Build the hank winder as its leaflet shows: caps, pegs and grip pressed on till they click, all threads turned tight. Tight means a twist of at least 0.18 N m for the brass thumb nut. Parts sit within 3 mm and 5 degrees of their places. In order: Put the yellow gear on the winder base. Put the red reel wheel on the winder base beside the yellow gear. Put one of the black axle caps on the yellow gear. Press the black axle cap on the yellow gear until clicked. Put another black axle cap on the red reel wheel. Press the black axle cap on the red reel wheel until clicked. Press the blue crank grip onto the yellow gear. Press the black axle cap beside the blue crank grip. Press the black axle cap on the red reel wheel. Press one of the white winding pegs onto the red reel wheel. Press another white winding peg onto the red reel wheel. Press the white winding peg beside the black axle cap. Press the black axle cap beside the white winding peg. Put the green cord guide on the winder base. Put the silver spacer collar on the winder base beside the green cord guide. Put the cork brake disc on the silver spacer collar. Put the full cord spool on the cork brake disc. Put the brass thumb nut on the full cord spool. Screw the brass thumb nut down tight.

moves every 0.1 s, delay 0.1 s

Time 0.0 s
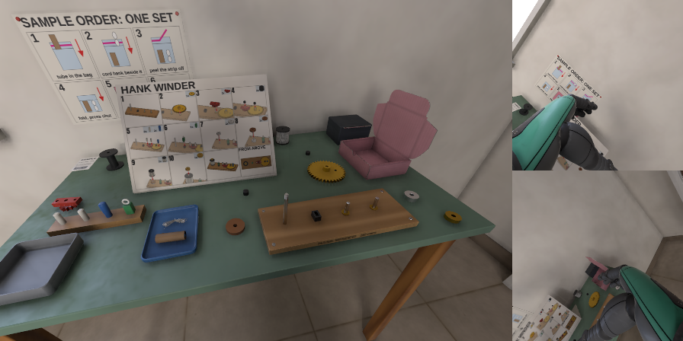C535 R597517277426514566568517572096t515488623i521606624m504606625r487607622l472604602e606589207 L469470326559512580580508440096t515512623i521394624m504394625r487393622l472396602e397522279 E508519

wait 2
Ri501500500r500489501l500498501
Ri502500500m501500500r500458494l502476507
Ri502500500m502500500r502437467l506446496
Rm502500500r503451448l507440468
Rl505463455
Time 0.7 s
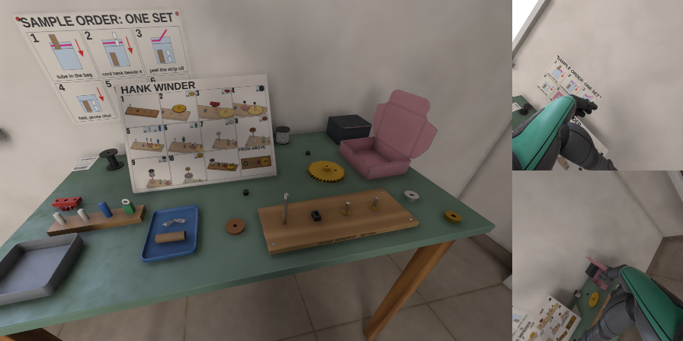C535 R597517277426514566568517572096t515488623i523605624m505606625r489549601l476561605e606589207 L469470326559512580580508440096t515512623i521394624m504394625r487393622l472396602e397522279 E508519

Rl501490466
hold
Rr500500498l500502495
Rr500501496l501501497
Li501500500r500511501l500502501
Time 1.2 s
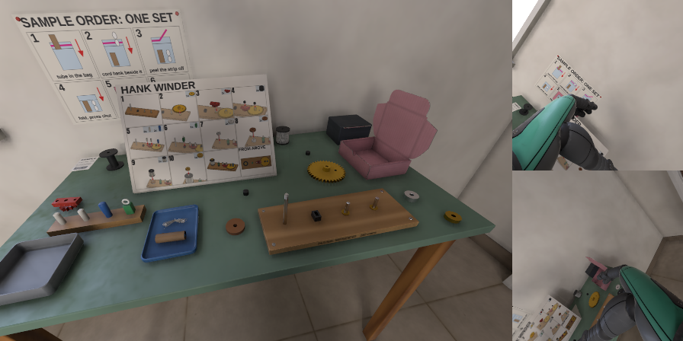C535 R597517277426514566568517572096t515488623i523606624m506606625r490540569l478539561e606589207 L469470326559512580580508440096t515512623i521394624m504394625r487393622l472396602e397522279 E508519

Rr500500498l500500499 Li502500500m501500500r500542494l502524507
Rr500500499 Li502500500m502500500r502563467l506554496
Lr503549448l507560468
Ll505537455
Ll501510466
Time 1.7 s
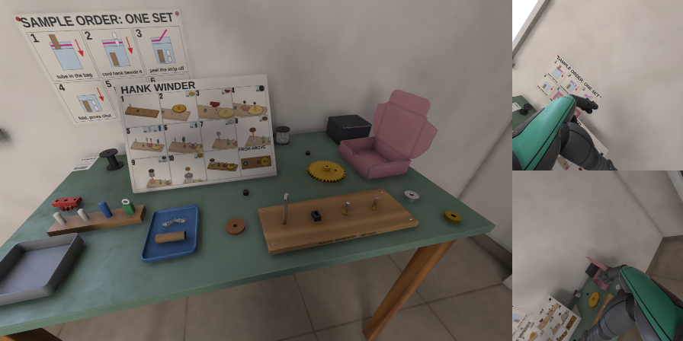C535 R597517277426514566568517572096t515488623i523606624m506606625r490540566l479539560e606589207 L469470326559512580580508440096t515512623i523395624m506394625r490460579l478459585e397522279 E508519

Ll500500486
Lr500500498l500498495
R493503512499497497500 Lr500499496l500499497
R482507531498493493500
R471510543496491489500 Lr500500498
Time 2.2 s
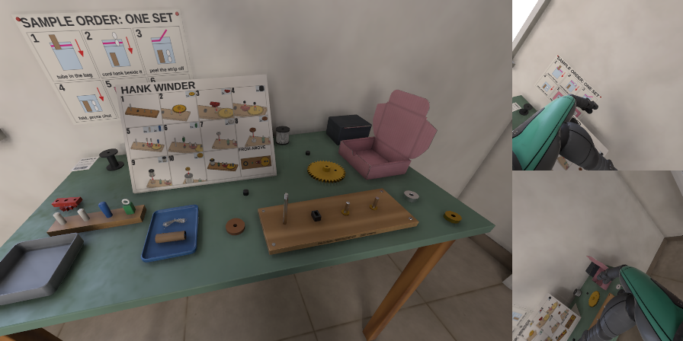C535 R595518281425516564566516573096t515488623i523606624m506606625r490540566l479539560e606589207 L469470326559512580580508440096t515512623i523394624m506394625r490460568l478461560e397522280 E508519

R465510545496491487500
R462509542497491485500
R460508538498491484500
R459508533498492483500 L500499499
R459508529499493482500
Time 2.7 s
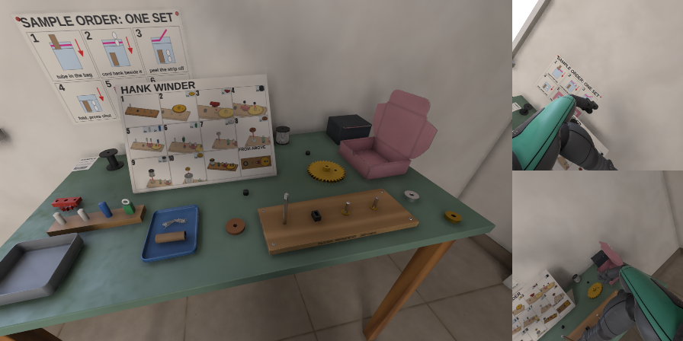C535 R576524301422539549555505583096t515488623i523606624m506606625r490540566l479539560e617576209 L469471326559512580580508440096t515512623i523394624m506394625r490460567l478461560e397522279 E508519

R461507525500494482500
R462507522500494482500
R464507519500495481500
R467508517501496481500
R470509514502496481500
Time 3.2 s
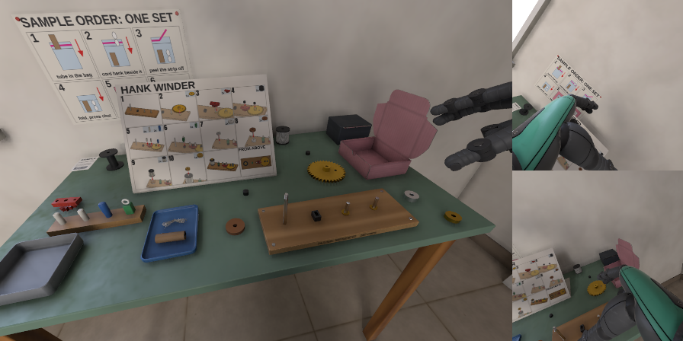C535 R555530313435565540543488589096t515488623i523606624m506606625r490540566l479539560e629532212 L469470326559512580580508440096t515512623i523394624m506394625r490460567l478461560e397522279 E508519

R471510512502496481500
R472510511502497481500
R473510510502497481500
R476511508503497481500
R478511507503498481500
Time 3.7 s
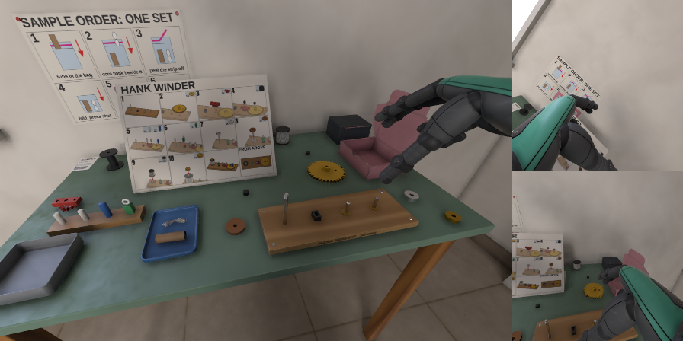C535 R544536318456581538532474591096t515488623i523606624m506606625r490540566l479539560e620500216 L469470326559512580580508440096t515512623i523394624m506394625r490460567l478461560e397522279 E508519

R481512506503498482500
R483512506503498482500e475475524
R486512505504499481500e480484526
R489512505504499481500e481489527
R492509503503499486500e486494520 L500500500
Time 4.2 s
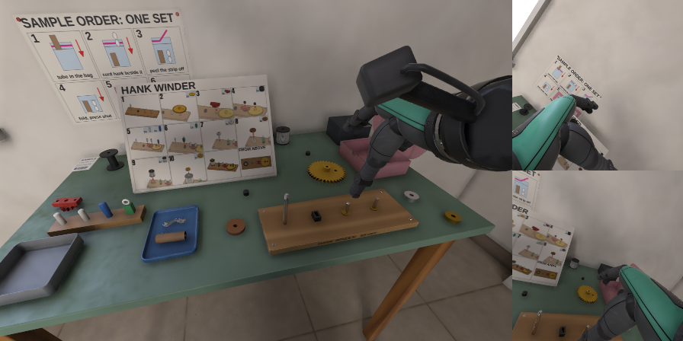C535 R536542321483589543518460590096t515488623i523606624m506606625r490540566l479539560e606484227 L469471326559512580580508440096t515512623i523394624m506394625r490460567l478461560e397522279 E508519

R496504502502500493500e494498510
Re499500503
hold
hold
hold
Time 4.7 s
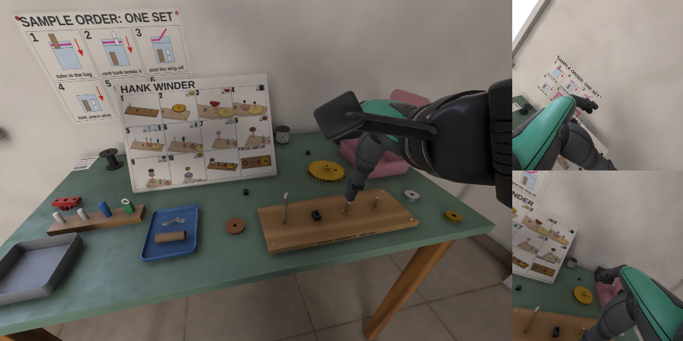C535 R535544322492589545514456589096t515488623i523606624m506606625r490540566l479539560e602482233 L469470326559512580580508440096t515512623i523394624m506394625r490460567l478461560e397522279 E508519

R500498499 L500499500
R500492499e501495498 L500493498e508502507
R500484498e500486497 L500484496501500500500e516502512
R500475498501500500500e499478496 L500475495e522498513
R500471498e499475495 L500471496e524494512
R500472499e498475496 L500473498e522493508
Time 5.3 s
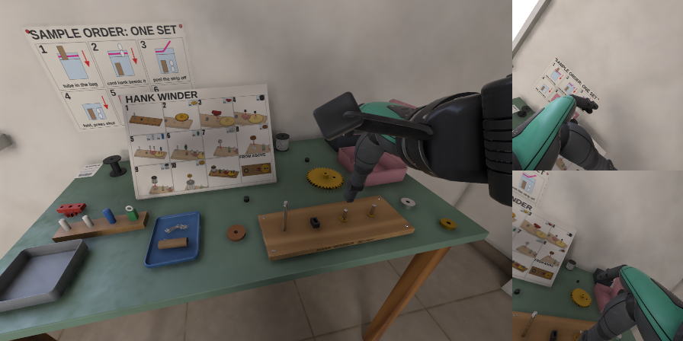C533 R535544324492589545514456589096t515488623i523606624m506606625r490540566l479539560e602483233 L469470328559511580579509440096t515512623i523394624m506394625r490460567l478461560e403527286 E508519

R500477500e498475497 L500477501e518492504
R500479501e498476498 L500479502e516492502
R500480501e498477499 L501480502e516493501
R500479500e498478499 L501480502e519494501
R500481501e499479500 L501481502e523497502
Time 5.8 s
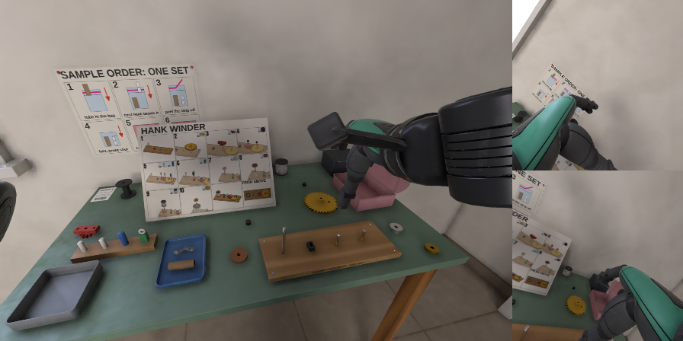C529 R536546331492589545514456589096t515488623i523606624m506606625r490540566l479539560e602486239 L470472335559512580579509440096t515512623i523394624m506394625r490460567l478461560e414538296 E508519

R500487501e499481503 L501486503e524502501
R500495502499500500500e500488505 L501495504e525508501
Le518509501
hold
R500499500 L500499500500500500500
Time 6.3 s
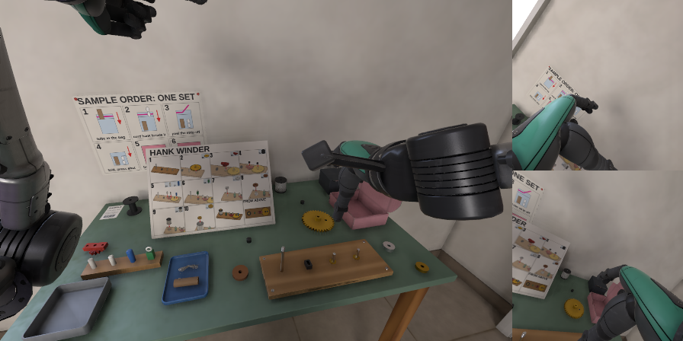C527 R537552337492589545514457589096t515488623i523606624m506606625r490540566l479539560e602489246 L471478341559512580579508440096t515512623i523394624m506394625r490460567l478461560e425550302 E508519

hold
hold
B502501499
B508502498
B515504495
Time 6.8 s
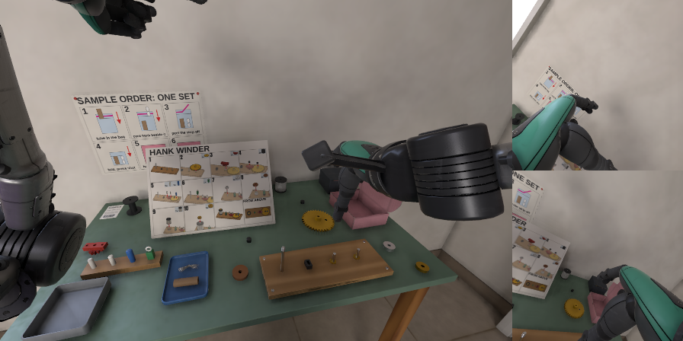C527 R537552336492589545514457589096t515488623i523606624m506606625r490540566l479539560e602489245 L471478341559512580579508440096t515512623i523394624m506394625r490460567l478461560e426550302 E508519

B522506493
B527508491
B532510490
B536511489
B539511488
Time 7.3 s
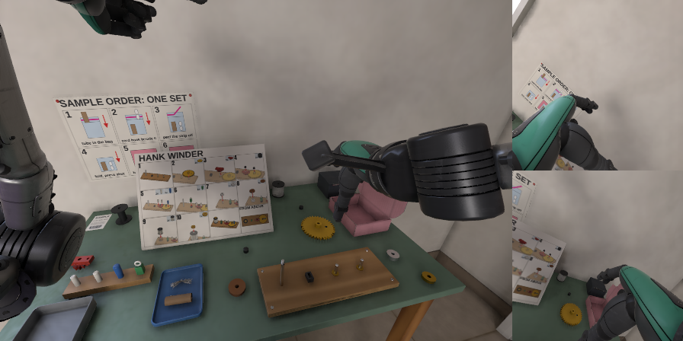C527 R537552336492589545514457589096t515488623i523606624m506606625r490540566l479539560e602489247 L471478341559512580579508440096t515512623i523394624m506394625r490460567l478461560e426550304 E508519

B541511487
B541512487
B540512488
B538511489
B534510489
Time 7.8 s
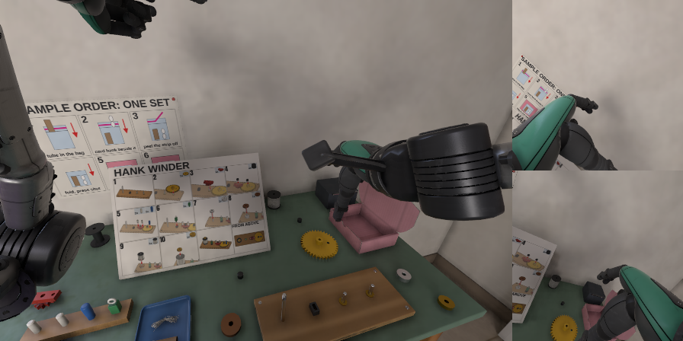C527 R537552336492589545514457589096t515488623i523606624m506606625r490540566l479539560e602489245 L471478341559512580579508440096t515512623i523394624m506394625r490460567l478461560e425550301 E508519

B529508491
B523506493
B517505495
B510503496
hold
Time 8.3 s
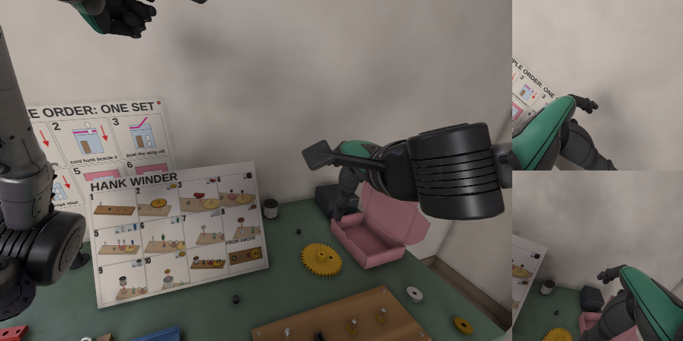C527 R537552336492589544514457589096t515488623i523606624m506606625r490540566l479539560e602489244 L471478341559512580579508440096t515512623i523394624m506394625r490460567l478461560e425550301 E508519

hold
hold
hold
hold
hold
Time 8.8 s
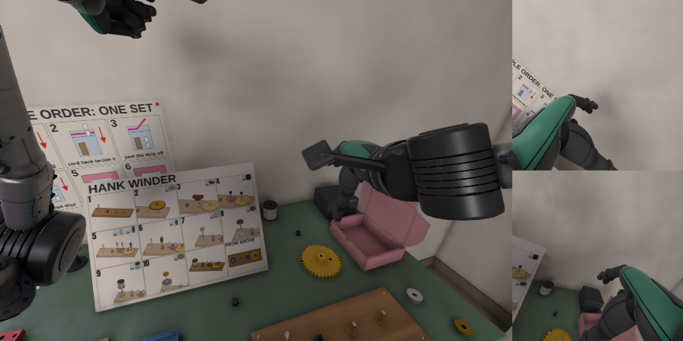C527 R537551336492589545514456589096t515488623i523606624m506606625r490540566l479539560e602489245 L471478341559512580579508440096t515512623i523394624m506394625r490460567l478461560e426550302 E508519

R501499500
R505497499
R510494499501501499500
R518491499502502497500e505498486
R527488500502504497500e507498480
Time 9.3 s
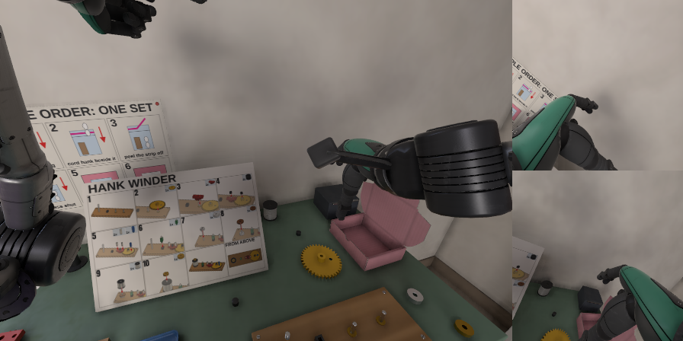C527 R539550336492589545514456589096t515488623i523606624m506606625r490540566l479539560e603489244 L471478341559512580579508440096t515512623i523394624m506394625r490460567l478461560e426550302 E508519

R538483500503506497500e511501474
R548480500504509498500e516506471
R557479497505511498500e518510467
R561480494504512499500e519514465
R561483491504512500500e520520464
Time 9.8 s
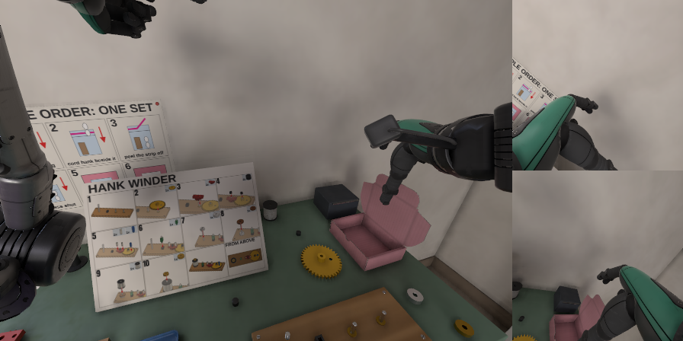C527 R560542337502586551523450584096t515488623i523606624m506606625r490540566l479539560e610491230 L471478341559512580579508440096t515512623i523394624m506394625r490460567l478461560e426550302 E508519

R559487488503511501500e520525465
R554493486502510503500e520531468
R547498485502509504500e519535473
R538505486501506505500e518540479
R527509489500503505500e516542486
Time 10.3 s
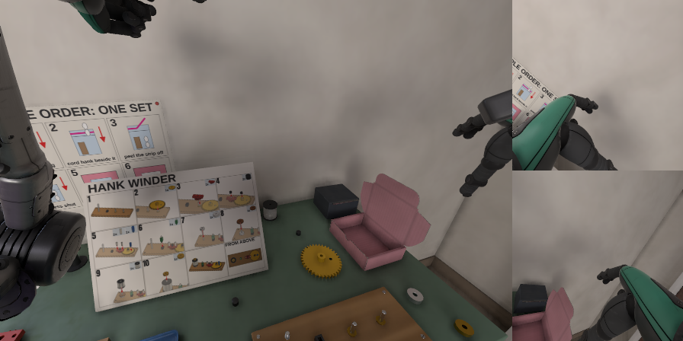C527 R588537331508584554539447576096t515488623i523606624m506606625r490540566l479539560e621506213 L471478341559512580579508440096t515512623i523394624m506394625r490460567l478461560e426550302 E508519

R515513494499500505500e515544494
R504516498498498505500e513544502
R494518502498496504500e510543511
R485519505497494503500e509542517
R477519508497492502500
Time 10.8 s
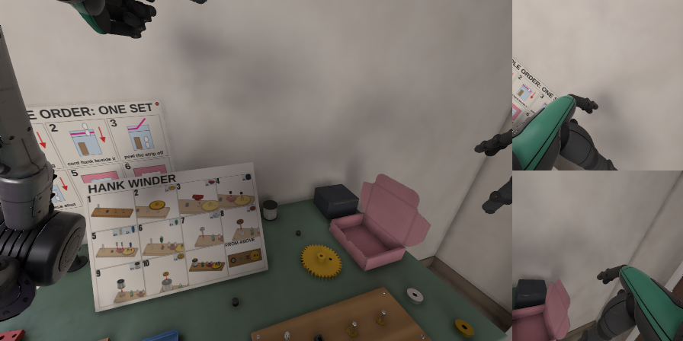C527 R593544329499585553542453577096t515488623i523606624m506606625r490540566l479539560e629532213 L471478341559512580579508440096t515512623i523394624m506394625r490460567l478461560e426550302 E508519

R470515510497490501500e503533529
R465513510497490499500e501526531
R462508509497489497500e498519533
R463507507498489496500e497514529
R466505506498490496500e496509527
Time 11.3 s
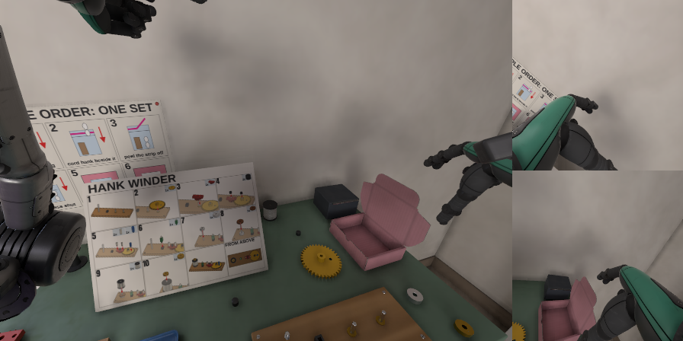C527 R578551333491587548529456585096t515488623i523606624m506606625r490540566l479539560e629543225 L471478341559512580579508440096t515512623i523394624m506394625r490460567l478461560e426550302 E508519

R470503504499491496500e496506523
R475501503500493496500e496502519
R481501501500494497500e496501514
R487500501500496498500e498500509
R494500500
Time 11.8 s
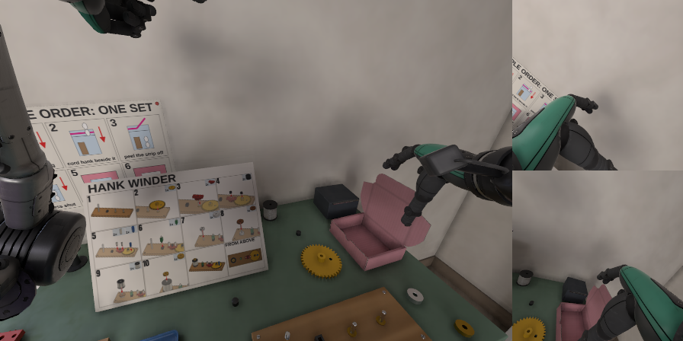C527 R564553335491589545513456589096t515488623i523606624m506606625r490540566l479539560e627546236 L471478341559512580579508440096t515512623i523394624m506394625r490460567l478461560e426550302 E508519

hold
hold
hold
R495512506497493498500t500503501i500494501m500497500 L485515497496502506500t500497501i500506501m500503500
R490524512494487496500t500508501i500489501m500492500 L471530494492505512500t500492501i500511501m500508500
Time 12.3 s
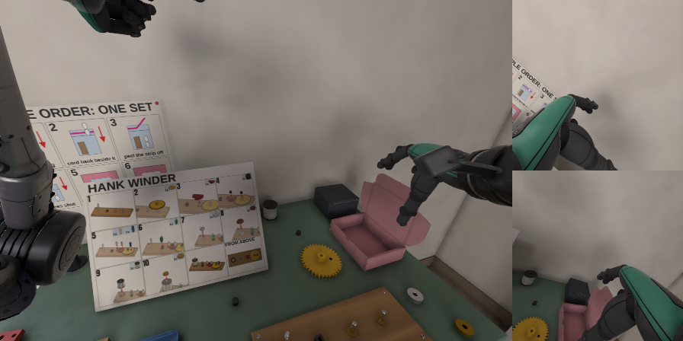C527 R562553335490589545510456589096t515488623i523605624m506606625r490540566l479539560e627546238 L471478341559513579579509439096t515512623i523395624m506394625r490460567l478461560e426550302 E508519

R488530515493484495500t500512501i500486501m500488500 L463539493490506515500t500488501i500514501m500512500e465524481
R488530515493484495500t500512500i501488500m500488500 L462539493490506515500t500489500i501512500m500512500e454519473
R488530515494483495500t500511500i501489500m500488500 L463539492490506515500t500489500i501511500m500512500e443512462
R488530514494483495500t500512500i500489500m500488500 L464538492489506515500t500487500i500511500m500512500e439507453
R488529514494484495500t500514500i500489500m500488500 L465538492489506515500t500486500i500511500m500512500e445505448
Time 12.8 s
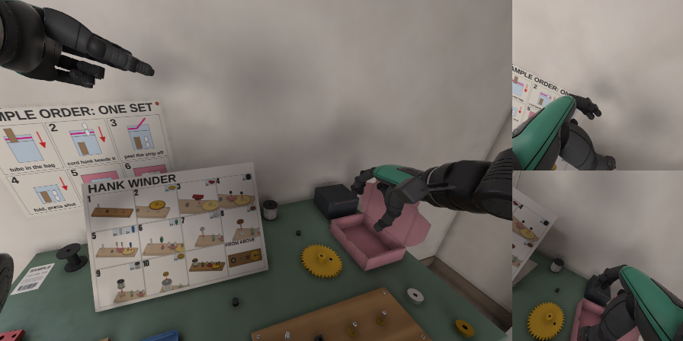C527 R556569342488595530480468593067t515505624i524585626m506589625r490540566l479539560e625550243 L453499337560541569569517430067t515495624i524415626m506412625r490460567l478461560e406560290 E508519

R488529514493484494500t500512500i500490500m500488500 L465538492489507515500t500488500i500510500m500512500e462511454
R488531515493484494500t500509500i500495500m500495500 L465539492490507515500t500491500i500505500m500505500
R489530515494484495500t500502500i500497500m500495500 L465539493491508515500t500498500i500503500m500505500e489524468
R489530515494484495500t500502500 L465538493492509514500t500498500e492525468
R488529514493484495500t500502499i500497499r500500499l500500499 L464537491492511513500t500498500i500503500r500500499l501500499
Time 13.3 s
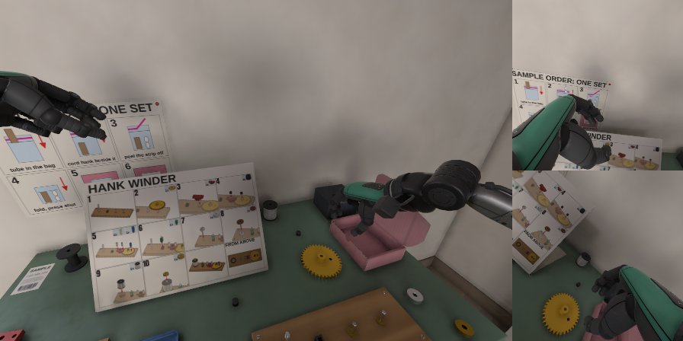C527 R550585348491598516452482586041t515519624i524574626m506575625r490540566l479539560e619555253 L435520332554566552555520419041t515481624i524426626m506425625r490460567l478461560e389568268 E508519

R487529515493483495500t500501500i500500499r500500499l501500500 L463537490492511513500t500499500i500500499l501500500e501525473
R487530515494483495500t500501500i500501500r499500500 L463538491492512513500t500499500i500499500e500521472
R488530515494484495500r500500501 L464538491493512513500e500517473
R489528513494485495500 L464538491493512513500e498513471
R492517508497490497500 L464538491493511513500e498510473
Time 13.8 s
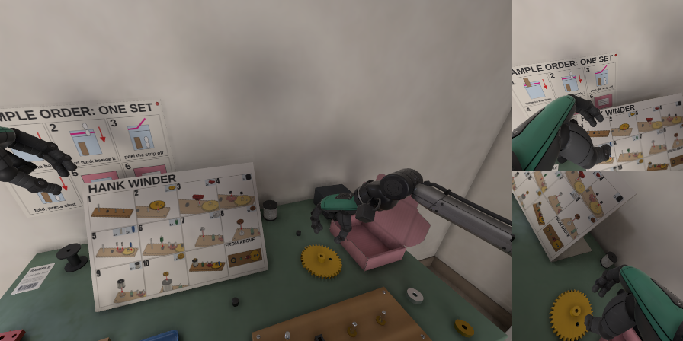C527 R544601355498600502428497570039t515520624i524574625m506574625r490540566l479539560e608560266 L416540327546583532532518407039t515480624i524426626m506426625r490460566l479461560e389580254 E508519

L464538490493512513500e499508476
L465538489493512512500e497504474
L465537490493512513500e496500475
L464538491493511513500
L464539491493511513500
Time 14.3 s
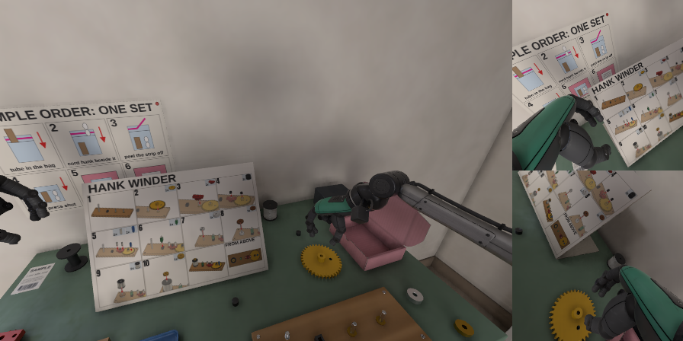C527 R542604357499600500424499565039t515520624i524574625m506574625r490540567l479539560e604561270 L395562320529595511507509401038t515480624i524426626m506426625r490460566l479461560e388584239 E508519

L466540490493510512500
L467539488494507512500
L470541484496500510500
L473542481498494509500
R500500500 L476543479498490508500
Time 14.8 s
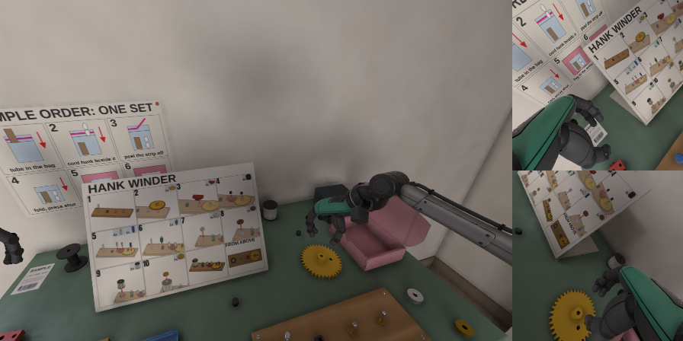C527 R542604357499600500424499565039t515520624i524574625m506574625r490540567l479539560e604561270 L379582314513599500498501400038t515480624i524426626m506426625r490460566l479461560e391587231 E508519

L476543478499488508500
L476544478499487507500
L478541479500488507500
L486526487
L495510495500497502500
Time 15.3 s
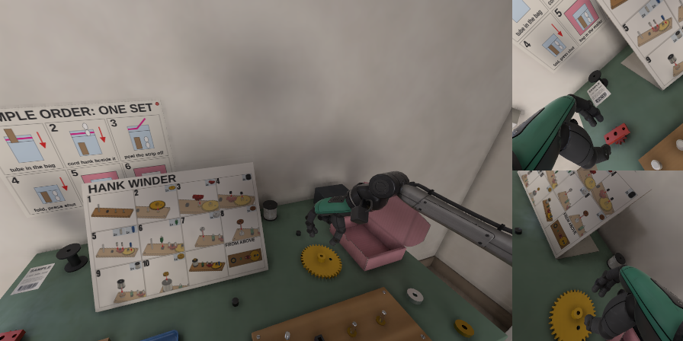C527 R542604357499600500424499565039t515520624i524574625m506574625r490540567l479539560e604561270 L367603303501600500518500402038t515480624i524426626m506426625r490460566l479461560e403597217 E508519

hold
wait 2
L500499500
hold
L500498500
hold
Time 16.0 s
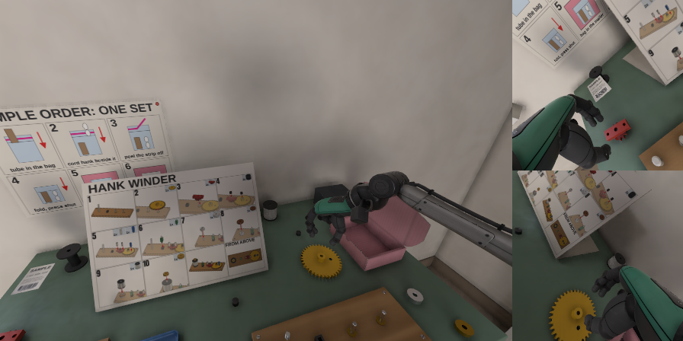C527 R542604357499600500424499565039t515520624i524574625m506574625r490540567l479539560e604561270 L367604303500600500520500402038t515480624i524426626m506426625r490460566l479461560e404597215 E508519

hold
L500500500
hold
R501505500499500499500
R503516500
R504524500
R504527501
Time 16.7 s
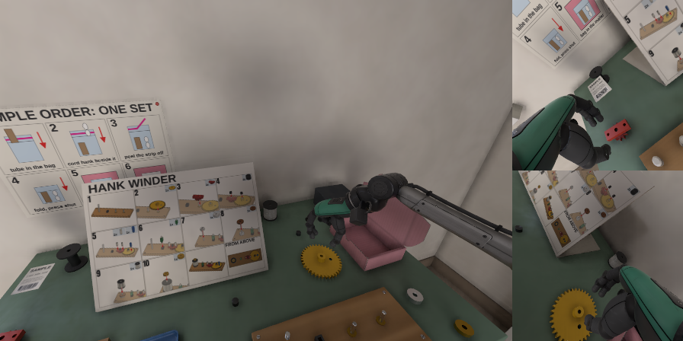C527 R543607357500600499424501565039t515520624i524574625m506574625r490540567l479539560e604562270 L367604303500600500520500402038t515480624i524426626m506426625r490460566l479461560e404597215 E508519

R503524501
R502523500
R502520500
R501519500
R501514500
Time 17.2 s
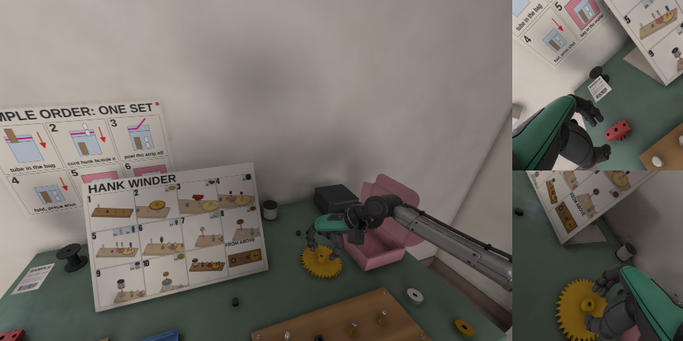C527 R544619357500600499424501565039t515520624i524574625m506574625r490540567l479539560e603567269 L367604303500600500520500402038t515480624i524426626m506426625r490460566l479461560e404597215 E508519

R500507500
hold
hold
R499500499
R498500499
R498500499
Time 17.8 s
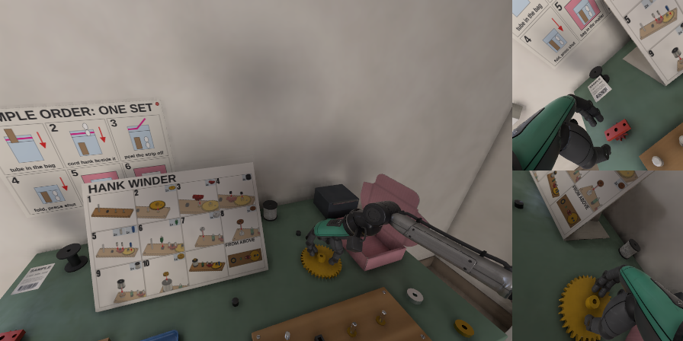C527 R544623357500600499424501565039t515520624i524574625m506574625r490540567l479539560e602568269 L367604303500600500520500402038t515480624i524426626m506426625r490460566l479461560e404597215 E508519

hold
hold
hold
Rm501500500 E499509
E498532
E495562
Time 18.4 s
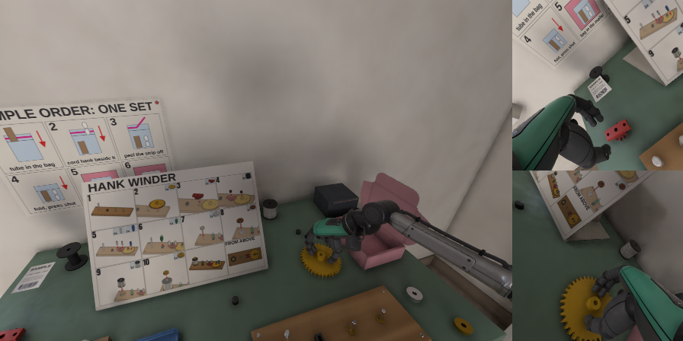C527 R544622357500600499424501565038t515520624i524574625m507573625r490540567l479539560e602568269 L366604303500600500520500402038t515480624i524426626m506426625r490460566l479461560e404597215 E507520

E494585
E493587
E495566
Rm499500500
hold
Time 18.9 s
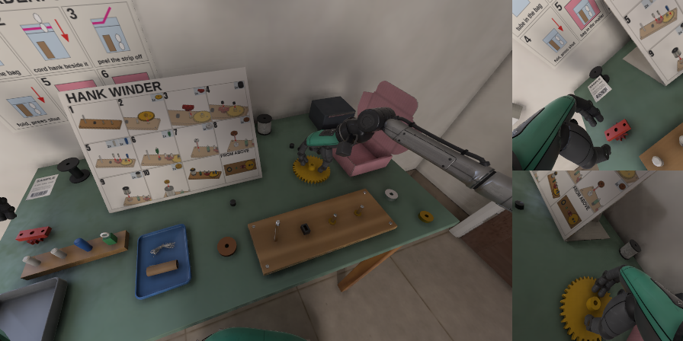C549 R540616362500600499422501563038t515520624i524574625m507573625r490540567l479539560e601561276 L364597302500600500523500403038t515480624i524426626m506426625r490460566l479461560e405590216 E506541

hold
Ri500499500
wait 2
Ri500499500m500499500
Rt500504500i500495500m500495500
hold
Rt500504500i500495500m500495500
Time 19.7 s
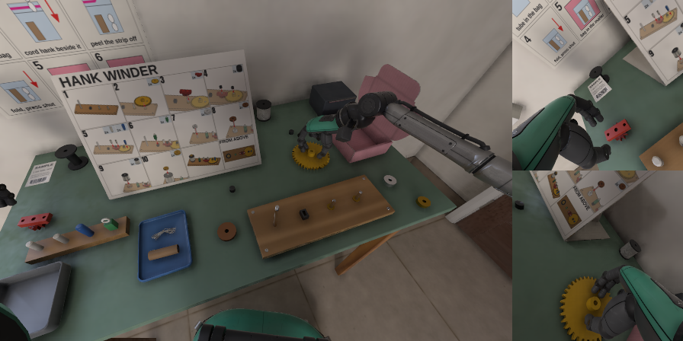C551 R539615362500600499422501562033t515522624i524570625m506570625r490540567l479539560e601560276 L364596302500600500523500403038t515480624i524426626m506426625r490460566l479461560e405589216 E506543

Rt500504500i500495500m500495500
Rt500504500i500495500m500495500
Rt500504500i500495500m500495500
Rt500504500i500495500m500495500
Rt500504500i500495500m500495500
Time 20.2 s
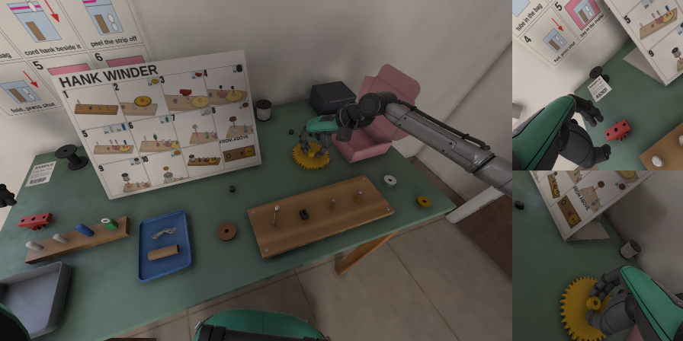C551 R540615362500600499422501562020t515528624i524563625m506563625r490540567l479539560e601560276 L364596302500600500523500403038t515480624i524426626m506426625r490460566l479461560e405589216 E506543

Rt500504500i500494500m500495500
Rt500499500i500499500m500497500
Rt500506499i499497499m500498499r500500499l500500499
Rt501512497i499496498m500497498r500500497l500500497
Rt501517495i498493497m500495497
R500500500t501515495r500500497l501500497 L500500501
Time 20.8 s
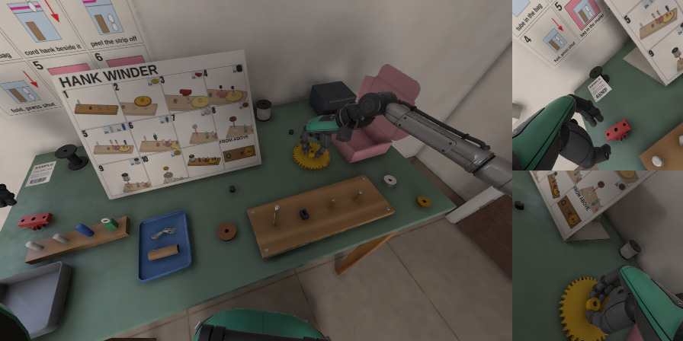C551 R540615362500600499422501562015t515529625i524560626m506559625r490540565l479539559e601560276 L364596302500600500523500403038t515480624i524426626m506426625r490460566l479461560e405589216 E506543

R500494500t501512497i499493498r500500497e503494501 L503513507
R500485499t502510497m500495498r500500497l501500498 L506530514500501500500
R503477493500499500500r500500497l500500498 L506530513
R507473483500498500500r500500497l500500498 L503515506
R511469473500496500500t501511497l500500498
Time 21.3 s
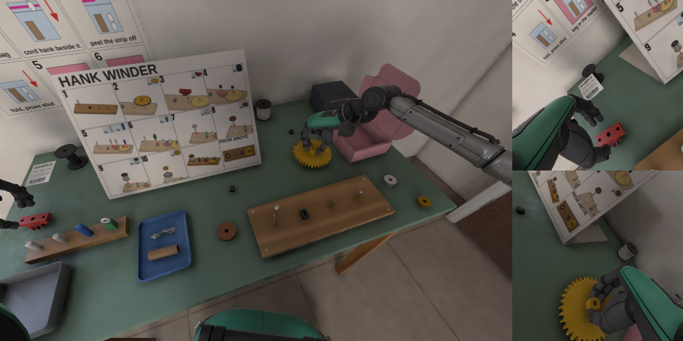C551 R540610361500600499422501562014t515530624i524560626m506559625r491540561l479539555e603557276 L366605306501600500522500402038t515480624i524426626m506426625r490460566l479461560e407591216 E506543

R515465466499494500500t501513497m499495498r500501497l500501498 L500499499
R519470460499493500500t501514496i498492498m499494498
R524482456499491500500t501515495i498491497l500501499
R528493453498489500500t501515496r499501499l500501499
R530499453498489500500m500494497
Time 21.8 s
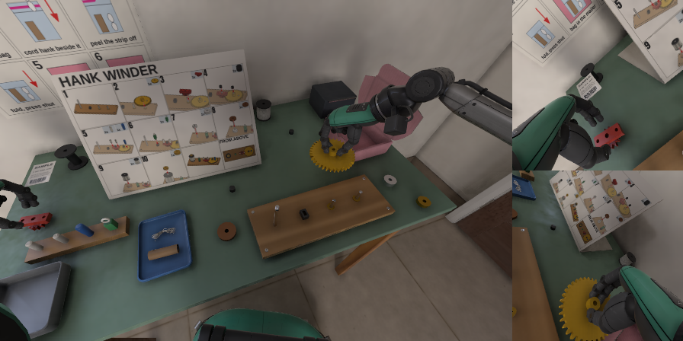C551 R549596344501600500416501554014t515531624i524560626m506558625r491541557l479540552e616552263 L366605307500600500522500402038t515480624i524426626m506426625r490460566l479461560e407591216 E506543

R529507453498489500500r499501499l500501499
R527515454498490500500
R518514466499493500500
R508507484r500502500
R502501497
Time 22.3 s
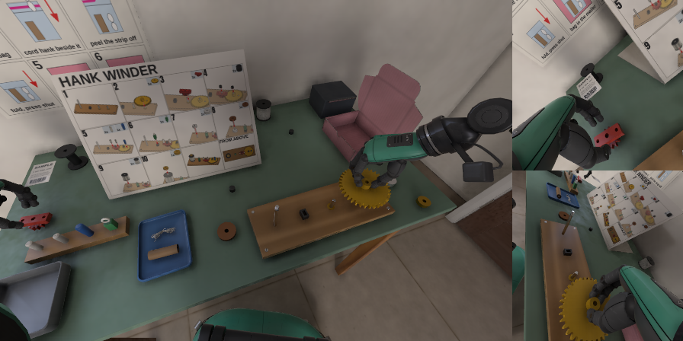C551 R562599322501600499408502539014t515531625i524560626m506558625r490542556l478542551e626546243 L366605307500600500522500402038t515480624i524426626m506426625r490460566l479461560e407591217 E506543

hold
hold
hold
R496501501499497500500
R493502503499495500500
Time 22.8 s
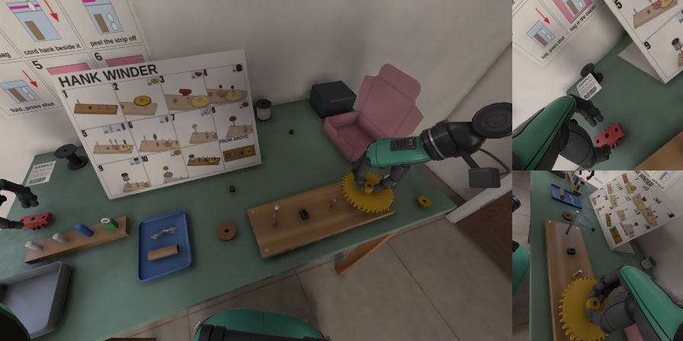C551 R563600321501600498408502538014t515531625i524560626m506558625r490543556l478542551e626546243 L366605307500600500522500402038t515480624i524426626m506426625r490460566l479461560e407591216 E506543

Re498501507
R498500502
hold
hold
R501503500
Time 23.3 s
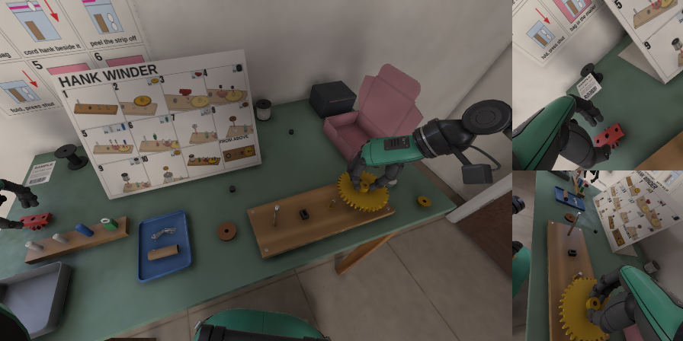C551 R561600322501600497406502534014t515531625i524560626m506558625r490543556l478542551e625547245 L366605307500600500522500402038t515480624i524426626m506426625r490460566l479461560e407591216 E506543

R501507500
R500508500
R500506500
R500504500
hold
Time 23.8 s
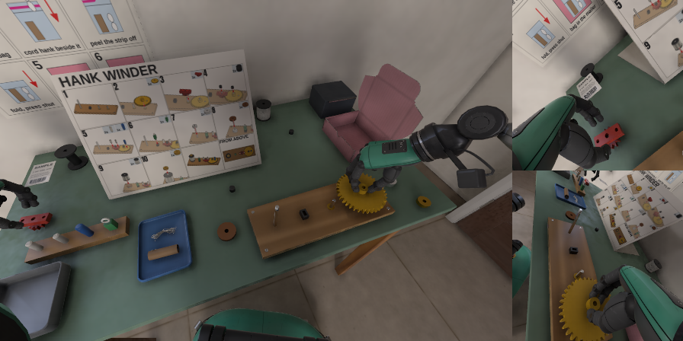C551 R561603322501600497406502534014t515531625i524560626m506558625r490543556l478542551e625547245 L366605307500600500522500402038t515480624i524426626m506426625r490460566l479461560e407591216 E506543

hold
hold
R500507500
R500515500
R500516500
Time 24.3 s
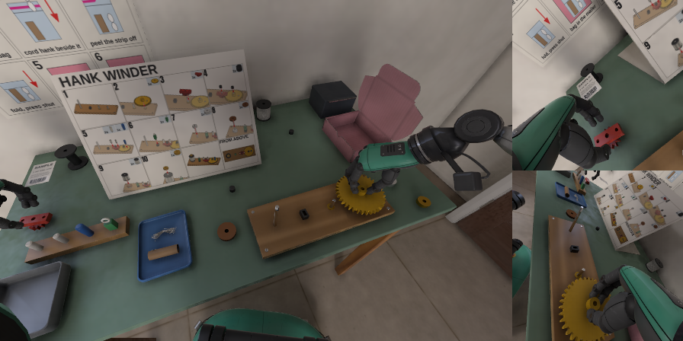C551 R561606322501600497406502534014t515531625i524560626m506558625r490543556l478542551e625548246 L366605307500600500522500402038t515480624i524426626m506426625r490460566l479461560e407591216 E506543

R500511500
R500506500
hold
hold
R500500500500501500500t501508498i499496499m500498499
Rt501500500i500499500m500499500
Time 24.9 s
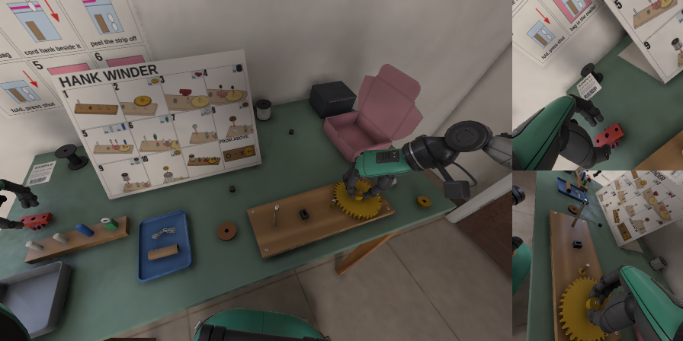C551 R561610322501600497406502534014t515530625i524559626m506558625r490543556l478542551e625549246 L366605307500600500522500402038t515480624i524426626m506426625r490460566l479461560e407591217 E506543

Rt500499500i500501500m500501500
Rt500499500i500502500m500502500
Rt500499500i500503500m500502500
Rt500498500i500503500m500503500
Rt500492500i500511500m500509500r500498503l500499503
Rt500491499i500513499m500511500r500499503
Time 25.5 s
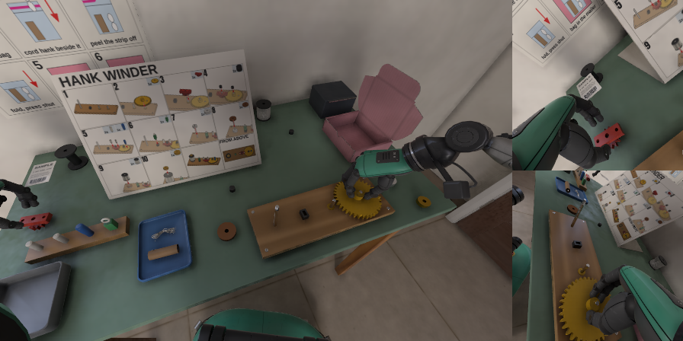C551 R561610322501600497406502535021t515527625i524563625m506562625r490543556l478542551e625549246 L366605307500600500522500402038t515480624i524426626m506426625r490460566l479461560e407591216 E506543

Rt500494499i499513499r500498506l501498506
Rt500499500i500506500r500499504l500499503
Rt500502500i500499500m501502500r500500503l500500503
Ri500496500r500500502l500500502
Ri500496500r500500502
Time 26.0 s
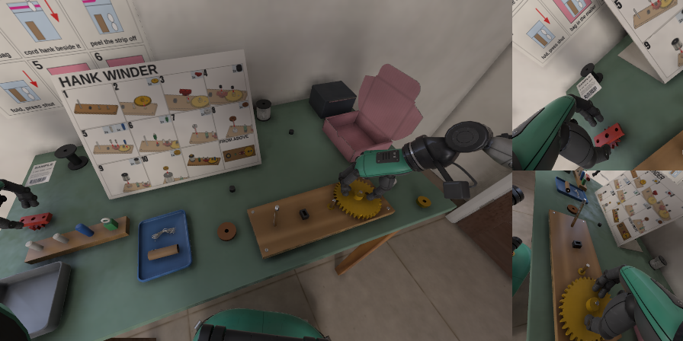C551 R561610322501600497406502535037t515521624i524575625m506572625r490541563l478540557e625549246 L366605307500600500522500402038t515480624i524426626m506426625r490460566l479461560e407591216 E506543

Rm500501501r500500502
Rr500500502l501500501
Rr500499501
R500492501501500500500r500499501
R500479502502501500500l500499501
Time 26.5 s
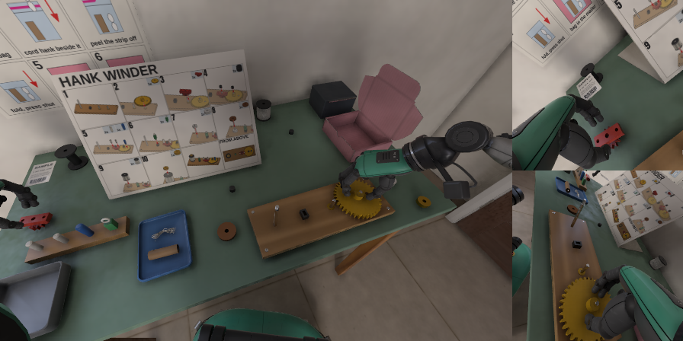C551 R561610322501600497406502535035t515522624i524572625m507572625r490541566l479540559e625549246 L366605307500600500522500402038t515480624i524426626m506426625r490460566l479461560e407591216 E506543

R501473506506503501500
R502477513511506501500
R503484518515508501500m500499499
R503488520517509502500
R503490521518509502500
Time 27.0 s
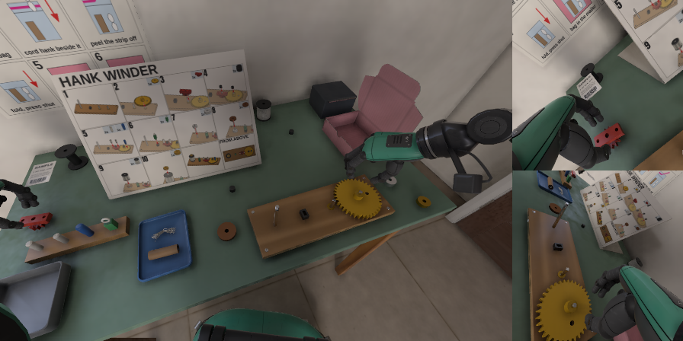C551 R562599329500599514410494543035t515522624i524572625m507572625r490540566l479539560e626546242 L366605307500600500522500402038t515480624i524426626m506426625r490460566l479461560e407591216 E506543

R503490521518509502500
R503491521518509502500
R503491521518509502500
R503491521518509502500
R503491521517509501500
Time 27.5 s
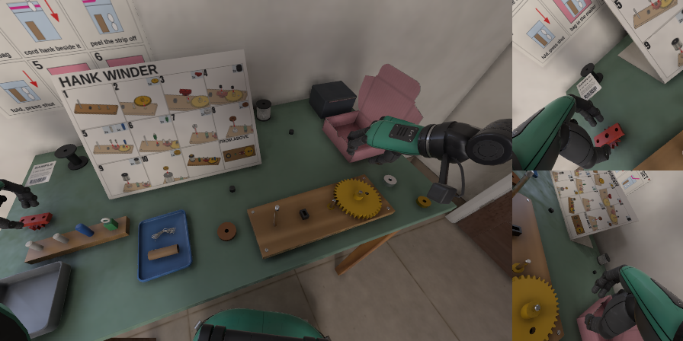C551 R563594341501590544418475552035t515522624i524572625m507571625r490540566l479539560e628544238 L366605307500600500522500402038t515480624i524426626m506426625r490460566l479461560e407591216 E506543

R501493516514507501500
R500496508
hold
R501499501501500500500
hold
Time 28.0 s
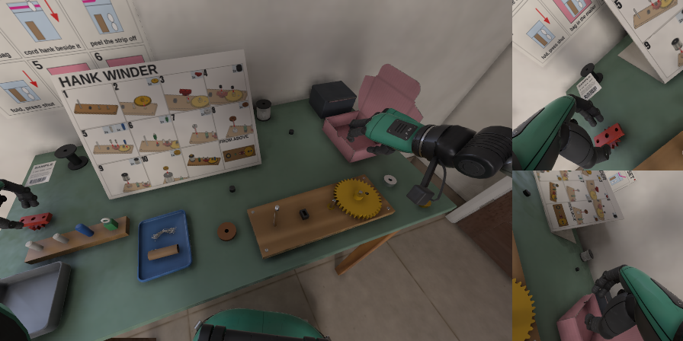C551 R563591346503582557423466553035t515522624i524572625m507571625r490540566l479539560e627546238 L366605307500600500522500402038t515480624i524426626m506426625r490460566l479461560e407591216 E506543

hold
L500506500
L500513500500500501500
L499518500
L499516500
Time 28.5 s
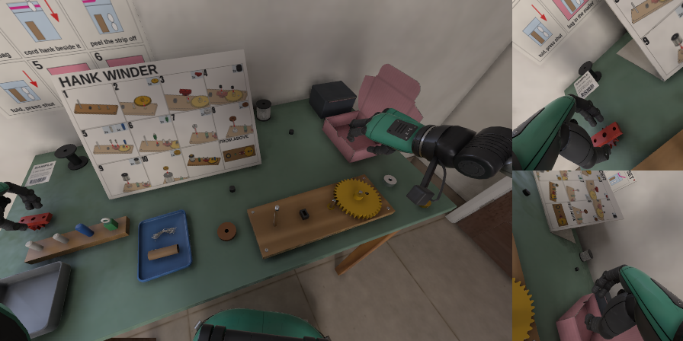C551 R564591347503582558423466553035t515522624i524572625m507571625r490540566l479539560e627546238 L366609307500600500522500402038t515480624i524426626m506426625r490460566l479461560e408592216 E506543

L500510500
hold
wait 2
Lt500495500i500506500m501505500
hold
Lt500495500i500506500m500505500
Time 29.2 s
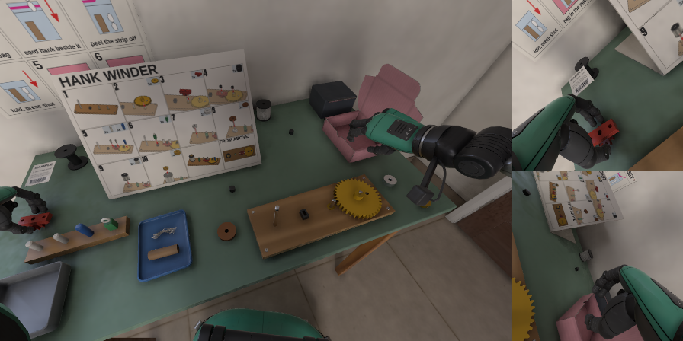C551 R564591347503582557423466553035t515522624i524572625m507571625r490540566l479539560e627546238 L366612307499600500522500402036t515479624i524428626m506428625r490460566l479461560e410592215 E506543

Lt500496500i500506500m500505500
Lt500496500i500506500m500505500
Lt500496500i500506500m500505500
Lt500500499i500506500m500500499
Lt500497499i500502499m500502499
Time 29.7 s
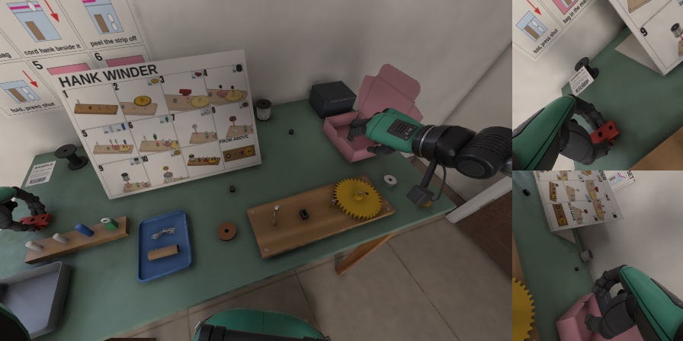C551 R564591347503582557423466553035t515522624i524572625m507571625r490540566l479539560e627546238 L366612307499600500522500402024t515474625i524437626m507434626r490460566l479461560e410592215 E506543

Lt500491498i499504498m500505498r500500499l500500499
Lt501487497i498505498m500506498r500500497l500500497
L500496499
L501488499t501487497r500500497l501500497
L508480500501504500500t501486497i499506498m499507498r500500497
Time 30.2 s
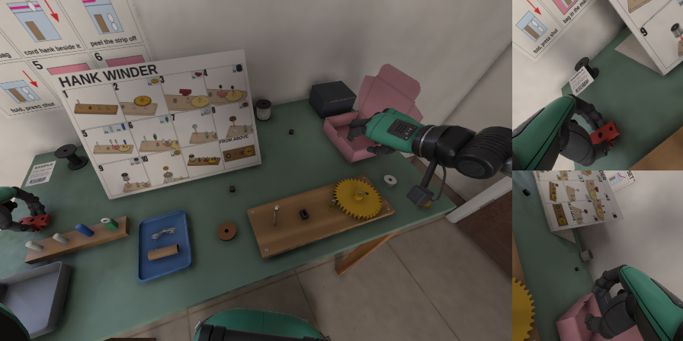C551 R564591347503582557423466553035t515522624i524572625m507571625r490540566l479539560e627546238 L366612307499600500522500402024t514475624i524438626m507434626r490460563l479461557e410592215 E506543

L520475500500510500500r500500497l501499498
L530473498500515500500t502486497r500500497l500500498
L535471497500519500500t503485496i499507498r500500497l500500498
L538470497500520500500t503485496i499509497m500505498l500500498
L539469498499521500500r500499498l500499498
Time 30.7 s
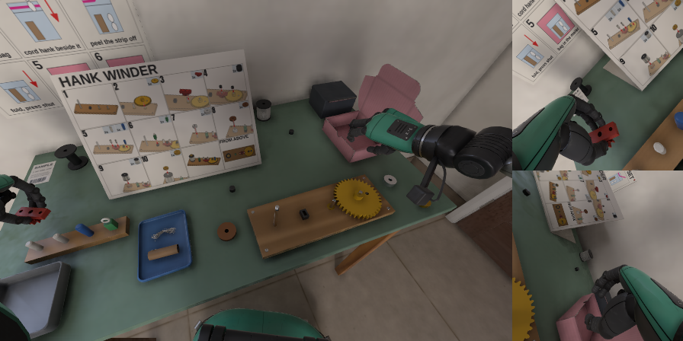C551 R564591347503582557423466553035t515522624i524572625m507571625r490540566l479539560e627546238 L376600306499600501503501400021t513473624i524437626m506437625r491460559l479461554e407590215 E506543

L539469498499521499500
L539469498499521499500l500499499
L539469498500520499500r499499499l500499499
L539469498500520499500e480485511
L539474499500521499500e477480508
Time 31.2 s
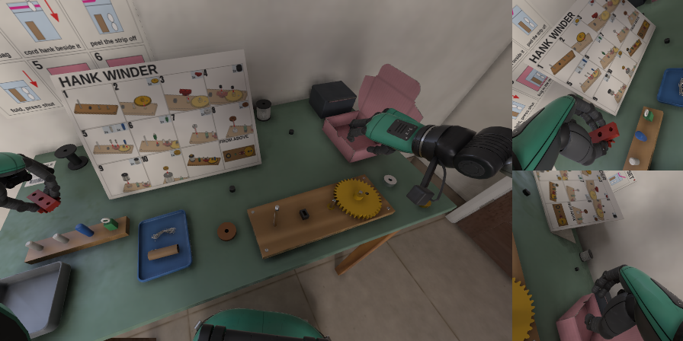C551 R564591347503582557423466553035t515522624i524572625m507571625r490540566l479539560e627546238 L396584305499600501468500405020t513473624i524437626m506437625r490459557l479459552e400587219 E506543

L538482501499521499500r500498499e479482510
L537491504499520499500
L535497507499520499500
L535501508500520499500
L535502508500521499500
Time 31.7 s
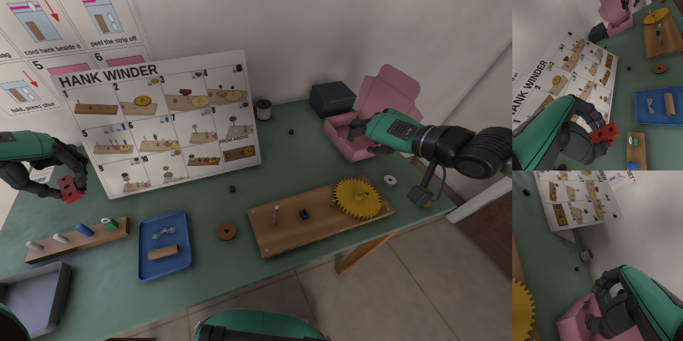C551 R564591347503582557423466553035t515522624i524572625m507571625r490540566l479539560e627546238 L415577307499600500437499423020t513473624i524437626m506437625r490457556l478459551e391579225 E506543

L535503508500521500500
L535503509500520500500
L535502509500520499500
L535502509500520499500
L535502508500520499500
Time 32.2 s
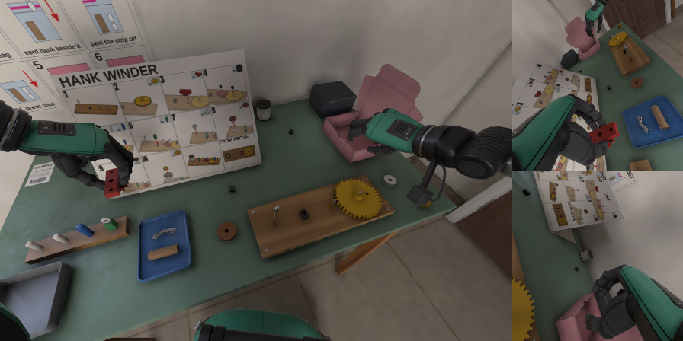C551 R564591347503582557423466553035t515522624i524572625m507571625r490540566l479539560e627546238 L433578311498600499413498450020t513473624i524437626m506437625r490457556l478459551e385572236 E506543

L537503507501520499500
L539503507501520499500
L541504506501520499500e506491539
L542505506500519499500e517507542
L544505506500520499500
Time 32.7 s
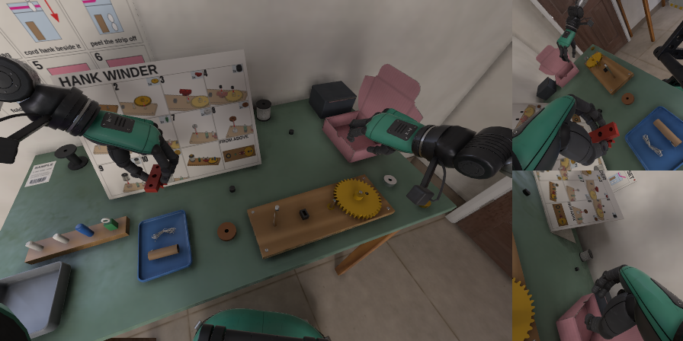C551 R564591347503582557423466553035t515522624i524572625m507571625r490540566l479539560e627546238 L452580315497600500401497484020t513473624i524437626m506437625r490457556l478459551e382562253 E506543

L545504505501520499500
L545504505501520499500
L545504504501520500500
L544504504501520500500
L544504505501520499500
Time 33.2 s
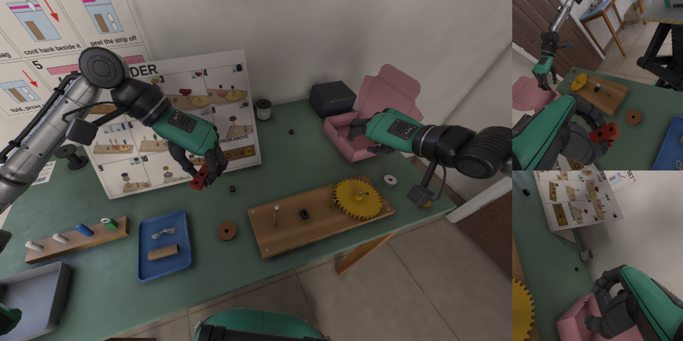C551 R564591347503582557423466553035t515522624i524572625m507571625r490540566l479539560e627546238 L477583318498600501403497523020t513473624i524437626m506437625r490457556l478459551e403571278 E506543

L544505505500520499500
L544506503500520500500
L545508501501520500500
L547511498501520499500
L549513496500520499500
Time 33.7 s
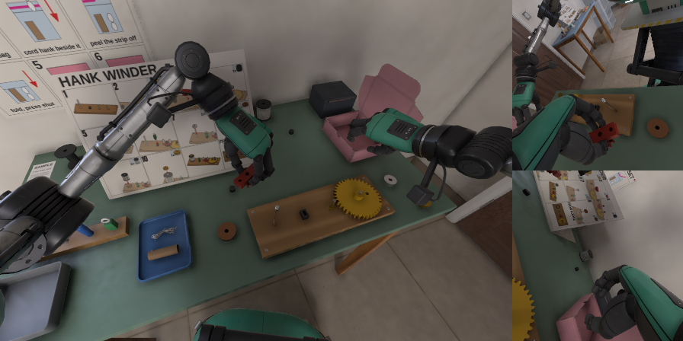C551 R564591347503582557423466553035t515522624i524572625m507571625r490540566l479539560e627546238 L500586320498600502417497556020t513473624i524437626m506437625r490457556l478459551e425572292 E506543

L550515494500520499500
L550515493500520499500e545490513
L549515493500520499500e541479516
L549514494500520499500e541470517
L549515495500519499500e548472511
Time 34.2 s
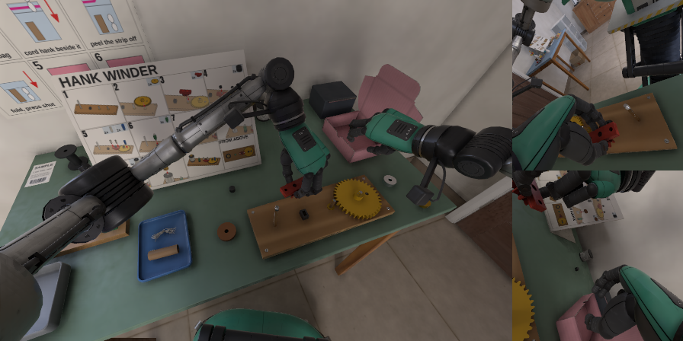C551 R564592347503582558423466553035t515522624i524572625m507571625r490540566l479539560e627546238 L526594317499600501443498582020t513473624i524437626m506437625r490457556l478459551e448565300 E506543

L550515495500519499500e556474504
L539512495500515499500e547478499
R500500499 L520505497500508499500e524488499
hold
L499500500
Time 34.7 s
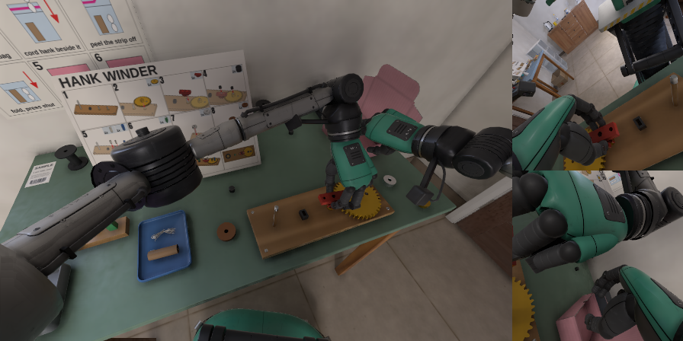C551 R563592347503582558423465553035t515522624i524572625m507571625r490540566l479539560e627546238 L543600316499600501465499594020t513473624i524437626m506437625r490457556l478459551e466556301 E506543

hold
L502499501500496500500
L505498502500491500500e494495503
L505498503500490500500e493493504
L502498502
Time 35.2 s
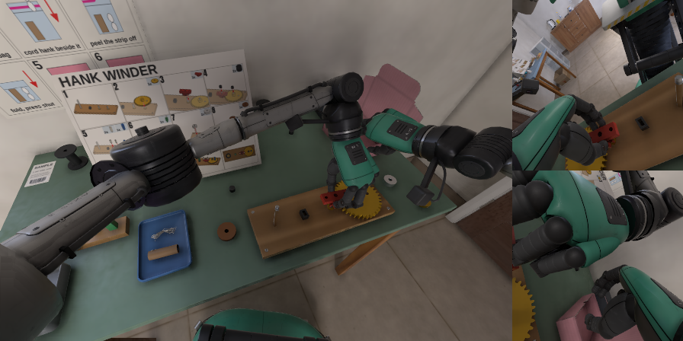C551 R564592346503582557423466553035t515522624i524572625m507571625r490540566l479539560e627546238 L544600316499600501459499591020t513473624i524437626m506437625r490457556l478459551e465556301 E506543

hold
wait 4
L500500499
hold
hold
hold
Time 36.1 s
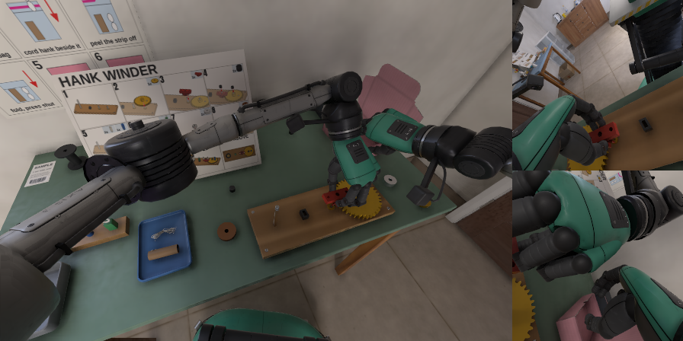C551 R564591346503582557423466553035t515522624i524572625m507571625r490540566l479539560e627546237 L545599316500600501455499589020t513473624i524437626m506437625r490457556l478459551e464555302 E506543

L500502499
L500504499e498498501
L500505499e498496502
L500504500e498495501
L500502500500499500500
hold
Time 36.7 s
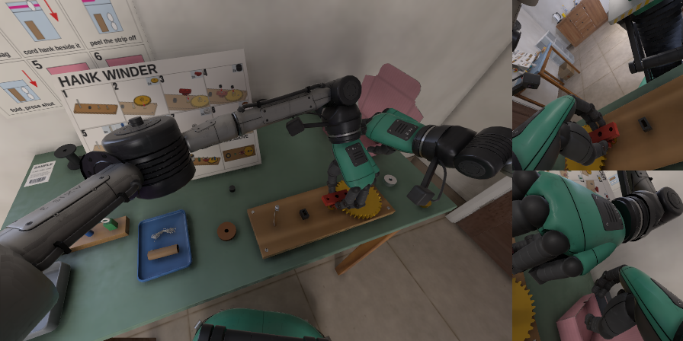C551 R564591346503582557423466553035t515522624i524572625m507571625r490540566l479539560e627546237 L545601316500600501455499589020t513473624i524437626m506437625r490457556l478459551e464553302 E506543

hold
hold
L500508500e500499500
L500516500e500498501
L500516500e501498501
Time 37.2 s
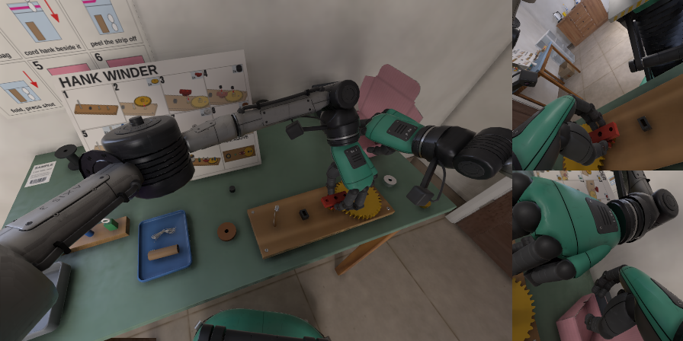C551 R564592347503582557423466553035t515522624i524572625m507571625r490540566l479539560e627546238 L545605316499600501454499589020t513473624i524438626m506437625r490457556l478459551e464553303 E506543

L500511500e501499500
L500505500e500499500
hold
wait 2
Rt500501500i500499500m500499500
Rt500503500 Lt503489498i499504499m500502499r500501502l500500501
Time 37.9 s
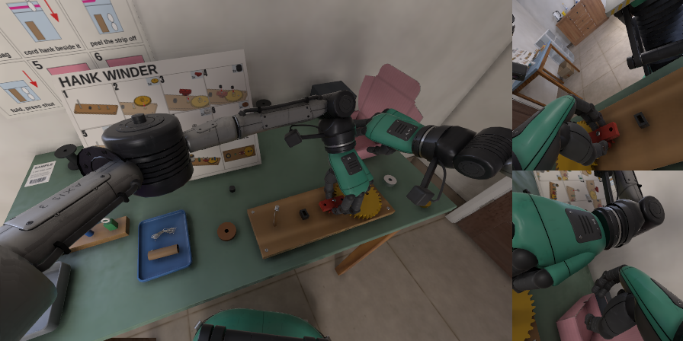C551 R564591346503582557423466553035t515522624i524571625m507571625r490540566l479539560e627546237 L545608316500600501454499589020t513473624i524438626m506437625r490457556l478459551e464553303 E506543

Rt500501500 Lt502498499i499496499m500495500r500501504l500501503
Rt500503500i500499500m500499500 Lt502505500i500491500m500491501r500503507l501502507
Rt500508498i500496499m500496499r500500498l501501498 Lt502506500i500491500m500491501r500502507l500501504
Rt500501500i500501500m500500501r500501500l501500500 Lt501506500i500494500m500495500r500501505
Rt500497501i500501501m500501501r500500501 Ll500500502
Rr500500501l500500501 Lt500501500r500500502l501501503
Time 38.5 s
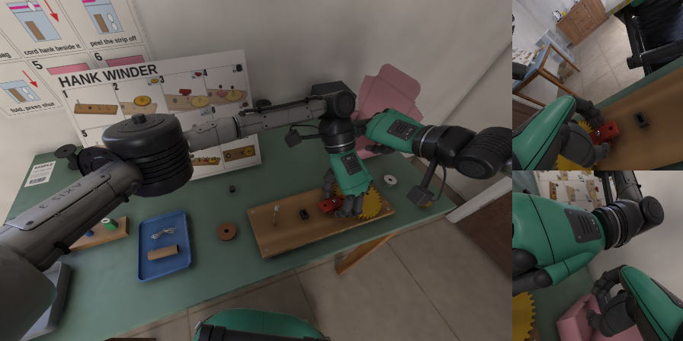C551 R564591346503582557423466553026t515528623i524569624m506568625r490540565l479539559e627546237 L545608316500600501454499589035t515478624i524428625m506428625r490460564l478460557e464553303 E506543

hold
Rt500499500
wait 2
L499497500
L496487500500498500500
L490475501500495500500
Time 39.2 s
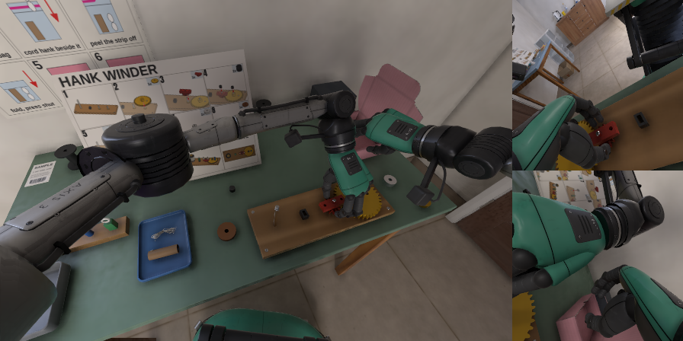C551 R564591346503582557423466553032t515523625i524570626m507570625r490540566l479539560e627546237 L545607316499600501454499589036t515479624i524428625m506428625r490460566l479461559e464552303 E506543

L479470502500490500500
R498500502499501500500 L469471502500485500500
R488504514494505502500 L464476502499482500500e446493505
R477509528490509504500e484526539 L463483502499481500500e446494500
R470512536487511504500 L463494505499481500500e449498495
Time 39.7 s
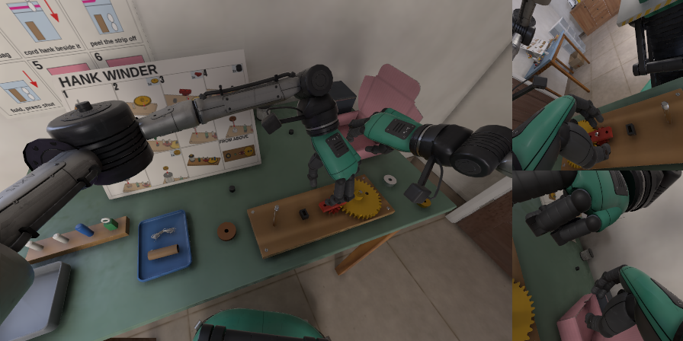C551 R562592349504584555424467556032t515523625i524570626m506570625r490540566l479539560e626548241 L534594317500600501438499578036t515479624i524428625m506428625r490460566l479461559e445549306 E506543

R469512537486512504500 L463502507499481500500
R469512536486512505500 L464508507499481500500
R470512535487512505500 L464510507500481500500
R470512536487512505500 L464511507500481500500
R470513536487512504500 L464511507499481500500
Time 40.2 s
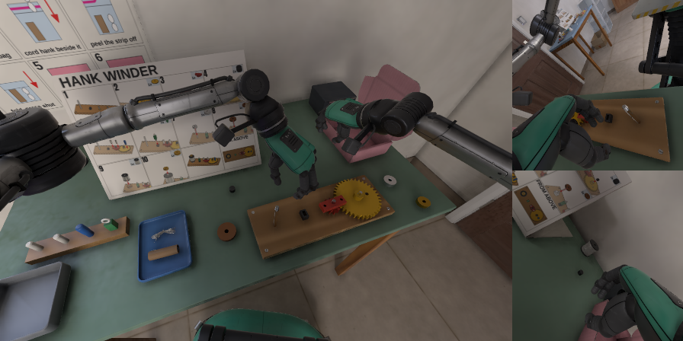C551 R545600367505595529442479578032t515523625i524570626m506570625r490540566l479539560e606562270 L513596320500600501413500550036t515479624i524428625m506428625r490460566l479461559e416550299 E506543

R470513536487512504500 L464511508499481500500e462498480
R470513536487512505500 L464511510500481501500e465496479
R470513537487511505500 L463513512500481501500e468496478
R472512534488511504500 L463514514500481500500
R481507521492507503500 L462516516500481500500
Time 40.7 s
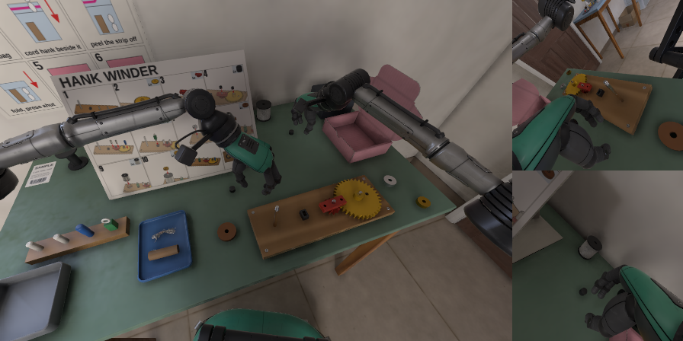C551 R532607383502600507458495591032t515523625i524570626m506570625r490540566l479539560e585562286 L496601324500600500402500521036t515479624i524428625m506428625r490460566l479461559e402550290 E506543

R492502508 L465514516500483500500
R500500501501501500500 L478509509500489500500
L492503503
R501500500
hold
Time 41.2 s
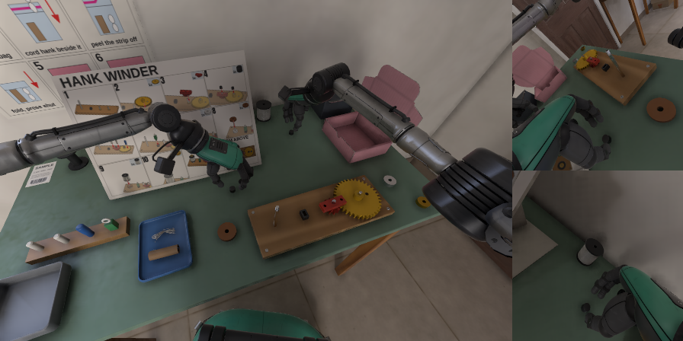C551 R527609388500600500464500593032t515523625i524570626m506570625r490540566l479539560e574559291 L483607330500600500400500498036t515479624i524428625m506428625r490460566l479461559e393549282 E506543

R500501500
R500507500
R501513500500499500500
R501518499500499499500
R501517499
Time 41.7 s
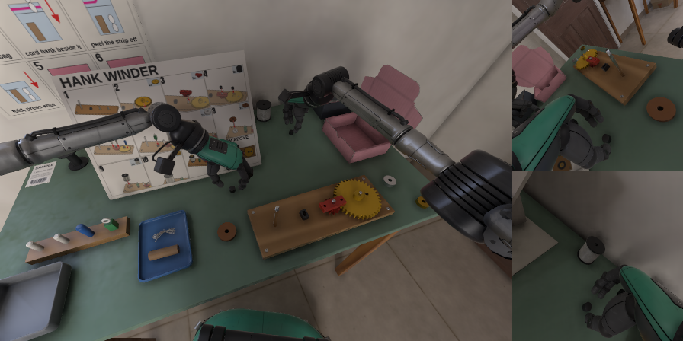C551 R527613388500600500464500593032t515523625i524570626m506570625r490540566l479539560e574561290 L483607330500600500400500498036t515479624i524428625m506428625r490460566l479461559e393549282 E506543

R500511500
hold
hold
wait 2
Rt500504500i500496500m500497500
R500500499t500506500i500494500m500495500
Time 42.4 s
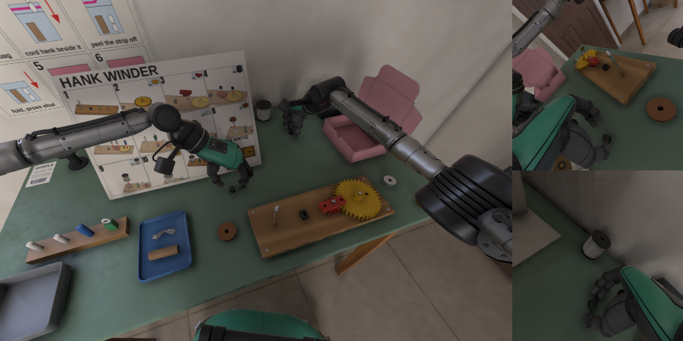C551 R527617388501600500463500593032t515523625i524570626m506570625r490540566l479539560e573562290 L483607330500600500400500498036t515479624i524428625m506428625r490460566l479461559e393549282 E506543

Ri500494500m500495500
Rt500505500i500494500m500494500
Rt500505500i500494500m500494500
Ri500494500m500494500
Rt500505500i500493500m500494500
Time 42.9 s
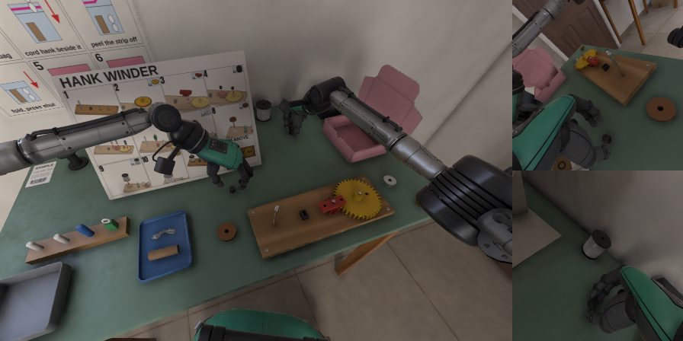C551 R527617388501600500463500593016t515531625i524561626m506562626r490540566l479539560e573562290 L483607330500600500400500498036t515479624i524428625m506428625r490460566l479461559e393549282 E506543

Rt500505500i500493500m500494500
Rt500500499i500499499m500497499
Rt500507498i499496498r500500499
Rt501514495i498494497m499496497r500500497l500500498
Rt502518494i498492497m499494497
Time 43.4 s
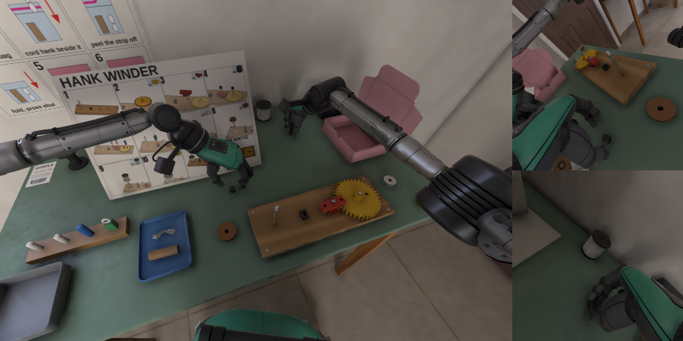C551 R527617388501600500463500593010t515532625i524557626m507557626r490540566l479539560e573562290 L483607330500600500400500498036t515479624i524428625m506428625r490460566l479461559e393549282 E506543

R500498500t502516495r500500497l501500497
R500491499500499500500t502514496i498491497r500500497
R502484497500498500500r500500497l501501497
R507482487500494500500r500500497
R512484474500490500500
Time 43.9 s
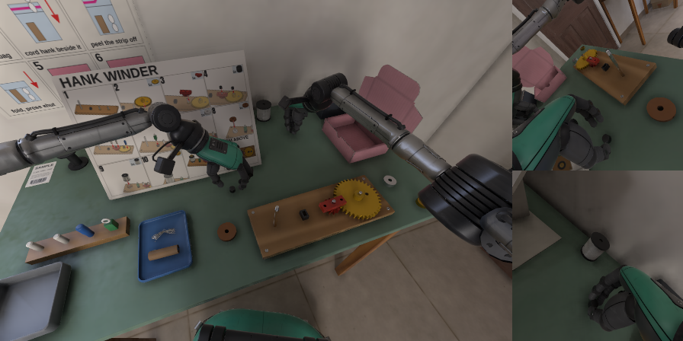C551 R527614388501600500462500593008t515535624i524557626m506557625r490540561l479539556e574561290 L483607330500600500400500498036t515479624i524428625m506428625r490460566l479461559e393549282 E506543

R519485462499486500500r500501497l500500498
R523485455499484500500e549502474
R524485452499485500500
R524487450499486500500r499501498l500501498
R524486450499487501500
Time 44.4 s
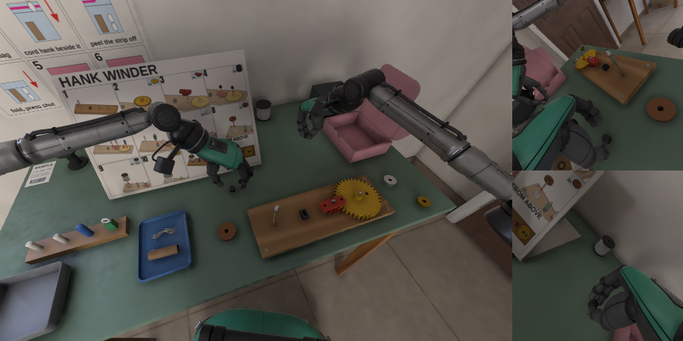C551 R537605370501600501443500582008t515534624i524557626m506557625r490541558l479540553e596562279 L483607330500600500400500498036t515479624i524428625m506428625r490460566l479461559e393549281 E506543

R524487450499487501500
R525487450498487500500r500502499l500501499
R525489450498487500500
R524495450498486500500
R524503450499485501500
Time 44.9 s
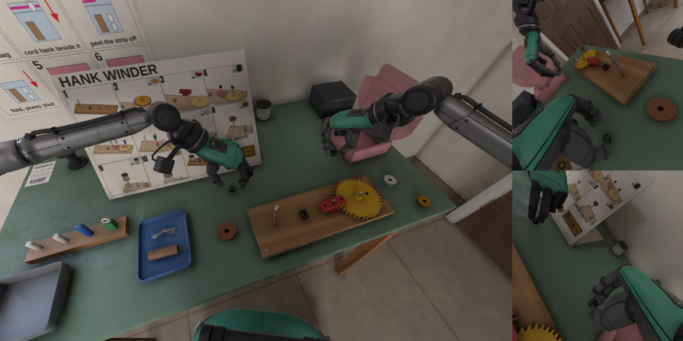C551 R550599345501600501426500568008t515534624i524557626m506557625r490543556l478542551e615559260 L483607330500600500400500498036t515479624i524428625m506428625r490460566l479461559e393549281 E506543

R524509451499485501500
R523512455499487500500
R515509470498491500500
hold
hold
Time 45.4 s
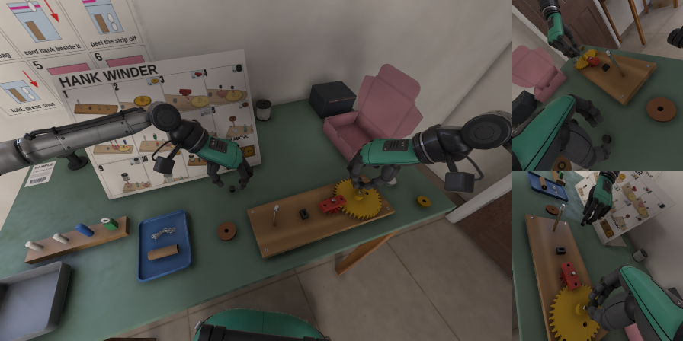C551 R561602323500600501413500550008t515534624i524557626m506557625r490543556l478542551e626551241 L483607330500600500400500498036t515479624i524428625m506428625r490460566l479461559e393549282 E506543

hold
R500503499
R500506498
R500508498
R500507499
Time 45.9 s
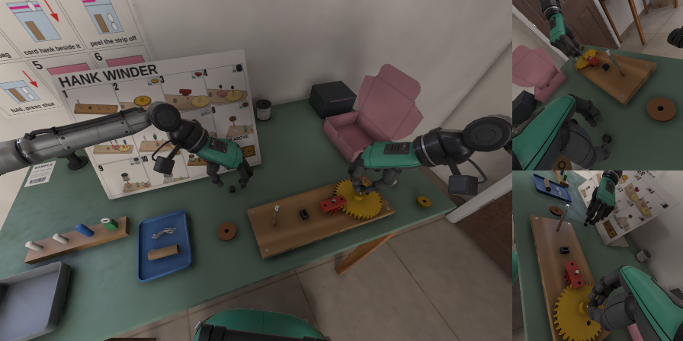C551 R561604322500600499413500549008t515534624i524557626m506557625r490543556l478542551e626551241 L483607330500600500400500498036t515479624i524428625m506428625r490460566l479461559e393549282 E506543

R500505500
hold
hold
hold
Rt502511497i499493498m500496498
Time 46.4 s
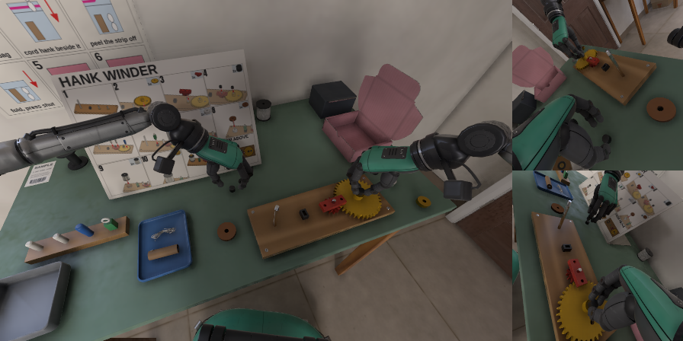C551 R561605322500600499413500549008t515534624i524557626m506556625r490543556l478542551e625551241 L483607330500600500400500498036t515479624i524428625m506428625r490460566l479461559e393549282 E506543

Rt501504499i500498499m500499499
Rt500499500i500501500m500501500
Rt500499500i499502500m500501500
Rt500499500i499502500m500502500
Rt500498500i500503500m500503500
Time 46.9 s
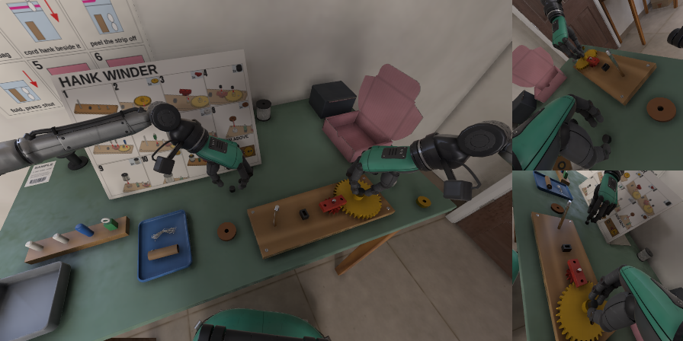C551 R561605322500600499413500549011t514532625i524558626m506558625r490543556l478542551e625551241 L483607330500600500400500498036t515479624i524428625m506428625r490460566l479461559e393549282 E506543

Rt500495500i500507500m500506500r500499501l500499501
Rr500499502
Rt501499499m500504500r500498506l500499504
Rr500499504l501497505
Rt500501500r500499506l501498506
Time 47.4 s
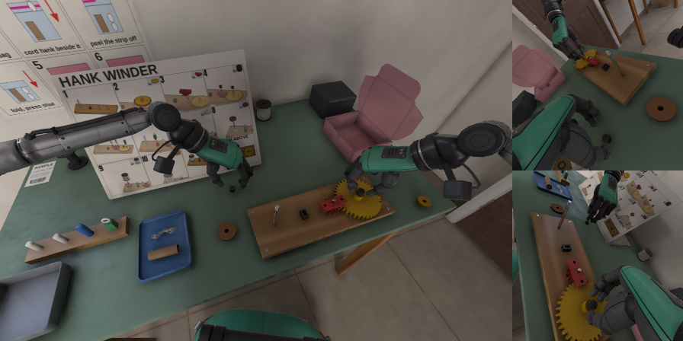C551 R561605322500600499413500549022t515528625i524565626m506564625r490542558l478541552e626551241 L483607330500600500400500498036t515479624i524428625m506428625r490460566l479461559e393549282 E506543

Ri500499499r500499505
R500498500r500499504l500501503
R500494500r500500502l500500502
R500490500r500500501
R500492500
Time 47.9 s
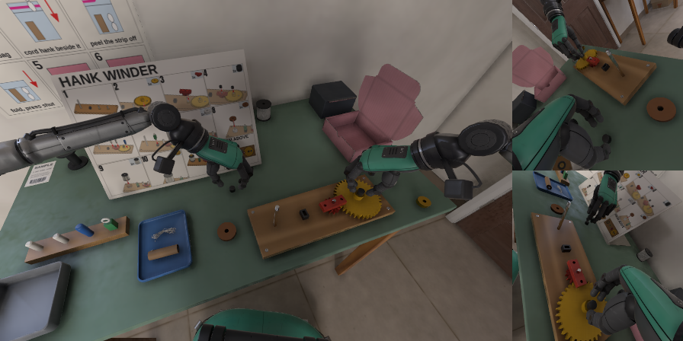C551 R561604322500600499413500549022t515528625i524564625m506565625r490540565l478539559e626551241 L483607330500600500400500498036t515479624i524428625m506428625r490460566l479461559e393549281 E506543

hold
hold
hold
Rt500506500i500496500m500495500
hold
Rt500506500i500496500m500495500
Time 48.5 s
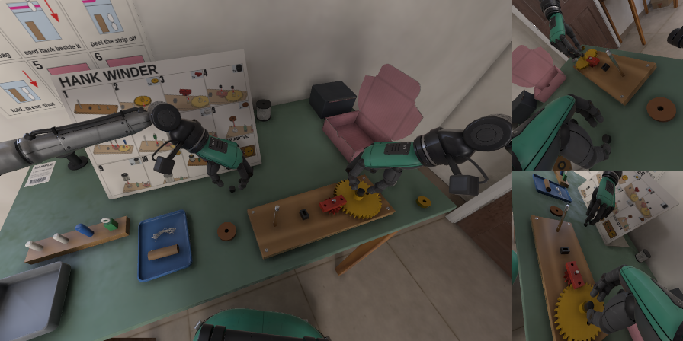C551 R561602322500600499413500549014t515533625i524561625m506561625r490540566l478539560e626551241 L483607330500600500400500498036t515479624i524428625m506428625r490460566l479461559e393549282 E506543

Rt500505500i500496500m500495500
Rt500505500i500496500m500495500
Rt500505500i500496500m500495500
Rt500505500i500496500m500495500
Rt500505500i500496500m500495500
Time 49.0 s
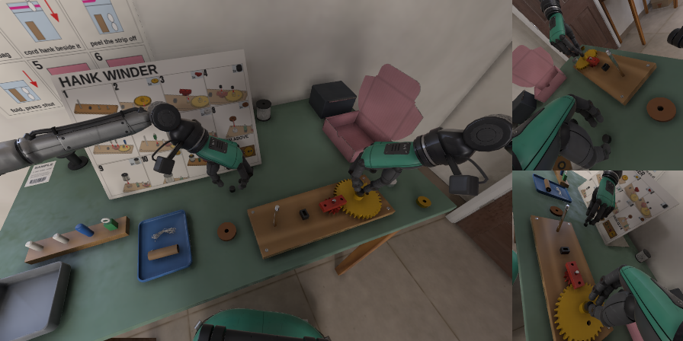C551 R561602322500600499413500549002t515539625i524556625m506555625r490540566l478539560e626551241 L483607330500600500400500498036t515479624i524428625m506428625r490460566l479461559e393549282 E506543

Ri500496500
Rt500502499i500499500m500499499
Rt501507497i499498499m500496498r500500499l501501499
Rt501513495i499495498m500494497r500500497l501500497
R500501500t501511496l501501497
R500503500t500504499i500499500m500498499r500500497l501500497
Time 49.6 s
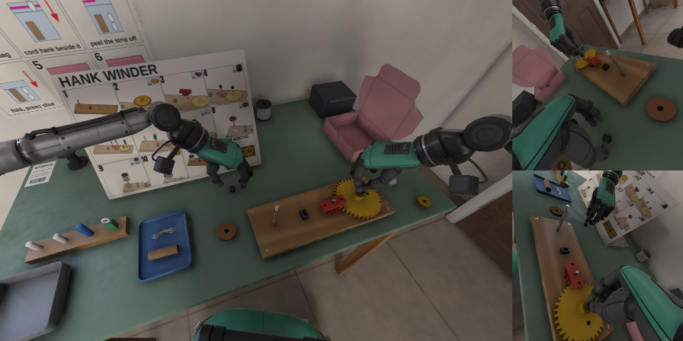C551 R561602322500600499413500549000t515544624i524552625m506551625r490540564l479539558e626551241 L483607330500600500400500498036t515479624i524428625m506428625r490460566l479461559e393549282 E506543

R500505500r500500497l500500498e500498501
R500506500l500500498
R500508500t500506498i499498499m500497499r500501498l500501499
R500510500t500507498i499497499
R500511500
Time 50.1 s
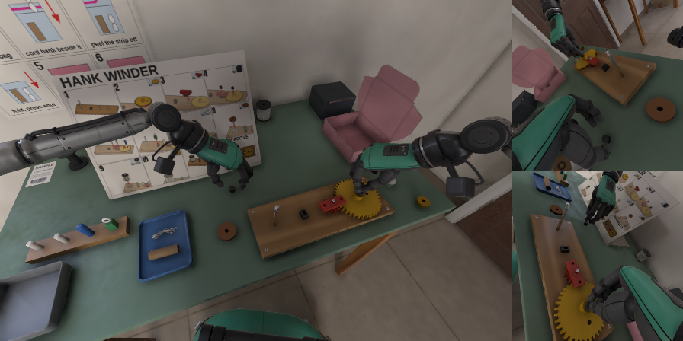C551 R561604323500600500413500549000t516543624i524552625m506551625r490541560l479540555e626550241 L483607330500600500400500498036t515479624i524428625m506428625r490460566l479461559e393549282 E506543

R500512500
Rt500508497
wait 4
R499510500
R498500501501500501500
R497488504503501501500
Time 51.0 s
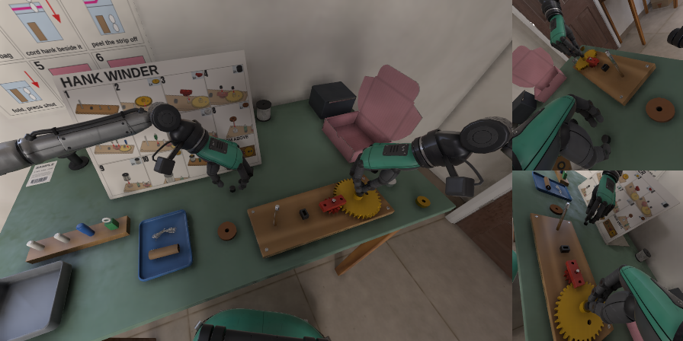C551 R561604323500600500413500549000t516543624i523552625m507550625r490541560l479540555e626551242 L483607330500600500400500498036t515479624i524428625m506428625r490460566l479461559e393549282 E506543

R493476511508502502500
R489468517512504502500m499496498
R486467519515504503500t500509497i499497499
R486469522516505503500t500510496i499496498m499495497r499501499l500500499
R487470523517505503500t501511496r499501498
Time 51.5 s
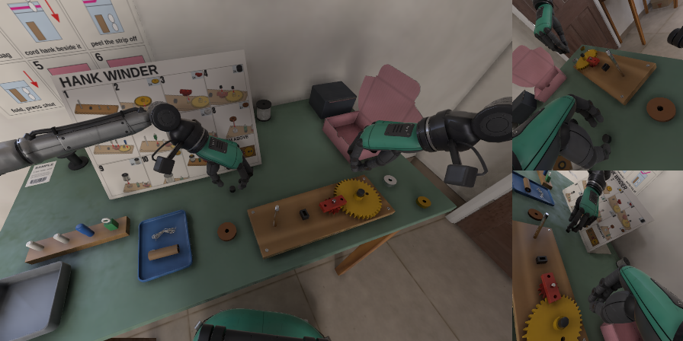C551 R556591330497598518416488552000t515544624i523552625m506551625r490541560l479540555e626549241 L483607330500600500400500498036t515479624i524428625m506428625r490460566l479461559e393549282 E506543

R487471523517505503500t501512496i499495498m500495497l500501498
R486470523517505502500t501509497i499496499m500496498r500501497l500501498
R486470523517505502500t500503499i500499499m500498499r500501498
R485470523517505503500i500499499m500498499r500500501l501500500
R487473521516505503500t500503499m500499500l501499502
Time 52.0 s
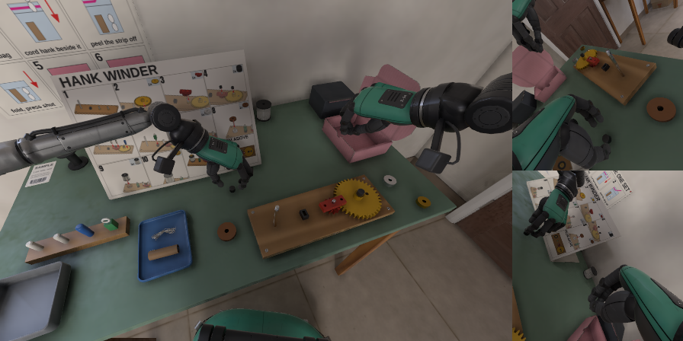C551 R549575343496589546421469553000t516544624i524553625m506551625r490542557l478541552e624551245 L483607330500600500400500498036t515479624i524428625m506428625r490460566l479461559e393549282 E506543

R492483513511503502500r500499502
R497493505
Ri499498500m499498499r500500501l500500501
Rr500500501
L500501500t500498500i500502500m500502500
L500507504501500500500t500496500i500501500m500501500r500500499
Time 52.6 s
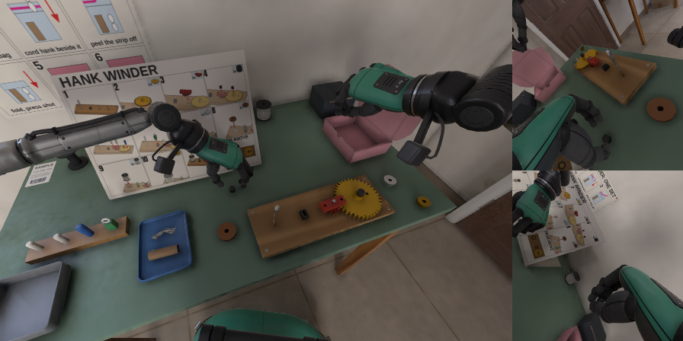C551 R546569348495582557424460552000t516544624i524553625m505551626r490541560l478540554e623554248 L483607330500600500400500498036t515479624i524428625m506428625r490460566l479461559e393549282 E506543

L499514507502501500500t500498500i500501500m500501500
Rm501498499 L499518506t500497500i500501500m500501500
L500517503t500501500
R500500500 L500511500
L500504500
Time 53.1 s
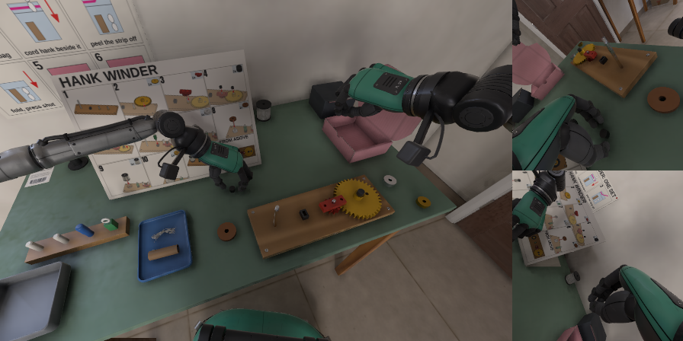C551 R546569348495582557424460552000t516544624i524553625m506551625r490541560l478540555e623554248 L483613332500600502400500499031t515475624i524430625m506430625r490460566l479461559e394552282 E506543

hold
Rm499498499
Lt499498500i500502500m500502500
Lt500496500i500504500m500504500
Lm500504500
Lt500496500i500504500m500504500
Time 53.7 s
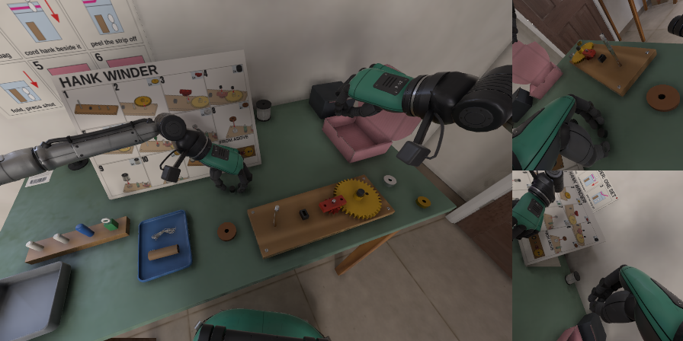C551 R546569348495582557424460552000t516544624i524553625m506551625r490541560l478540555e623554248 L483614332500600502400500499027t515475624i524433625m506433625r490460566l479461559e394552282 E506543

Lt500496500i500504500m500504500
Lt500496500i500504500m500504500
Lt500495500i500504500m500504500
Lt500495500i500504500m500504500
Lt500495500i500504500m500504500
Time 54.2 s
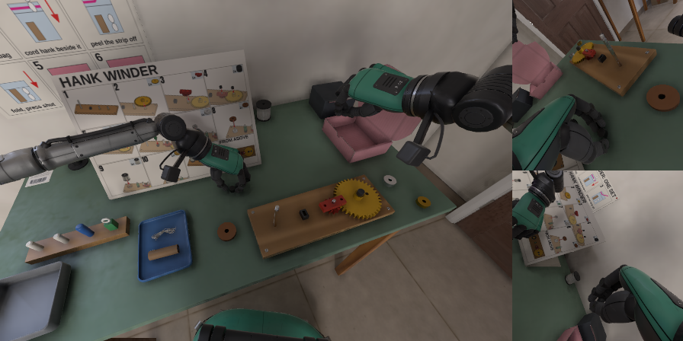C551 R546569348495582557424460552000t516544624i524553625m506551625r490541560l478540555e623554248 L483614332500600502400500499017t515471625i524439625m506439625r490460566l479461559e394552282 E506543

Lt500494499i500504500m500504500
Lt500494499i500504500m500505500
Lt500499499i499500500m500505500
Lt500499500m500502500
Lt500493498i499504499m500501499
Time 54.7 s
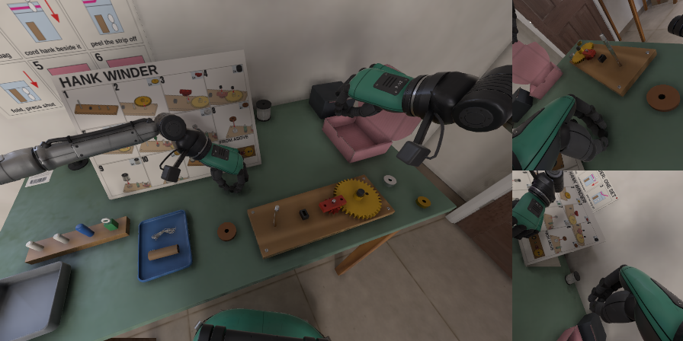C551 R546569348495582557424460552000t516544624i524553625m506551625r490541560l478540555e623554248 L483614332500600502400500499010t515468624i524441626m506445626r490460566l479461559e394552282 E506543

Lt501487497i499507498m500503498r500499498l500500498
Lt501483495i499508498m500505497r500500497l501500497
L500499500t501486496r500500497
L501493500t501486495i499508497m499506497r500500497l501499497
L504485500r500500497
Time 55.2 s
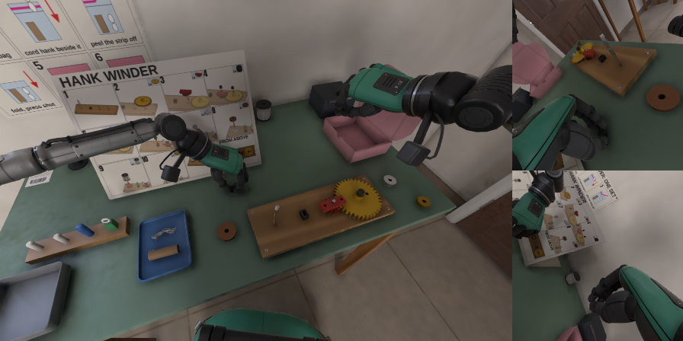C551 R546569348495582557424460552000t516544624i524553625m506551625r490541560l478540555e623554248 L483614332500600502400500499007t515466624i524442626m506445625r490460562l479461556e394552282 E506543

L516482501t501488496i499507497m499504498r500500497l500500498e507493510
L530484501t502489497m500504498r500500497l500500498
L542485498i498508497m500503499l500500498
L549484494t502492498i498507498m500502499r500499498l500499498
L552484487500499500500
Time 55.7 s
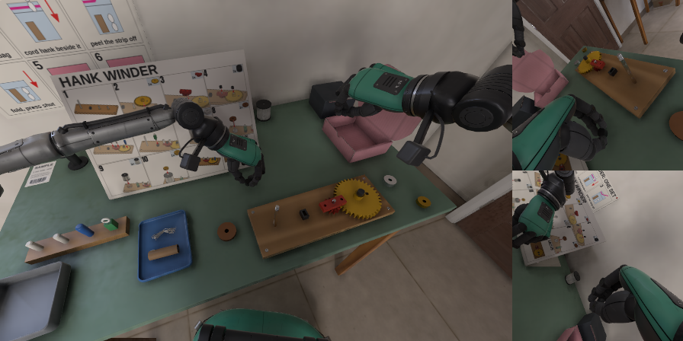C551 R546569348495582557424460552000t516544624i524553625m506551625r490541560l478540555e623554248 L496606332500600502400500499007t515465624i525442625m506446625r491460558l479460553e400550288 E506543

L552485482r499499498l500499499e531498521
L551487479t502490497i498508497r499499499l500499499e532497520
L552487479e535497519
L552491480e539499517
L553495483r500498499e543501515
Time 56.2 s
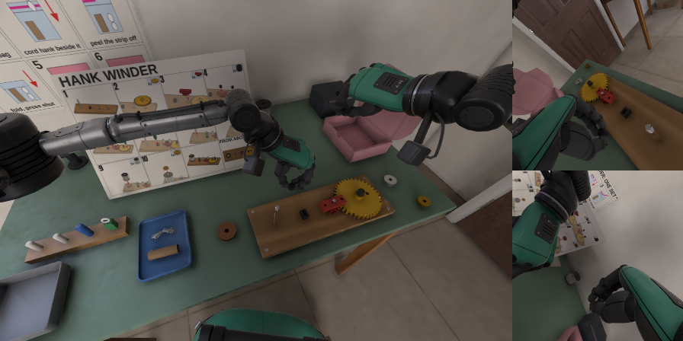C551 R546569348495582557424460552000t516544624i524553625m506551625r490541560l478540555e623554248 L523599323500600502400500498007t515466624i524442626m506446624r490459557l478459551e416550299 E506543

L553502485t502488496i498508497e546503512
L550507487t502487496i498509497m500503499e545505508
L533505492500500499500e529503504
L513503496l500499500
Li498510496m500504498
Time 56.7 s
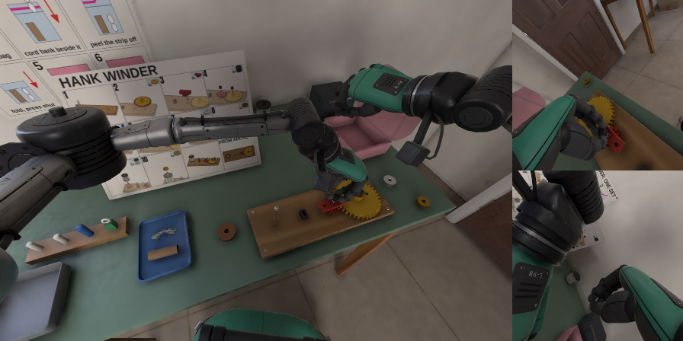C551 R546569348495582557424460552000t516544624i524553625m506551625r490541560l478540555e622554248 L545600317500600501400500498007t515465624i524441626m506445625r490457556l478459551e437551305 E506543

hold
hold
hold
L500502500
L499505501
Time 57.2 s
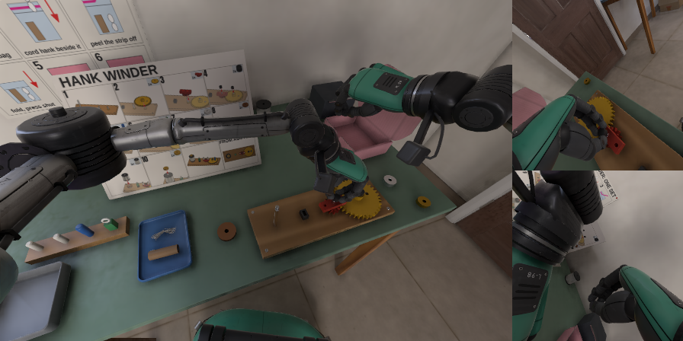C551 R546569348495582557424460552000t516544624i524553625m506551625r490541560l478540555e623554248 L545601317500600501400501498006t515465624i525442625m506446624r490457556l478458551e437551305 E506543

L499506501
L499505500
hold
L500501500
hold
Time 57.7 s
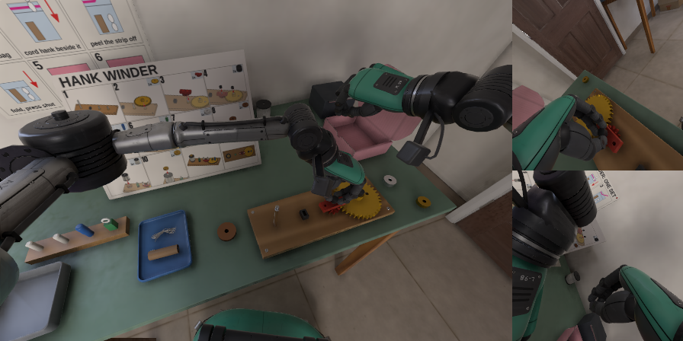C551 R546569348495582557424460552000t516544624i524553625m506551625r490541560l478540555e623554248 L545603317500600501400500498006t515465624i525442625m506446624r490457556l478458551e437552304 E506543

L500500500
Lt502490497i498508498m500502499
Lt501497499i499503499m500501499
Lt500501500i500499500m500499500
Lt500501500m500499500
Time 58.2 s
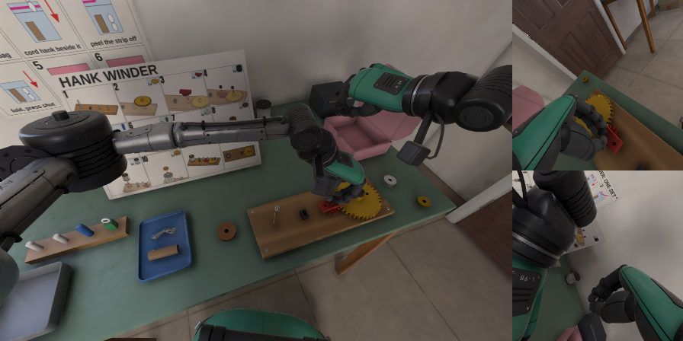C551 R546569348495582557424460552000t516544624i524553625m506551625r490541560l478540555e623554248 L545603317500600501400501498008t515466624i525441626m506445624r490457556l478458551e437552304 E506543

Lt500502500i500498500m500498500
Lt500502500i500498500m500497500
Lt500505500i500495499m500493500r500501501l500501501
Lt500503500i499496500m500493501r500500503l500500503
Lr500501504l500501504
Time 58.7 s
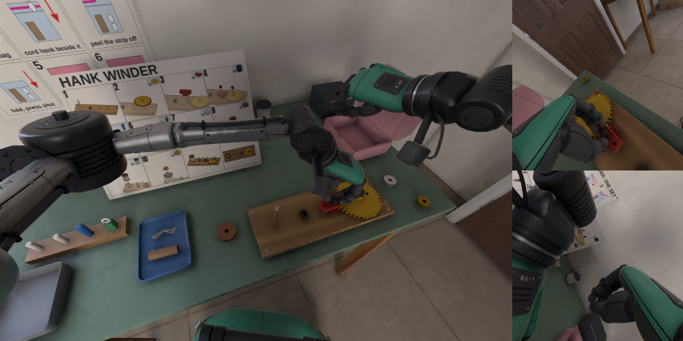C551 R546569348495582557424460552000t516544624i524553625m506551625r490541560l478540555e623554248 L545603317500600501400501498017t515470624i525437625m506439624r490457557l478458552e437552304 E506543

Lr500503505l501502506
Lm501499500r500502505l501503504
Lr500501505l500500502
L500499500l500500502
L500494499r500500502
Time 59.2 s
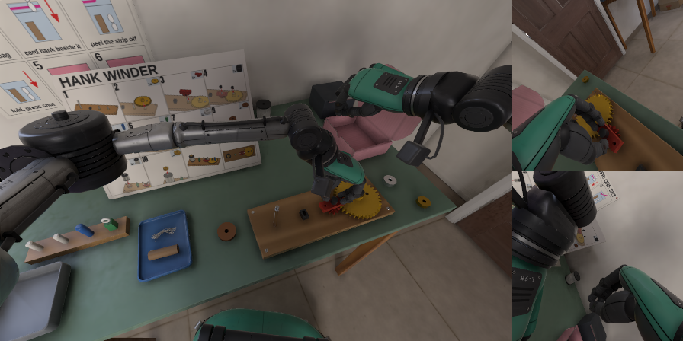C551 R546569348495582557424460552000t516544624i524553625m506551625r490541560l478540555e623554248 L545603317500600501400501498021t515471624i524435626m507436625r490460564l478460558e437552304 E506543

L501490499
L501492499
hold
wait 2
Lt500495500i500506500m500505500
hold
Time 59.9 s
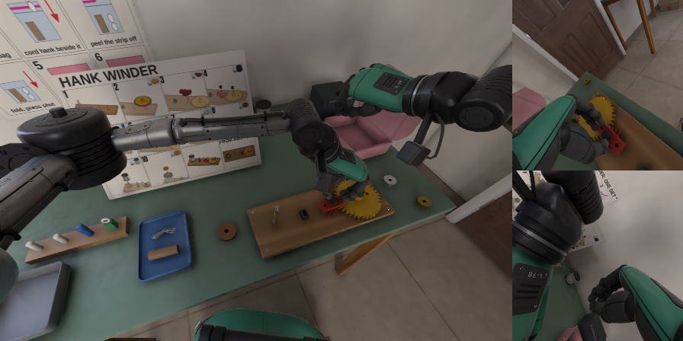C551 R546569348495582557424460552000t516544624i524553625m506551625r490541560l478540555e623554248 L545600317501600501400501498021t515471624i524435626m507436625r490460566l478461559e437551305 E506543

Li500507499m500505500
Lt500496500i500507499m500505500
Lt500496500m500505500
Lt500496500i500504500m500505500
Lt500496500i500504500m500505500
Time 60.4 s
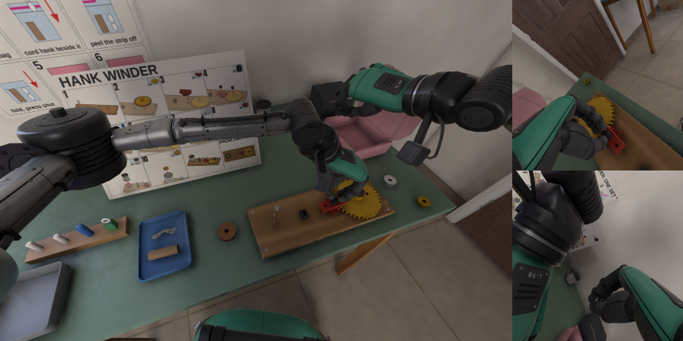C551 R546569348495582557424460552000t516544624i524553625m506551625r490541560l478540555e623554248 L545600317500600501400501498005t515464624i524445625m507444625r490460566l478461559e437551305 E506543

Lt500496500m500504500
Lt500496500
Lt500499500
Lt501495498i499503499m499504498r500500499l501500499
Lt501490496i498505498m499506497r500500497l501500498
Lt501486495i498507498m499507497l501500497
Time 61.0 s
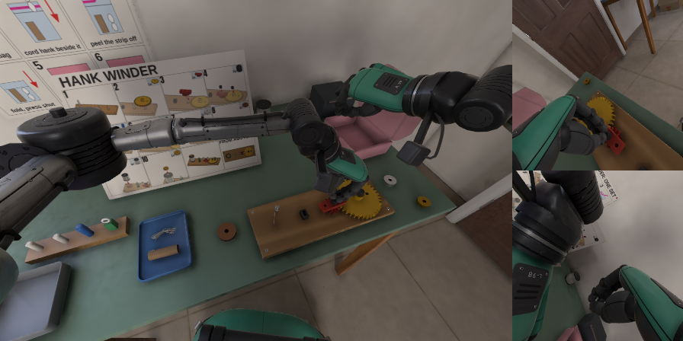C551 R546569348495582557424460552000t516544624i524553625m506551625r490541560l478540555e623554248 L545600317500600501400501498000t515459624i524450625m506450625r490460565l479461559e437551305 E506543

L500503500t500495498i499503499m500503499r500500497
L500505500t500498500i500501500m500501500r500500497l500500498
L500506500m500501499r500500497l500500498
L499507500t501495498i499502499m500502499r500499498l500499498
L499509499t501493498i499503499m500503499l500499499
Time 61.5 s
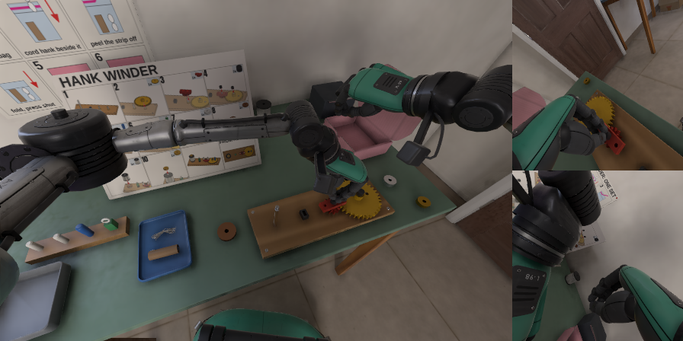C551 R546569348495582557424460552000t516544624i524553625m506551625r490541560l478540555e623554248 L545601317501600501400501498000t515459624i524450625m506451625r490460561l479460555e438552305 E506543

L499510499
L499510499
L499511499
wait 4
L498509499
L493499500500498500500
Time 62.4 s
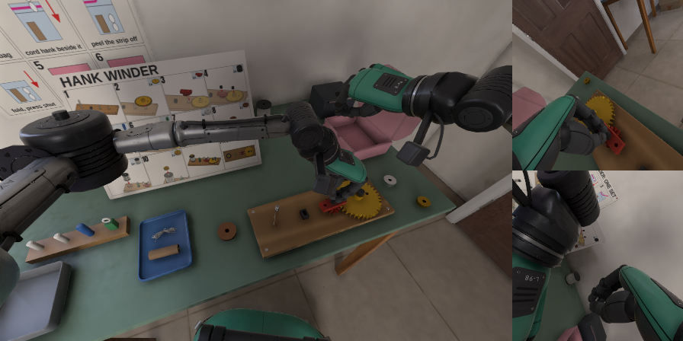C551 R546569348495582557424460551000t516544624i524553625m506551625r490541560l478540555e623554248 L545602318501600502400501498000t515459624i523450625m506451625r490459560l478459554e438552305 E506543

L485488502502496499500
L469482506506493496500i499505498
L454482509509490493500t500493498m499503498
L446487510510487491500t500492497i499504498e437495479
L445489511510487491500t501491496i498505498m499504497r500499499
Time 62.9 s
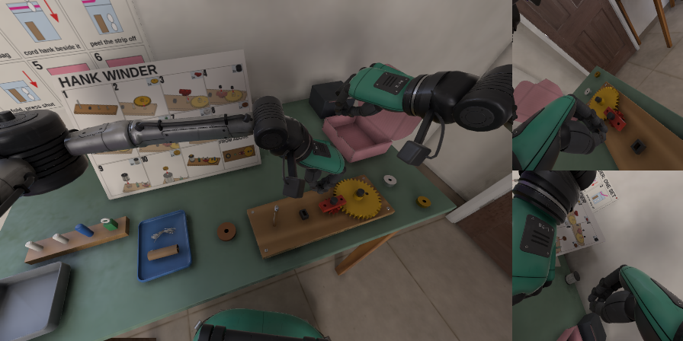C551 R546569348495582557424460551000t516544624i524553625m506551625r490541560l478540555e623554248 L531595320507599512401509487000t515458624i524450625m506450625r490459560l478459554e424550302 E506543

L445490511510487492500t501489496i498506498m500505497l500500499
L446489511510487492500t501488495i498507497m500506497r500499498l500499498
L446490511511486492500t501491497i499506498m500504498r500499497
L445490512511486492500t500498499i500502499m500501499l500499498
L445490512511487492500m499501499r499500500l501500500
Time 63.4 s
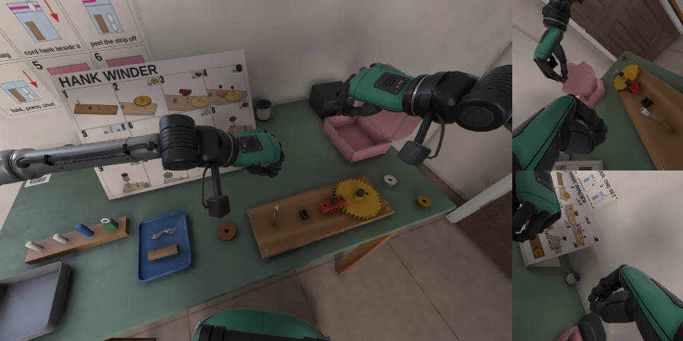C551 R546569348495582557424460551000t516544624i524553625m506551625r490541560l478540555e623554248 L503589326517593533410528467000t515457624i524450625m507450625r490458557l478458552e394549283 E506543

L449491511510488493500m499501500r499501502l501501501
L468494507506492495500r500501503l501501502
L488498503i499502500l500501502
hold
Lm500502499r500500501
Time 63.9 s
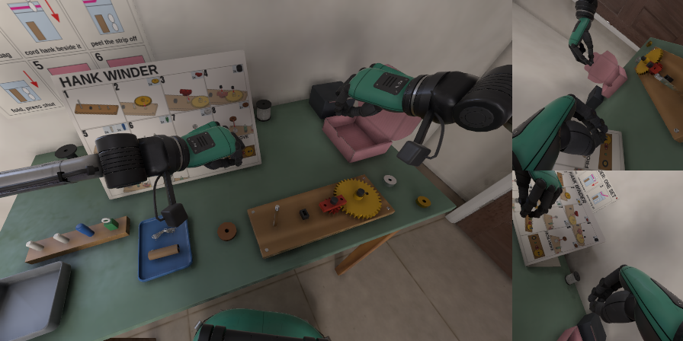C551 R546569348495582557424460552000t516544624i524553625m506551625r490541560l478540555e623554248 L487586330520587546418540459000t515458624i524449626m506450625r490459560l478460554e380544264 E506543

hold
Lt500496499i499502499
B499502500
L500500500 B496506501
B491512502
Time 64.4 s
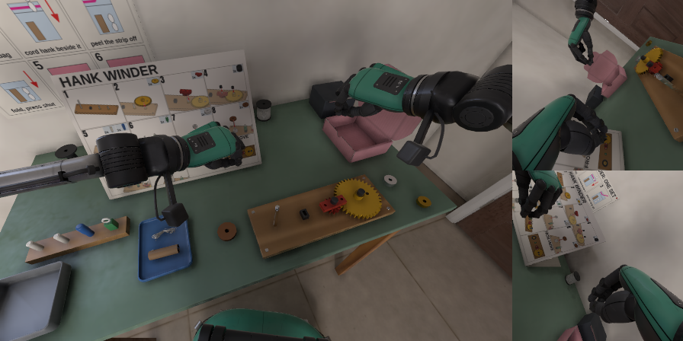C551 R546569348495582557424460552000t516544624i524553625m506551625r490541560l478540555e623554248 L487586330519587546418540459000t515458624i524450626m506450625r490459560l478460554e380544264 E506543

B485518503
B480525504
B477530505
B473535506
R499500500 B470538507
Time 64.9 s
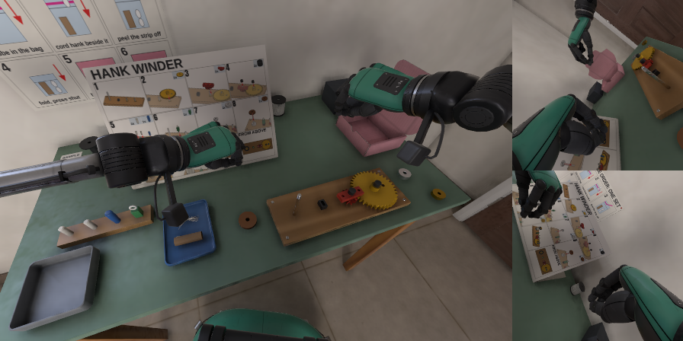C551 R546569348495582557424460551000t516544624i524553625m506551625r490541560l478540555e625554249 L487586331519587546418540459000t515458624i524449626m506450625r490459560l478460554e382544266 E506543

B467541507
B466543507
B465545507
B466544508
B467543507
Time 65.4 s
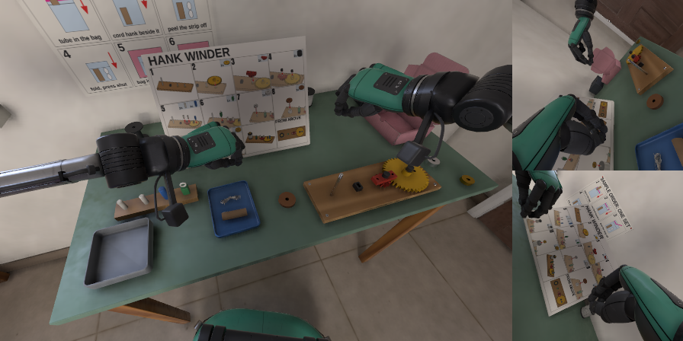C551 R546569348495582557424460551000t516544624i524553625m506551625r490541560l478540555e625554249 L487586331519587546418540459000t515458624i524449626m506450625r490459560l478460554e383544266 E506543

B469541507
B471538506
B474533506
B478528505
B482522504
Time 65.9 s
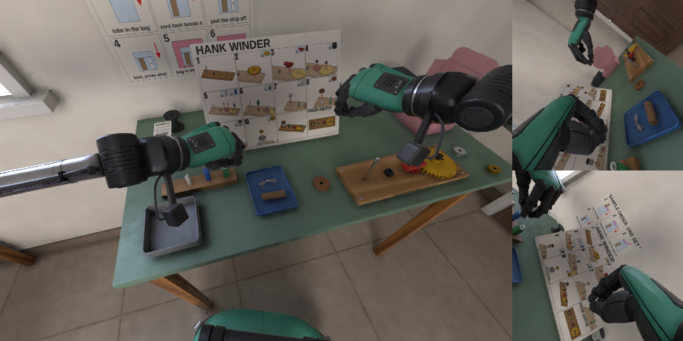C551 R546569348495582557424460551000t516544624i524553625m506551625r490541560l478540555e625554249 L487586331520587546418540459000t515458624i524449626m506450625r490459560l478460554e383544266 E506543

B487516503
B493510501
hold
hold
hold
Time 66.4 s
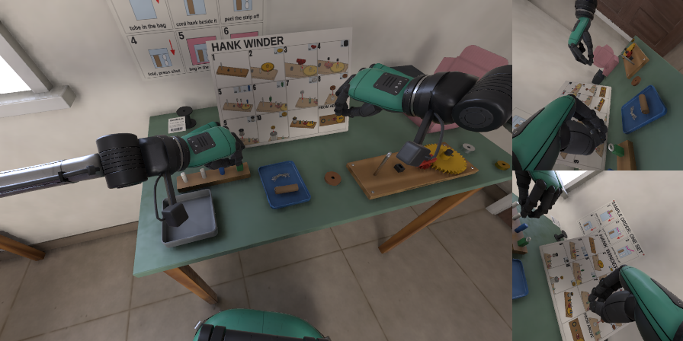C551 R546569348495582557424460552000t516544624i524553625m506551625r490541560l478540555e623554248 L487586331519587546418540459000t515458624i524449626m506450625r490459560l478460554e381544264 E506543

hold
L499499499
hold
hold
hold
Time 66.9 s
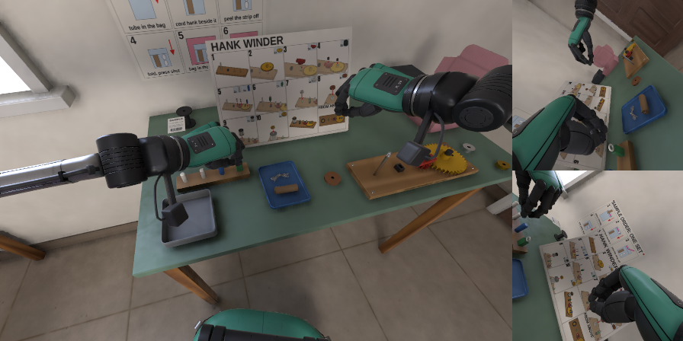C551 R546569348495582557424460551000t516544624i524553625m506551625r490541560l478540555e623554248 L487586331519587546418540459000t515458624i524449626m506450625r490459560l478460554e381544264 E506543

R480508499495502500500t500503499i500499499m500499499 L490488509502505505500
R460515499490504500500t500495500i500505500m501506500r500500502l500500502 L480475519504509509500
R448519499488504501500t499485501i501513501m501514501r500498503 L474467525505511510500
R448520500488504500500t499480500i501513500m500514500r500498504 L474468525505511510500
R449521499488505500500i500512500m500513500r500499503l500500502 L475468524506512511500
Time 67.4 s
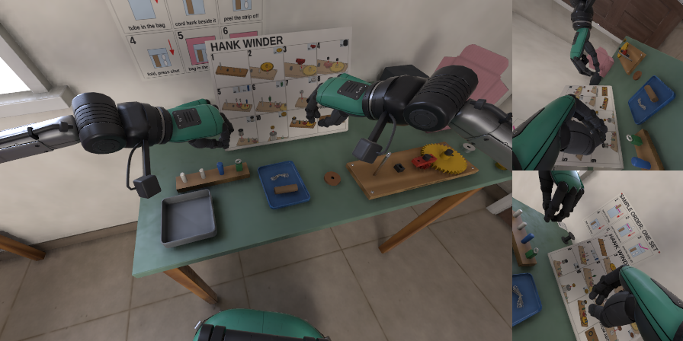C551 R531575347497589545427467560012t515535625i524562626m507560626r490540563l478540556e615561258 L479577338515586548410531471000t515458624i524449626m506450625r490459560l478460554e379539263 E506543

R449519498488505500500 L476468523506512511500
R449519498488504501500r500501502 L476468523505512511500
R449520498489504501500l501500501 L475467523505512511500
R449521499489505500500 L475468523505512511500
R449520499488505500500l500499501 L477471522505511510500
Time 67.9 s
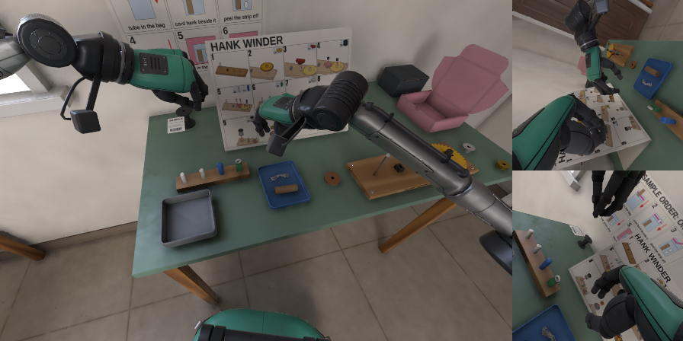C551 R504586345499597525432481571032t515523624i524571626m506570626r490540566l478540558e594570275 L465560350508584554401514493000t515458624i524449626m506450625r490459560l478460554e380534265 E506543

R449519499488504501500l500499501 L486481514504507506500
R450520498488504501500 L494492505
R450520498489504501500e454499515
R453519498490504501500
R470511499493503501500
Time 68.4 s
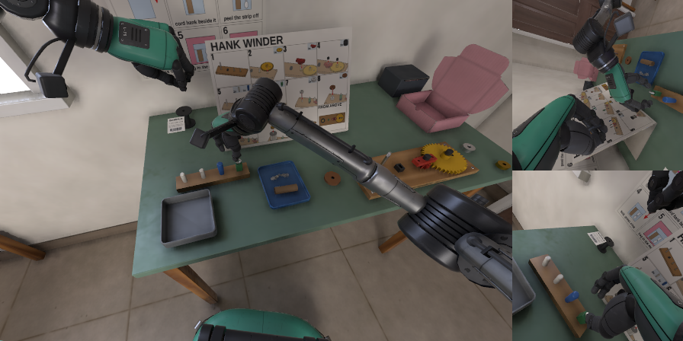C551 R479597344500600504438497578033t515523624i524571626m506570626r490540566l478539559e569572285 L460554355507582557400507502000t515458624i524449626m506450625r490459560l478460554e381533268 E506543

R488504500
hold
hold
hold
hold
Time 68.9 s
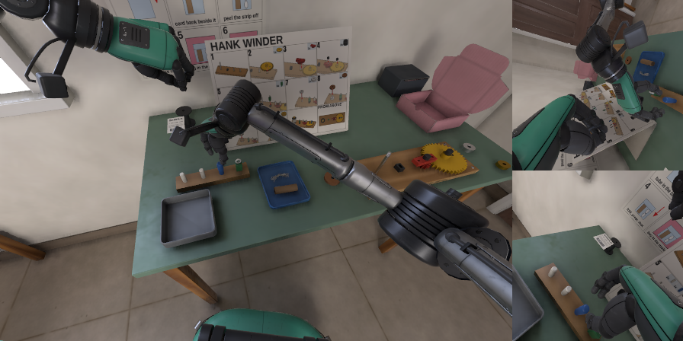C551 R473599343500600500439500580033t515523624i524571626m506570626r490540566l478539559e562571287 L460554355507582557400507502000t515458624i524449626m506450625r490459560l478460554e381533268 E506543

L499500501
hold
L500500500
hold
hold
R502506496501499499500
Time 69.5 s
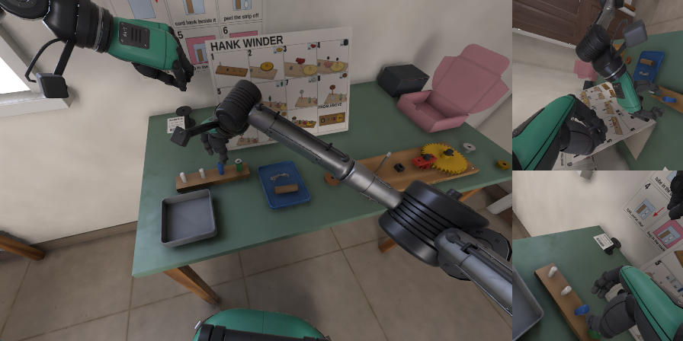C551 R473599343500600500439500580033t515523624i524571626m506570626r490540566l478539559e562571287 L460554355507582557400507502000t515458624i524449626m506450625r490459560l478460554e381533268 E506543

R503513493
R503518494
R501517498
R500512500
R500504500
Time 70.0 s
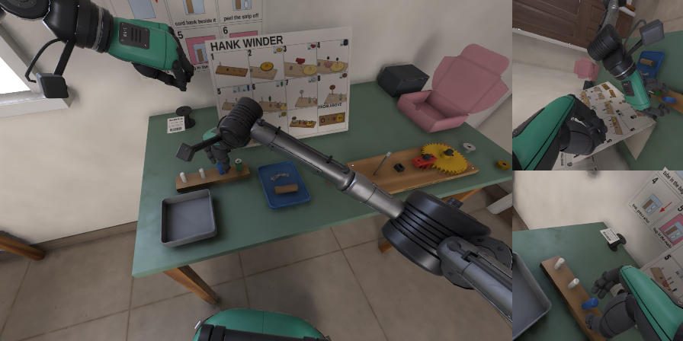C551 R474606341501600500439500579033t515523624i524571626m506570626r490540566l478539559e564574285 L460554355507582557400507502000t515458624i524449626m506450625r490459560l478460554e381533268 E506543

hold
hold
Rt500502501i500496500m500497500
R500500500t500504501i500494500m500495500
Rt500505500i500494500m500495500
Rt500506500i500494500m500494500
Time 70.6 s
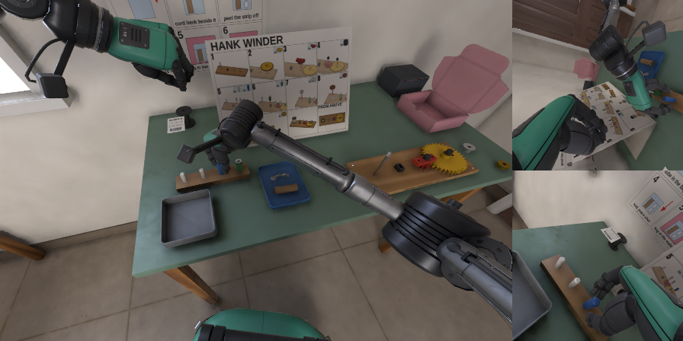C551 R474606341500600501439500579026t515526625i524566626m506567626r490540566l478539559e564575284 L460554355507582557400507502000t515458624i524449626m506450625r490459560l478460554e381533268 E506543

Rt500506500i500494500m500494500
Rt500505500i500494500m500494500
Rt500506500i500494500m500494500
Rt500506500i500494500m500494500
Rt500501499i499499499m500494499
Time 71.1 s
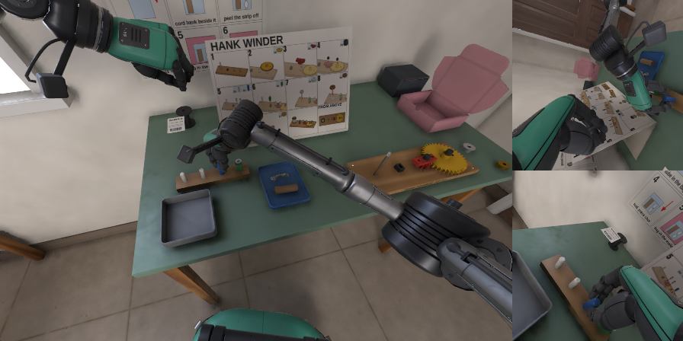C551 R474606341500600501439500579010t515533625i524559626m506557626r490540566l478539559e564575284 L460554355507582557400507502000t515458624i524449626m506450625r490459560l478460554e381533268 E506543

Rt501504499i499496499m500498499
Rt501510497i499494498m500498498r500500499l501500499
Rt501516496i499492498m499496498r500500497l501500497
R500498500t501514496
R500491500t502513496i498492497r500500497l501500497
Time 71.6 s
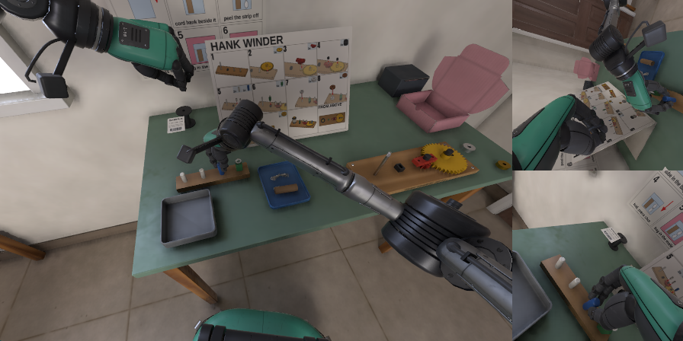C551 R474606341501600501439500579007t514535625i525558626m506555625r490540564l479539557e564575284 L460554355507582557400507502000t515458624i524449626m506450625r490459560l478460554e381533268 E506543

R501483499i497491497r500500497
R505476498500501500500i497490497m500496498r500500497l500500498
R512472496500502500500r500500497l500500498
R521468498500502500500i498490496r500500497l500500498
R530465501499502501500t503513496i498490496m500496498l500501498
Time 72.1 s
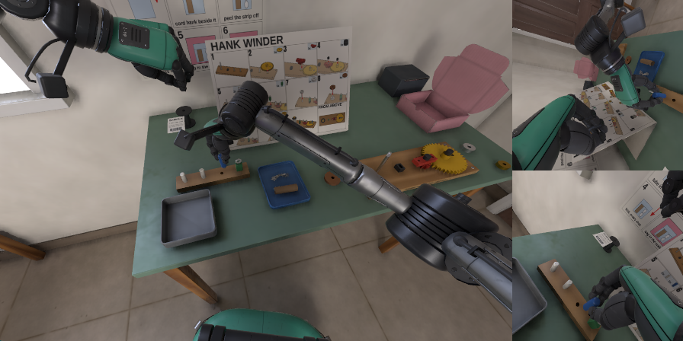C551 R477596340500600501440500580007t514535625i524558627m506555625r490540560l479539554e565572286 L460554355507582557400507502000t515458624i524449626m506450625r490459560l478460554e381533268 E506543

R540470508498502501500t503515495i498489496m500495498r500501498l500501498
R547478513498502501500t503516495r500501498
R552485513499503501500i497489496l500501499e534492493
R554488510500504501500m500495497r499501499
R554489508500505500500t504515495l500501499
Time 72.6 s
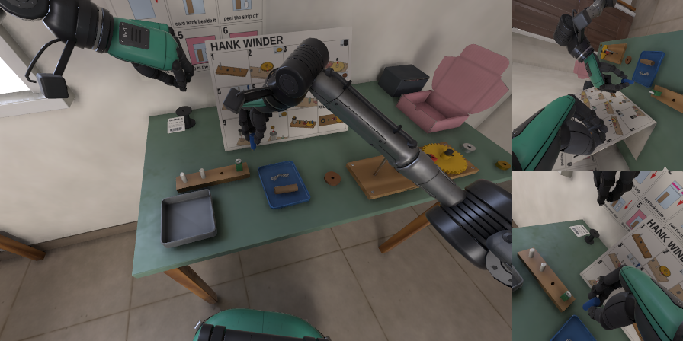C551 R500584346498600499444500583006t514535625i525558626m506555625r490541557l478541551e578569285 L460554355507582557400507502000t515458624i524449626m506450625r490459560l478460554e381533268 E506543

R554490507500506500500
R554490506500506500500r500501499
R554490506501506499500
R554490507501505499500
R554490507500505500500
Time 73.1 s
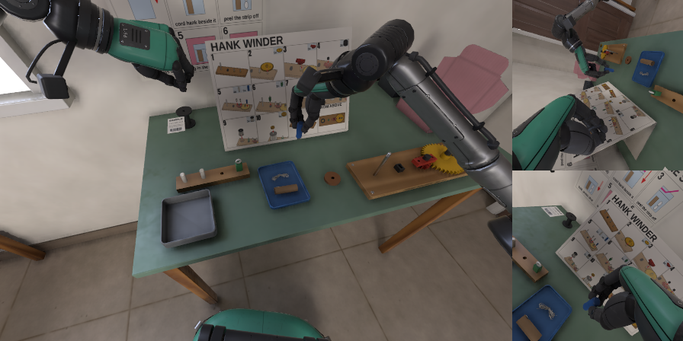C551 R527579350499600501453498588006t514535625i525558626m506555625r490542556l478542551e595566277 L460554355507582557400507502000t515458624i524449626m506450625r490459560l478460554e381533268 E506543

R555491507500506500500
R554490507500506500500
R554490507501506499500
R554490506501506500500
R554490506500506500500
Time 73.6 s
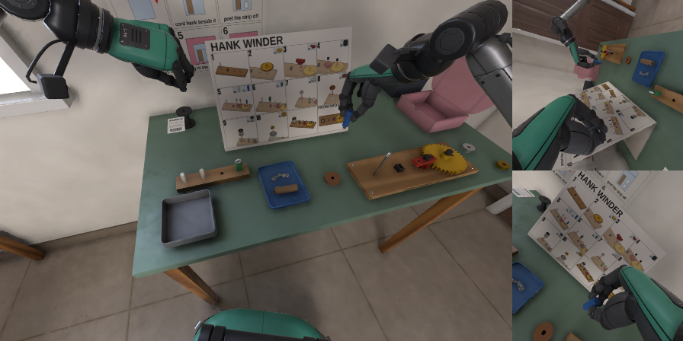C551 R558574355499600502463498593006t514535625i525558626m506555625r490542556l478542551e609562267 L460554355507582557400507502000t515458624i524449626m506450625r490459560l478460554e381533268 E506543

R554490507500505500500e516487487
R554490507501505499500
R554490507501506499500
R554490506501506500500
R554489507501506500500
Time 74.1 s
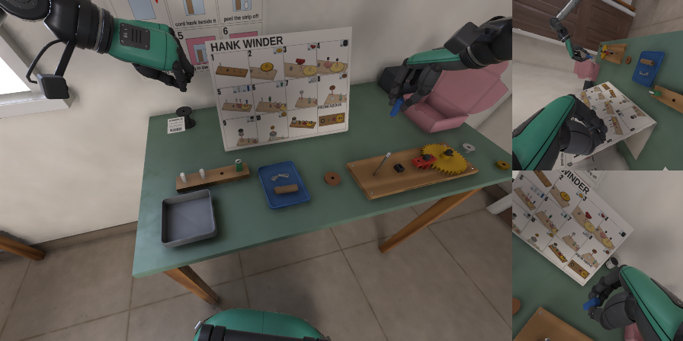C551 R583570358499600503471497596006t514535625i525558626m506555625r490542556l478542551e615557262 L460554355507582557400507502000t515458624i524449626m506450625r490459560l478460554e381533268 E506543

R554490507501506500500
R554490507501506499500i497488495m500496498r500501500
R554490506501506499500
R554490506501505500500
R554490507501505500500
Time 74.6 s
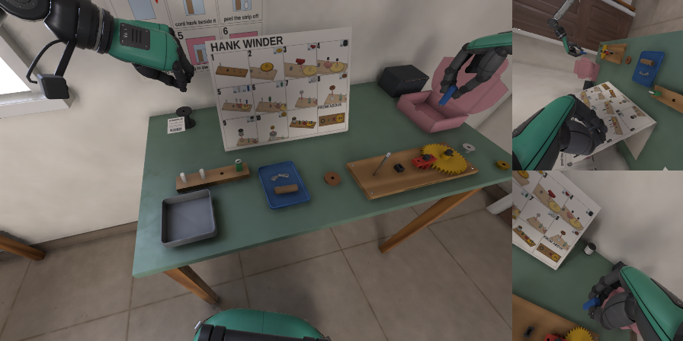C551 R611565362500600504481496598006t514535625i525558626m506555625r490543556l478542551e617552261 L460554355507582557400507502000t515458624i524449626m506450625r490459560l478460554e381533268 E506543

R553490507501506500500
R553490507501506499500
R552493506501506499500
R542508503501505499500
R529526499500504499500
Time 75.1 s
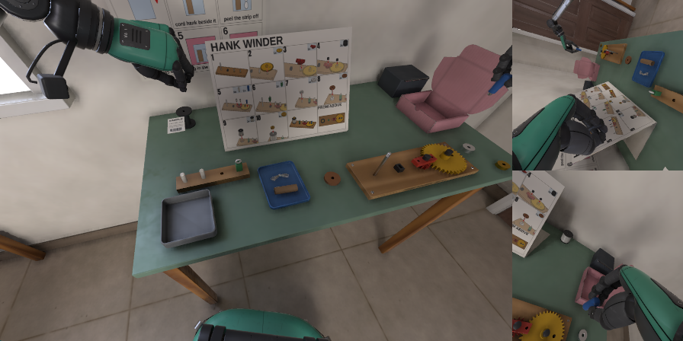C551 R638561366500600505491495599006t514535625i525558626m506555625r490543556l478542551e615545267 L460554355507582557400507502000t515458624i524449626m506450625r490459560l478460554e381533268 E506543

R513543494499502499500
R501550491498501499500
R495553490498500500500e507523479
R494553490498500500500
R494554490498500500500
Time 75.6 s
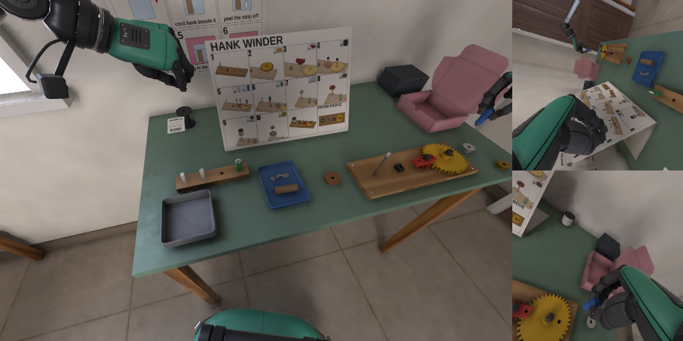C551 R642587361501600502493498600006t514535625i525558626m506555625r490543556l478542551e618553260 L460554355507582557400507502000t515458624i524449626m506450625r490459560l478460554e381533268 E506543

R494550491498500500500
R497532493
R499512497
hold
hold
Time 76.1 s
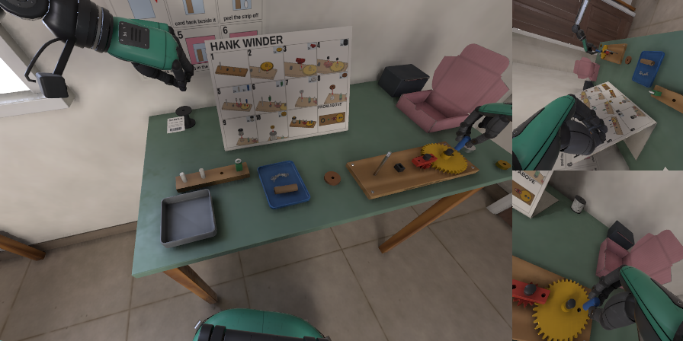C551 R640601358501600500493500600006t514535625i525558626m506555625r490543556l478542551e618558256 L460554355507582557400507502000t515458624i524449626m506450625r490459560l478460554e381533268 E506543

hold
R500500500
R499501498t505516495i497487495m500496499
R498502496
R498504495
R498506497
R499506499500500501500
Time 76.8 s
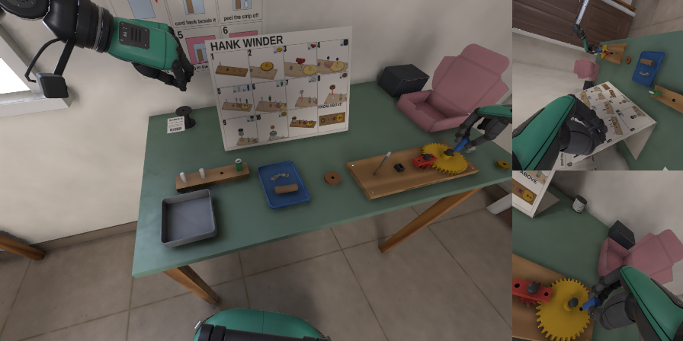C551 R640602357501600500493500600006t515535625i525557626m506555625r490543556l478542551e618559254 L460554355507582557400507502000t515458624i524449626m506450625r490459560l478460554e381533268 E506543

R500506500
R500505500
R500503500
hold
hold
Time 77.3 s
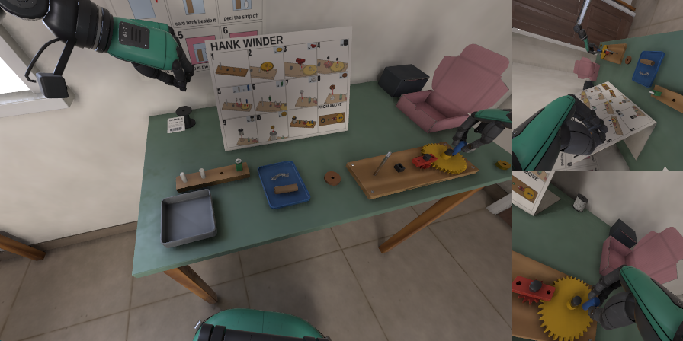C551 R640604357500600500493500600006t515535625i525557626m506555625r490543556l478542551e618560254 L460554355507582557400507502000t515458624i524449626m506450625r490459560l478460554e381533268 E506543

R500499500
R499497500
R500497500
hold
R501499499
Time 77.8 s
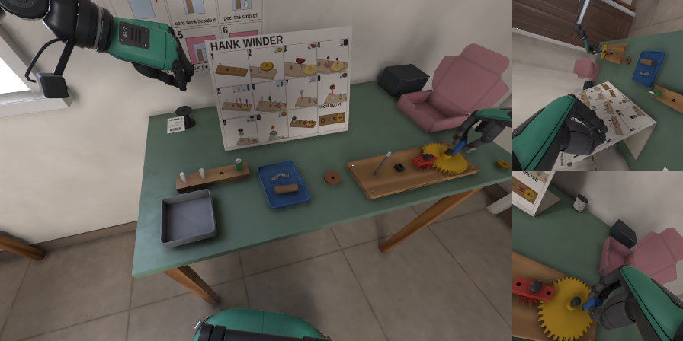C551 R640603357500600500493500600006t515535625i525557626m506555625r490543556l478542551e618560254 L460554355507582557400507502000t515458624i524449626m506450625r490459560l478460554e381533268 E506543

R501501499
R501503500
R500503500
R500502500
hold
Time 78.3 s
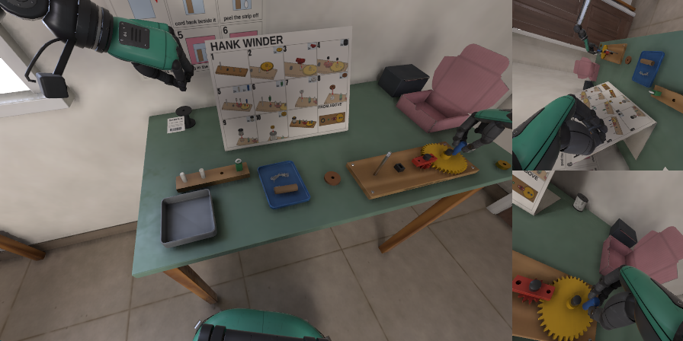C551 R640604357500600500493500600006t515535625i525557626m506555625r490543556l478542551e618560254 L460554355507582557400507502000t515458624i524449626m506450625r490459560l478460554e381533268 E506543

hold
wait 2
Rt505519493i495485494m499495497
Rt505524490i495482493m499492496
R500502500t506525490
R500504500i496481492
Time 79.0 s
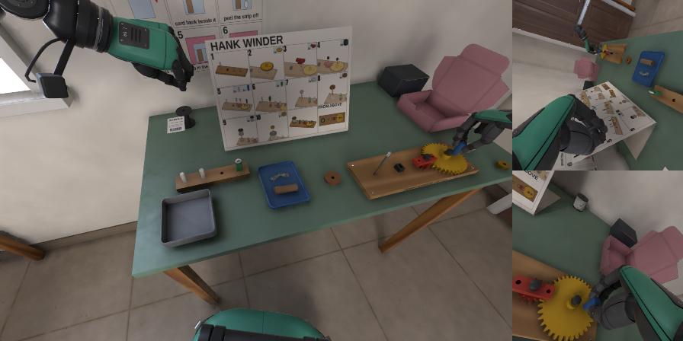C551 R640604357500600500493500600005t515536624i525558626m506554625r490543556l478542551e618560254 L460554355507582557400507502000t515458624i524449626m506450625r490459560l478460554e381533268 E506543

R500506500t505524490
R500505500i494480491m500495497
R500507500
R500509500
R500511500i496481492m500496498
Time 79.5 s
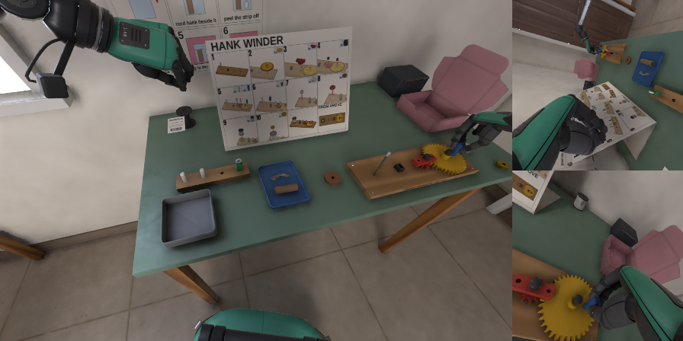C551 R640606357500600501493499600004t515537624i524559626m506552624r490543556l478542551e618561255 L460554355507582557400507502000t515458624i524449626m506450625r490459560l478460554e381533268 E506543

R500512500
R500512499
R500512500
hold
Rt503524490i497484494m500493496
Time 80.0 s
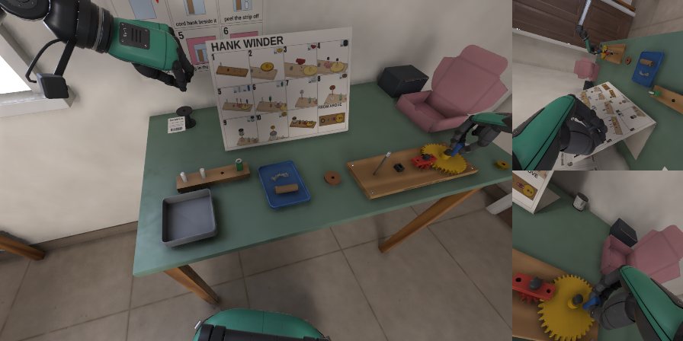C551 R641606358500600501493499600004t515536624i524558626m506552624r490543556l478542551e618561255 L460554355507582557400507502000t515458624i524449626m506450625r490459560l478460554e381533268 E506543

hold
hold
R500510500
R500505500t502521492i497486495m500494497
R500501500t502519493m500495498
R499500500t502518494i497487496
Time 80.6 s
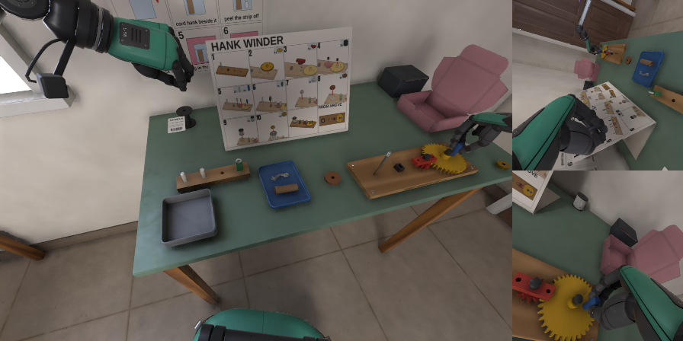C551 R641606358500600501493499600004t515537624i525559626m506552624r490543556l478542551e618561255 L460554355507582557400507502000t515458624i524449626m506450625r490459560l478460554e381533268 E506543

R499500499t502517494m499495497
Rt502516494
Ri496488495m500496497
Rt502515495m500496498
Ri496488496
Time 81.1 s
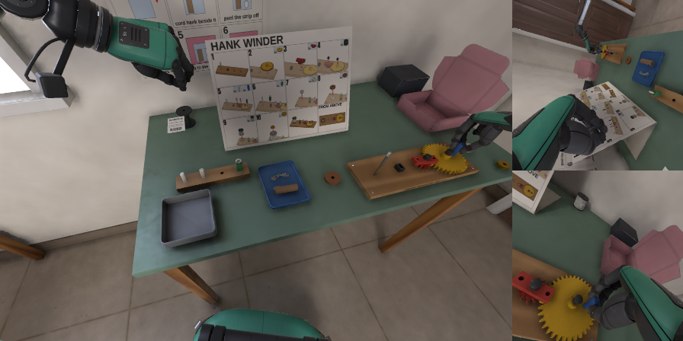C551 R640606357500600500493500600004t515536624i526558627m506552624r490543556l478542551e618560254 L460554355507582557400507502000t515458624i524449626m506450625r490459560l478460554e381533268 E506543

R500501498
R501501497
hold
hold
hold
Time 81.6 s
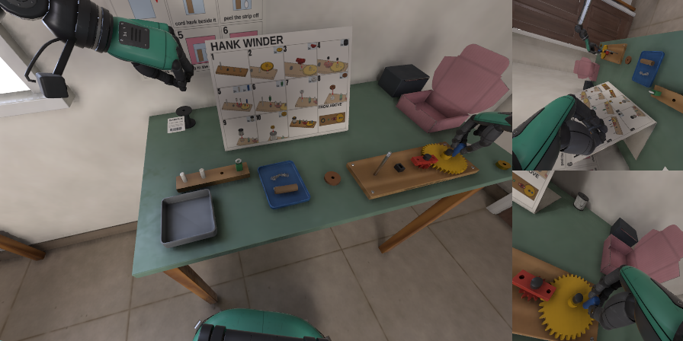C551 R640606356500600500493500600005t515536624i525559627m506552624r490543556l478542551e618560253 L460554355507582557400507502000t515458624i524449626m506450625r490459560l478460554e381533268 E506543

R500501499t501507498i498494498m500498499
Rt500501500i500499500m500499500
Rt500499500i500501500m500501500
Rt500499500i500501500m500502500
Rt500498500i499502500m500503500
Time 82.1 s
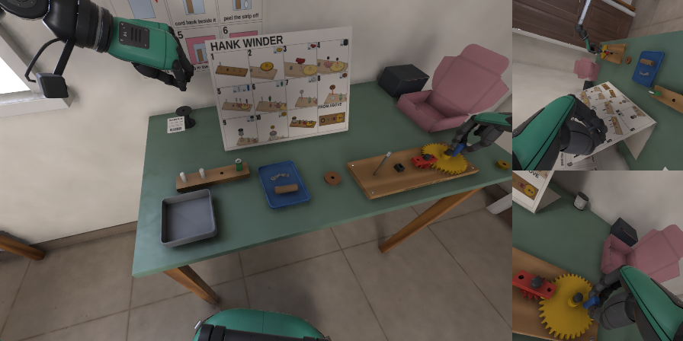C551 R640606356500600500493500600008t515535625i525561627m506553624r490543556l478542551e618560253 L460554355507582557400507502000t515458624i524449626m506450625r490459560l478460554e381533268 E506543

Rt500497499i499502499m500504500
Rt500492500i500509499m500512501r500499502l500499503
Rt500491500i500512498m500517501r500498506
Ri499506499r500499505l501498506
Ri499500499m501505500l500499504
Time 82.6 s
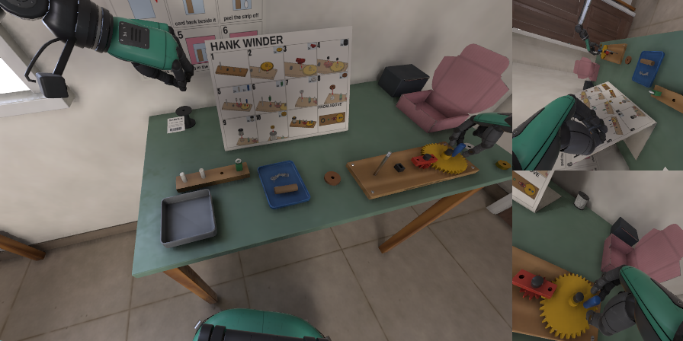C551 R640606356500600500493500600031t515526624i524572625m506570625r490541561l478540554e618560253 L460554355507582557400507502000t515458624i524449626m506450625r490459560l478460554e381533268 E506543

Ri499497500m501499501r500500502l500500503
Rr500500502l500500502
Rr500500502
Ri500499500r500500502
R500499500l501500501
hold
R500493500r500499501
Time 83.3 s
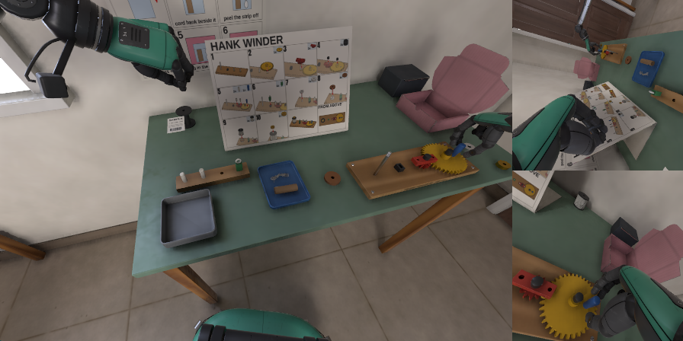C551 R640606356500600500493500600030t515524624i524569625m507569626r490541565l479540559e618560253 L460554355507582557400507502000t515458624i524449626m506450625r490459560l478460554e381533268 E506543

R500482499
R499472499r500499501
R498468499500498500500
R494472498500494500500
R487481497500489500500
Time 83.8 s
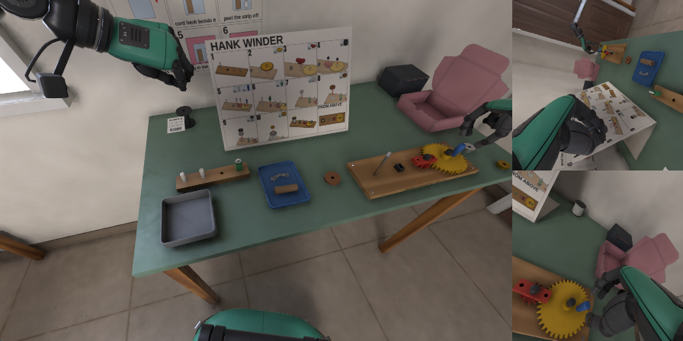C551 R640595356500600500491500600030t515524624i524569625m507569626r490540566l479540559e619558253 L460554355507582557400507502000t515458624i524449626m506450625r490459560l478460554e381533268 E506543

R483499497500486500500
R484520498500485501500
R489528499499489501500
R495517499
R499504500500499500500
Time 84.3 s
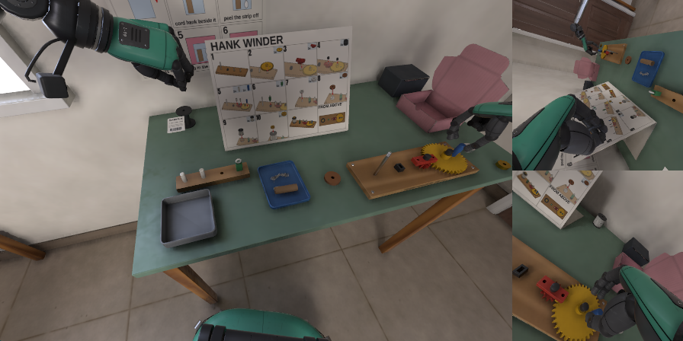C551 R633599355499600500471500596030t515524624i524569625m507569626r490540566l479540559e618559254 L460554355507582557400507502000t515458624i524449626m506450625r490459560l478460554e381533268 E506543

hold
hold
R500508500500499500500t500502500i500499500m500498500
R500516500500499499500t500507499i500497500m500496499r500500499l500500499
R500519500t500502500i500499500m500498500r500501500l500499501
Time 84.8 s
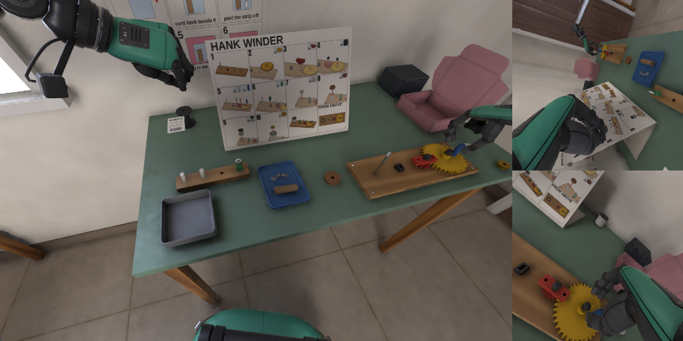C551 R633602355499600500470500595028t515526624i524568625m507568626r490540566l479540559e618560254 L460554355507582557400507502000t515458624i524449626m506450625r490459560l478460554e381533268 E506543

R500515500m500501500r500500501
R500509500r500500501l500500501
R500504500
Rt500499500
hold
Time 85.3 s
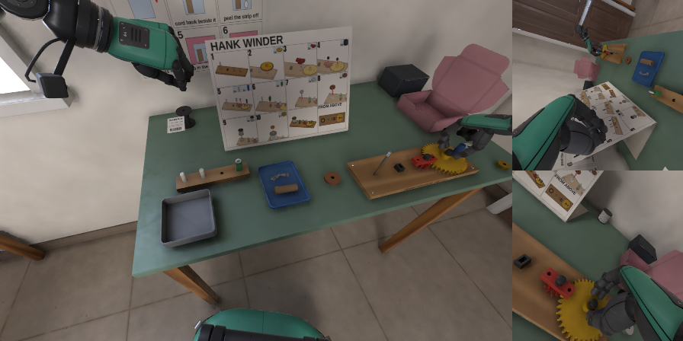C551 R633607355500600500470500595026t515527624i524567625m507568625r490540566l479539560e617562254 L460554355507582557400507502000t515458624i524449626m506450625r490459560l478460554e381533268 E506543

Rt500503500i500497500m500497500
Rt500505500i500495500m500495500
Ri500495500m500494500
Rt500504500i500495500m500494500
Rt500504500i500495500m500494500
Rt500504500i500495500m500494500
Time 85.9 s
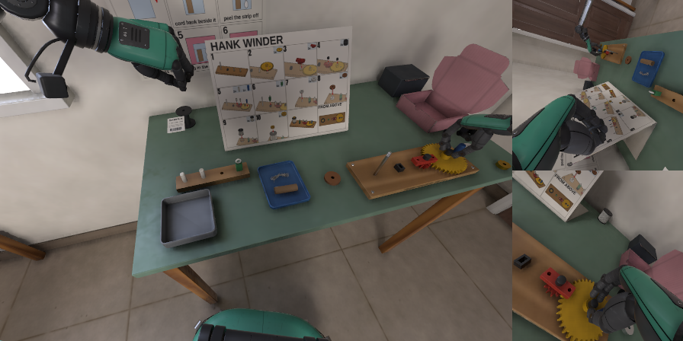C551 R633607355500600500470500595015t515532624i524562625m507561626r490540566l479539560e617562254 L460554355507582557400507502000t515458624i524449626m506450625r490459560l478460554e381533268 E506543

Rt500499500i500494500m500494500
Rt500503499i500498499m499498499
Rt501509497i499497498m499497497r500500498l500500498
Rt501515495i499495497m499495496r500500497l501500497
R500499499t501515495i499494498r500500497
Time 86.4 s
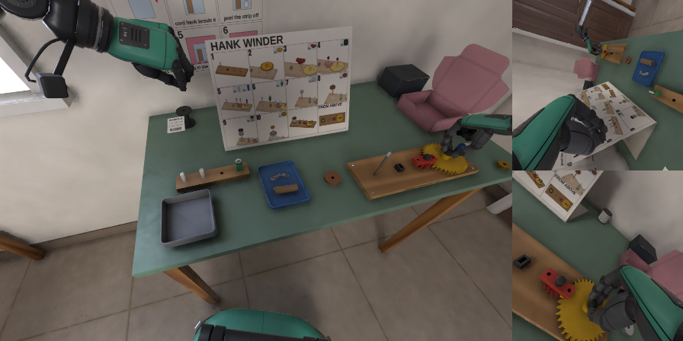C551 R633607355500600500470500595010t515533624i524558625m506557625r490540566l478539559e617562254 L460554355507582557400507502000t515458624i524449626m506450625r490459560l478460554e381533268 E506543

R500497500r500500497l501501497
R500495500i498493498r500500497
Rm500494498r500500497l500500498
Rr500500497l500500498
hold
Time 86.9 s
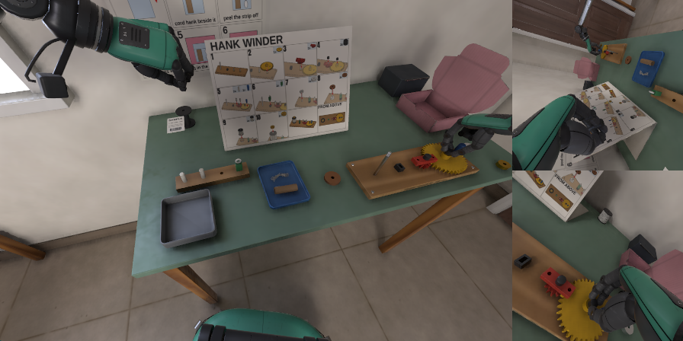C551 R633607355500600499470501595008t515535624i524558625m506556625r490540561l479540555e617562254 L460554355507582557400507502000t515458624i524449626m506450625r490459560l478460554e381533267 E506543

Rr500501497l500501498
Rt501510497i499494498m500496498
Rt500503499i500498499m500499499r500500501l501500500
Rt500499500i500501500m500501500l500499501
Rt500499500i500502500m500501500
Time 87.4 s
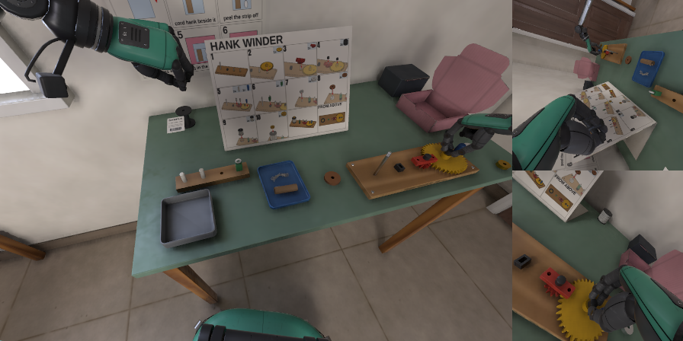C551 R633607355500600500470500595009t515534624i524559626m506557625r491541558l479541553e617562254 L460554355507582557400507502000t515458624i524449626m506450625r490459560l478460554e381533268 E506543

Rt500499500i500502500m500502500
Rt500498500i500503500m500503500
Rt500494500i500506500m500507500r500500501l500500501
Rt500494500i500506500m500508500r500500503l500500503
Rr500500504
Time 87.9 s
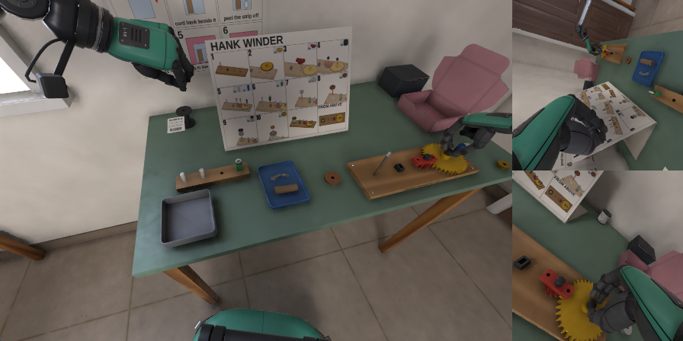C551 R633606355500600500470500595017t515531624i524563626m506561625r491540560l478540554e617561254 L460554355507582557400507502000t515458624i524449626m506450625r490459560l478460554e381533268 E506543

Rm500503500r500500504l500500503
hold
Rr499500502l500500502
R500499500l501499502
Rr500500501l501500501
R500497500l501500501
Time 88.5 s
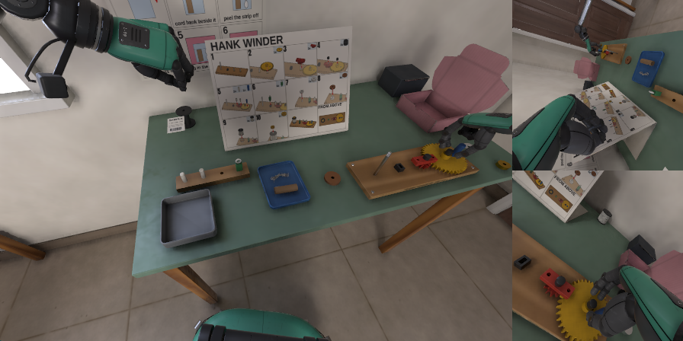C551 R633606355500600500470500595026t515526624i524567626m506567625r490540565l479539559e617561254 L460554355507582557400507502000t515458624i524449626m506450625r490459560l478460554e381533268 E506543

R498486499
R494474498500498500500e506490496
R483471495501495500500
R471478492500491500500
R461496489500489500500
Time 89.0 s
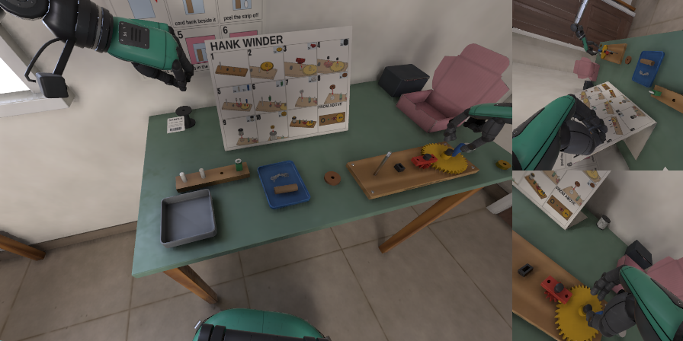C551 R630598354500600500467500594026t515526624i524567626m506567625r490540566l479539560e619559252 L460554355507582557400507502000t515458624i524449626m506450625r490459560l478460554e381533268 E506543

R459511489499489500500
R473514492499492501500
R489506497
hold
R500499500500500500500
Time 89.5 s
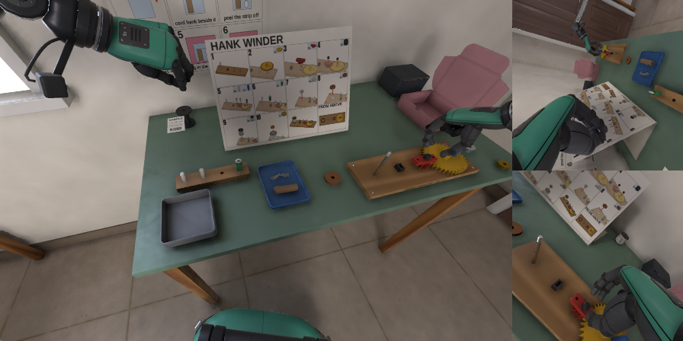C551 R615599350500600500454500589026t515526624i524567626m506567625r490540566l479539560e620561248 L460554355507582557400507502000t515458624i524449626m506450625r490459560l478460554e381533268 E506543

R501500500
R501508501
R501516502
R500519501500501500500
R500516500
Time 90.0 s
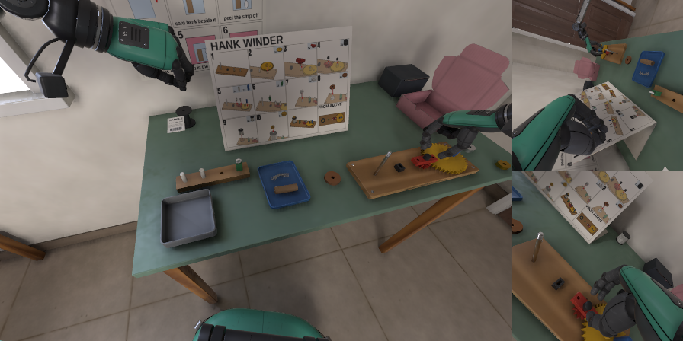C551 R616603350500600500454500589026t515526624i524567626m506567625r490540566l479539560e619562248 L460554355507582557400507502000t515458624i524449626m506450625r490459560l478460554e381533268 E506543

R500509500
R500503500
R500500500
hold
Rt500502500i500497500m500497500
Rt500504500i500494500m500495500
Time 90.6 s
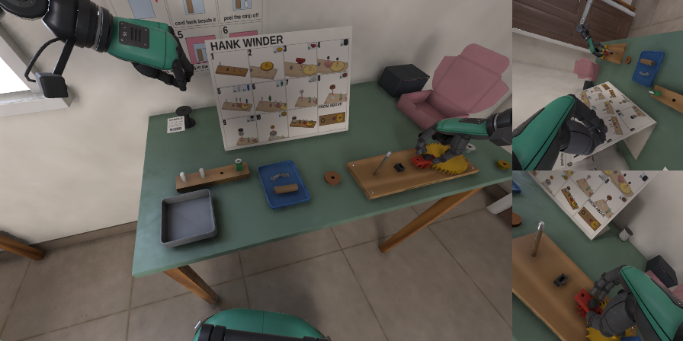C551 R616607350500600500454500589026t515526624i524567626m506567625r490540566l479539560e619563248 L460554355507582557400507502000t515458624i524449626m506450625r490459560l478460554e381533268 E506543

Rm500495500
Rt500503501i500494500m500495500
Rt500503501i500494500m500495500
Rt500504500i499494500m500495500
Rt500506500i499497500m500495500
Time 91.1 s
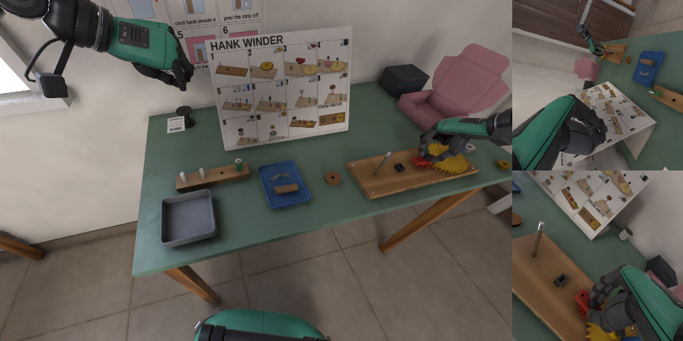C551 R616607350500600500454500589013t515532625i524559626m506559625r490540566l479539560e619563248 L460554355507582557400507502000t515458624i524449626m506450625r490459560l478460554e381533268 E506543

Rt500502500i499499499m500495500
Ri500497499m500499500
Rt501507497i499493498m500498498l500500499
Rt501512496i499491498m500496497r500500497l500500497
hold
Ri498492497r500500497l501500497
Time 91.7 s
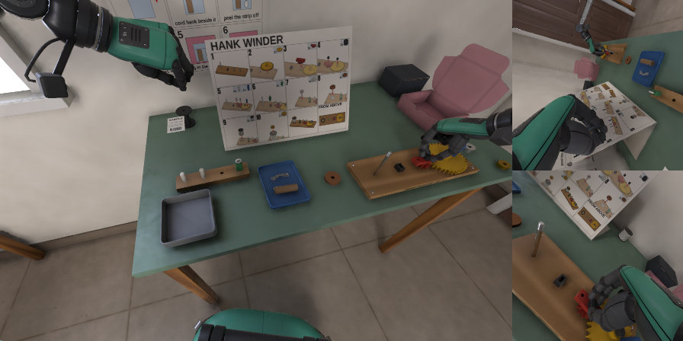C551 R616607350500600500454500589008t515534624i524557626m506556625r490540565l479539558e619563248 L460554355507582557400507502000t515458624i524449626m506450625r490459560l478460554e381533268 E506543

R500498499t502512497r500500497
R500496499m500496498r500500497l500500498
Ri498492497r500500497l500500498
Rt502513496i498490497m499494498r500500497l500500498
Rt502514495i498489496m499494497l500501498
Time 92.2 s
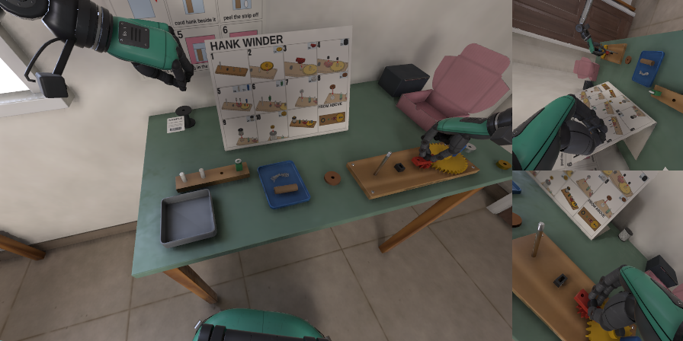C551 R615607350500600500454500589008t515534625i524558626m507556625r491540560l479539554e619563247 L460554355507582557400507502000t515458624i524449626m506450625r490459560l478460554e381533267 E506543

R500497500r499501498l500501498
Rt502511497i498492498m500496498r500501499
Rt500504499i499498499m500499500r500500501l500499500
Rt500499500i499501500m500501501l500499501
Rt500499500i500501500m500502500
Rt500498500i500502500m500503500
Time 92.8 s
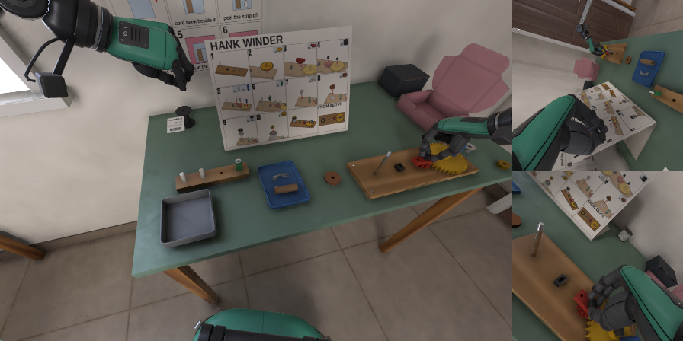C551 R616606350500600500454500589009t515533625i525559626m506556625r491540559l478540553e619563248 L460554355507582557400507502000t515458624i524449626m506450625r490459560l478460554e381533268 E506543

Rt500498500i500502500m500503500
Rt500495500i499506499m500507500r500500501l501500501
Rt500492500i499509499m500510500r500500502l500500503
Rt501495500l500500503
Ri500504500r500500502
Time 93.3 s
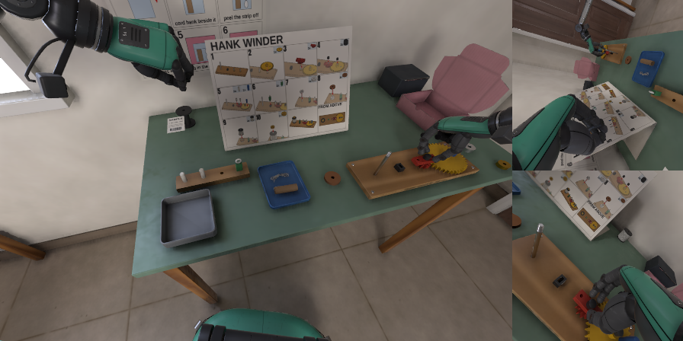C551 R616606350500600500454500589022t514528625i524565626m506564625r490540560l479539554e619563248 L460554355507582557400507502000t515458624i524449626m506450625r490459560l478460554e381533268 E506543

Rr500500502l500500502
Rr500500502
Ri500499500r500500502l500500502
Rr500500502
R500499500r500500502l501500502
Rr500500502
R499497500
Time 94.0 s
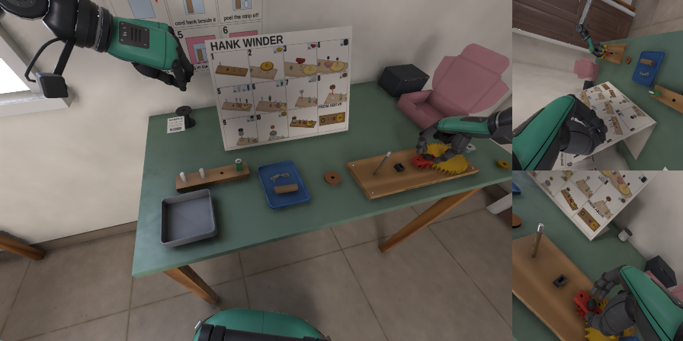C551 R616606350500600500454500589028t515525625i524568626m506568625r491540565l479539559e619563248 L460554355507582557400507502000t515458624i524449626m506450625r490459560l478460554e381533268 E506543

R497486499
R492475498501499500500
R479470496
R465473493500498500500
R455476492499497500500
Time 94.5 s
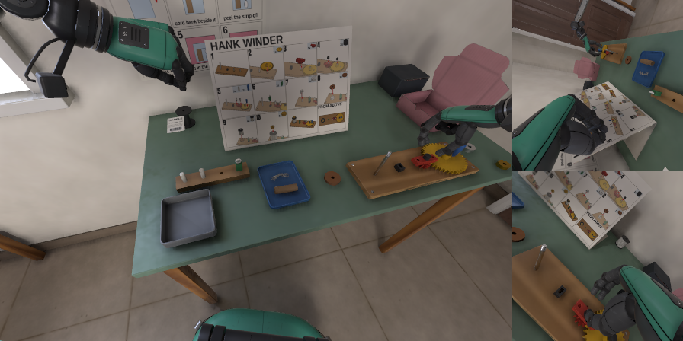C551 R607595349500600501453499588028t515525625i524568626m506568625r491540566l479539559e621560247 L460554355507582557400507502000t515458624i524449626m506450625r490459560l478460554e381533268 E506543

R451478492499497500500
R449479492500497500500
R449479492500497500500
R449479492499496500500
R448481492
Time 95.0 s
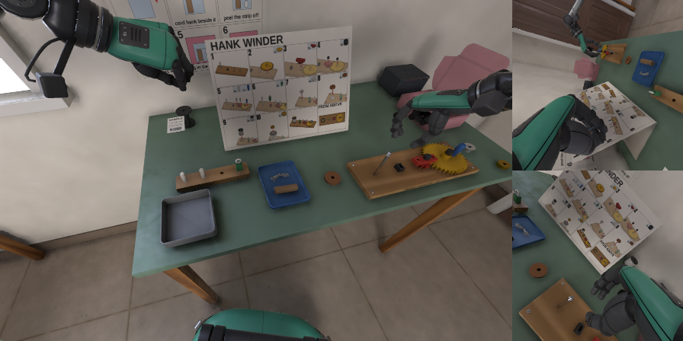C551 R584585345501600501449500586028t515525625i524568626m506568625r491540566l479539559e620560248 L460554355507582557400507502000t515458624i524449626m506450625r490459560l478460554e381533268 E506543

R447490494500496500500
R446499496500496501500e488507518
R445505497500495501500
R445506497500496500500
R444507497500496500500
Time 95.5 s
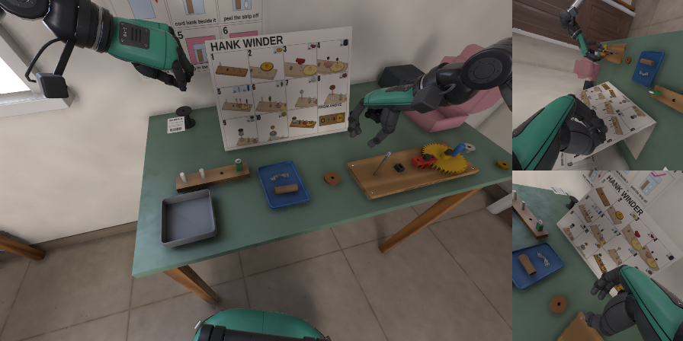C551 R557583342500600500443500582028t515525625i524568626m506568625r491540566l479539559e615563257 L460554355507582557400507502000t515458624i524449626m506450625r490459560l478460554e381533268 E506543

R444506497500495500500
R445506498500495500500
R445507498500496500500
R445507497500496501500
R445507497500496501500
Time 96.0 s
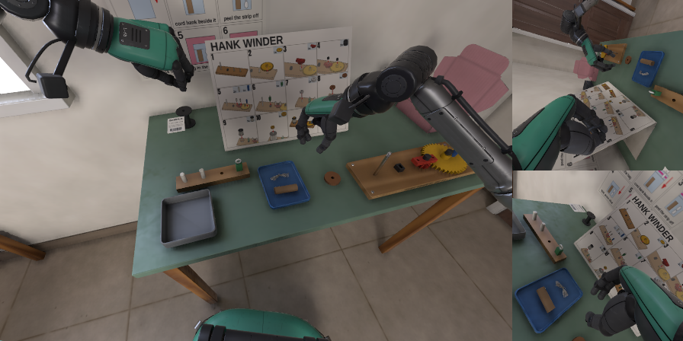C551 R528586341501600500437501577028t515525625i524568626m506568625r491540566l479539559e602569269 L460554355507582557400507502000t515458624i524449626m506450625r490459560l478460554e381533268 E506543

R445506497500495500500
R445507497500495500500
R445507497500496500500
R445508497500497500500
R445509496500497501500
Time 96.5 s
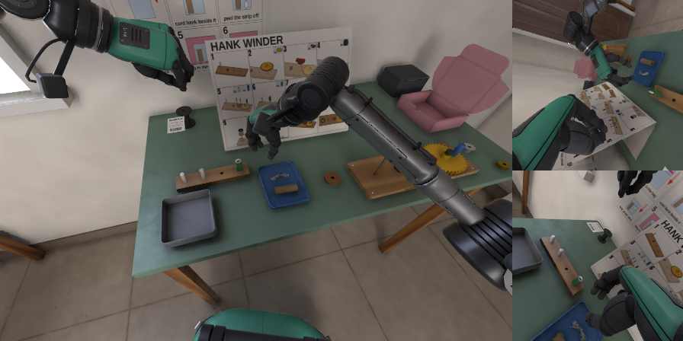C551 R500590339501600499431501572028t515525625i524568626m506568625r491540566l479539559e585573279 L460554355507582557400507502000t515458624i524449626m506450625r490459560l478460554e381533268 E506543

R445511496501497501500
R446512496
R446512496501499500500
R446513496501499500500
R446513496e461494506
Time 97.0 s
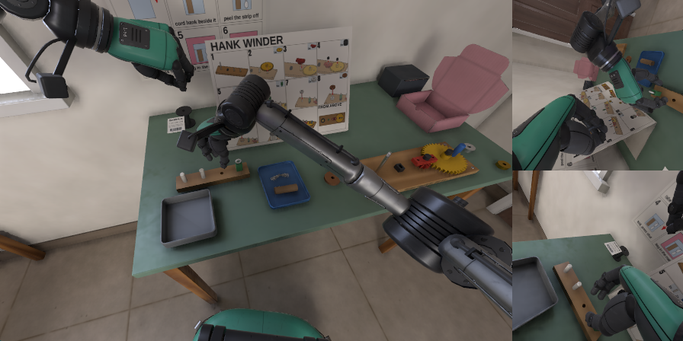C551 R472595336501600499428501569028t515525625i524568626m506568625r491540566l479539559e564573285 L460554355507582557400507502000t515458624i524449626m506450625r490459560l478460554e381533268 E506543

R446513496501499501500e465484509
R449511496501499501500e469477512
R468507498e481482508
R488503499
R500500501500500501500
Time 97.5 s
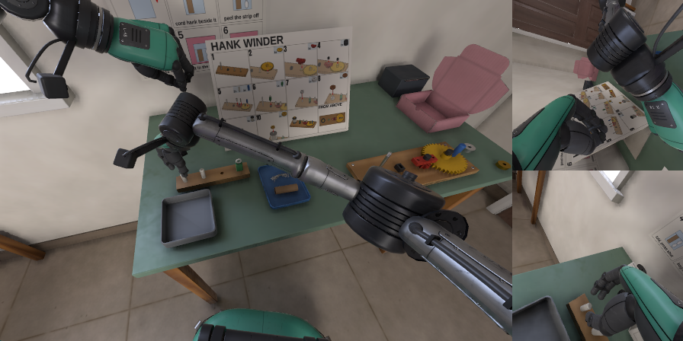C551 R450601334501600500427501568028t515525625i524568626m506568625r491540566l479539559e547566289 L460554355507582557400507502000t515458624i524449626m506450625r490459560l478460554e381533268 E506543

hold
hold
R501506500e504498502
R502513501500499500500e507495504
R503517502e508493505
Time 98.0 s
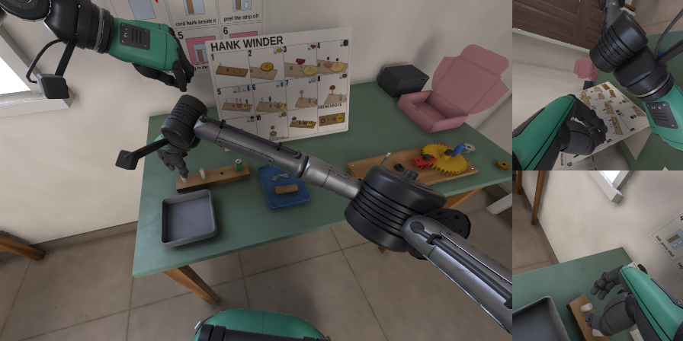C551 R450603334500600500426500567028t515525625i524568626m506568625r491540566l479539559e548565290 L460554355507582557400507502000t515458624i524449626m506450625r490459560l478460554e381533268 E506543

R502516502500499500500e506493504
R501510501e504495502
hold
hold
hold
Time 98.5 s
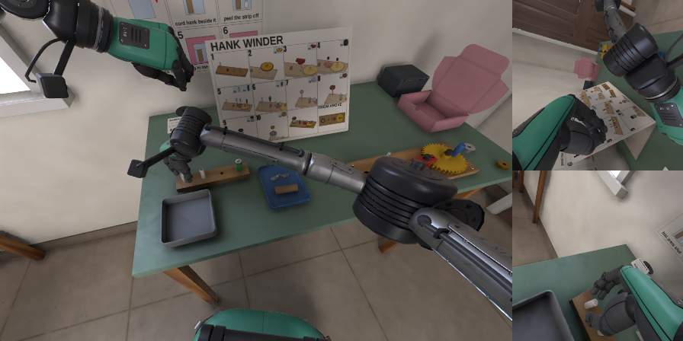C551 R450608335500600500425500567028t515525625i524568626m506568625r491540566l479539559e549563291 L460554355507582557400507502000t515458624i524449626m506450625r490459560l478460554e381533268 E506543

R500500499
Re502496502
R500500499
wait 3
Rt500504500i500496500m501497500
Rt500506500i500494500m501495500
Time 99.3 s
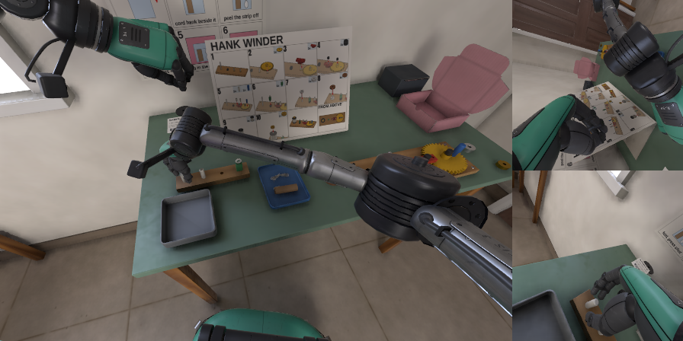C551 R450608334500600500425500567028t515525625i524568626m506568625r491540566l479539559e550561292 L460554355507582557400507502000t515458624i524449626m506450625r490459560l478460554e381533268 E506543

Rt500506500i500494500m500495500
Rt500505500i500494500m500495500
Rt500505500i500494500m500495500
Rt500505500i500494500m500495500
Rt500506500i499493500m500495500
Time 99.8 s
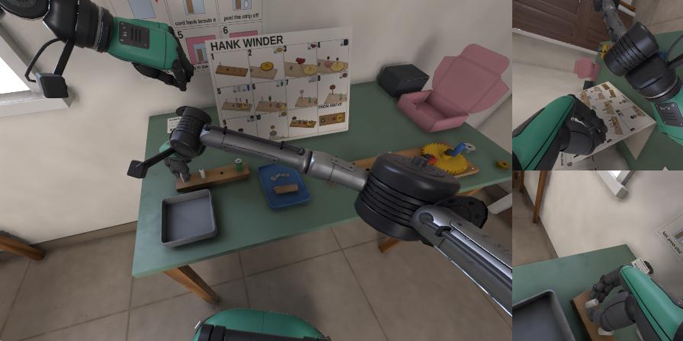C551 R450608334500600500425500567012t515533625i524559626m506561625r491540566l479539559e550561292 L460554355507582557400507502000t515458624i524449626m506450625r490459560l478460554e381533268 E506543

Rt500504500m500495500
Rt500500499i499499499m500494500
Rt500500499m500494500
Rt501509497i499493498m500499498
Rt501515496i499491498m500499498r500500497l500500497
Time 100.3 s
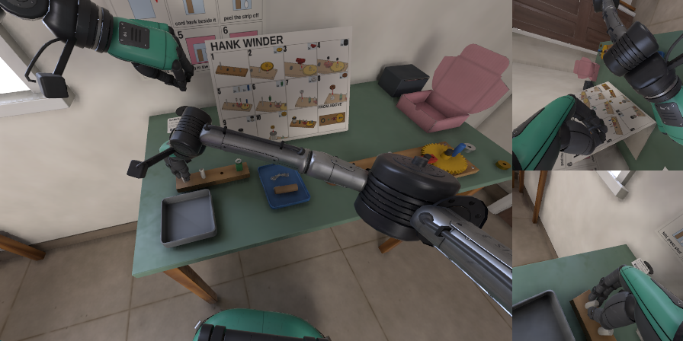C551 R450608334500600500425500567006t515534625i524556626m507553626r491540566l479539559e550561292 L460554355507582557400507502000t515458624i524449626m506450625r490459560l478460554e381533268 E506543

R500498499t501515496
R500491499t502512497m499496498r500500497e503490504
R502483500r500500497l501501498e505483507
R510478500i497491497l501501498e511488505
R519477499500501500500r500500497l500501498
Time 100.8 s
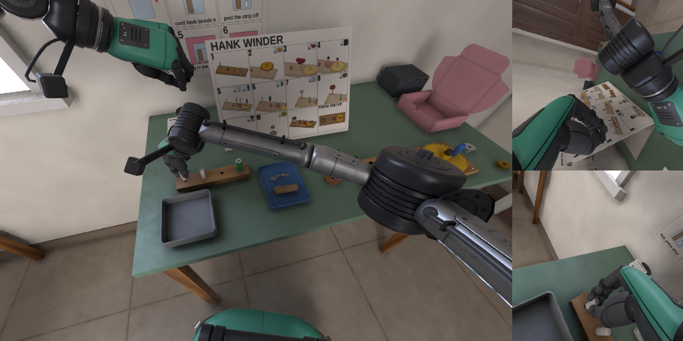C551 R451604334500600500425500567002t514538625i525555627m506554625r491540561l479540556e552557294 L460554355507582557400507502000t515458624i524449626m506450625r490459560l478460554e381533268 E506543

R531473500
R539469500500502500500t504512496i498490496r499500497l500500498
R544466500t504513496m500496498r499501498
R545465500499502500500t504515495i497489496m500495498l500501498
R546464500499502500500r500501499l500501498e539485496
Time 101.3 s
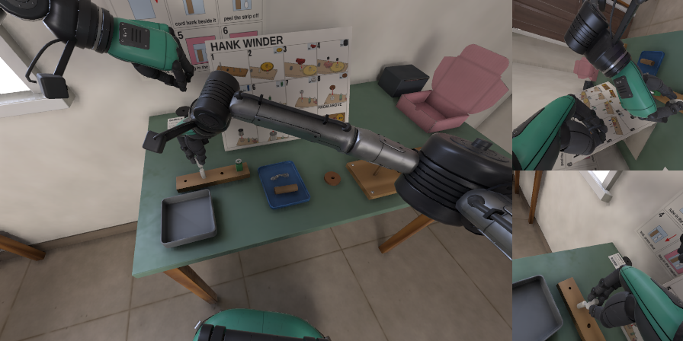C551 R466591334500600501427499568002t514538625i525554626m506554625r490540558l479541553e565555294 L460554355507582557400507502000t515458624i524449626m506450625r490459560l478460554e381533268 E506543

R546465499499502500500t503514495i496490497r500501499
R547467500499502500500i497490496r500501499
R549473501499502499500
R552482504499502499500
R555491506499502500500r500502499
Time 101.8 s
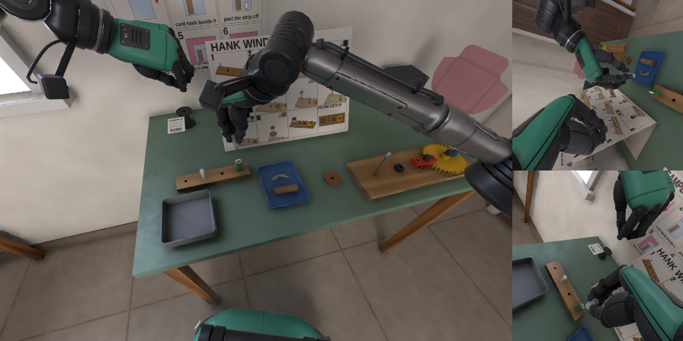C551 R490574335499600500430499571001t513539624i525555626m506553625r490541557l478542551e585549291 L460554355507582557400507502000t515458624i524449626m506450625r490459560l478460554e381533268 E506543

R557498506499503500500e540498476
R557499506 L504501500
R556499507500502500500t503511497m500496498 L521506501498497497500
R556499507500503500500t503510497i497491497m500497498 L540513503496495494500
R556500507499503500500t503509497 L551517504495494492500e516504526
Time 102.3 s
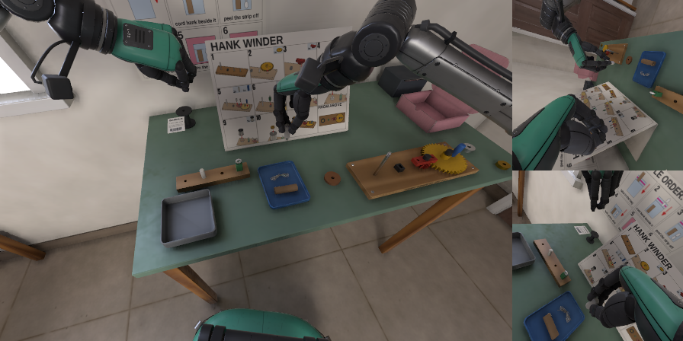C551 R521572340499600500433499575001t513538624i526555626m506553625r490543556l478542551e607548276 L465556355508583556401510499000t515458624i524449626m506450625r490459560l478460554e384534272 E506543

R557499507499502500500t503510497i497492497 L553517504495493491500
R557500507499502500500e523493472 L552517504496493491500
R556498506500503500500 L552517503496493491500
R555498506500503499500 L551517503496493491500
R555500506499503499500 L552518503495493491500
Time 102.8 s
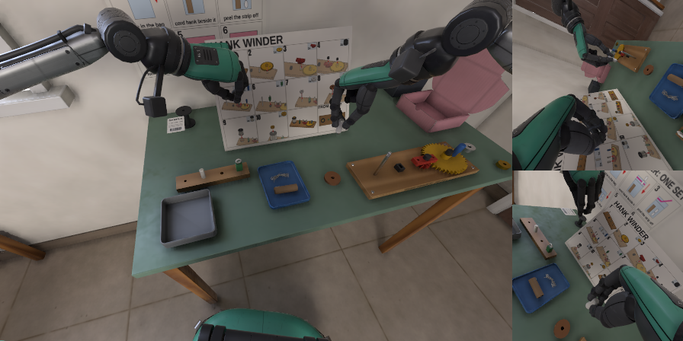C551 R547572343499600499437500577001t513538624i525555626m506553624r490543556l478542551e617545264 L489564357514585550403523488000t515458624i524449626m506450625r490459560l478460554e392536283 E506543

R556503507499502500500 L552518505495493491500
R555507507500502500500 L552518505496493491500
R552517505500502500500 L552517504496493491500
R548526503500503500500t504511497i497491497 L552517503496493491500
R545532503 L552517504496493491500
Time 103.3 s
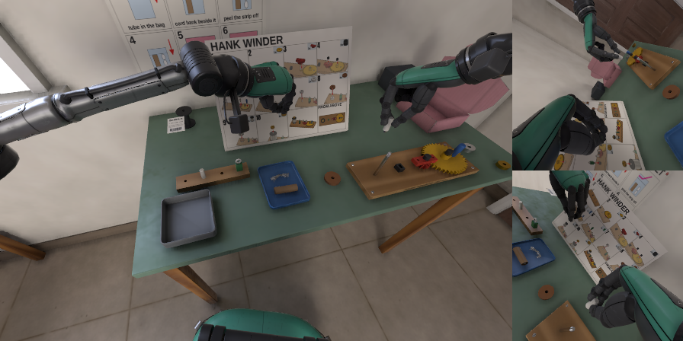C551 R578577347500600499440501580001t513538624i525555626m506553624r490543556l478542551e624544251 L519574360522587544411537473000t515458624i524449626m506450625r490459560l478460554e412547298 E506543

R545532504500502500500t503510497 L552518505496492491500
R545533504500502500500t503510497e503501491 L552518505496492491500e545526508
R545533503500503500500t503511496i497490496 L552518504496493491500e547525504
R545533503t504513496i497489496m500496498 L551518504496493491500e549525499
R542531503500502500500 L548517503497493491500e548524495
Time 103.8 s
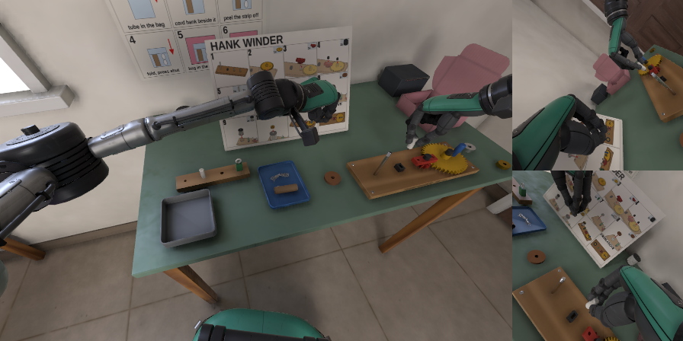C551 R598592348499600498443501582001t514539624i525555627m506554625r490543556l478542551e625545248 L543582362530586541421546460000t515458624i524449626m506450625r490459560l478460554e431557302 E506543

R527520502 L531511502498495494500e531516496
R510508500m499495498 L512505501e513508498
Rt504513495
Rt503509497i496491497m500497499
Rt502509497i497492497
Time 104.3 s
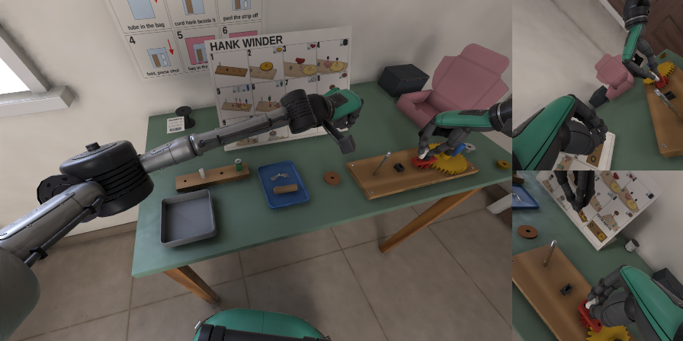C551 R610601349499600498445501583000t514539624i526555626m506553624r490543556l478542551e624547248 L557586363534585539428551453000t515458624i524449626m506450625r490459560l478460554e444563301 E506543

hold
Ri497491497
L500499501
hold
L500499500
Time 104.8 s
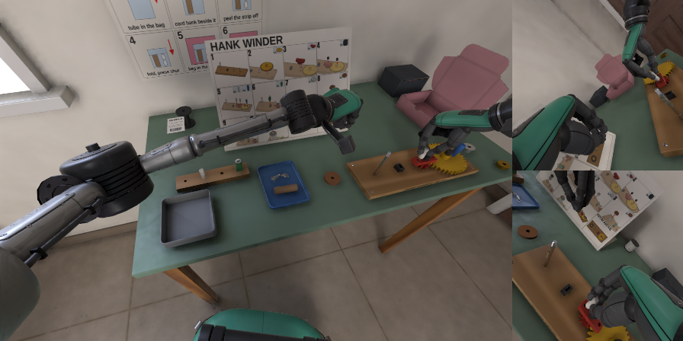C551 R610601349499600498445501583000t514539624i526556627m506552624r490543556l478542551e624547248 L557587363534585540428551453000t515458624i524449626m506450625r490459560l478460554e444564301 E506543

hold
hold
R500500499503500504500
R501500498505500507500
R501503498504500506500
R501504499
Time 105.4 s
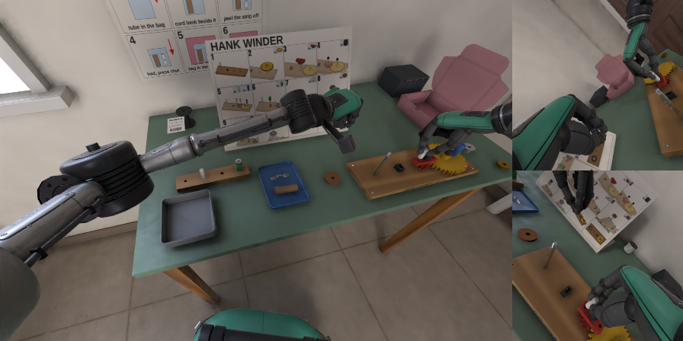C551 R610601349495600501445496583000t514539624i526556627m506552624r490543556l478542551e625548246 L557586363534585540428551453000t515458624i524449626m506450625r490459560l478460554e444564301 E506543

L500500500
hold
hold
hold
Rt502510497i497490497
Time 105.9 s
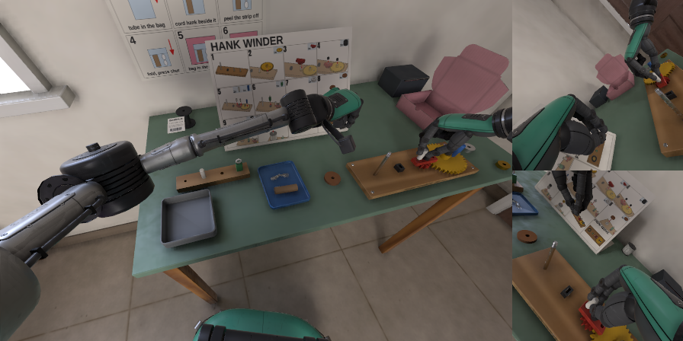C551 R610602349492600503445493583000t514539624i526556627m506552624r490543556l478542551e625548246 L557587363534585540428551453000t515458624i524449626m506450625r490459560l478460554e444564301 E506543

R500501500t502511497m500498499
R500503500i497490496
R500505500t502511496
R500507500t503512495i496490496m500497498
R500509500t503514495i496489496m500496498
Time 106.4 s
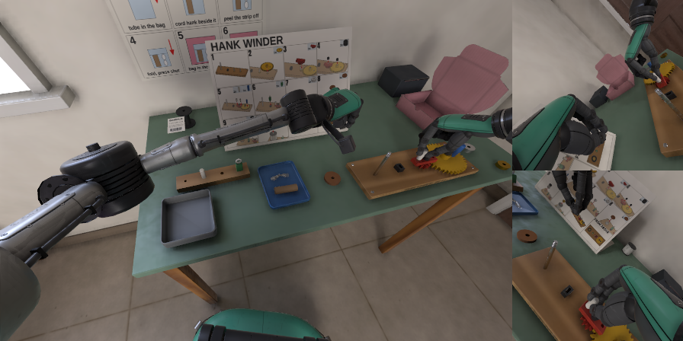C551 R610603349492600503445493583000t513540624i526555627m506553624r490543556l478542551e625549246 L557586363534585540428551453000t515458624i524449626m506450625r490459560l478460554e444564301 E506543

R500510500t503515495i496488496
R500511500
R500510499m499495498
Rt503513495
hold
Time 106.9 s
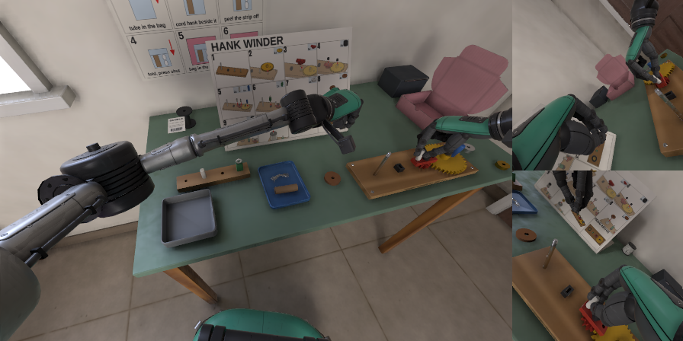C551 R610604350492600504445493583000t513542623i526557627m506552624r490543556l478542551e625549247 L557586363534585540428551454000t515458624i524449626m506450625r490459560l478460554e445564301 E506543

hold
R501509499
R502508498
R502508497
R502508497
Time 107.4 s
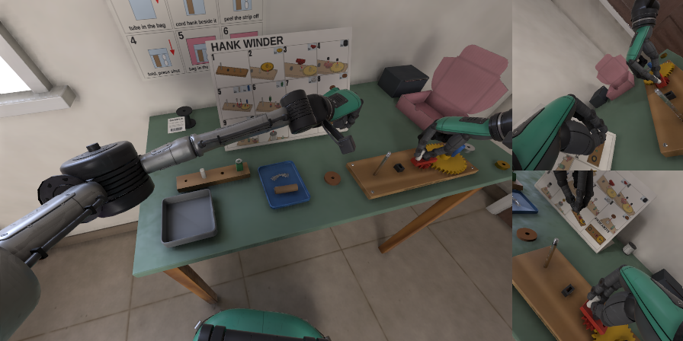C551 R611604349492600504445493583000t513543623i526557627m505551624r490543556l478542551e625549246 L557586363534585540428551454000t515458624i524449626m506450625r490459560l478460554e445564301 E506543

hold
hold
hold
hold
R501503499
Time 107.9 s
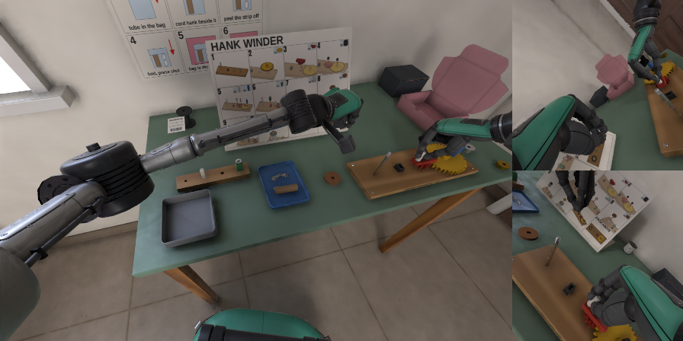C551 R611605348492600503445493583000t513544623i526557627m505551624r490543556l478542551e625549246 L557586363534585540428551453000t515458624i524449626m506450625r490459560l478460554e444564301 E506543

R501500499t503510496m501497498
hold
hold
Rt502509497i496488496m500497499
hold
Rm500498499 L497497499501501501500
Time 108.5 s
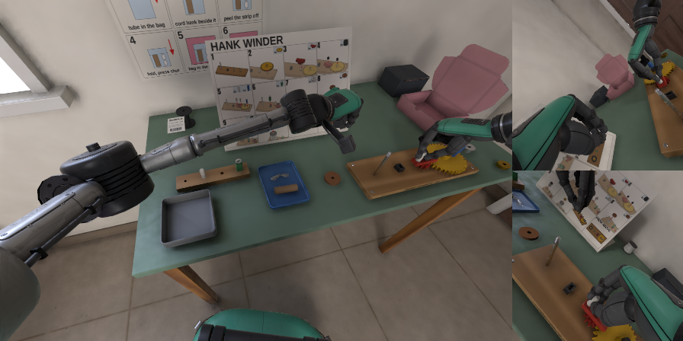C551 R611605348492600503445493583000t514543623i527557627m506552624r490543556l478542551e625549245 L557586363534585540428551453000t515458624i524449626m506450625r490459560l478460554e444564301 E506543

R500500500t502503499i497494498m500502500r500499502l500499501 L483486497503504503500
Rt501491501i499504499m500510501r500499504l500499503 L467473494505507506500
Rt501483501i498510499m500515501r500497507l501498507 L458465493505509508500
Rt501482501i498510499m500516502r500498507 L456464492505509508500
R500499500t500490500i498508498m501515502r500499505 L457463492506510508500
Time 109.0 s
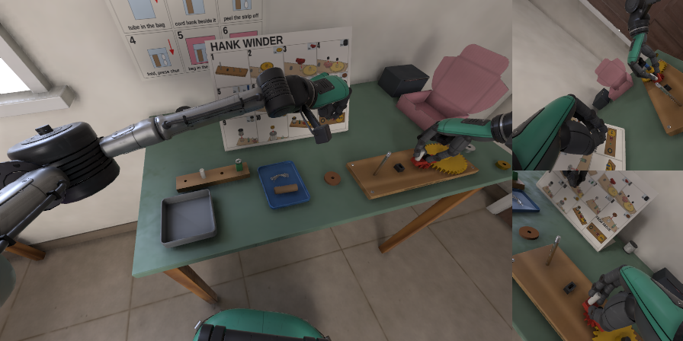C551 R611605348492600503445494583016t515532624i526566627m506559623r490541562l479539556e625549245 L544576361531585543419547464000t515458624i524449626m506450625r490459560l478460554e432556302 E506543

R499496500t500496500i497503497m501513502l500500502 L457464491506510508500
R498484500i497501498m501512503r500500502 L457464491506510508500
R495471500i497498498l500500501 L456464492505510508500
R488465499i498496500m501505502 L455463492505510509500e467470486
R479469497i500497501m500496499 L456463491506510509500e469474484
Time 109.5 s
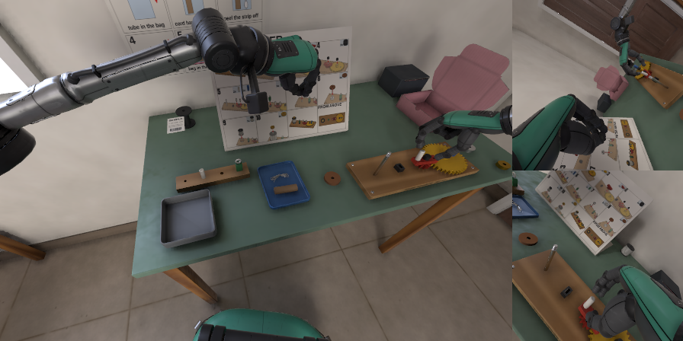C551 R610598348492600503445493583033t515525624i523571624m506575626r490540566l479539559e626547244 L522557357527584547409538483000t515458624i524449626m506450625r490459560l478460554e412541299 E506543

R466474495i501498501m500494499 L457464491506510508500
R454479494m500495499 L457465491505510508500
R448481495499500499500 L457463492505509508500
R446483496 L459465492505509508500
R445488499498500499500 L473478495504506505500
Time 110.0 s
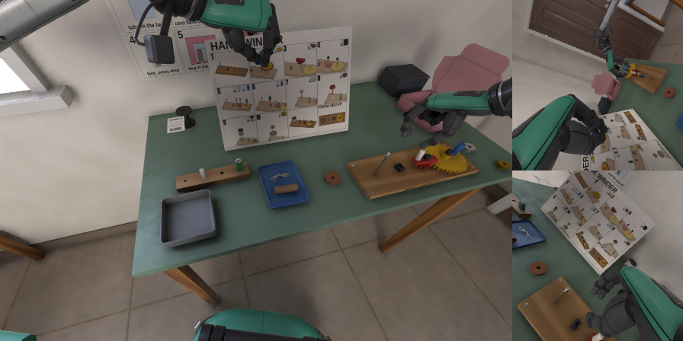C551 R590585345493600502445494583029t515525624i523569625m507569625r490540566l479539559e627544243 L500539352523582552403525502000t515458624i524449626m506450625r490459560l478460554e398531290 E506543

R445492501498501499500e493504520 L489491498
R444496502e491505523
R445498501500500499500 L501500501499500501500
R444500499500498499500
R444499499500498499500 L500499499
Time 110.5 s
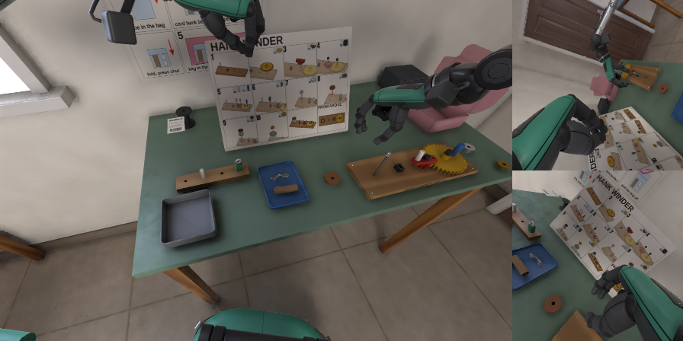C551 R561582345495600501445497584029t515525624i523569625m507569625r490540566l479539559e623547253 L495536352521582553403522506000t515458624i524449626m506450625r490459560l478460554e395530287 E506543

R443499499
R443499499500499499500
R444499499501498499500
R444499498e475504531
R444499498501498500500
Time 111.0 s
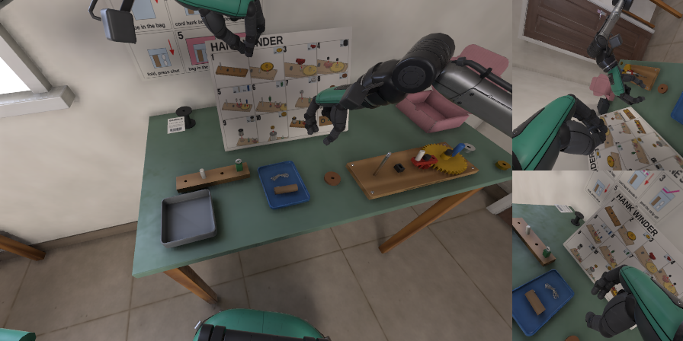C551 R532582344496600501443497582029t515525624i523569625m507569625r490540566l479539559e612552268 L495536351521582553403522506000t515458624i524449626m506450625r490459560l478460554e395530287 E506543

R444499499500498499500
R444500499
R444501499501499499500
R446508497
R447514496500499500500
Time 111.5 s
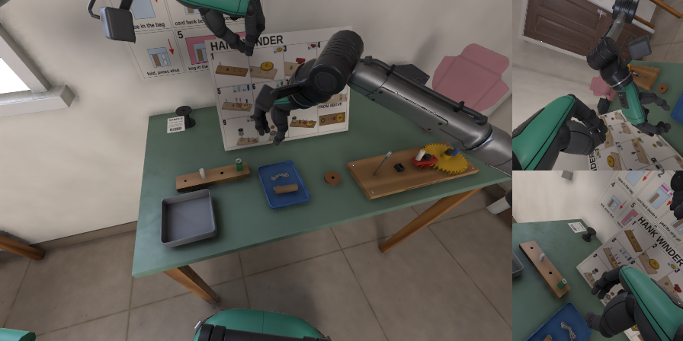C551 R503582343498600501440498580029t515525624i523569625m507569625r490540566l479539559e595553284 L495535351521582553403522506000t515458624i524449626m506450625r490459560l478460554e395530287 E506543

R448521495e462506516
R449523495500500499500
R450524495
R450525495
R450525495500499500500
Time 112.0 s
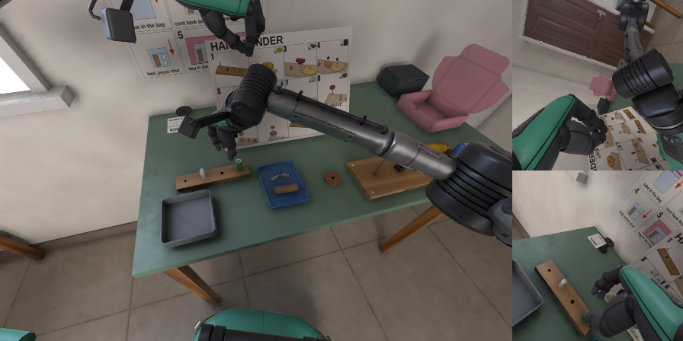C551 R477593340499600500440499580029t515525624i523569625m507569625r490540566l479539559e574557292 L495536351521582553403522506000t515458624i524449626m506450625r490459560l478460554e395530287 E506543

R453524495500499499500
R470515497
R488506499
hold
hold
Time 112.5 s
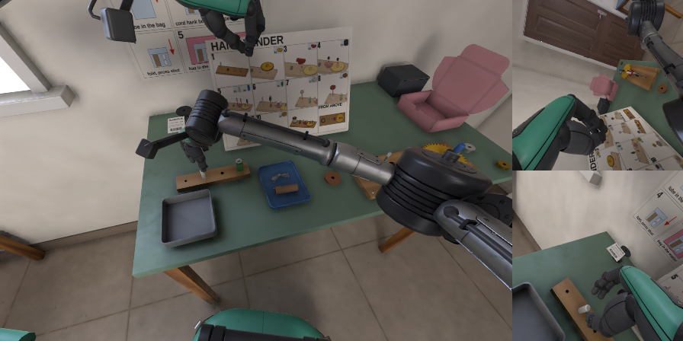C551 R461600338501600500439500579029t515525624i523569625m507569625r490540566l479539559e558560293 L495535351521582553403522506000t515458624i524449626m506450625r490459560l478460554e396530287 E506543

hold
hold
L499500500
hold
hold
L500499500
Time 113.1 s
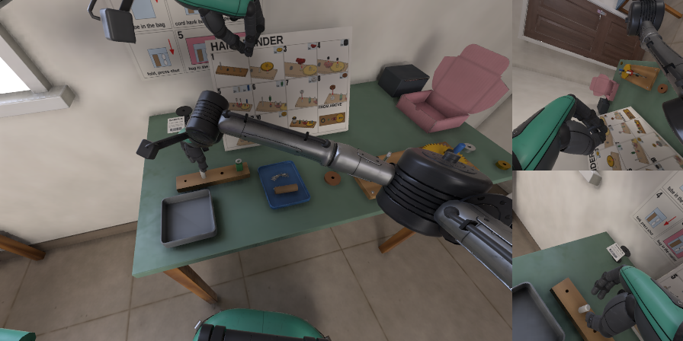C551 R461601338500600500439500579029t515525624i523569625m507569625r490540566l479539559e558560293 L495536351521582553403522506000t515458624i524449626m506450625r490459560l478460554e395530287 E506543

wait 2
R501507499
R502514499
R502518499500499500500
R502516499
R501511499
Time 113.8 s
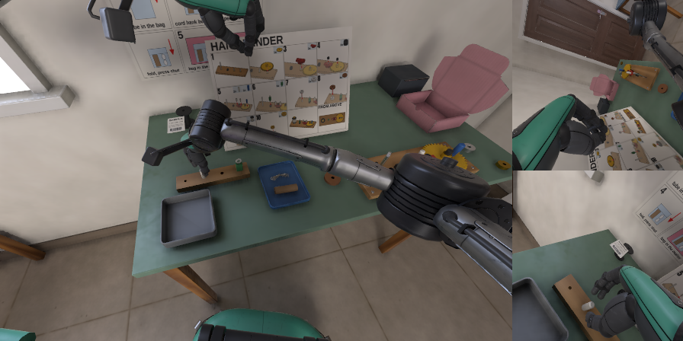C551 R462606338500600500438500579029t515525624i523569625m507569625r490540566l479539559e559563291 L495535351521582553403522506000t515458624i524449626m506450625r490459560l478460554e395530287 E506543

Re501498500
R500500500
hold
Rt500501500i500499500m500497500
Rt500504500i500497500m500495500
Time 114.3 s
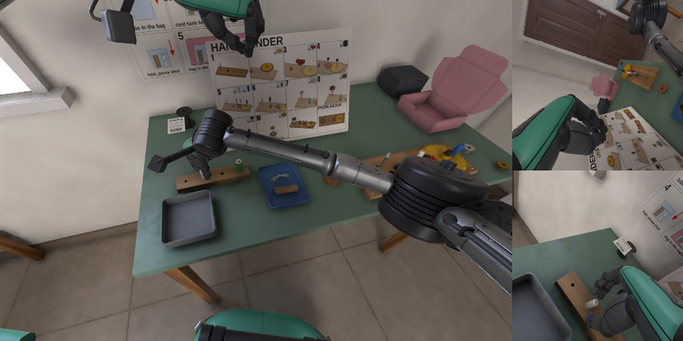C551 R462608338500600500438500579029t515525624i523569625m507569625r490540566l479539559e559563292 L495536352521582553403522506000t515458624i524449626m506450625r490459560l478460554e395530287 E506543

Ri500497500m500495500
Rt500504500i500496500m500495500
Rt500503500i500497500m500495500
Rt500503500i500496500m500495500
Rt500503500i500496500m500495500
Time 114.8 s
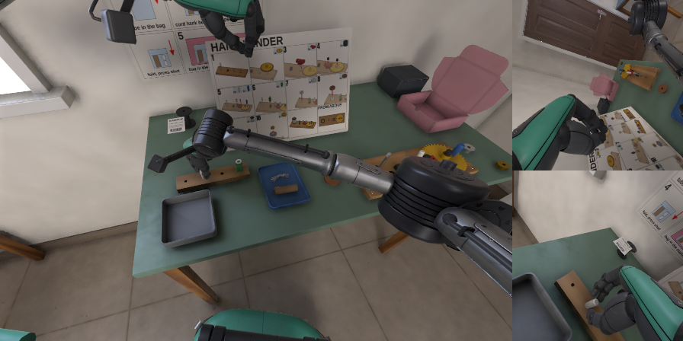C551 R462608338500600500438500579018t515530624i523564625m507561625r490540566l479539559e559563292 L495536352521582553403522506000t515458624i524449626m506450625r490459560l478460554e395530287 E506543

Rt500503500i500496500m500495500
Rt500504500i500496500m500495500
Ri500496500m500495500
Rt499504500i500496500m500495500
Rt499499500i500496500
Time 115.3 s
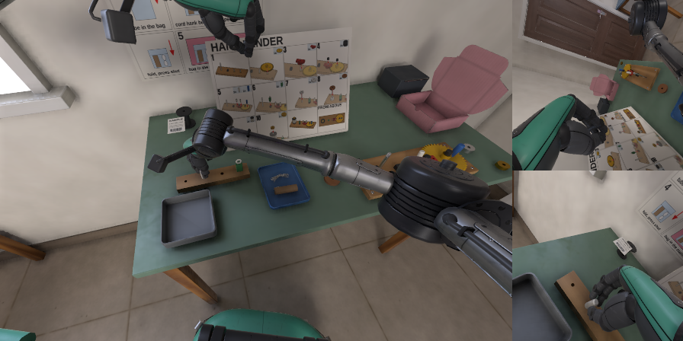C551 R462608338500600500438500579007t516534624i524558625m507553626r490540566l479539559e559563292 L495536352521582553403522506000t515458624i524449626m506450625r490459560l478460554e395530287 E506543

Rt500503499i500499500m500499499
Rt501509497i499498499m499497498r500500498l500500498
Rt502515495i499496498m499496497r500500497
Rt501513496m499495497l501500497
R500498500t501509498i499493498m500497499r500500497
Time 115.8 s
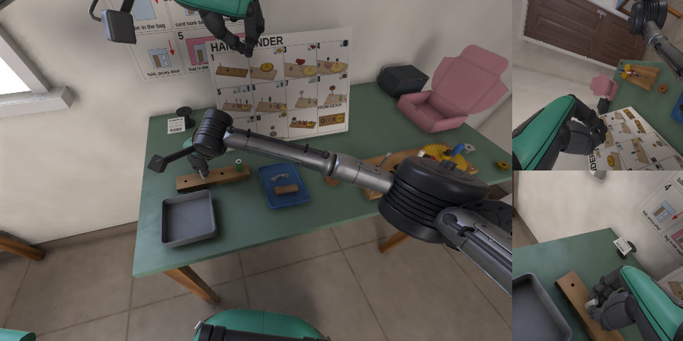C551 R462608338500600500438500579003t515537623i524558626m506550625r490540564l479539558e559563292 L495536352521582553403522506000t515458624i524449626m506450625r490459560l478460554e395530287 E506543

R500491500t501505499i498492497m500500501r500500497l501501498
R501484500r500500497l500500498
R504481499r500500497l500500498
R510482499r500500497l500500498
R523484498500501500500
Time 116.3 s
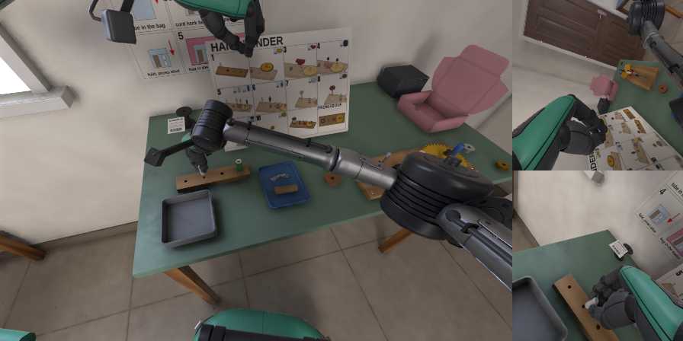C551 R463603338500600500439500579000t515538624i524558626m506549624r491540560l479540554e560561292 L495536352521582553403522506000t515458624i524449626m506450625r490459560l478460554e395530287 E506543

R537485498500502500500r500501498l500501498
R548486498500502500500
R552485497500503500500t502508498i498491497e546495491
R554484497499503500500t502509497r499501499l500501499e547493488
R554483497499503500500i498490496m500500499e545492484
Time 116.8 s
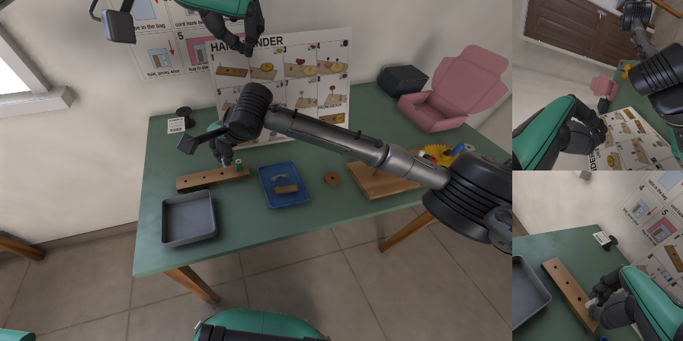C551 R481596337500600501441499581000t515538624i524558625m506549624r491541557l479541552e577559290 L495536352521582553403522506000t515458624i524449626m506450625r490459560l478460554e395530287 E506543

R554484499499503500500t502511496i498489496m500498499r499501499e544492481
R554486500499503500500r500501499e542491478
R555490503499502500500i498489496m500499500r500502499e539492476
R555491506500502500500e536491475
R555493507e533491474
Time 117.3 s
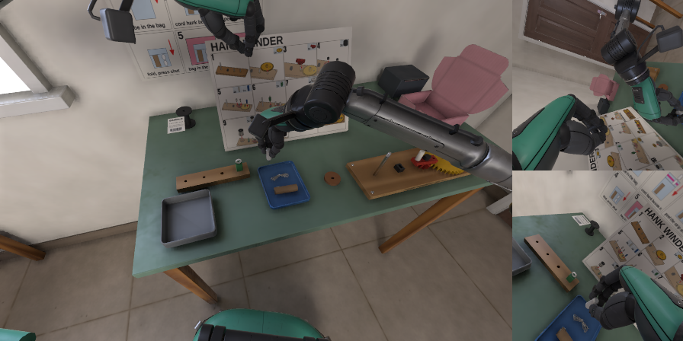C551 R509588338499600501445499584000t514538624i524558626m506548624r490542556l478542551e599555280 L495536352522582553403522506000t515458624i524449626m506450625r490459560l478460554e395530287 E506543

R555492508499502499500t503506498i498490497m501501501e530490474
R555492508499502499500e527489473
R555493507e524489473 L502502499500499499500
R555493508500502500500e522489474 L515512499497494497500
R555494508500502500500 L529523498494489494500
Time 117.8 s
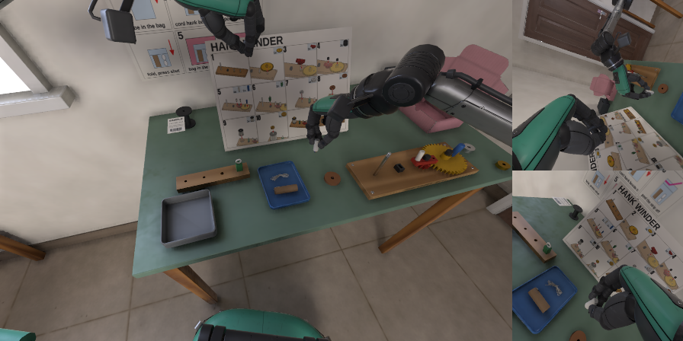C551 R537585342500600500448499585000t515537624i524557626m506548624r490543556l478542551e614550267 L495536352522582553403522505000t515458624i524449626m506450625r490459560l478460554e395530287 E506543

R555493508500502500500 L538530498492487493500e515504513
R555492508499502500500 L538530498492486492500
R554492508499502500500 L538530497492485492500
R554494507500502499500t502508498m500502501 L538531497492485492500
R554493508500502499500t503509497i498490496 L538530498492485492500
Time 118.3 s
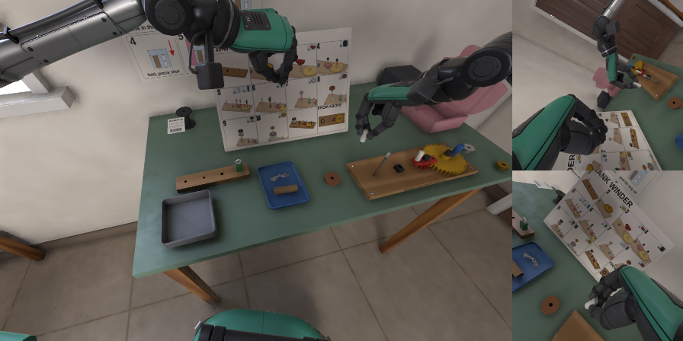C551 R565582347500600500451500587000t515537624i524557626m506548624r490543556l478542551e622545255 L512550351521586547408533480000t515458624i524449626m506450625r490459560l478460554e403533294 E506543

R554493508500502500500t502508498i498491497 L538530499492485492500
R555494507500502500500 L538531499492485492500
R555496505t503509497i498490496 L538531498492485492500
R555501503500501499500t503510497i498489496m500501501 L538531498492485492500
R554506501t503511496i497488495m500500501 L538530498492485492500e539527507
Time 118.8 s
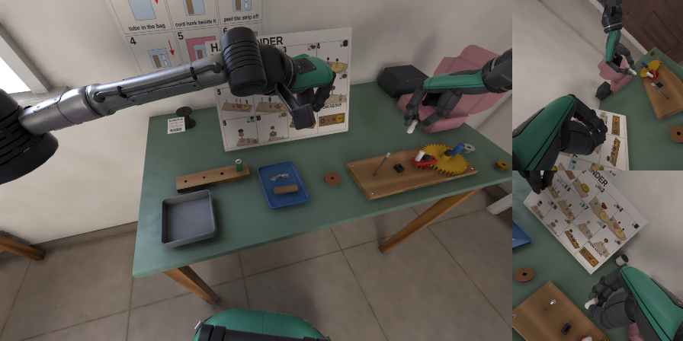C551 R594579351500600500454500589000t515538624i524557626m506549625r490543556l478542551e625543250 L532566350522589539421540453000t515458624i524449626m506450625r490459560l478460554e419544302 E506543

R550517500500503500500m500499500 L538531498493485492500e540526504
R545526500500505501500 L538531498493485492500
R534531500500505501500i498490496m500501500e501501496 L538531498492485492500
R524533500500504500500e500503498 L537530498492485492500
R513533500500503500500 L537530498492484492500
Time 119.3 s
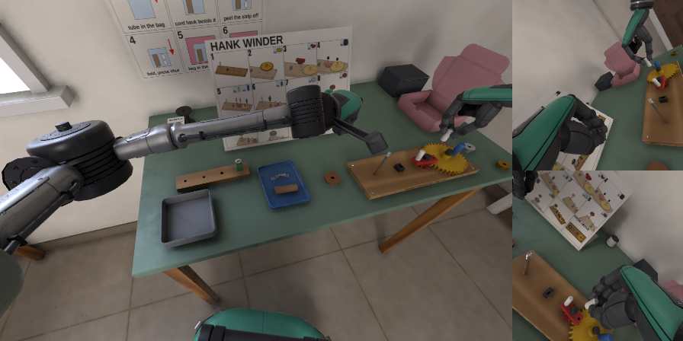C551 R618588351499600499459501591000t515538624i523557626m506548625r490543556l478542551e625543247 L551581349526591532443541429000t515458624i524449626m506450625r490459560l478460554e440557303 E506543

R505532500t503507498i498491497m500502501 L534529498493485493500
R501520500 L522519499496491495500
R499508500 L508507500499496498500
hold
hold
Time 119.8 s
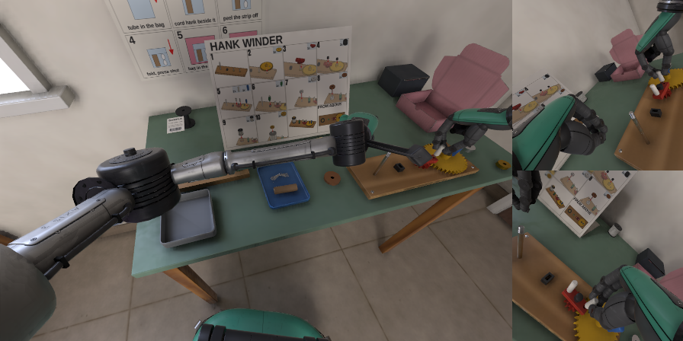C551 R621601351499600499461501592001t515538624i523558626m506549625r490543556l478542551e625546247 L564592348530591528461539416000t515458624i524449626m506450625r490459560l478460554e456565299 E506543

R500499500 L500500500
hold
R501500499502500501500
R501501498505500502500
R502503498505500502500
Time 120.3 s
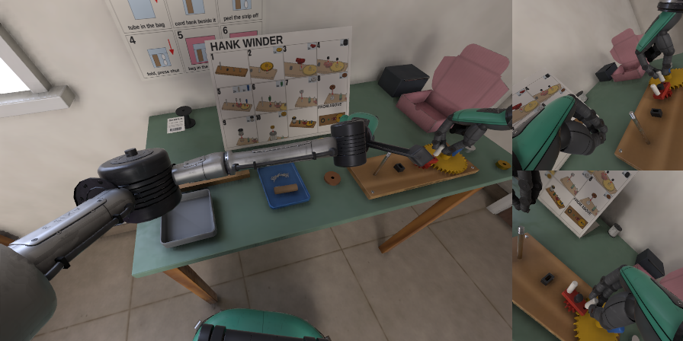C551 R621601351499600500461500592001t515538624i523558626m506549625r490543556l478542551e625546247 L565592348529591529461539416000t515458624i524449626m506450625r490459560l478460554e456565299 E506543

R501504499503500502500
hold
R500502500
hold
hold
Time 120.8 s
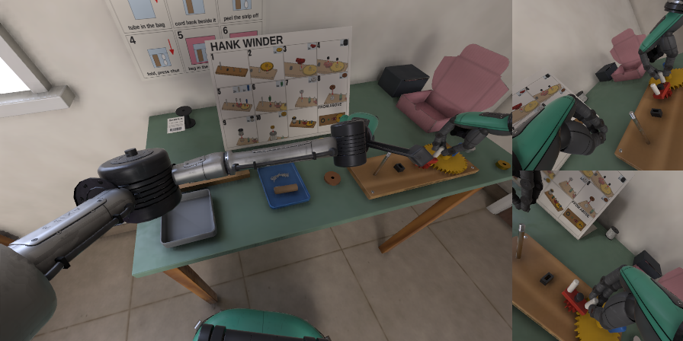C551 R622602351496600505462494592001t515538624i523558626m506549625r490543556l478542551e626546245 L565592348529591529461539416000t515458624i524449626m506450625r490459560l478460554e456565299 E506543

Rt502508498i498489496m500501500
Rt503512496i498487495m500499499
Rt503513496
R500501500t503514495i498487495m500499500
R500504500t503512496
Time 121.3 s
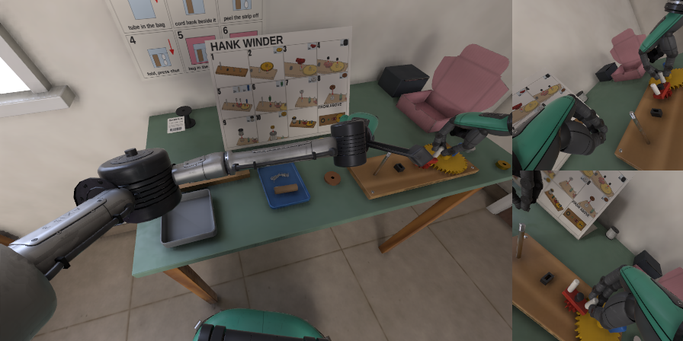C551 R622602351496600505462494592000t515538624i524557626m506548624r490543556l478542551e626546245 L565592348529591529461539416000t515458624i524449626m506450625r490459560l478460554e456565299 E506543

R500506500t503513496i497486495
R500508500
R500509500i496487495m500494497
R501511500t504512496
R501511500
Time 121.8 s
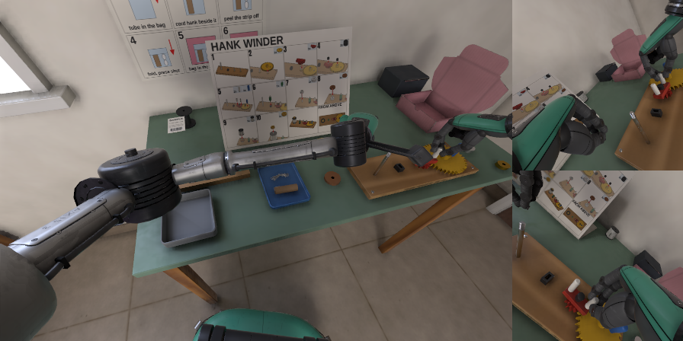C551 R622603352496600505462494592000t515539624i525557626m506548625r490543556l478542551e626547245 L565592349529591529461539416000t515458624i524449626m506450625r490459560l478460554e457565299 E506543

hold
hold
hold
hold
R500503500t504513496i497488495m499497498
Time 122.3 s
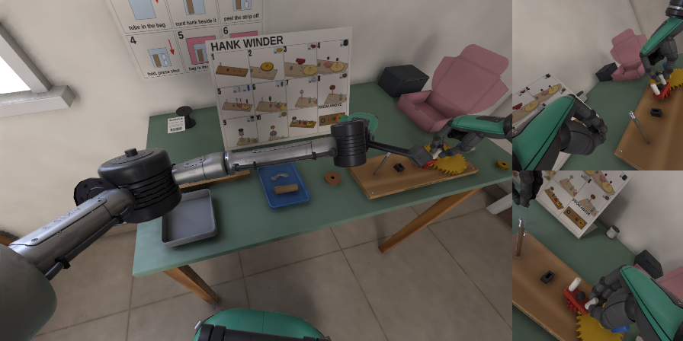C551 R622604352496600505462494592000t515538624i524557626m507547624r490543556l478542551e625547246 L565592349529591529461539416000t515458624i524449626m506450625r490459560l478460554e457565299 E506543

R501500500
R500499501
Rt504512496i498489495m500498498
R499500501i498489496m500498499
Rt504507498i498492497m500501500
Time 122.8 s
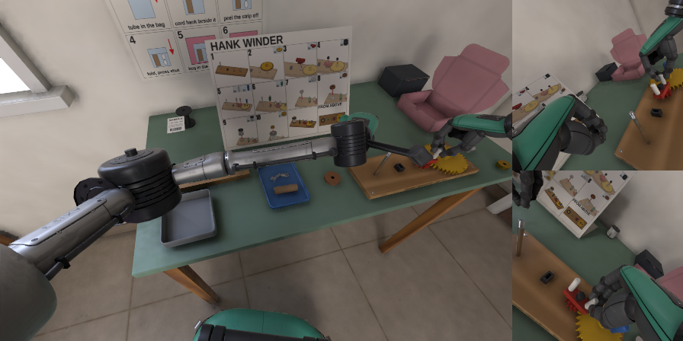C551 R622604351496600504461495592000t515538624i524557626m506546624r490543556l478542551e625547245 L565592348529591529461539416000t515458624i524449626m506450625r490459560l478460554e456565299 E506543

hold
Ri498491497m500499500
R500500501
hold
R499500502
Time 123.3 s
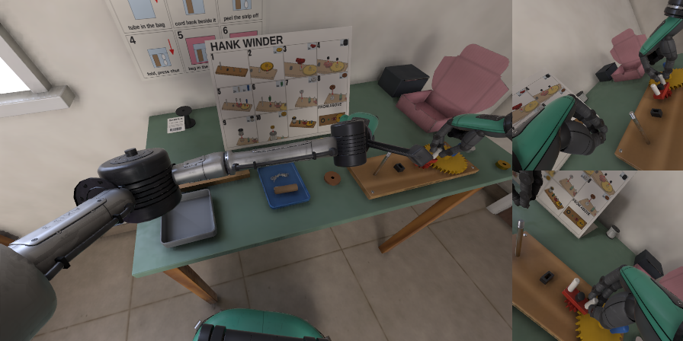C551 R622604352496600505461494592000t516537624i525557626m506547624r490543556l478542551e625547246 L565592348529591529461539416000t515458624i524449626m506450625r490459560l478460554e456565299 E506543

hold
hold
Rt504509497i497491496
R500500499t504511497i497490496m500499499
Rt504512496
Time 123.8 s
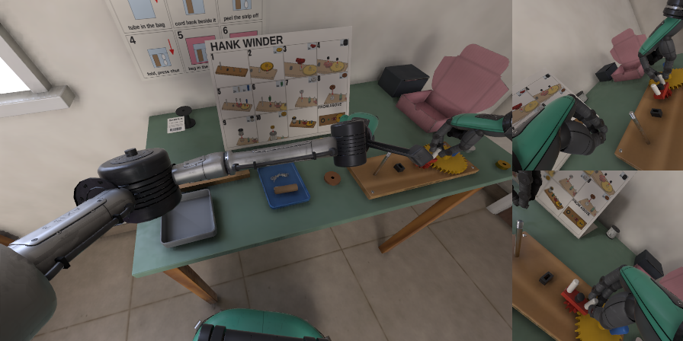C551 R621604352496600504461495592000t515537624i524557625m506547624r490543556l478542551e625548246 L565592348529591529461539416000t515458624i524449626m506450625r490459560l478460554e456565299 E506543

R500500499t504508498i498492497m500501500
hold
hold
hold
R499500501
hold
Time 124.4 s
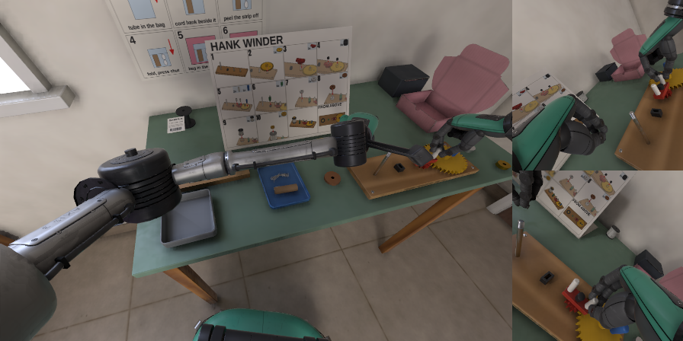C551 R621604352496600505461494592000t516537624i524557626m506547624r490543556l478542551e625547246 L565592348529591529461539416000t515458624i524449626m506450625r490459560l478460554e456565299 E506543

R499500501
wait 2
Rt504509497i498490496m500500499
Rt504510496m500499499
R500500499t504509497
Rt504507498i497492497m500500501
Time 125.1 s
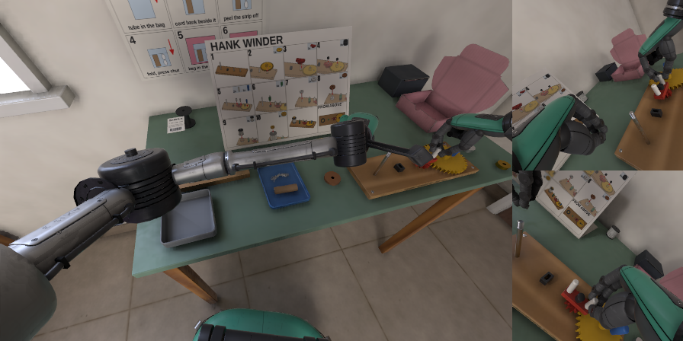C551 R621604352496600505461494592000t516537624i525557625m506547624r490543556l478542551e625547246 L565592348529591529461539416000t515458624i524449626m506450625r490459560l478460554e456565299 E506543

Rm500501501
hold
hold
Rt502504499i499496499
Rt500501500i501500500m500500501
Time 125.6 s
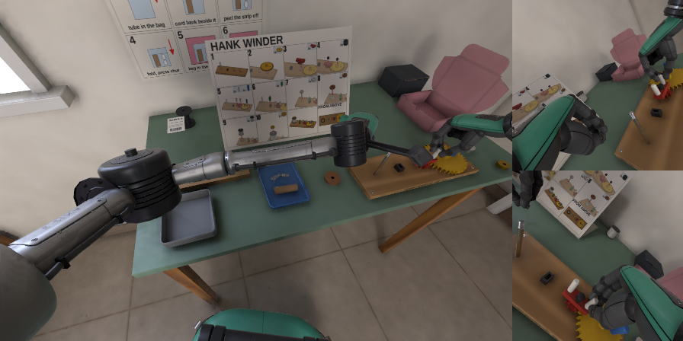C551 R621604352496600505461494592000t515537624i524557626m506547624r490543556l478542551e625547246 L565592348529591529461539416000t515458624i524449626m506450625r490459560l478460554e456565299 E506543

Rt500499500i500501500m500501500
Rt500498500i500501500m500502500
Rt500497500i499502500m500503500
Rt500497500i500502500m500504501
R500500500t500492500i500508499m500515501r500498504l500499501
Rt500491500i500510499m500520500r500499503l501498505
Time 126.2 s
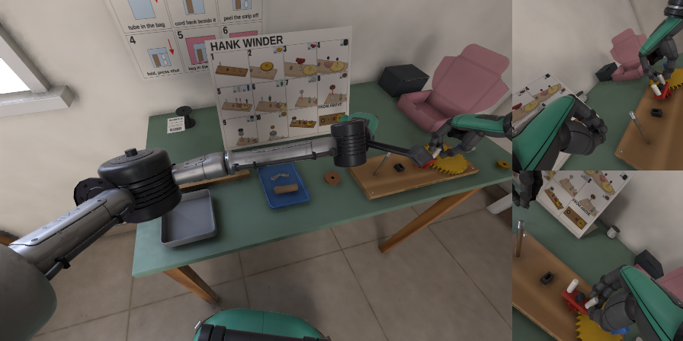C551 R621604352496600505462494592008t515533624i524561626m506550624r490543556l478541551e625547246 L565592348529591529461539416000t515458624i524449626m506450625r490459560l478460554e456565299 E506543

Rt500494500i499507500m500519500r500498507l500499504
Ri500502500m500508500r500500504l500499503
Ri500499500m500501501r500500503l500500502
Rm500498501r500500502
R499499499r500500502l501500502
R498497499r500500502
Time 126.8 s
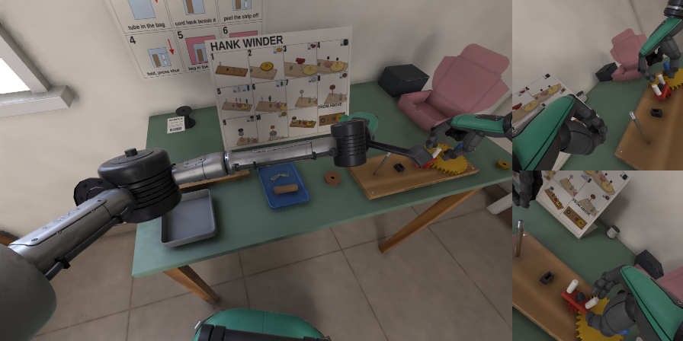C551 R621604352496600505461494592028t515526624i524568625m506569625r490541563l478540557e625547246 L565592348529591529461539416000t515458624i524449626m506450625r490459560l478460554e456565299 E506543

R493496498500500499500l500500502
R486496497499501499500r500499501
R480498496497502498500r500499501
R477499495497502498500
R478500496498502498500
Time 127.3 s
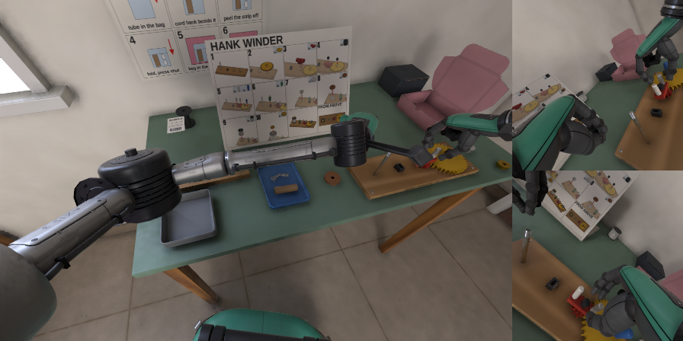C551 R616603350498600503463496593028t515526624i524568625m506568625r490541566l478540559e626546244 L565592348529591529461539416000t515458624i524449626m506450625r490459560l478460554e456565299 E506543

R483500496498502499500
R490500497
R496500499
R499500500
hold
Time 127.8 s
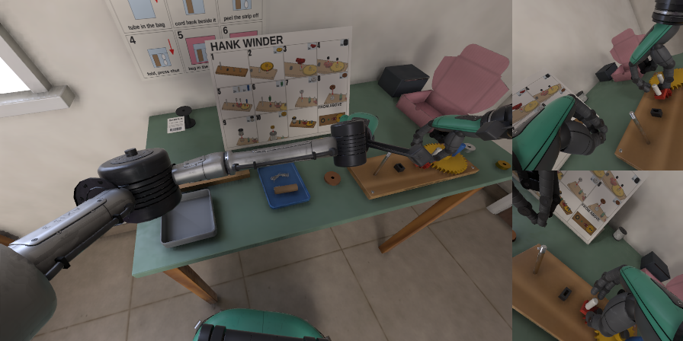C551 R609603349500600500465500594028t515526624i524568625m506568625r490540566l478540559e626546243 L565592348529591529461539416000t515458624i524449626m506450625r490459560l478460554e456565299 E506543

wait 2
Rt500502500i500498500m500497500
R499499499t500505500i500495500m500495500
Rm500495500
Rt500504500i500495500m500495500
R500500500t500504500i500495500m500495500
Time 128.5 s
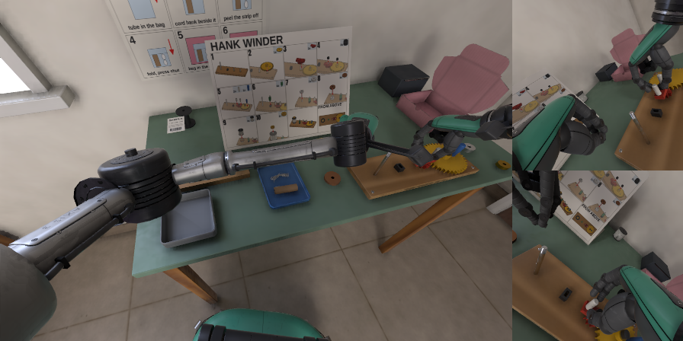C551 R609603349500600500465500594019t515530624i524564625m506563626r490540566l478540559e626546243 L565592348529591529461539416000t515458624i524449626m506450625r490459560l478460554e456565299 E506543

R501500500i500495500m500495500
Rt500504500i500495500m500494500
R501499500t500504500i500495500m500494500
Rt500504500i500495500m500494500
Rt500501500i499499500m500499500
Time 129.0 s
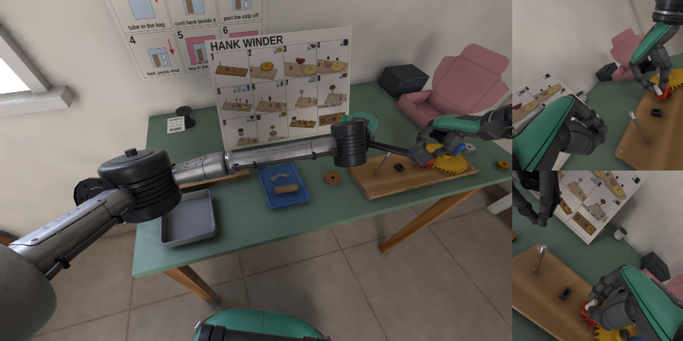C551 R609603349500600500465500594006t515535625i524557626m506555626r490540566l478540559e626546243 L565592348529591529461539416000t515458624i524449626m506450625r490459560l478460554e456565299 E506543

Rt500506498i499497499m500498498r500500499
Rt501512496i498495498m500496497r500500497l501500498
Rt501514495i499493497m500494497
Rr500500497l501501497
R501500499500500502500t501513496i498492497m499493497r500500497
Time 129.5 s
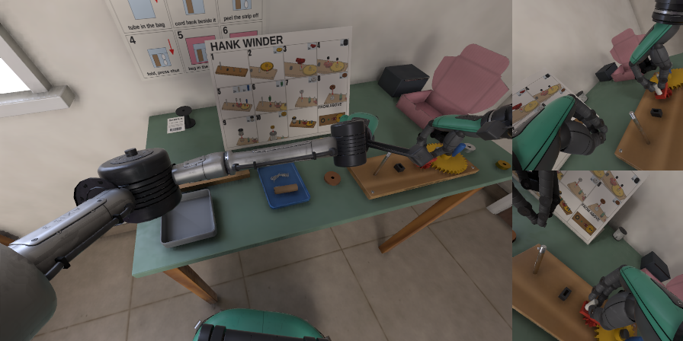C551 R609603349500600500465500594003t515537624i524556626m506553625r490540563l479540557e626546243 L565592348529591529461539416000t515458624i524449626m506450625r490459560l478460554e456565299 E506543

R502500499501500504500i498492497r500500497l500500498
R503499500502500505500r500500497l500500498
R502499500503499506500
R501500500i498491497m500497499r500501497l500501498
R501501500501500502500
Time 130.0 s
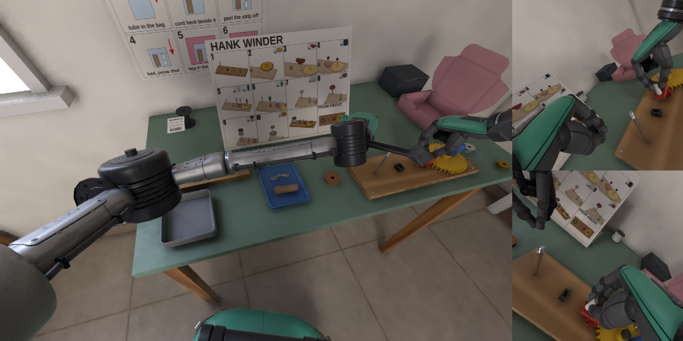C551 R610603349492600503464494593001t515537624i524556626m505550624r490540559l479540554e626546242 L565592348529591529461539416000t515458624i524449626m506450625r490459560l478460554e456565299 E506543

R500502500
R500503500r500501498l500501498
hold
hold
Ri497490496r499502499
R500502499t502514495i497489496m500497498
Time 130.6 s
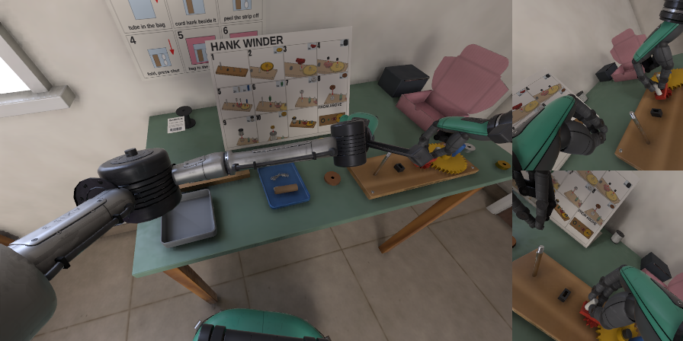C551 R610603349491600503465494593001t515538624i524556626m506551625r490542556l478542551e626546242 L565592349529591529461539416000t515458624i524449626m506450625r490459560l478460554e456565299 E506543

R500502498
hold
R500502499
R500503499
R500505499
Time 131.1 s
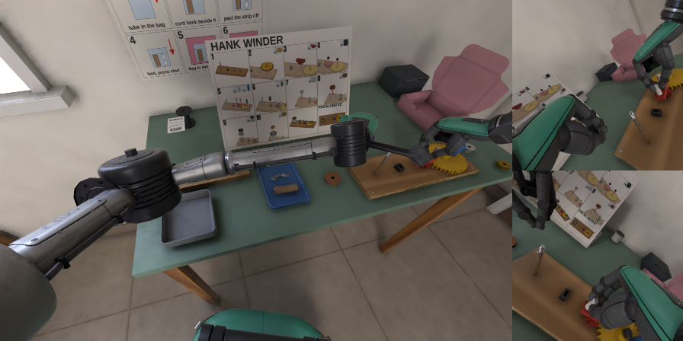C551 R610603348491600504465494593000t515538624i524556626m506551624r490543555l478542551e627546242 L565592348529591529461539416000t515458624i524449626m506450625r490459560l478460554e456565299 E506543

R500506499
R500507500
R500507500i497488495m500498500
hold
hold
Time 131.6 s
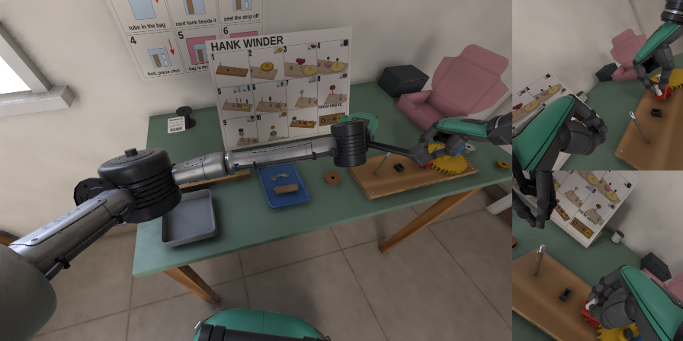C551 R610604349491600504465493593000t515538624i524556626m506550624r490543555l478542551e627546242 L565592349529591529461539416000t515458624i524449626m506450625r490459560l478460554e457565299 E506543

hold
R500508499
hold
R501509499
R501510499
hold
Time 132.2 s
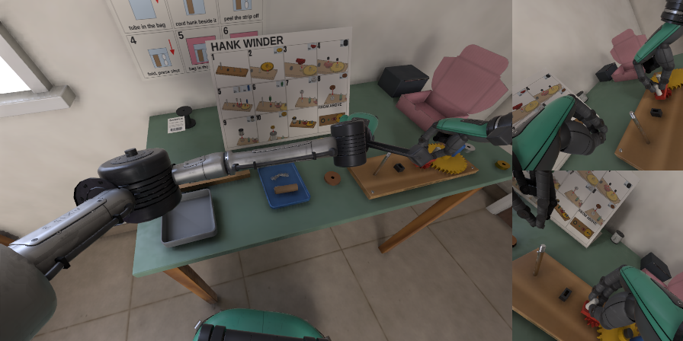C551 R610604349491600504465493593000t515538624i524556626m506550624r490543555l478542551e627546242 L565592349529591529461539416000t515458624i524449626m506450625r490459560l478460554e457565299 E506543

Rm501500500
hold
hold
R500506499
R500503499t501512496i498489496
R499501500
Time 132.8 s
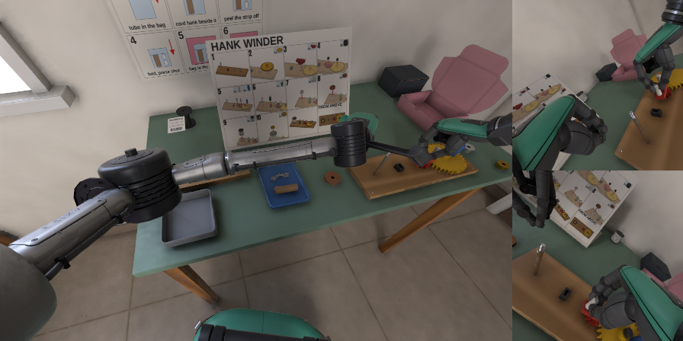C551 R611604349491600504465493593000t516539624i524557626m506550624r490543555l478542551e627546242 L565592349529591529461539416000t515458624i524449626m506450625r490459560l478460554e457565299 E506543

R499500500
R499500501i496487495
R499500501
R499500501i497488496m500501500
hold
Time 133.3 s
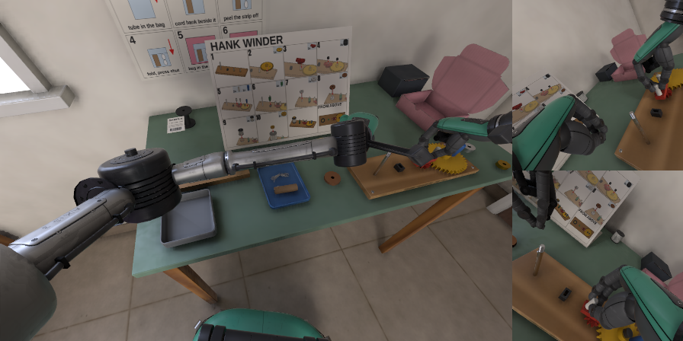C551 R610604348491600503465494593000t516538624i524557626m506550625r490543555l478542551e626546242 L565592348529591529461539416000t515458624i524449626m506450625r490459560l478460554e456565299 E506543

Rt500510497i498489496
Rt501512496i497487495
Rt500509497i497490496
Rt500503499i499497499
Rt500499500i500501500
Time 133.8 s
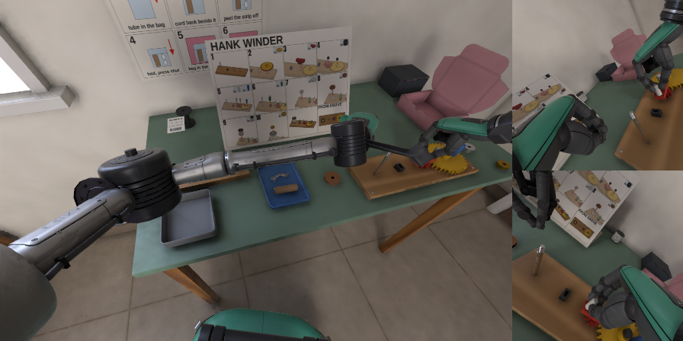C551 R610604349491600503465494593001t516538624i525557626m506551624r490543555l478542551e626546242 L565592348529591529461539416000t515458624i524449626m506450625r490459560l478460554e456565299 E506543

Rt500499500i500501500m500502500
Rt500498500i500502500m500503500
Rt500498500i500502500m500504500
Rt500494500i500506500m500509501r500499501l500499501
Rt500490500i499509499m500517501r500499502l500500503
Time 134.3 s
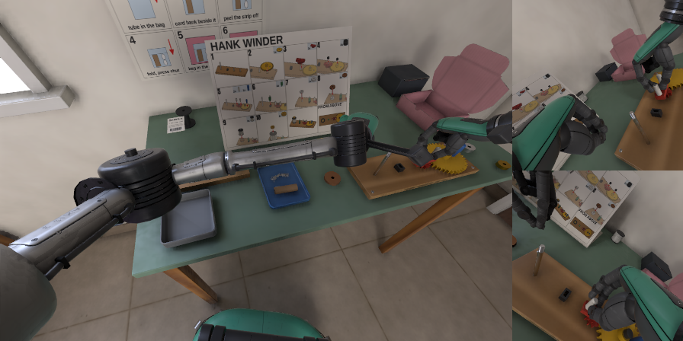C551 R610604349491600503465494593010t515534624i525561626m506556624r490543556l478542551e626546242 L565592348529591529461539416000t515458624i524449626m506450625r490459560l478460554e456565299 E506543

Ri499507499m500513501r500498506l500499504
Rt500496500m500506500r500499504l501498506
Rr500499506
Rm500499500r500499505l500500502
R500499500i500499500r500499503l500500502
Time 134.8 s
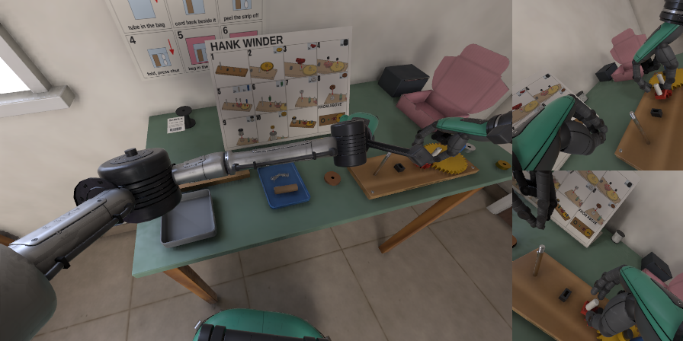C551 R610604349491600503465494593027t515526624i524568625m506568625r490541563l478540558e626546242 L565592348529591529461539416000t515458624i524449626m506450625r490459560l478460554e456565299 E506543

R500496500r500500502
R500491500l501499502
R499484501r500500501l501499501
R498478503
R494475510
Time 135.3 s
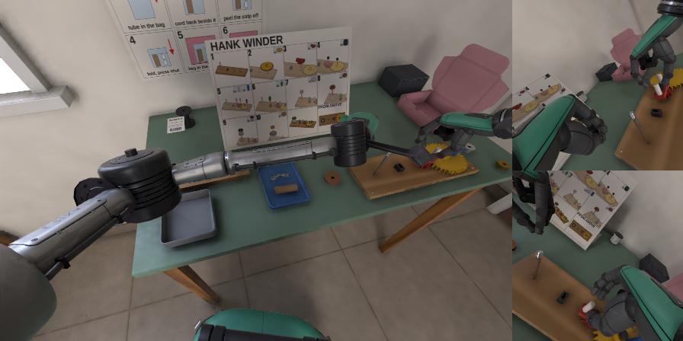C551 R610599349491600503465494593026t515526624i524567625m506567625r490540566l479539560e626545242 L565592348529591529461539416000t515458624i524449626m506450625r490459560l478460554e456565299 E506543

R490475516
R492484512
R497493505e499497505
hold
hold
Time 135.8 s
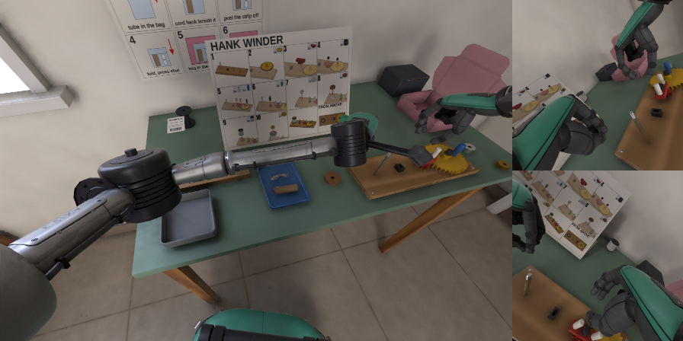C551 R607591354491600503465494593026t515526624i524567625m506567625r490540566l479539560e625545246 L565592348529591529461539416000t515458624i524449626m506450625r490459560l478460554e456565299 E506543

hold
R507507496499502497500
R515514493498504495500
R520520491497504494500
R518519492498504495500
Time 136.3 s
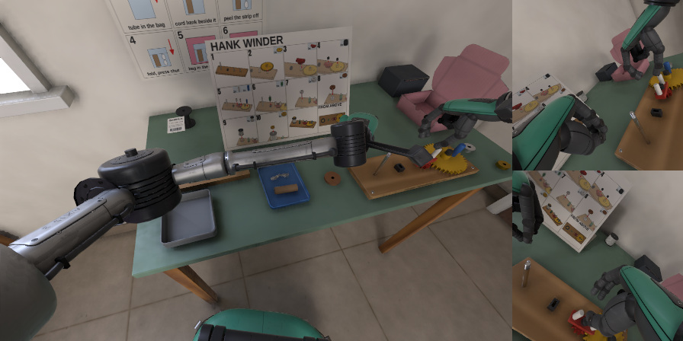C551 R611595352496600502468497595026t515526624i524567625m506567625r490540566l479539560e626545245 L565592348529591529461539416000t515458624i524449626m506450625r490459560l478460554e456565299 E506543

R511513495
hold
R500500500500500499500
hold
hold
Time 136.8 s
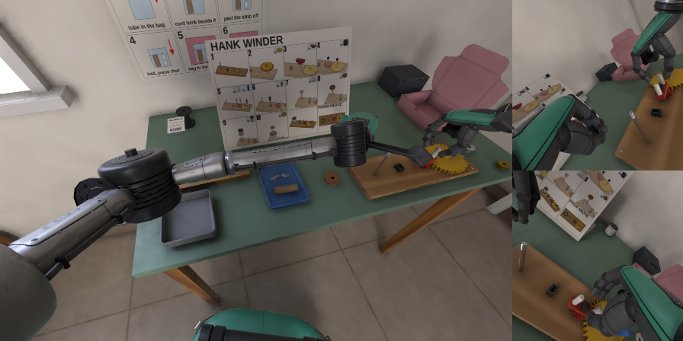C551 R615599350500600500470500595026t515526624i524567625m506567625r490540566l479539560e626545244 L565592348529591529461539416000t515458624i524449626m506450625r490459560l478460554e456565299 E506543

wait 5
R500507500
R500516500499500500500
R500520500
R500516500
R500509499
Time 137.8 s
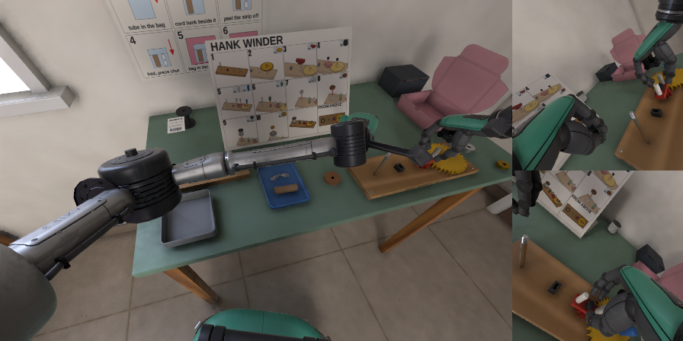C551 R615605350500600499470500595026t515526624i524567625m506567625r490540566l479539560e626546245 L565592348529591529461539416000t515458624i524449626m506450625r490459560l478460554e456565299 E506543

hold
R500500500
hold
Rt500502500i500498500m500498500
Rt500504500i500496500m500496500
Ri500496500m500496500
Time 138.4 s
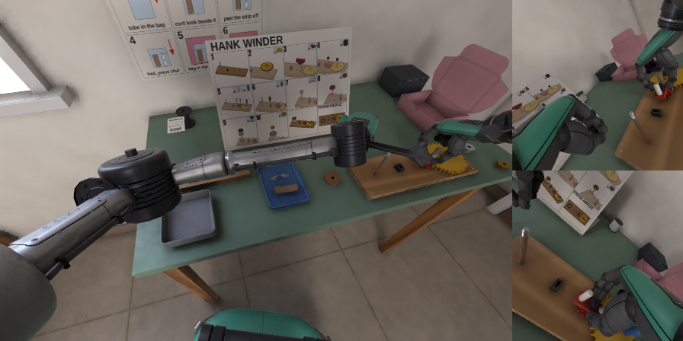C551 R615607350500600500470500595025t515527624i524567625m506567625r490540566l479539560e625547245 L565592348529591529461539416000t515458624i524449626m506450625r490459560l478460554e456565299 E506543

Rt499504500i500495500m500495500
Rt499503500i500495500m500495500
Rt500503500i500495500m500495500
Rt500503500i500495500m500495500
Rt500504500m500495500
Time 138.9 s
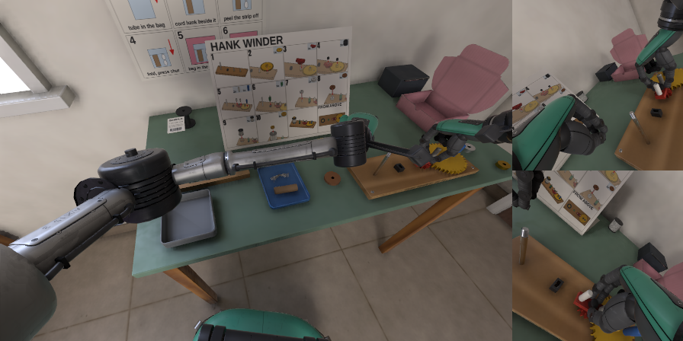C551 R615607350500600500470500595012t515532624i524559625m506559625r490540566l479539560e625547245 L565592348529591529461539416000t515458624i524449626m506450625r490459560l478460554e456565299 E506543

Rt500502499i499498499m500499499
Rt501507498i499496498m500498498r500500498l500500498
Rt501512496i498494498m500495497r500500497l501500497
Rt501513496i498493498r500500497
Rt501513496i498492498m499494498r500500497l501501497
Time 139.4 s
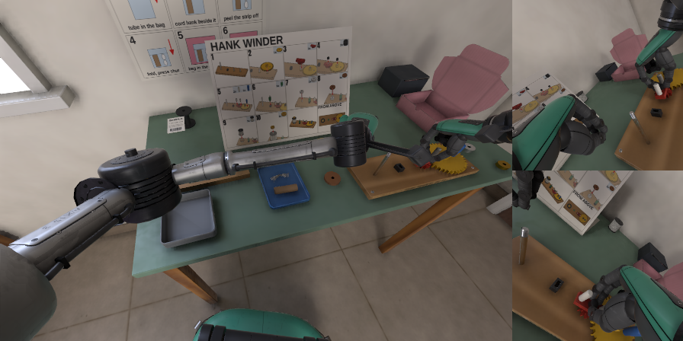C551 R615607350500600500470500595009t515534624i524558625m506557625r490540564l479539558e625547245 L565592348529591529461539416000t515458624i524449626m506450625r490459560l478460554e456565299 E506543

R500497499i499492497r500500497
R500496500r500500497l500500498
R500496500t502512496m500494497r500500497l500500498
hold
Rr500501497l500501498
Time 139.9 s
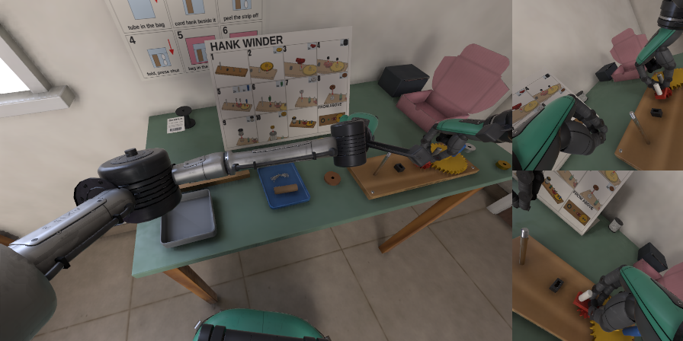C551 R615607350500600499470501595008t515535624i524558625m506556625r490540559l479540554e625547244 L565592348529591529461539416000t515458624i524449626m506450625r490459560l478460554e456565299 E506543

hold
Rt501509497i498494498m500496498 L497497499500501500500
Rt500503499i499498499m500499499r500500501 L484483497503506503500
Rt500499500i500501500m500501500l500499501 L470468495506511505500e464482512
Rt500499500i500501500m500501500r500499501 L462459494507514507500e455475512
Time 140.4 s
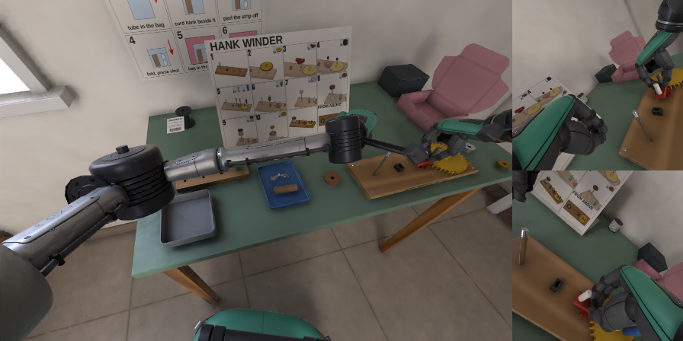C551 R615607350500600499470500595009t515534624i524559626m506557625r490541558l478540552e625547245 L561588348528591530456540419000t515458624i524449626m506450625r490459560l478460554e453564300 E506543

Rt500499500i500502500m500502500 L460459494507515507500e454473509
Rt500498500i500502500m500503500 L461459494507516508500
R500498499t500494500i500507500m500507500r500500501l500500501 L461460494507516508500
R497486499500499500500t500493500i500508500m500509500r500500503l501499502 L462459493507515508500
R493473498500497500500r500500504l501499503 L461459493507515508500
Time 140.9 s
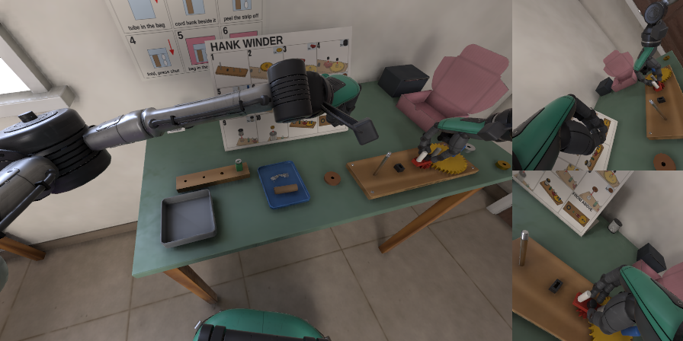C551 R615605350500600500470500595019t515529624i524564626m506563625r490540559l478539554e626547245 L541568345525590535432542440000t515458624i524449626m506450625r490459560l478460554e431551303 E506543

R481466497500492500500 L461459493507515507500e460468492
R469466495500487500500r500500502l500500502 L460458494507515507500
R461466495500483499500r500500502l500500502 L461459494507515508500
R457466495500481499500r500500502 L461458494508516508500
R454467495500480500500r500500502l500500502e497495512 L461459494507516508500
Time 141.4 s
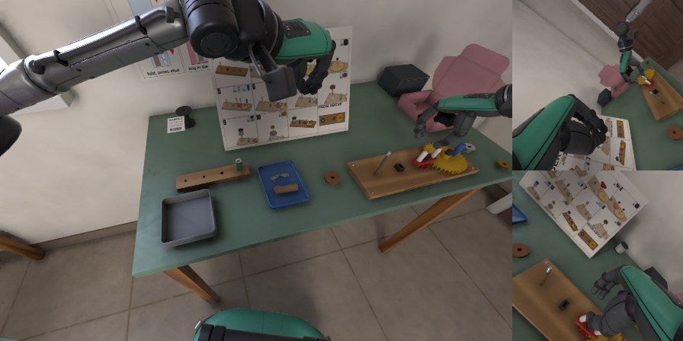C551 R602588348501600500452500588028t515525624i524568626m506568625r490540564l479538558e626544245 L522547341522589541414538465000t515458624i524449626m506450625r490459560l478460554e411537299 E506543

R453471494500480500500 L461459494507515507500
R450483495500481500500r500501501 L461459494507515507500
R446498497500482500500 L461459494507515508500
R445508498499482500500 L461458494507515508500
R445512498499482500500 L463462494507515507500
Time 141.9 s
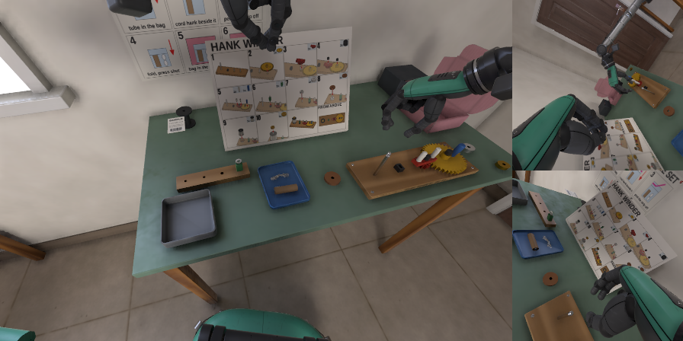C551 R576580346501600501426500567028t515525624i524568626m506568625r490540566l478539559e623544253 L502527338522586547404528493000t515458624i524449626m506450625r490459560l478460554e398529290 E506543

R445514498499483501500 L476475496504510505500
R445514498500483501500e483510525 L490490499
R446514498500483500500e481509526 L499498500
R446513498500483500500e478509528 L500500501500500500500
R445514498499483500500 L500500500
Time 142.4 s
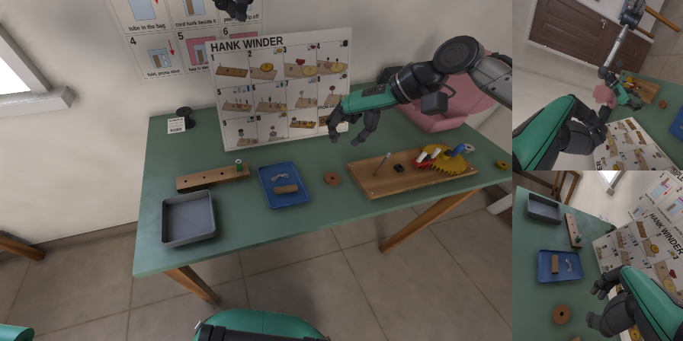C551 R545587344501600500407501538028t515525624i524568626m506568625r490540566l479539559e612551268 L494518337523585548403523506000t515458624i524449626m506450625r490459560l478460554e395526287 E506543

R445513499500483500500
R445513499500482500500
R446513498500482500500
R445513499500482500500
R445513501500483501500e459503526
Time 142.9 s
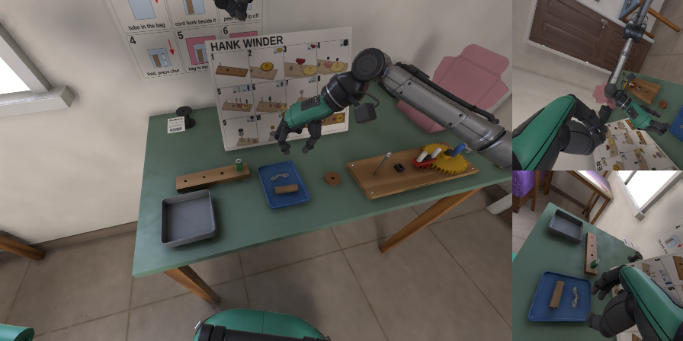C551 R520594343501600499401501510028t515525624i524568626m506568625r490540566l479539559e599555280 L494518337523585548403523506000t515458624i524449626m506450625r490459560l478460554e395526287 E506543

R445513503500483501500
R445512503501482501500
R445513503501482501500
R449512502501483500500
R467507501500490500500
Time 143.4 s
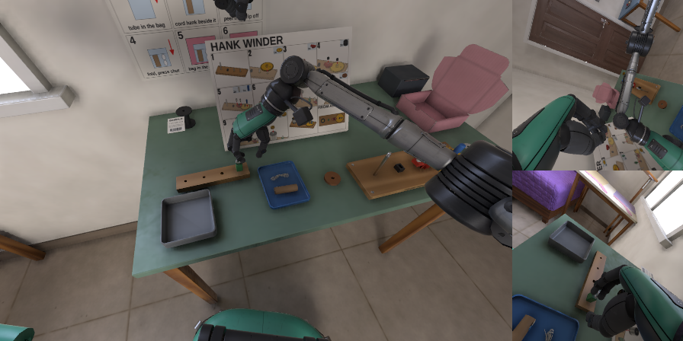C551 R492601344500600499402500479028t515525624i524568626m506568625r490540566l479539559e574557292 L494518337523585548403523506000t515458624i524449626m506450625r490459560l478460554e396526287 E506543

R487502500
R500500500501500501500
hold
hold
R500507503500499500500
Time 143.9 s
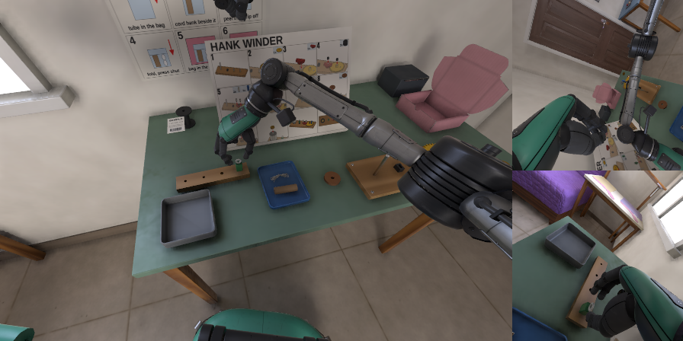C551 R486602344500600500404500472028t515525624i524568626m506568625r490540566l479539559e565556294 L494518337523585548403523506000t515458624i524449626m506450625r490459560l478460554e395526287 E506543

R501515505500498499500
R501520504500498499500
R501518502
R500511500
hold
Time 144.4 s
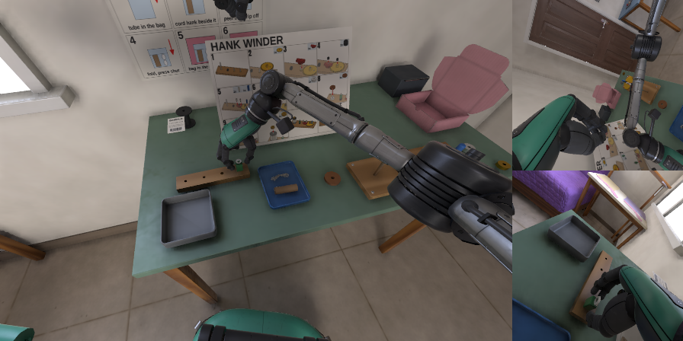C551 R486609345500600500405500470028t515525624i524568626m506568625r490540566l479539559e562558293 L494518337523585548403523506000t515458624i524449626m506450625r490459560l478460554e395526287 E506543

R500500499
hold
Rt500502500i499496499m500498500
Rt500504500i499494499m500496500
Ri500495500
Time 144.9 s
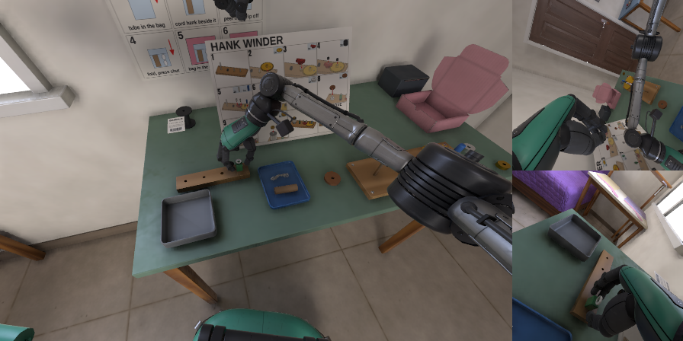C551 R486610345501600500405500470025t515526624i524566625m506567625r490540566l479539559e562559293 L494518337523585548403523506000t515458624i524449626m506450625r490459560l478460554e395526287 E506543

R500499500t500503500i500497500m500496500
Rt500503500i500496500m500496500
Rt500503500i500496500m501496500
Rt500503500i500498500m501496500
Rt500499500i500501500m500495500
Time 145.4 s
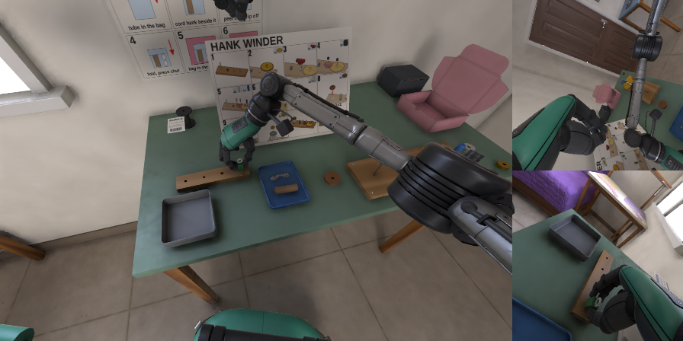C551 R486610345500600500404500470016t515530624i524561626m506561625r490540566l479539559e562559293 L494518337523585548403523506000t515458624i524449626m506450625r490459560l478460554e396526287 E506543

Rt500502499i499498499m500499499
Rt501507499i499495499m499498499r500500499l500501499
Rt501507498i499496499m500500499r500500497l501500497
Rm500499499l501501497
Ri500495499m500498499r500500497
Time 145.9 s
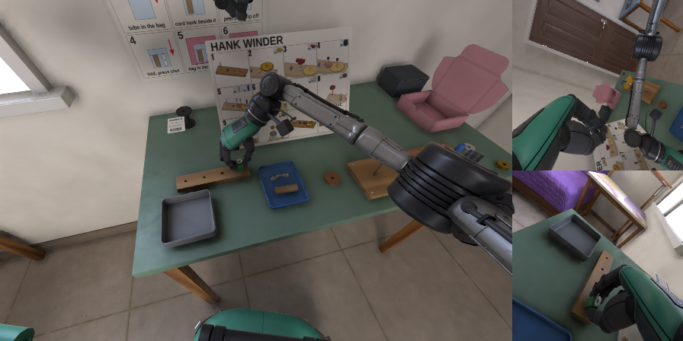C551 R486610345501600500405500470013t515532624i524561625m506559625r491540564l479539557e562559293 L494518337523585548403523506000t515458624i524449626m506450625r490459560l478460554e395526287 E506543

R500497500r499500497l500500498
R500495500i499495499l500500498
R500493500t501504500r500501498
R500492500t501502500l500501499
R500491500t501503500r500501499
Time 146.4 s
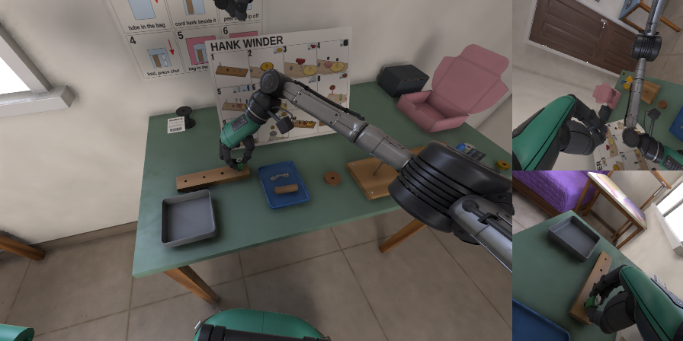C551 R486608345501600500404500470012t515532624i524561626m506557624r490541560l479540554e562558293 L494518337523585548403523506000t515458624i524449626m506450625r490459560l478460554e395526287 E506543

R500491499t501505499
R500494499
Rt502506498i499495498
Rm500499500r500501499l500500499
Rt502506499i499494498
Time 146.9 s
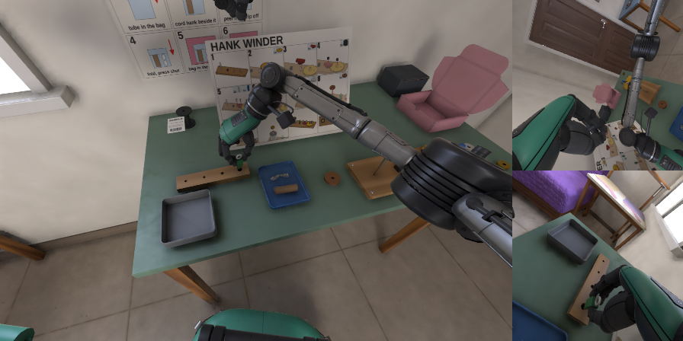C551 R486605345500600500404500470012t514533624i524561626m506557624r490541559l478540554e563557294 L494518337523585548403523506000t515458624i524449626m506450625r490459560l478460554e395526287 E506543

R503497500500501500500t502507499m500498500
R516485499501507502500t502509498i499492498m500497499r500500498l500501499e527497497
R532471498501513503500t502510497r500501498
R543465498499516501500t502511497i498490497l500501498
R545466500497517498500t503512496m500498499
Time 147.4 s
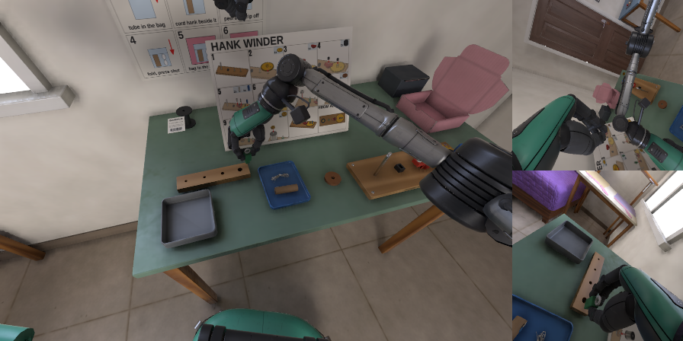C551 R497596345498600501401498485009t514534624i524561626m506555624r490543557l478541552e577555291 L494518337523585548403523506000t515458624i524449626m506450625r490459560l478460554e395526287 E506543

R545474502497518498500t503512496i498489496r500500499
R545482503498519499500 L501503501
R547488503499520500500t504512497i498488496 L513516505499498497500
R548487505500520500500e537493479 L527531509498496494500e505510505
R550489506500520500500e534491478 L535540512498495493500
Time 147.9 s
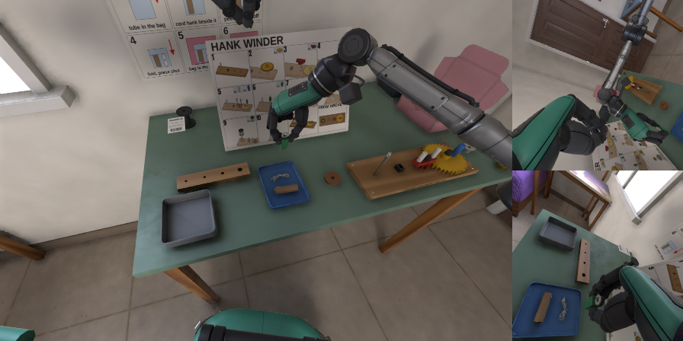C551 R518587347500600498401500515008t514535624i525560626m506554623r490543556l478542551e593553285 L497522339524584548403525504000t515458624i524449626m506450625r490459560l478460554e396527288 E506543

R551489507500519500500 L536541512499494493500
R551490506500519500500 L535541511499494492500
R551491506500519500500 L535542511498495492500
R552491507500520500500 L535542511498495492500
R552491507500520500500 L535542512499494492500
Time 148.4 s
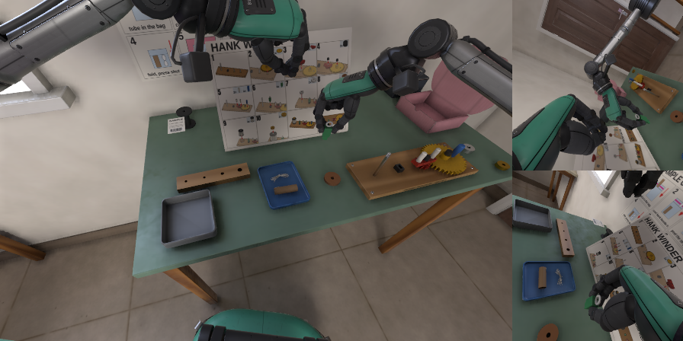C551 R544582351499600499412500548008t514535624i525561626m506554623r490543556l478542551e609550274 L515544345530583547407537494000t515458624i524449626m506450625r490459560l478460554e402536293 E506543

R552490507500520500500 L535541512499494492500
R551491507500519500500t505512496i497487495m500499500e517490480 L535541512499495492500
R550493505500519500500e516490479 L535541512498495492500
R549498502500520500500 L535542512498494492500
R547508495500520500500 L536541512499494492500
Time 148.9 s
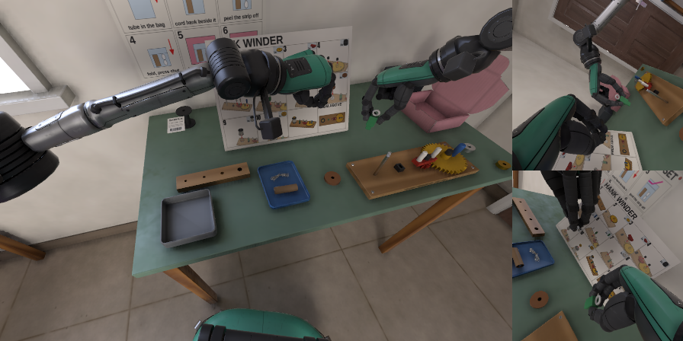C551 R570578355498600499434499575008t514535624i524560626m506554624r490543556l478542551e618545263 L533564351537580548414549484000t515458624i524449626m506450625r490459560l478460554e414549298 E506543

R544519487500520499500 L536542511499494492500
R542526482499519499500 L535541511499494492500
R540527482499519499500 L535541512499494492500
R534529485500516499500t506512496 L535541513499494492500
R525530488500512500500 L533538512499495492500
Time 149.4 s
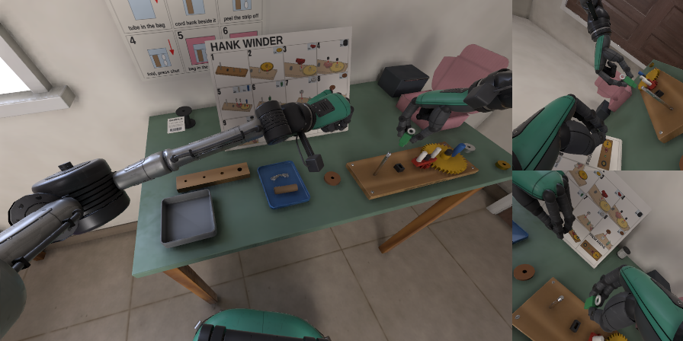C551 R592588348499600499464501593008t514534624i524560626m506554623r490543556l478542551e625543247 L552585358543576549424559475000t515458624i524449626m506450625r490459560l478460554e433569296 E506543

R515532493500507500500 L521525507499496495500
R507531497t505508498i498489497m500503501 L508510503
R501521499
Rm500502501
Rt502505499i498493497 L499500500
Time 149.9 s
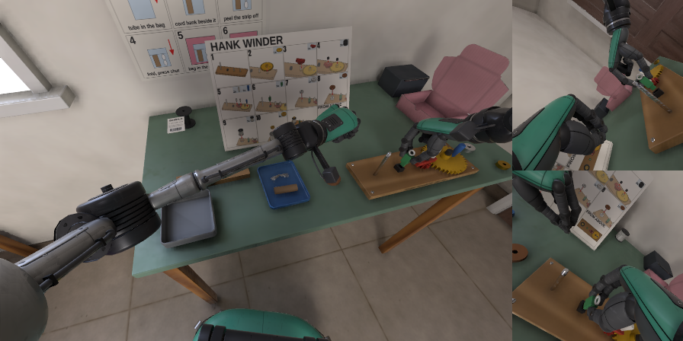C551 R598602345499600499472501596010t516533624i525560626m506556624r490543556l478542551e627544241 L559594360545574550428563471000t515458624i524449626m506450625r490459560l478460554e444578291 E506543

R500499500m500499500r499500501l501500501
R500499500500502500500
R500500501500507500500
R500501501500512500500
R500502500500514500500
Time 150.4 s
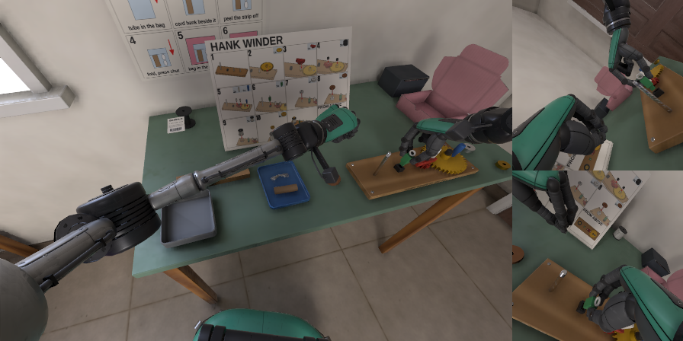C551 R598602346499600499478501598011t516532625i524560626m506555624r489543557l478542552e627544241 L559594361545574550428563471000t515458624i524449626m506450625r490459560l478460554e444578291 E506543

R501501500500514500500
R501501500500509500500
hold
hold
R499499500
hold
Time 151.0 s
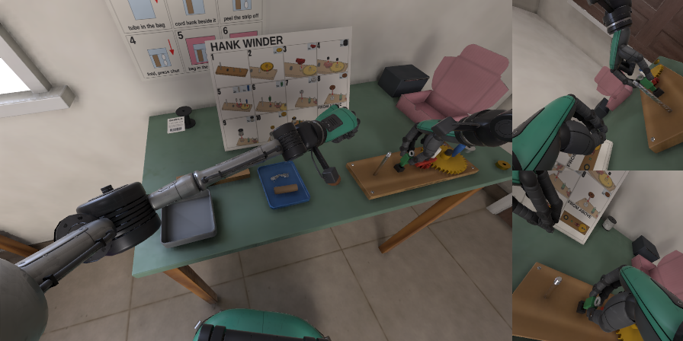C551 R598603346499600499493501600011t516532625i524560626m506555624r489543557l478542552e627545241 L559594361545574550428563471000t515458624i524449626m506450625r490459560l478460554e444578291 E506543

R499499500497499500500
R498500500495498500500
R498500500496498500500
hold
hold
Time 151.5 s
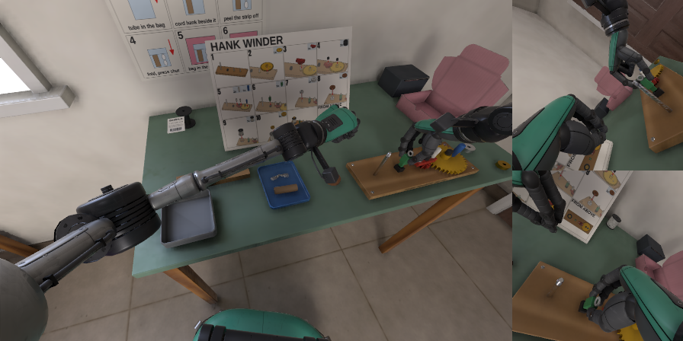C551 R598603346499600494491505599011t516532625i524560626m506555624r489543557l478542552e626545243 L559594361545574550428563471000t515458624i524449626m506450625r490459560l478460554e444578291 E506543

R501499500500495500500t501507498i499494498r500499501l500499501
R502499501500491500500
R502499501500493500500
hold
Rt502507498i499492498m500499499
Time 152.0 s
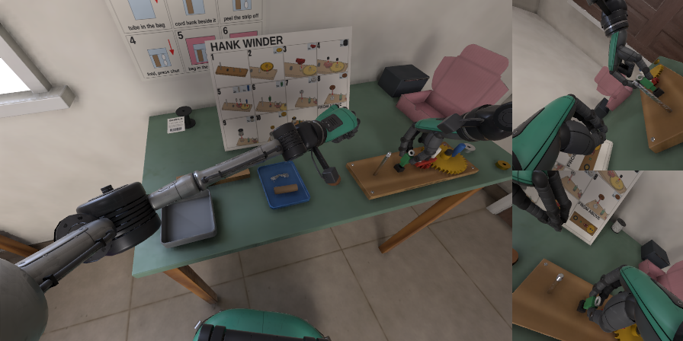C551 R598603346499600494483506598011t515533624i524560626m506555624r490542558l478541553e626546244 L559594361545574550428563471000t515458624i524449626m506450625r490459560l478460554e444578291 E506543

Rt502509498r500501499l501501499
Rt501506499i499493498m500501500r500501498
R500501500i498493498r500500499
R500503500t502505499
R500504500r500500501l500500501
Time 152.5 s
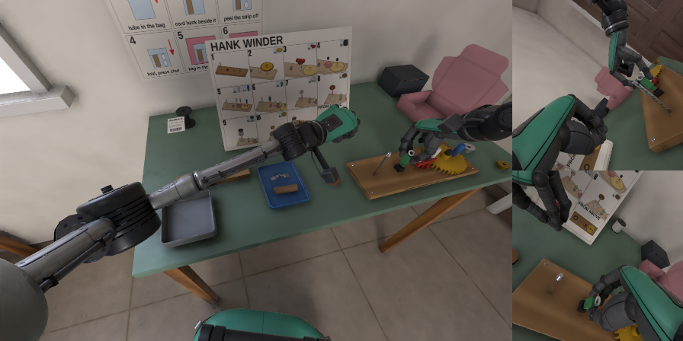C551 R598603346499600494483506598011t514533625i524560626m506556624r490542557l478541552e626546244 L559594361545574550428563471000t515458624i524449626m506450625r490459560l478460554e444578291 E506543

R500503500
R500503500
R500504499t503507498m500499500
Rt503508497i499492497r500500499
Rt503510497m500498499l500500499
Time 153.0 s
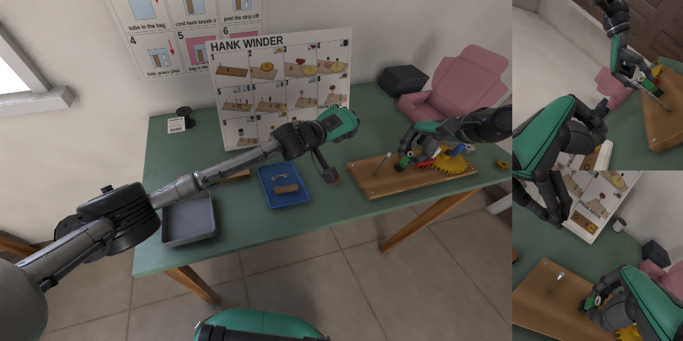C551 R598604346499600495483505598010t515533624i524560626m506555624r490543558l478541553e626546244 L559594361545574550428563471000t515458624i524449626m506450625r490459560l478460554e445578292 E506543

R501503500t503511497i498491497m500498499r500500498
Rt503512497m500498499
R500502500t503513496i497490497m500498499
R500500500
R500497500i498489496e501495500
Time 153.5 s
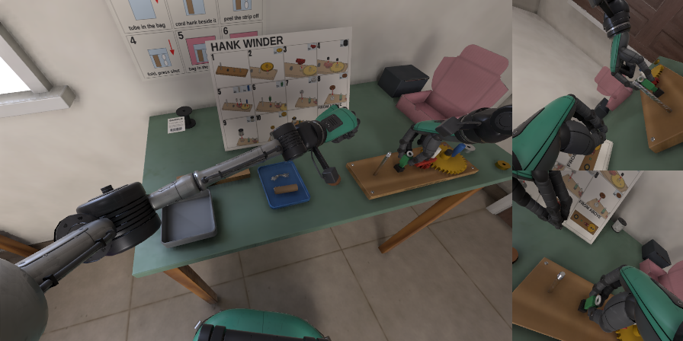C551 R598604346499600495483505598008t515534624i524561626m506553623r490543556l478541551e626546244 L559594361545574550428563471000t515458624i524449626m506450625r490459560l478460554e445578292 E506543

R500495500i498488496
R500494499
R500496499
hold
hold
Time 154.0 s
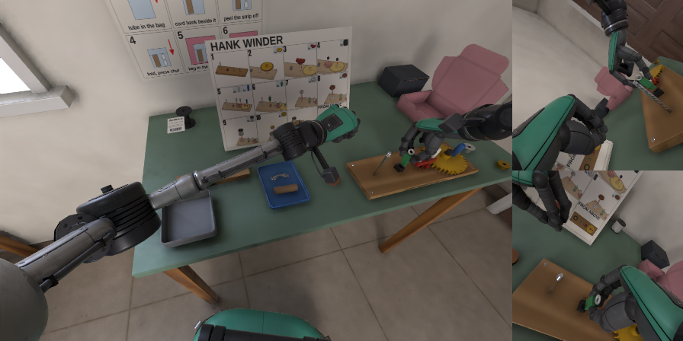C551 R598602346499600494483506598008t515534624i524561626m506553623r490543556l478541551e626544244 L559594361545574550428563471000t515458624i524449626m506450625r490459560l478460554e444578291 E506543

hold
R500500499502503501500
R500501499504507503500
R499502498505510504500
R499502499504509504500
R500501499503506502500
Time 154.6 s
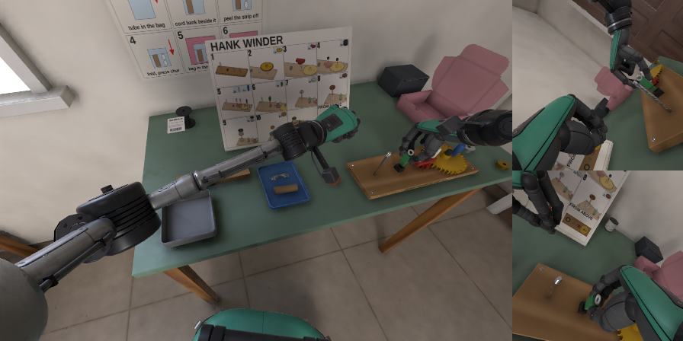C551 R598603346495600500493500600008t515534624i524561626m506553623r490543556l478541551e627544241 L559594361545574550428563471000t515458624i524449626m506450625r490459560l478460554e444578291 E506543

hold
hold
hold
R499500500500499500500
R499500499500498500500
R500500499500498500500
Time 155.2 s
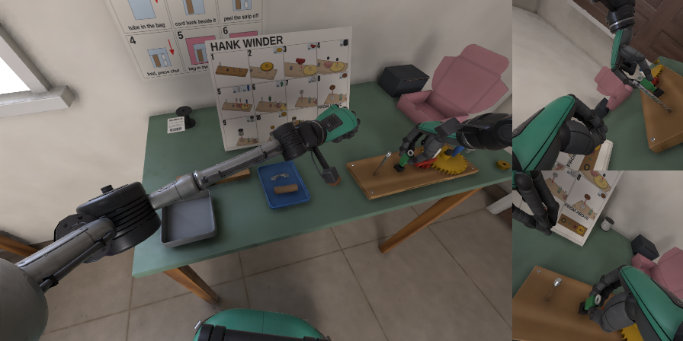C551 R598603346494600502495498600008t515534624i524561626m506553623r490543556l478541551e627544240 L559594361545574550428563471000t515458624i524449626m506450625r490459560l478460554e444578291 E506543

hold
Rt504511496i498487495l501501499
hold
hold
R500500500t504508498i497491497m500502501
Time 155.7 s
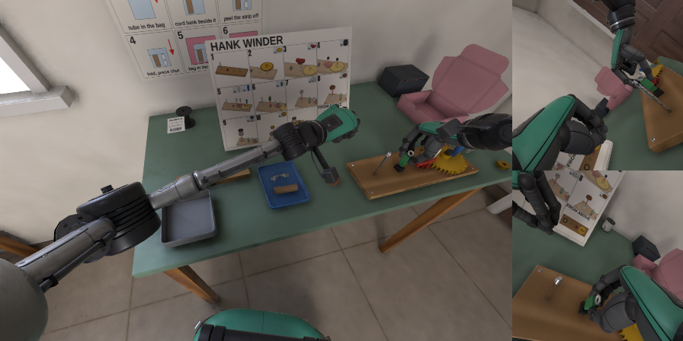C551 R598603345494600501494498600008t515534624i525560626m506553623r490543556l478542551e627543240 L559594361545574550428563471000t515458624i524449626m506450625r490459560l478460554e444578291 E506543

R500501500r500501500
R500502500
R500503500
R500504500
R500503500
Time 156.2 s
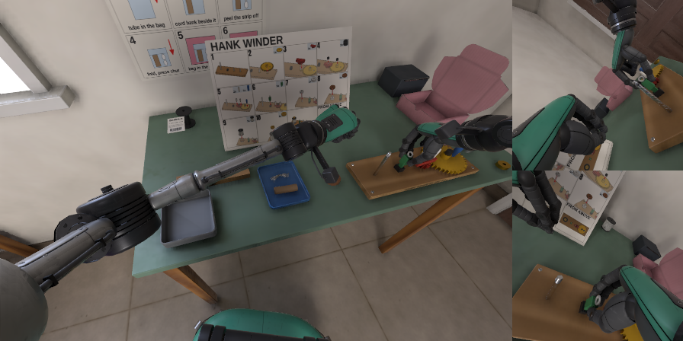C551 R598604345494600501494498600010t515533624i523560626m506554623r490543556l478542551e627544240 L559594361545574550428563471000t515458624i524449626m506450625r490459560l478460554e444578291 E506543

R500502500
hold
hold
hold
R500504499
R500507499
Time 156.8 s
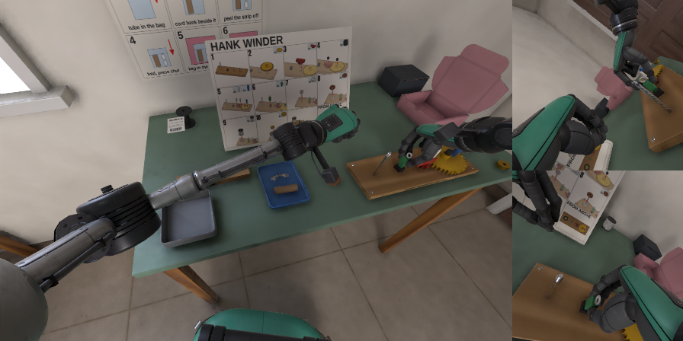C551 R598605346494600501494498600010t515533624i523560626m506554624r490543556l478542551e627544240 L559594361545574550428563471000t515458624i524449626m506450625r490459560l478460554e444578291 E506543

R500506500
R500502500
Rt502508498
hold
hold
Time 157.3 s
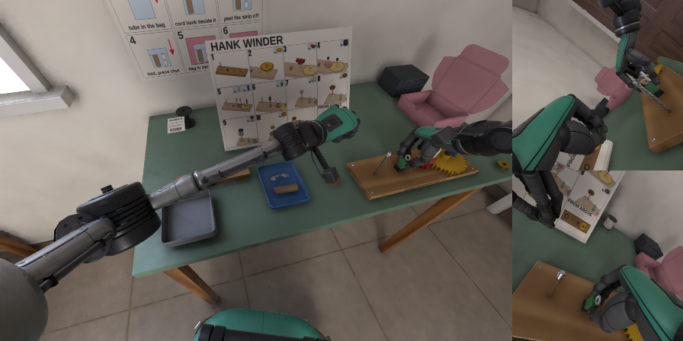C551 R598607345494600501494498600010t515533624i523560626m506554624r490543556l478542551e627545240 L559594361545574550428563471000t515458624i524449626m506450625r490459560l478460554e444578291 E506543

hold
R500501500
hold
hold
Rt502507499i499493498m500499500 L479497500497495501500
Rt501502499i500497499m500499500 L457494500494491502500
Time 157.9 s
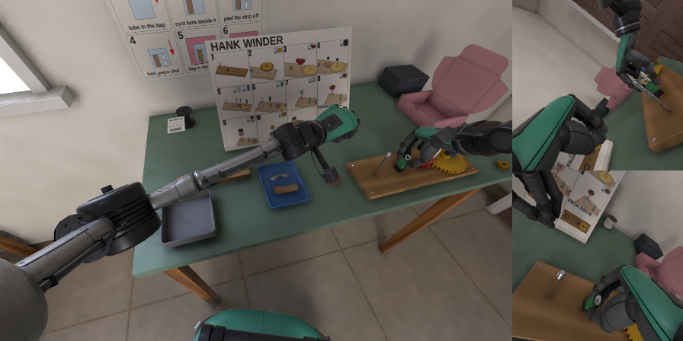C551 R598607345494600501494498600010t515533624i523560626m506554624r490543556l478542551e627545240 L559594360545574550428563470000t515458624i524449626m506450625r490459560l478460554e444578291 E506543

Rt500499500i500501500m500501500 L444492500493488502500
Rt500499500i500501500m500502500 L444492500493488502500e462502490
R501500500t500498500i499502500m500503500 L445492500492488502500e463498490
R501497500t500497500i499502500m500504500 L446492501492488503500e465496491
R500487499t500494500i500506500m500508501r500499501l500499501 L445492501492487503500e467495490
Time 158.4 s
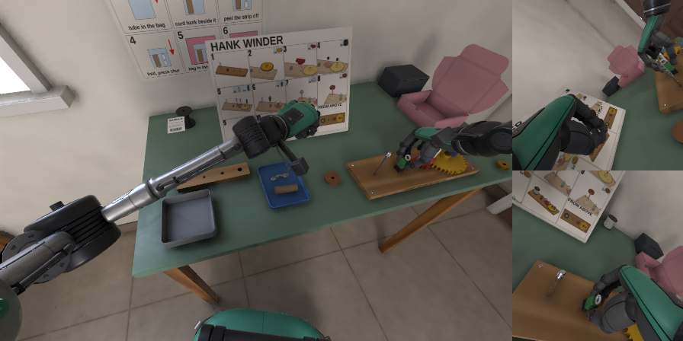C551 R598608345494600501494498600014t515531624i523563626m506556624r490543556l478542551e627545240 L531590360532581548435556448000t515458624i524449626m506450625r490459560l478460554e427581286 E506543

R499476499i500506499m500510501r500500503l501497503 L445493501492487503500e467493490
R498469500501500500500m500509501r500499504l500499504 L444492500492487502500
R495469501502501500500i500502500r500496505l501498504 L445492500492488502500
R487469504505502500500r500498505l500499505 L445492501492488503500
R480468506509504499500r500499505 L449492501493489503500
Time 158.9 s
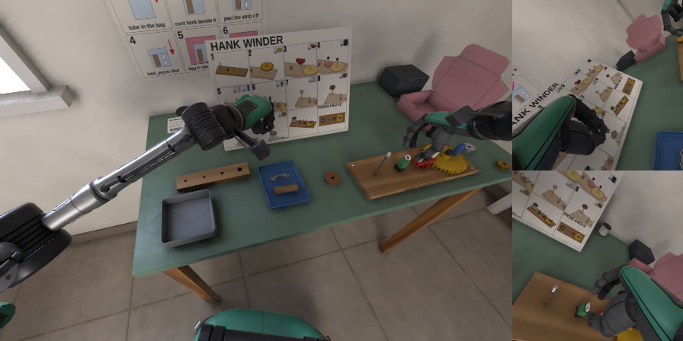C551 R596593346494600505496495600029t515525624i523569625m506568625r490540562l479539556e628541239 L499587360518589542448545427000t515458624i524449626m506450625r490459560l478460554e407576279 E506543

R473467508513505499500l500500503 L466495501495492502500
R468468509514506499500r500500502 L486498500
R464472509514506498500
R460475509514506497500
R457479507514505496500
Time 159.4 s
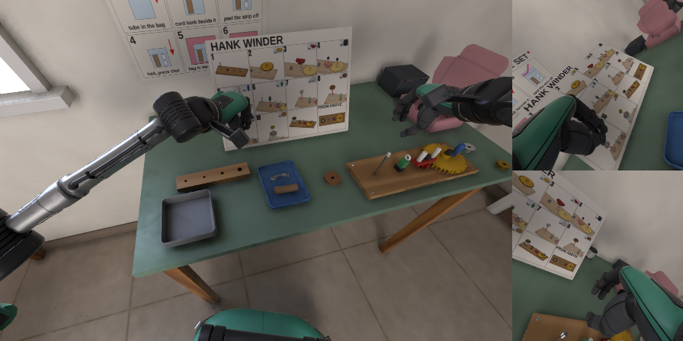C551 R581579351498596526504474596029t515525624i523569626m506568625r490540566l478539559e627542241 L490585360514591539453541422000t515458624i524449626m506450625r490459560l478460554e403574277 E506543

R458482506513505496500
R472489503508503497500
hold
hold
R501501500500500500500
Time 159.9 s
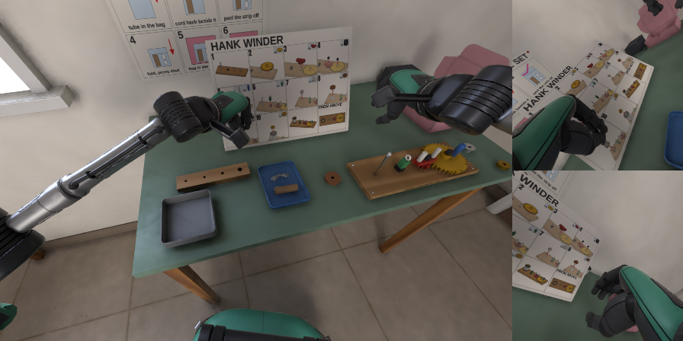C551 R568573353503592540507460591029t515525624i523569626m506568625r490540566l478539559e624548249 L491585360514591539453540422000t515458624i524449626m506450625r490459560l478460554e403573277 E506543

hold
hold
hold
B503498496
B508494489
R501500500 B515490480
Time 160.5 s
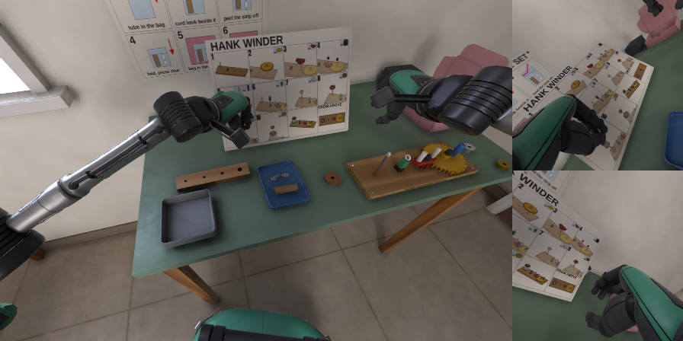C551 R568573353504592540507460591029t515525624i523569626m506568625r490540566l478539559e624548250 L491585360514591539453541422000t515458624i524449626m506450625r490459560l478460554e404574277 E506543

B521486472
B526482464
B530478457
B534475452
B537472448
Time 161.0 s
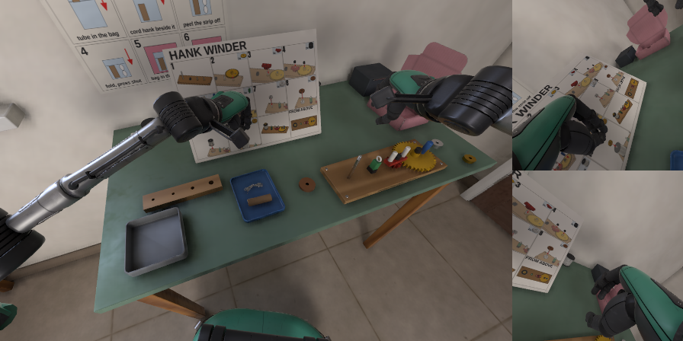C551 R568573353504592540507460591029t515525624i523569626m506568625r490540566l478539559e624548249 L491585360514591539453541422000t515458624i524449626m506450625r490459560l478460554e404574277 E506543

B540470445
B541470442
B541470442
B540470444
B539471447
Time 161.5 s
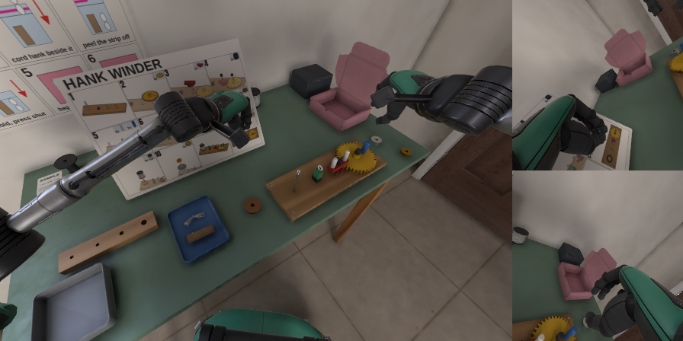C551 R568573353503592540508460591029t515525624i523569626m506568625r490540566l478539559e624548249 L491586360514591539453540421000t515458624i524449626m506450625r490459560l478460554e403573276 E506543

B536474450
B532477455
B528480461
B523484468
B517488476
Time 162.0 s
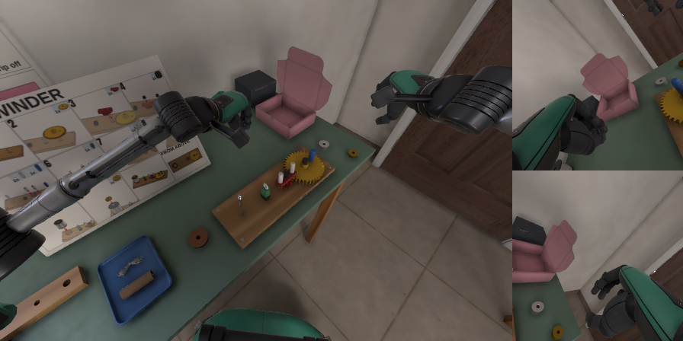C551 R568573353503592540508460591029t515525624i523569626m506568625r490540566l478539559e624548249 L490586360513591539453540421000t515458624i524449626m506450625r490459560l478460554e403573276 E506543

B511492485
hold
hold
hold
hold
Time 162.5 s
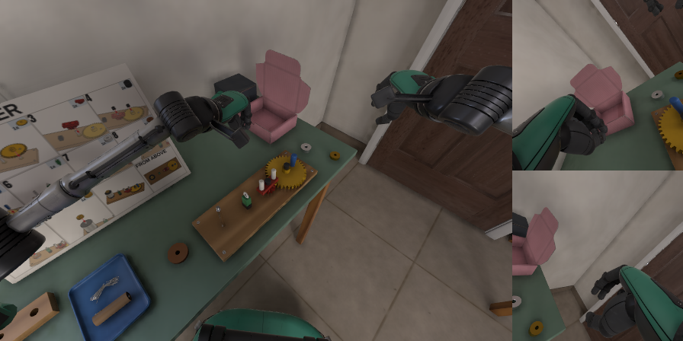C551 R568573353503592540508460591029t515525624i523569626m506568625r490540566l478539559e624548249 L490585360513591539453540421000t515458624i524449626m506450625r490459560l478460554e403573277 E506543

hold
hold
hold
hold
R493507503498493499500t500497500i500503500m500504500 L483502511498494504500t500497499m500501499
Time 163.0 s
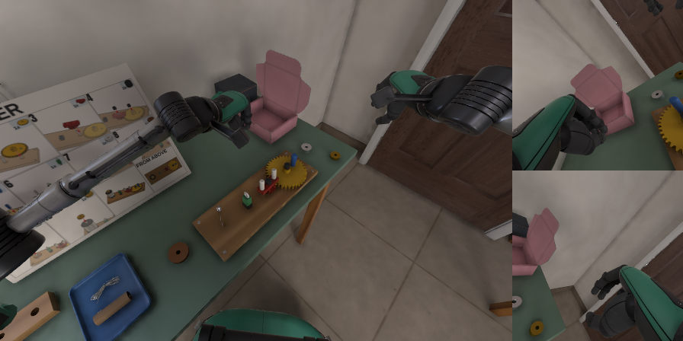C551 R568573353503592540508460591029t515525624i523569626m506568625r490540566l478539559e624548249 L490585360514591539453540422000t515458624i524449626m506450625r490459560l478460554e403573277 E506543

R487515508495487498500t500491500i500508500m500509500 L468505523495488508500t500506501i501493501m501492501r500500502l501500502
R483520511494483497500t500491501i500509500m500509501 L459506530493485510500t500523502i503476502m501476502r500501503l501501504
R483519511494483497500t500494500 L459506529493485510500t501529501i502468500m501467501r500502504l500501504
R483518510494483497500t500497500m500502500 L459505529494485510500t500528499i499477499m500476499r500501503
R483518510494483497500 L459505528494485510500i498485498m499485498r500500502l500500502
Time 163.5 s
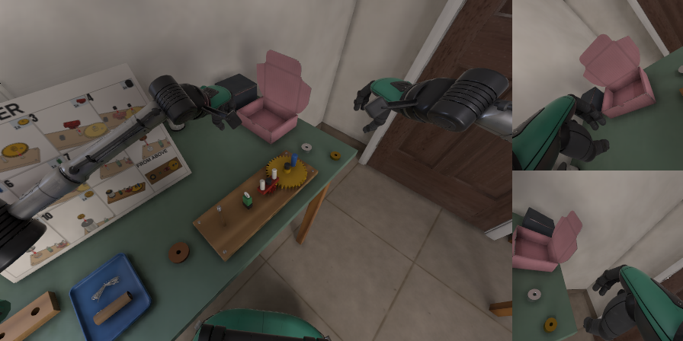C551 R561580356499594533487467593047t515516625i523578626m506578626r490540566l478539559e622550253 L475588370496595532465528411034t515477626i526428627m507428627r490460563l479461558e404571280 E506543

R483519510494483497500 L459506529494485510500
R483519510494483497500 L459507529494485510500r500500501
R483519510494483498500 L459507530494485510500
R483519510494483498500 L458506529494485510500e514487518
R483518510494483497500 L458506529494486511500e516485519
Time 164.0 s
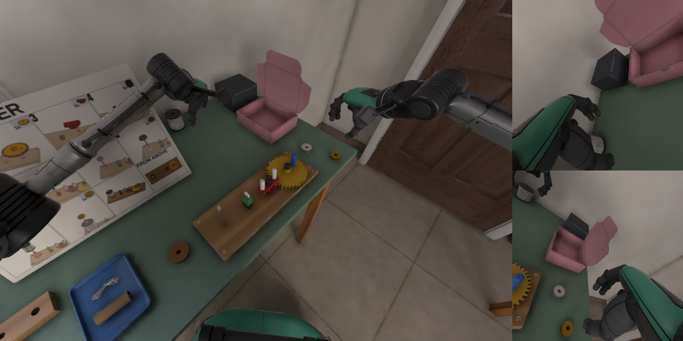C551 R553590361496598522458479588048t515515624i523579626m506578625r490540566l478539559e617552262 L453591384473595516486513402065t515494624i524413625m506413625r490460566l479461560e409567287 E506543

R483518510494483497500 L458506530494486511500
R483518510494483497500 L459507530494485510500
R482519510494484497500e480502523 L461506528495486509500
R482519510495484497500 L475504518497491507500
R483518510495483497500
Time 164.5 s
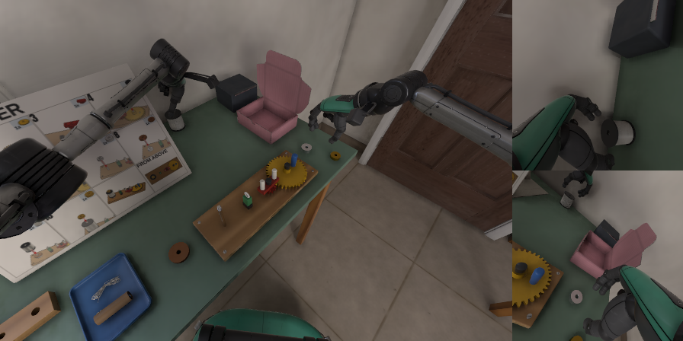C551 R544600365497599509433491573049t515515624i523579626m506578625r490540566l478539559e607554273 L431595398456590495511500401066t515494624i524413625m506413625r490460566l479461560e420559298 E506543

R482518510494483497500
R483517509495484498500
R489511505497490499500
R496504502499496499500
hold
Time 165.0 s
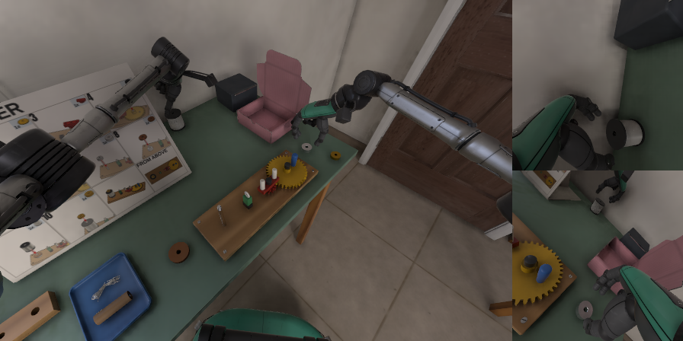C551 R536609369500600500415500553049t515515624i523579626m506578625r490540566l478539559e594556283 L428595399454588493514500401066t515494624i524413625m506413625r490460566l479461560e423558299 E506543

hold
hold
hold
hold
L501499500
L501499500
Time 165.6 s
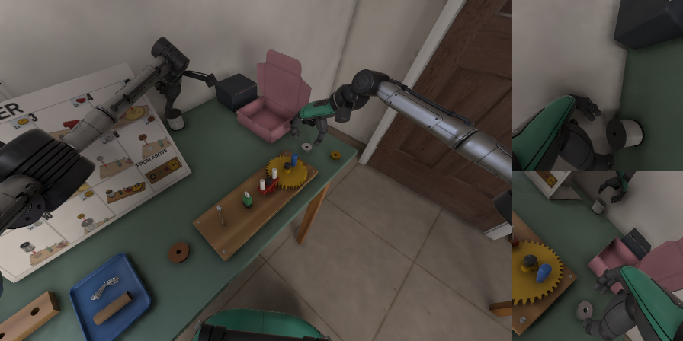C551 R535609370500600500415500553049t515515624i523579626m506578625r490540566l478539559e593556284 L428595399454588494514500401066t515494624i524413625m506413625r490460566l479461560e423558299 E506543

hold
hold
R503507498500499500500
R506514497
R506519497500499500500
R503517499
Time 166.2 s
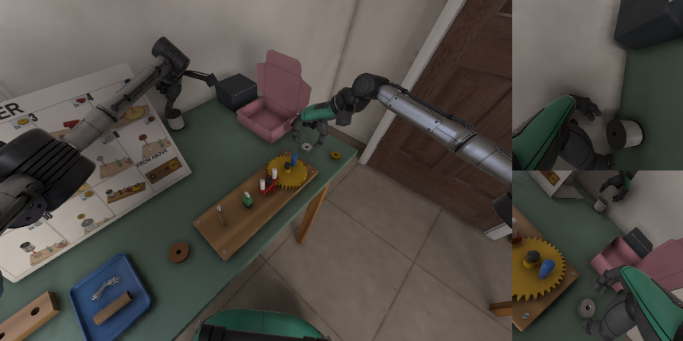C551 R537612369500600500415500552049t515515624i523579626m506578625r490540566l478539559e594557283 L428595399454588494514500401066t515494624i524413625m506413625r490460566l479461560e423558299 E506543

R500511500
hold
hold
Ri501500500
Rt500504500i501497500m500498500
Rt500506500i500495500m500495500
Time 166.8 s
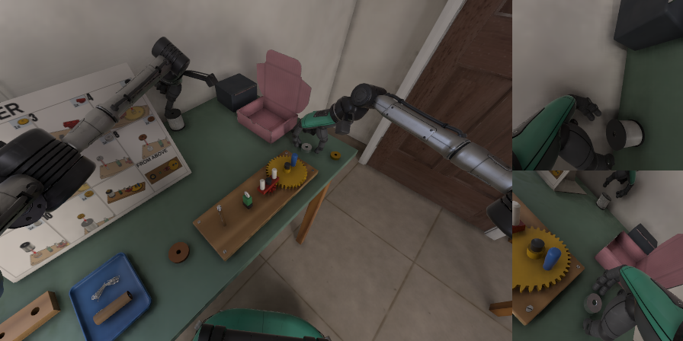C551 R537617369500600500414500552049t515515624i524579626m506578625r490540566l478539559e593559283 L428595399454588494514500401066t515494624i524413625m506413625r490460566l479461560e423558299 E506543

Ri500494500
Rt500505500i500494500m500495500
Rt500505500i500494500m500495500
Ri500494500m500495500
Rt500505500i500494500m500495500
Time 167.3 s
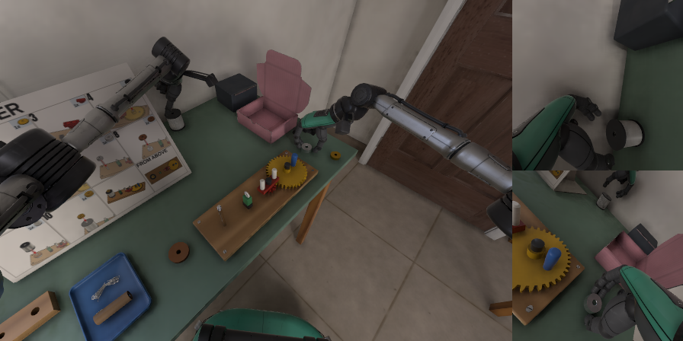C551 R537617369500600500414500552034t515521625i524569626m506570625r490540566l478539559e593559283 L428595399454588494514500401066t515494624i524413625m506413625r490460566l479461560e423558299 E506543

Rt500506500i500494500m500495500
Rt500506500i500494500m500495500
Rt500501499i500499499m500495500
Rm500498500
Rt501508498i499495499m500499499
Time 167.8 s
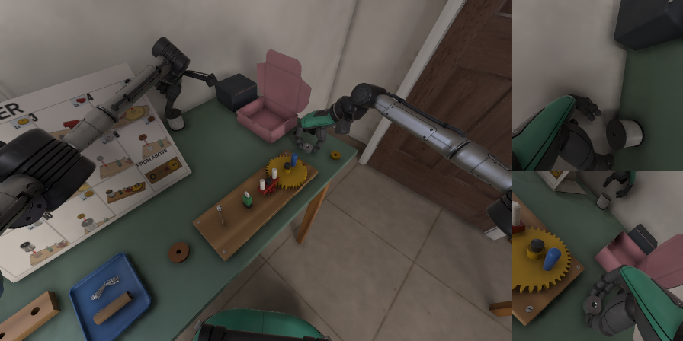C551 R537617369500600500414500552027t515523624i524565625m506564626r490540566l478539559e593559283 L428595399454588494514500401066t515494624i524413625m506413625r490460566l479461560e423558299 E506543

Rt501513498i499493499m500498499r500500497l501500498
hold
R500499499t501512498i499493498m500496498r500500497l501501497
R500492499r500500497
R499483499500499499500l500500498
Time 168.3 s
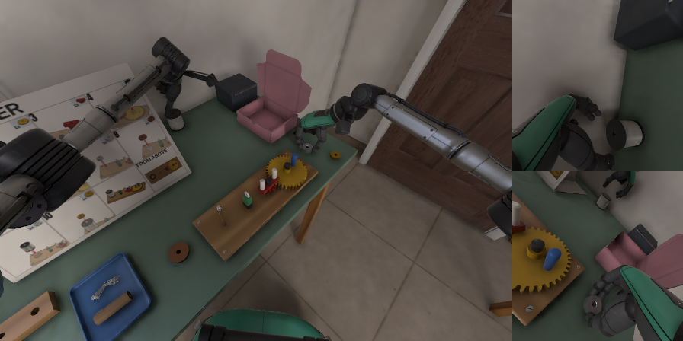C551 R537617368500600500414500552025t514525625i524564626m506564625r490540563l479540556e593559283 L428595399454588494514500401066t515494624i524413625m506413625r490460566l479461560e423558299 E506543

R496473495499497499500r500500497l500500498
R492467489498495499500t502512498i498492498l500500498e507485501
R490459484498492499500r500501497l500501498e508482501
R487456479498491499500t502514497m500495499l500501498e507482501
R479461473498491499500i499491498r500501498l500501498
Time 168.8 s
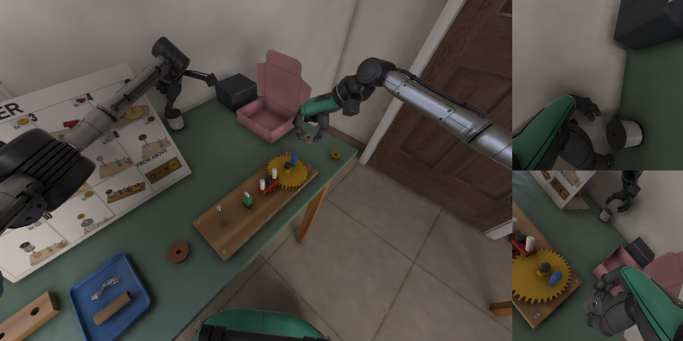C551 R534601364502600498410503544025t515525625i524564626m506564625r490541558l479540553e596553283 L428595399454588494514500401066t515494624i524413625m506413625r490460566l479461560e423558299 E506543

R472470467499492499500r500501498
R466480462499493500500m500495498l500501499
R464486461500494500500
R463490460500495500500r499501499
R463490460500495500500
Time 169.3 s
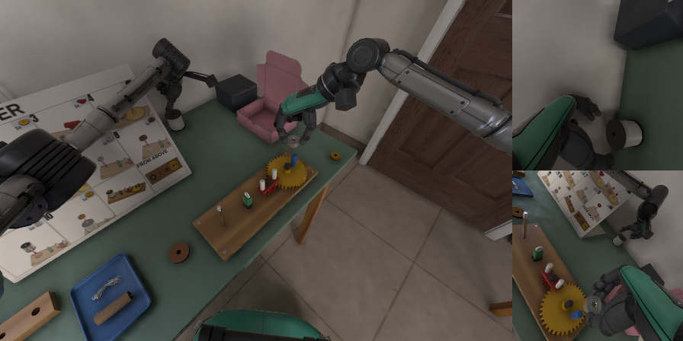C551 R519589346503600498406503533025t515525625i525564626m506564625r490542556l478542551e599550282 L428595399454588493514500401066t515494624i524413625m506413625r490460566l479461560e423558299 E506543

R463489460500495501500e498497503
R463489460500494501500
R463489460500494500500
R463490460500495500500
R463491460501495500500
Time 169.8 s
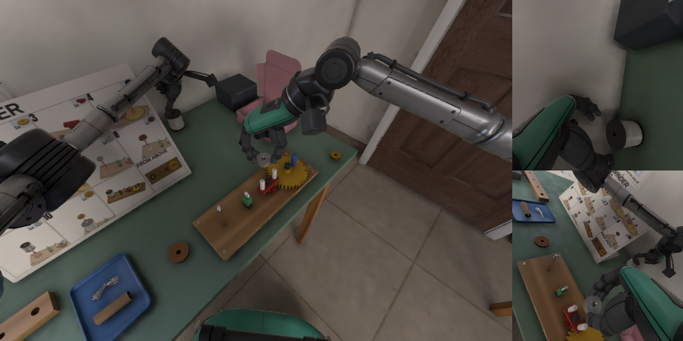C551 R500583325503600499403503524025t515525625i525564626m506564625r490542556l478542551e597549284 L428595399454588494514500401066t515494624i524413625m506413625r490460566l479461560e423558299 E506543

R463493460500494501500
R464499462499494502500
R467507465499494503500e484506507 L500500500
R475517473499495503500e489509503
R484521483499497502500
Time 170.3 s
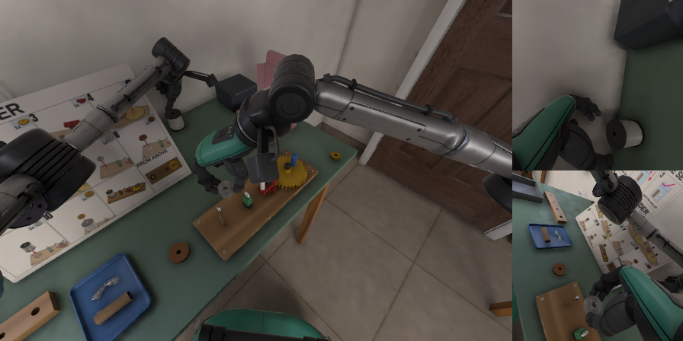C551 R482582306500600499401500514025t515525625i525564626m506564625r490542556l478542551e588550288 L428595399454588494514500401066t515494624i524413625m506413625r490460566l479461560e423558299 E506543

R493516492
R498506497500499501500
hold
hold
hold
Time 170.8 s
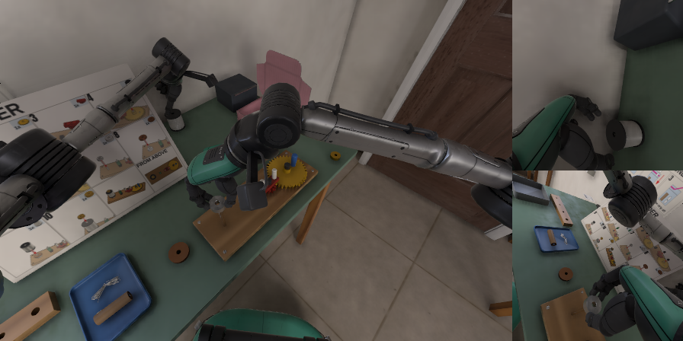C551 R479588303498600499401498512025t515525625i525564626m506564625r490542556l478542551e586554288 L428595399454588494514500401066t515494624i524413625m506413625r490460566l479461560e423558299 E506543

R500500500
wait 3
R500503501
R500506502
R500508502
R500508501
hold
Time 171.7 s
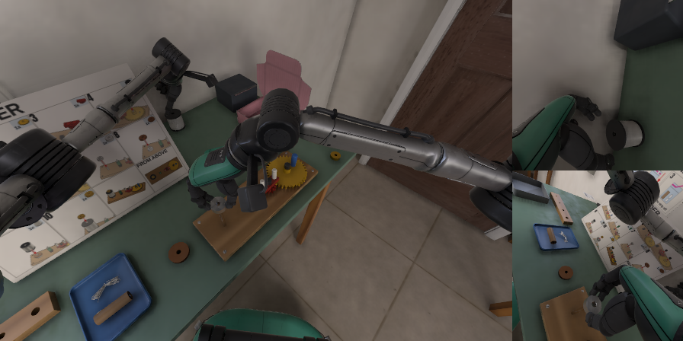C551 R479590303498600499401498512025t515525625i525564626m506564625r490542556l478542551e586555288 L428595399454588494514500401066t515494624i524413625m506413625r490460566l479461560e423558299 E506543

Rt503514497i498491497r500501500
hold
hold
R500507500
R500515500
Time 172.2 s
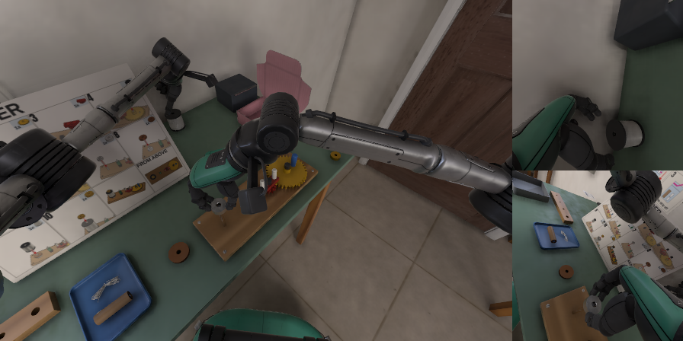C551 R479591304498600499401498512025t516525625i524564626m506563625r490543556l478542551e587555288 L428595399454588494514500401066t515494624i524413625m506413625r490460566l479461560e423558299 E506543

R500519500
R500518500
R500518500
R500518500
R500519501
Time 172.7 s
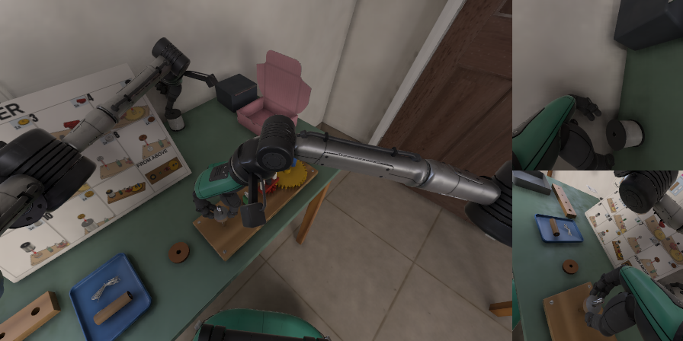C551 R479600303498600499401498511025t516524625i524564626m506563625r490543556l478542551e587559286 L428595399454588494514500401066t515494624i524413625m506413625r490460566l479461560e423558299 E506543

R500518501
R500518501
R500517501t500514496
R500514501
R500511501
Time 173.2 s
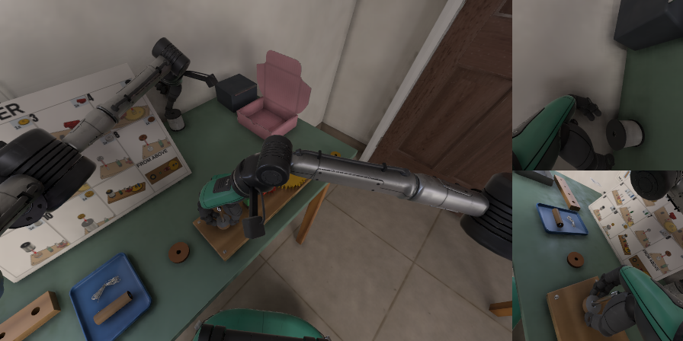C551 R479610304498600499401498511025t516524625i524564626m506563625r490543556l478542551e586563284 L428595399454588494514500401066t515494624i524413625m506413625r490460566l479461560e423558299 E506543

hold
R500502501
Rt499514497
hold
Rt499511498i499494498m500497499
Rt500504500i500498500m500499500
Rt500499500i500501500m500501500
Rt500499500i500501500m500501500
Rt500498500i499502500m500502500
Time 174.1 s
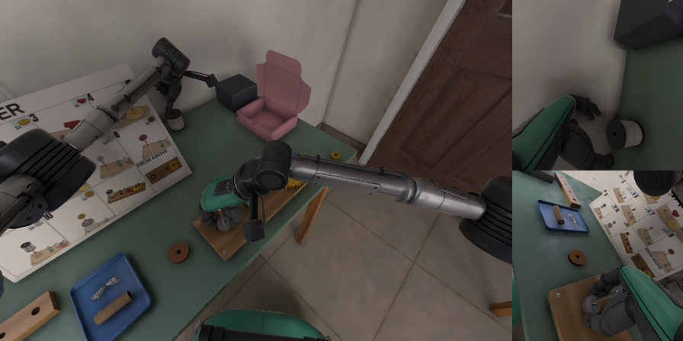C551 R479612304498600499401498512027t517523625i525565626m506564625r490543556l478542551e586564284 L428595399454588494514500401066t515494624i524413625m506413625r490460566l479461560e423558299 E506543

Rt500497500i500502500m500503500
Rt499494500i500507500m500508500r500499501l500499501
Rt498489499i500514499m500511500r500500503l500500503
Rt498489500i499514499r500498506l500499504
Rt498491500m500505500r500499503
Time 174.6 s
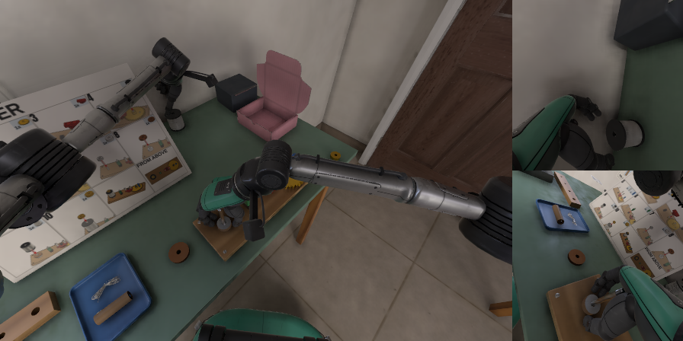C551 R479612304498600499401498512044t516516624i524576625m506574625r490543558l478541553e586564284 L428595399454588494514500401066t515494624i524413625m506413625r490460566l479461560e423558299 E506543

Ri499500500r500497504l501497504
Ri500496500r500498504l501498503
Rt499504500r500500505l501499504
R500500499499500500500t500508500i500499500m500498500r500501502l501500502
R500498499t501514499i500498500m500495499r500501498l500501499
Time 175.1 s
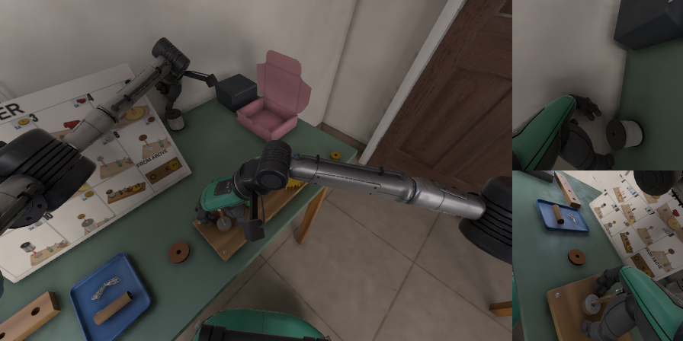C551 R479612304498600499401499512051t515512624i524577625m506577625r490540565l479539559e586564284 L428595399454588494514500401066t515494624i524413625m506413625r490460566l479461560e423558299 E506543

R500488499t501517498i499495500m500493499l501500497
R500476500t500499500i500499500m500503500r500500501l500500501e502488506
R500469499t499492501i500501500m500505501l500500502e501485507
R500468499t499491501l500500502e500486506
R500468499t500497500r500500501e499487506
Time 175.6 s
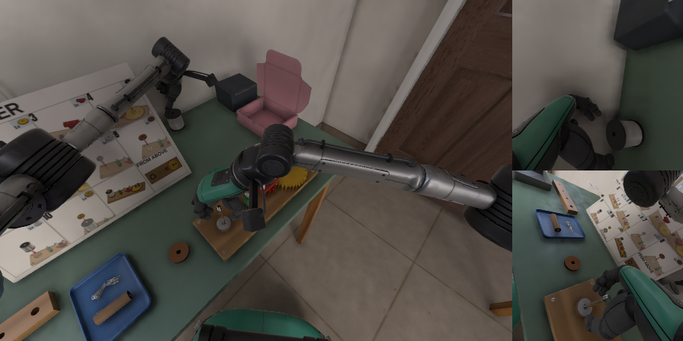C551 R479602304498600498401499512043t515518624i523576625m506576625r490540565l479539559e587560285 L428595399454588494514500401066t515494624i524413625m506413625r490460566l479461560e423558299 E506543

R499469500e499487506
R499470500
R500471499500500500500
R500481499
hold
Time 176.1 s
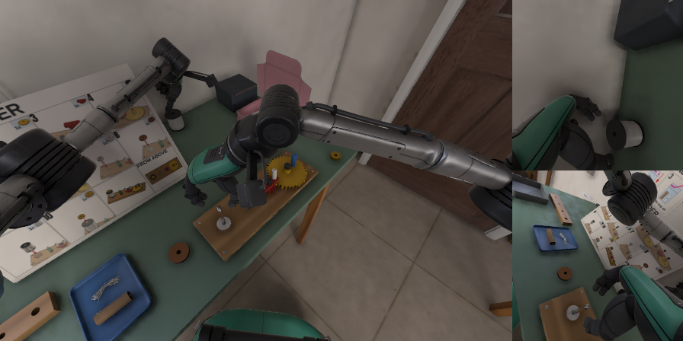C551 R479587304498600498401498512045t515517624i523576625m506577625r490540566l479539560e586554288 L428595399454588494514500401066t515494624i524413625m506413625r490460566l479461560e423558299 E506543

hold
hold
Rt500499501i500502501m500499500
Rt500493501i499509502m499491497
Rt500484501i496517501m499475480
Rt501481500i494523498m500469460
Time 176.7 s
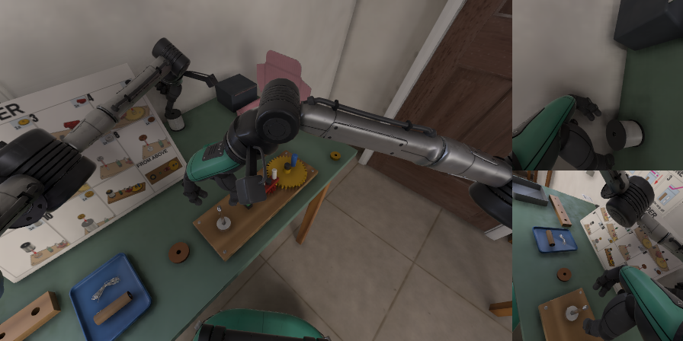C551 R479587304498600498401498512049t515513625i523583627m506570623r490540566l479539560e586553289 L428595399454588494514500401066t515494624i524413625m506413625r490460566l479461560e423558299 E506543

Rt501481499i495516498m500481461
Rt500487498i495508498m501493475
Rt499491498i497505499m501499489
Rm500499494
hold
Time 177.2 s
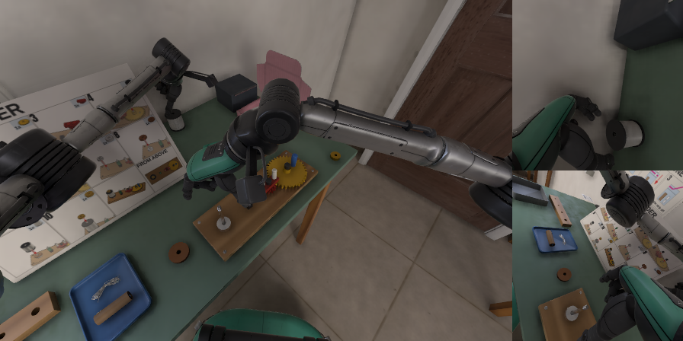C551 R479587304498600498401498512071t515488623i515605624m506544577r490540566l479539560e586553289 L428595399454588494514500401066t515494624i524413625m506413625r490460566l479461560e423558299 E506543

Rm500500498
R496502492498501500500t500505501i500495501
R487507477493503500500t500511501i500490501
R478516470490503500500t500512501i500488500
R473527475490502500500t500511499
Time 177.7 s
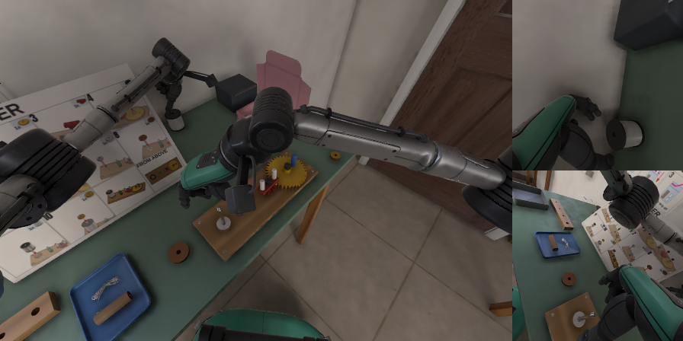C551 R476589298498600492401499514059t515496624i515595626m506544574r490540566l479539560e584555289 L428595399454588494514500401066t515494624i524413625m506413625r490460566l479461560e423558299 E506543

R470534484492502500500t500511493i500491490
R468535489495503501500t500511488i500494493
R467535491498504501500t500504494i500496492
R466535491499504501500t500503494i500497494
R473527493499503501500t500503497i500497498
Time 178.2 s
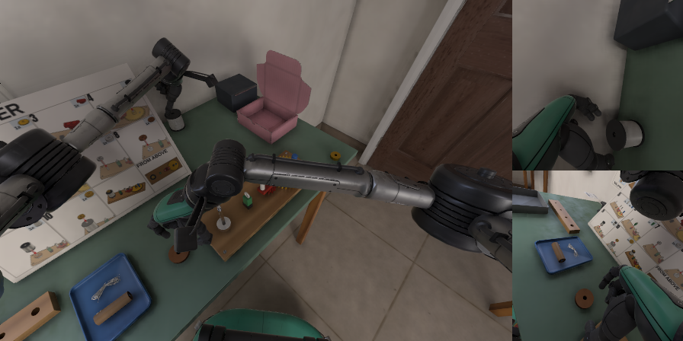C551 R460606289497598482402501519038t515510615i515583616m506544574r490540566l479539560e571564289 L428595399454588494514500401066t515494624i524413625m506413625r490460566l479461560e423558299 E506543

R486514496500502501500t500507497i500495500m500500498r500500498l500500498
Rt500500498i500500498m500500499r500499500l501500500e499499501
Rm500500501r500500501l500500501
Rm500500501r500500501l500500501
hold
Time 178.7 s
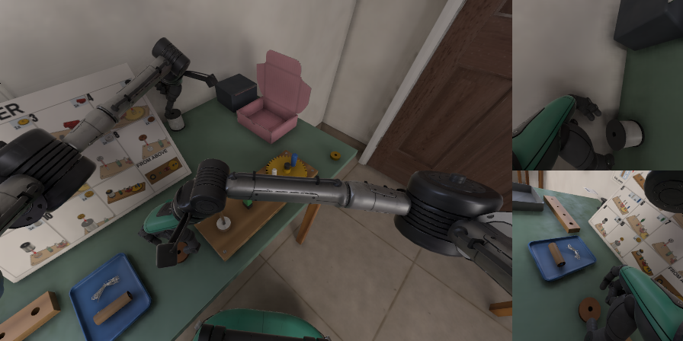C551 R455611288496598481402500521035t515513611i515581612m506544574r490540566l479539560e565567289 L428595399454588494514500401066t515494624i524413625m506413625r490460566l479461560e423558299 E506543

hold
R501505498500499501500
R503510496500498501500
R503514496
R501514498
R500514500
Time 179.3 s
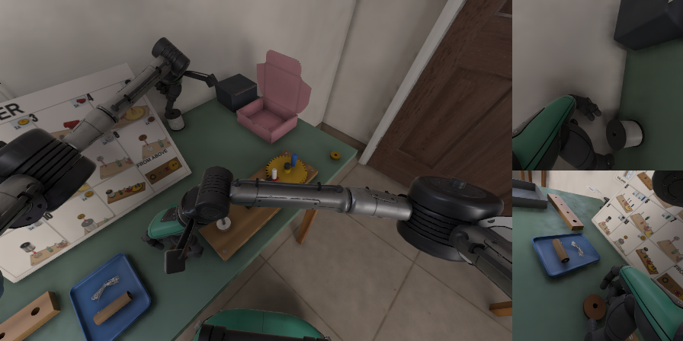C551 R456615287496598481402499519035t515512611i515581612m506544574r490540566l478539560e566569288 L428595399454588494514500401066t515494624i524413625m506413625r490460566l479461560e423558299 E506543

R500513500
R500508500
hold
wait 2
Rt501505496i501495496
hold
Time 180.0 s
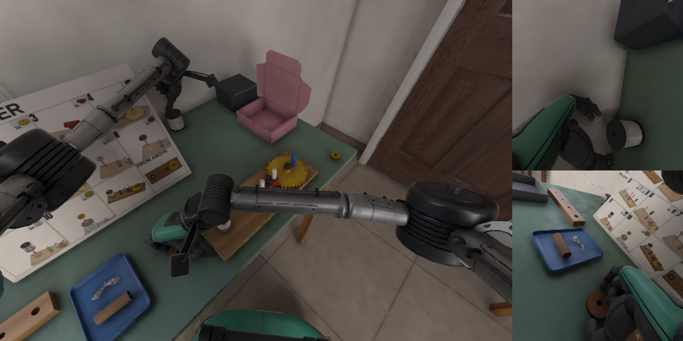C551 R455619287496598481402499519035t515512610i515581612m506544574r490540566l478539560e566571287 L428595399454588494514500401066t515494624i524413625m506413625r490460566l479461560e423558299 E506543

Ri501496497
Rt500505499i500497499
Rt500505500i500495500
Ri500495500
Rt500499500i500499500
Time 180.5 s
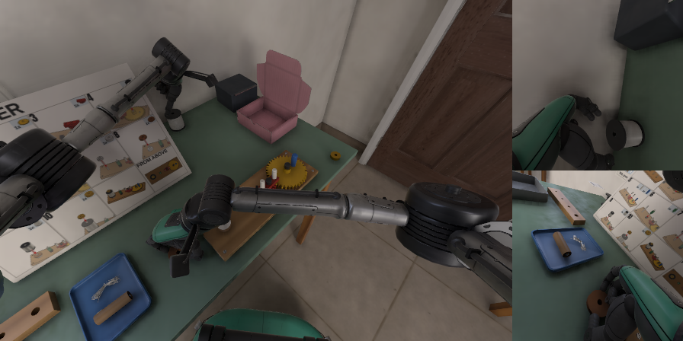C551 R456619287496598481402499519025t516520607i516575608m506544574r490540566l478539560e566571286 L428595399454588494514500401066t515494624i524413625m506413625r490460566l479461560e423558299 E506543

Rt500502499i500497499m500500499r500500499l500500499
Rt500505499i501495498m500500497r500500497l501500497
hold
R500495500t501506499i501495499m500500497r500500497l501501497
R500488500i501495498m500500497r500500497l501501497
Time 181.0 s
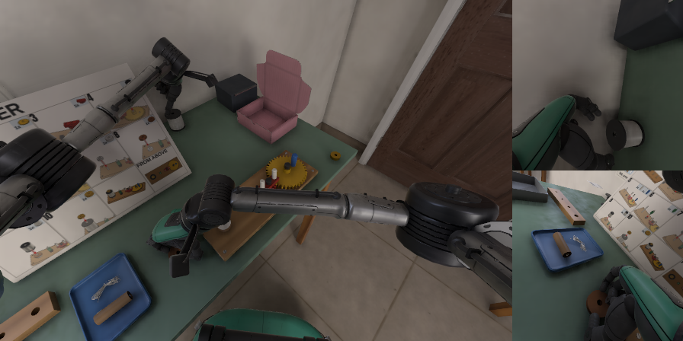C551 R456619287496598481402499519024t516520607i517573608m506544571r490540563l479539557e566571287 L428595399454588494514500401066t515494624i524413625m506413625r490460566l479461560e423558299 E506543

R504478501m500500497r500500497
R510471502t500506498i501494498m500500497r500500497l500500498
R516463503500499499500
R520456503500498499500m500500497r500501497l500500498
R524452506e520476507
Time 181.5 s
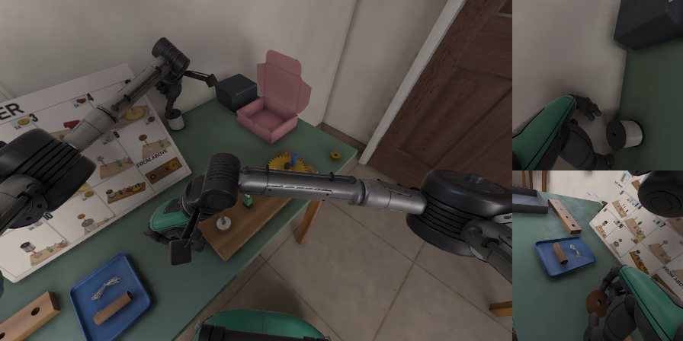C551 R460605288496598481402500519024t517520607i517573607m506544567r490540559l479540554e570566288 L428595399454588494514500401066t515494624i524413625m506413625r490460566l479461560e423558299 E506543

R528454510500497500500m500500497l500501498
R532461517500497500500
R534472525499496500500m500501498r499501499l500501499
R529489527498497500500
R520508523498498500500
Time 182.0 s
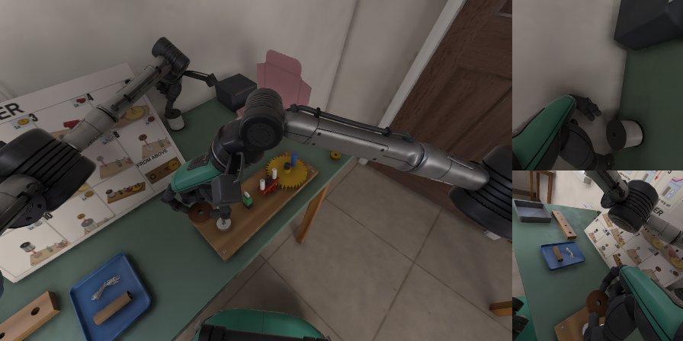C551 R476587298497598481401499514024t517520607i517573607m506545563r490541557l478541551e583556289 L428595399454588494514500401066t515494624i524413625m506413625r490460566l479461560e423558299 E506543

R511515514498498500500r500502499l500501500
R505511506
hold
hold
hold
hold
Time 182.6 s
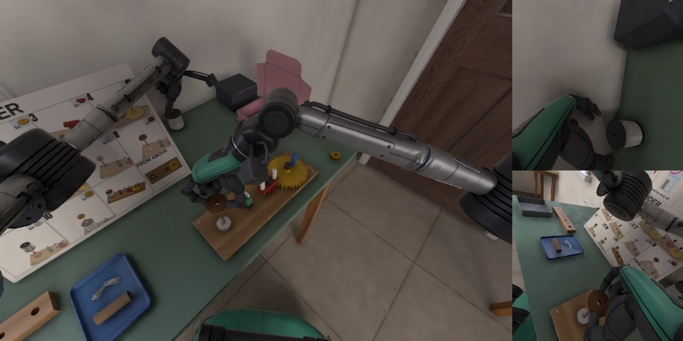C551 R479591302497598479401499512024t517520607i517573607m506545563r490543556l478542551e585558287 L428595399454588494514500401066t515494624i524413625m506413625r490460566l479461560e423558299 E506543

R500503501
R501506501
R501508501
R501507500
hold
R500501500
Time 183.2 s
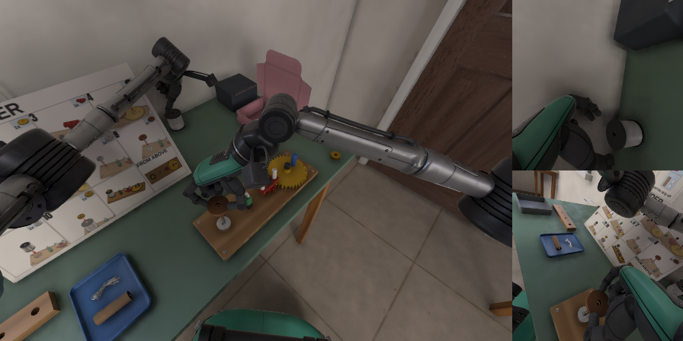C551 R480594302497598479401500512024t517520607i517573607m506545563r490543556l478542551e585559287 L428595399454588494514500401066t515494624i524413625m506413625r490460566l479461560e423558299 E506543

hold
hold
R500506500
R500512500t500505499i500495499
R500515500i500496499
R500515500t500504499m500500501r500500501
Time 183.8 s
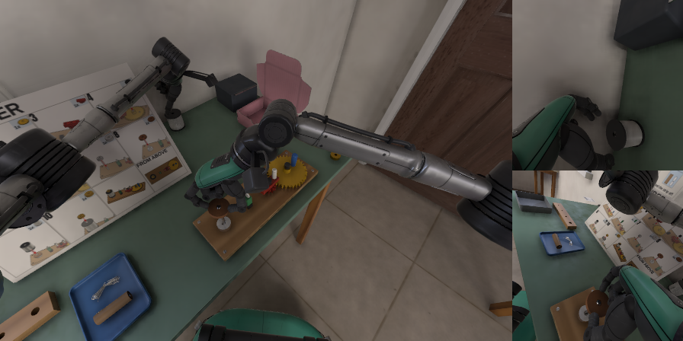C551 R480596302497598479401500512024t517520607i517573608m506545563r490543556l478542551e585560286 L428595399454588494514500401066t515494624i524413625m506413625r490460566l479461560e423558299 E506543

R500515500m500500502r500499501l501499501
R500515500r500499502
R500514501t500503499i500497499m500500502l501499502
R500515501
R500515500r500500501e501503498
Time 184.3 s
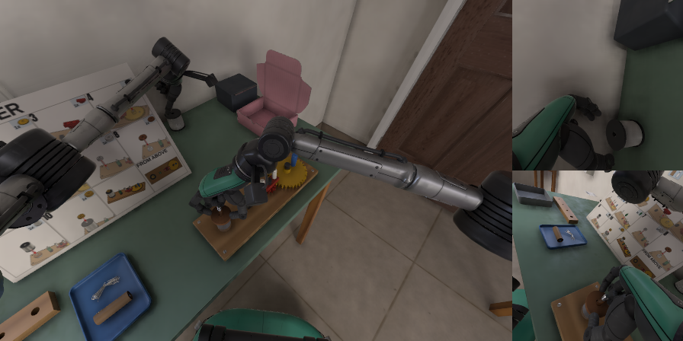C551 R480604302497598479401499512024t517520607i517573608m506545565r490542558l479541552e585564285 L428595399454588494514500401066t515494624i524413625m506413625r490460566l479461560e423558299 E506543

R500515500
R500513501m500499501
R500511500
R500506500
hold
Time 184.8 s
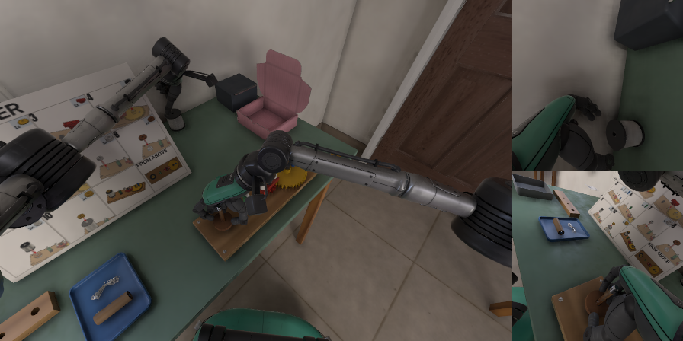C551 R480612302497598479401500512023t517520607i517573607m506544567r490542559l479541553e585566284 L428595399454588494514500401066t515494624i524413625m506413625r490460566l479461560e423558299 E506543

hold
hold
hold
L500507498
L500513496
L500517496
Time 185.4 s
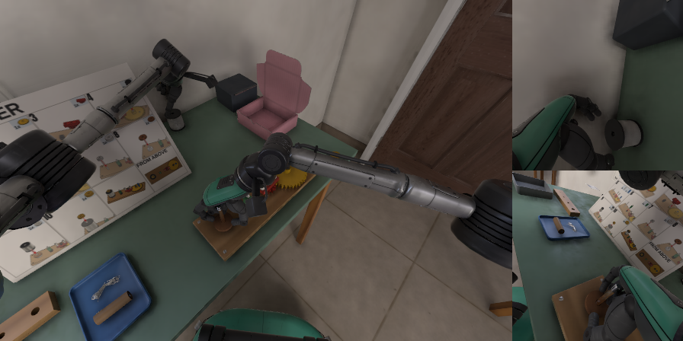C551 R480612302497598480401499512023t517520607i517573607m506544567r490542559l479541553e585566284 L428597399454588494514500401066t515494624i524413625m506413625r490460566l479461560e423558299 E506543

L500517498
L500518500
L500517500
L501511500
hold
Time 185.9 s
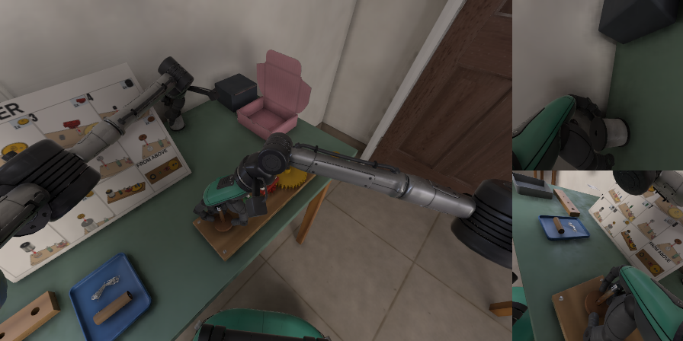C551 R480612302497598480401499512023t517520607i517573607m506544567r490542559l479541553e585566284 L428605398454588493514500401066t515494624i524413625m506413625r490460566l479461560e423561298 E506543

R500500500
hold
Rt499502499i500498500r500500501 Lt500495500i500503500m500503500
Rt500501500i500499500r500500501 Lt500493500i500505500m500505500
Rt500499500i500501500r500500499 Li500505500
Rt500498500i500502500r500500499 Lt500495500i500505500m500505500
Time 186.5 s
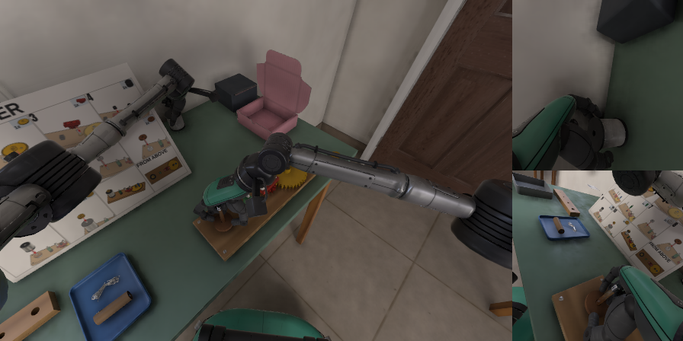C551 R480612302497598480401499512024t517520607i517573608m506544567r490542559l479541553e585566284 L429606398454588494514500401056t515488624i524418625m506417625r490460566l479461560e424562297 E506543

Rt500497500i500503500 Lt500496500i500505500m500505500
Rt499495502i499506502m500500503r500500502l500500502 Lt500496500i500505500m500505500
Rt498493506i498508506m500500505 Lt500496500i500505500m500504500
Ri499506506m500500505 Lt500496500i500505500m500505500
Rm500500504r500500502l500500502 Lt500496500i500502500m500504500
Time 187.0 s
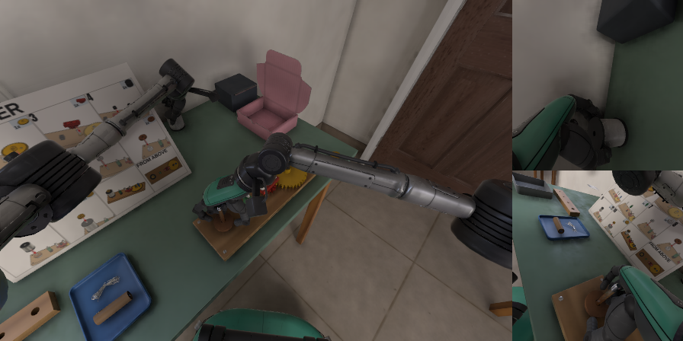C551 R480612302497598480401500512035t516513611i515581612m506544570r490542561l478541555e585566284 L429606398454588494514500401044t515483624i524424625m506424625r490460566l479461560e424562297 E506543

Lt500501500i500499500m500504500
Rm500500502r500500502 Lt500498500i499502500m500501500
Rr500500502l500500502 Lt500492499i499505499m500503499r500499498l500500498
Lt501485498i499508499m500505499r500500497
Rr500500502 Lt501485498r500500497l501500497
Rr500499501l500499501 Lt501485498i500508499m500507499r500500497
R500499500r500499501 Lm500507498r500500497l501499497
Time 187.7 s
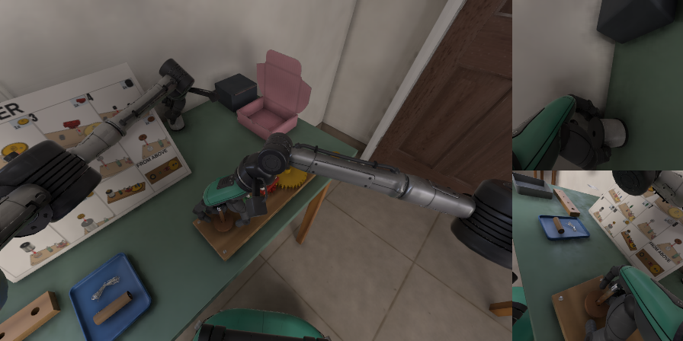C551 R480612302497598480401499512037t515511613i515583614m506543574r490542564l478541558e585566284 L429606398454588494514500401041t515482624i523425625m506426625r490460563l479461558e424562297 E506543

R500497500 Lr500500497
R500485500r500499501l501499501 Lr500500497l500500498
R500473499 Lr500499497l500500498
R500466499
R500465499 Lr499499498l500499498
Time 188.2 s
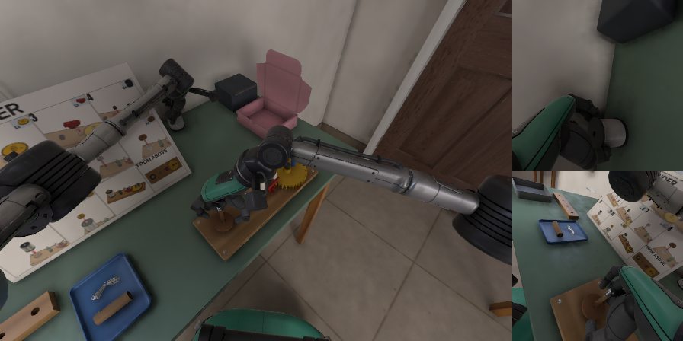C551 R480606303497598480401499512037t515511613i515583614m506543574r490540566l479539560e585564284 L429606398454588494514500401041t515482624i524425625m506427625r491460559l479460554e424562297 E506543

R500465500
R501465501
R505468506500502500500e503483505 Lr500499499l500499499
R511471514500504500500
R521480525501508500500
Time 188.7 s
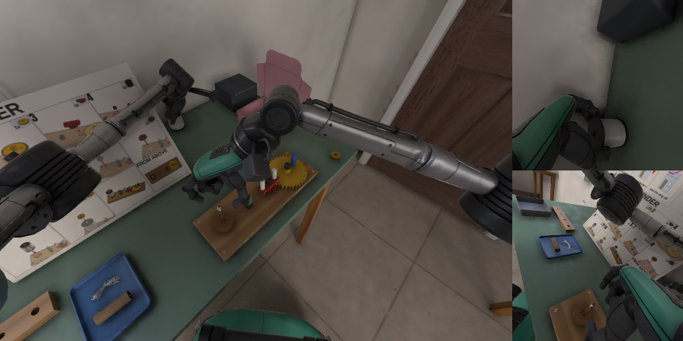C551 R480589304497598480401499513037t515511613i515583614m506543574r490540566l479539560e585557288 L429606398454588494514500401041t515482624i524425625m506427625r490459557l478459552e424562297 E506543

R530490534501511499500 L500498499
R537497538502514498500 L501491499
R539501538502515498500 L503484497
R539503537503516498500 L510482486500501500500
R539503537503516498500 L519484474500502500500
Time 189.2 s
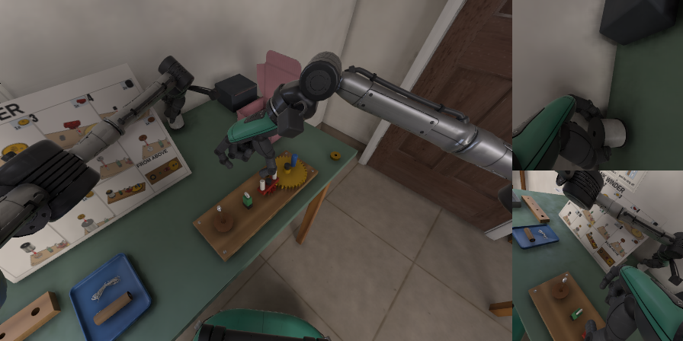C551 R497585323495598483406501535037t515511613i515583614m506543574r490540566l479539560e596553283 L430602397454588494514500401041t515482624i524425625m506427625r490458556l478458551e421562297 E506543

R539503537503516498500 L527484464500503500500
R540503537503516498500e515493491 L532483459499503500500e483505490
R540503537503516498500 L534482456499503500500
R540503537503516498500 L534482455499503500500
R539504537503516498500 L534481455499503500500
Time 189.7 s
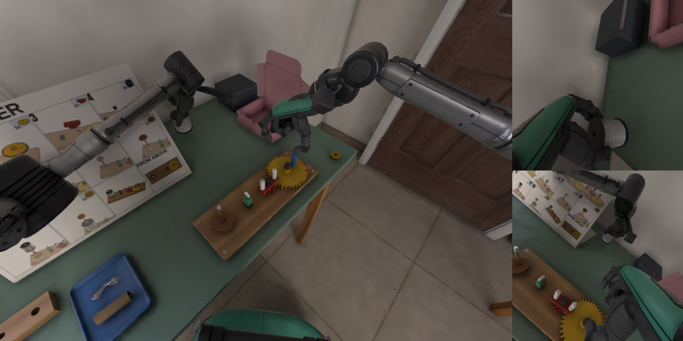C551 R515586340494599489419502558037t515511613i515583614m506543574r490540566l479539560e602550279 L443594381453588497509501400041t515482624i524425626m506427625r490458556l478458551e414564292 E506543

R539503537503516498500 L534481455499502500500
R539503537503516498500 L534481455498502499500
R539503536503516498500 L534482456498503499500
R536503534503515498500 L532482459499503500500e509500505
R534503532502514498500 L532483462499503500500e504482512
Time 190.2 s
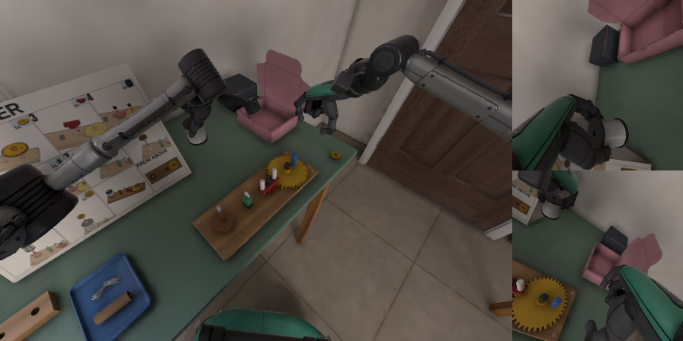C551 R535589360495600495438501579037t515511613i515583614m506543574r490540566l479539560e604549278 L460585358454589499503501400041t515482624i524425626m506427625r490458556l478458551e414567290 E506543

R533503533502514498500 L532482461499502500500e495450522
R535503536503515497500 L532482458499502500500e495429525
R535502539503515497500 L531482456499502500500e504426522
R534501541502515498500 L533481456499502499500e516433518
R525500532501511499500 L525486466498501499500e517453512
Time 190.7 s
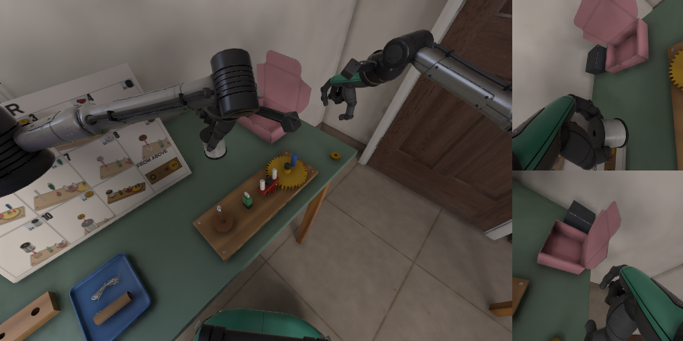C551 R555591381499600499463500593037t515511613i515583614m506543574r490540566l479539560e599547283 L479576336454589503497502400041t515482624i524425626m506427625r490458556l478458551e417538301 E506543

R511500516 L512493483t502485497r500499500e510477505
R501499504501501499500
hold
hold
B495500500
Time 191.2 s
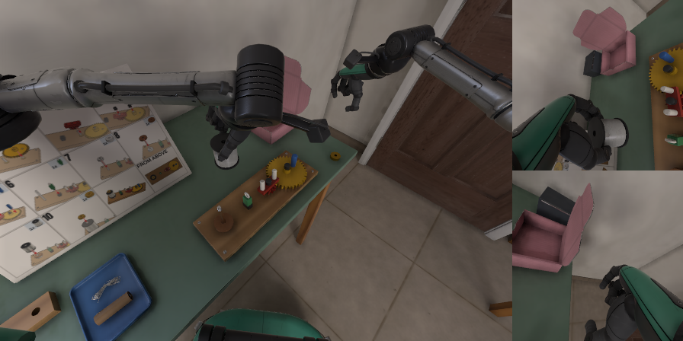C551 R560591387500600500469500595037t515511613i515583614m506543574r490540566l479539560e596547285 L483573330455589501497500400040t516481624i524425626m506427625r490457556l478458551e419532303 E506543

B482500500
B466500500
B454500499
B450500499
B455500500
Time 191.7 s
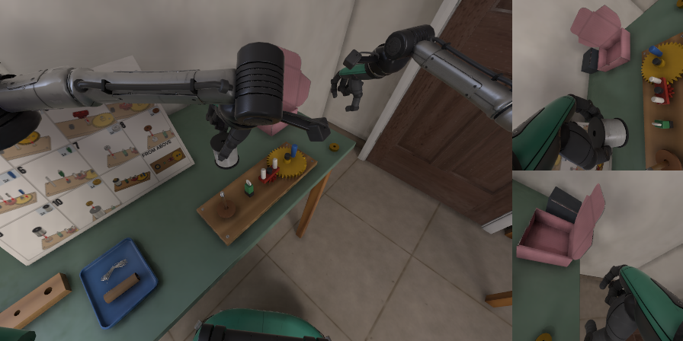C551 R560592387500600499469500595037t515511613i515583614m506543574r490540566l479539560e596546284 L483573329455589501497499400040t516481624i524425626m506427625r490457556l478458551e419532302 E506543

B468500500
B485500500
hold
hold
hold
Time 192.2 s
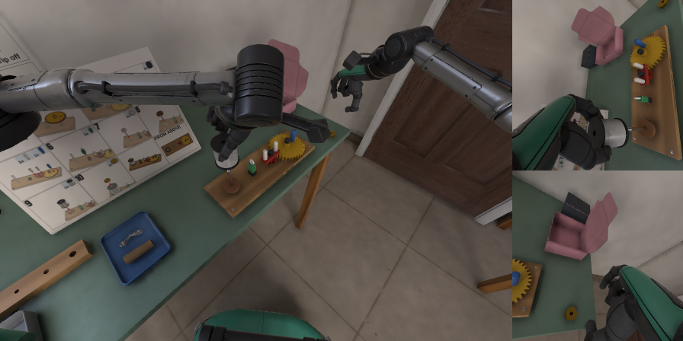C551 R560591387500600500469500595037t515511613i515583614m506543574r490540566l479539560e596547285 L483573330455589502497500400040t516481624i524425626m506427625r490457556l478458551e419532303 E506543

hold
hold
hold
hold
hold
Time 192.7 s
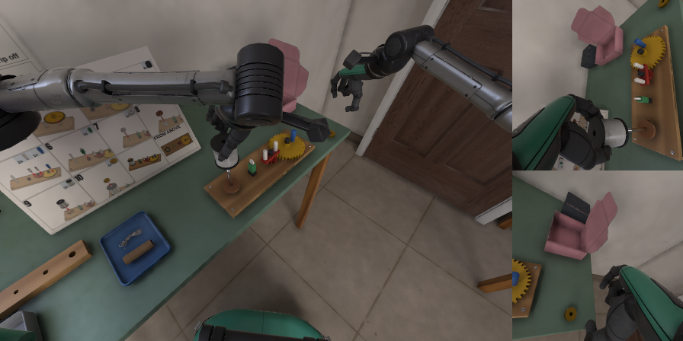C551 R560591387500600500469500595037t515511613i515583614m506543574r490540566l479539560e596547285 L483573330455589501497500400040t516481624i524425626m506427625r490457556l478458551e419532303 E506543

Rt500498503i500503504m500500504
R500498499t501491508i502511509m499505522
Rt500484510i505518509m499528543
Rt499482507i505515506m500552543
Rt500486502i506510501m501554525
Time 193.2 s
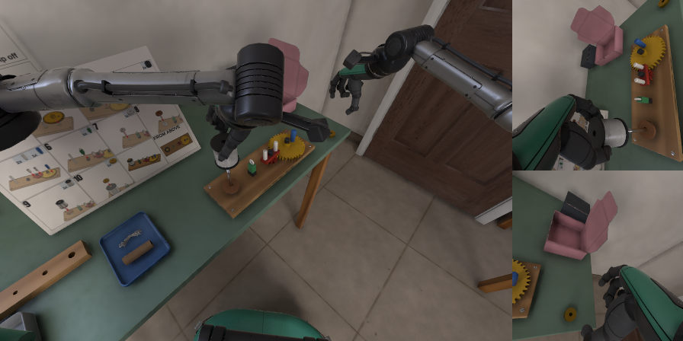C551 R560591387500600500469500595056t516502621i517595623m505550600r490540566l479539560e596547285 L483573330455589501497500400040t516481624i524425626m506427625r490457556l478458551e419532303 E506543

Rt501494500i504504500m502536507
Rt500497500
hold
hold
R498518500t500507502i500498501m500498500 L499510501t500486497i498509498e500498500
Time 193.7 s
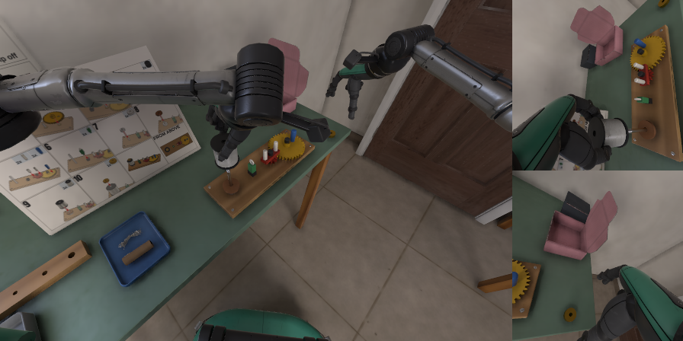C551 R560591387500600500469500595096t515488623i523606624m507606626r490540566l479539560e596547285 L483573330455589501497500400040t516481624i524425626m506427625r490457556l478458551e419532303 E506543

R496537501t500513501i500492501m500492499 L498519502500501501500e498496499
R495549501t500516501i500489501m500489500 L498517502e498497499
R495543502t500511500i501488500m500489500 L500505502501500500500
R496529500t500510500i501489500m500488500 L500501500
R498510500t500512500i500489500m500488500
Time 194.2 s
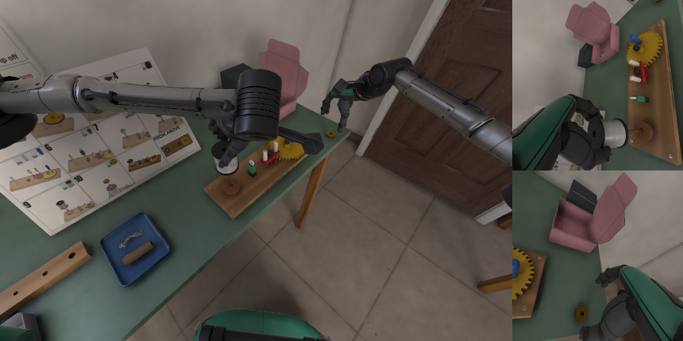C551 R558608388500600500469500595075t515504625i523593626m507595626r490540566l479539560e593553285 L483579331454589502496500400041t515482624i523426625m506427625r490457556l478458551e419531302 E506543

Rt500505500i500489500m500488500
Rt500504500i500495500m500495500
Rt500502500i500495500m500495500
Rm500496500
R500499499t499500500i500499500m500499500 L500499499
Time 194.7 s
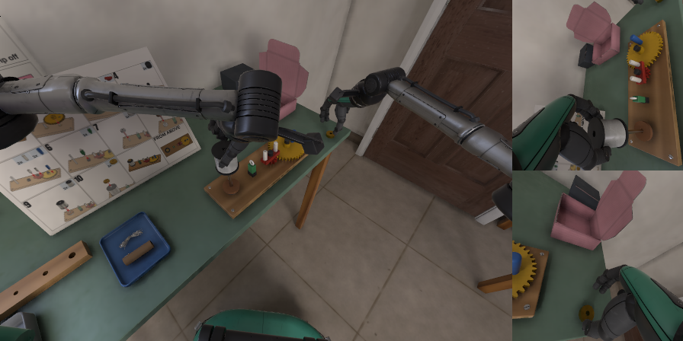C551 R557610388500600500469500595052t515514625i524580626m507581626r490540566l479539560e592554285 L483579331454589502496500400041t515482624i523426625m506427625r490457556l478458551e419531303 E506543

Rt500505499i500497499m500497499r500500499l500500499
R500499499t500502500i500499500m500499500r499500500l500501500
Rt500503500i500498500m500497500
Rt500499500i500501500m500501500r500500501
Rm500501500 Li500507499
Ri500501500l500499500 L500501500
L501504500e501496501
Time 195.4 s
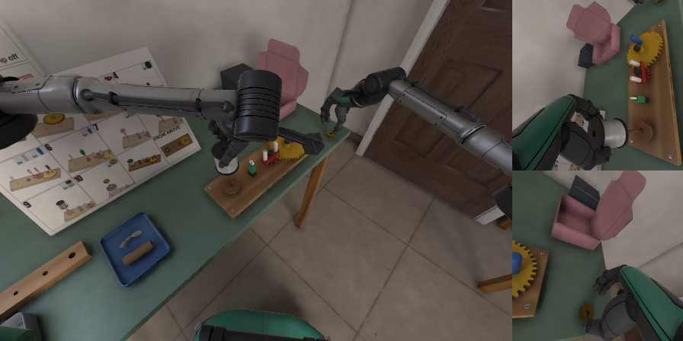C551 R557610387500600500469500595046t515516624i524577625m507577625r490540566l479540560e593554285 L483579330454589502496500400041t515482624i524426625m506427625r490457556l478458551e419531302 E506543

L501506499e501494501
L501506499e502494501
L501504500e501495500
hold
hold
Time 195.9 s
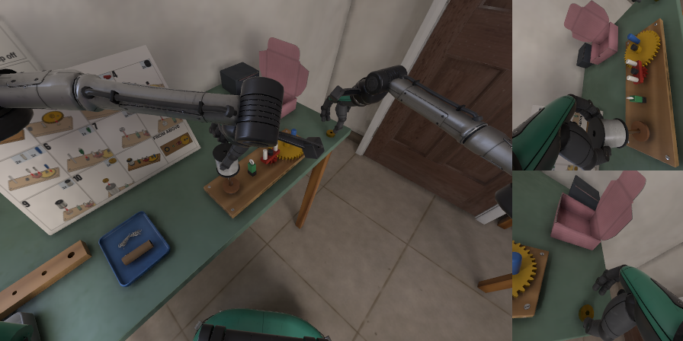C551 R557610387500600500469500595047t515516624i524578625m507577625r490540566l478539560e593554285 L483581330454589502496500400041t515482624i524426625m506427625r490457556l478458551e419529303 E506543

hold
hold
L500509500e499497500
L499518499e503496501
L499523499e503500501
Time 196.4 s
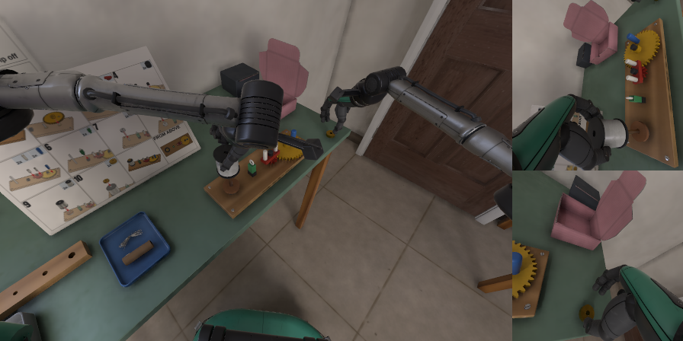C551 R557610387500600500469500595047t515516624i524578625m507577625r490540566l478539560e593554285 L483584330454589502496500400041t515482624i524426625m506427625r490457556l478458551e420528303 E506543

L500523500e503507502
L500521500e502508501
L500520499
L500514500
L500512499
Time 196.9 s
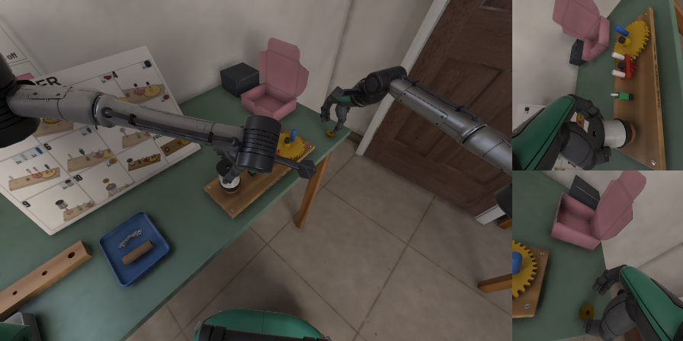C551 R557610387500600500469500595047t515516624i524578625m507577625r490540566l478539560e593554285 L483594330454589502496500400041t515482624i524426625m506427625r490457556l478458551e421531303 E506543

L500506500
hold
hold
R505503496500498499500 Lt502485498i499508499
R509507493499497498500
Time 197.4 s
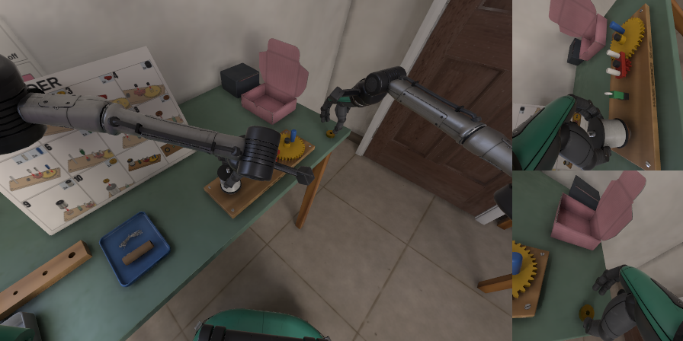C551 R557610387500600500469500595047t515516624i524578625m507577625r490540566l478539560e593554285 L483598330454589502496501400041t515482624i524426625m506427625r490457556l478458551e421532304 E506543

R508511494
R503512497
R500513500
R499512500
R500508500
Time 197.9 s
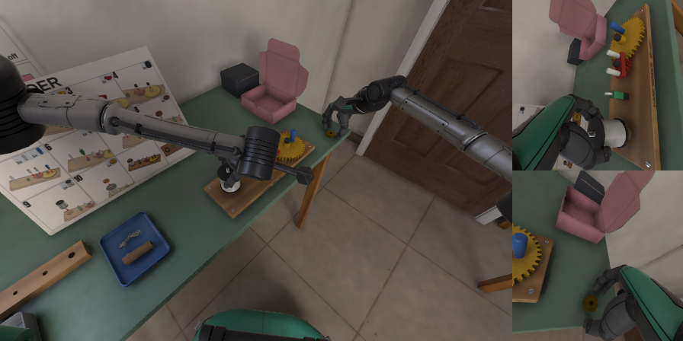C551 R560615385502600499467501594047t515516624i524578625m507577625r490540566l478539560e594556284 L483597330454589502496500400041t515482624i524426626m506427625r490457556l478458551e421532304 E506543

hold
R500500500
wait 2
R499500500
R498500501
hold
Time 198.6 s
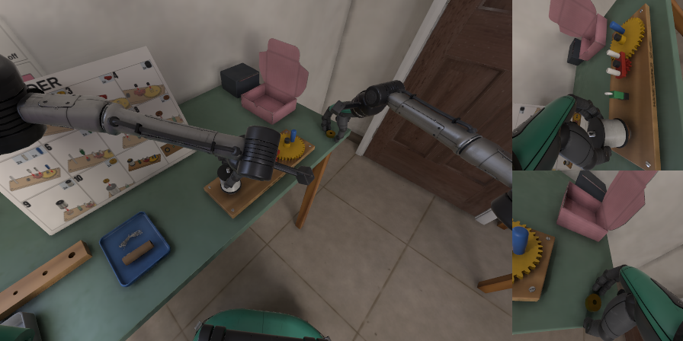C551 R560617385502600499467501594047t515516624i524577625m507577625r490540566l478539560e593557284 L483597330454589502496500400041t515482624i524426626m506427625r490457556l478458551e421532304 E506543

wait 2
Rt500503500i500497500m500497500 Lt501489498i499506499m500505499
Rt500505500i500495500m500495500 Lt500496500i500502500m500502500
Rm500495500 Lt500501500i500499500m500499500
Rt500504500i500495500m500495500 Lt500501500i500499500m500499500
Rt500504500i500495500m500495500 Lt500501500i500498500m500498500
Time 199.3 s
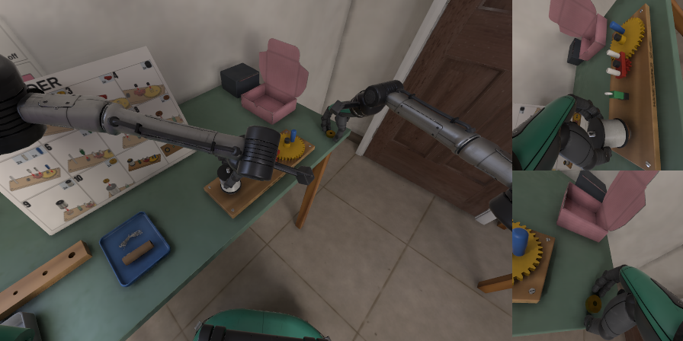C551 R559617386502600499467501594038t515520624i524573625m507573625r490540566l478539560e593557284 L483597330454589502496500400043t515483624i524425626m506426625r490457556l478458551e421532304 E506543

Ri500495500m500495500 Lt500502500i500497500m500497500
Rt500504500i500495500m500495500 Lt500505500i500494500m500494500r500501501l500501501
Rt500504500i500495500m500495500 Lt500509500i500491500m500490500r500501504l500500503
Rt500504500i500495500m500495500 Lt500506500l501502505
Rt500499500i500495500m500499500 Lr500501507l500501503
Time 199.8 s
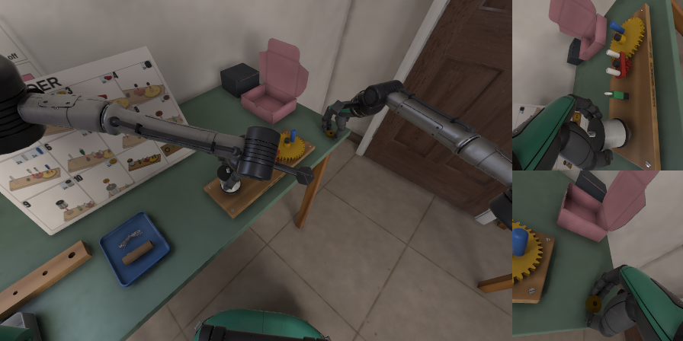C551 R559617386501600499467501594026t515525624i524566625m507566625r490540566l478539560e593557284 L483598330454589502496500400056t515489624i524418626m506419625r490458558l478459553e421532304 E506543

Rt500503499i500499499m500498499 Ll501502503
Rt500509498i499497499m500496498r500500498l501501498 Lr500501504l501501503
Rt501515497i499496499m499494498r500500497
Rt501511498m499496499r500500497l501501497 Lr500500501l500500502
R500498500m500495498r500500497 Lr500500501
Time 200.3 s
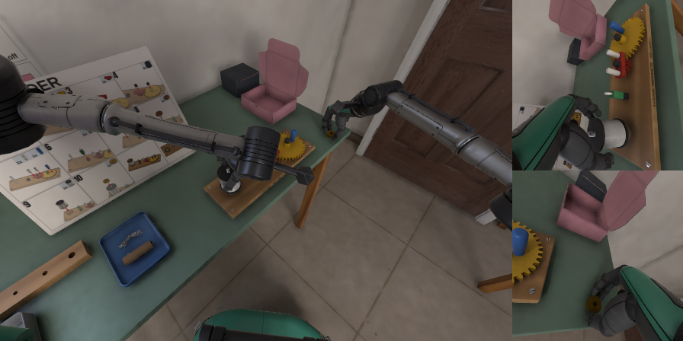C551 R559617386502600499467501594023t515526624i524564625m506564625r490540565l479539558e593557284 L483598330454589502496500400063t515492624i524414626m506414625r490460565l479461558e421532304 E506543

R500491499r500500497l500500498
R498483497r500500497l500500498
R490478490
R480477482500499500500i499495498r500500497l500501498
R472473475500498500500
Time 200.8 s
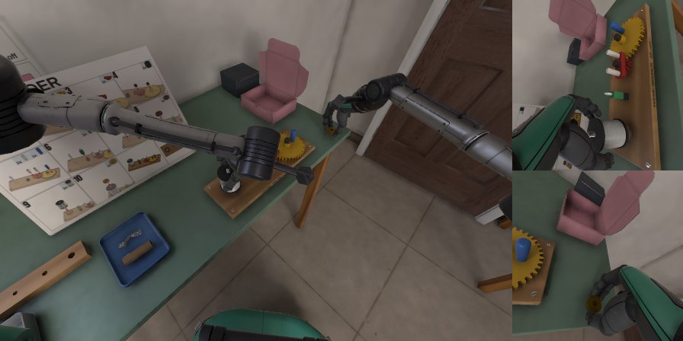C551 R558612384501600499467501594023t516527624i524565626m507564625r490540560l479540555e595555283 L483598330454589502496500400063t515492624i524414626m506414625r490460566l479461559e421532303 E506543

R467470471500497500500t500512497i499494498m499494498r500501497l500501498e515490493 L500497500
R465468469500497500500t500513496m499493497l500501498 L499486500
R464468468499497499500t500514496l500501498 L497475500500501500500
R462471468499496500500i499493498r500501499 L491470502501504499500
R459475468499495500500 L481472505501507500500e472483487
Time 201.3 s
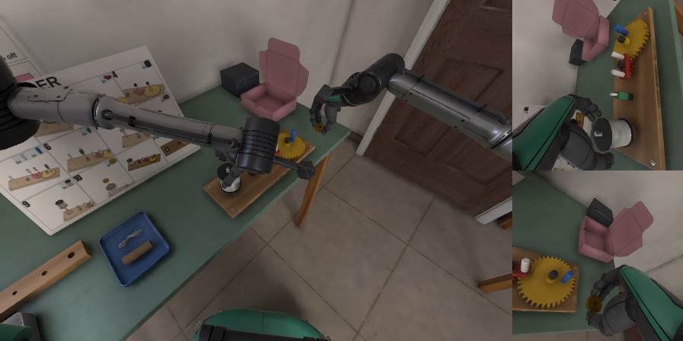C551 R542597369502600500463501593022t515527624i524564625m506564625r490541557l478542552e602551279 L483592330454589502496500400063t515492624i524414626m506414625r490460566l479461559e420530303 E506543

R456481468499494500500 L468476509501512500500e458484477
R454483469499493501500r499502499 L458480511502515500500e443490465
R454486470499493501500 L453483512502517499500e438497454
R453484470499493501500 L452483513503518499500e441499445
R454485469499493500500 L452483512503518499500
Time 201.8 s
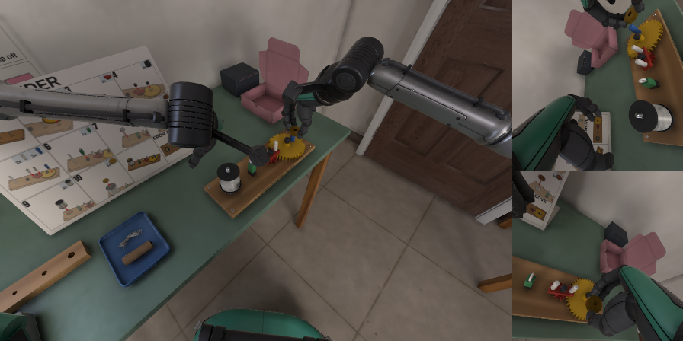C551 R518586352501600500452501588022t515527624i524564625m506564625r490543556l478542551e598549283 L464580336457589516471504404063t515492624i524414626m506414625r490460566l479461559e392524283 E506543

R455485469500493500500 L452482512503518499500
R454489469500493501500 L452483511503518499500
R453492470499493501500 L451484509502518499500
R454500472499494500500 L449488502501518498500
R457508475500494500500e474503513 L448490496500517497500
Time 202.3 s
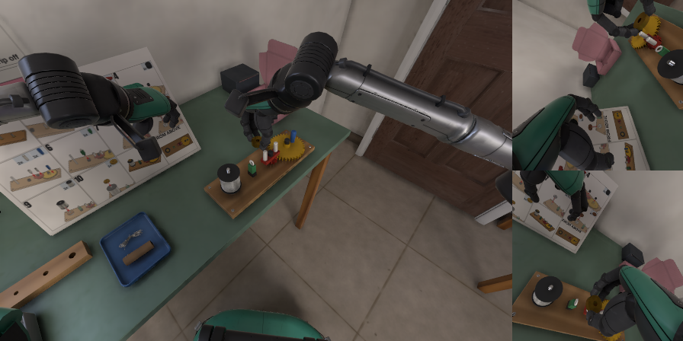C551 R497581338500600499443500582022t515527624i524564625m506564625r490543556l478542551e589549288 L442573341465588531445507417063t515492624i524414626m506414625r490460566l479461559e376530256 E506543

R466518481e480507508 L448489491501517497500
R478522488500497501500e487509503 L449487491503518498500
R490515495 L451483492504518499500e502516459
L456483493505516500500
R500500500 L472488496503511501500
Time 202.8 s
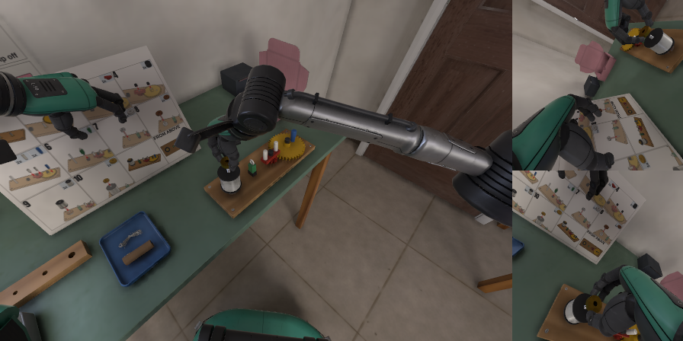C551 R482588328500600499438501578022t515527624i524564625m506564625r490543556l478542551e581552291 L416566338479588543423512437063t515492624i524414626m506414625r490460566l479461559e374538228 E506543

L489495499501505501500
hold
hold
hold
hold
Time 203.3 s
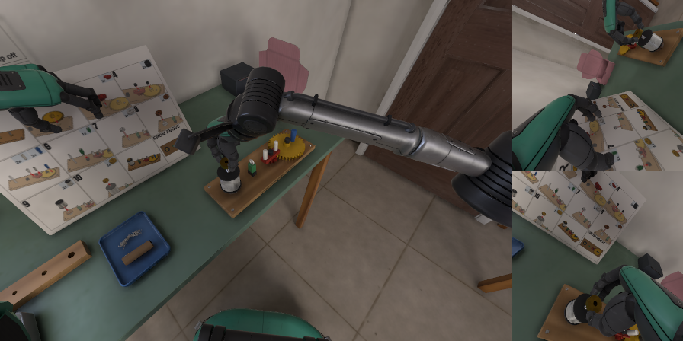C551 R482588328499600499438500578022t515527624i524564625m506564625r490543556l478542551e580552291 L409563337483587547417513446063t515492624i524414626m506414625r490460566l479461559e374540224 E506543

R500503500
R501506500
R501508500
R501507500
hold
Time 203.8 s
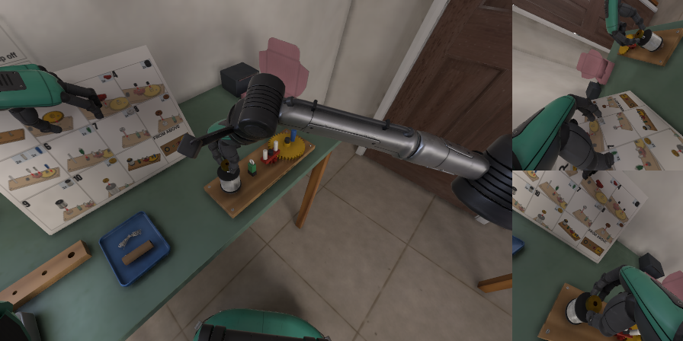C551 R482590328499600499438500578022t515527624i524564625m506564625r490543556l478542551e581553291 L409563337483587547417513446063t515492624i524414626m506414625r490460566l479461559e374540224 E506543

hold
hold
R500502500
R500503500
R500503500
hold
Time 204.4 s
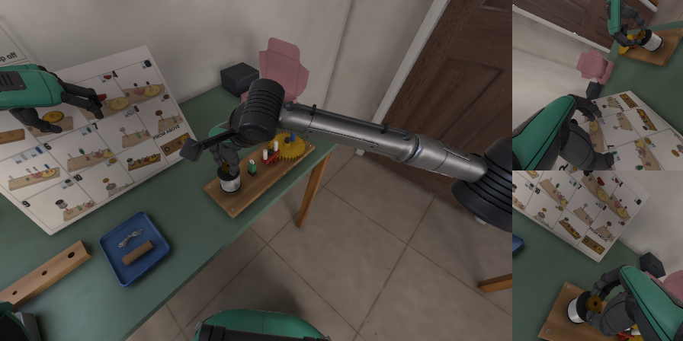C551 R482592328499600499438500578022t515527624i524564625m506564625r490543556l478542551e581554291 L409563337483587547417513446063t515492624i524414626m506414625r490460566l479461559e374540224 E506543

hold
R500500500500521499500
R500500500500543499500
R500500500500554500500
R500500500501555500500e455504508
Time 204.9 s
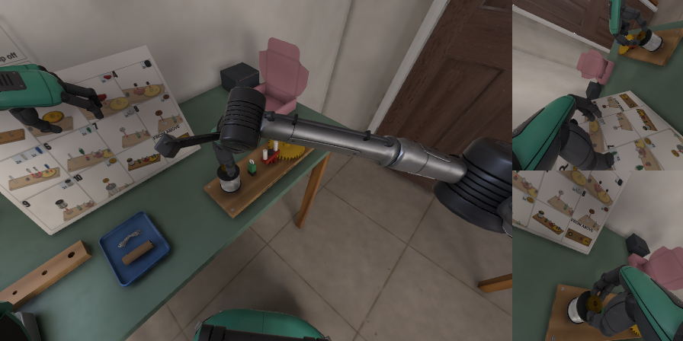C551 R482592328499600499470501596022t514527624i524564625m505564625r490543556l478542551e576555292 L409563337483587547417513446063t515492624i524414626m506414625r490460566l479461559e374540224 E506543

R500500499500555499500e452491510
R500500499500555499500e452474512
R500499500500555499500e453464510
R500498500500552499500t503513496m501494498
R500498500500534499500
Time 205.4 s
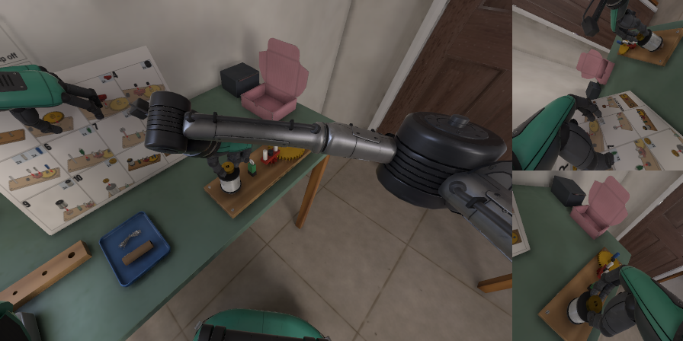C551 R482592329499600499561502579022t513527624i524564625m505564625r490543556l478542551e554549296 L409563337483587547417513446063t515492624i524414626m506414625r490460566l479461559e374540224 E506543

R500498500500514499500
Rt504513497m500493498
hold
Rt503510498i499495499m500495499e500495501
Rt501504499i500498499m500498499
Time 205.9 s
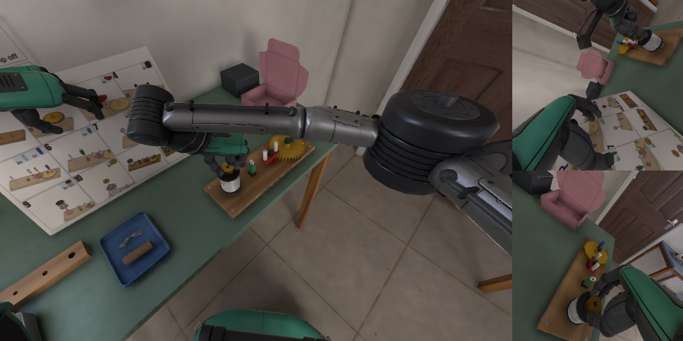C551 R482592329500600499576501565022t514527624i524564625m506564625r490543556l478542551e546541297 L409563337483587547417513446063t515492624i524414626m506414625r490460566l479461559e374540224 E506543

Rt499500500i500501500m500501500e499492501
Rt500499500i500501500m500501500
Rt500498500i500502500m500502500
R500500499t500498500i500503500m500502500
Rm500502499
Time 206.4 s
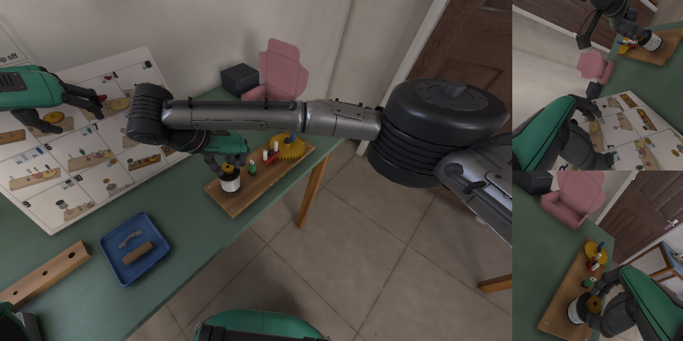C551 R482592329500600499576501565027t513525624i524566625m506567626r490543556l478542551e546539297 L409563337483587547417513446063t515492624i524414626m506414625r490460566l479461559e374540224 E506543

Rt500500499
Rt501500500i500502500m500503500r500499502l500499501
R501499500r500498504l501498503
R501498500501497499500r501497505l501498506e502491501
R501498500501478499500t501500500i499501500r500499506l500500504e517485503
R500499500501456500500l500500502
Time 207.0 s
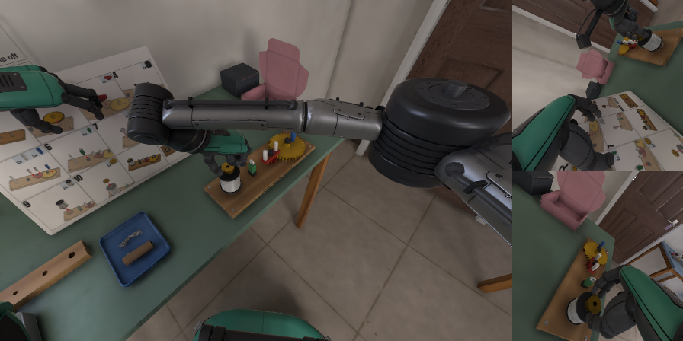C551 R482592329500600499575500566031t514524624i524569625m506570625r490541560l478540554e547538297 L409563337483587547417513446063t515492624i524414626m506414625r490460566l479461559e374540224 E506543

R501499500500444500500r500500504l500500502
R501499500499442500500r500500502
R501500500499442499500r500500502
R500500500499442500500l501500501
R500499500499442500500e545497488
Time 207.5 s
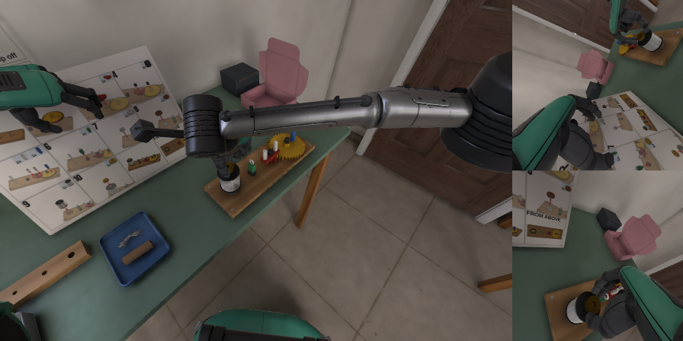C551 R482592328501600500496500600032t515524624i523570625m506570625r490541565l478540558e568532297 L409563337483587547417513446063t515492624i524414626m506414625r490460566l479461559e374540224 E506543

R500499500499442501500
R500498500500447501500l500499501
R500499500499452502500e515502494
R499499500499454501500
R500499501499455501500
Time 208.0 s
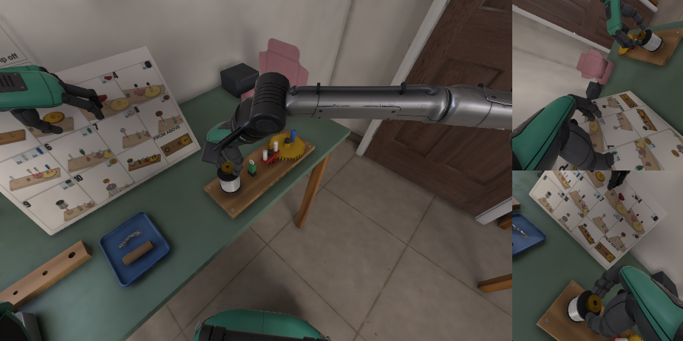C551 R482592328502600500416501554032t515524624i523570625m506570625r490541566l479539559e584532293 L409563337483587547417513446063t515492624i524414626m506414625r490460566l479461559e374540224 E506543

R499499500499455501500
R500499500499452501500
R500499500499447501500
R500499500499444500500e455510511
R499499500499442500500
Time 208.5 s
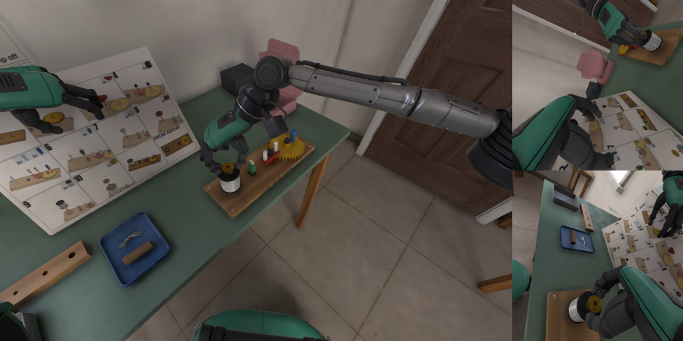C551 R482592329501600501403501474032t515524624i523570625m506570625r490541566l479539560e576541295 L409563337483587547417513446063t515492624i524414626m506414625r490460566l479461559e374540224 E506543

R499499500499442500500e437493508
R499500499499442500500
R500499500500458499500
R500499499500480499500
hold
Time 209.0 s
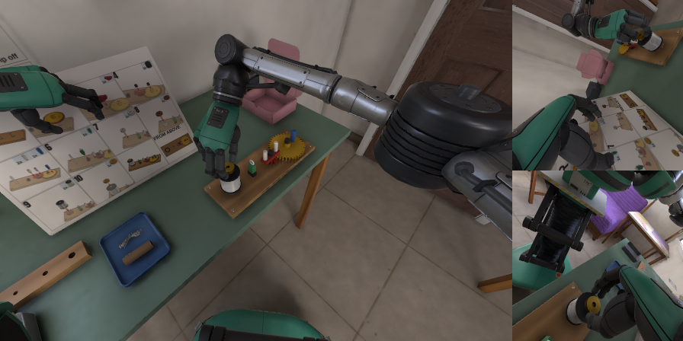C551 R482592328499600499464499407032t515524624i523570625m506570625r490541566l479539560e548540297 L409563337483587547417513446063t515492624i524414626m506414625r490460566l479461559e374540224 E506543

hold
hold
hold
Rt500502501i500497501m500496500
R500500500500501499500t500503501i500496501m500495500
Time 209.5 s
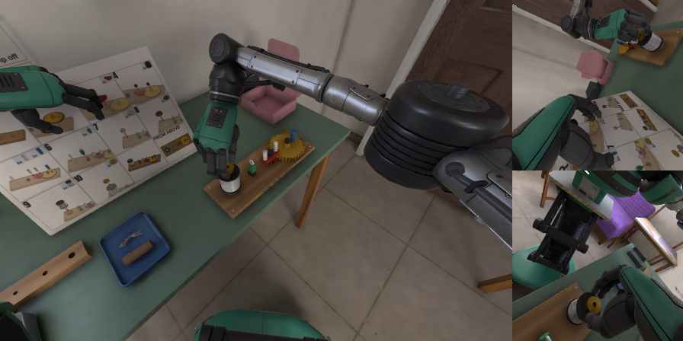C551 R482592329500600500468500405032t515524624i523570625m506570625r490541566l479539560e546539297 L409563337483587547417513446063t515492624i524414626m506414625r490460566l479461559e374540224 E506543

R500500500500502500500t500504500i500495500m500495500
R500500500500505500500t500506500i500493500m500495500
R500500500501522500500t500501500i500493500m500494500e529501502
R500500500501541500500t501503499i500498499m500498499
R502500500500553500500t502510497i499496498m500498498r500500499l500500499e563502497
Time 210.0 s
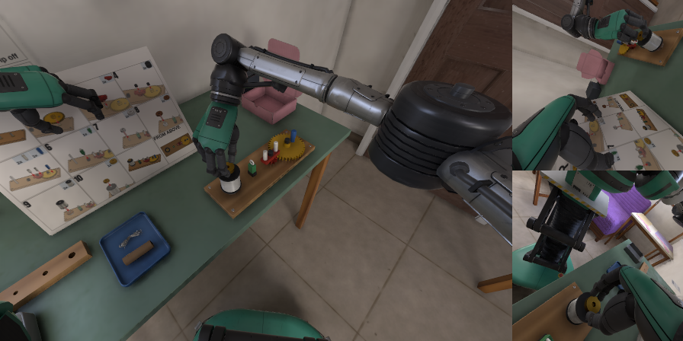C551 R482592329501600500457501410024t514526625i524564627m506564626r490541566l479539560e551539298 L409563337483587547417513446063t515492624i524414626m506414625r490460566l479461559e374540224 E506543

R502500500500557501500t503516495i499494497m500496497r500500497l501500497
R501500500500558501500t503516496i499493498m499494498
R501500499501557501500t503514497i499492498r500500497l501501497e547485489
R500500499501552501500m500493498r500500497l501501497
R500500499501547501500
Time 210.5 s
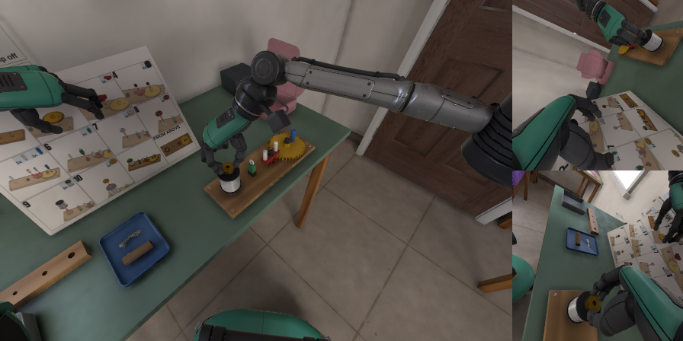C551 R482592329502600500401502485022t514528624i524565626m506564625r490540563l479539556e578537295 L409563337483587547417513446063t515492624i524414626m506414625r490460566l479461559e374540224 E506543

R500500500500544501500i498491497r500500497l500500498
R500501500501542501500e504487498
R501500500501541501500t504514496r500501497l500500498e500502500
R501500500501545500500
R500501500501551500500
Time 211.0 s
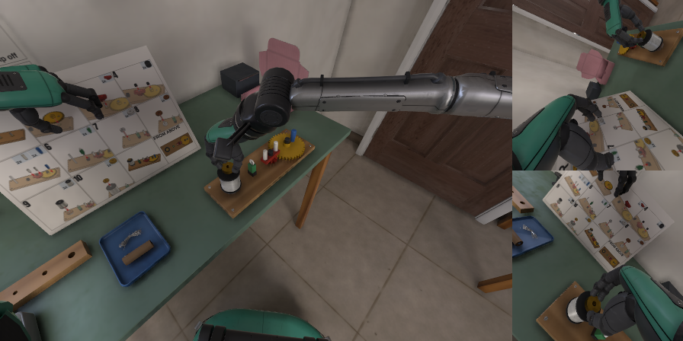C551 R482591328500600500418501557022t514528624i524564625m507564625r490541559l479540553e584529293 L409563337483587547417513446063t515492624i524414626m506414625r490460566l479461559e374540224 E506543

R500500500501556500500r500501498l500501499
R500500500501558500500
R500500500501558500500e451504511
R500500500501558499500r499501499l500501499
R500500500501558499500
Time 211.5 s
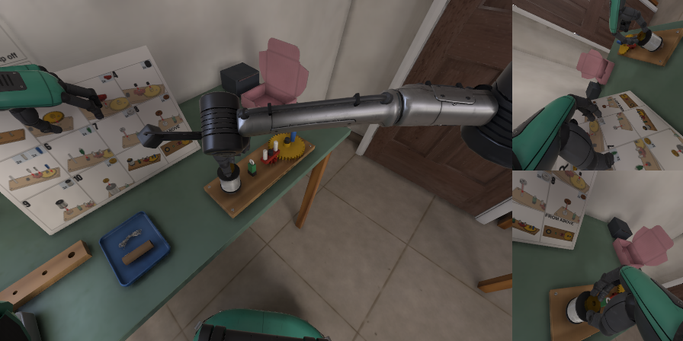C551 R482591328499600499499501600022t515528624i524564625m507563625r490542556l478541551e569531297 L409563337483587547417513446063t515492624i524414626m506414625r490460566l479461559e374540224 E506543

R500499500501558499500e447513500
R500499500501546499500
R500499500501524499500
R500500500500507499500
hold
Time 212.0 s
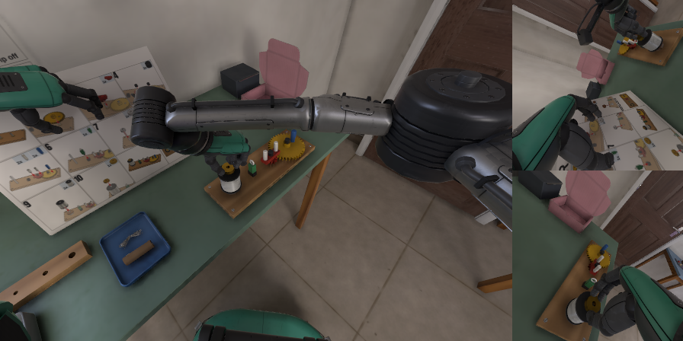C551 R482592328500600500572500569022t515527624i524564625m507563625r490543556l478542551e548537298 L409563337483587547417513446063t515492624i524414626m506414625r490460566l479461559e374540224 E506543

hold
Rt501507498i499496499m500497499
Rt499500500i500499500m500499500
Rt500499500i500501500m500501500
Rt500499500i500502500m500502500
Rt500498500i500502500m500503500
Rt500498500i500503500m500503500
Rt501497500i500503500m500503500
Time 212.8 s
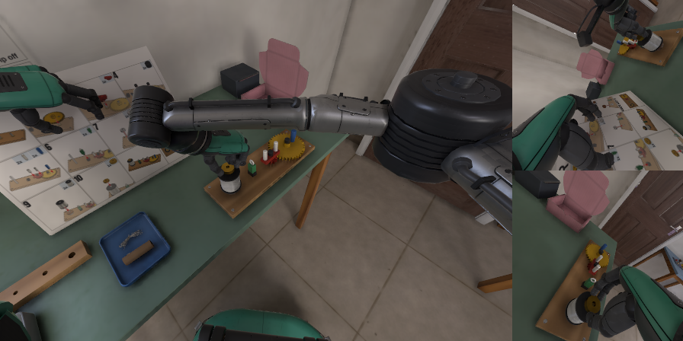C551 R482592328500600500572500569027t514525624i524566626m507566626r490543556l478542551e548537298 L409563337483587547417513446063t515492624i524414626m506414625r490460566l479461559e374540224 E506543

Rt501499500i500503500m500504500r500500503l500499503
R501499500r500499503
Rr500498507l501498506
Rr500499504l500499504
R500500500r500500504l500500503
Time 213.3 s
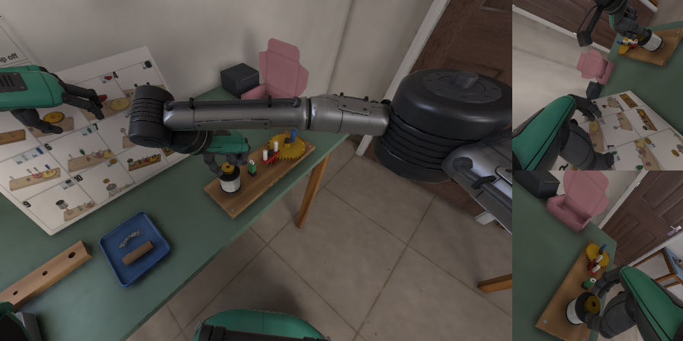C551 R482592328500600500572500569033t515523624i524570626m507571626r490541560l478540554e548537298 L409563337483587547417513446063t515492624i524414626m506414625r490460566l479461559e374540224 E506543

R500501500500488500500r500500502l500500502
R500501500500467500500r500500502
R500500501500450500500r500500502e543485501
R501500500500444500500l501500501
R501499500499443500500e551488495
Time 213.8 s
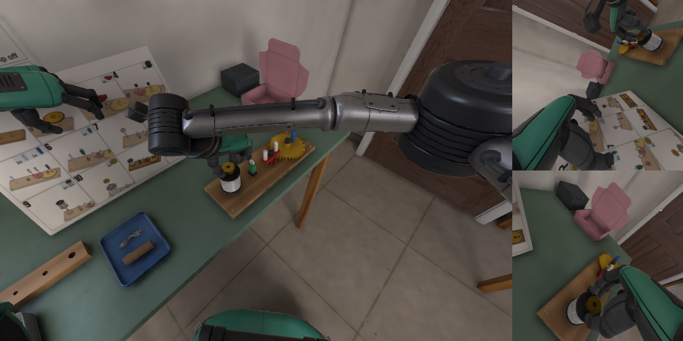C551 R482592329501600500540500591033t515523624i524570626m507571626r490541564l478540558e557534298 L409563337483587547417513446063t515492624i524414626m506414625r490460566l479461559e374540224 E506543

R500500499499443500500r500499501
R500499500499442500500l500500501e546496489
R500499500499442500500
R500499500499445501500e528493490
R500499500499451502500
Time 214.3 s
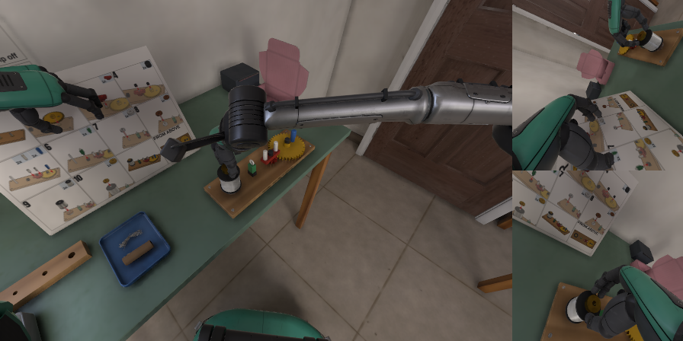C551 R482592328502600500436502577033t515523624i524570626m507571626r490540566l478539560e582530294 L409563337483587547417513446063t515492624i524414626m506414625r490460566l479461559e374540224 E506543

R500498501499456502500
R499499500499458501500
R499499500499457501500e493515503
R499499500499456501500e486515505
R500499500499451501500
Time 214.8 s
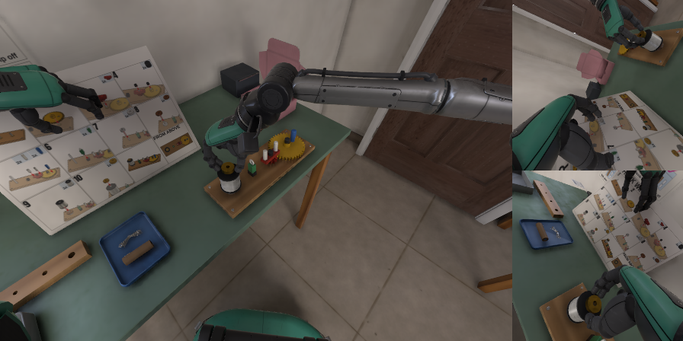C551 R482592328501600500402501518033t515523624i524570626m507571626r490540566l478539560e583533293 L409563337483587547417513446063t515492624i524414626m506414625r490460566l479461559e374540224 E506543

R500499499499446500500
R500500500499443500500e451511511
R499499500499442500500
R499499500500442500500
R499499499500447500500
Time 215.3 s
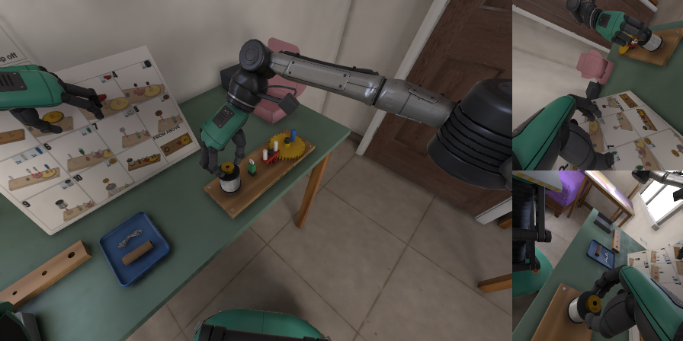C551 R482592329500600500427500432033t515523624i524570626m507571626r490540566l478539560e563539298 L409563337483587547417513446063t515492624i524414626m506414625r490460566l479461559e374540224 E506543

R500500499500467499500e458493498
hold
hold
R501500500500500499500
hold
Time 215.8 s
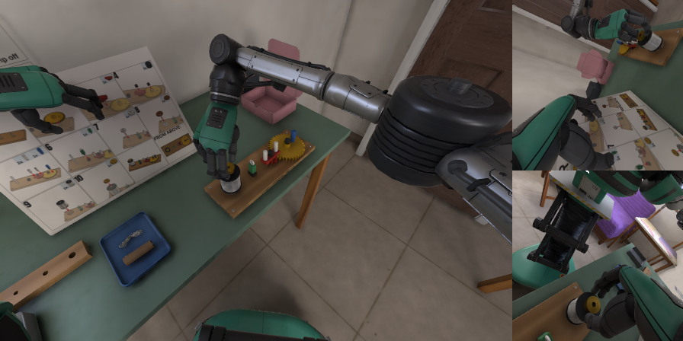C551 R482592329500600500468500405033t515523624i524570626m507571626r490540566l478539560e547538298 L409563337483587547417513446063t515492624i524414626m506414625r490460566l479461559e374540224 E506543

hold
hold
Ri500499500m500499500
Rt500505500i500494500m500494500
R500500500500501500500
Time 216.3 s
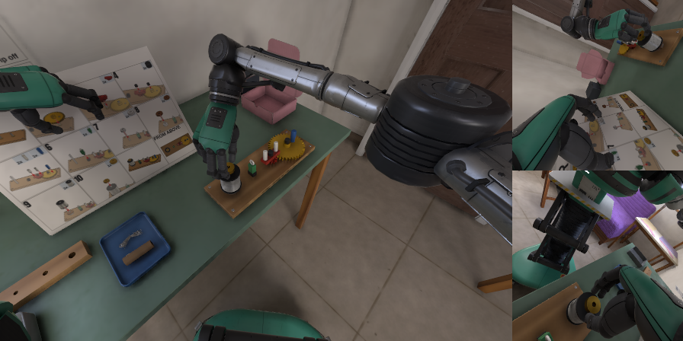C551 R482592329500600500468500405032t515523624i524570626m507570626r490540566l478539560e546538297 L409563337483587547417513446063t515492624i524414626m506414625r490460566l479461559e374540224 E506543

R500500500500502500500i500494500m500494500
R500500500500505500500t500499500i500494500m500494500
R501500500500522500500t500504499i500498499m499497499
R501500500501541500500t501510497i499496498m499496497r500501498l501500498
R502500501501553500500t501516496i499495498m499494497r500500497e563502498
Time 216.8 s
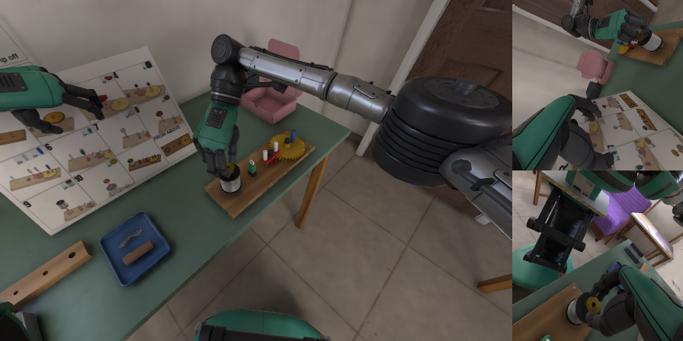C551 R482592329501600500457500410024t515525624i524563626m507564626r490540566l478539560e551539298 L409563337483587547417513446063t515492624i524414626m506414625r490460566l479461559e374540224 E506543

R501500500500557501500i499494498m500493497r500500497l501500497
R501500500500558501500i499493498r500500497e556491490
R500500500500557501500m500492497r500500497l501500498
R500500500501552501500r500500497l500500498
R501500500501546502500e522472492
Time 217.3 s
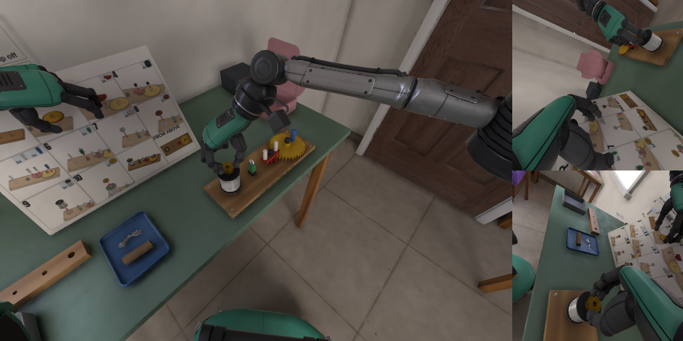C551 R482592329502600500401502484022t515528624i524564625m506565625r490540562l479540556e578536295 L409563337483587547417513446063t515492624i524414626m506414625r490460566l479461559e374540224 E506543

R501500500501542501500t502513497r500501497l500500498
R501501500500541501500e505484497
R501501501500541500500i498493498r500501497l500501498e500502500
R501501501500544500500
R501501501501550500500
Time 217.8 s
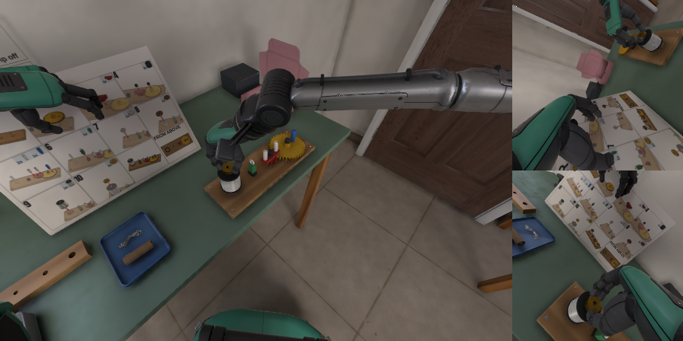C551 R482592328500600500417501556022t515528624i524564625m506565625r490541558l479540553e584527293 L409563337483587547417513446063t515492624i524414626m506414625r490460566l479461559e374540224 E506543

R501500501501554500500r500501499l500501499
R501500501501556500500 L500500500
R501500501501557500500e454504511
R501500500501558500500r499501499
R501500500501558499500e447509505
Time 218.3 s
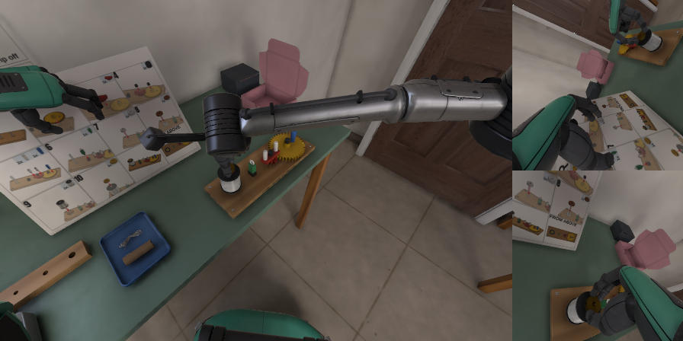C551 R482592329500600500495500600022t516528624i524564625m506565625r490542556l478541552e569529297 L409563337483587547417513446063t515492624i524414626m506414625r490460566l479461559e374540224 E506543

R501500500500558499500
R501500499500549499500
R501500499500528499500
hold
hold
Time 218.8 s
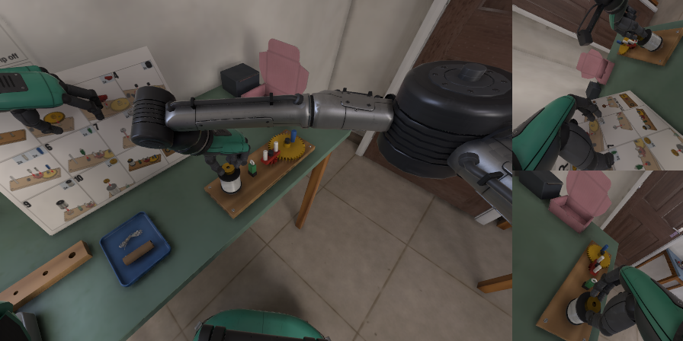C551 R482592329500600500572500569022t516527624i524563625m506564625r489543556l478542551e548535298 L409563337483587547417513446063t515492624i524414626m506414625r490460566l479461559e375540224 E506543

hold
Rt500509498i499496499m500496499
Rt500501500i500499500m500499500
Rt500499500i500501500m500501500
Rt500499500i500501500m500501500
Rt500498500i500502500m500502500
Rt500498500i500503500m500503500
Rt500497500i500504500m500504500
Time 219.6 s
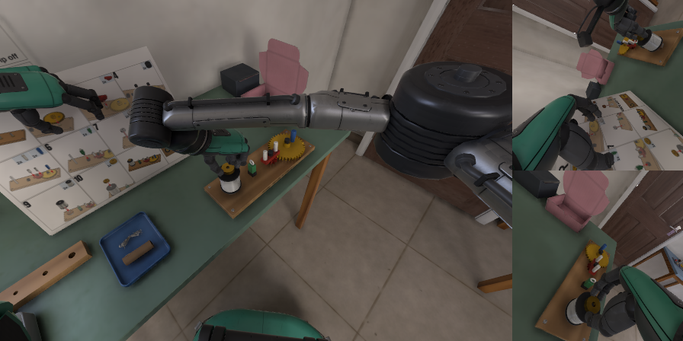C551 R482592328501600500573500569027t516525625i524566626m506566626r489543556l478542551e547535298 L409563337483587547417513446063t515492624i524414626m506414625r490460566l479461559e374540224 E506543

Rr500500501
Rt499500500i500502500r501497503l501499504
Rr500498506l500499504
Rr500499504l501497504
R500500500r500500503l501498503
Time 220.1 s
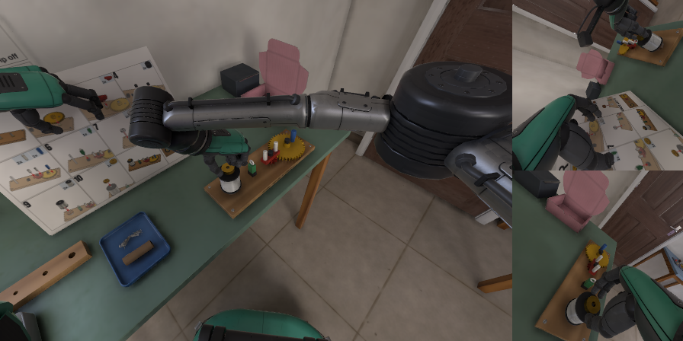C551 R482592328501600500572500569032t515523625i524570626m506570626r490540559l478541554e547535298 L409563337483587547417513446063t515492624i524414626m506414625r490460566l479461559e374540224 E506543

R500500500500492500500r500500502l501499503e507495501
R500500500500471500500r500500502l500501503
R501500501500453500500r500500502l500500502e539485502
R501500500500445500500r500500502l500500501
R501500500499443500500r500500502e551489495
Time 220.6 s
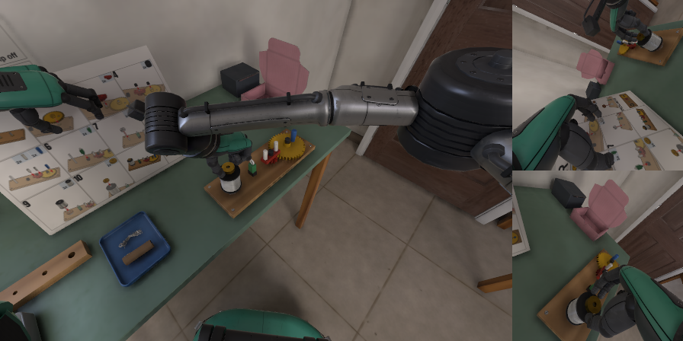C551 R482592329501600500535500594032t515523625i524570626m506570626r490540564l478539559e561530298 L409563337483587547417513446063t515492624i524414626m506414625r490460566l479461559e374540224 E506543

R500499499499442500500
R500499499499442500500r500500501e547495489
R500500499499442500500
R500499500499445501500e530494490
R500499501499451501500
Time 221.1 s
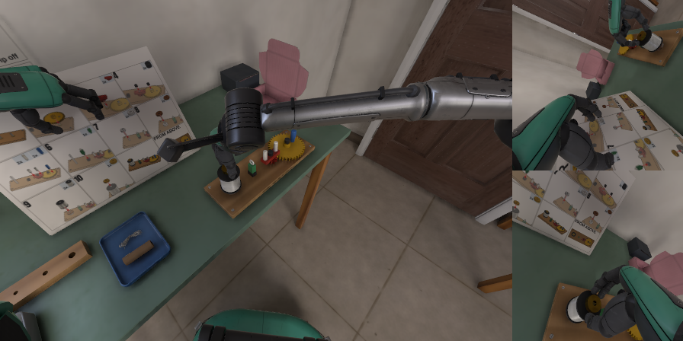C551 R482592328502600500439501579032t515523625i524570626m506570626r490540566l478539559e581527294 L409563337483587547417513446063t515492624i524414626m506414625r490460566l479461559e374540224 E506543

R500498501500456501500e510500496
R499498500499458501500
R500499500499458501500
R500500499499457501500e491521504
R500500500499452501500
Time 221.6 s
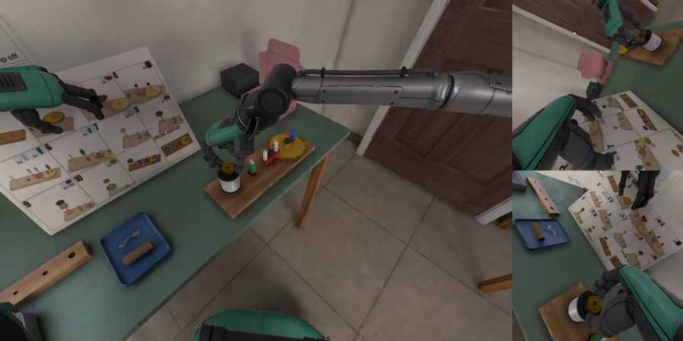C551 R482592329502600500402501522032t515523625i524570626m506570626r490540566l478539559e583531294 L409563337483587547417513446063t515492624i524414626m506414625r490460566l479461559e374540224 E506543

R499499500499447501500e466520510
R499500500499443500500
R499499500499442500500
R499500499499442500500e437501507
R500499499499444499500
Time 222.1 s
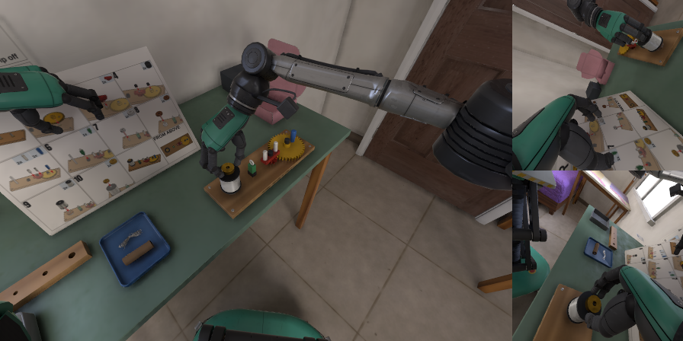C551 R482592329500600501423500436032t515523625i524570626m506570626r490540566l478539559e565539297 L409563337483587547417513446063t515492624i524414626m506414625r490460566l479461559e374540224 E506543

R500499499500461499500
R500499499500482499500
hold
hold
hold
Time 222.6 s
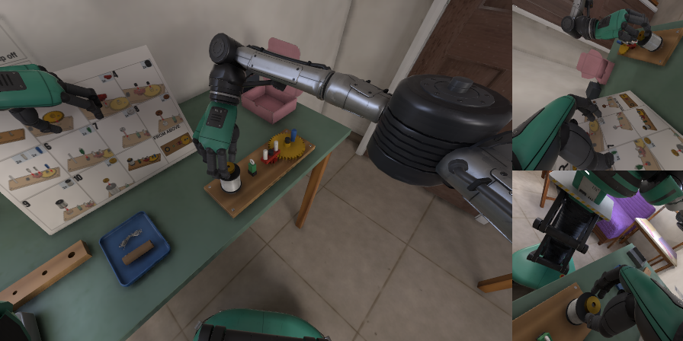C551 R482592328500600500469499405032t515523625i524570626m506570626r490540566l478539559e547538297 L409563337483587547417513446063t515492624i524414626m506414625r490460566l479461559e374540224 E506543

hold
hold
R499500500
hold
hold
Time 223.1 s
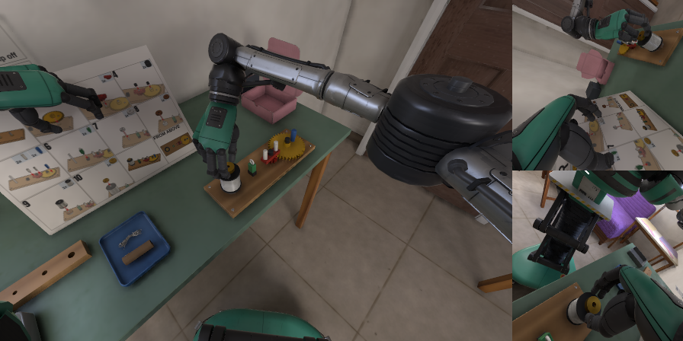C551 R482592328500600500469500405032t515523625i524570626m506570626r490540566l478539559e546538297 L409563337483587547417513446063t515492624i524414626m506414625r490460566l479461559e374540224 E506543

hold
Rt500505500i500495500m500494500
R501500500500501500500t500506500
R501500500500502500500t500506500i500494500m500494500
R500500500500506500500t500500499i500494500
R500500500501522500500t501505498i499498499m500497498e527500502
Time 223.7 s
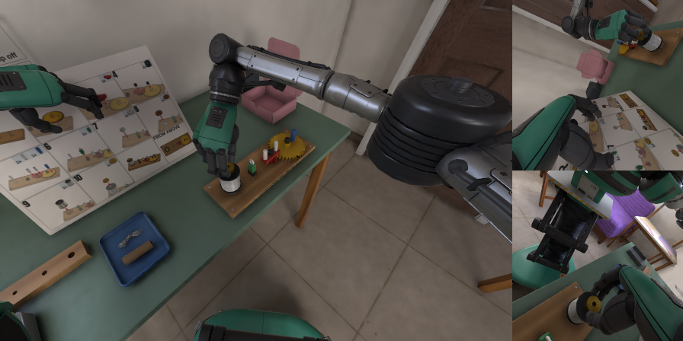C551 R482592328500600500467500406024t515526625i524565626m506565626r490540566l478539559e547538297 L409563337483587547417513446063t515492624i524414626m506414625r490460566l479461559e374540224 E506543

R501500500501541500500t501511497i499496498m500495497r500501498l501501498
R502499500500553500500t502517496i499494498m499494497r500500497
R501499500500557501500i499493498r500500497l501500497e561497493
R501499500500558501500r500500497l500500498
R500500499501557501500m500493498r500500497l500500498
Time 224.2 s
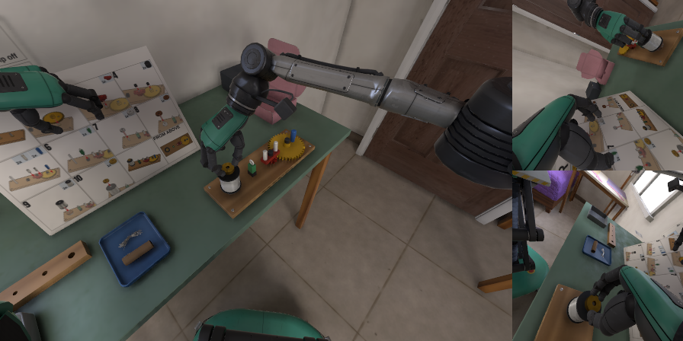C551 R482592329502600500406502466021t514529624i524565625m506564625r490540562l479539556e574537296 L409563337483587547417513446063t515492624i524414626m506414625r490460566l479461559e374540224 E506543

R500500499501551501500t504513497r500500497l500500498e531470491
R500499499501544502500
R500500500500541502500r500501497l501501498e506461495
R500500499500540501500e501474497
R500500499500538500500t503514496m500494498r500501498l500501498e499496500
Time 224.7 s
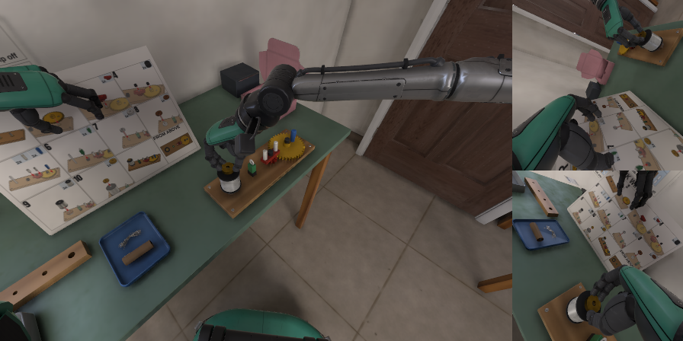C551 R482592329501600500410501543021t515528624i524565625m506563625r490541558l479540553e582522293 L409563337483587547417513446063t515492624i524414626m506414625r490460566l479461559e374540224 E506543

R500501499501540500500e498521503
R500501500501547500500e490529506
R500500500501554500500i499492498r499501499l500501499
R499500500501557500500
R499500500501558500500
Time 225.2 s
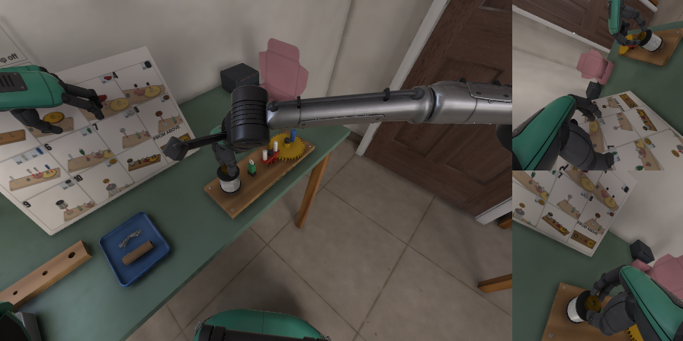C551 R482592329500600499462501592021t515528624i524565625m506563625r490542557l478541552e578530295 L409563337483587547417513446063t515492624i524414626m506414625r490460566l479461559e374540224 E506543

R499500500501558500500r500501499e448502509
R499500500501558499500e445500506
R499499500501557499500
R499499500501552499500
R499499500500533499500
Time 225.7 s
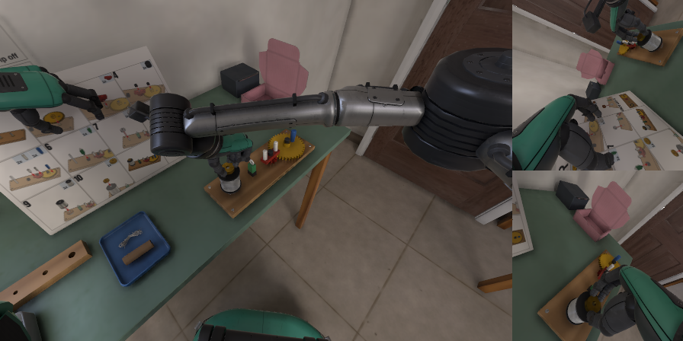C551 R482592329499600500557500582021t514528624i524564625m506563625r490543556l478542551e555532299 L409563337483587547417513446063t515492624i524414626m506414625r490460566l479461559e374540224 E506543

hold
R500499501500503499500
hold
hold
Rt504510498i499495499m500496499
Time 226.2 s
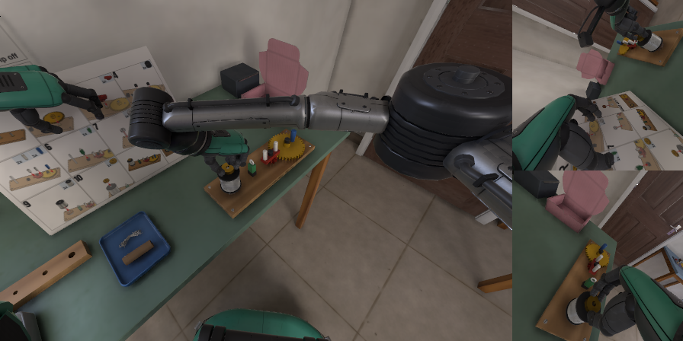C551 R482592328501600500573499569022t513527624i524564626m506563626r490543556l478542551e547535298 L409563337483587547417513446063t515492624i524414626m506414625r490460566l479461559e374540224 E506543

Rt501503500i500499500m500499500
Rt500499500i500501500m500501500
Rt500499500i500501500
Rt500499500i500502500m500502500
Rt501498500i500503500m500503500
Rt501496500i500504500m500504500
hold
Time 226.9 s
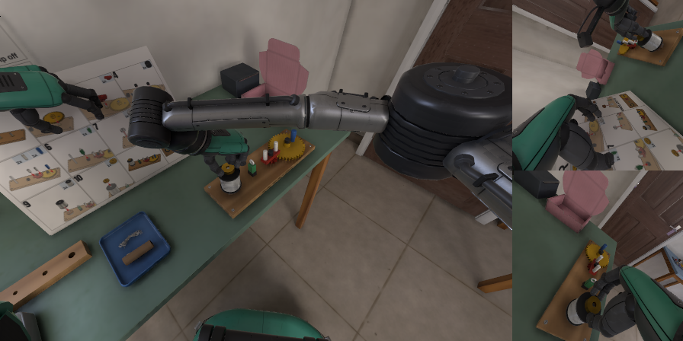C551 R482592329501600500573499569028t513524624i524567626m506566626r490543556l478542551e547535298 L409563337483587547417513446063t515492624i524414626m506414625r490460566l479461559e374540224 E506543

Rt500499500i500502500m500504500r500499502l500499501
Rt501501500r500497503l500500503
Rr500498506l500499504
Rt501501500r500499504
R500501500500495500500i499500500m500499499l501497504
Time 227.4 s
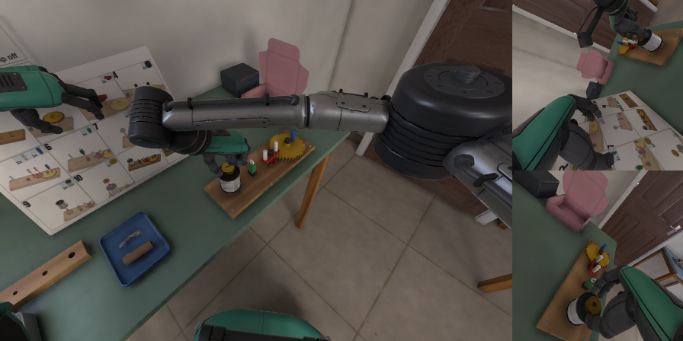C551 R482592329501600500573499569033t514523624i524570626m506571626r490540561l478541555e547535298 L409563337483587547417513446063t515492624i524414626m506414625r490460566l479461559e374540224 E506543

R500501500500475500500r500500502l501498503e520490502
R501500500499455500500r500500502l501499503
R501499500499445500500r500500502e548484500
R501499500499443500500r500500502
R501500499500443500500r500500502l500500501e550492493
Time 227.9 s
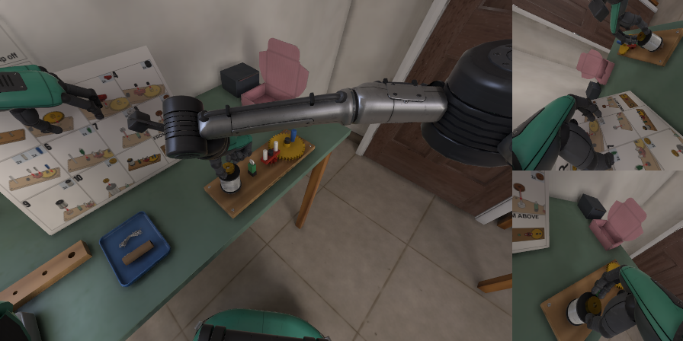C551 R482592329501600500520500598032t515523624i523570626m506570625r490540564l479539559e559531298 L409563337483587547417513446063t515492624i524414626m506414625r490460566l479461559e374540224 E506543

R500500499500442500500
R500500500499442500500e543497488
R500499500499444500500e532494489
R500498500499450501500e521492492
R500499500499455501500
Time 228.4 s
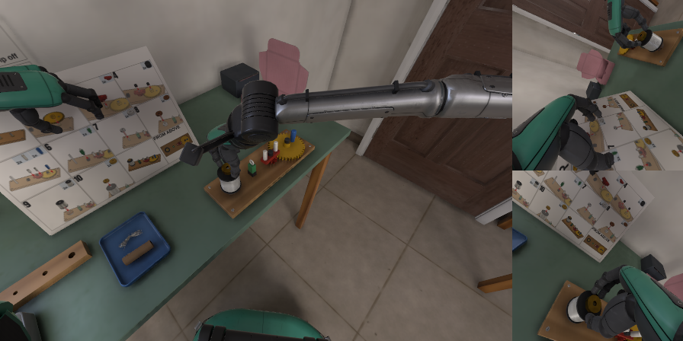C551 R482593328502600500428501570032t515523624i523570626m506570625r490540566l479539560e580528294 L409563337483587547417513446063t515492624i524414626m506414625r490460566l479461559e374540224 E506543

R500499501499458501500
R500498501499458501500
R500499500499457501500e492519503
R500499499499453501500
R499499499499448501500e469520509
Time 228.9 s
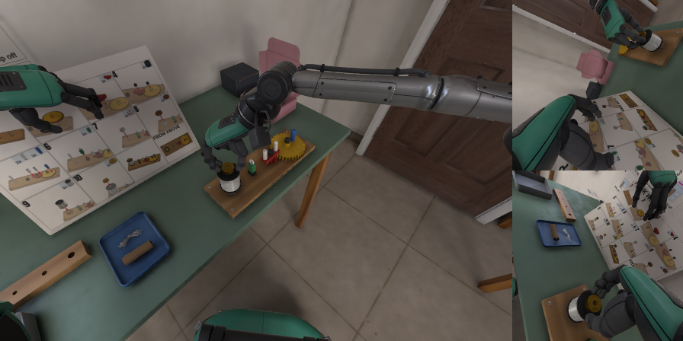C551 R482592329501600500400501502032t515523624i523570626m506570625r490540566l479539560e582532294 L409563337483587547417513446063t515492624i524414626m506414625r490460566l479461559e374540224 E506543

R499500500499444500500
R499499500500442500500
R500500500500442500500e438501508
R500500499499443499500
R500499499500457499500
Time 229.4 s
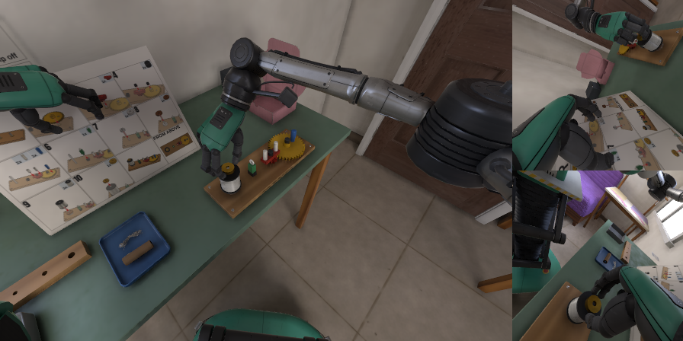C551 R482592329499600500451500413032t515523624i523570626m506570625r490540566l479539560e553539298 L409563337483587547417513446063t515492624i524414626m506414625r490460566l479461559e374540224 E506543

R500499499500478499500
hold
hold
R500500500
hold
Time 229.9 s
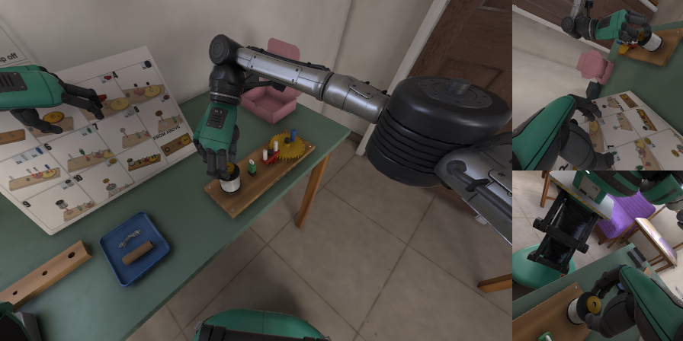C551 R482592328500600500469500405032t515523624i523570626m506570625r490540566l479539560e546538297 L409563337483587547417513446063t515492624i524414626m506414625r490460566l479461559e374540224 E506543

Rt500504500i500496500m500497500
Rt500505500i500494500m500496500
R501500500500501500500t500505500i500494500m500496500
R501500500500502500500t500499500i500494500m500496501
R500500500500507500500i500499499m500496500
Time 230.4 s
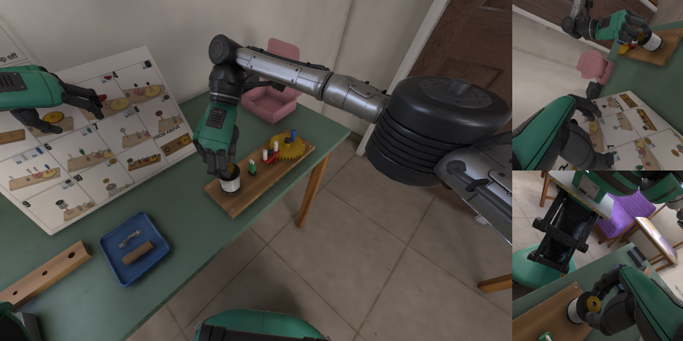C551 R482592329500600500468500405025t514526625i524565626m506566625r490540566l479539560e546538297 L409563337483587547417513446063t515492624i524414626m506414625r490460566l479461559e374540224 E506543

R500500500500524500500t501504499i500497499m500499499e529500502
R501500501501543500500t501511498i499495498m500498498r500500499l500500499
R502500501501554500500t501516497i499492498m500496498r500500497l501500497
R501500500500557501500t502515496i498490497m500494497e560498493
R500500500500558501500m500493497r500500497l501501497
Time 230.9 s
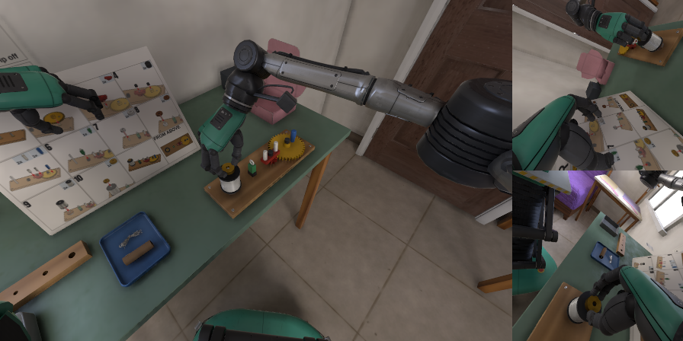C551 R482593329501600501420502441022t514528624i524564626m506565625r490540564l479539558e563539298 L409563337483587547417513446063t515492624i524414626m506414625r490460566l479461559e374540224 E506543

R500500500500556501500m500493498r500500497l501501497
R500500500501550501500e530469491
R500499500501544501500r500500497l500500498
R500500500501541501500
R501500500500539501500r500501497l500500498e502478497
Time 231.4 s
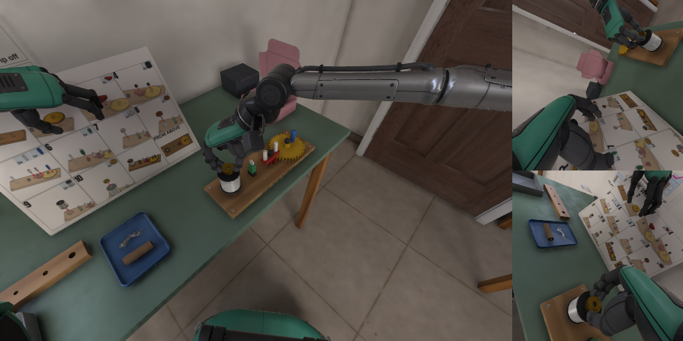C551 R482593329501600500403501524022t514527624i524564625m506564625r490540559l479540554e582528294 L409563337483587547417513446063t515492624i524414626m506414625r490460566l479461559e374540224 E506543

R501500500500539501500e500499500
R501501500500541500500e498522503
R501501500501548500500r499501499l500501499e488528507
R501500501501554500500
R501500500501558500500
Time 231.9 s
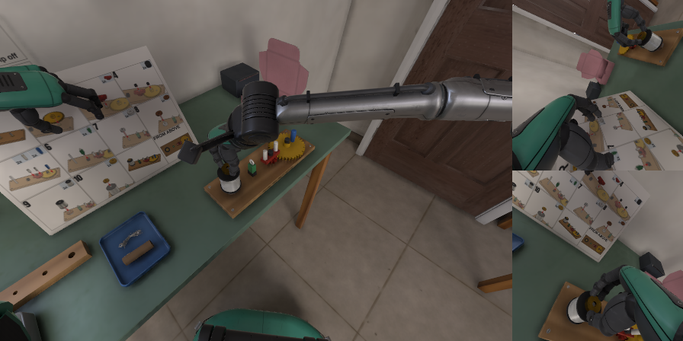C551 R482592328500600500446500584022t514528624i524564625m506564625r490541557l479540552e581528294 L409563337483587547417513446063t515492624i524414626m506414625r490460566l479461559e374539224 E506543

R500500500501558500500m500495498r500502499l500501499
R500500500500558500500e449502508
R501500500500558499500
R501500500500558499500e446507502
R500500499500551499500
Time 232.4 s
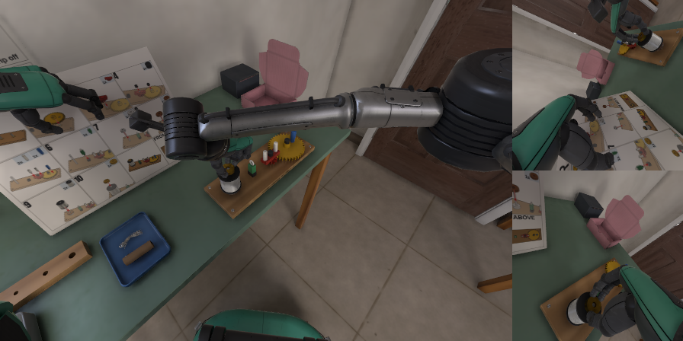C551 R482593329499600500542500591022t514527624i524563625m506564625r490543556l478542551e559532298 L409563337483587547417513446063t515492624i524414626m506414625r490460566l479461559e374540224 E506543

R500499499500531499500
hold
Rt505515497
Rt505512497i499493498m499496498
Rt504510498i499494499m500497499
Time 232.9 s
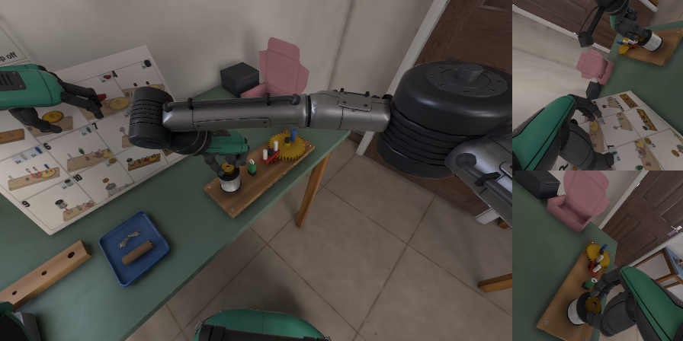C551 R482592328500600501572499569022t514527624i524563625m506564625r490543556l478542551e547535298 L409563337483587547417513446063t515492624i524414626m506414625r490460566l479461559e374540224 E506543

Rm500497499
Ri499493498
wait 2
Rt502507499i499496499m500498499
Rt500502500i500499500m500499500
Rt500499500i500501500m500501500
Rt500499500i500501500m500502500
Rt500498500i500502500m500502500
Rt500498500i500503500m500503500
Rt501496500i500504500m500503500
Rt501499500i499505500r500499504l500499503
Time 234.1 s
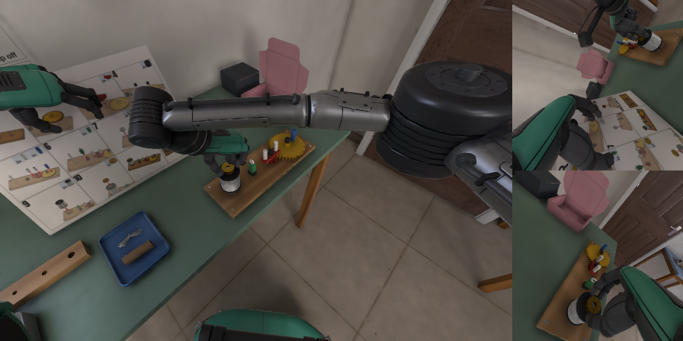C551 R482592328501600500572499569029t514524625i525567626m506568625r490543556l478542551e547535298 L409563337483587547417513446063t515492624i524414626m506414625r490460566l479461559e374540224 E506543

Ri499503500
Rm500501500r500498507l501498506
hold
R500501499r500501503l500500503
R500502499500494500500r500500502l500500502
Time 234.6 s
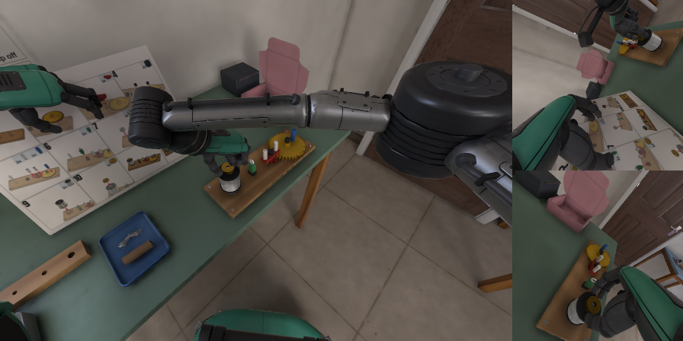C551 R482592328501600500572499569033t515523625i524571626m506570625r490541563l479539557e547535298 L409563337483587547417513446063t515492624i524414626m506414625r490460566l479461559e374540224 E506543

R501501500499474500500r500500502
R501500501499454500500r500499502e540485501
R501499500500445500500l501500501
R501499499500443500500e550487496
R501501499499443500500
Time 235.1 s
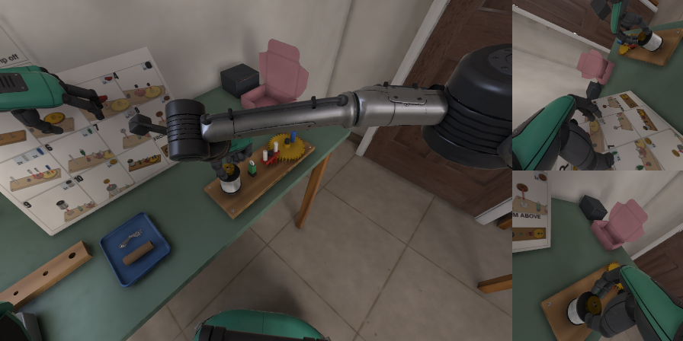C551 R482593329501600500518500598033t515523625i524571626m506570625r490541566l479539559e560531298 L409563337483587547417513446063t515492624i524414626m506414625r490460566l479461559e374540224 E506543

R500500500499442500500e548495490
R500499500499442500500
R500499499499444500500e531493489
R500499500499450501500e520493492
R499498501500456502500
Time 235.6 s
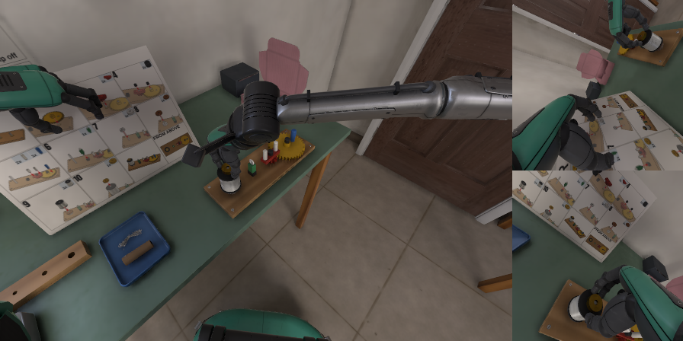C551 R482593328502600500427502568033t515523625i524571626m506570625r490541566l479539559e581528294 L409563337483587547417513446063t515492624i524414626m506414625r490460566l479461559e374540224 E506543

R500500501499459502500
R500499501499458501500
R500499500499457500500e490518504
R499499499499453500500
R499499500499448500500e467519510
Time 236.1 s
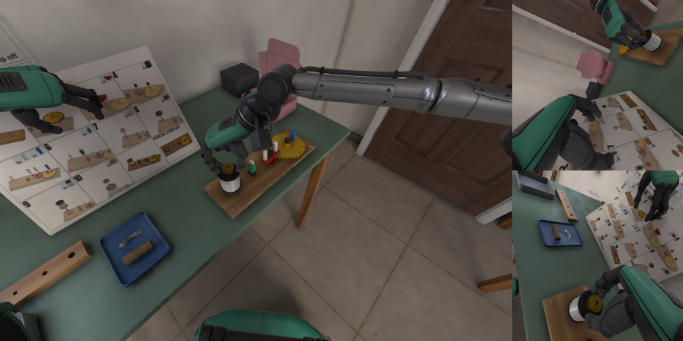C551 R482593328501600501400501501033t515523625i524571626m506570625r490541566l479539559e582533294 L409563337483587547417513446063t515492624i524414626m506414625r490460566l479461559e374540224 E506543

R500500500499443500500
R500499500499442500500
R499499499499442500500e438501507
R499500499499443500500
R499499499500459499500
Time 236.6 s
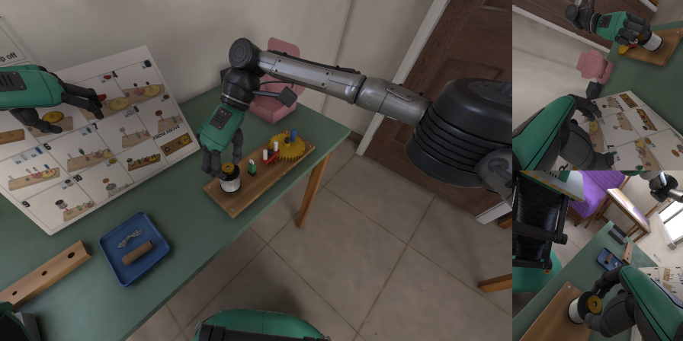C551 R482592328499600500444500417033t515523625i524571626m506570625r490541566l479539559e560539298 L409563337483587547417513446063t515492624i524414626m506414625r490460566l479461559e374540224 E506543

R500499499500481499500
hold
R502500500500499499500
R501500500
hold
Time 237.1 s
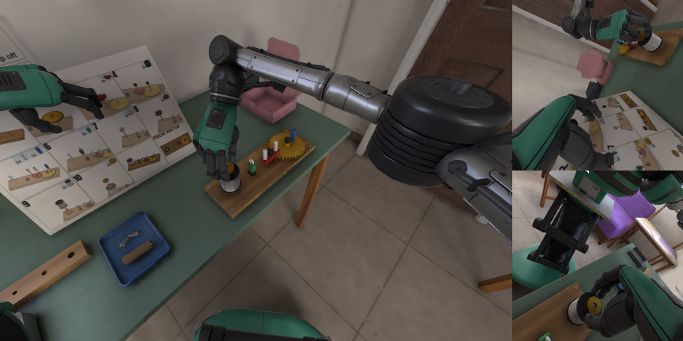C551 R482592328500600500469500405033t515523625i524571626m506570625r490541566l479539559e546538297 L409563337483587547417513446063t515492624i524414626m506414625r490460566l479461559e374540224 E506543

hold
hold
R500500500500501500500t500505500i500494500m500496500
R500500500500502500500t500506500i500493500m500495500
Rt500503500i500493499m500495500
R500500499500505500500t500500499i500493499m500495500
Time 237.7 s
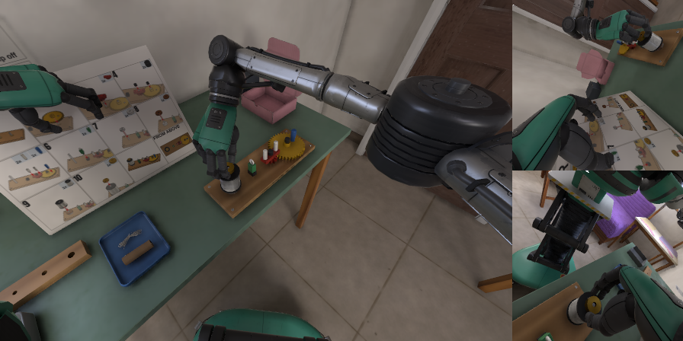C551 R482592328500600500468500405027t515525625i524566626m506567625r490541566l479539559e547538297 L409563337483587547417513446063t515492624i524414626m506414625r490460566l479461559e374540224 E506543

R500500499501522500500i500498499m500495500e528500502
R501500500501541500500i500499500m500495500
R502499500500553500500i499499500m500499500e561500497
R502500501500557501500t501507499i499496499m500497498r500500499
R501500501500558501500t501512498i499493498m500493497r500500497l500500497e555490490
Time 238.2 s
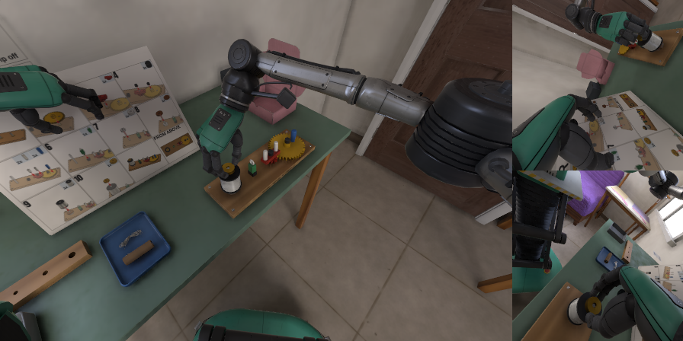C551 R482593328501600500421501439025t515524624i524563626m506564626r490541566l479539559e569538297 L409563337483587547417513446063t515492624i524414626m506414625r490460566l479461559e374540224 E506543

R501500501501557501500t501514497i499492498m499491496
R501500501501551501500r500500497e531469491
R501500501501545501500r500500497l501501498
R501500501501541501500l501501498
R502500501501540501500r500500497l501501498e501476497
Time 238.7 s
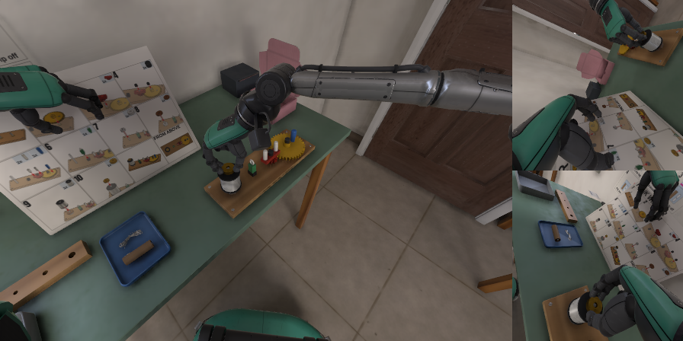C551 R482593328501600500401501516021t515527624i524562626m506564626r490540562l479540556e582528294 L409563337483587547417513446063t515492624i524414626m506414625r490460566l479461559e374540224 E506543

R502501501500539500500l500500498e502496499
R502501501500540500500r500501497l500500498e500519502
R502501501501547500500e491529506
R503500501502554500500i499492497r500501498l500501498
R502500501502558500500
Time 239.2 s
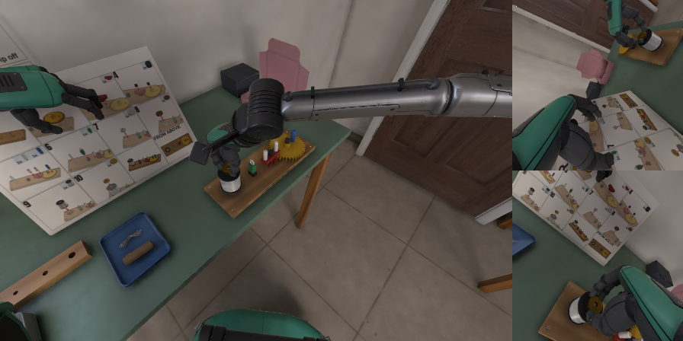C551 R482593328500600499436501577021t515528624i524562626m506565626r490541558l479540553e581528294 L409563337483587547417513446063t515492624i524414626m506414625r490460566l479461559e374540224 E506543

R502500500501559499500
R502500500501559499500t499511497r499501499l500501499e449503509
R502500499501558499500e447501505
R502500499501557499500
R501500498500552499500
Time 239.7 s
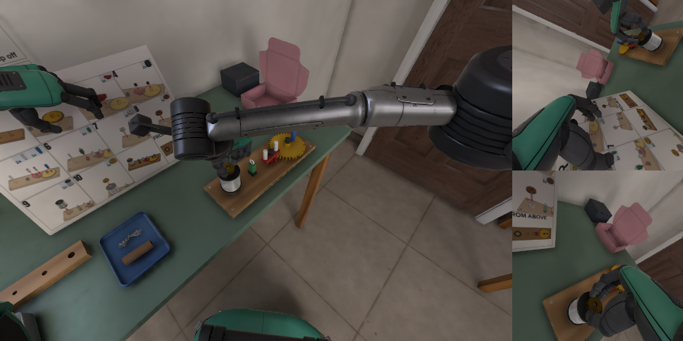C551 R482593328500600500532500595021t516527624i525562625m506564626r490542556l478542551e560532298 L409563337483587547417513446063t515492624i524414626m506414625r490460566l479461559e374540224 E506543

R501500498500532499500e472508498
R501499498500512500500
hold
R501500498500500500500
hold
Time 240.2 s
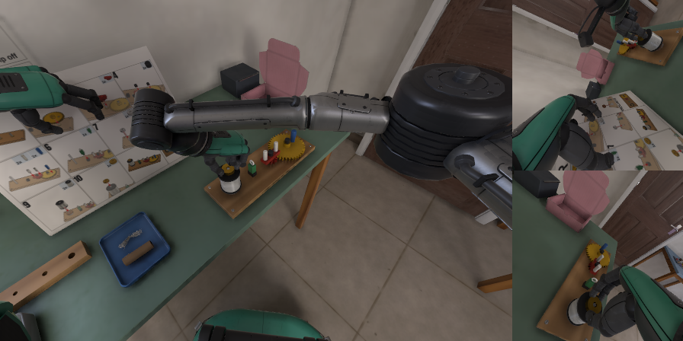C551 R482593328500600500573500568021t516527624i525562625m506564626r490542556l478542551e548535297 L409563337483587547417513446063t515492624i524414626m506414625r490460566l479461559e374540224 E506543

Rt499509498i498495498m500494498r500501500
R501499498t500502500i500498500m500498500r500501500
Rt500499500i500501500m500501500r500499500
Rt500499500i500501500m500501500r500499500
Rt499498500i500501500m500502500
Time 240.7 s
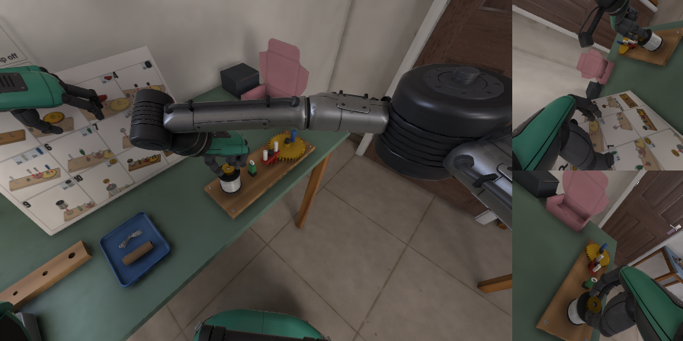C551 R482593328500600500573499568024t516526624i525564626m506565626r490542556l478542551e547535298 L409563337483587547417513446063t515492624i524414626m506414625r490460566l479461559e374540224 E506543

Rt499498500i500501500m500502500
R500500500t500497500i500502500m500503500
Rt500498500i499502499m500502499
Rt500501500i499502499
Ri500501500
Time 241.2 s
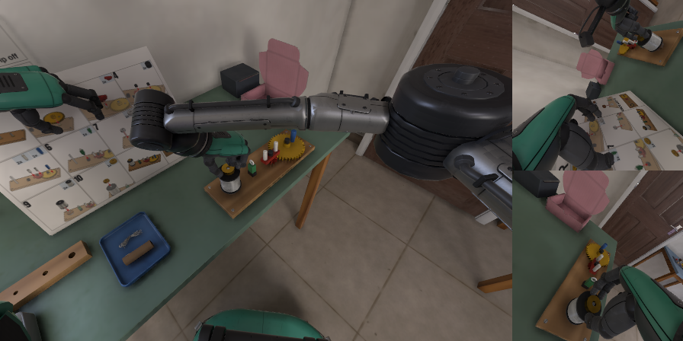C551 R482593328500600500573500569030t516523624i525567625m506569626r490542556l478542551e548535298 L409563337483587547417513446063t515492624i524414626m506414625r490460566l479461559e374540224 E506543

Rt500501500i500502500m500502500r500500502l500499501
R500500500i500503500r500500504l500498504
R500500500500495500500t499499500r500499503l501497504
R500500500500475500500r500499506l501499505
R500500500500456500500i499500500e537487502
R501500500500445500500r500500504l500500503
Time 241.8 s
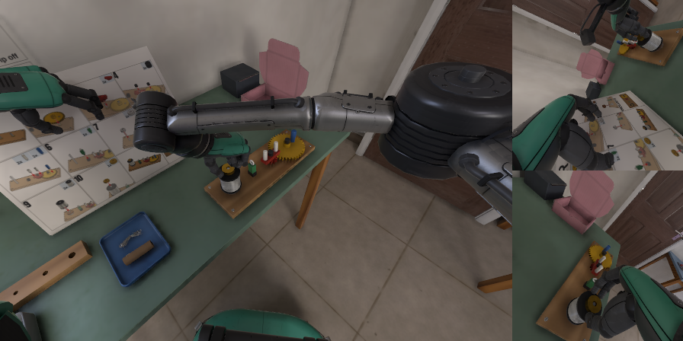C551 R482593328500600500563500578032t515524624i524570625m506571625r490541561l479539555e551535298 L409563337483587547417513446063t515492624i524414626m506414625r490460566l479461559e374540224 E506543

R501500500499443500500r500500502e551487496
R501499500499442499500r500500502l500500502
R500499500500442500500e547494490
R500500499499443500500l501500501
R500500499499444500500e531495490
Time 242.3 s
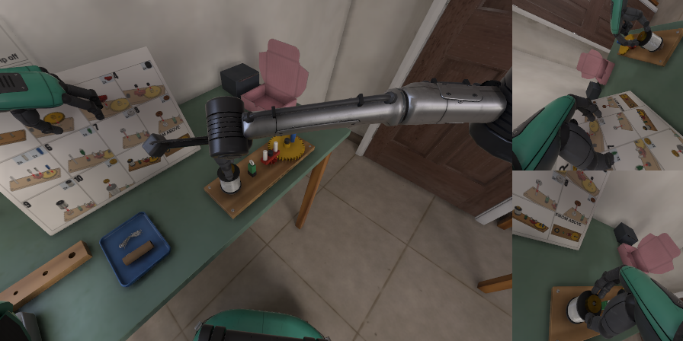C551 R482593328501600500469500595032t515523624i523570625m506571625r490541566l478540559e574529296 L409563337483587547417513446063t515492624i524414626m506414625r490460566l479461559e374540224 E506543

R500498501499449501500e521492492
R500498501499455502500
R499498501499458502500
R499499500499458501500
R500499500499458501500e491518504
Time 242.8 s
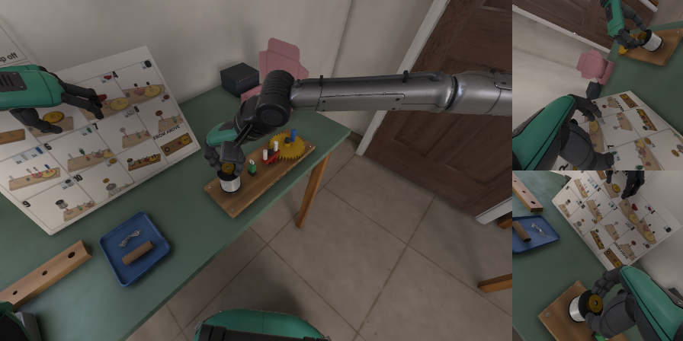C551 R482593328501600500408501538032t515523624i523570625m506571625r490541566l479539559e584529293 L409563337483587547417513446063t515492624i524414626m506414625r490460566l479461559e374540224 E506543

R500499500499454500500
R500499500500448500500
R499500499499443500500e457517510
R499499500499442500500
R499499500499442500500
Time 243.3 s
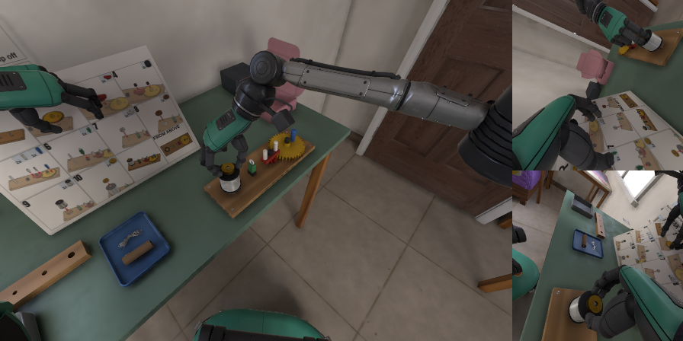C551 R482593328501600501410501456032t515523624i523570625m506571625r490541566l479539559e572538296 L409563337483587547417513446063t515492624i524414626m506414625r490460566l479461559e374540224 E506543

R500500499499443500500e433496503
R500500499499457499500
R500498499500478499500
hold
hold
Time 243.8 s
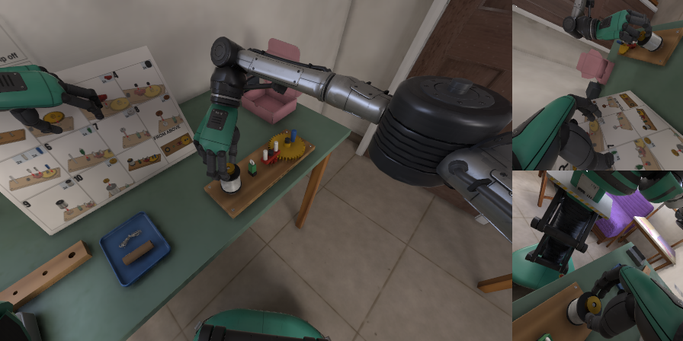C551 R482593328500600499468499405032t515523624i523570625m506571625r490541566l479539559e547538297 L409563337483587547417513446063t515492624i524414626m506414625r490460566l479461559e375540224 E506543

hold
hold
R499500500t500503500i500498500m500496500
R500500500500502500500t500504500i500496500m500495500
R500500500t500504500m500495500
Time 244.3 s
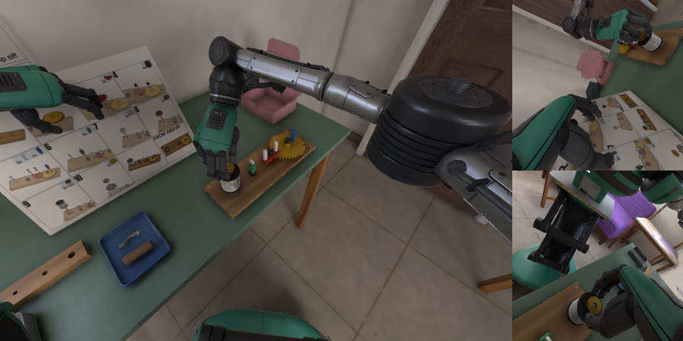C551 R482593328500600500469500405030t515524624i523569625m506568625r490541566l479539559e547538297 L409563337483587547417513446063t515492624i524414626m506414625r490460566l479461559e374540224 E506543

R500500500500505500500t500499500i500496500m500495500
R500500500501522500500i500496500m500495500
R501500500501541500500i500496500m500495500e551503501
R502499500500553500500i500498500m500501500
R502500500500557501500t501507499m500497498e561496493
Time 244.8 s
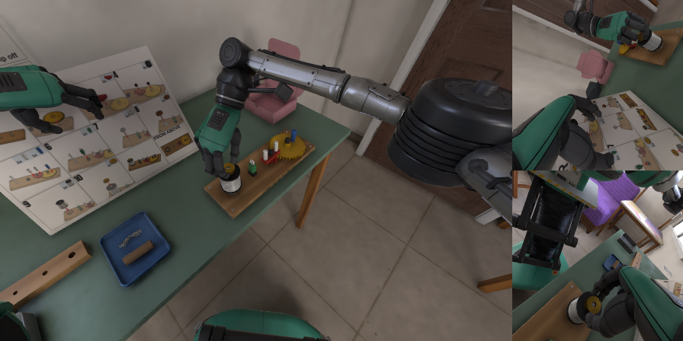C551 R482593328501600501442501418026t515523624i524564625m506563626r490541566l479539559e557539298 L409563337483587547417513446063t515492624i524414626m506414625r490460566l479461559e375540224 E506543

R501500501501558501500t501512498i499497499m500493497r500500497l500500498
R501500501501557501500t501515496i499495498m500490496e546479489
R500500501500551501500t501512497i499494498r500500497l501500497e531470491
R501500501500545501500r500500497
R501500501501541501500l501500498
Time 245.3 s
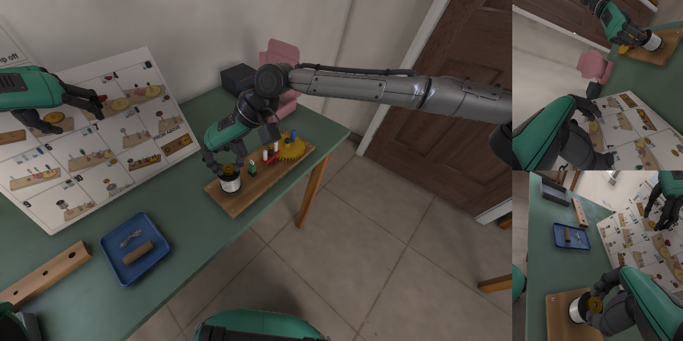C551 R482593328501600500400501501022t516527624i523563625m507565626r490541563l479539557e580531294 L409563337483587547417513446063t515492624i524414626m506414625r490460566l479461559e374540224 E506543

R501500501501540501500r500500497l500500498e504476496
R502500500501539500500l500500498e502497499
R502501500501540500500r500501497l500500498e500520502
R502501501501547500500e490528506
R502500501501554500500t500511497r500501497l500501498
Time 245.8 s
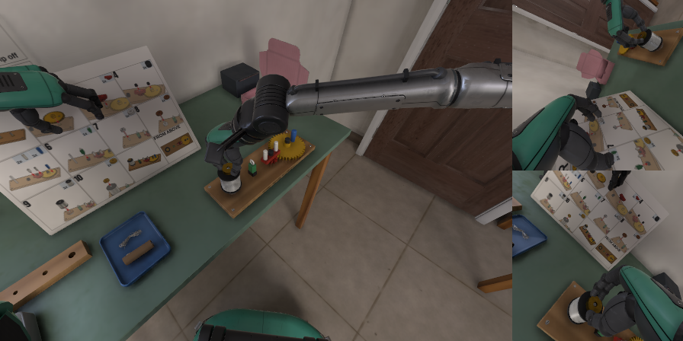C551 R482593328500600500424501565022t516528624i524563625m507565626r490541559l479540554e583526293 L409563337483587547417513446063t515492624i524414626m506414625r490460566l479461559e374540224 E506543

R502500500501558500500
R502500500501558499500
R501500500501558499500t498511497r499501499l500501499e450503509
R501500499501557499500e447502506
R501500499501557500500
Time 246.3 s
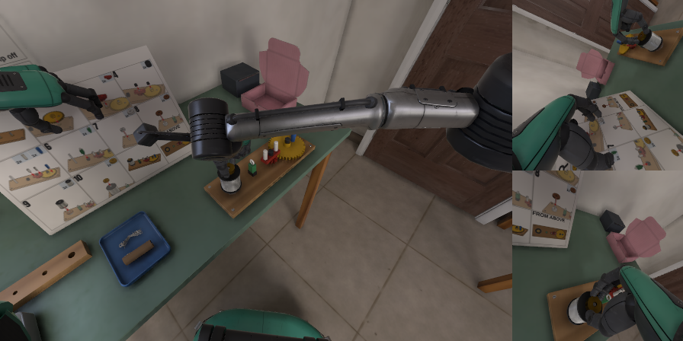C551 R482593328500600500512500599022t516527624i524563625m507564626r490542556l478541552e565532298 L409563337483587547417513446063t515492624i524414626m506414625r490460566l479461559e374540224 E506543

R501499498500552500500e456512498
R501499498500533499500
hold
hold
hold
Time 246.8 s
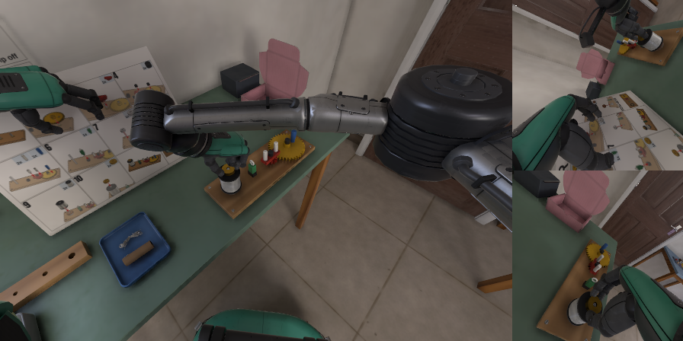C551 R482593329501600500573499568022t516527624i524563625m507564626r490542556l478541551e547536297 L409564337483587547417513446063t515492624i524414626m506414625r490460566l479461559e374540224 E506543

Rt499508498i499496499m499493498r500501500
Rt500502500i500499500m500498500r500501500
Rt500499500i500501500m500501500r500499500
Rt500499500i500501500r500499500
Rt499498500i500502500m500502500
Rt500498500i500502500m500502500
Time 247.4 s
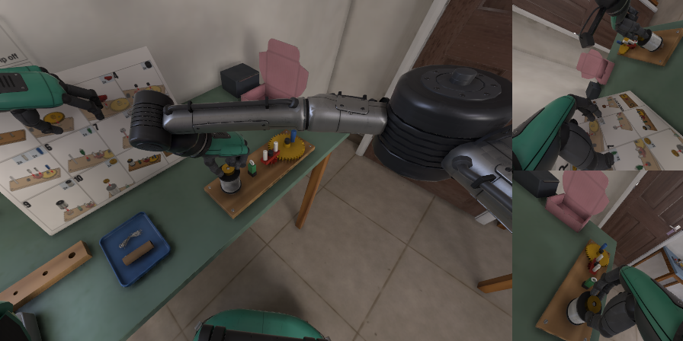C551 R482593328501600500573499569026t516525624i524565625m507566626r490542556l478541551e547536298 L409563337483587547417513446063t515492624i524414626m506414625r490460566l479461559e374540224 E506543

Rt500497500i499502500m500503500
Rt500499500
Rt500501500
hold
Rt499501500i500502500m500502499r500500503l500500503
Rt499500500r500499504l500499503
R500500500500495500500t499499500m500501499r500499507l501498506
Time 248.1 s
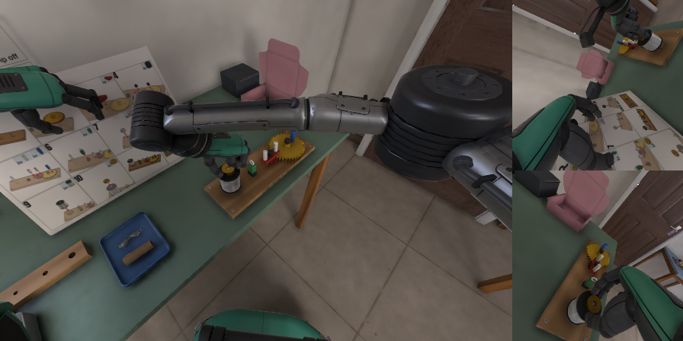C551 R482593328501600500572499569031t516524624i523569626m507570626r490542558l478541553e547536298 L409563337483587547417513446063t515492624i524414626m506414625r490460566l479461559e374540224 E506543

R500500500500476500500
R501500501499456500500r500500504l500500503e538487502
R501500500499445500500r500500502l500500502
R501499500499443500500r500500502e552487496
R500500500500442500500
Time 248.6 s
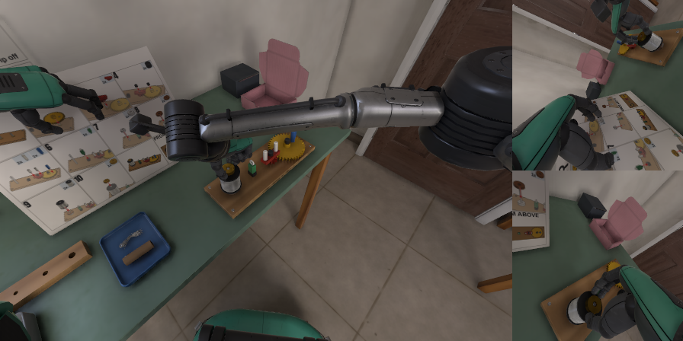C551 R482593328501600500520500598032t515523624i523570626m507571625r490541565l478539558e559532298 L409563337483587547417513446063t515492624i524414626m506414625r490460566l479461559e374540224 E506543

R500499500500442500500e548493490
R500500499499443500500
R500499499499444501500e534494489
R500499500499449501500e521492492
R500498501499455501500
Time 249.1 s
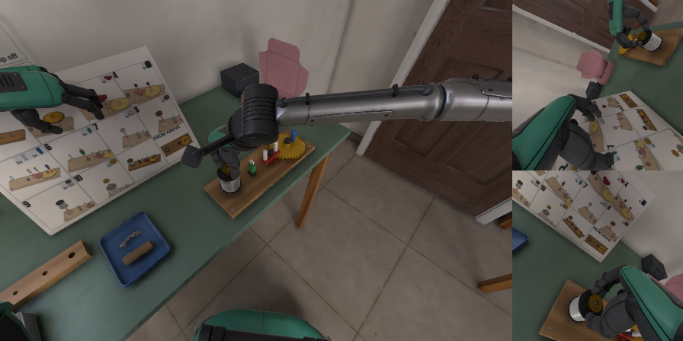C551 R482593328502600500428501570032t515523624i523570626m507571625r490541566l478539559e581528294 L409563337483587547417513446063t515492624i524414626m506414625r490460566l479461559e374540224 E506543

R499498501499459501500
R499499500499459501500
R500500500499459501500e493519503
R500499500499455501500
R500499500499449500500e471520509
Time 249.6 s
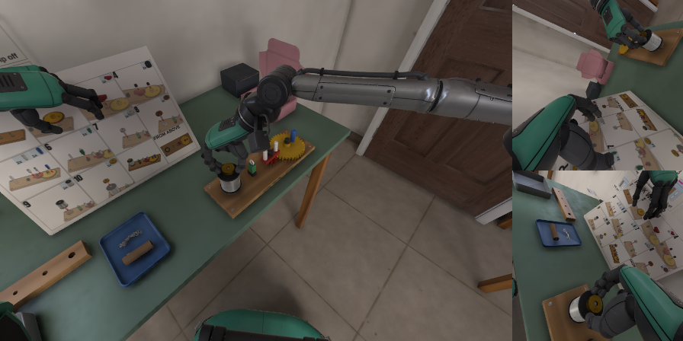C551 R482593328501600500400501504032t515523624i523570626m507571625r490541566l478539559e582532294 L409563337483587547417513446063t515492624i524414626m506414625r490460566l479461559e374540224 E506543

R500500499499444500500
R499499500499442500500e447509510
R499499500500442500500
R499499500500442500500
R500500499500455499500
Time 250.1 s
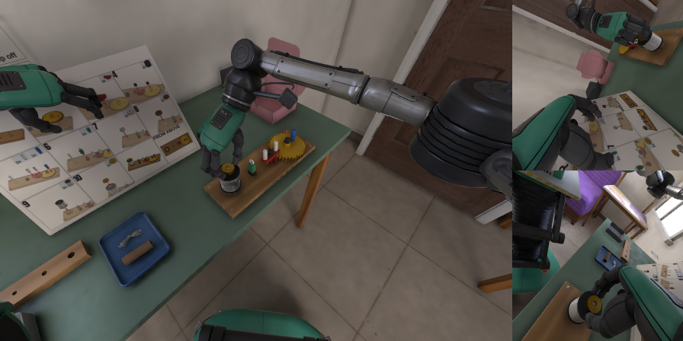C551 R482593328499600500441500419032t515523624i523570626m507571625r490541566l478539559e561539298 L409563337483587547417513446063t515492624i524414626m506414625r490460566l479461559e374540224 E506543

R500499499500476499500e469494498
hold
hold
hold
hold
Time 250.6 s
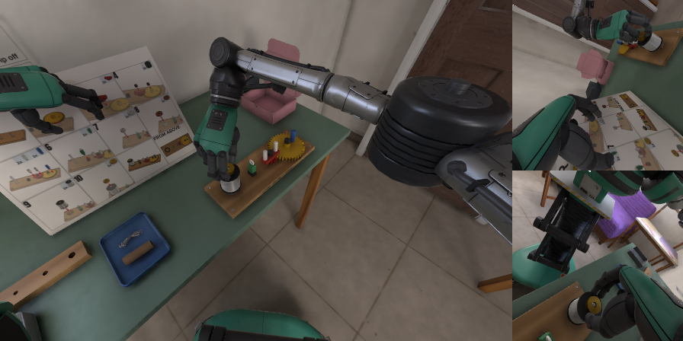C551 R482593328500600500469500405032t515523624i523570626m507571625r490541566l478539559e547538297 L409563337483587547417513446063t515492624i524414626m506414625r490460566l479461559e374540224 E506543

R499500500500501499500t500502500i500497500m500498500
Rt500504500i500495500m500495500
R500500500500502500500i500495500
R501500500500505500500t500499500i500494500m500495500
R501500499500522500500i500494500m500495500
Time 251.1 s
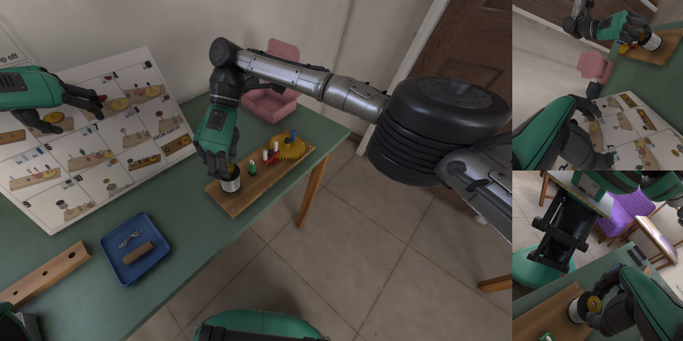C551 R482593328500600500467500406026t515525624i523565626m507566625r490541566l478539559e547538297 L409563337483587547417513446063t515492624i524414626m506414625r490460566l479461559e374540224 E506543

R501500500501541500500i500500499m500495500e550503502
R501500500501553500500i500501499m500498500
R501500500500557501500t501509498i499494498m499496498r500500499e561497493
R501500501500558501500t501517496i499489497m499492496r500500497l501500498
R501499501501557501500t502523494i498486497m499488495e546479489
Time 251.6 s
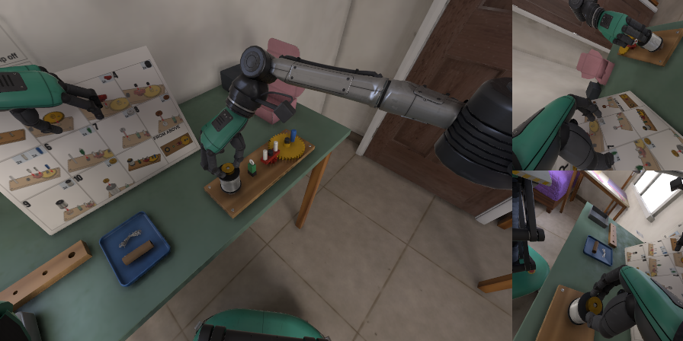C551 R482593328502600500410501456023t515526624i524562625m506564626r490541565l478539559e568539297 L409563337483587547417513446063t515492624i524414626m506414625r490460566l479461559e374540224 E506543

R501499501501551501500t502521494r500500497l501501497e532469491
R501499501501545502500i498488496m499488495r500500497
R501500501501541501500l500500498
R502500501501540501500r500500497l500500498e503474496
R502500501501539500500l500500498e501495499
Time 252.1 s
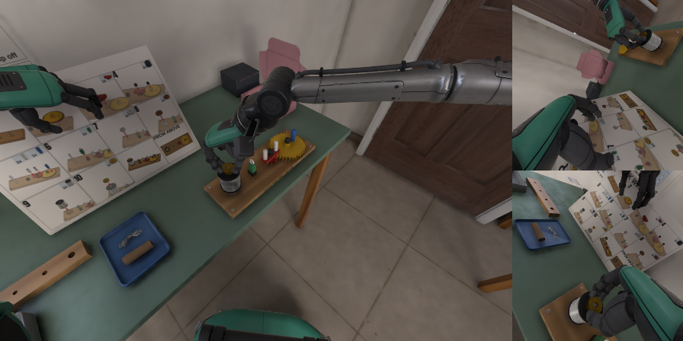C551 R482593328501600500407501536021t515527624i524561625m506564626r490541561l479540555e582525293 L409563337483587547417513446063t515492624i524414626m506414625r490460566l479461559e374540224 E506543

R502501501501541500500e500519502
R502501501501547500500t502519494r500501497l500501498e491529506
R503500501501554500500
R503500500501558500500
R502500500501559500500i497487496r500501499l500501499
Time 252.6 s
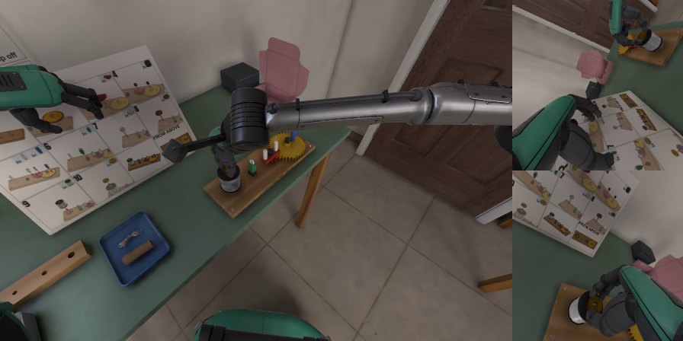C551 R482593328500600499461501592021t516528624i524562626m506564626r490541557l478541552e578530295 L409563337483587547417513446063t515492624i524414626m506414625r490460566l479461559e374540224 E506543

R502500500501558499500e449503509
R502500499501558499500e447501505
R502500499501558499500
R502499498500552499500t499519494i498487495r499501499
R501500498500532499500
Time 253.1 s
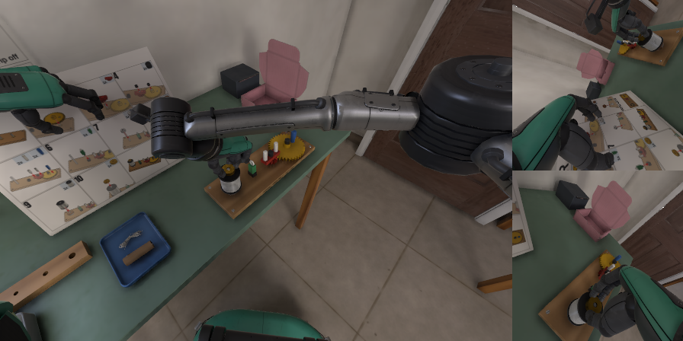C551 R482594329499600500558500581021t516527624i524562626m506564625r490542556l478542551e555534298 L409564337483587547417513446063t515492624i524414626m506414625r490460566l479461559e374540224 E506543

R501500498500513499500
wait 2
Rt500514496i498491497m500492497
Rt500504499i499497499m500498499
Rt500499500i500501500m500501500
Rt500499500i500501500m500501500
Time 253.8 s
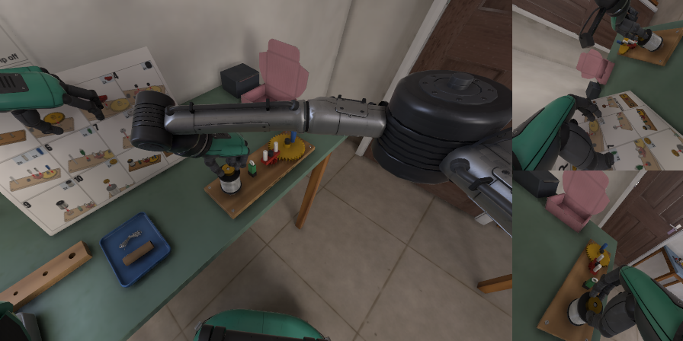C551 R482593329500600501573499568022t516527624i524562626m506564626r489543556l478542551e547537297 L409564337483587547417513446063t515492624i524414626m506414625r490460566l479461559e374540224 E506543

Rt499498500i500501500m500501500
Rt500498500i500501500m500502500
Rt500496500i499503500m500504500
Rt500498500i499503499
Rt499500500
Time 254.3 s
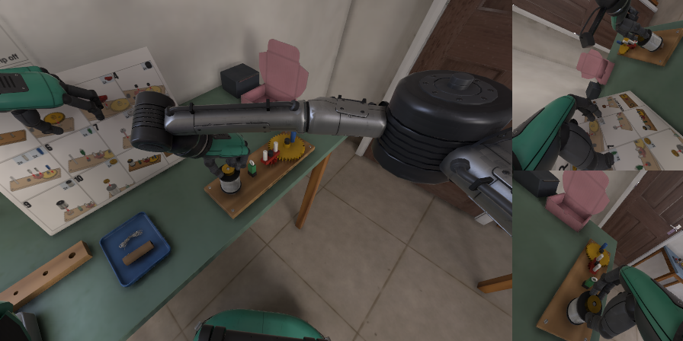C551 R482593328500600500573499568029t516523624i525566626m506568626r489543556l478542551e547537298 L409564337483587547417513446063t515492624i524414626m506414625r490460566l479461559e374540224 E506543

Rt500501500
R500499500i500503500r500499502l500499502
Rr500499504
Rr501497505l501498505
Rr500499506l501499503
Rr500500504
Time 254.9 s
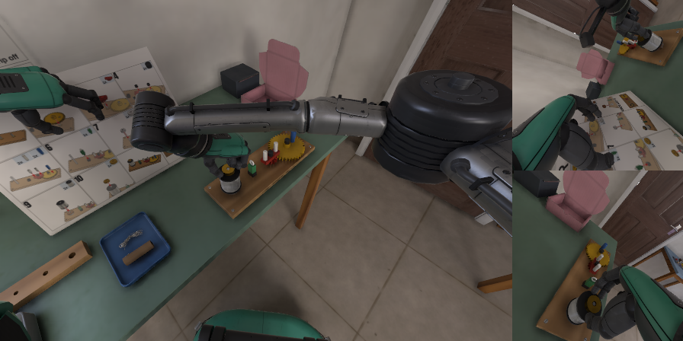C551 R482593328500600500573500569032t515523624i524570625m506570626r490541560l478541554e547537298 L409564337483587547417513446063t515492624i524414626m506414625r490460566l479461559e374540224 E506543

Rr500501503l500500502
Rr500500502
R500500500500495500500r500500502
R500500500500479500500l500500502e516490502
R501500500500463500500r500500501
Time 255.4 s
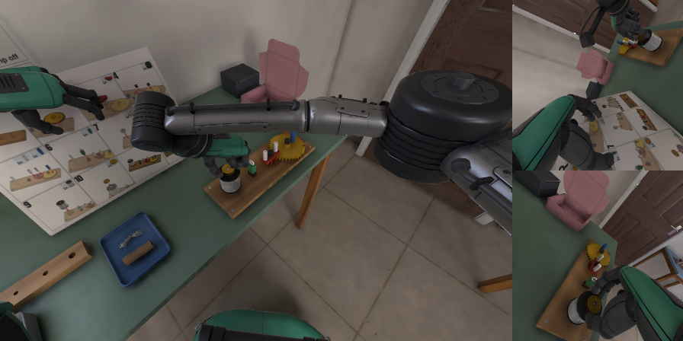C551 R482593328500600500571500570032t515523624i524570625m506570626r490541565l478540557e548537298 L409564337483587547417513446063t515492624i524414626m506414625r490460566l479461559e374540224 E506543

R501499500499455500500
R501499500499453500500l501499501e541489499
R500499500500453500500
R500500500500453500500e541493494
R500499500500452500500
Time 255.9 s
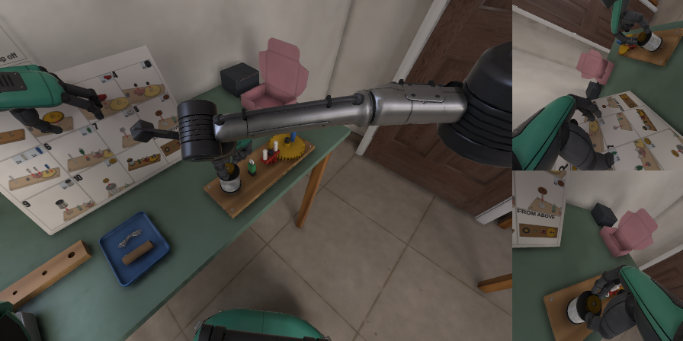C551 R482593328501600500505500600032t515523624i524570625m506570626r490541566l479539560e566530298 L409563337483587547417513446063t515492624i524414626m506414625r490460566l479461559e374540224 E506543

R500500499499452500500e536497490
R500500499499453500500
R500499501499457501500
R500499501500473501500e513499495
hold
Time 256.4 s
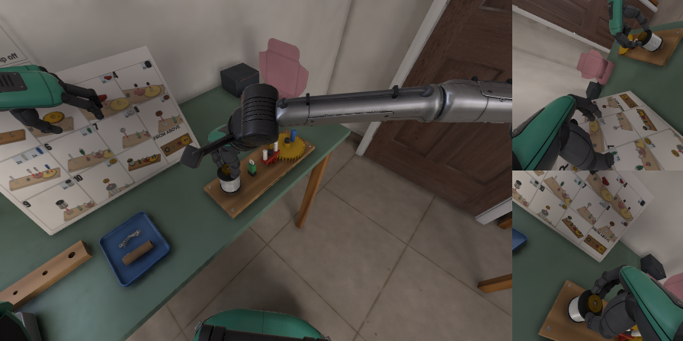C551 R482593328501600500430501572032t515523624i524570625m506570626r490541566l479539560e582529294 L409563337483587547417513446063t515492624i524414626m506414625r490460566l479461559e374540224 E506543

hold
R500500500499500501500
hold
hold
hold
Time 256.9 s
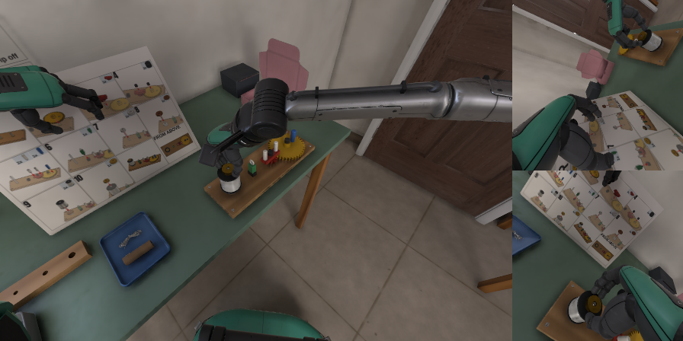C551 R482593328500600500424500565032t515523624i524570625m506570626r490541566l479539560e583529293 L409563337483587547417513446063t515492624i524414626m506414625r490460566l479461559e374540224 E506543

Rt500499500m501498499
Rt500503500i500496500m501494499
Rt500503501
Ri500496500m500495500
Rt499503500i500496500m500501500
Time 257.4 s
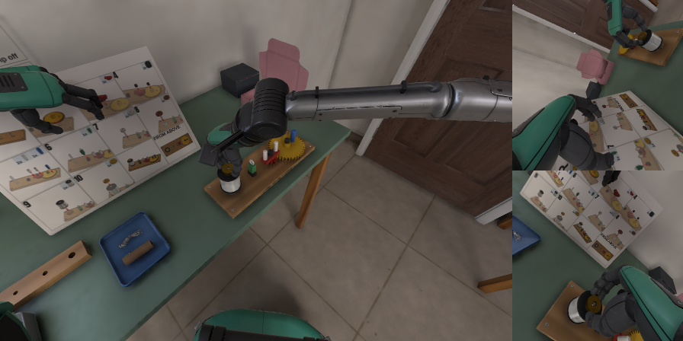C551 R482593328500600500424500565026t516525624i524567625m507566625r490541566l479539560e583529293 L409563337483587547417513446063t515492624i524414626m506414625r490460566l479461559e374540224 E506543

Rt499505500i500496500
Rt500501500i500498500
Rt501511497i499496498m499493498r500500499l500500499
Rt502519494i498492497m499489496r500500497l501500497
R500500500500510500500t502517495m499491497
R500500500500525500500t502519494i499491498m500490497r500500497l501500497
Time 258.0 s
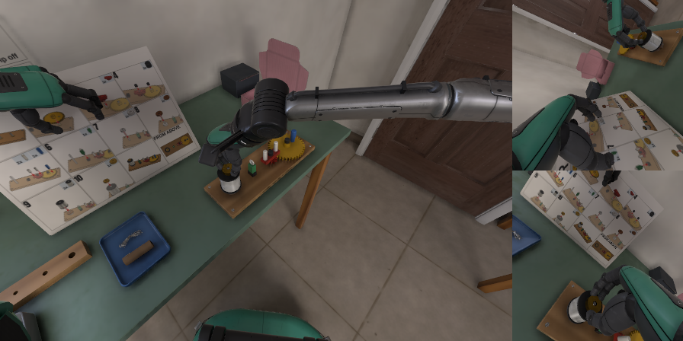C551 R482593328500600500425500566022t515528624i524564625m506565625r490540564l479539558e583529293 L409563337483587547417513446063t515492624i524414626m506414625r490460566l479461559e374540224 E506543

R500500500500536500500r500500497l501500497
R500500500501539500500t501520494m500490496
R500500500501540500500t502522492i498489496m499488495r500500497l500500498e473499508
R501500500500540500500t503525491i498488496m499487495l500500498
R501500500500540500500t504527490m499486494r500501497
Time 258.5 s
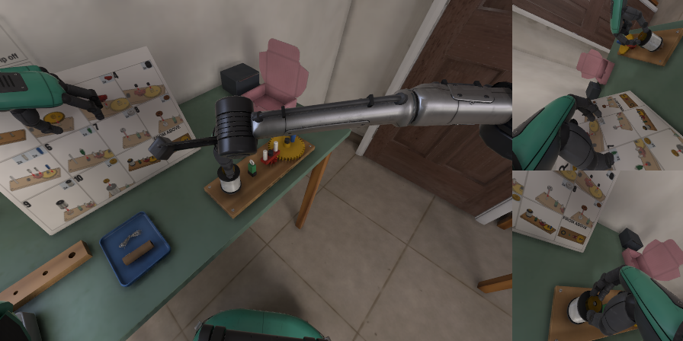C551 R482593328500600500485500599021t515528624i524563625m506565625r490540559l479539553e571530297 L409563337483587547417513446063t515492624i524414626m506414625r490460566l479461559e374540224 E506543

R501500500500539499500l500501498
R501500500500539499500r500501498e464504504
R501499500500540500500i497488496l500501499
R501499500501540500500
R501499500500539500500t508526491r499501499l500501499
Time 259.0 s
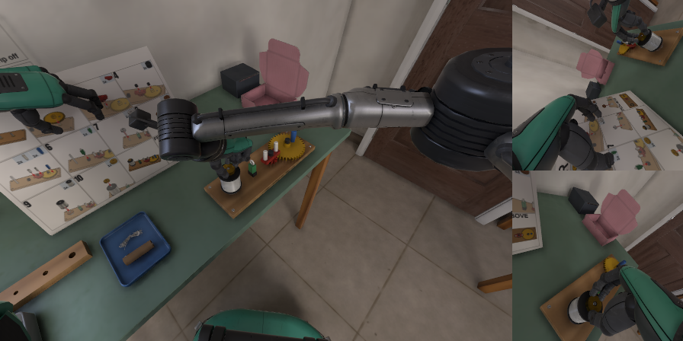C551 R482593328500600500546500589020t512529624i525563625m506564625r490541557l479540551e558532298 L409563337483587547417513446063t515492624i524414626m506414625r490460566l479461559e374540224 E506543

R502499499500530499500
R502499499500515499500
Rt511526490r500501499l500501500
hold
Rt511525491m500490496
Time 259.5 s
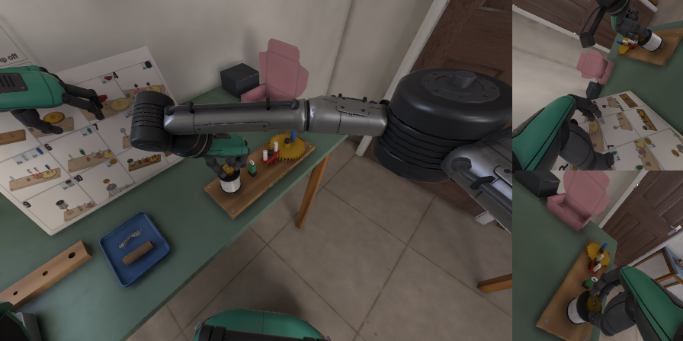C551 R482593328501600500572499569019t512529624i525564625m506562624r490543556l478542551e547536298 L409563337483587547417513446063t515492624i524414626m506414625r490460566l479461559e374540224 E506543

Rt505513497i498494498m500495498
Rt499500500i500499500m500501500r500499500l500499500
Rt499499500i500501500
Rt500499500i500502500m500502500
Rt501499500i500502500m500502500
Rt501498500i500503500m500503500
Rt502496500i500504500m500504500r500499504l501499503
Rt503497500i499503500m500504500
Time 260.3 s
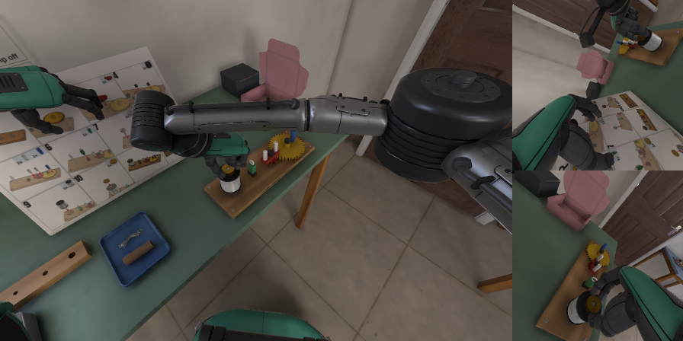C551 R482593328501600500572499569026t511526624i525567625m506566625r490542556l478541551e547536298 L409563337483587547417513446063t515492624i524414626m506414625r490460566l479461559e374540224 E506543

Rr500499507l501499506
Rt502500500l500499503
Rr500499503
Rr500500502l500500502
Rr500500502
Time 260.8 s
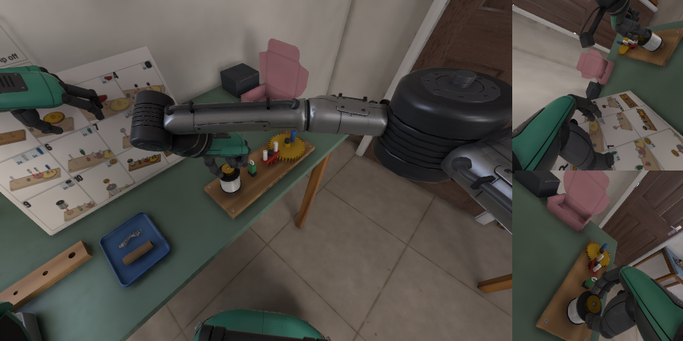C551 R482593328501600500572499569032t514523624i524570625m506570625r490540564l478539557e547536298 L409563337483587547417513446063t515492624i524414626m506414625r490460566l479461559e374540224 E506543

hold
Rr500500501l501500502
R500500500
R500501500
R500501500500487500500e510493502
R500501500500468500500
R501500500500453500500
R501499500499448500500e547486498
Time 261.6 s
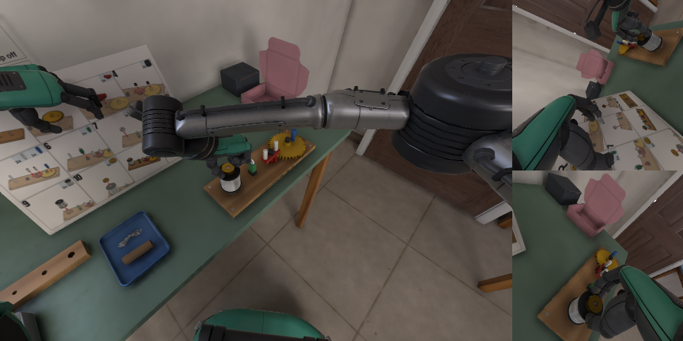C551 R482593328501600500550499587032t514523624i524570625m506570625r490540566l479539559e552534298 L409563337483587547417513446063t515492624i524414626m506414625r490460566l479461559e374540224 E506543

R501499500499447500500
R500499500499447500500e546491493
R500500500500447500500
R500500500500447500500e538497490
R500499500499449501500
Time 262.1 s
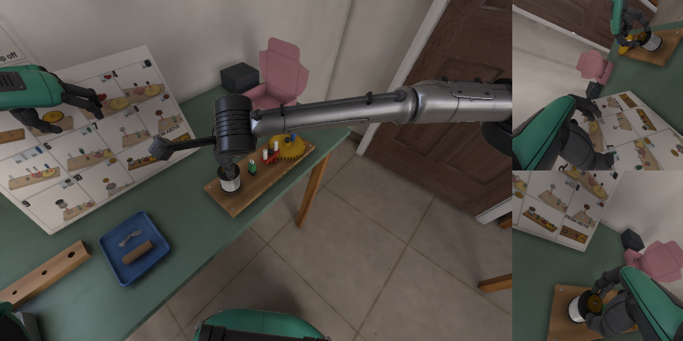C551 R482593328501600500460501592032t514523624i524570625m506570625r490540566l479539560e574529296 L409563337483587547417513446063t515492624i524414626m506414625r490460566l479461559e374540224 E506543

R501499500499452501500e521495492
R500499500499455501500
R500499500499458501500e505502498
R499499500499459501500
R500499501499469501500
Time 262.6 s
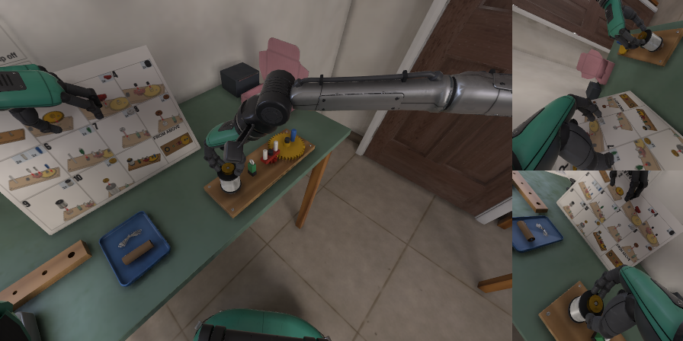C551 R482593328501600500406501535032t514523624i524570625m506570625r490540566l479539560e584528293 L409563337483587547417513446063t515492624i524414626m506414625r490460566l479461559e374540224 E506543

R500500500499484501500
R500499500
hold
hold
Rt501505500i500496500m500496500
R500500500
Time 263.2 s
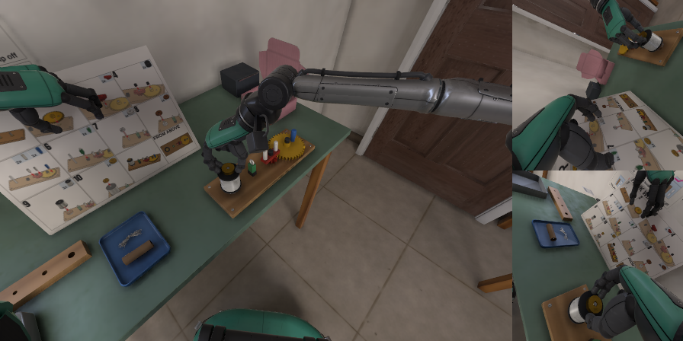C551 R482593328500600500401500515032t514523624i524570625m506570625r490540566l479539560e583532294 L409563337483587547417513446063t515492624i524414626m506414625r490460566l479461559e374540224 E506543

Ri500495500m500496500
Rt500499500i500495500m500496500
Ri500495500m500501500
Rt501507498i499498499m500498499
Rt502519495i499494498m500494498r500501498l500500498
Rt502522494i498492497m500491497r500500497
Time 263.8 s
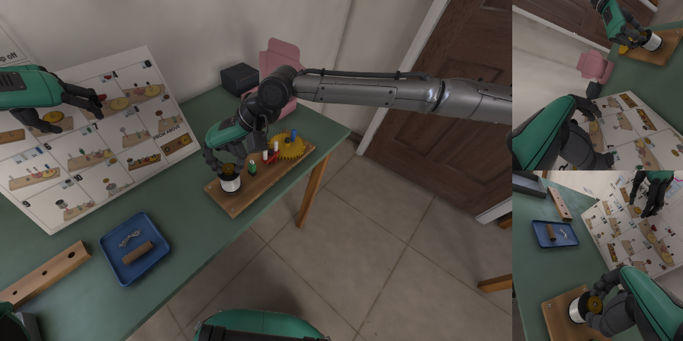C551 R482593328500600500401500515025t515525624i524564626m506566625r490540566l479539560e583532293 L409563337483587547417513446063t515492624i524414626m506414625r490460566l479461559e374540224 E506543

R500500500501510500500t501517496i499493498m500494498r500500497l501500497
R500500500501525500500t501519495i499491497m500492497r500500497
R500500501501536500500r500500497l501501498
R500500501500540500500t504518495i498492498r500500497l500500498
R501500502500540500500t506519494m499489496r500500497l500500498
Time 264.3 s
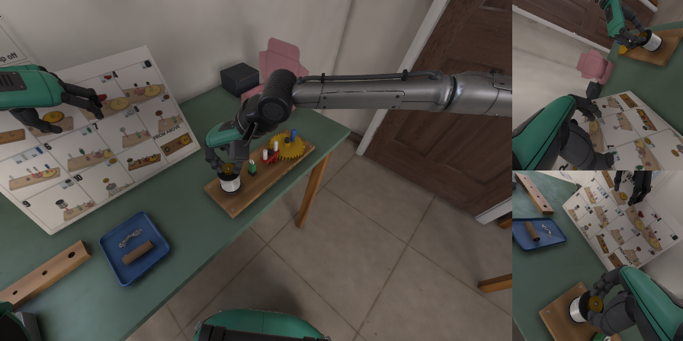C551 R482593328501600500409500542021t512529624i524563625m507566625r490540561l479540556e584527293 L409563337483587547417513446063t515492624i524414626m506414625r490460566l479461559e374540224 E506543

R502500503501541500500t507522493i498493498m498487495l500500498e487492504
R502500504501541500500t509524492i498492497m498485494r500501497l500501498
R503500504501541500500t510525491i498492497m498484493l500501498
R503500503501541500500t512526491i497491497
R503500503500542500500t514526491m500486494r499501499l500501499e467501508
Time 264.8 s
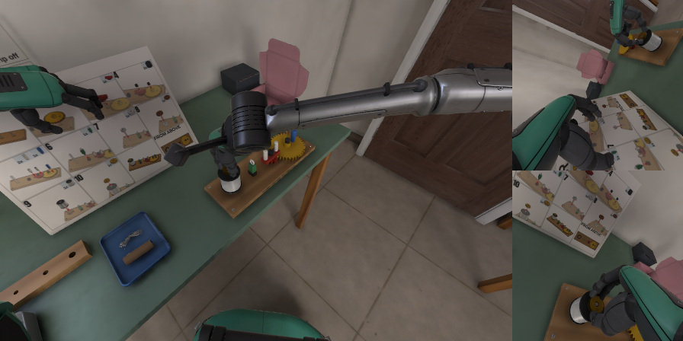C551 R482593328500600500456500590020t508530623i525562625m505566625r490541557l479541552e577525296 L409563337483587547417513446063t515492624i524414626m506414625r490460566l479461559e374540225 E506543

R501500500500541500500i498488496m500489496l500501499
R499500499500541499500t514526490m500492497r500502499
R497499499500540500500t515526490i497485494m500496498
R496499499500540500500
R495499500500540500500t510525491i497485495m500493498e464519501
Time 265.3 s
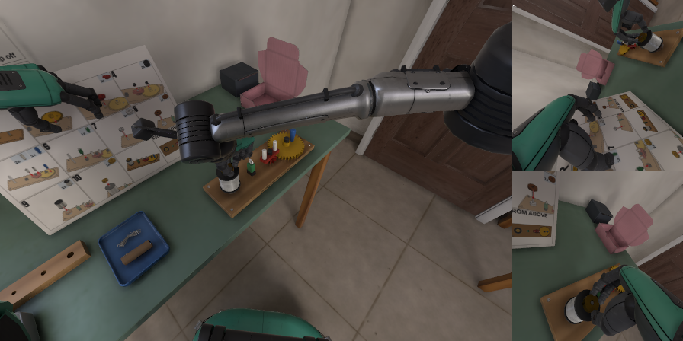C551 R483593328500600500525500597014t507532622i524563625m505558622r490543556l478542551e560526298 L409562337483587547417513446063t515492624i524414626m506414625r490460566l479461559e374540224 E506543

R495499500499540500500e464521499
R495499500499531500500
Rt515519494i498485496m500494498
R495500499499504500500
hold
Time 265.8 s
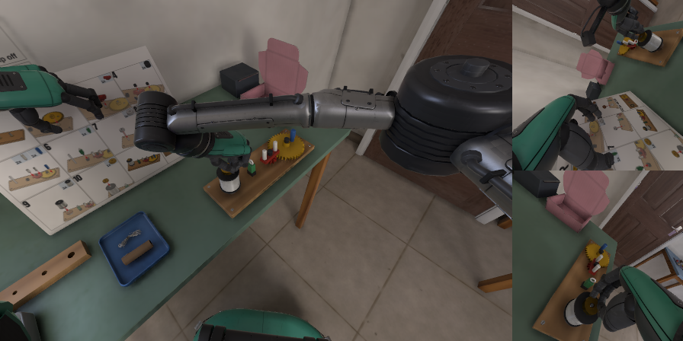C551 R483593329501600501572499569000t504547618i524560625m505555622r490543556l478542551e548534298 L409563337483587547417513446063t515492624i524414626m506414625r490460566l479461559e374540224 E506543

Rt512513496i497484495m500492497
Rt511508498i497487496m500495498r499500501l500500501
Rt508494503i499497498m501504501r499500503l500500503
Rt509479506i500508499m501513502r500498508l501498506
Rt508474507i500510500m501515503r500498505l501498506
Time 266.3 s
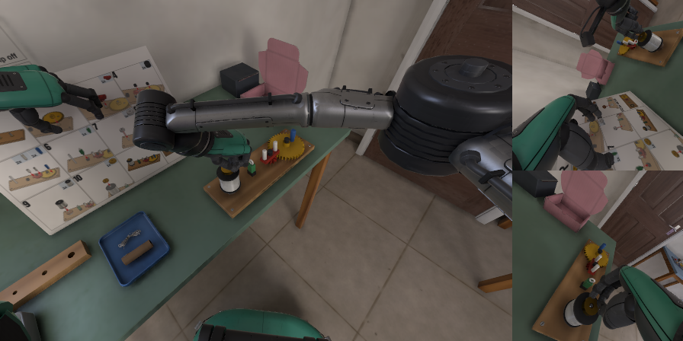C551 R483593329501600501573499568000t504549618i524560626m505555623r490543557l478542552e547534298 L409563337483587547417513446063t515492624i524414626m506414625r490460566l479461559e374540224 E506543

Rt510470507i500511500r500499503
Rt513470506i500505500r500500502l500499503
Rt513471505i500501500
Rt516478503r500500502
R499501500500500500500t504500501r500500502
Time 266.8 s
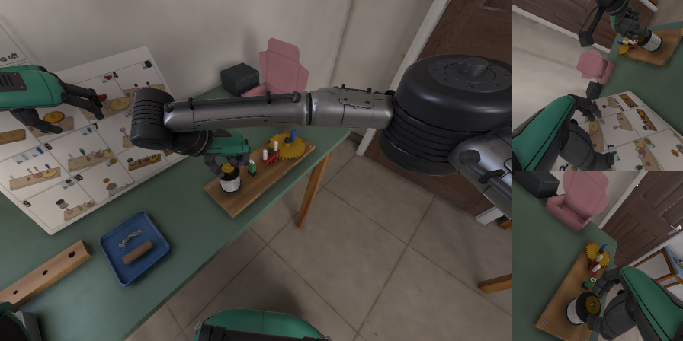C551 R482593328500600500573499569038t514518624i524571625m506570626r490541564l479539559e547534298 L409563337483587547417513446063t515492624i524414626m506414625r490460566l479461559e374540224 E506543

Rt498510500
Rt495512499
Rr500499500
R500500499
hold
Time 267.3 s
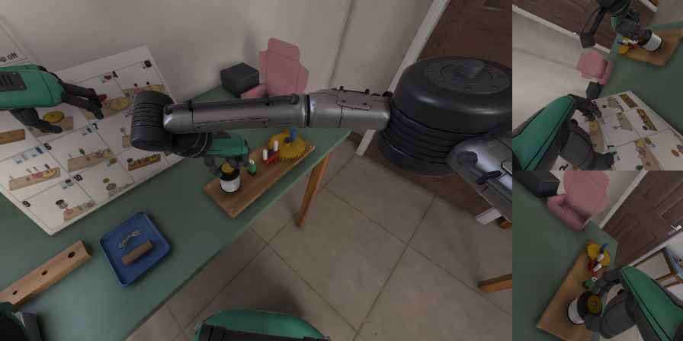C551 R482593328500600501573499569033t516522624i524570625m506570626r490541566l478539560e547534298 L409563337483587547417513446063t515492624i524414626m506414625r490460566l479461559e374540224 E506543

hold
R501500500500487500500
R500500501499467500500
R501500501499453500500
R501499500500448500500e548498498
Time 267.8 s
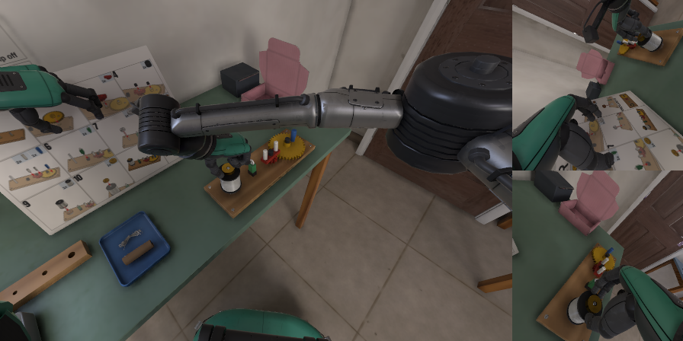C551 R482593328500600500557500582033t516523624i524570625m506570626r490540566l478539560e552533298 L409563337483587547417513446063t515492624i524414626m506414625r490460566l479461559e374540224 E506543

R501499499500447500500
R500500499500447500500
R500500500500460500500
R500499500500480500500
hold
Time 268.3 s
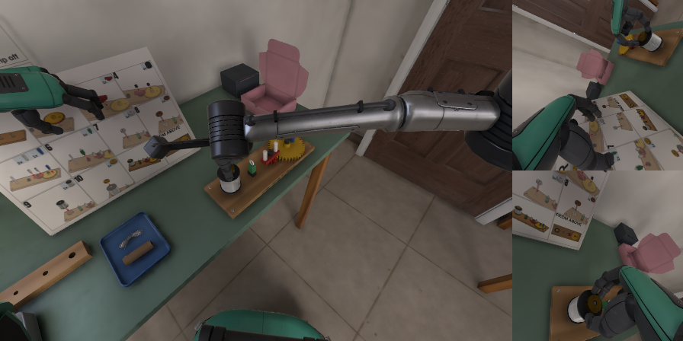C551 R482594328501600500474500597033t515523624i524570625m506570626r490540566l479539560e574532296 L409563337483587547417513446063t515492624i524414626m506414625r490460566l479461559e374540224 E506543

hold
Rt500499500m500498499
Rt500504500i500496500m500494499
hold
Ri500496500m500495500
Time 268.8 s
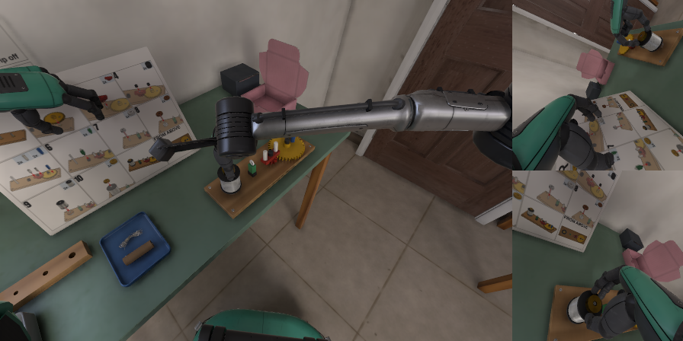C551 R482593328501600500470500595031t515523624i524569625m506567625r490540566l478539560e575532296 L409563337483587547417513446063t515492624i524414626m506414625r490460566l479461559e374540224 E506543

Rt499500500i500496500m500501500
Rt499499500i500496500
Ri500498500
Rt501510498i499496499m500494499r500501499l500500499
Rt501517496i499493498m499491498r500500497l501500497
R500500500500508500500t501513497i499494498m500493498e494497502
R500500500500521500500t501514496i499493497m500493497r500500497l501501497
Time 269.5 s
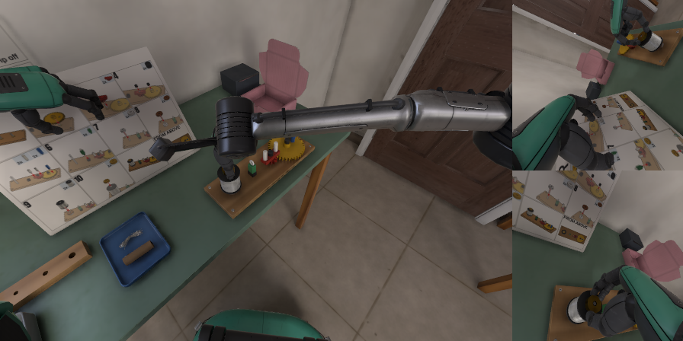C551 R482593328501600500470500595023t515527624i524564625m506564625r490540564l479539558e575532296 L409563337483587547417513446063t515492624i524414626m506414625r490460566l479461559e374540224 E506543

R501500500500530500500t501517495i499492497m500491496r500500497l501501497
R501500500500533500500t503519494i498491497m499490495r500500497
R501500500501533500500t506522493i498490497m499487495r500500497l500500498e471504504
R501499499501533500500t508524492i497489497m499487495r500501497l500500498
R500499499500525500500t510525491i497487496l500500498
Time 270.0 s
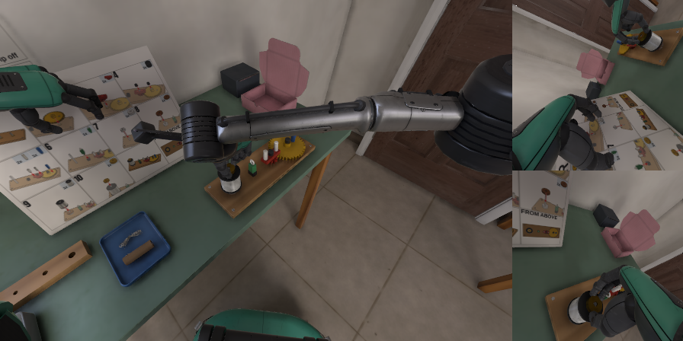C551 R482593328500600500517500599020t510528623i524564625m506563624r490540560l479540554e564533298 L409563337483587547417513446063t515492624i524414626m506414625r490460566l479461559e374540224 E506543

R499499500500512500500r500501498l500501498
Rt512524492
hold
Rt513523492r500501499
Rt506511497i499494498m500495498
Rt499500500i500501500m500500501r500500501
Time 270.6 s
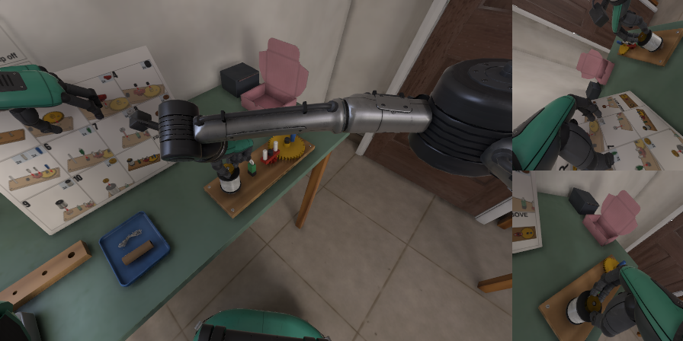C551 R482593328500600500538499593019t508529623i524563625m506562624r490542556l479541551e558535298 L409563337483587547417513446063t515492624i524414626m506414625r490460566l479461559e374540224 E506543

Rt500499500m500501500r500499501
Rt501499500i500502500m500502500
Rt501498500i500502500m500502499
Rt501497500i500503500m500503500
Rt504496500i500504500m500505500r500500502l500498502
Rt505497501r499501504l500499505
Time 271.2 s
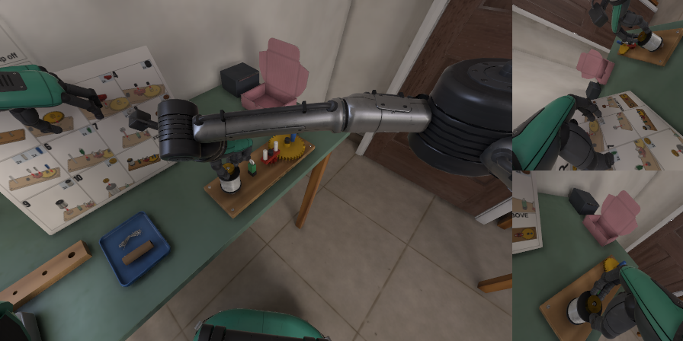C551 R482593328500600500538500592027t509525623i524567625m506566624r491541557l479541552e558535298 L409563337483587547417513446063t515492624i524414626m506414625r490460566l479461559e374540224 E506543

Rt505499501r499500505l500499505
Rm500501501
Rr500500502
Rt501500500r500500502l501500502
Rr500500502
Rr500500502
Rl500500501
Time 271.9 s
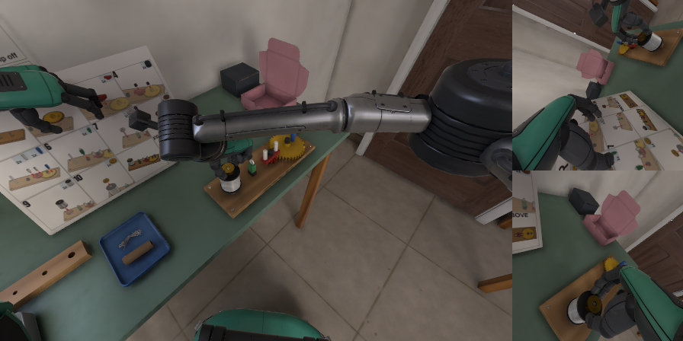C551 R482593328500600500538500592032t515523624i524570625m506570626r490541565l479539559e558535298 L409563337483587547417513446063t515492624i524414626m506414625r490460566l479461559e374540224 E506543

Rr500499501l500500501
hold
R500500500500487500500
R500500500499467500500e529492498
R501500500499453500500
R501499500499448500500e545492492
R501499500500447500500
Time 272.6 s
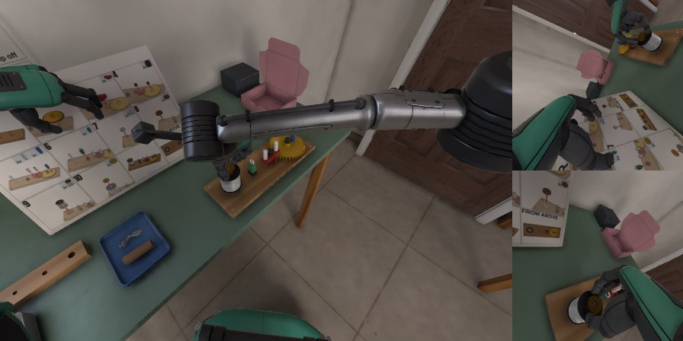C551 R482593328501600500501500600032t515523624i524570625m506570626r490540566l479539559e567532298 L409563337483587547417513446063t515492624i524414626m506414625r490460566l479461559e374540224 E506543

R500499499500447500500e537496489
R499500499500460501500
R500499501500480501500
hold
R500499500
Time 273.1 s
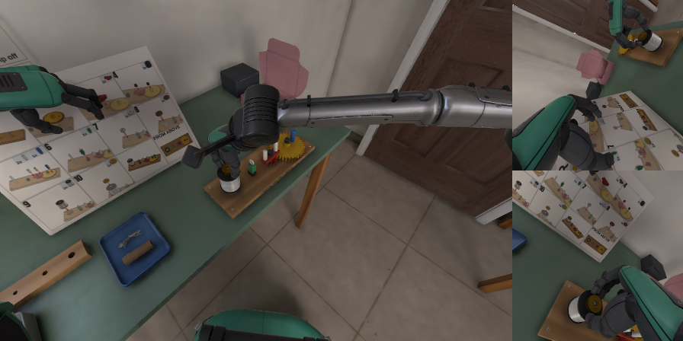C551 R482593328501600501434500575032t515523624i524570625m506570626r490540566l479539559e582531294 L409563337483587547417513446063t515492624i524414626m506414625r490460566l479461559e374540224 E506543

R500499499500500501500m500499499
Rt500505500i499496500m500494499
R500500500m500495500
Ri500496500m500496500
Rt500499500i500501500m500496500
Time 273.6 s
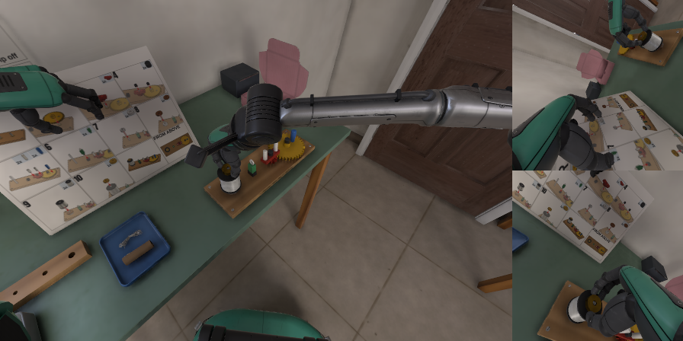C551 R482593328500600501434500575025t515527624i524567625m506566625r490540566l479539559e582531294 L409563337483587547417513446063t515492624i524414626m506414625r490460566l479461559e374540224 E506543

Rt501506499i500498500m500498499
Rt502517495i499493498m500494497r500501498l500500498
Rt502521494i499491498m500492497r500500497l501500497
Rt502516495i499493498m500494497r500500497
R500500500500510500500t502518494i499492497m499492497r500500497l501501497
R500500500500525500500t502519494r500500497
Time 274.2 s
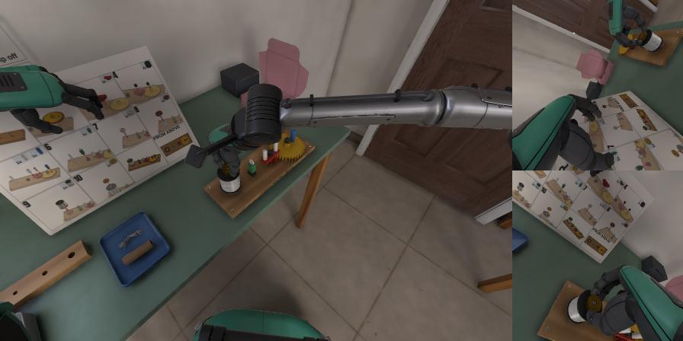C551 R482593328500600500437500578021t515529624i524566625m506564624r490540562l479539556e582531294 L409563337483587547417513446063t515492624i524414626m506414625r490460566l479461559e374540224 E506543

R499500500500535500500t502520494i499491497m500492497r500500497l500500498e479499507
R499499500500539500500t505522492i498490497m500490496r500501497l500500498
R500499500501540500500t508525491i498489497m500489495l500500498
R500499500501541500500t510525491m499488495r500501497l500501498e464503508
R500499500501541500500t513525491l500501498
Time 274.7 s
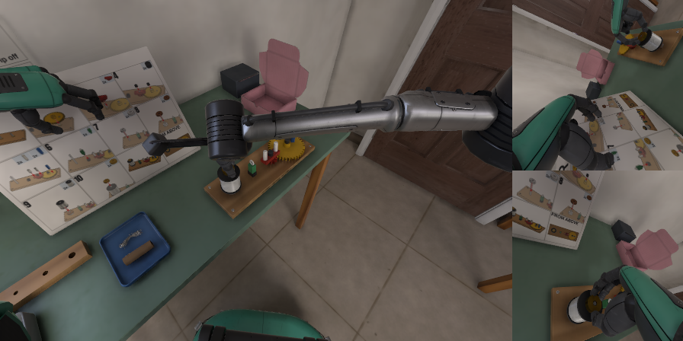C551 R482594328500600500490500600019t507531623i525564624m506564624r490541558l479540553e572532297 L409563337483587547417513446063t515492624i524414626m506414625r490460566l479461559e374540224 E506543

R500499500500540499500t516524492i497489497r500501498
R497498500500530500500t516523492i497487496m500493497l500501499
R496498500500516500500t511524492m500491497r500501499
hold
Rt512523492i498485496m500492497r499501500
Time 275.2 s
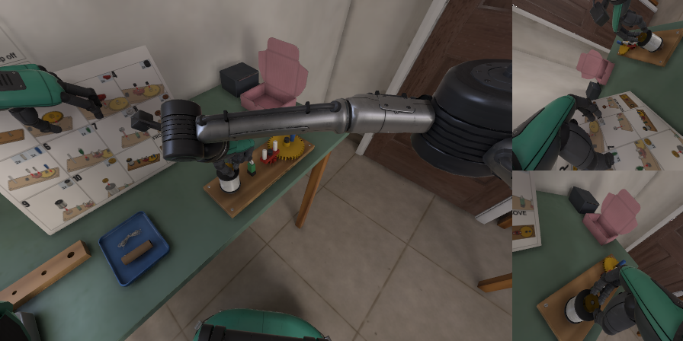C551 R483593328500600500539500592010t505537621i524564625m506557623r490542556l478542551e558535298 L409563337483587547417513446063t515492624i524414626m506414625r490460566l479461559e374540224 E506543

Rm500491497
Rt512518494i498487497m500494498r500500501l500500501
Rt511504499i498496498m500503500r500499504l500500503
Rt508490503i499504500m501511502r500498508l501498506
Rt508487503i500506500m501513502r500498507l501498506
Rt510486503i499506500m501512502
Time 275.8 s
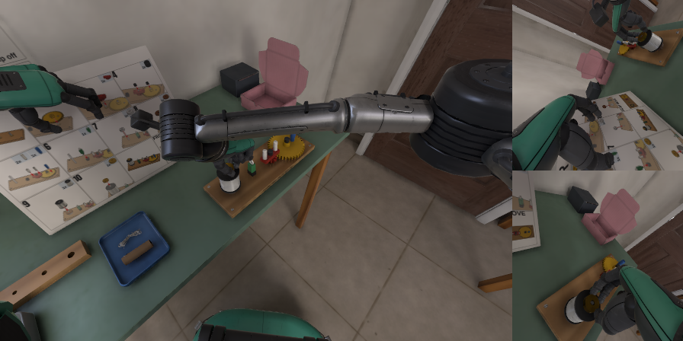C551 R483593328500600500539500592018t505532622i524566625m506563624r490541562l478540556e558535298 L409563337483587547417513446063t515492624i524414626m506414625r490460566l479461559e374540224 E506543

Rt511490501m500505501r500500502l500499503
R500500500t505497500i499501500r500500502
Rt501501500
Rt498502500m500499500
hold
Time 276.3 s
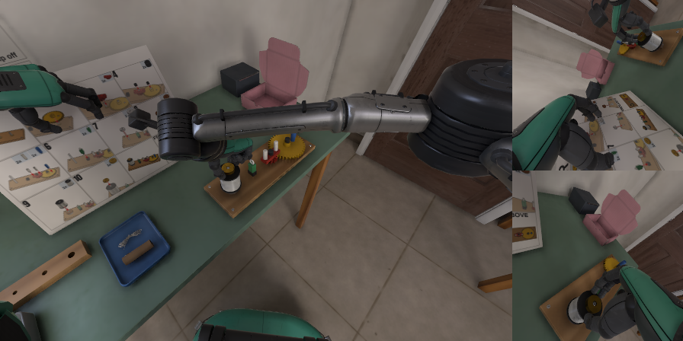C551 R482593328500600500539500592034t516522624i524571625m506571626r490540566l478539560e558535298 L409563337483587547417513446063t515492624i524414626m506414625r490460566l479461559e374540224 E506543

hold
R500500500500492500500t500499500i500502500m500502500
R500500500500484500500e512493499
R500499500500481500500
R499499500500480500500t500499500
R499500499500480500500
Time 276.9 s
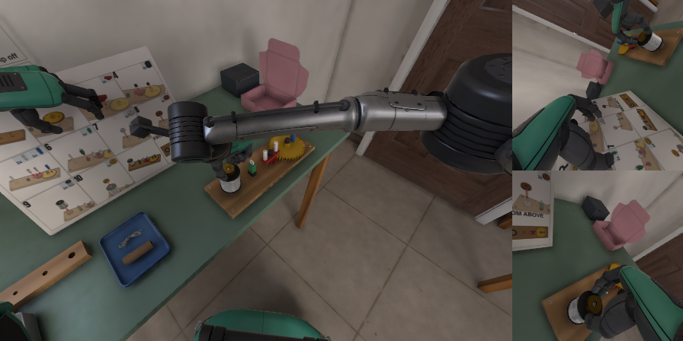C551 R482593328500600500519500598036t515522624i524572625m506572626r490540566l478539560e563533298 L409563337483587547417513446063t515492624i524414626m506414625r490460566l479461559e374540224 E506543

R499500500500480500500
R499500500500481500500
R499500500500482500500
R500499500500488500500
hold
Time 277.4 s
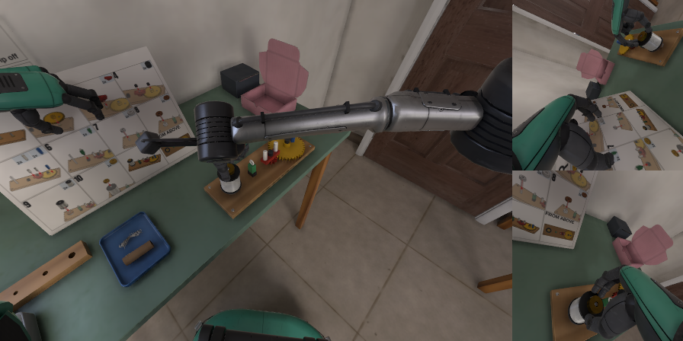C551 R481594328501600500488500599036t515521624i524572625m506572626r490540566l478539560e570533297 L409563337483587547417513446063t515492624i524414626m506414625r490460566l479461559e374540224 E506543

hold
hold
Rt500505500i500495500m500494500
hold
Rt500505500i500495500m500494500
Rt500504500i500495500m500494500
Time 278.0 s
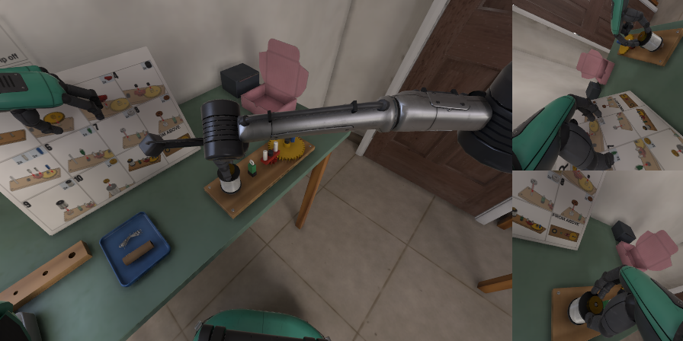C551 R481593328501600500483500599029t515525624i524569625m506568626r490540566l478539560e571533297 L409563337483587547417513446063t515492624i524414626m506414625r490460566l479461559e374540224 E506543

Rt500504500i500495500m500494500
Rt500499500i500495500m500499499
Ri500495500
Rt500508498i500497499m500494498
Rt501521494i499492497m499488496r500500497l501501498
Rt502527492i498489496m499485495
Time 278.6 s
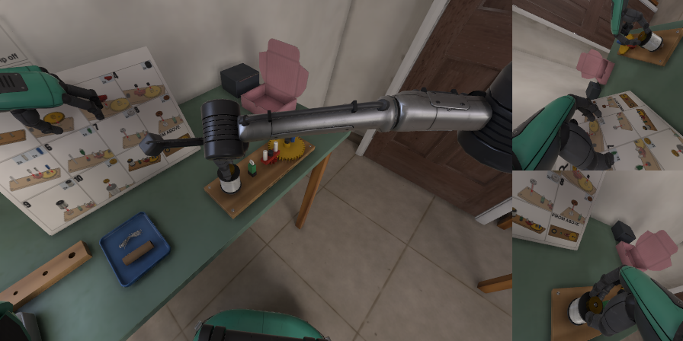C551 R481593328501600500483500599023t515526625i524562626m507565626r490540566l478539560e571533297 L409563337483587547417513446063t515492624i524414626m506414625r490460566l479461559e374540224 E506543

R500500499500504500500t502525492i498489496m499486494r500500497l501501497e496497501
R500500500500512500500r500500497e490498502
R500500500500518500500t503525491i498489496m499484493r500500497l501500498
R500500500500520500500t504529489i497488495m499483492r500500497l500500498
R501500500500520500500t506532487i497487495m499480491r500500497l500500498
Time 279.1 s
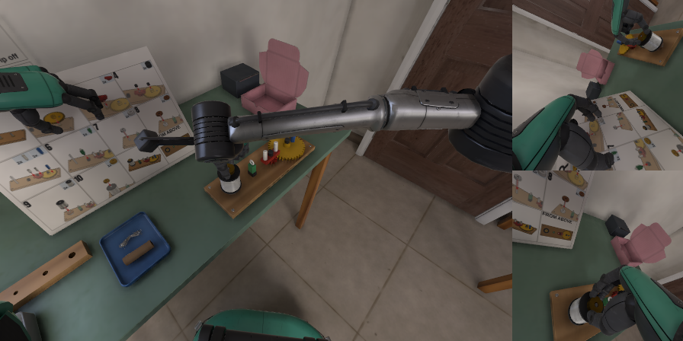C551 R481594328500600500497500600020t513528624i524561625m506565626r490540562l479540556e567532298 L409563337483587547417513446063t515492624i524414626m506414625r490460566l479461559e374540224 E506543

R502499500500520500500t509533486i497487495m499479490l500500498
R502499500500520500500i498487495r500501497l500501498
R502499500500520500500t512533486m499478490l500501498e483502501
R502499500500516500500
R502499501500509500500t515532487r500501499l500501498
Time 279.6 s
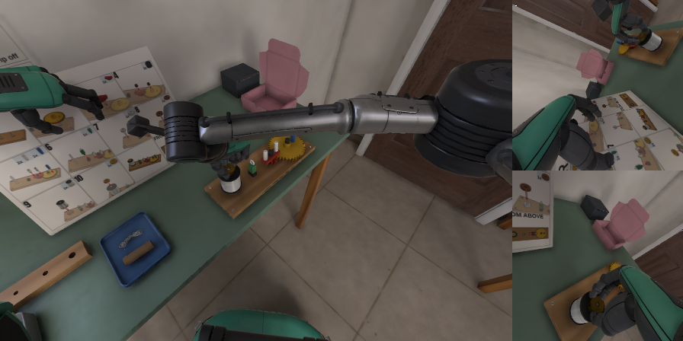C551 R481594328500600500531500595018t508530623i525560624m505566626r490541557l478541553e559535298 L409563337483587547417513446063t515492624i524414626m506414625r490460566l479461559e374540224 E506543

hold
Rt517532487r500501499
hold
Rt509517496i498494498m500488496
Rt499500500i499500500m500499500
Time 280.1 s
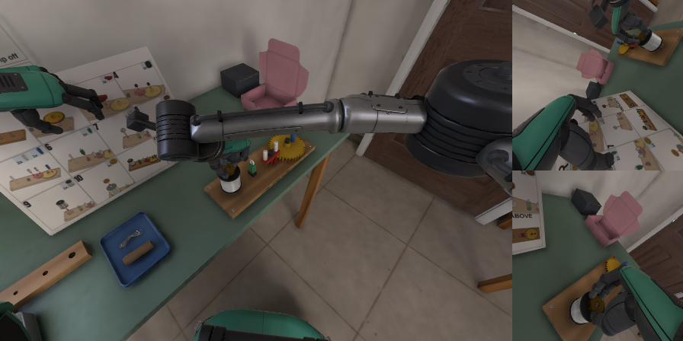C551 R481594329500600500537500593018t508530623i525559624m505566626r490542556l478542551e557535298 L409563337483587547417513446063t515492624i524414626m506414625r490460566l479461559e374540224 E506543

R502499500t499499500i500501500m500501500r500500501
Rt500499500i500502500m500502500
Rt501499500i500502500m500502500
Rt501498500i500502500m500503500
Rt504493500i500508500m500506499r500499502l501498502
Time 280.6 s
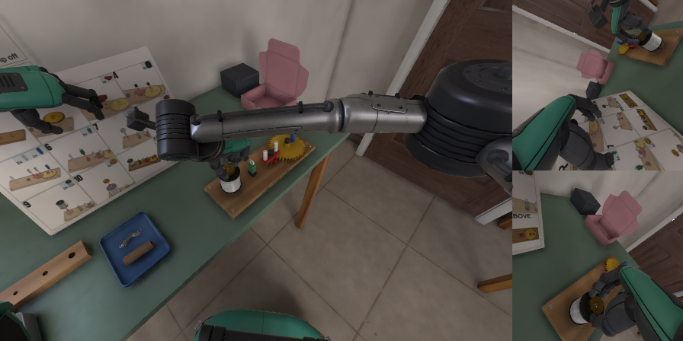C551 R481593329500600500538500593024t507527624i526562625m505568626r490542557l478542551e557535298 L409563337483587547417513446063t515492624i524414626m506414625r490460566l479461559e374540224 E506543

Rt505495500i500509500m501503499r500499504l501498505
Rt505497500i498507500l500499504
Rt504500500i498502500r500498504l500499502
Rm501499500r500499505l500500503
hold
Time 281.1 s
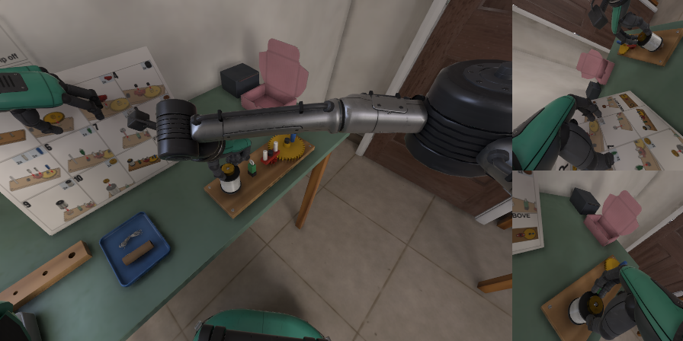C551 R481593329500600500538500593036t513522624i524572625m506572626r490540561l478540555e557535298 L409563337483587547417513446063t515492624i524414626m506414625r490460566l479461559e374540224 E506543

Rl500500503
Rr500500501
hold
Rt501496501i500504501m500504500l501500501
hold
Rt500497500i500503500
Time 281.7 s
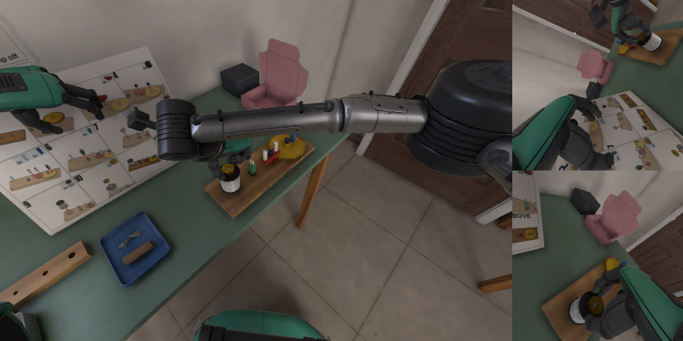C551 R481593329500600500538500593039t515520625i524574625m506573626r490540566l479539559e557535298 L409563337483587547417513446063t515492624i524414626m506414625r490460566l479461559e374540224 E506543

hold
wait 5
R500499500
R502492500501500500500
R504480501
R512471503503498500500
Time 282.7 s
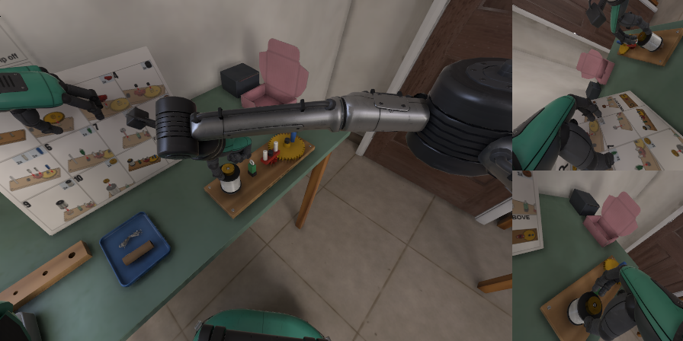C551 R482591329500600501538499593043t515518624i524575625m506575626r490540566l479539559e557534298 L409563337483587547417513446063t515492624i524414626m506414625r490460566l479461559e374540224 E506543

R522469507505495500500
R534471510507493500500e539482495
R541472512509492501500e548481490
R544472513510492501500e553484485
R544471514510491501500e553487480
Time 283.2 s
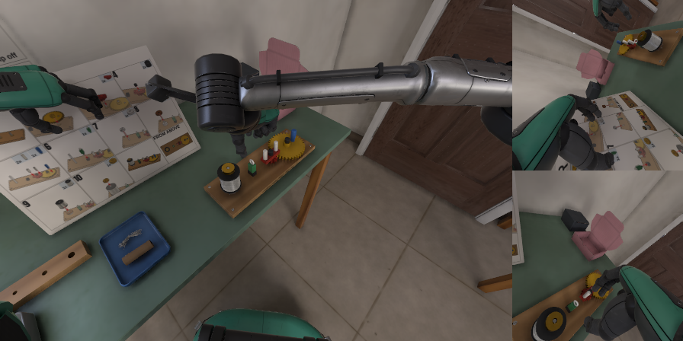C551 R496576334499599512528489595043t515518624i524575625m506575626r490540566l479539559e573526296 L409563337483587547417513446063t515492624i524414626m506414625r490460566l479461559e374540224 E506543

R544472513509491501500e552491476
R544472513509491501500e550494472
R544473514510491501500e549494467
R545473514510492500500
R535479510508494500500
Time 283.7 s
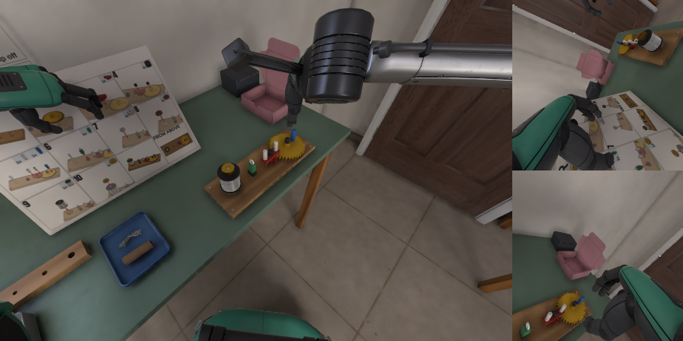C551 R518562342493596529513472595043t515518624i524575625m506575626r490540566l479539559e599521283 L409563337483587547417513446063t515492624i524414626m506414625r490460566l479461559e374540224 E506543

R518488505
R504497502501499500500
hold
R499500500500500500500
hold
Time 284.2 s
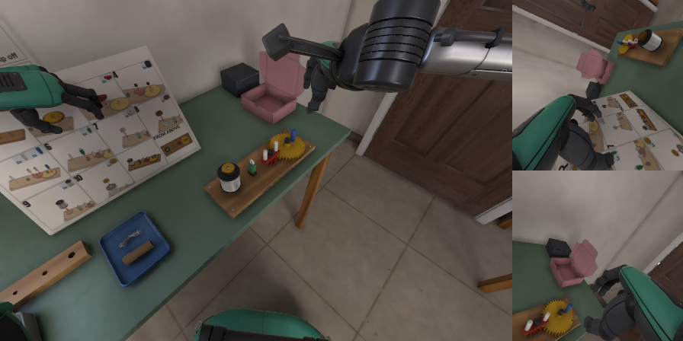C551 R525558345492594533509468594043t515518624i524575625m506575626r490540566l479539559e609521276 L409563337483587547417513446063t515492624i524414626m506414625r490460566l479461559e374540224 E506543

hold
hold
R500500500
hold
hold
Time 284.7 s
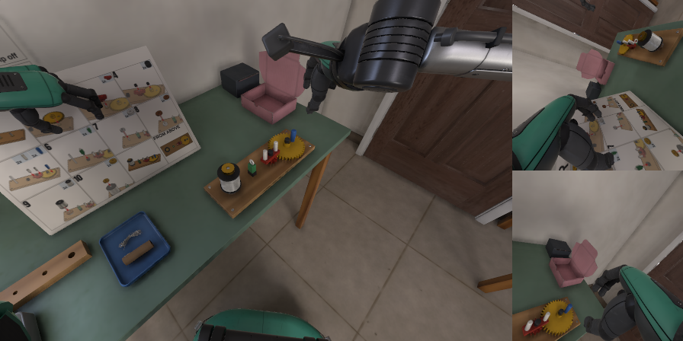C551 R525558345492594533509468594043t515518624i524575625m506575626r490540566l479539559e608521276 L409563337483587547417513446063t515492624i524414626m506414625r490460566l479461559e374540224 E506543

hold
hold
hold
hold
hold
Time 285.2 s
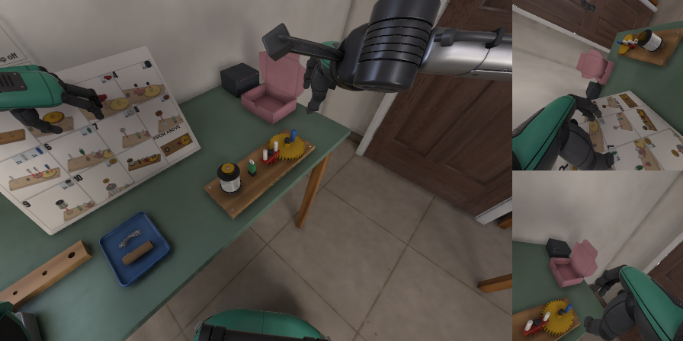C551 R525558345492594533509468594043t515518624i524575625m506575626r490540566l479539559e608521276 L409563337483587547417513446063t515492624i524414626m506414625r490460566l479461559e374540224 E506543

done
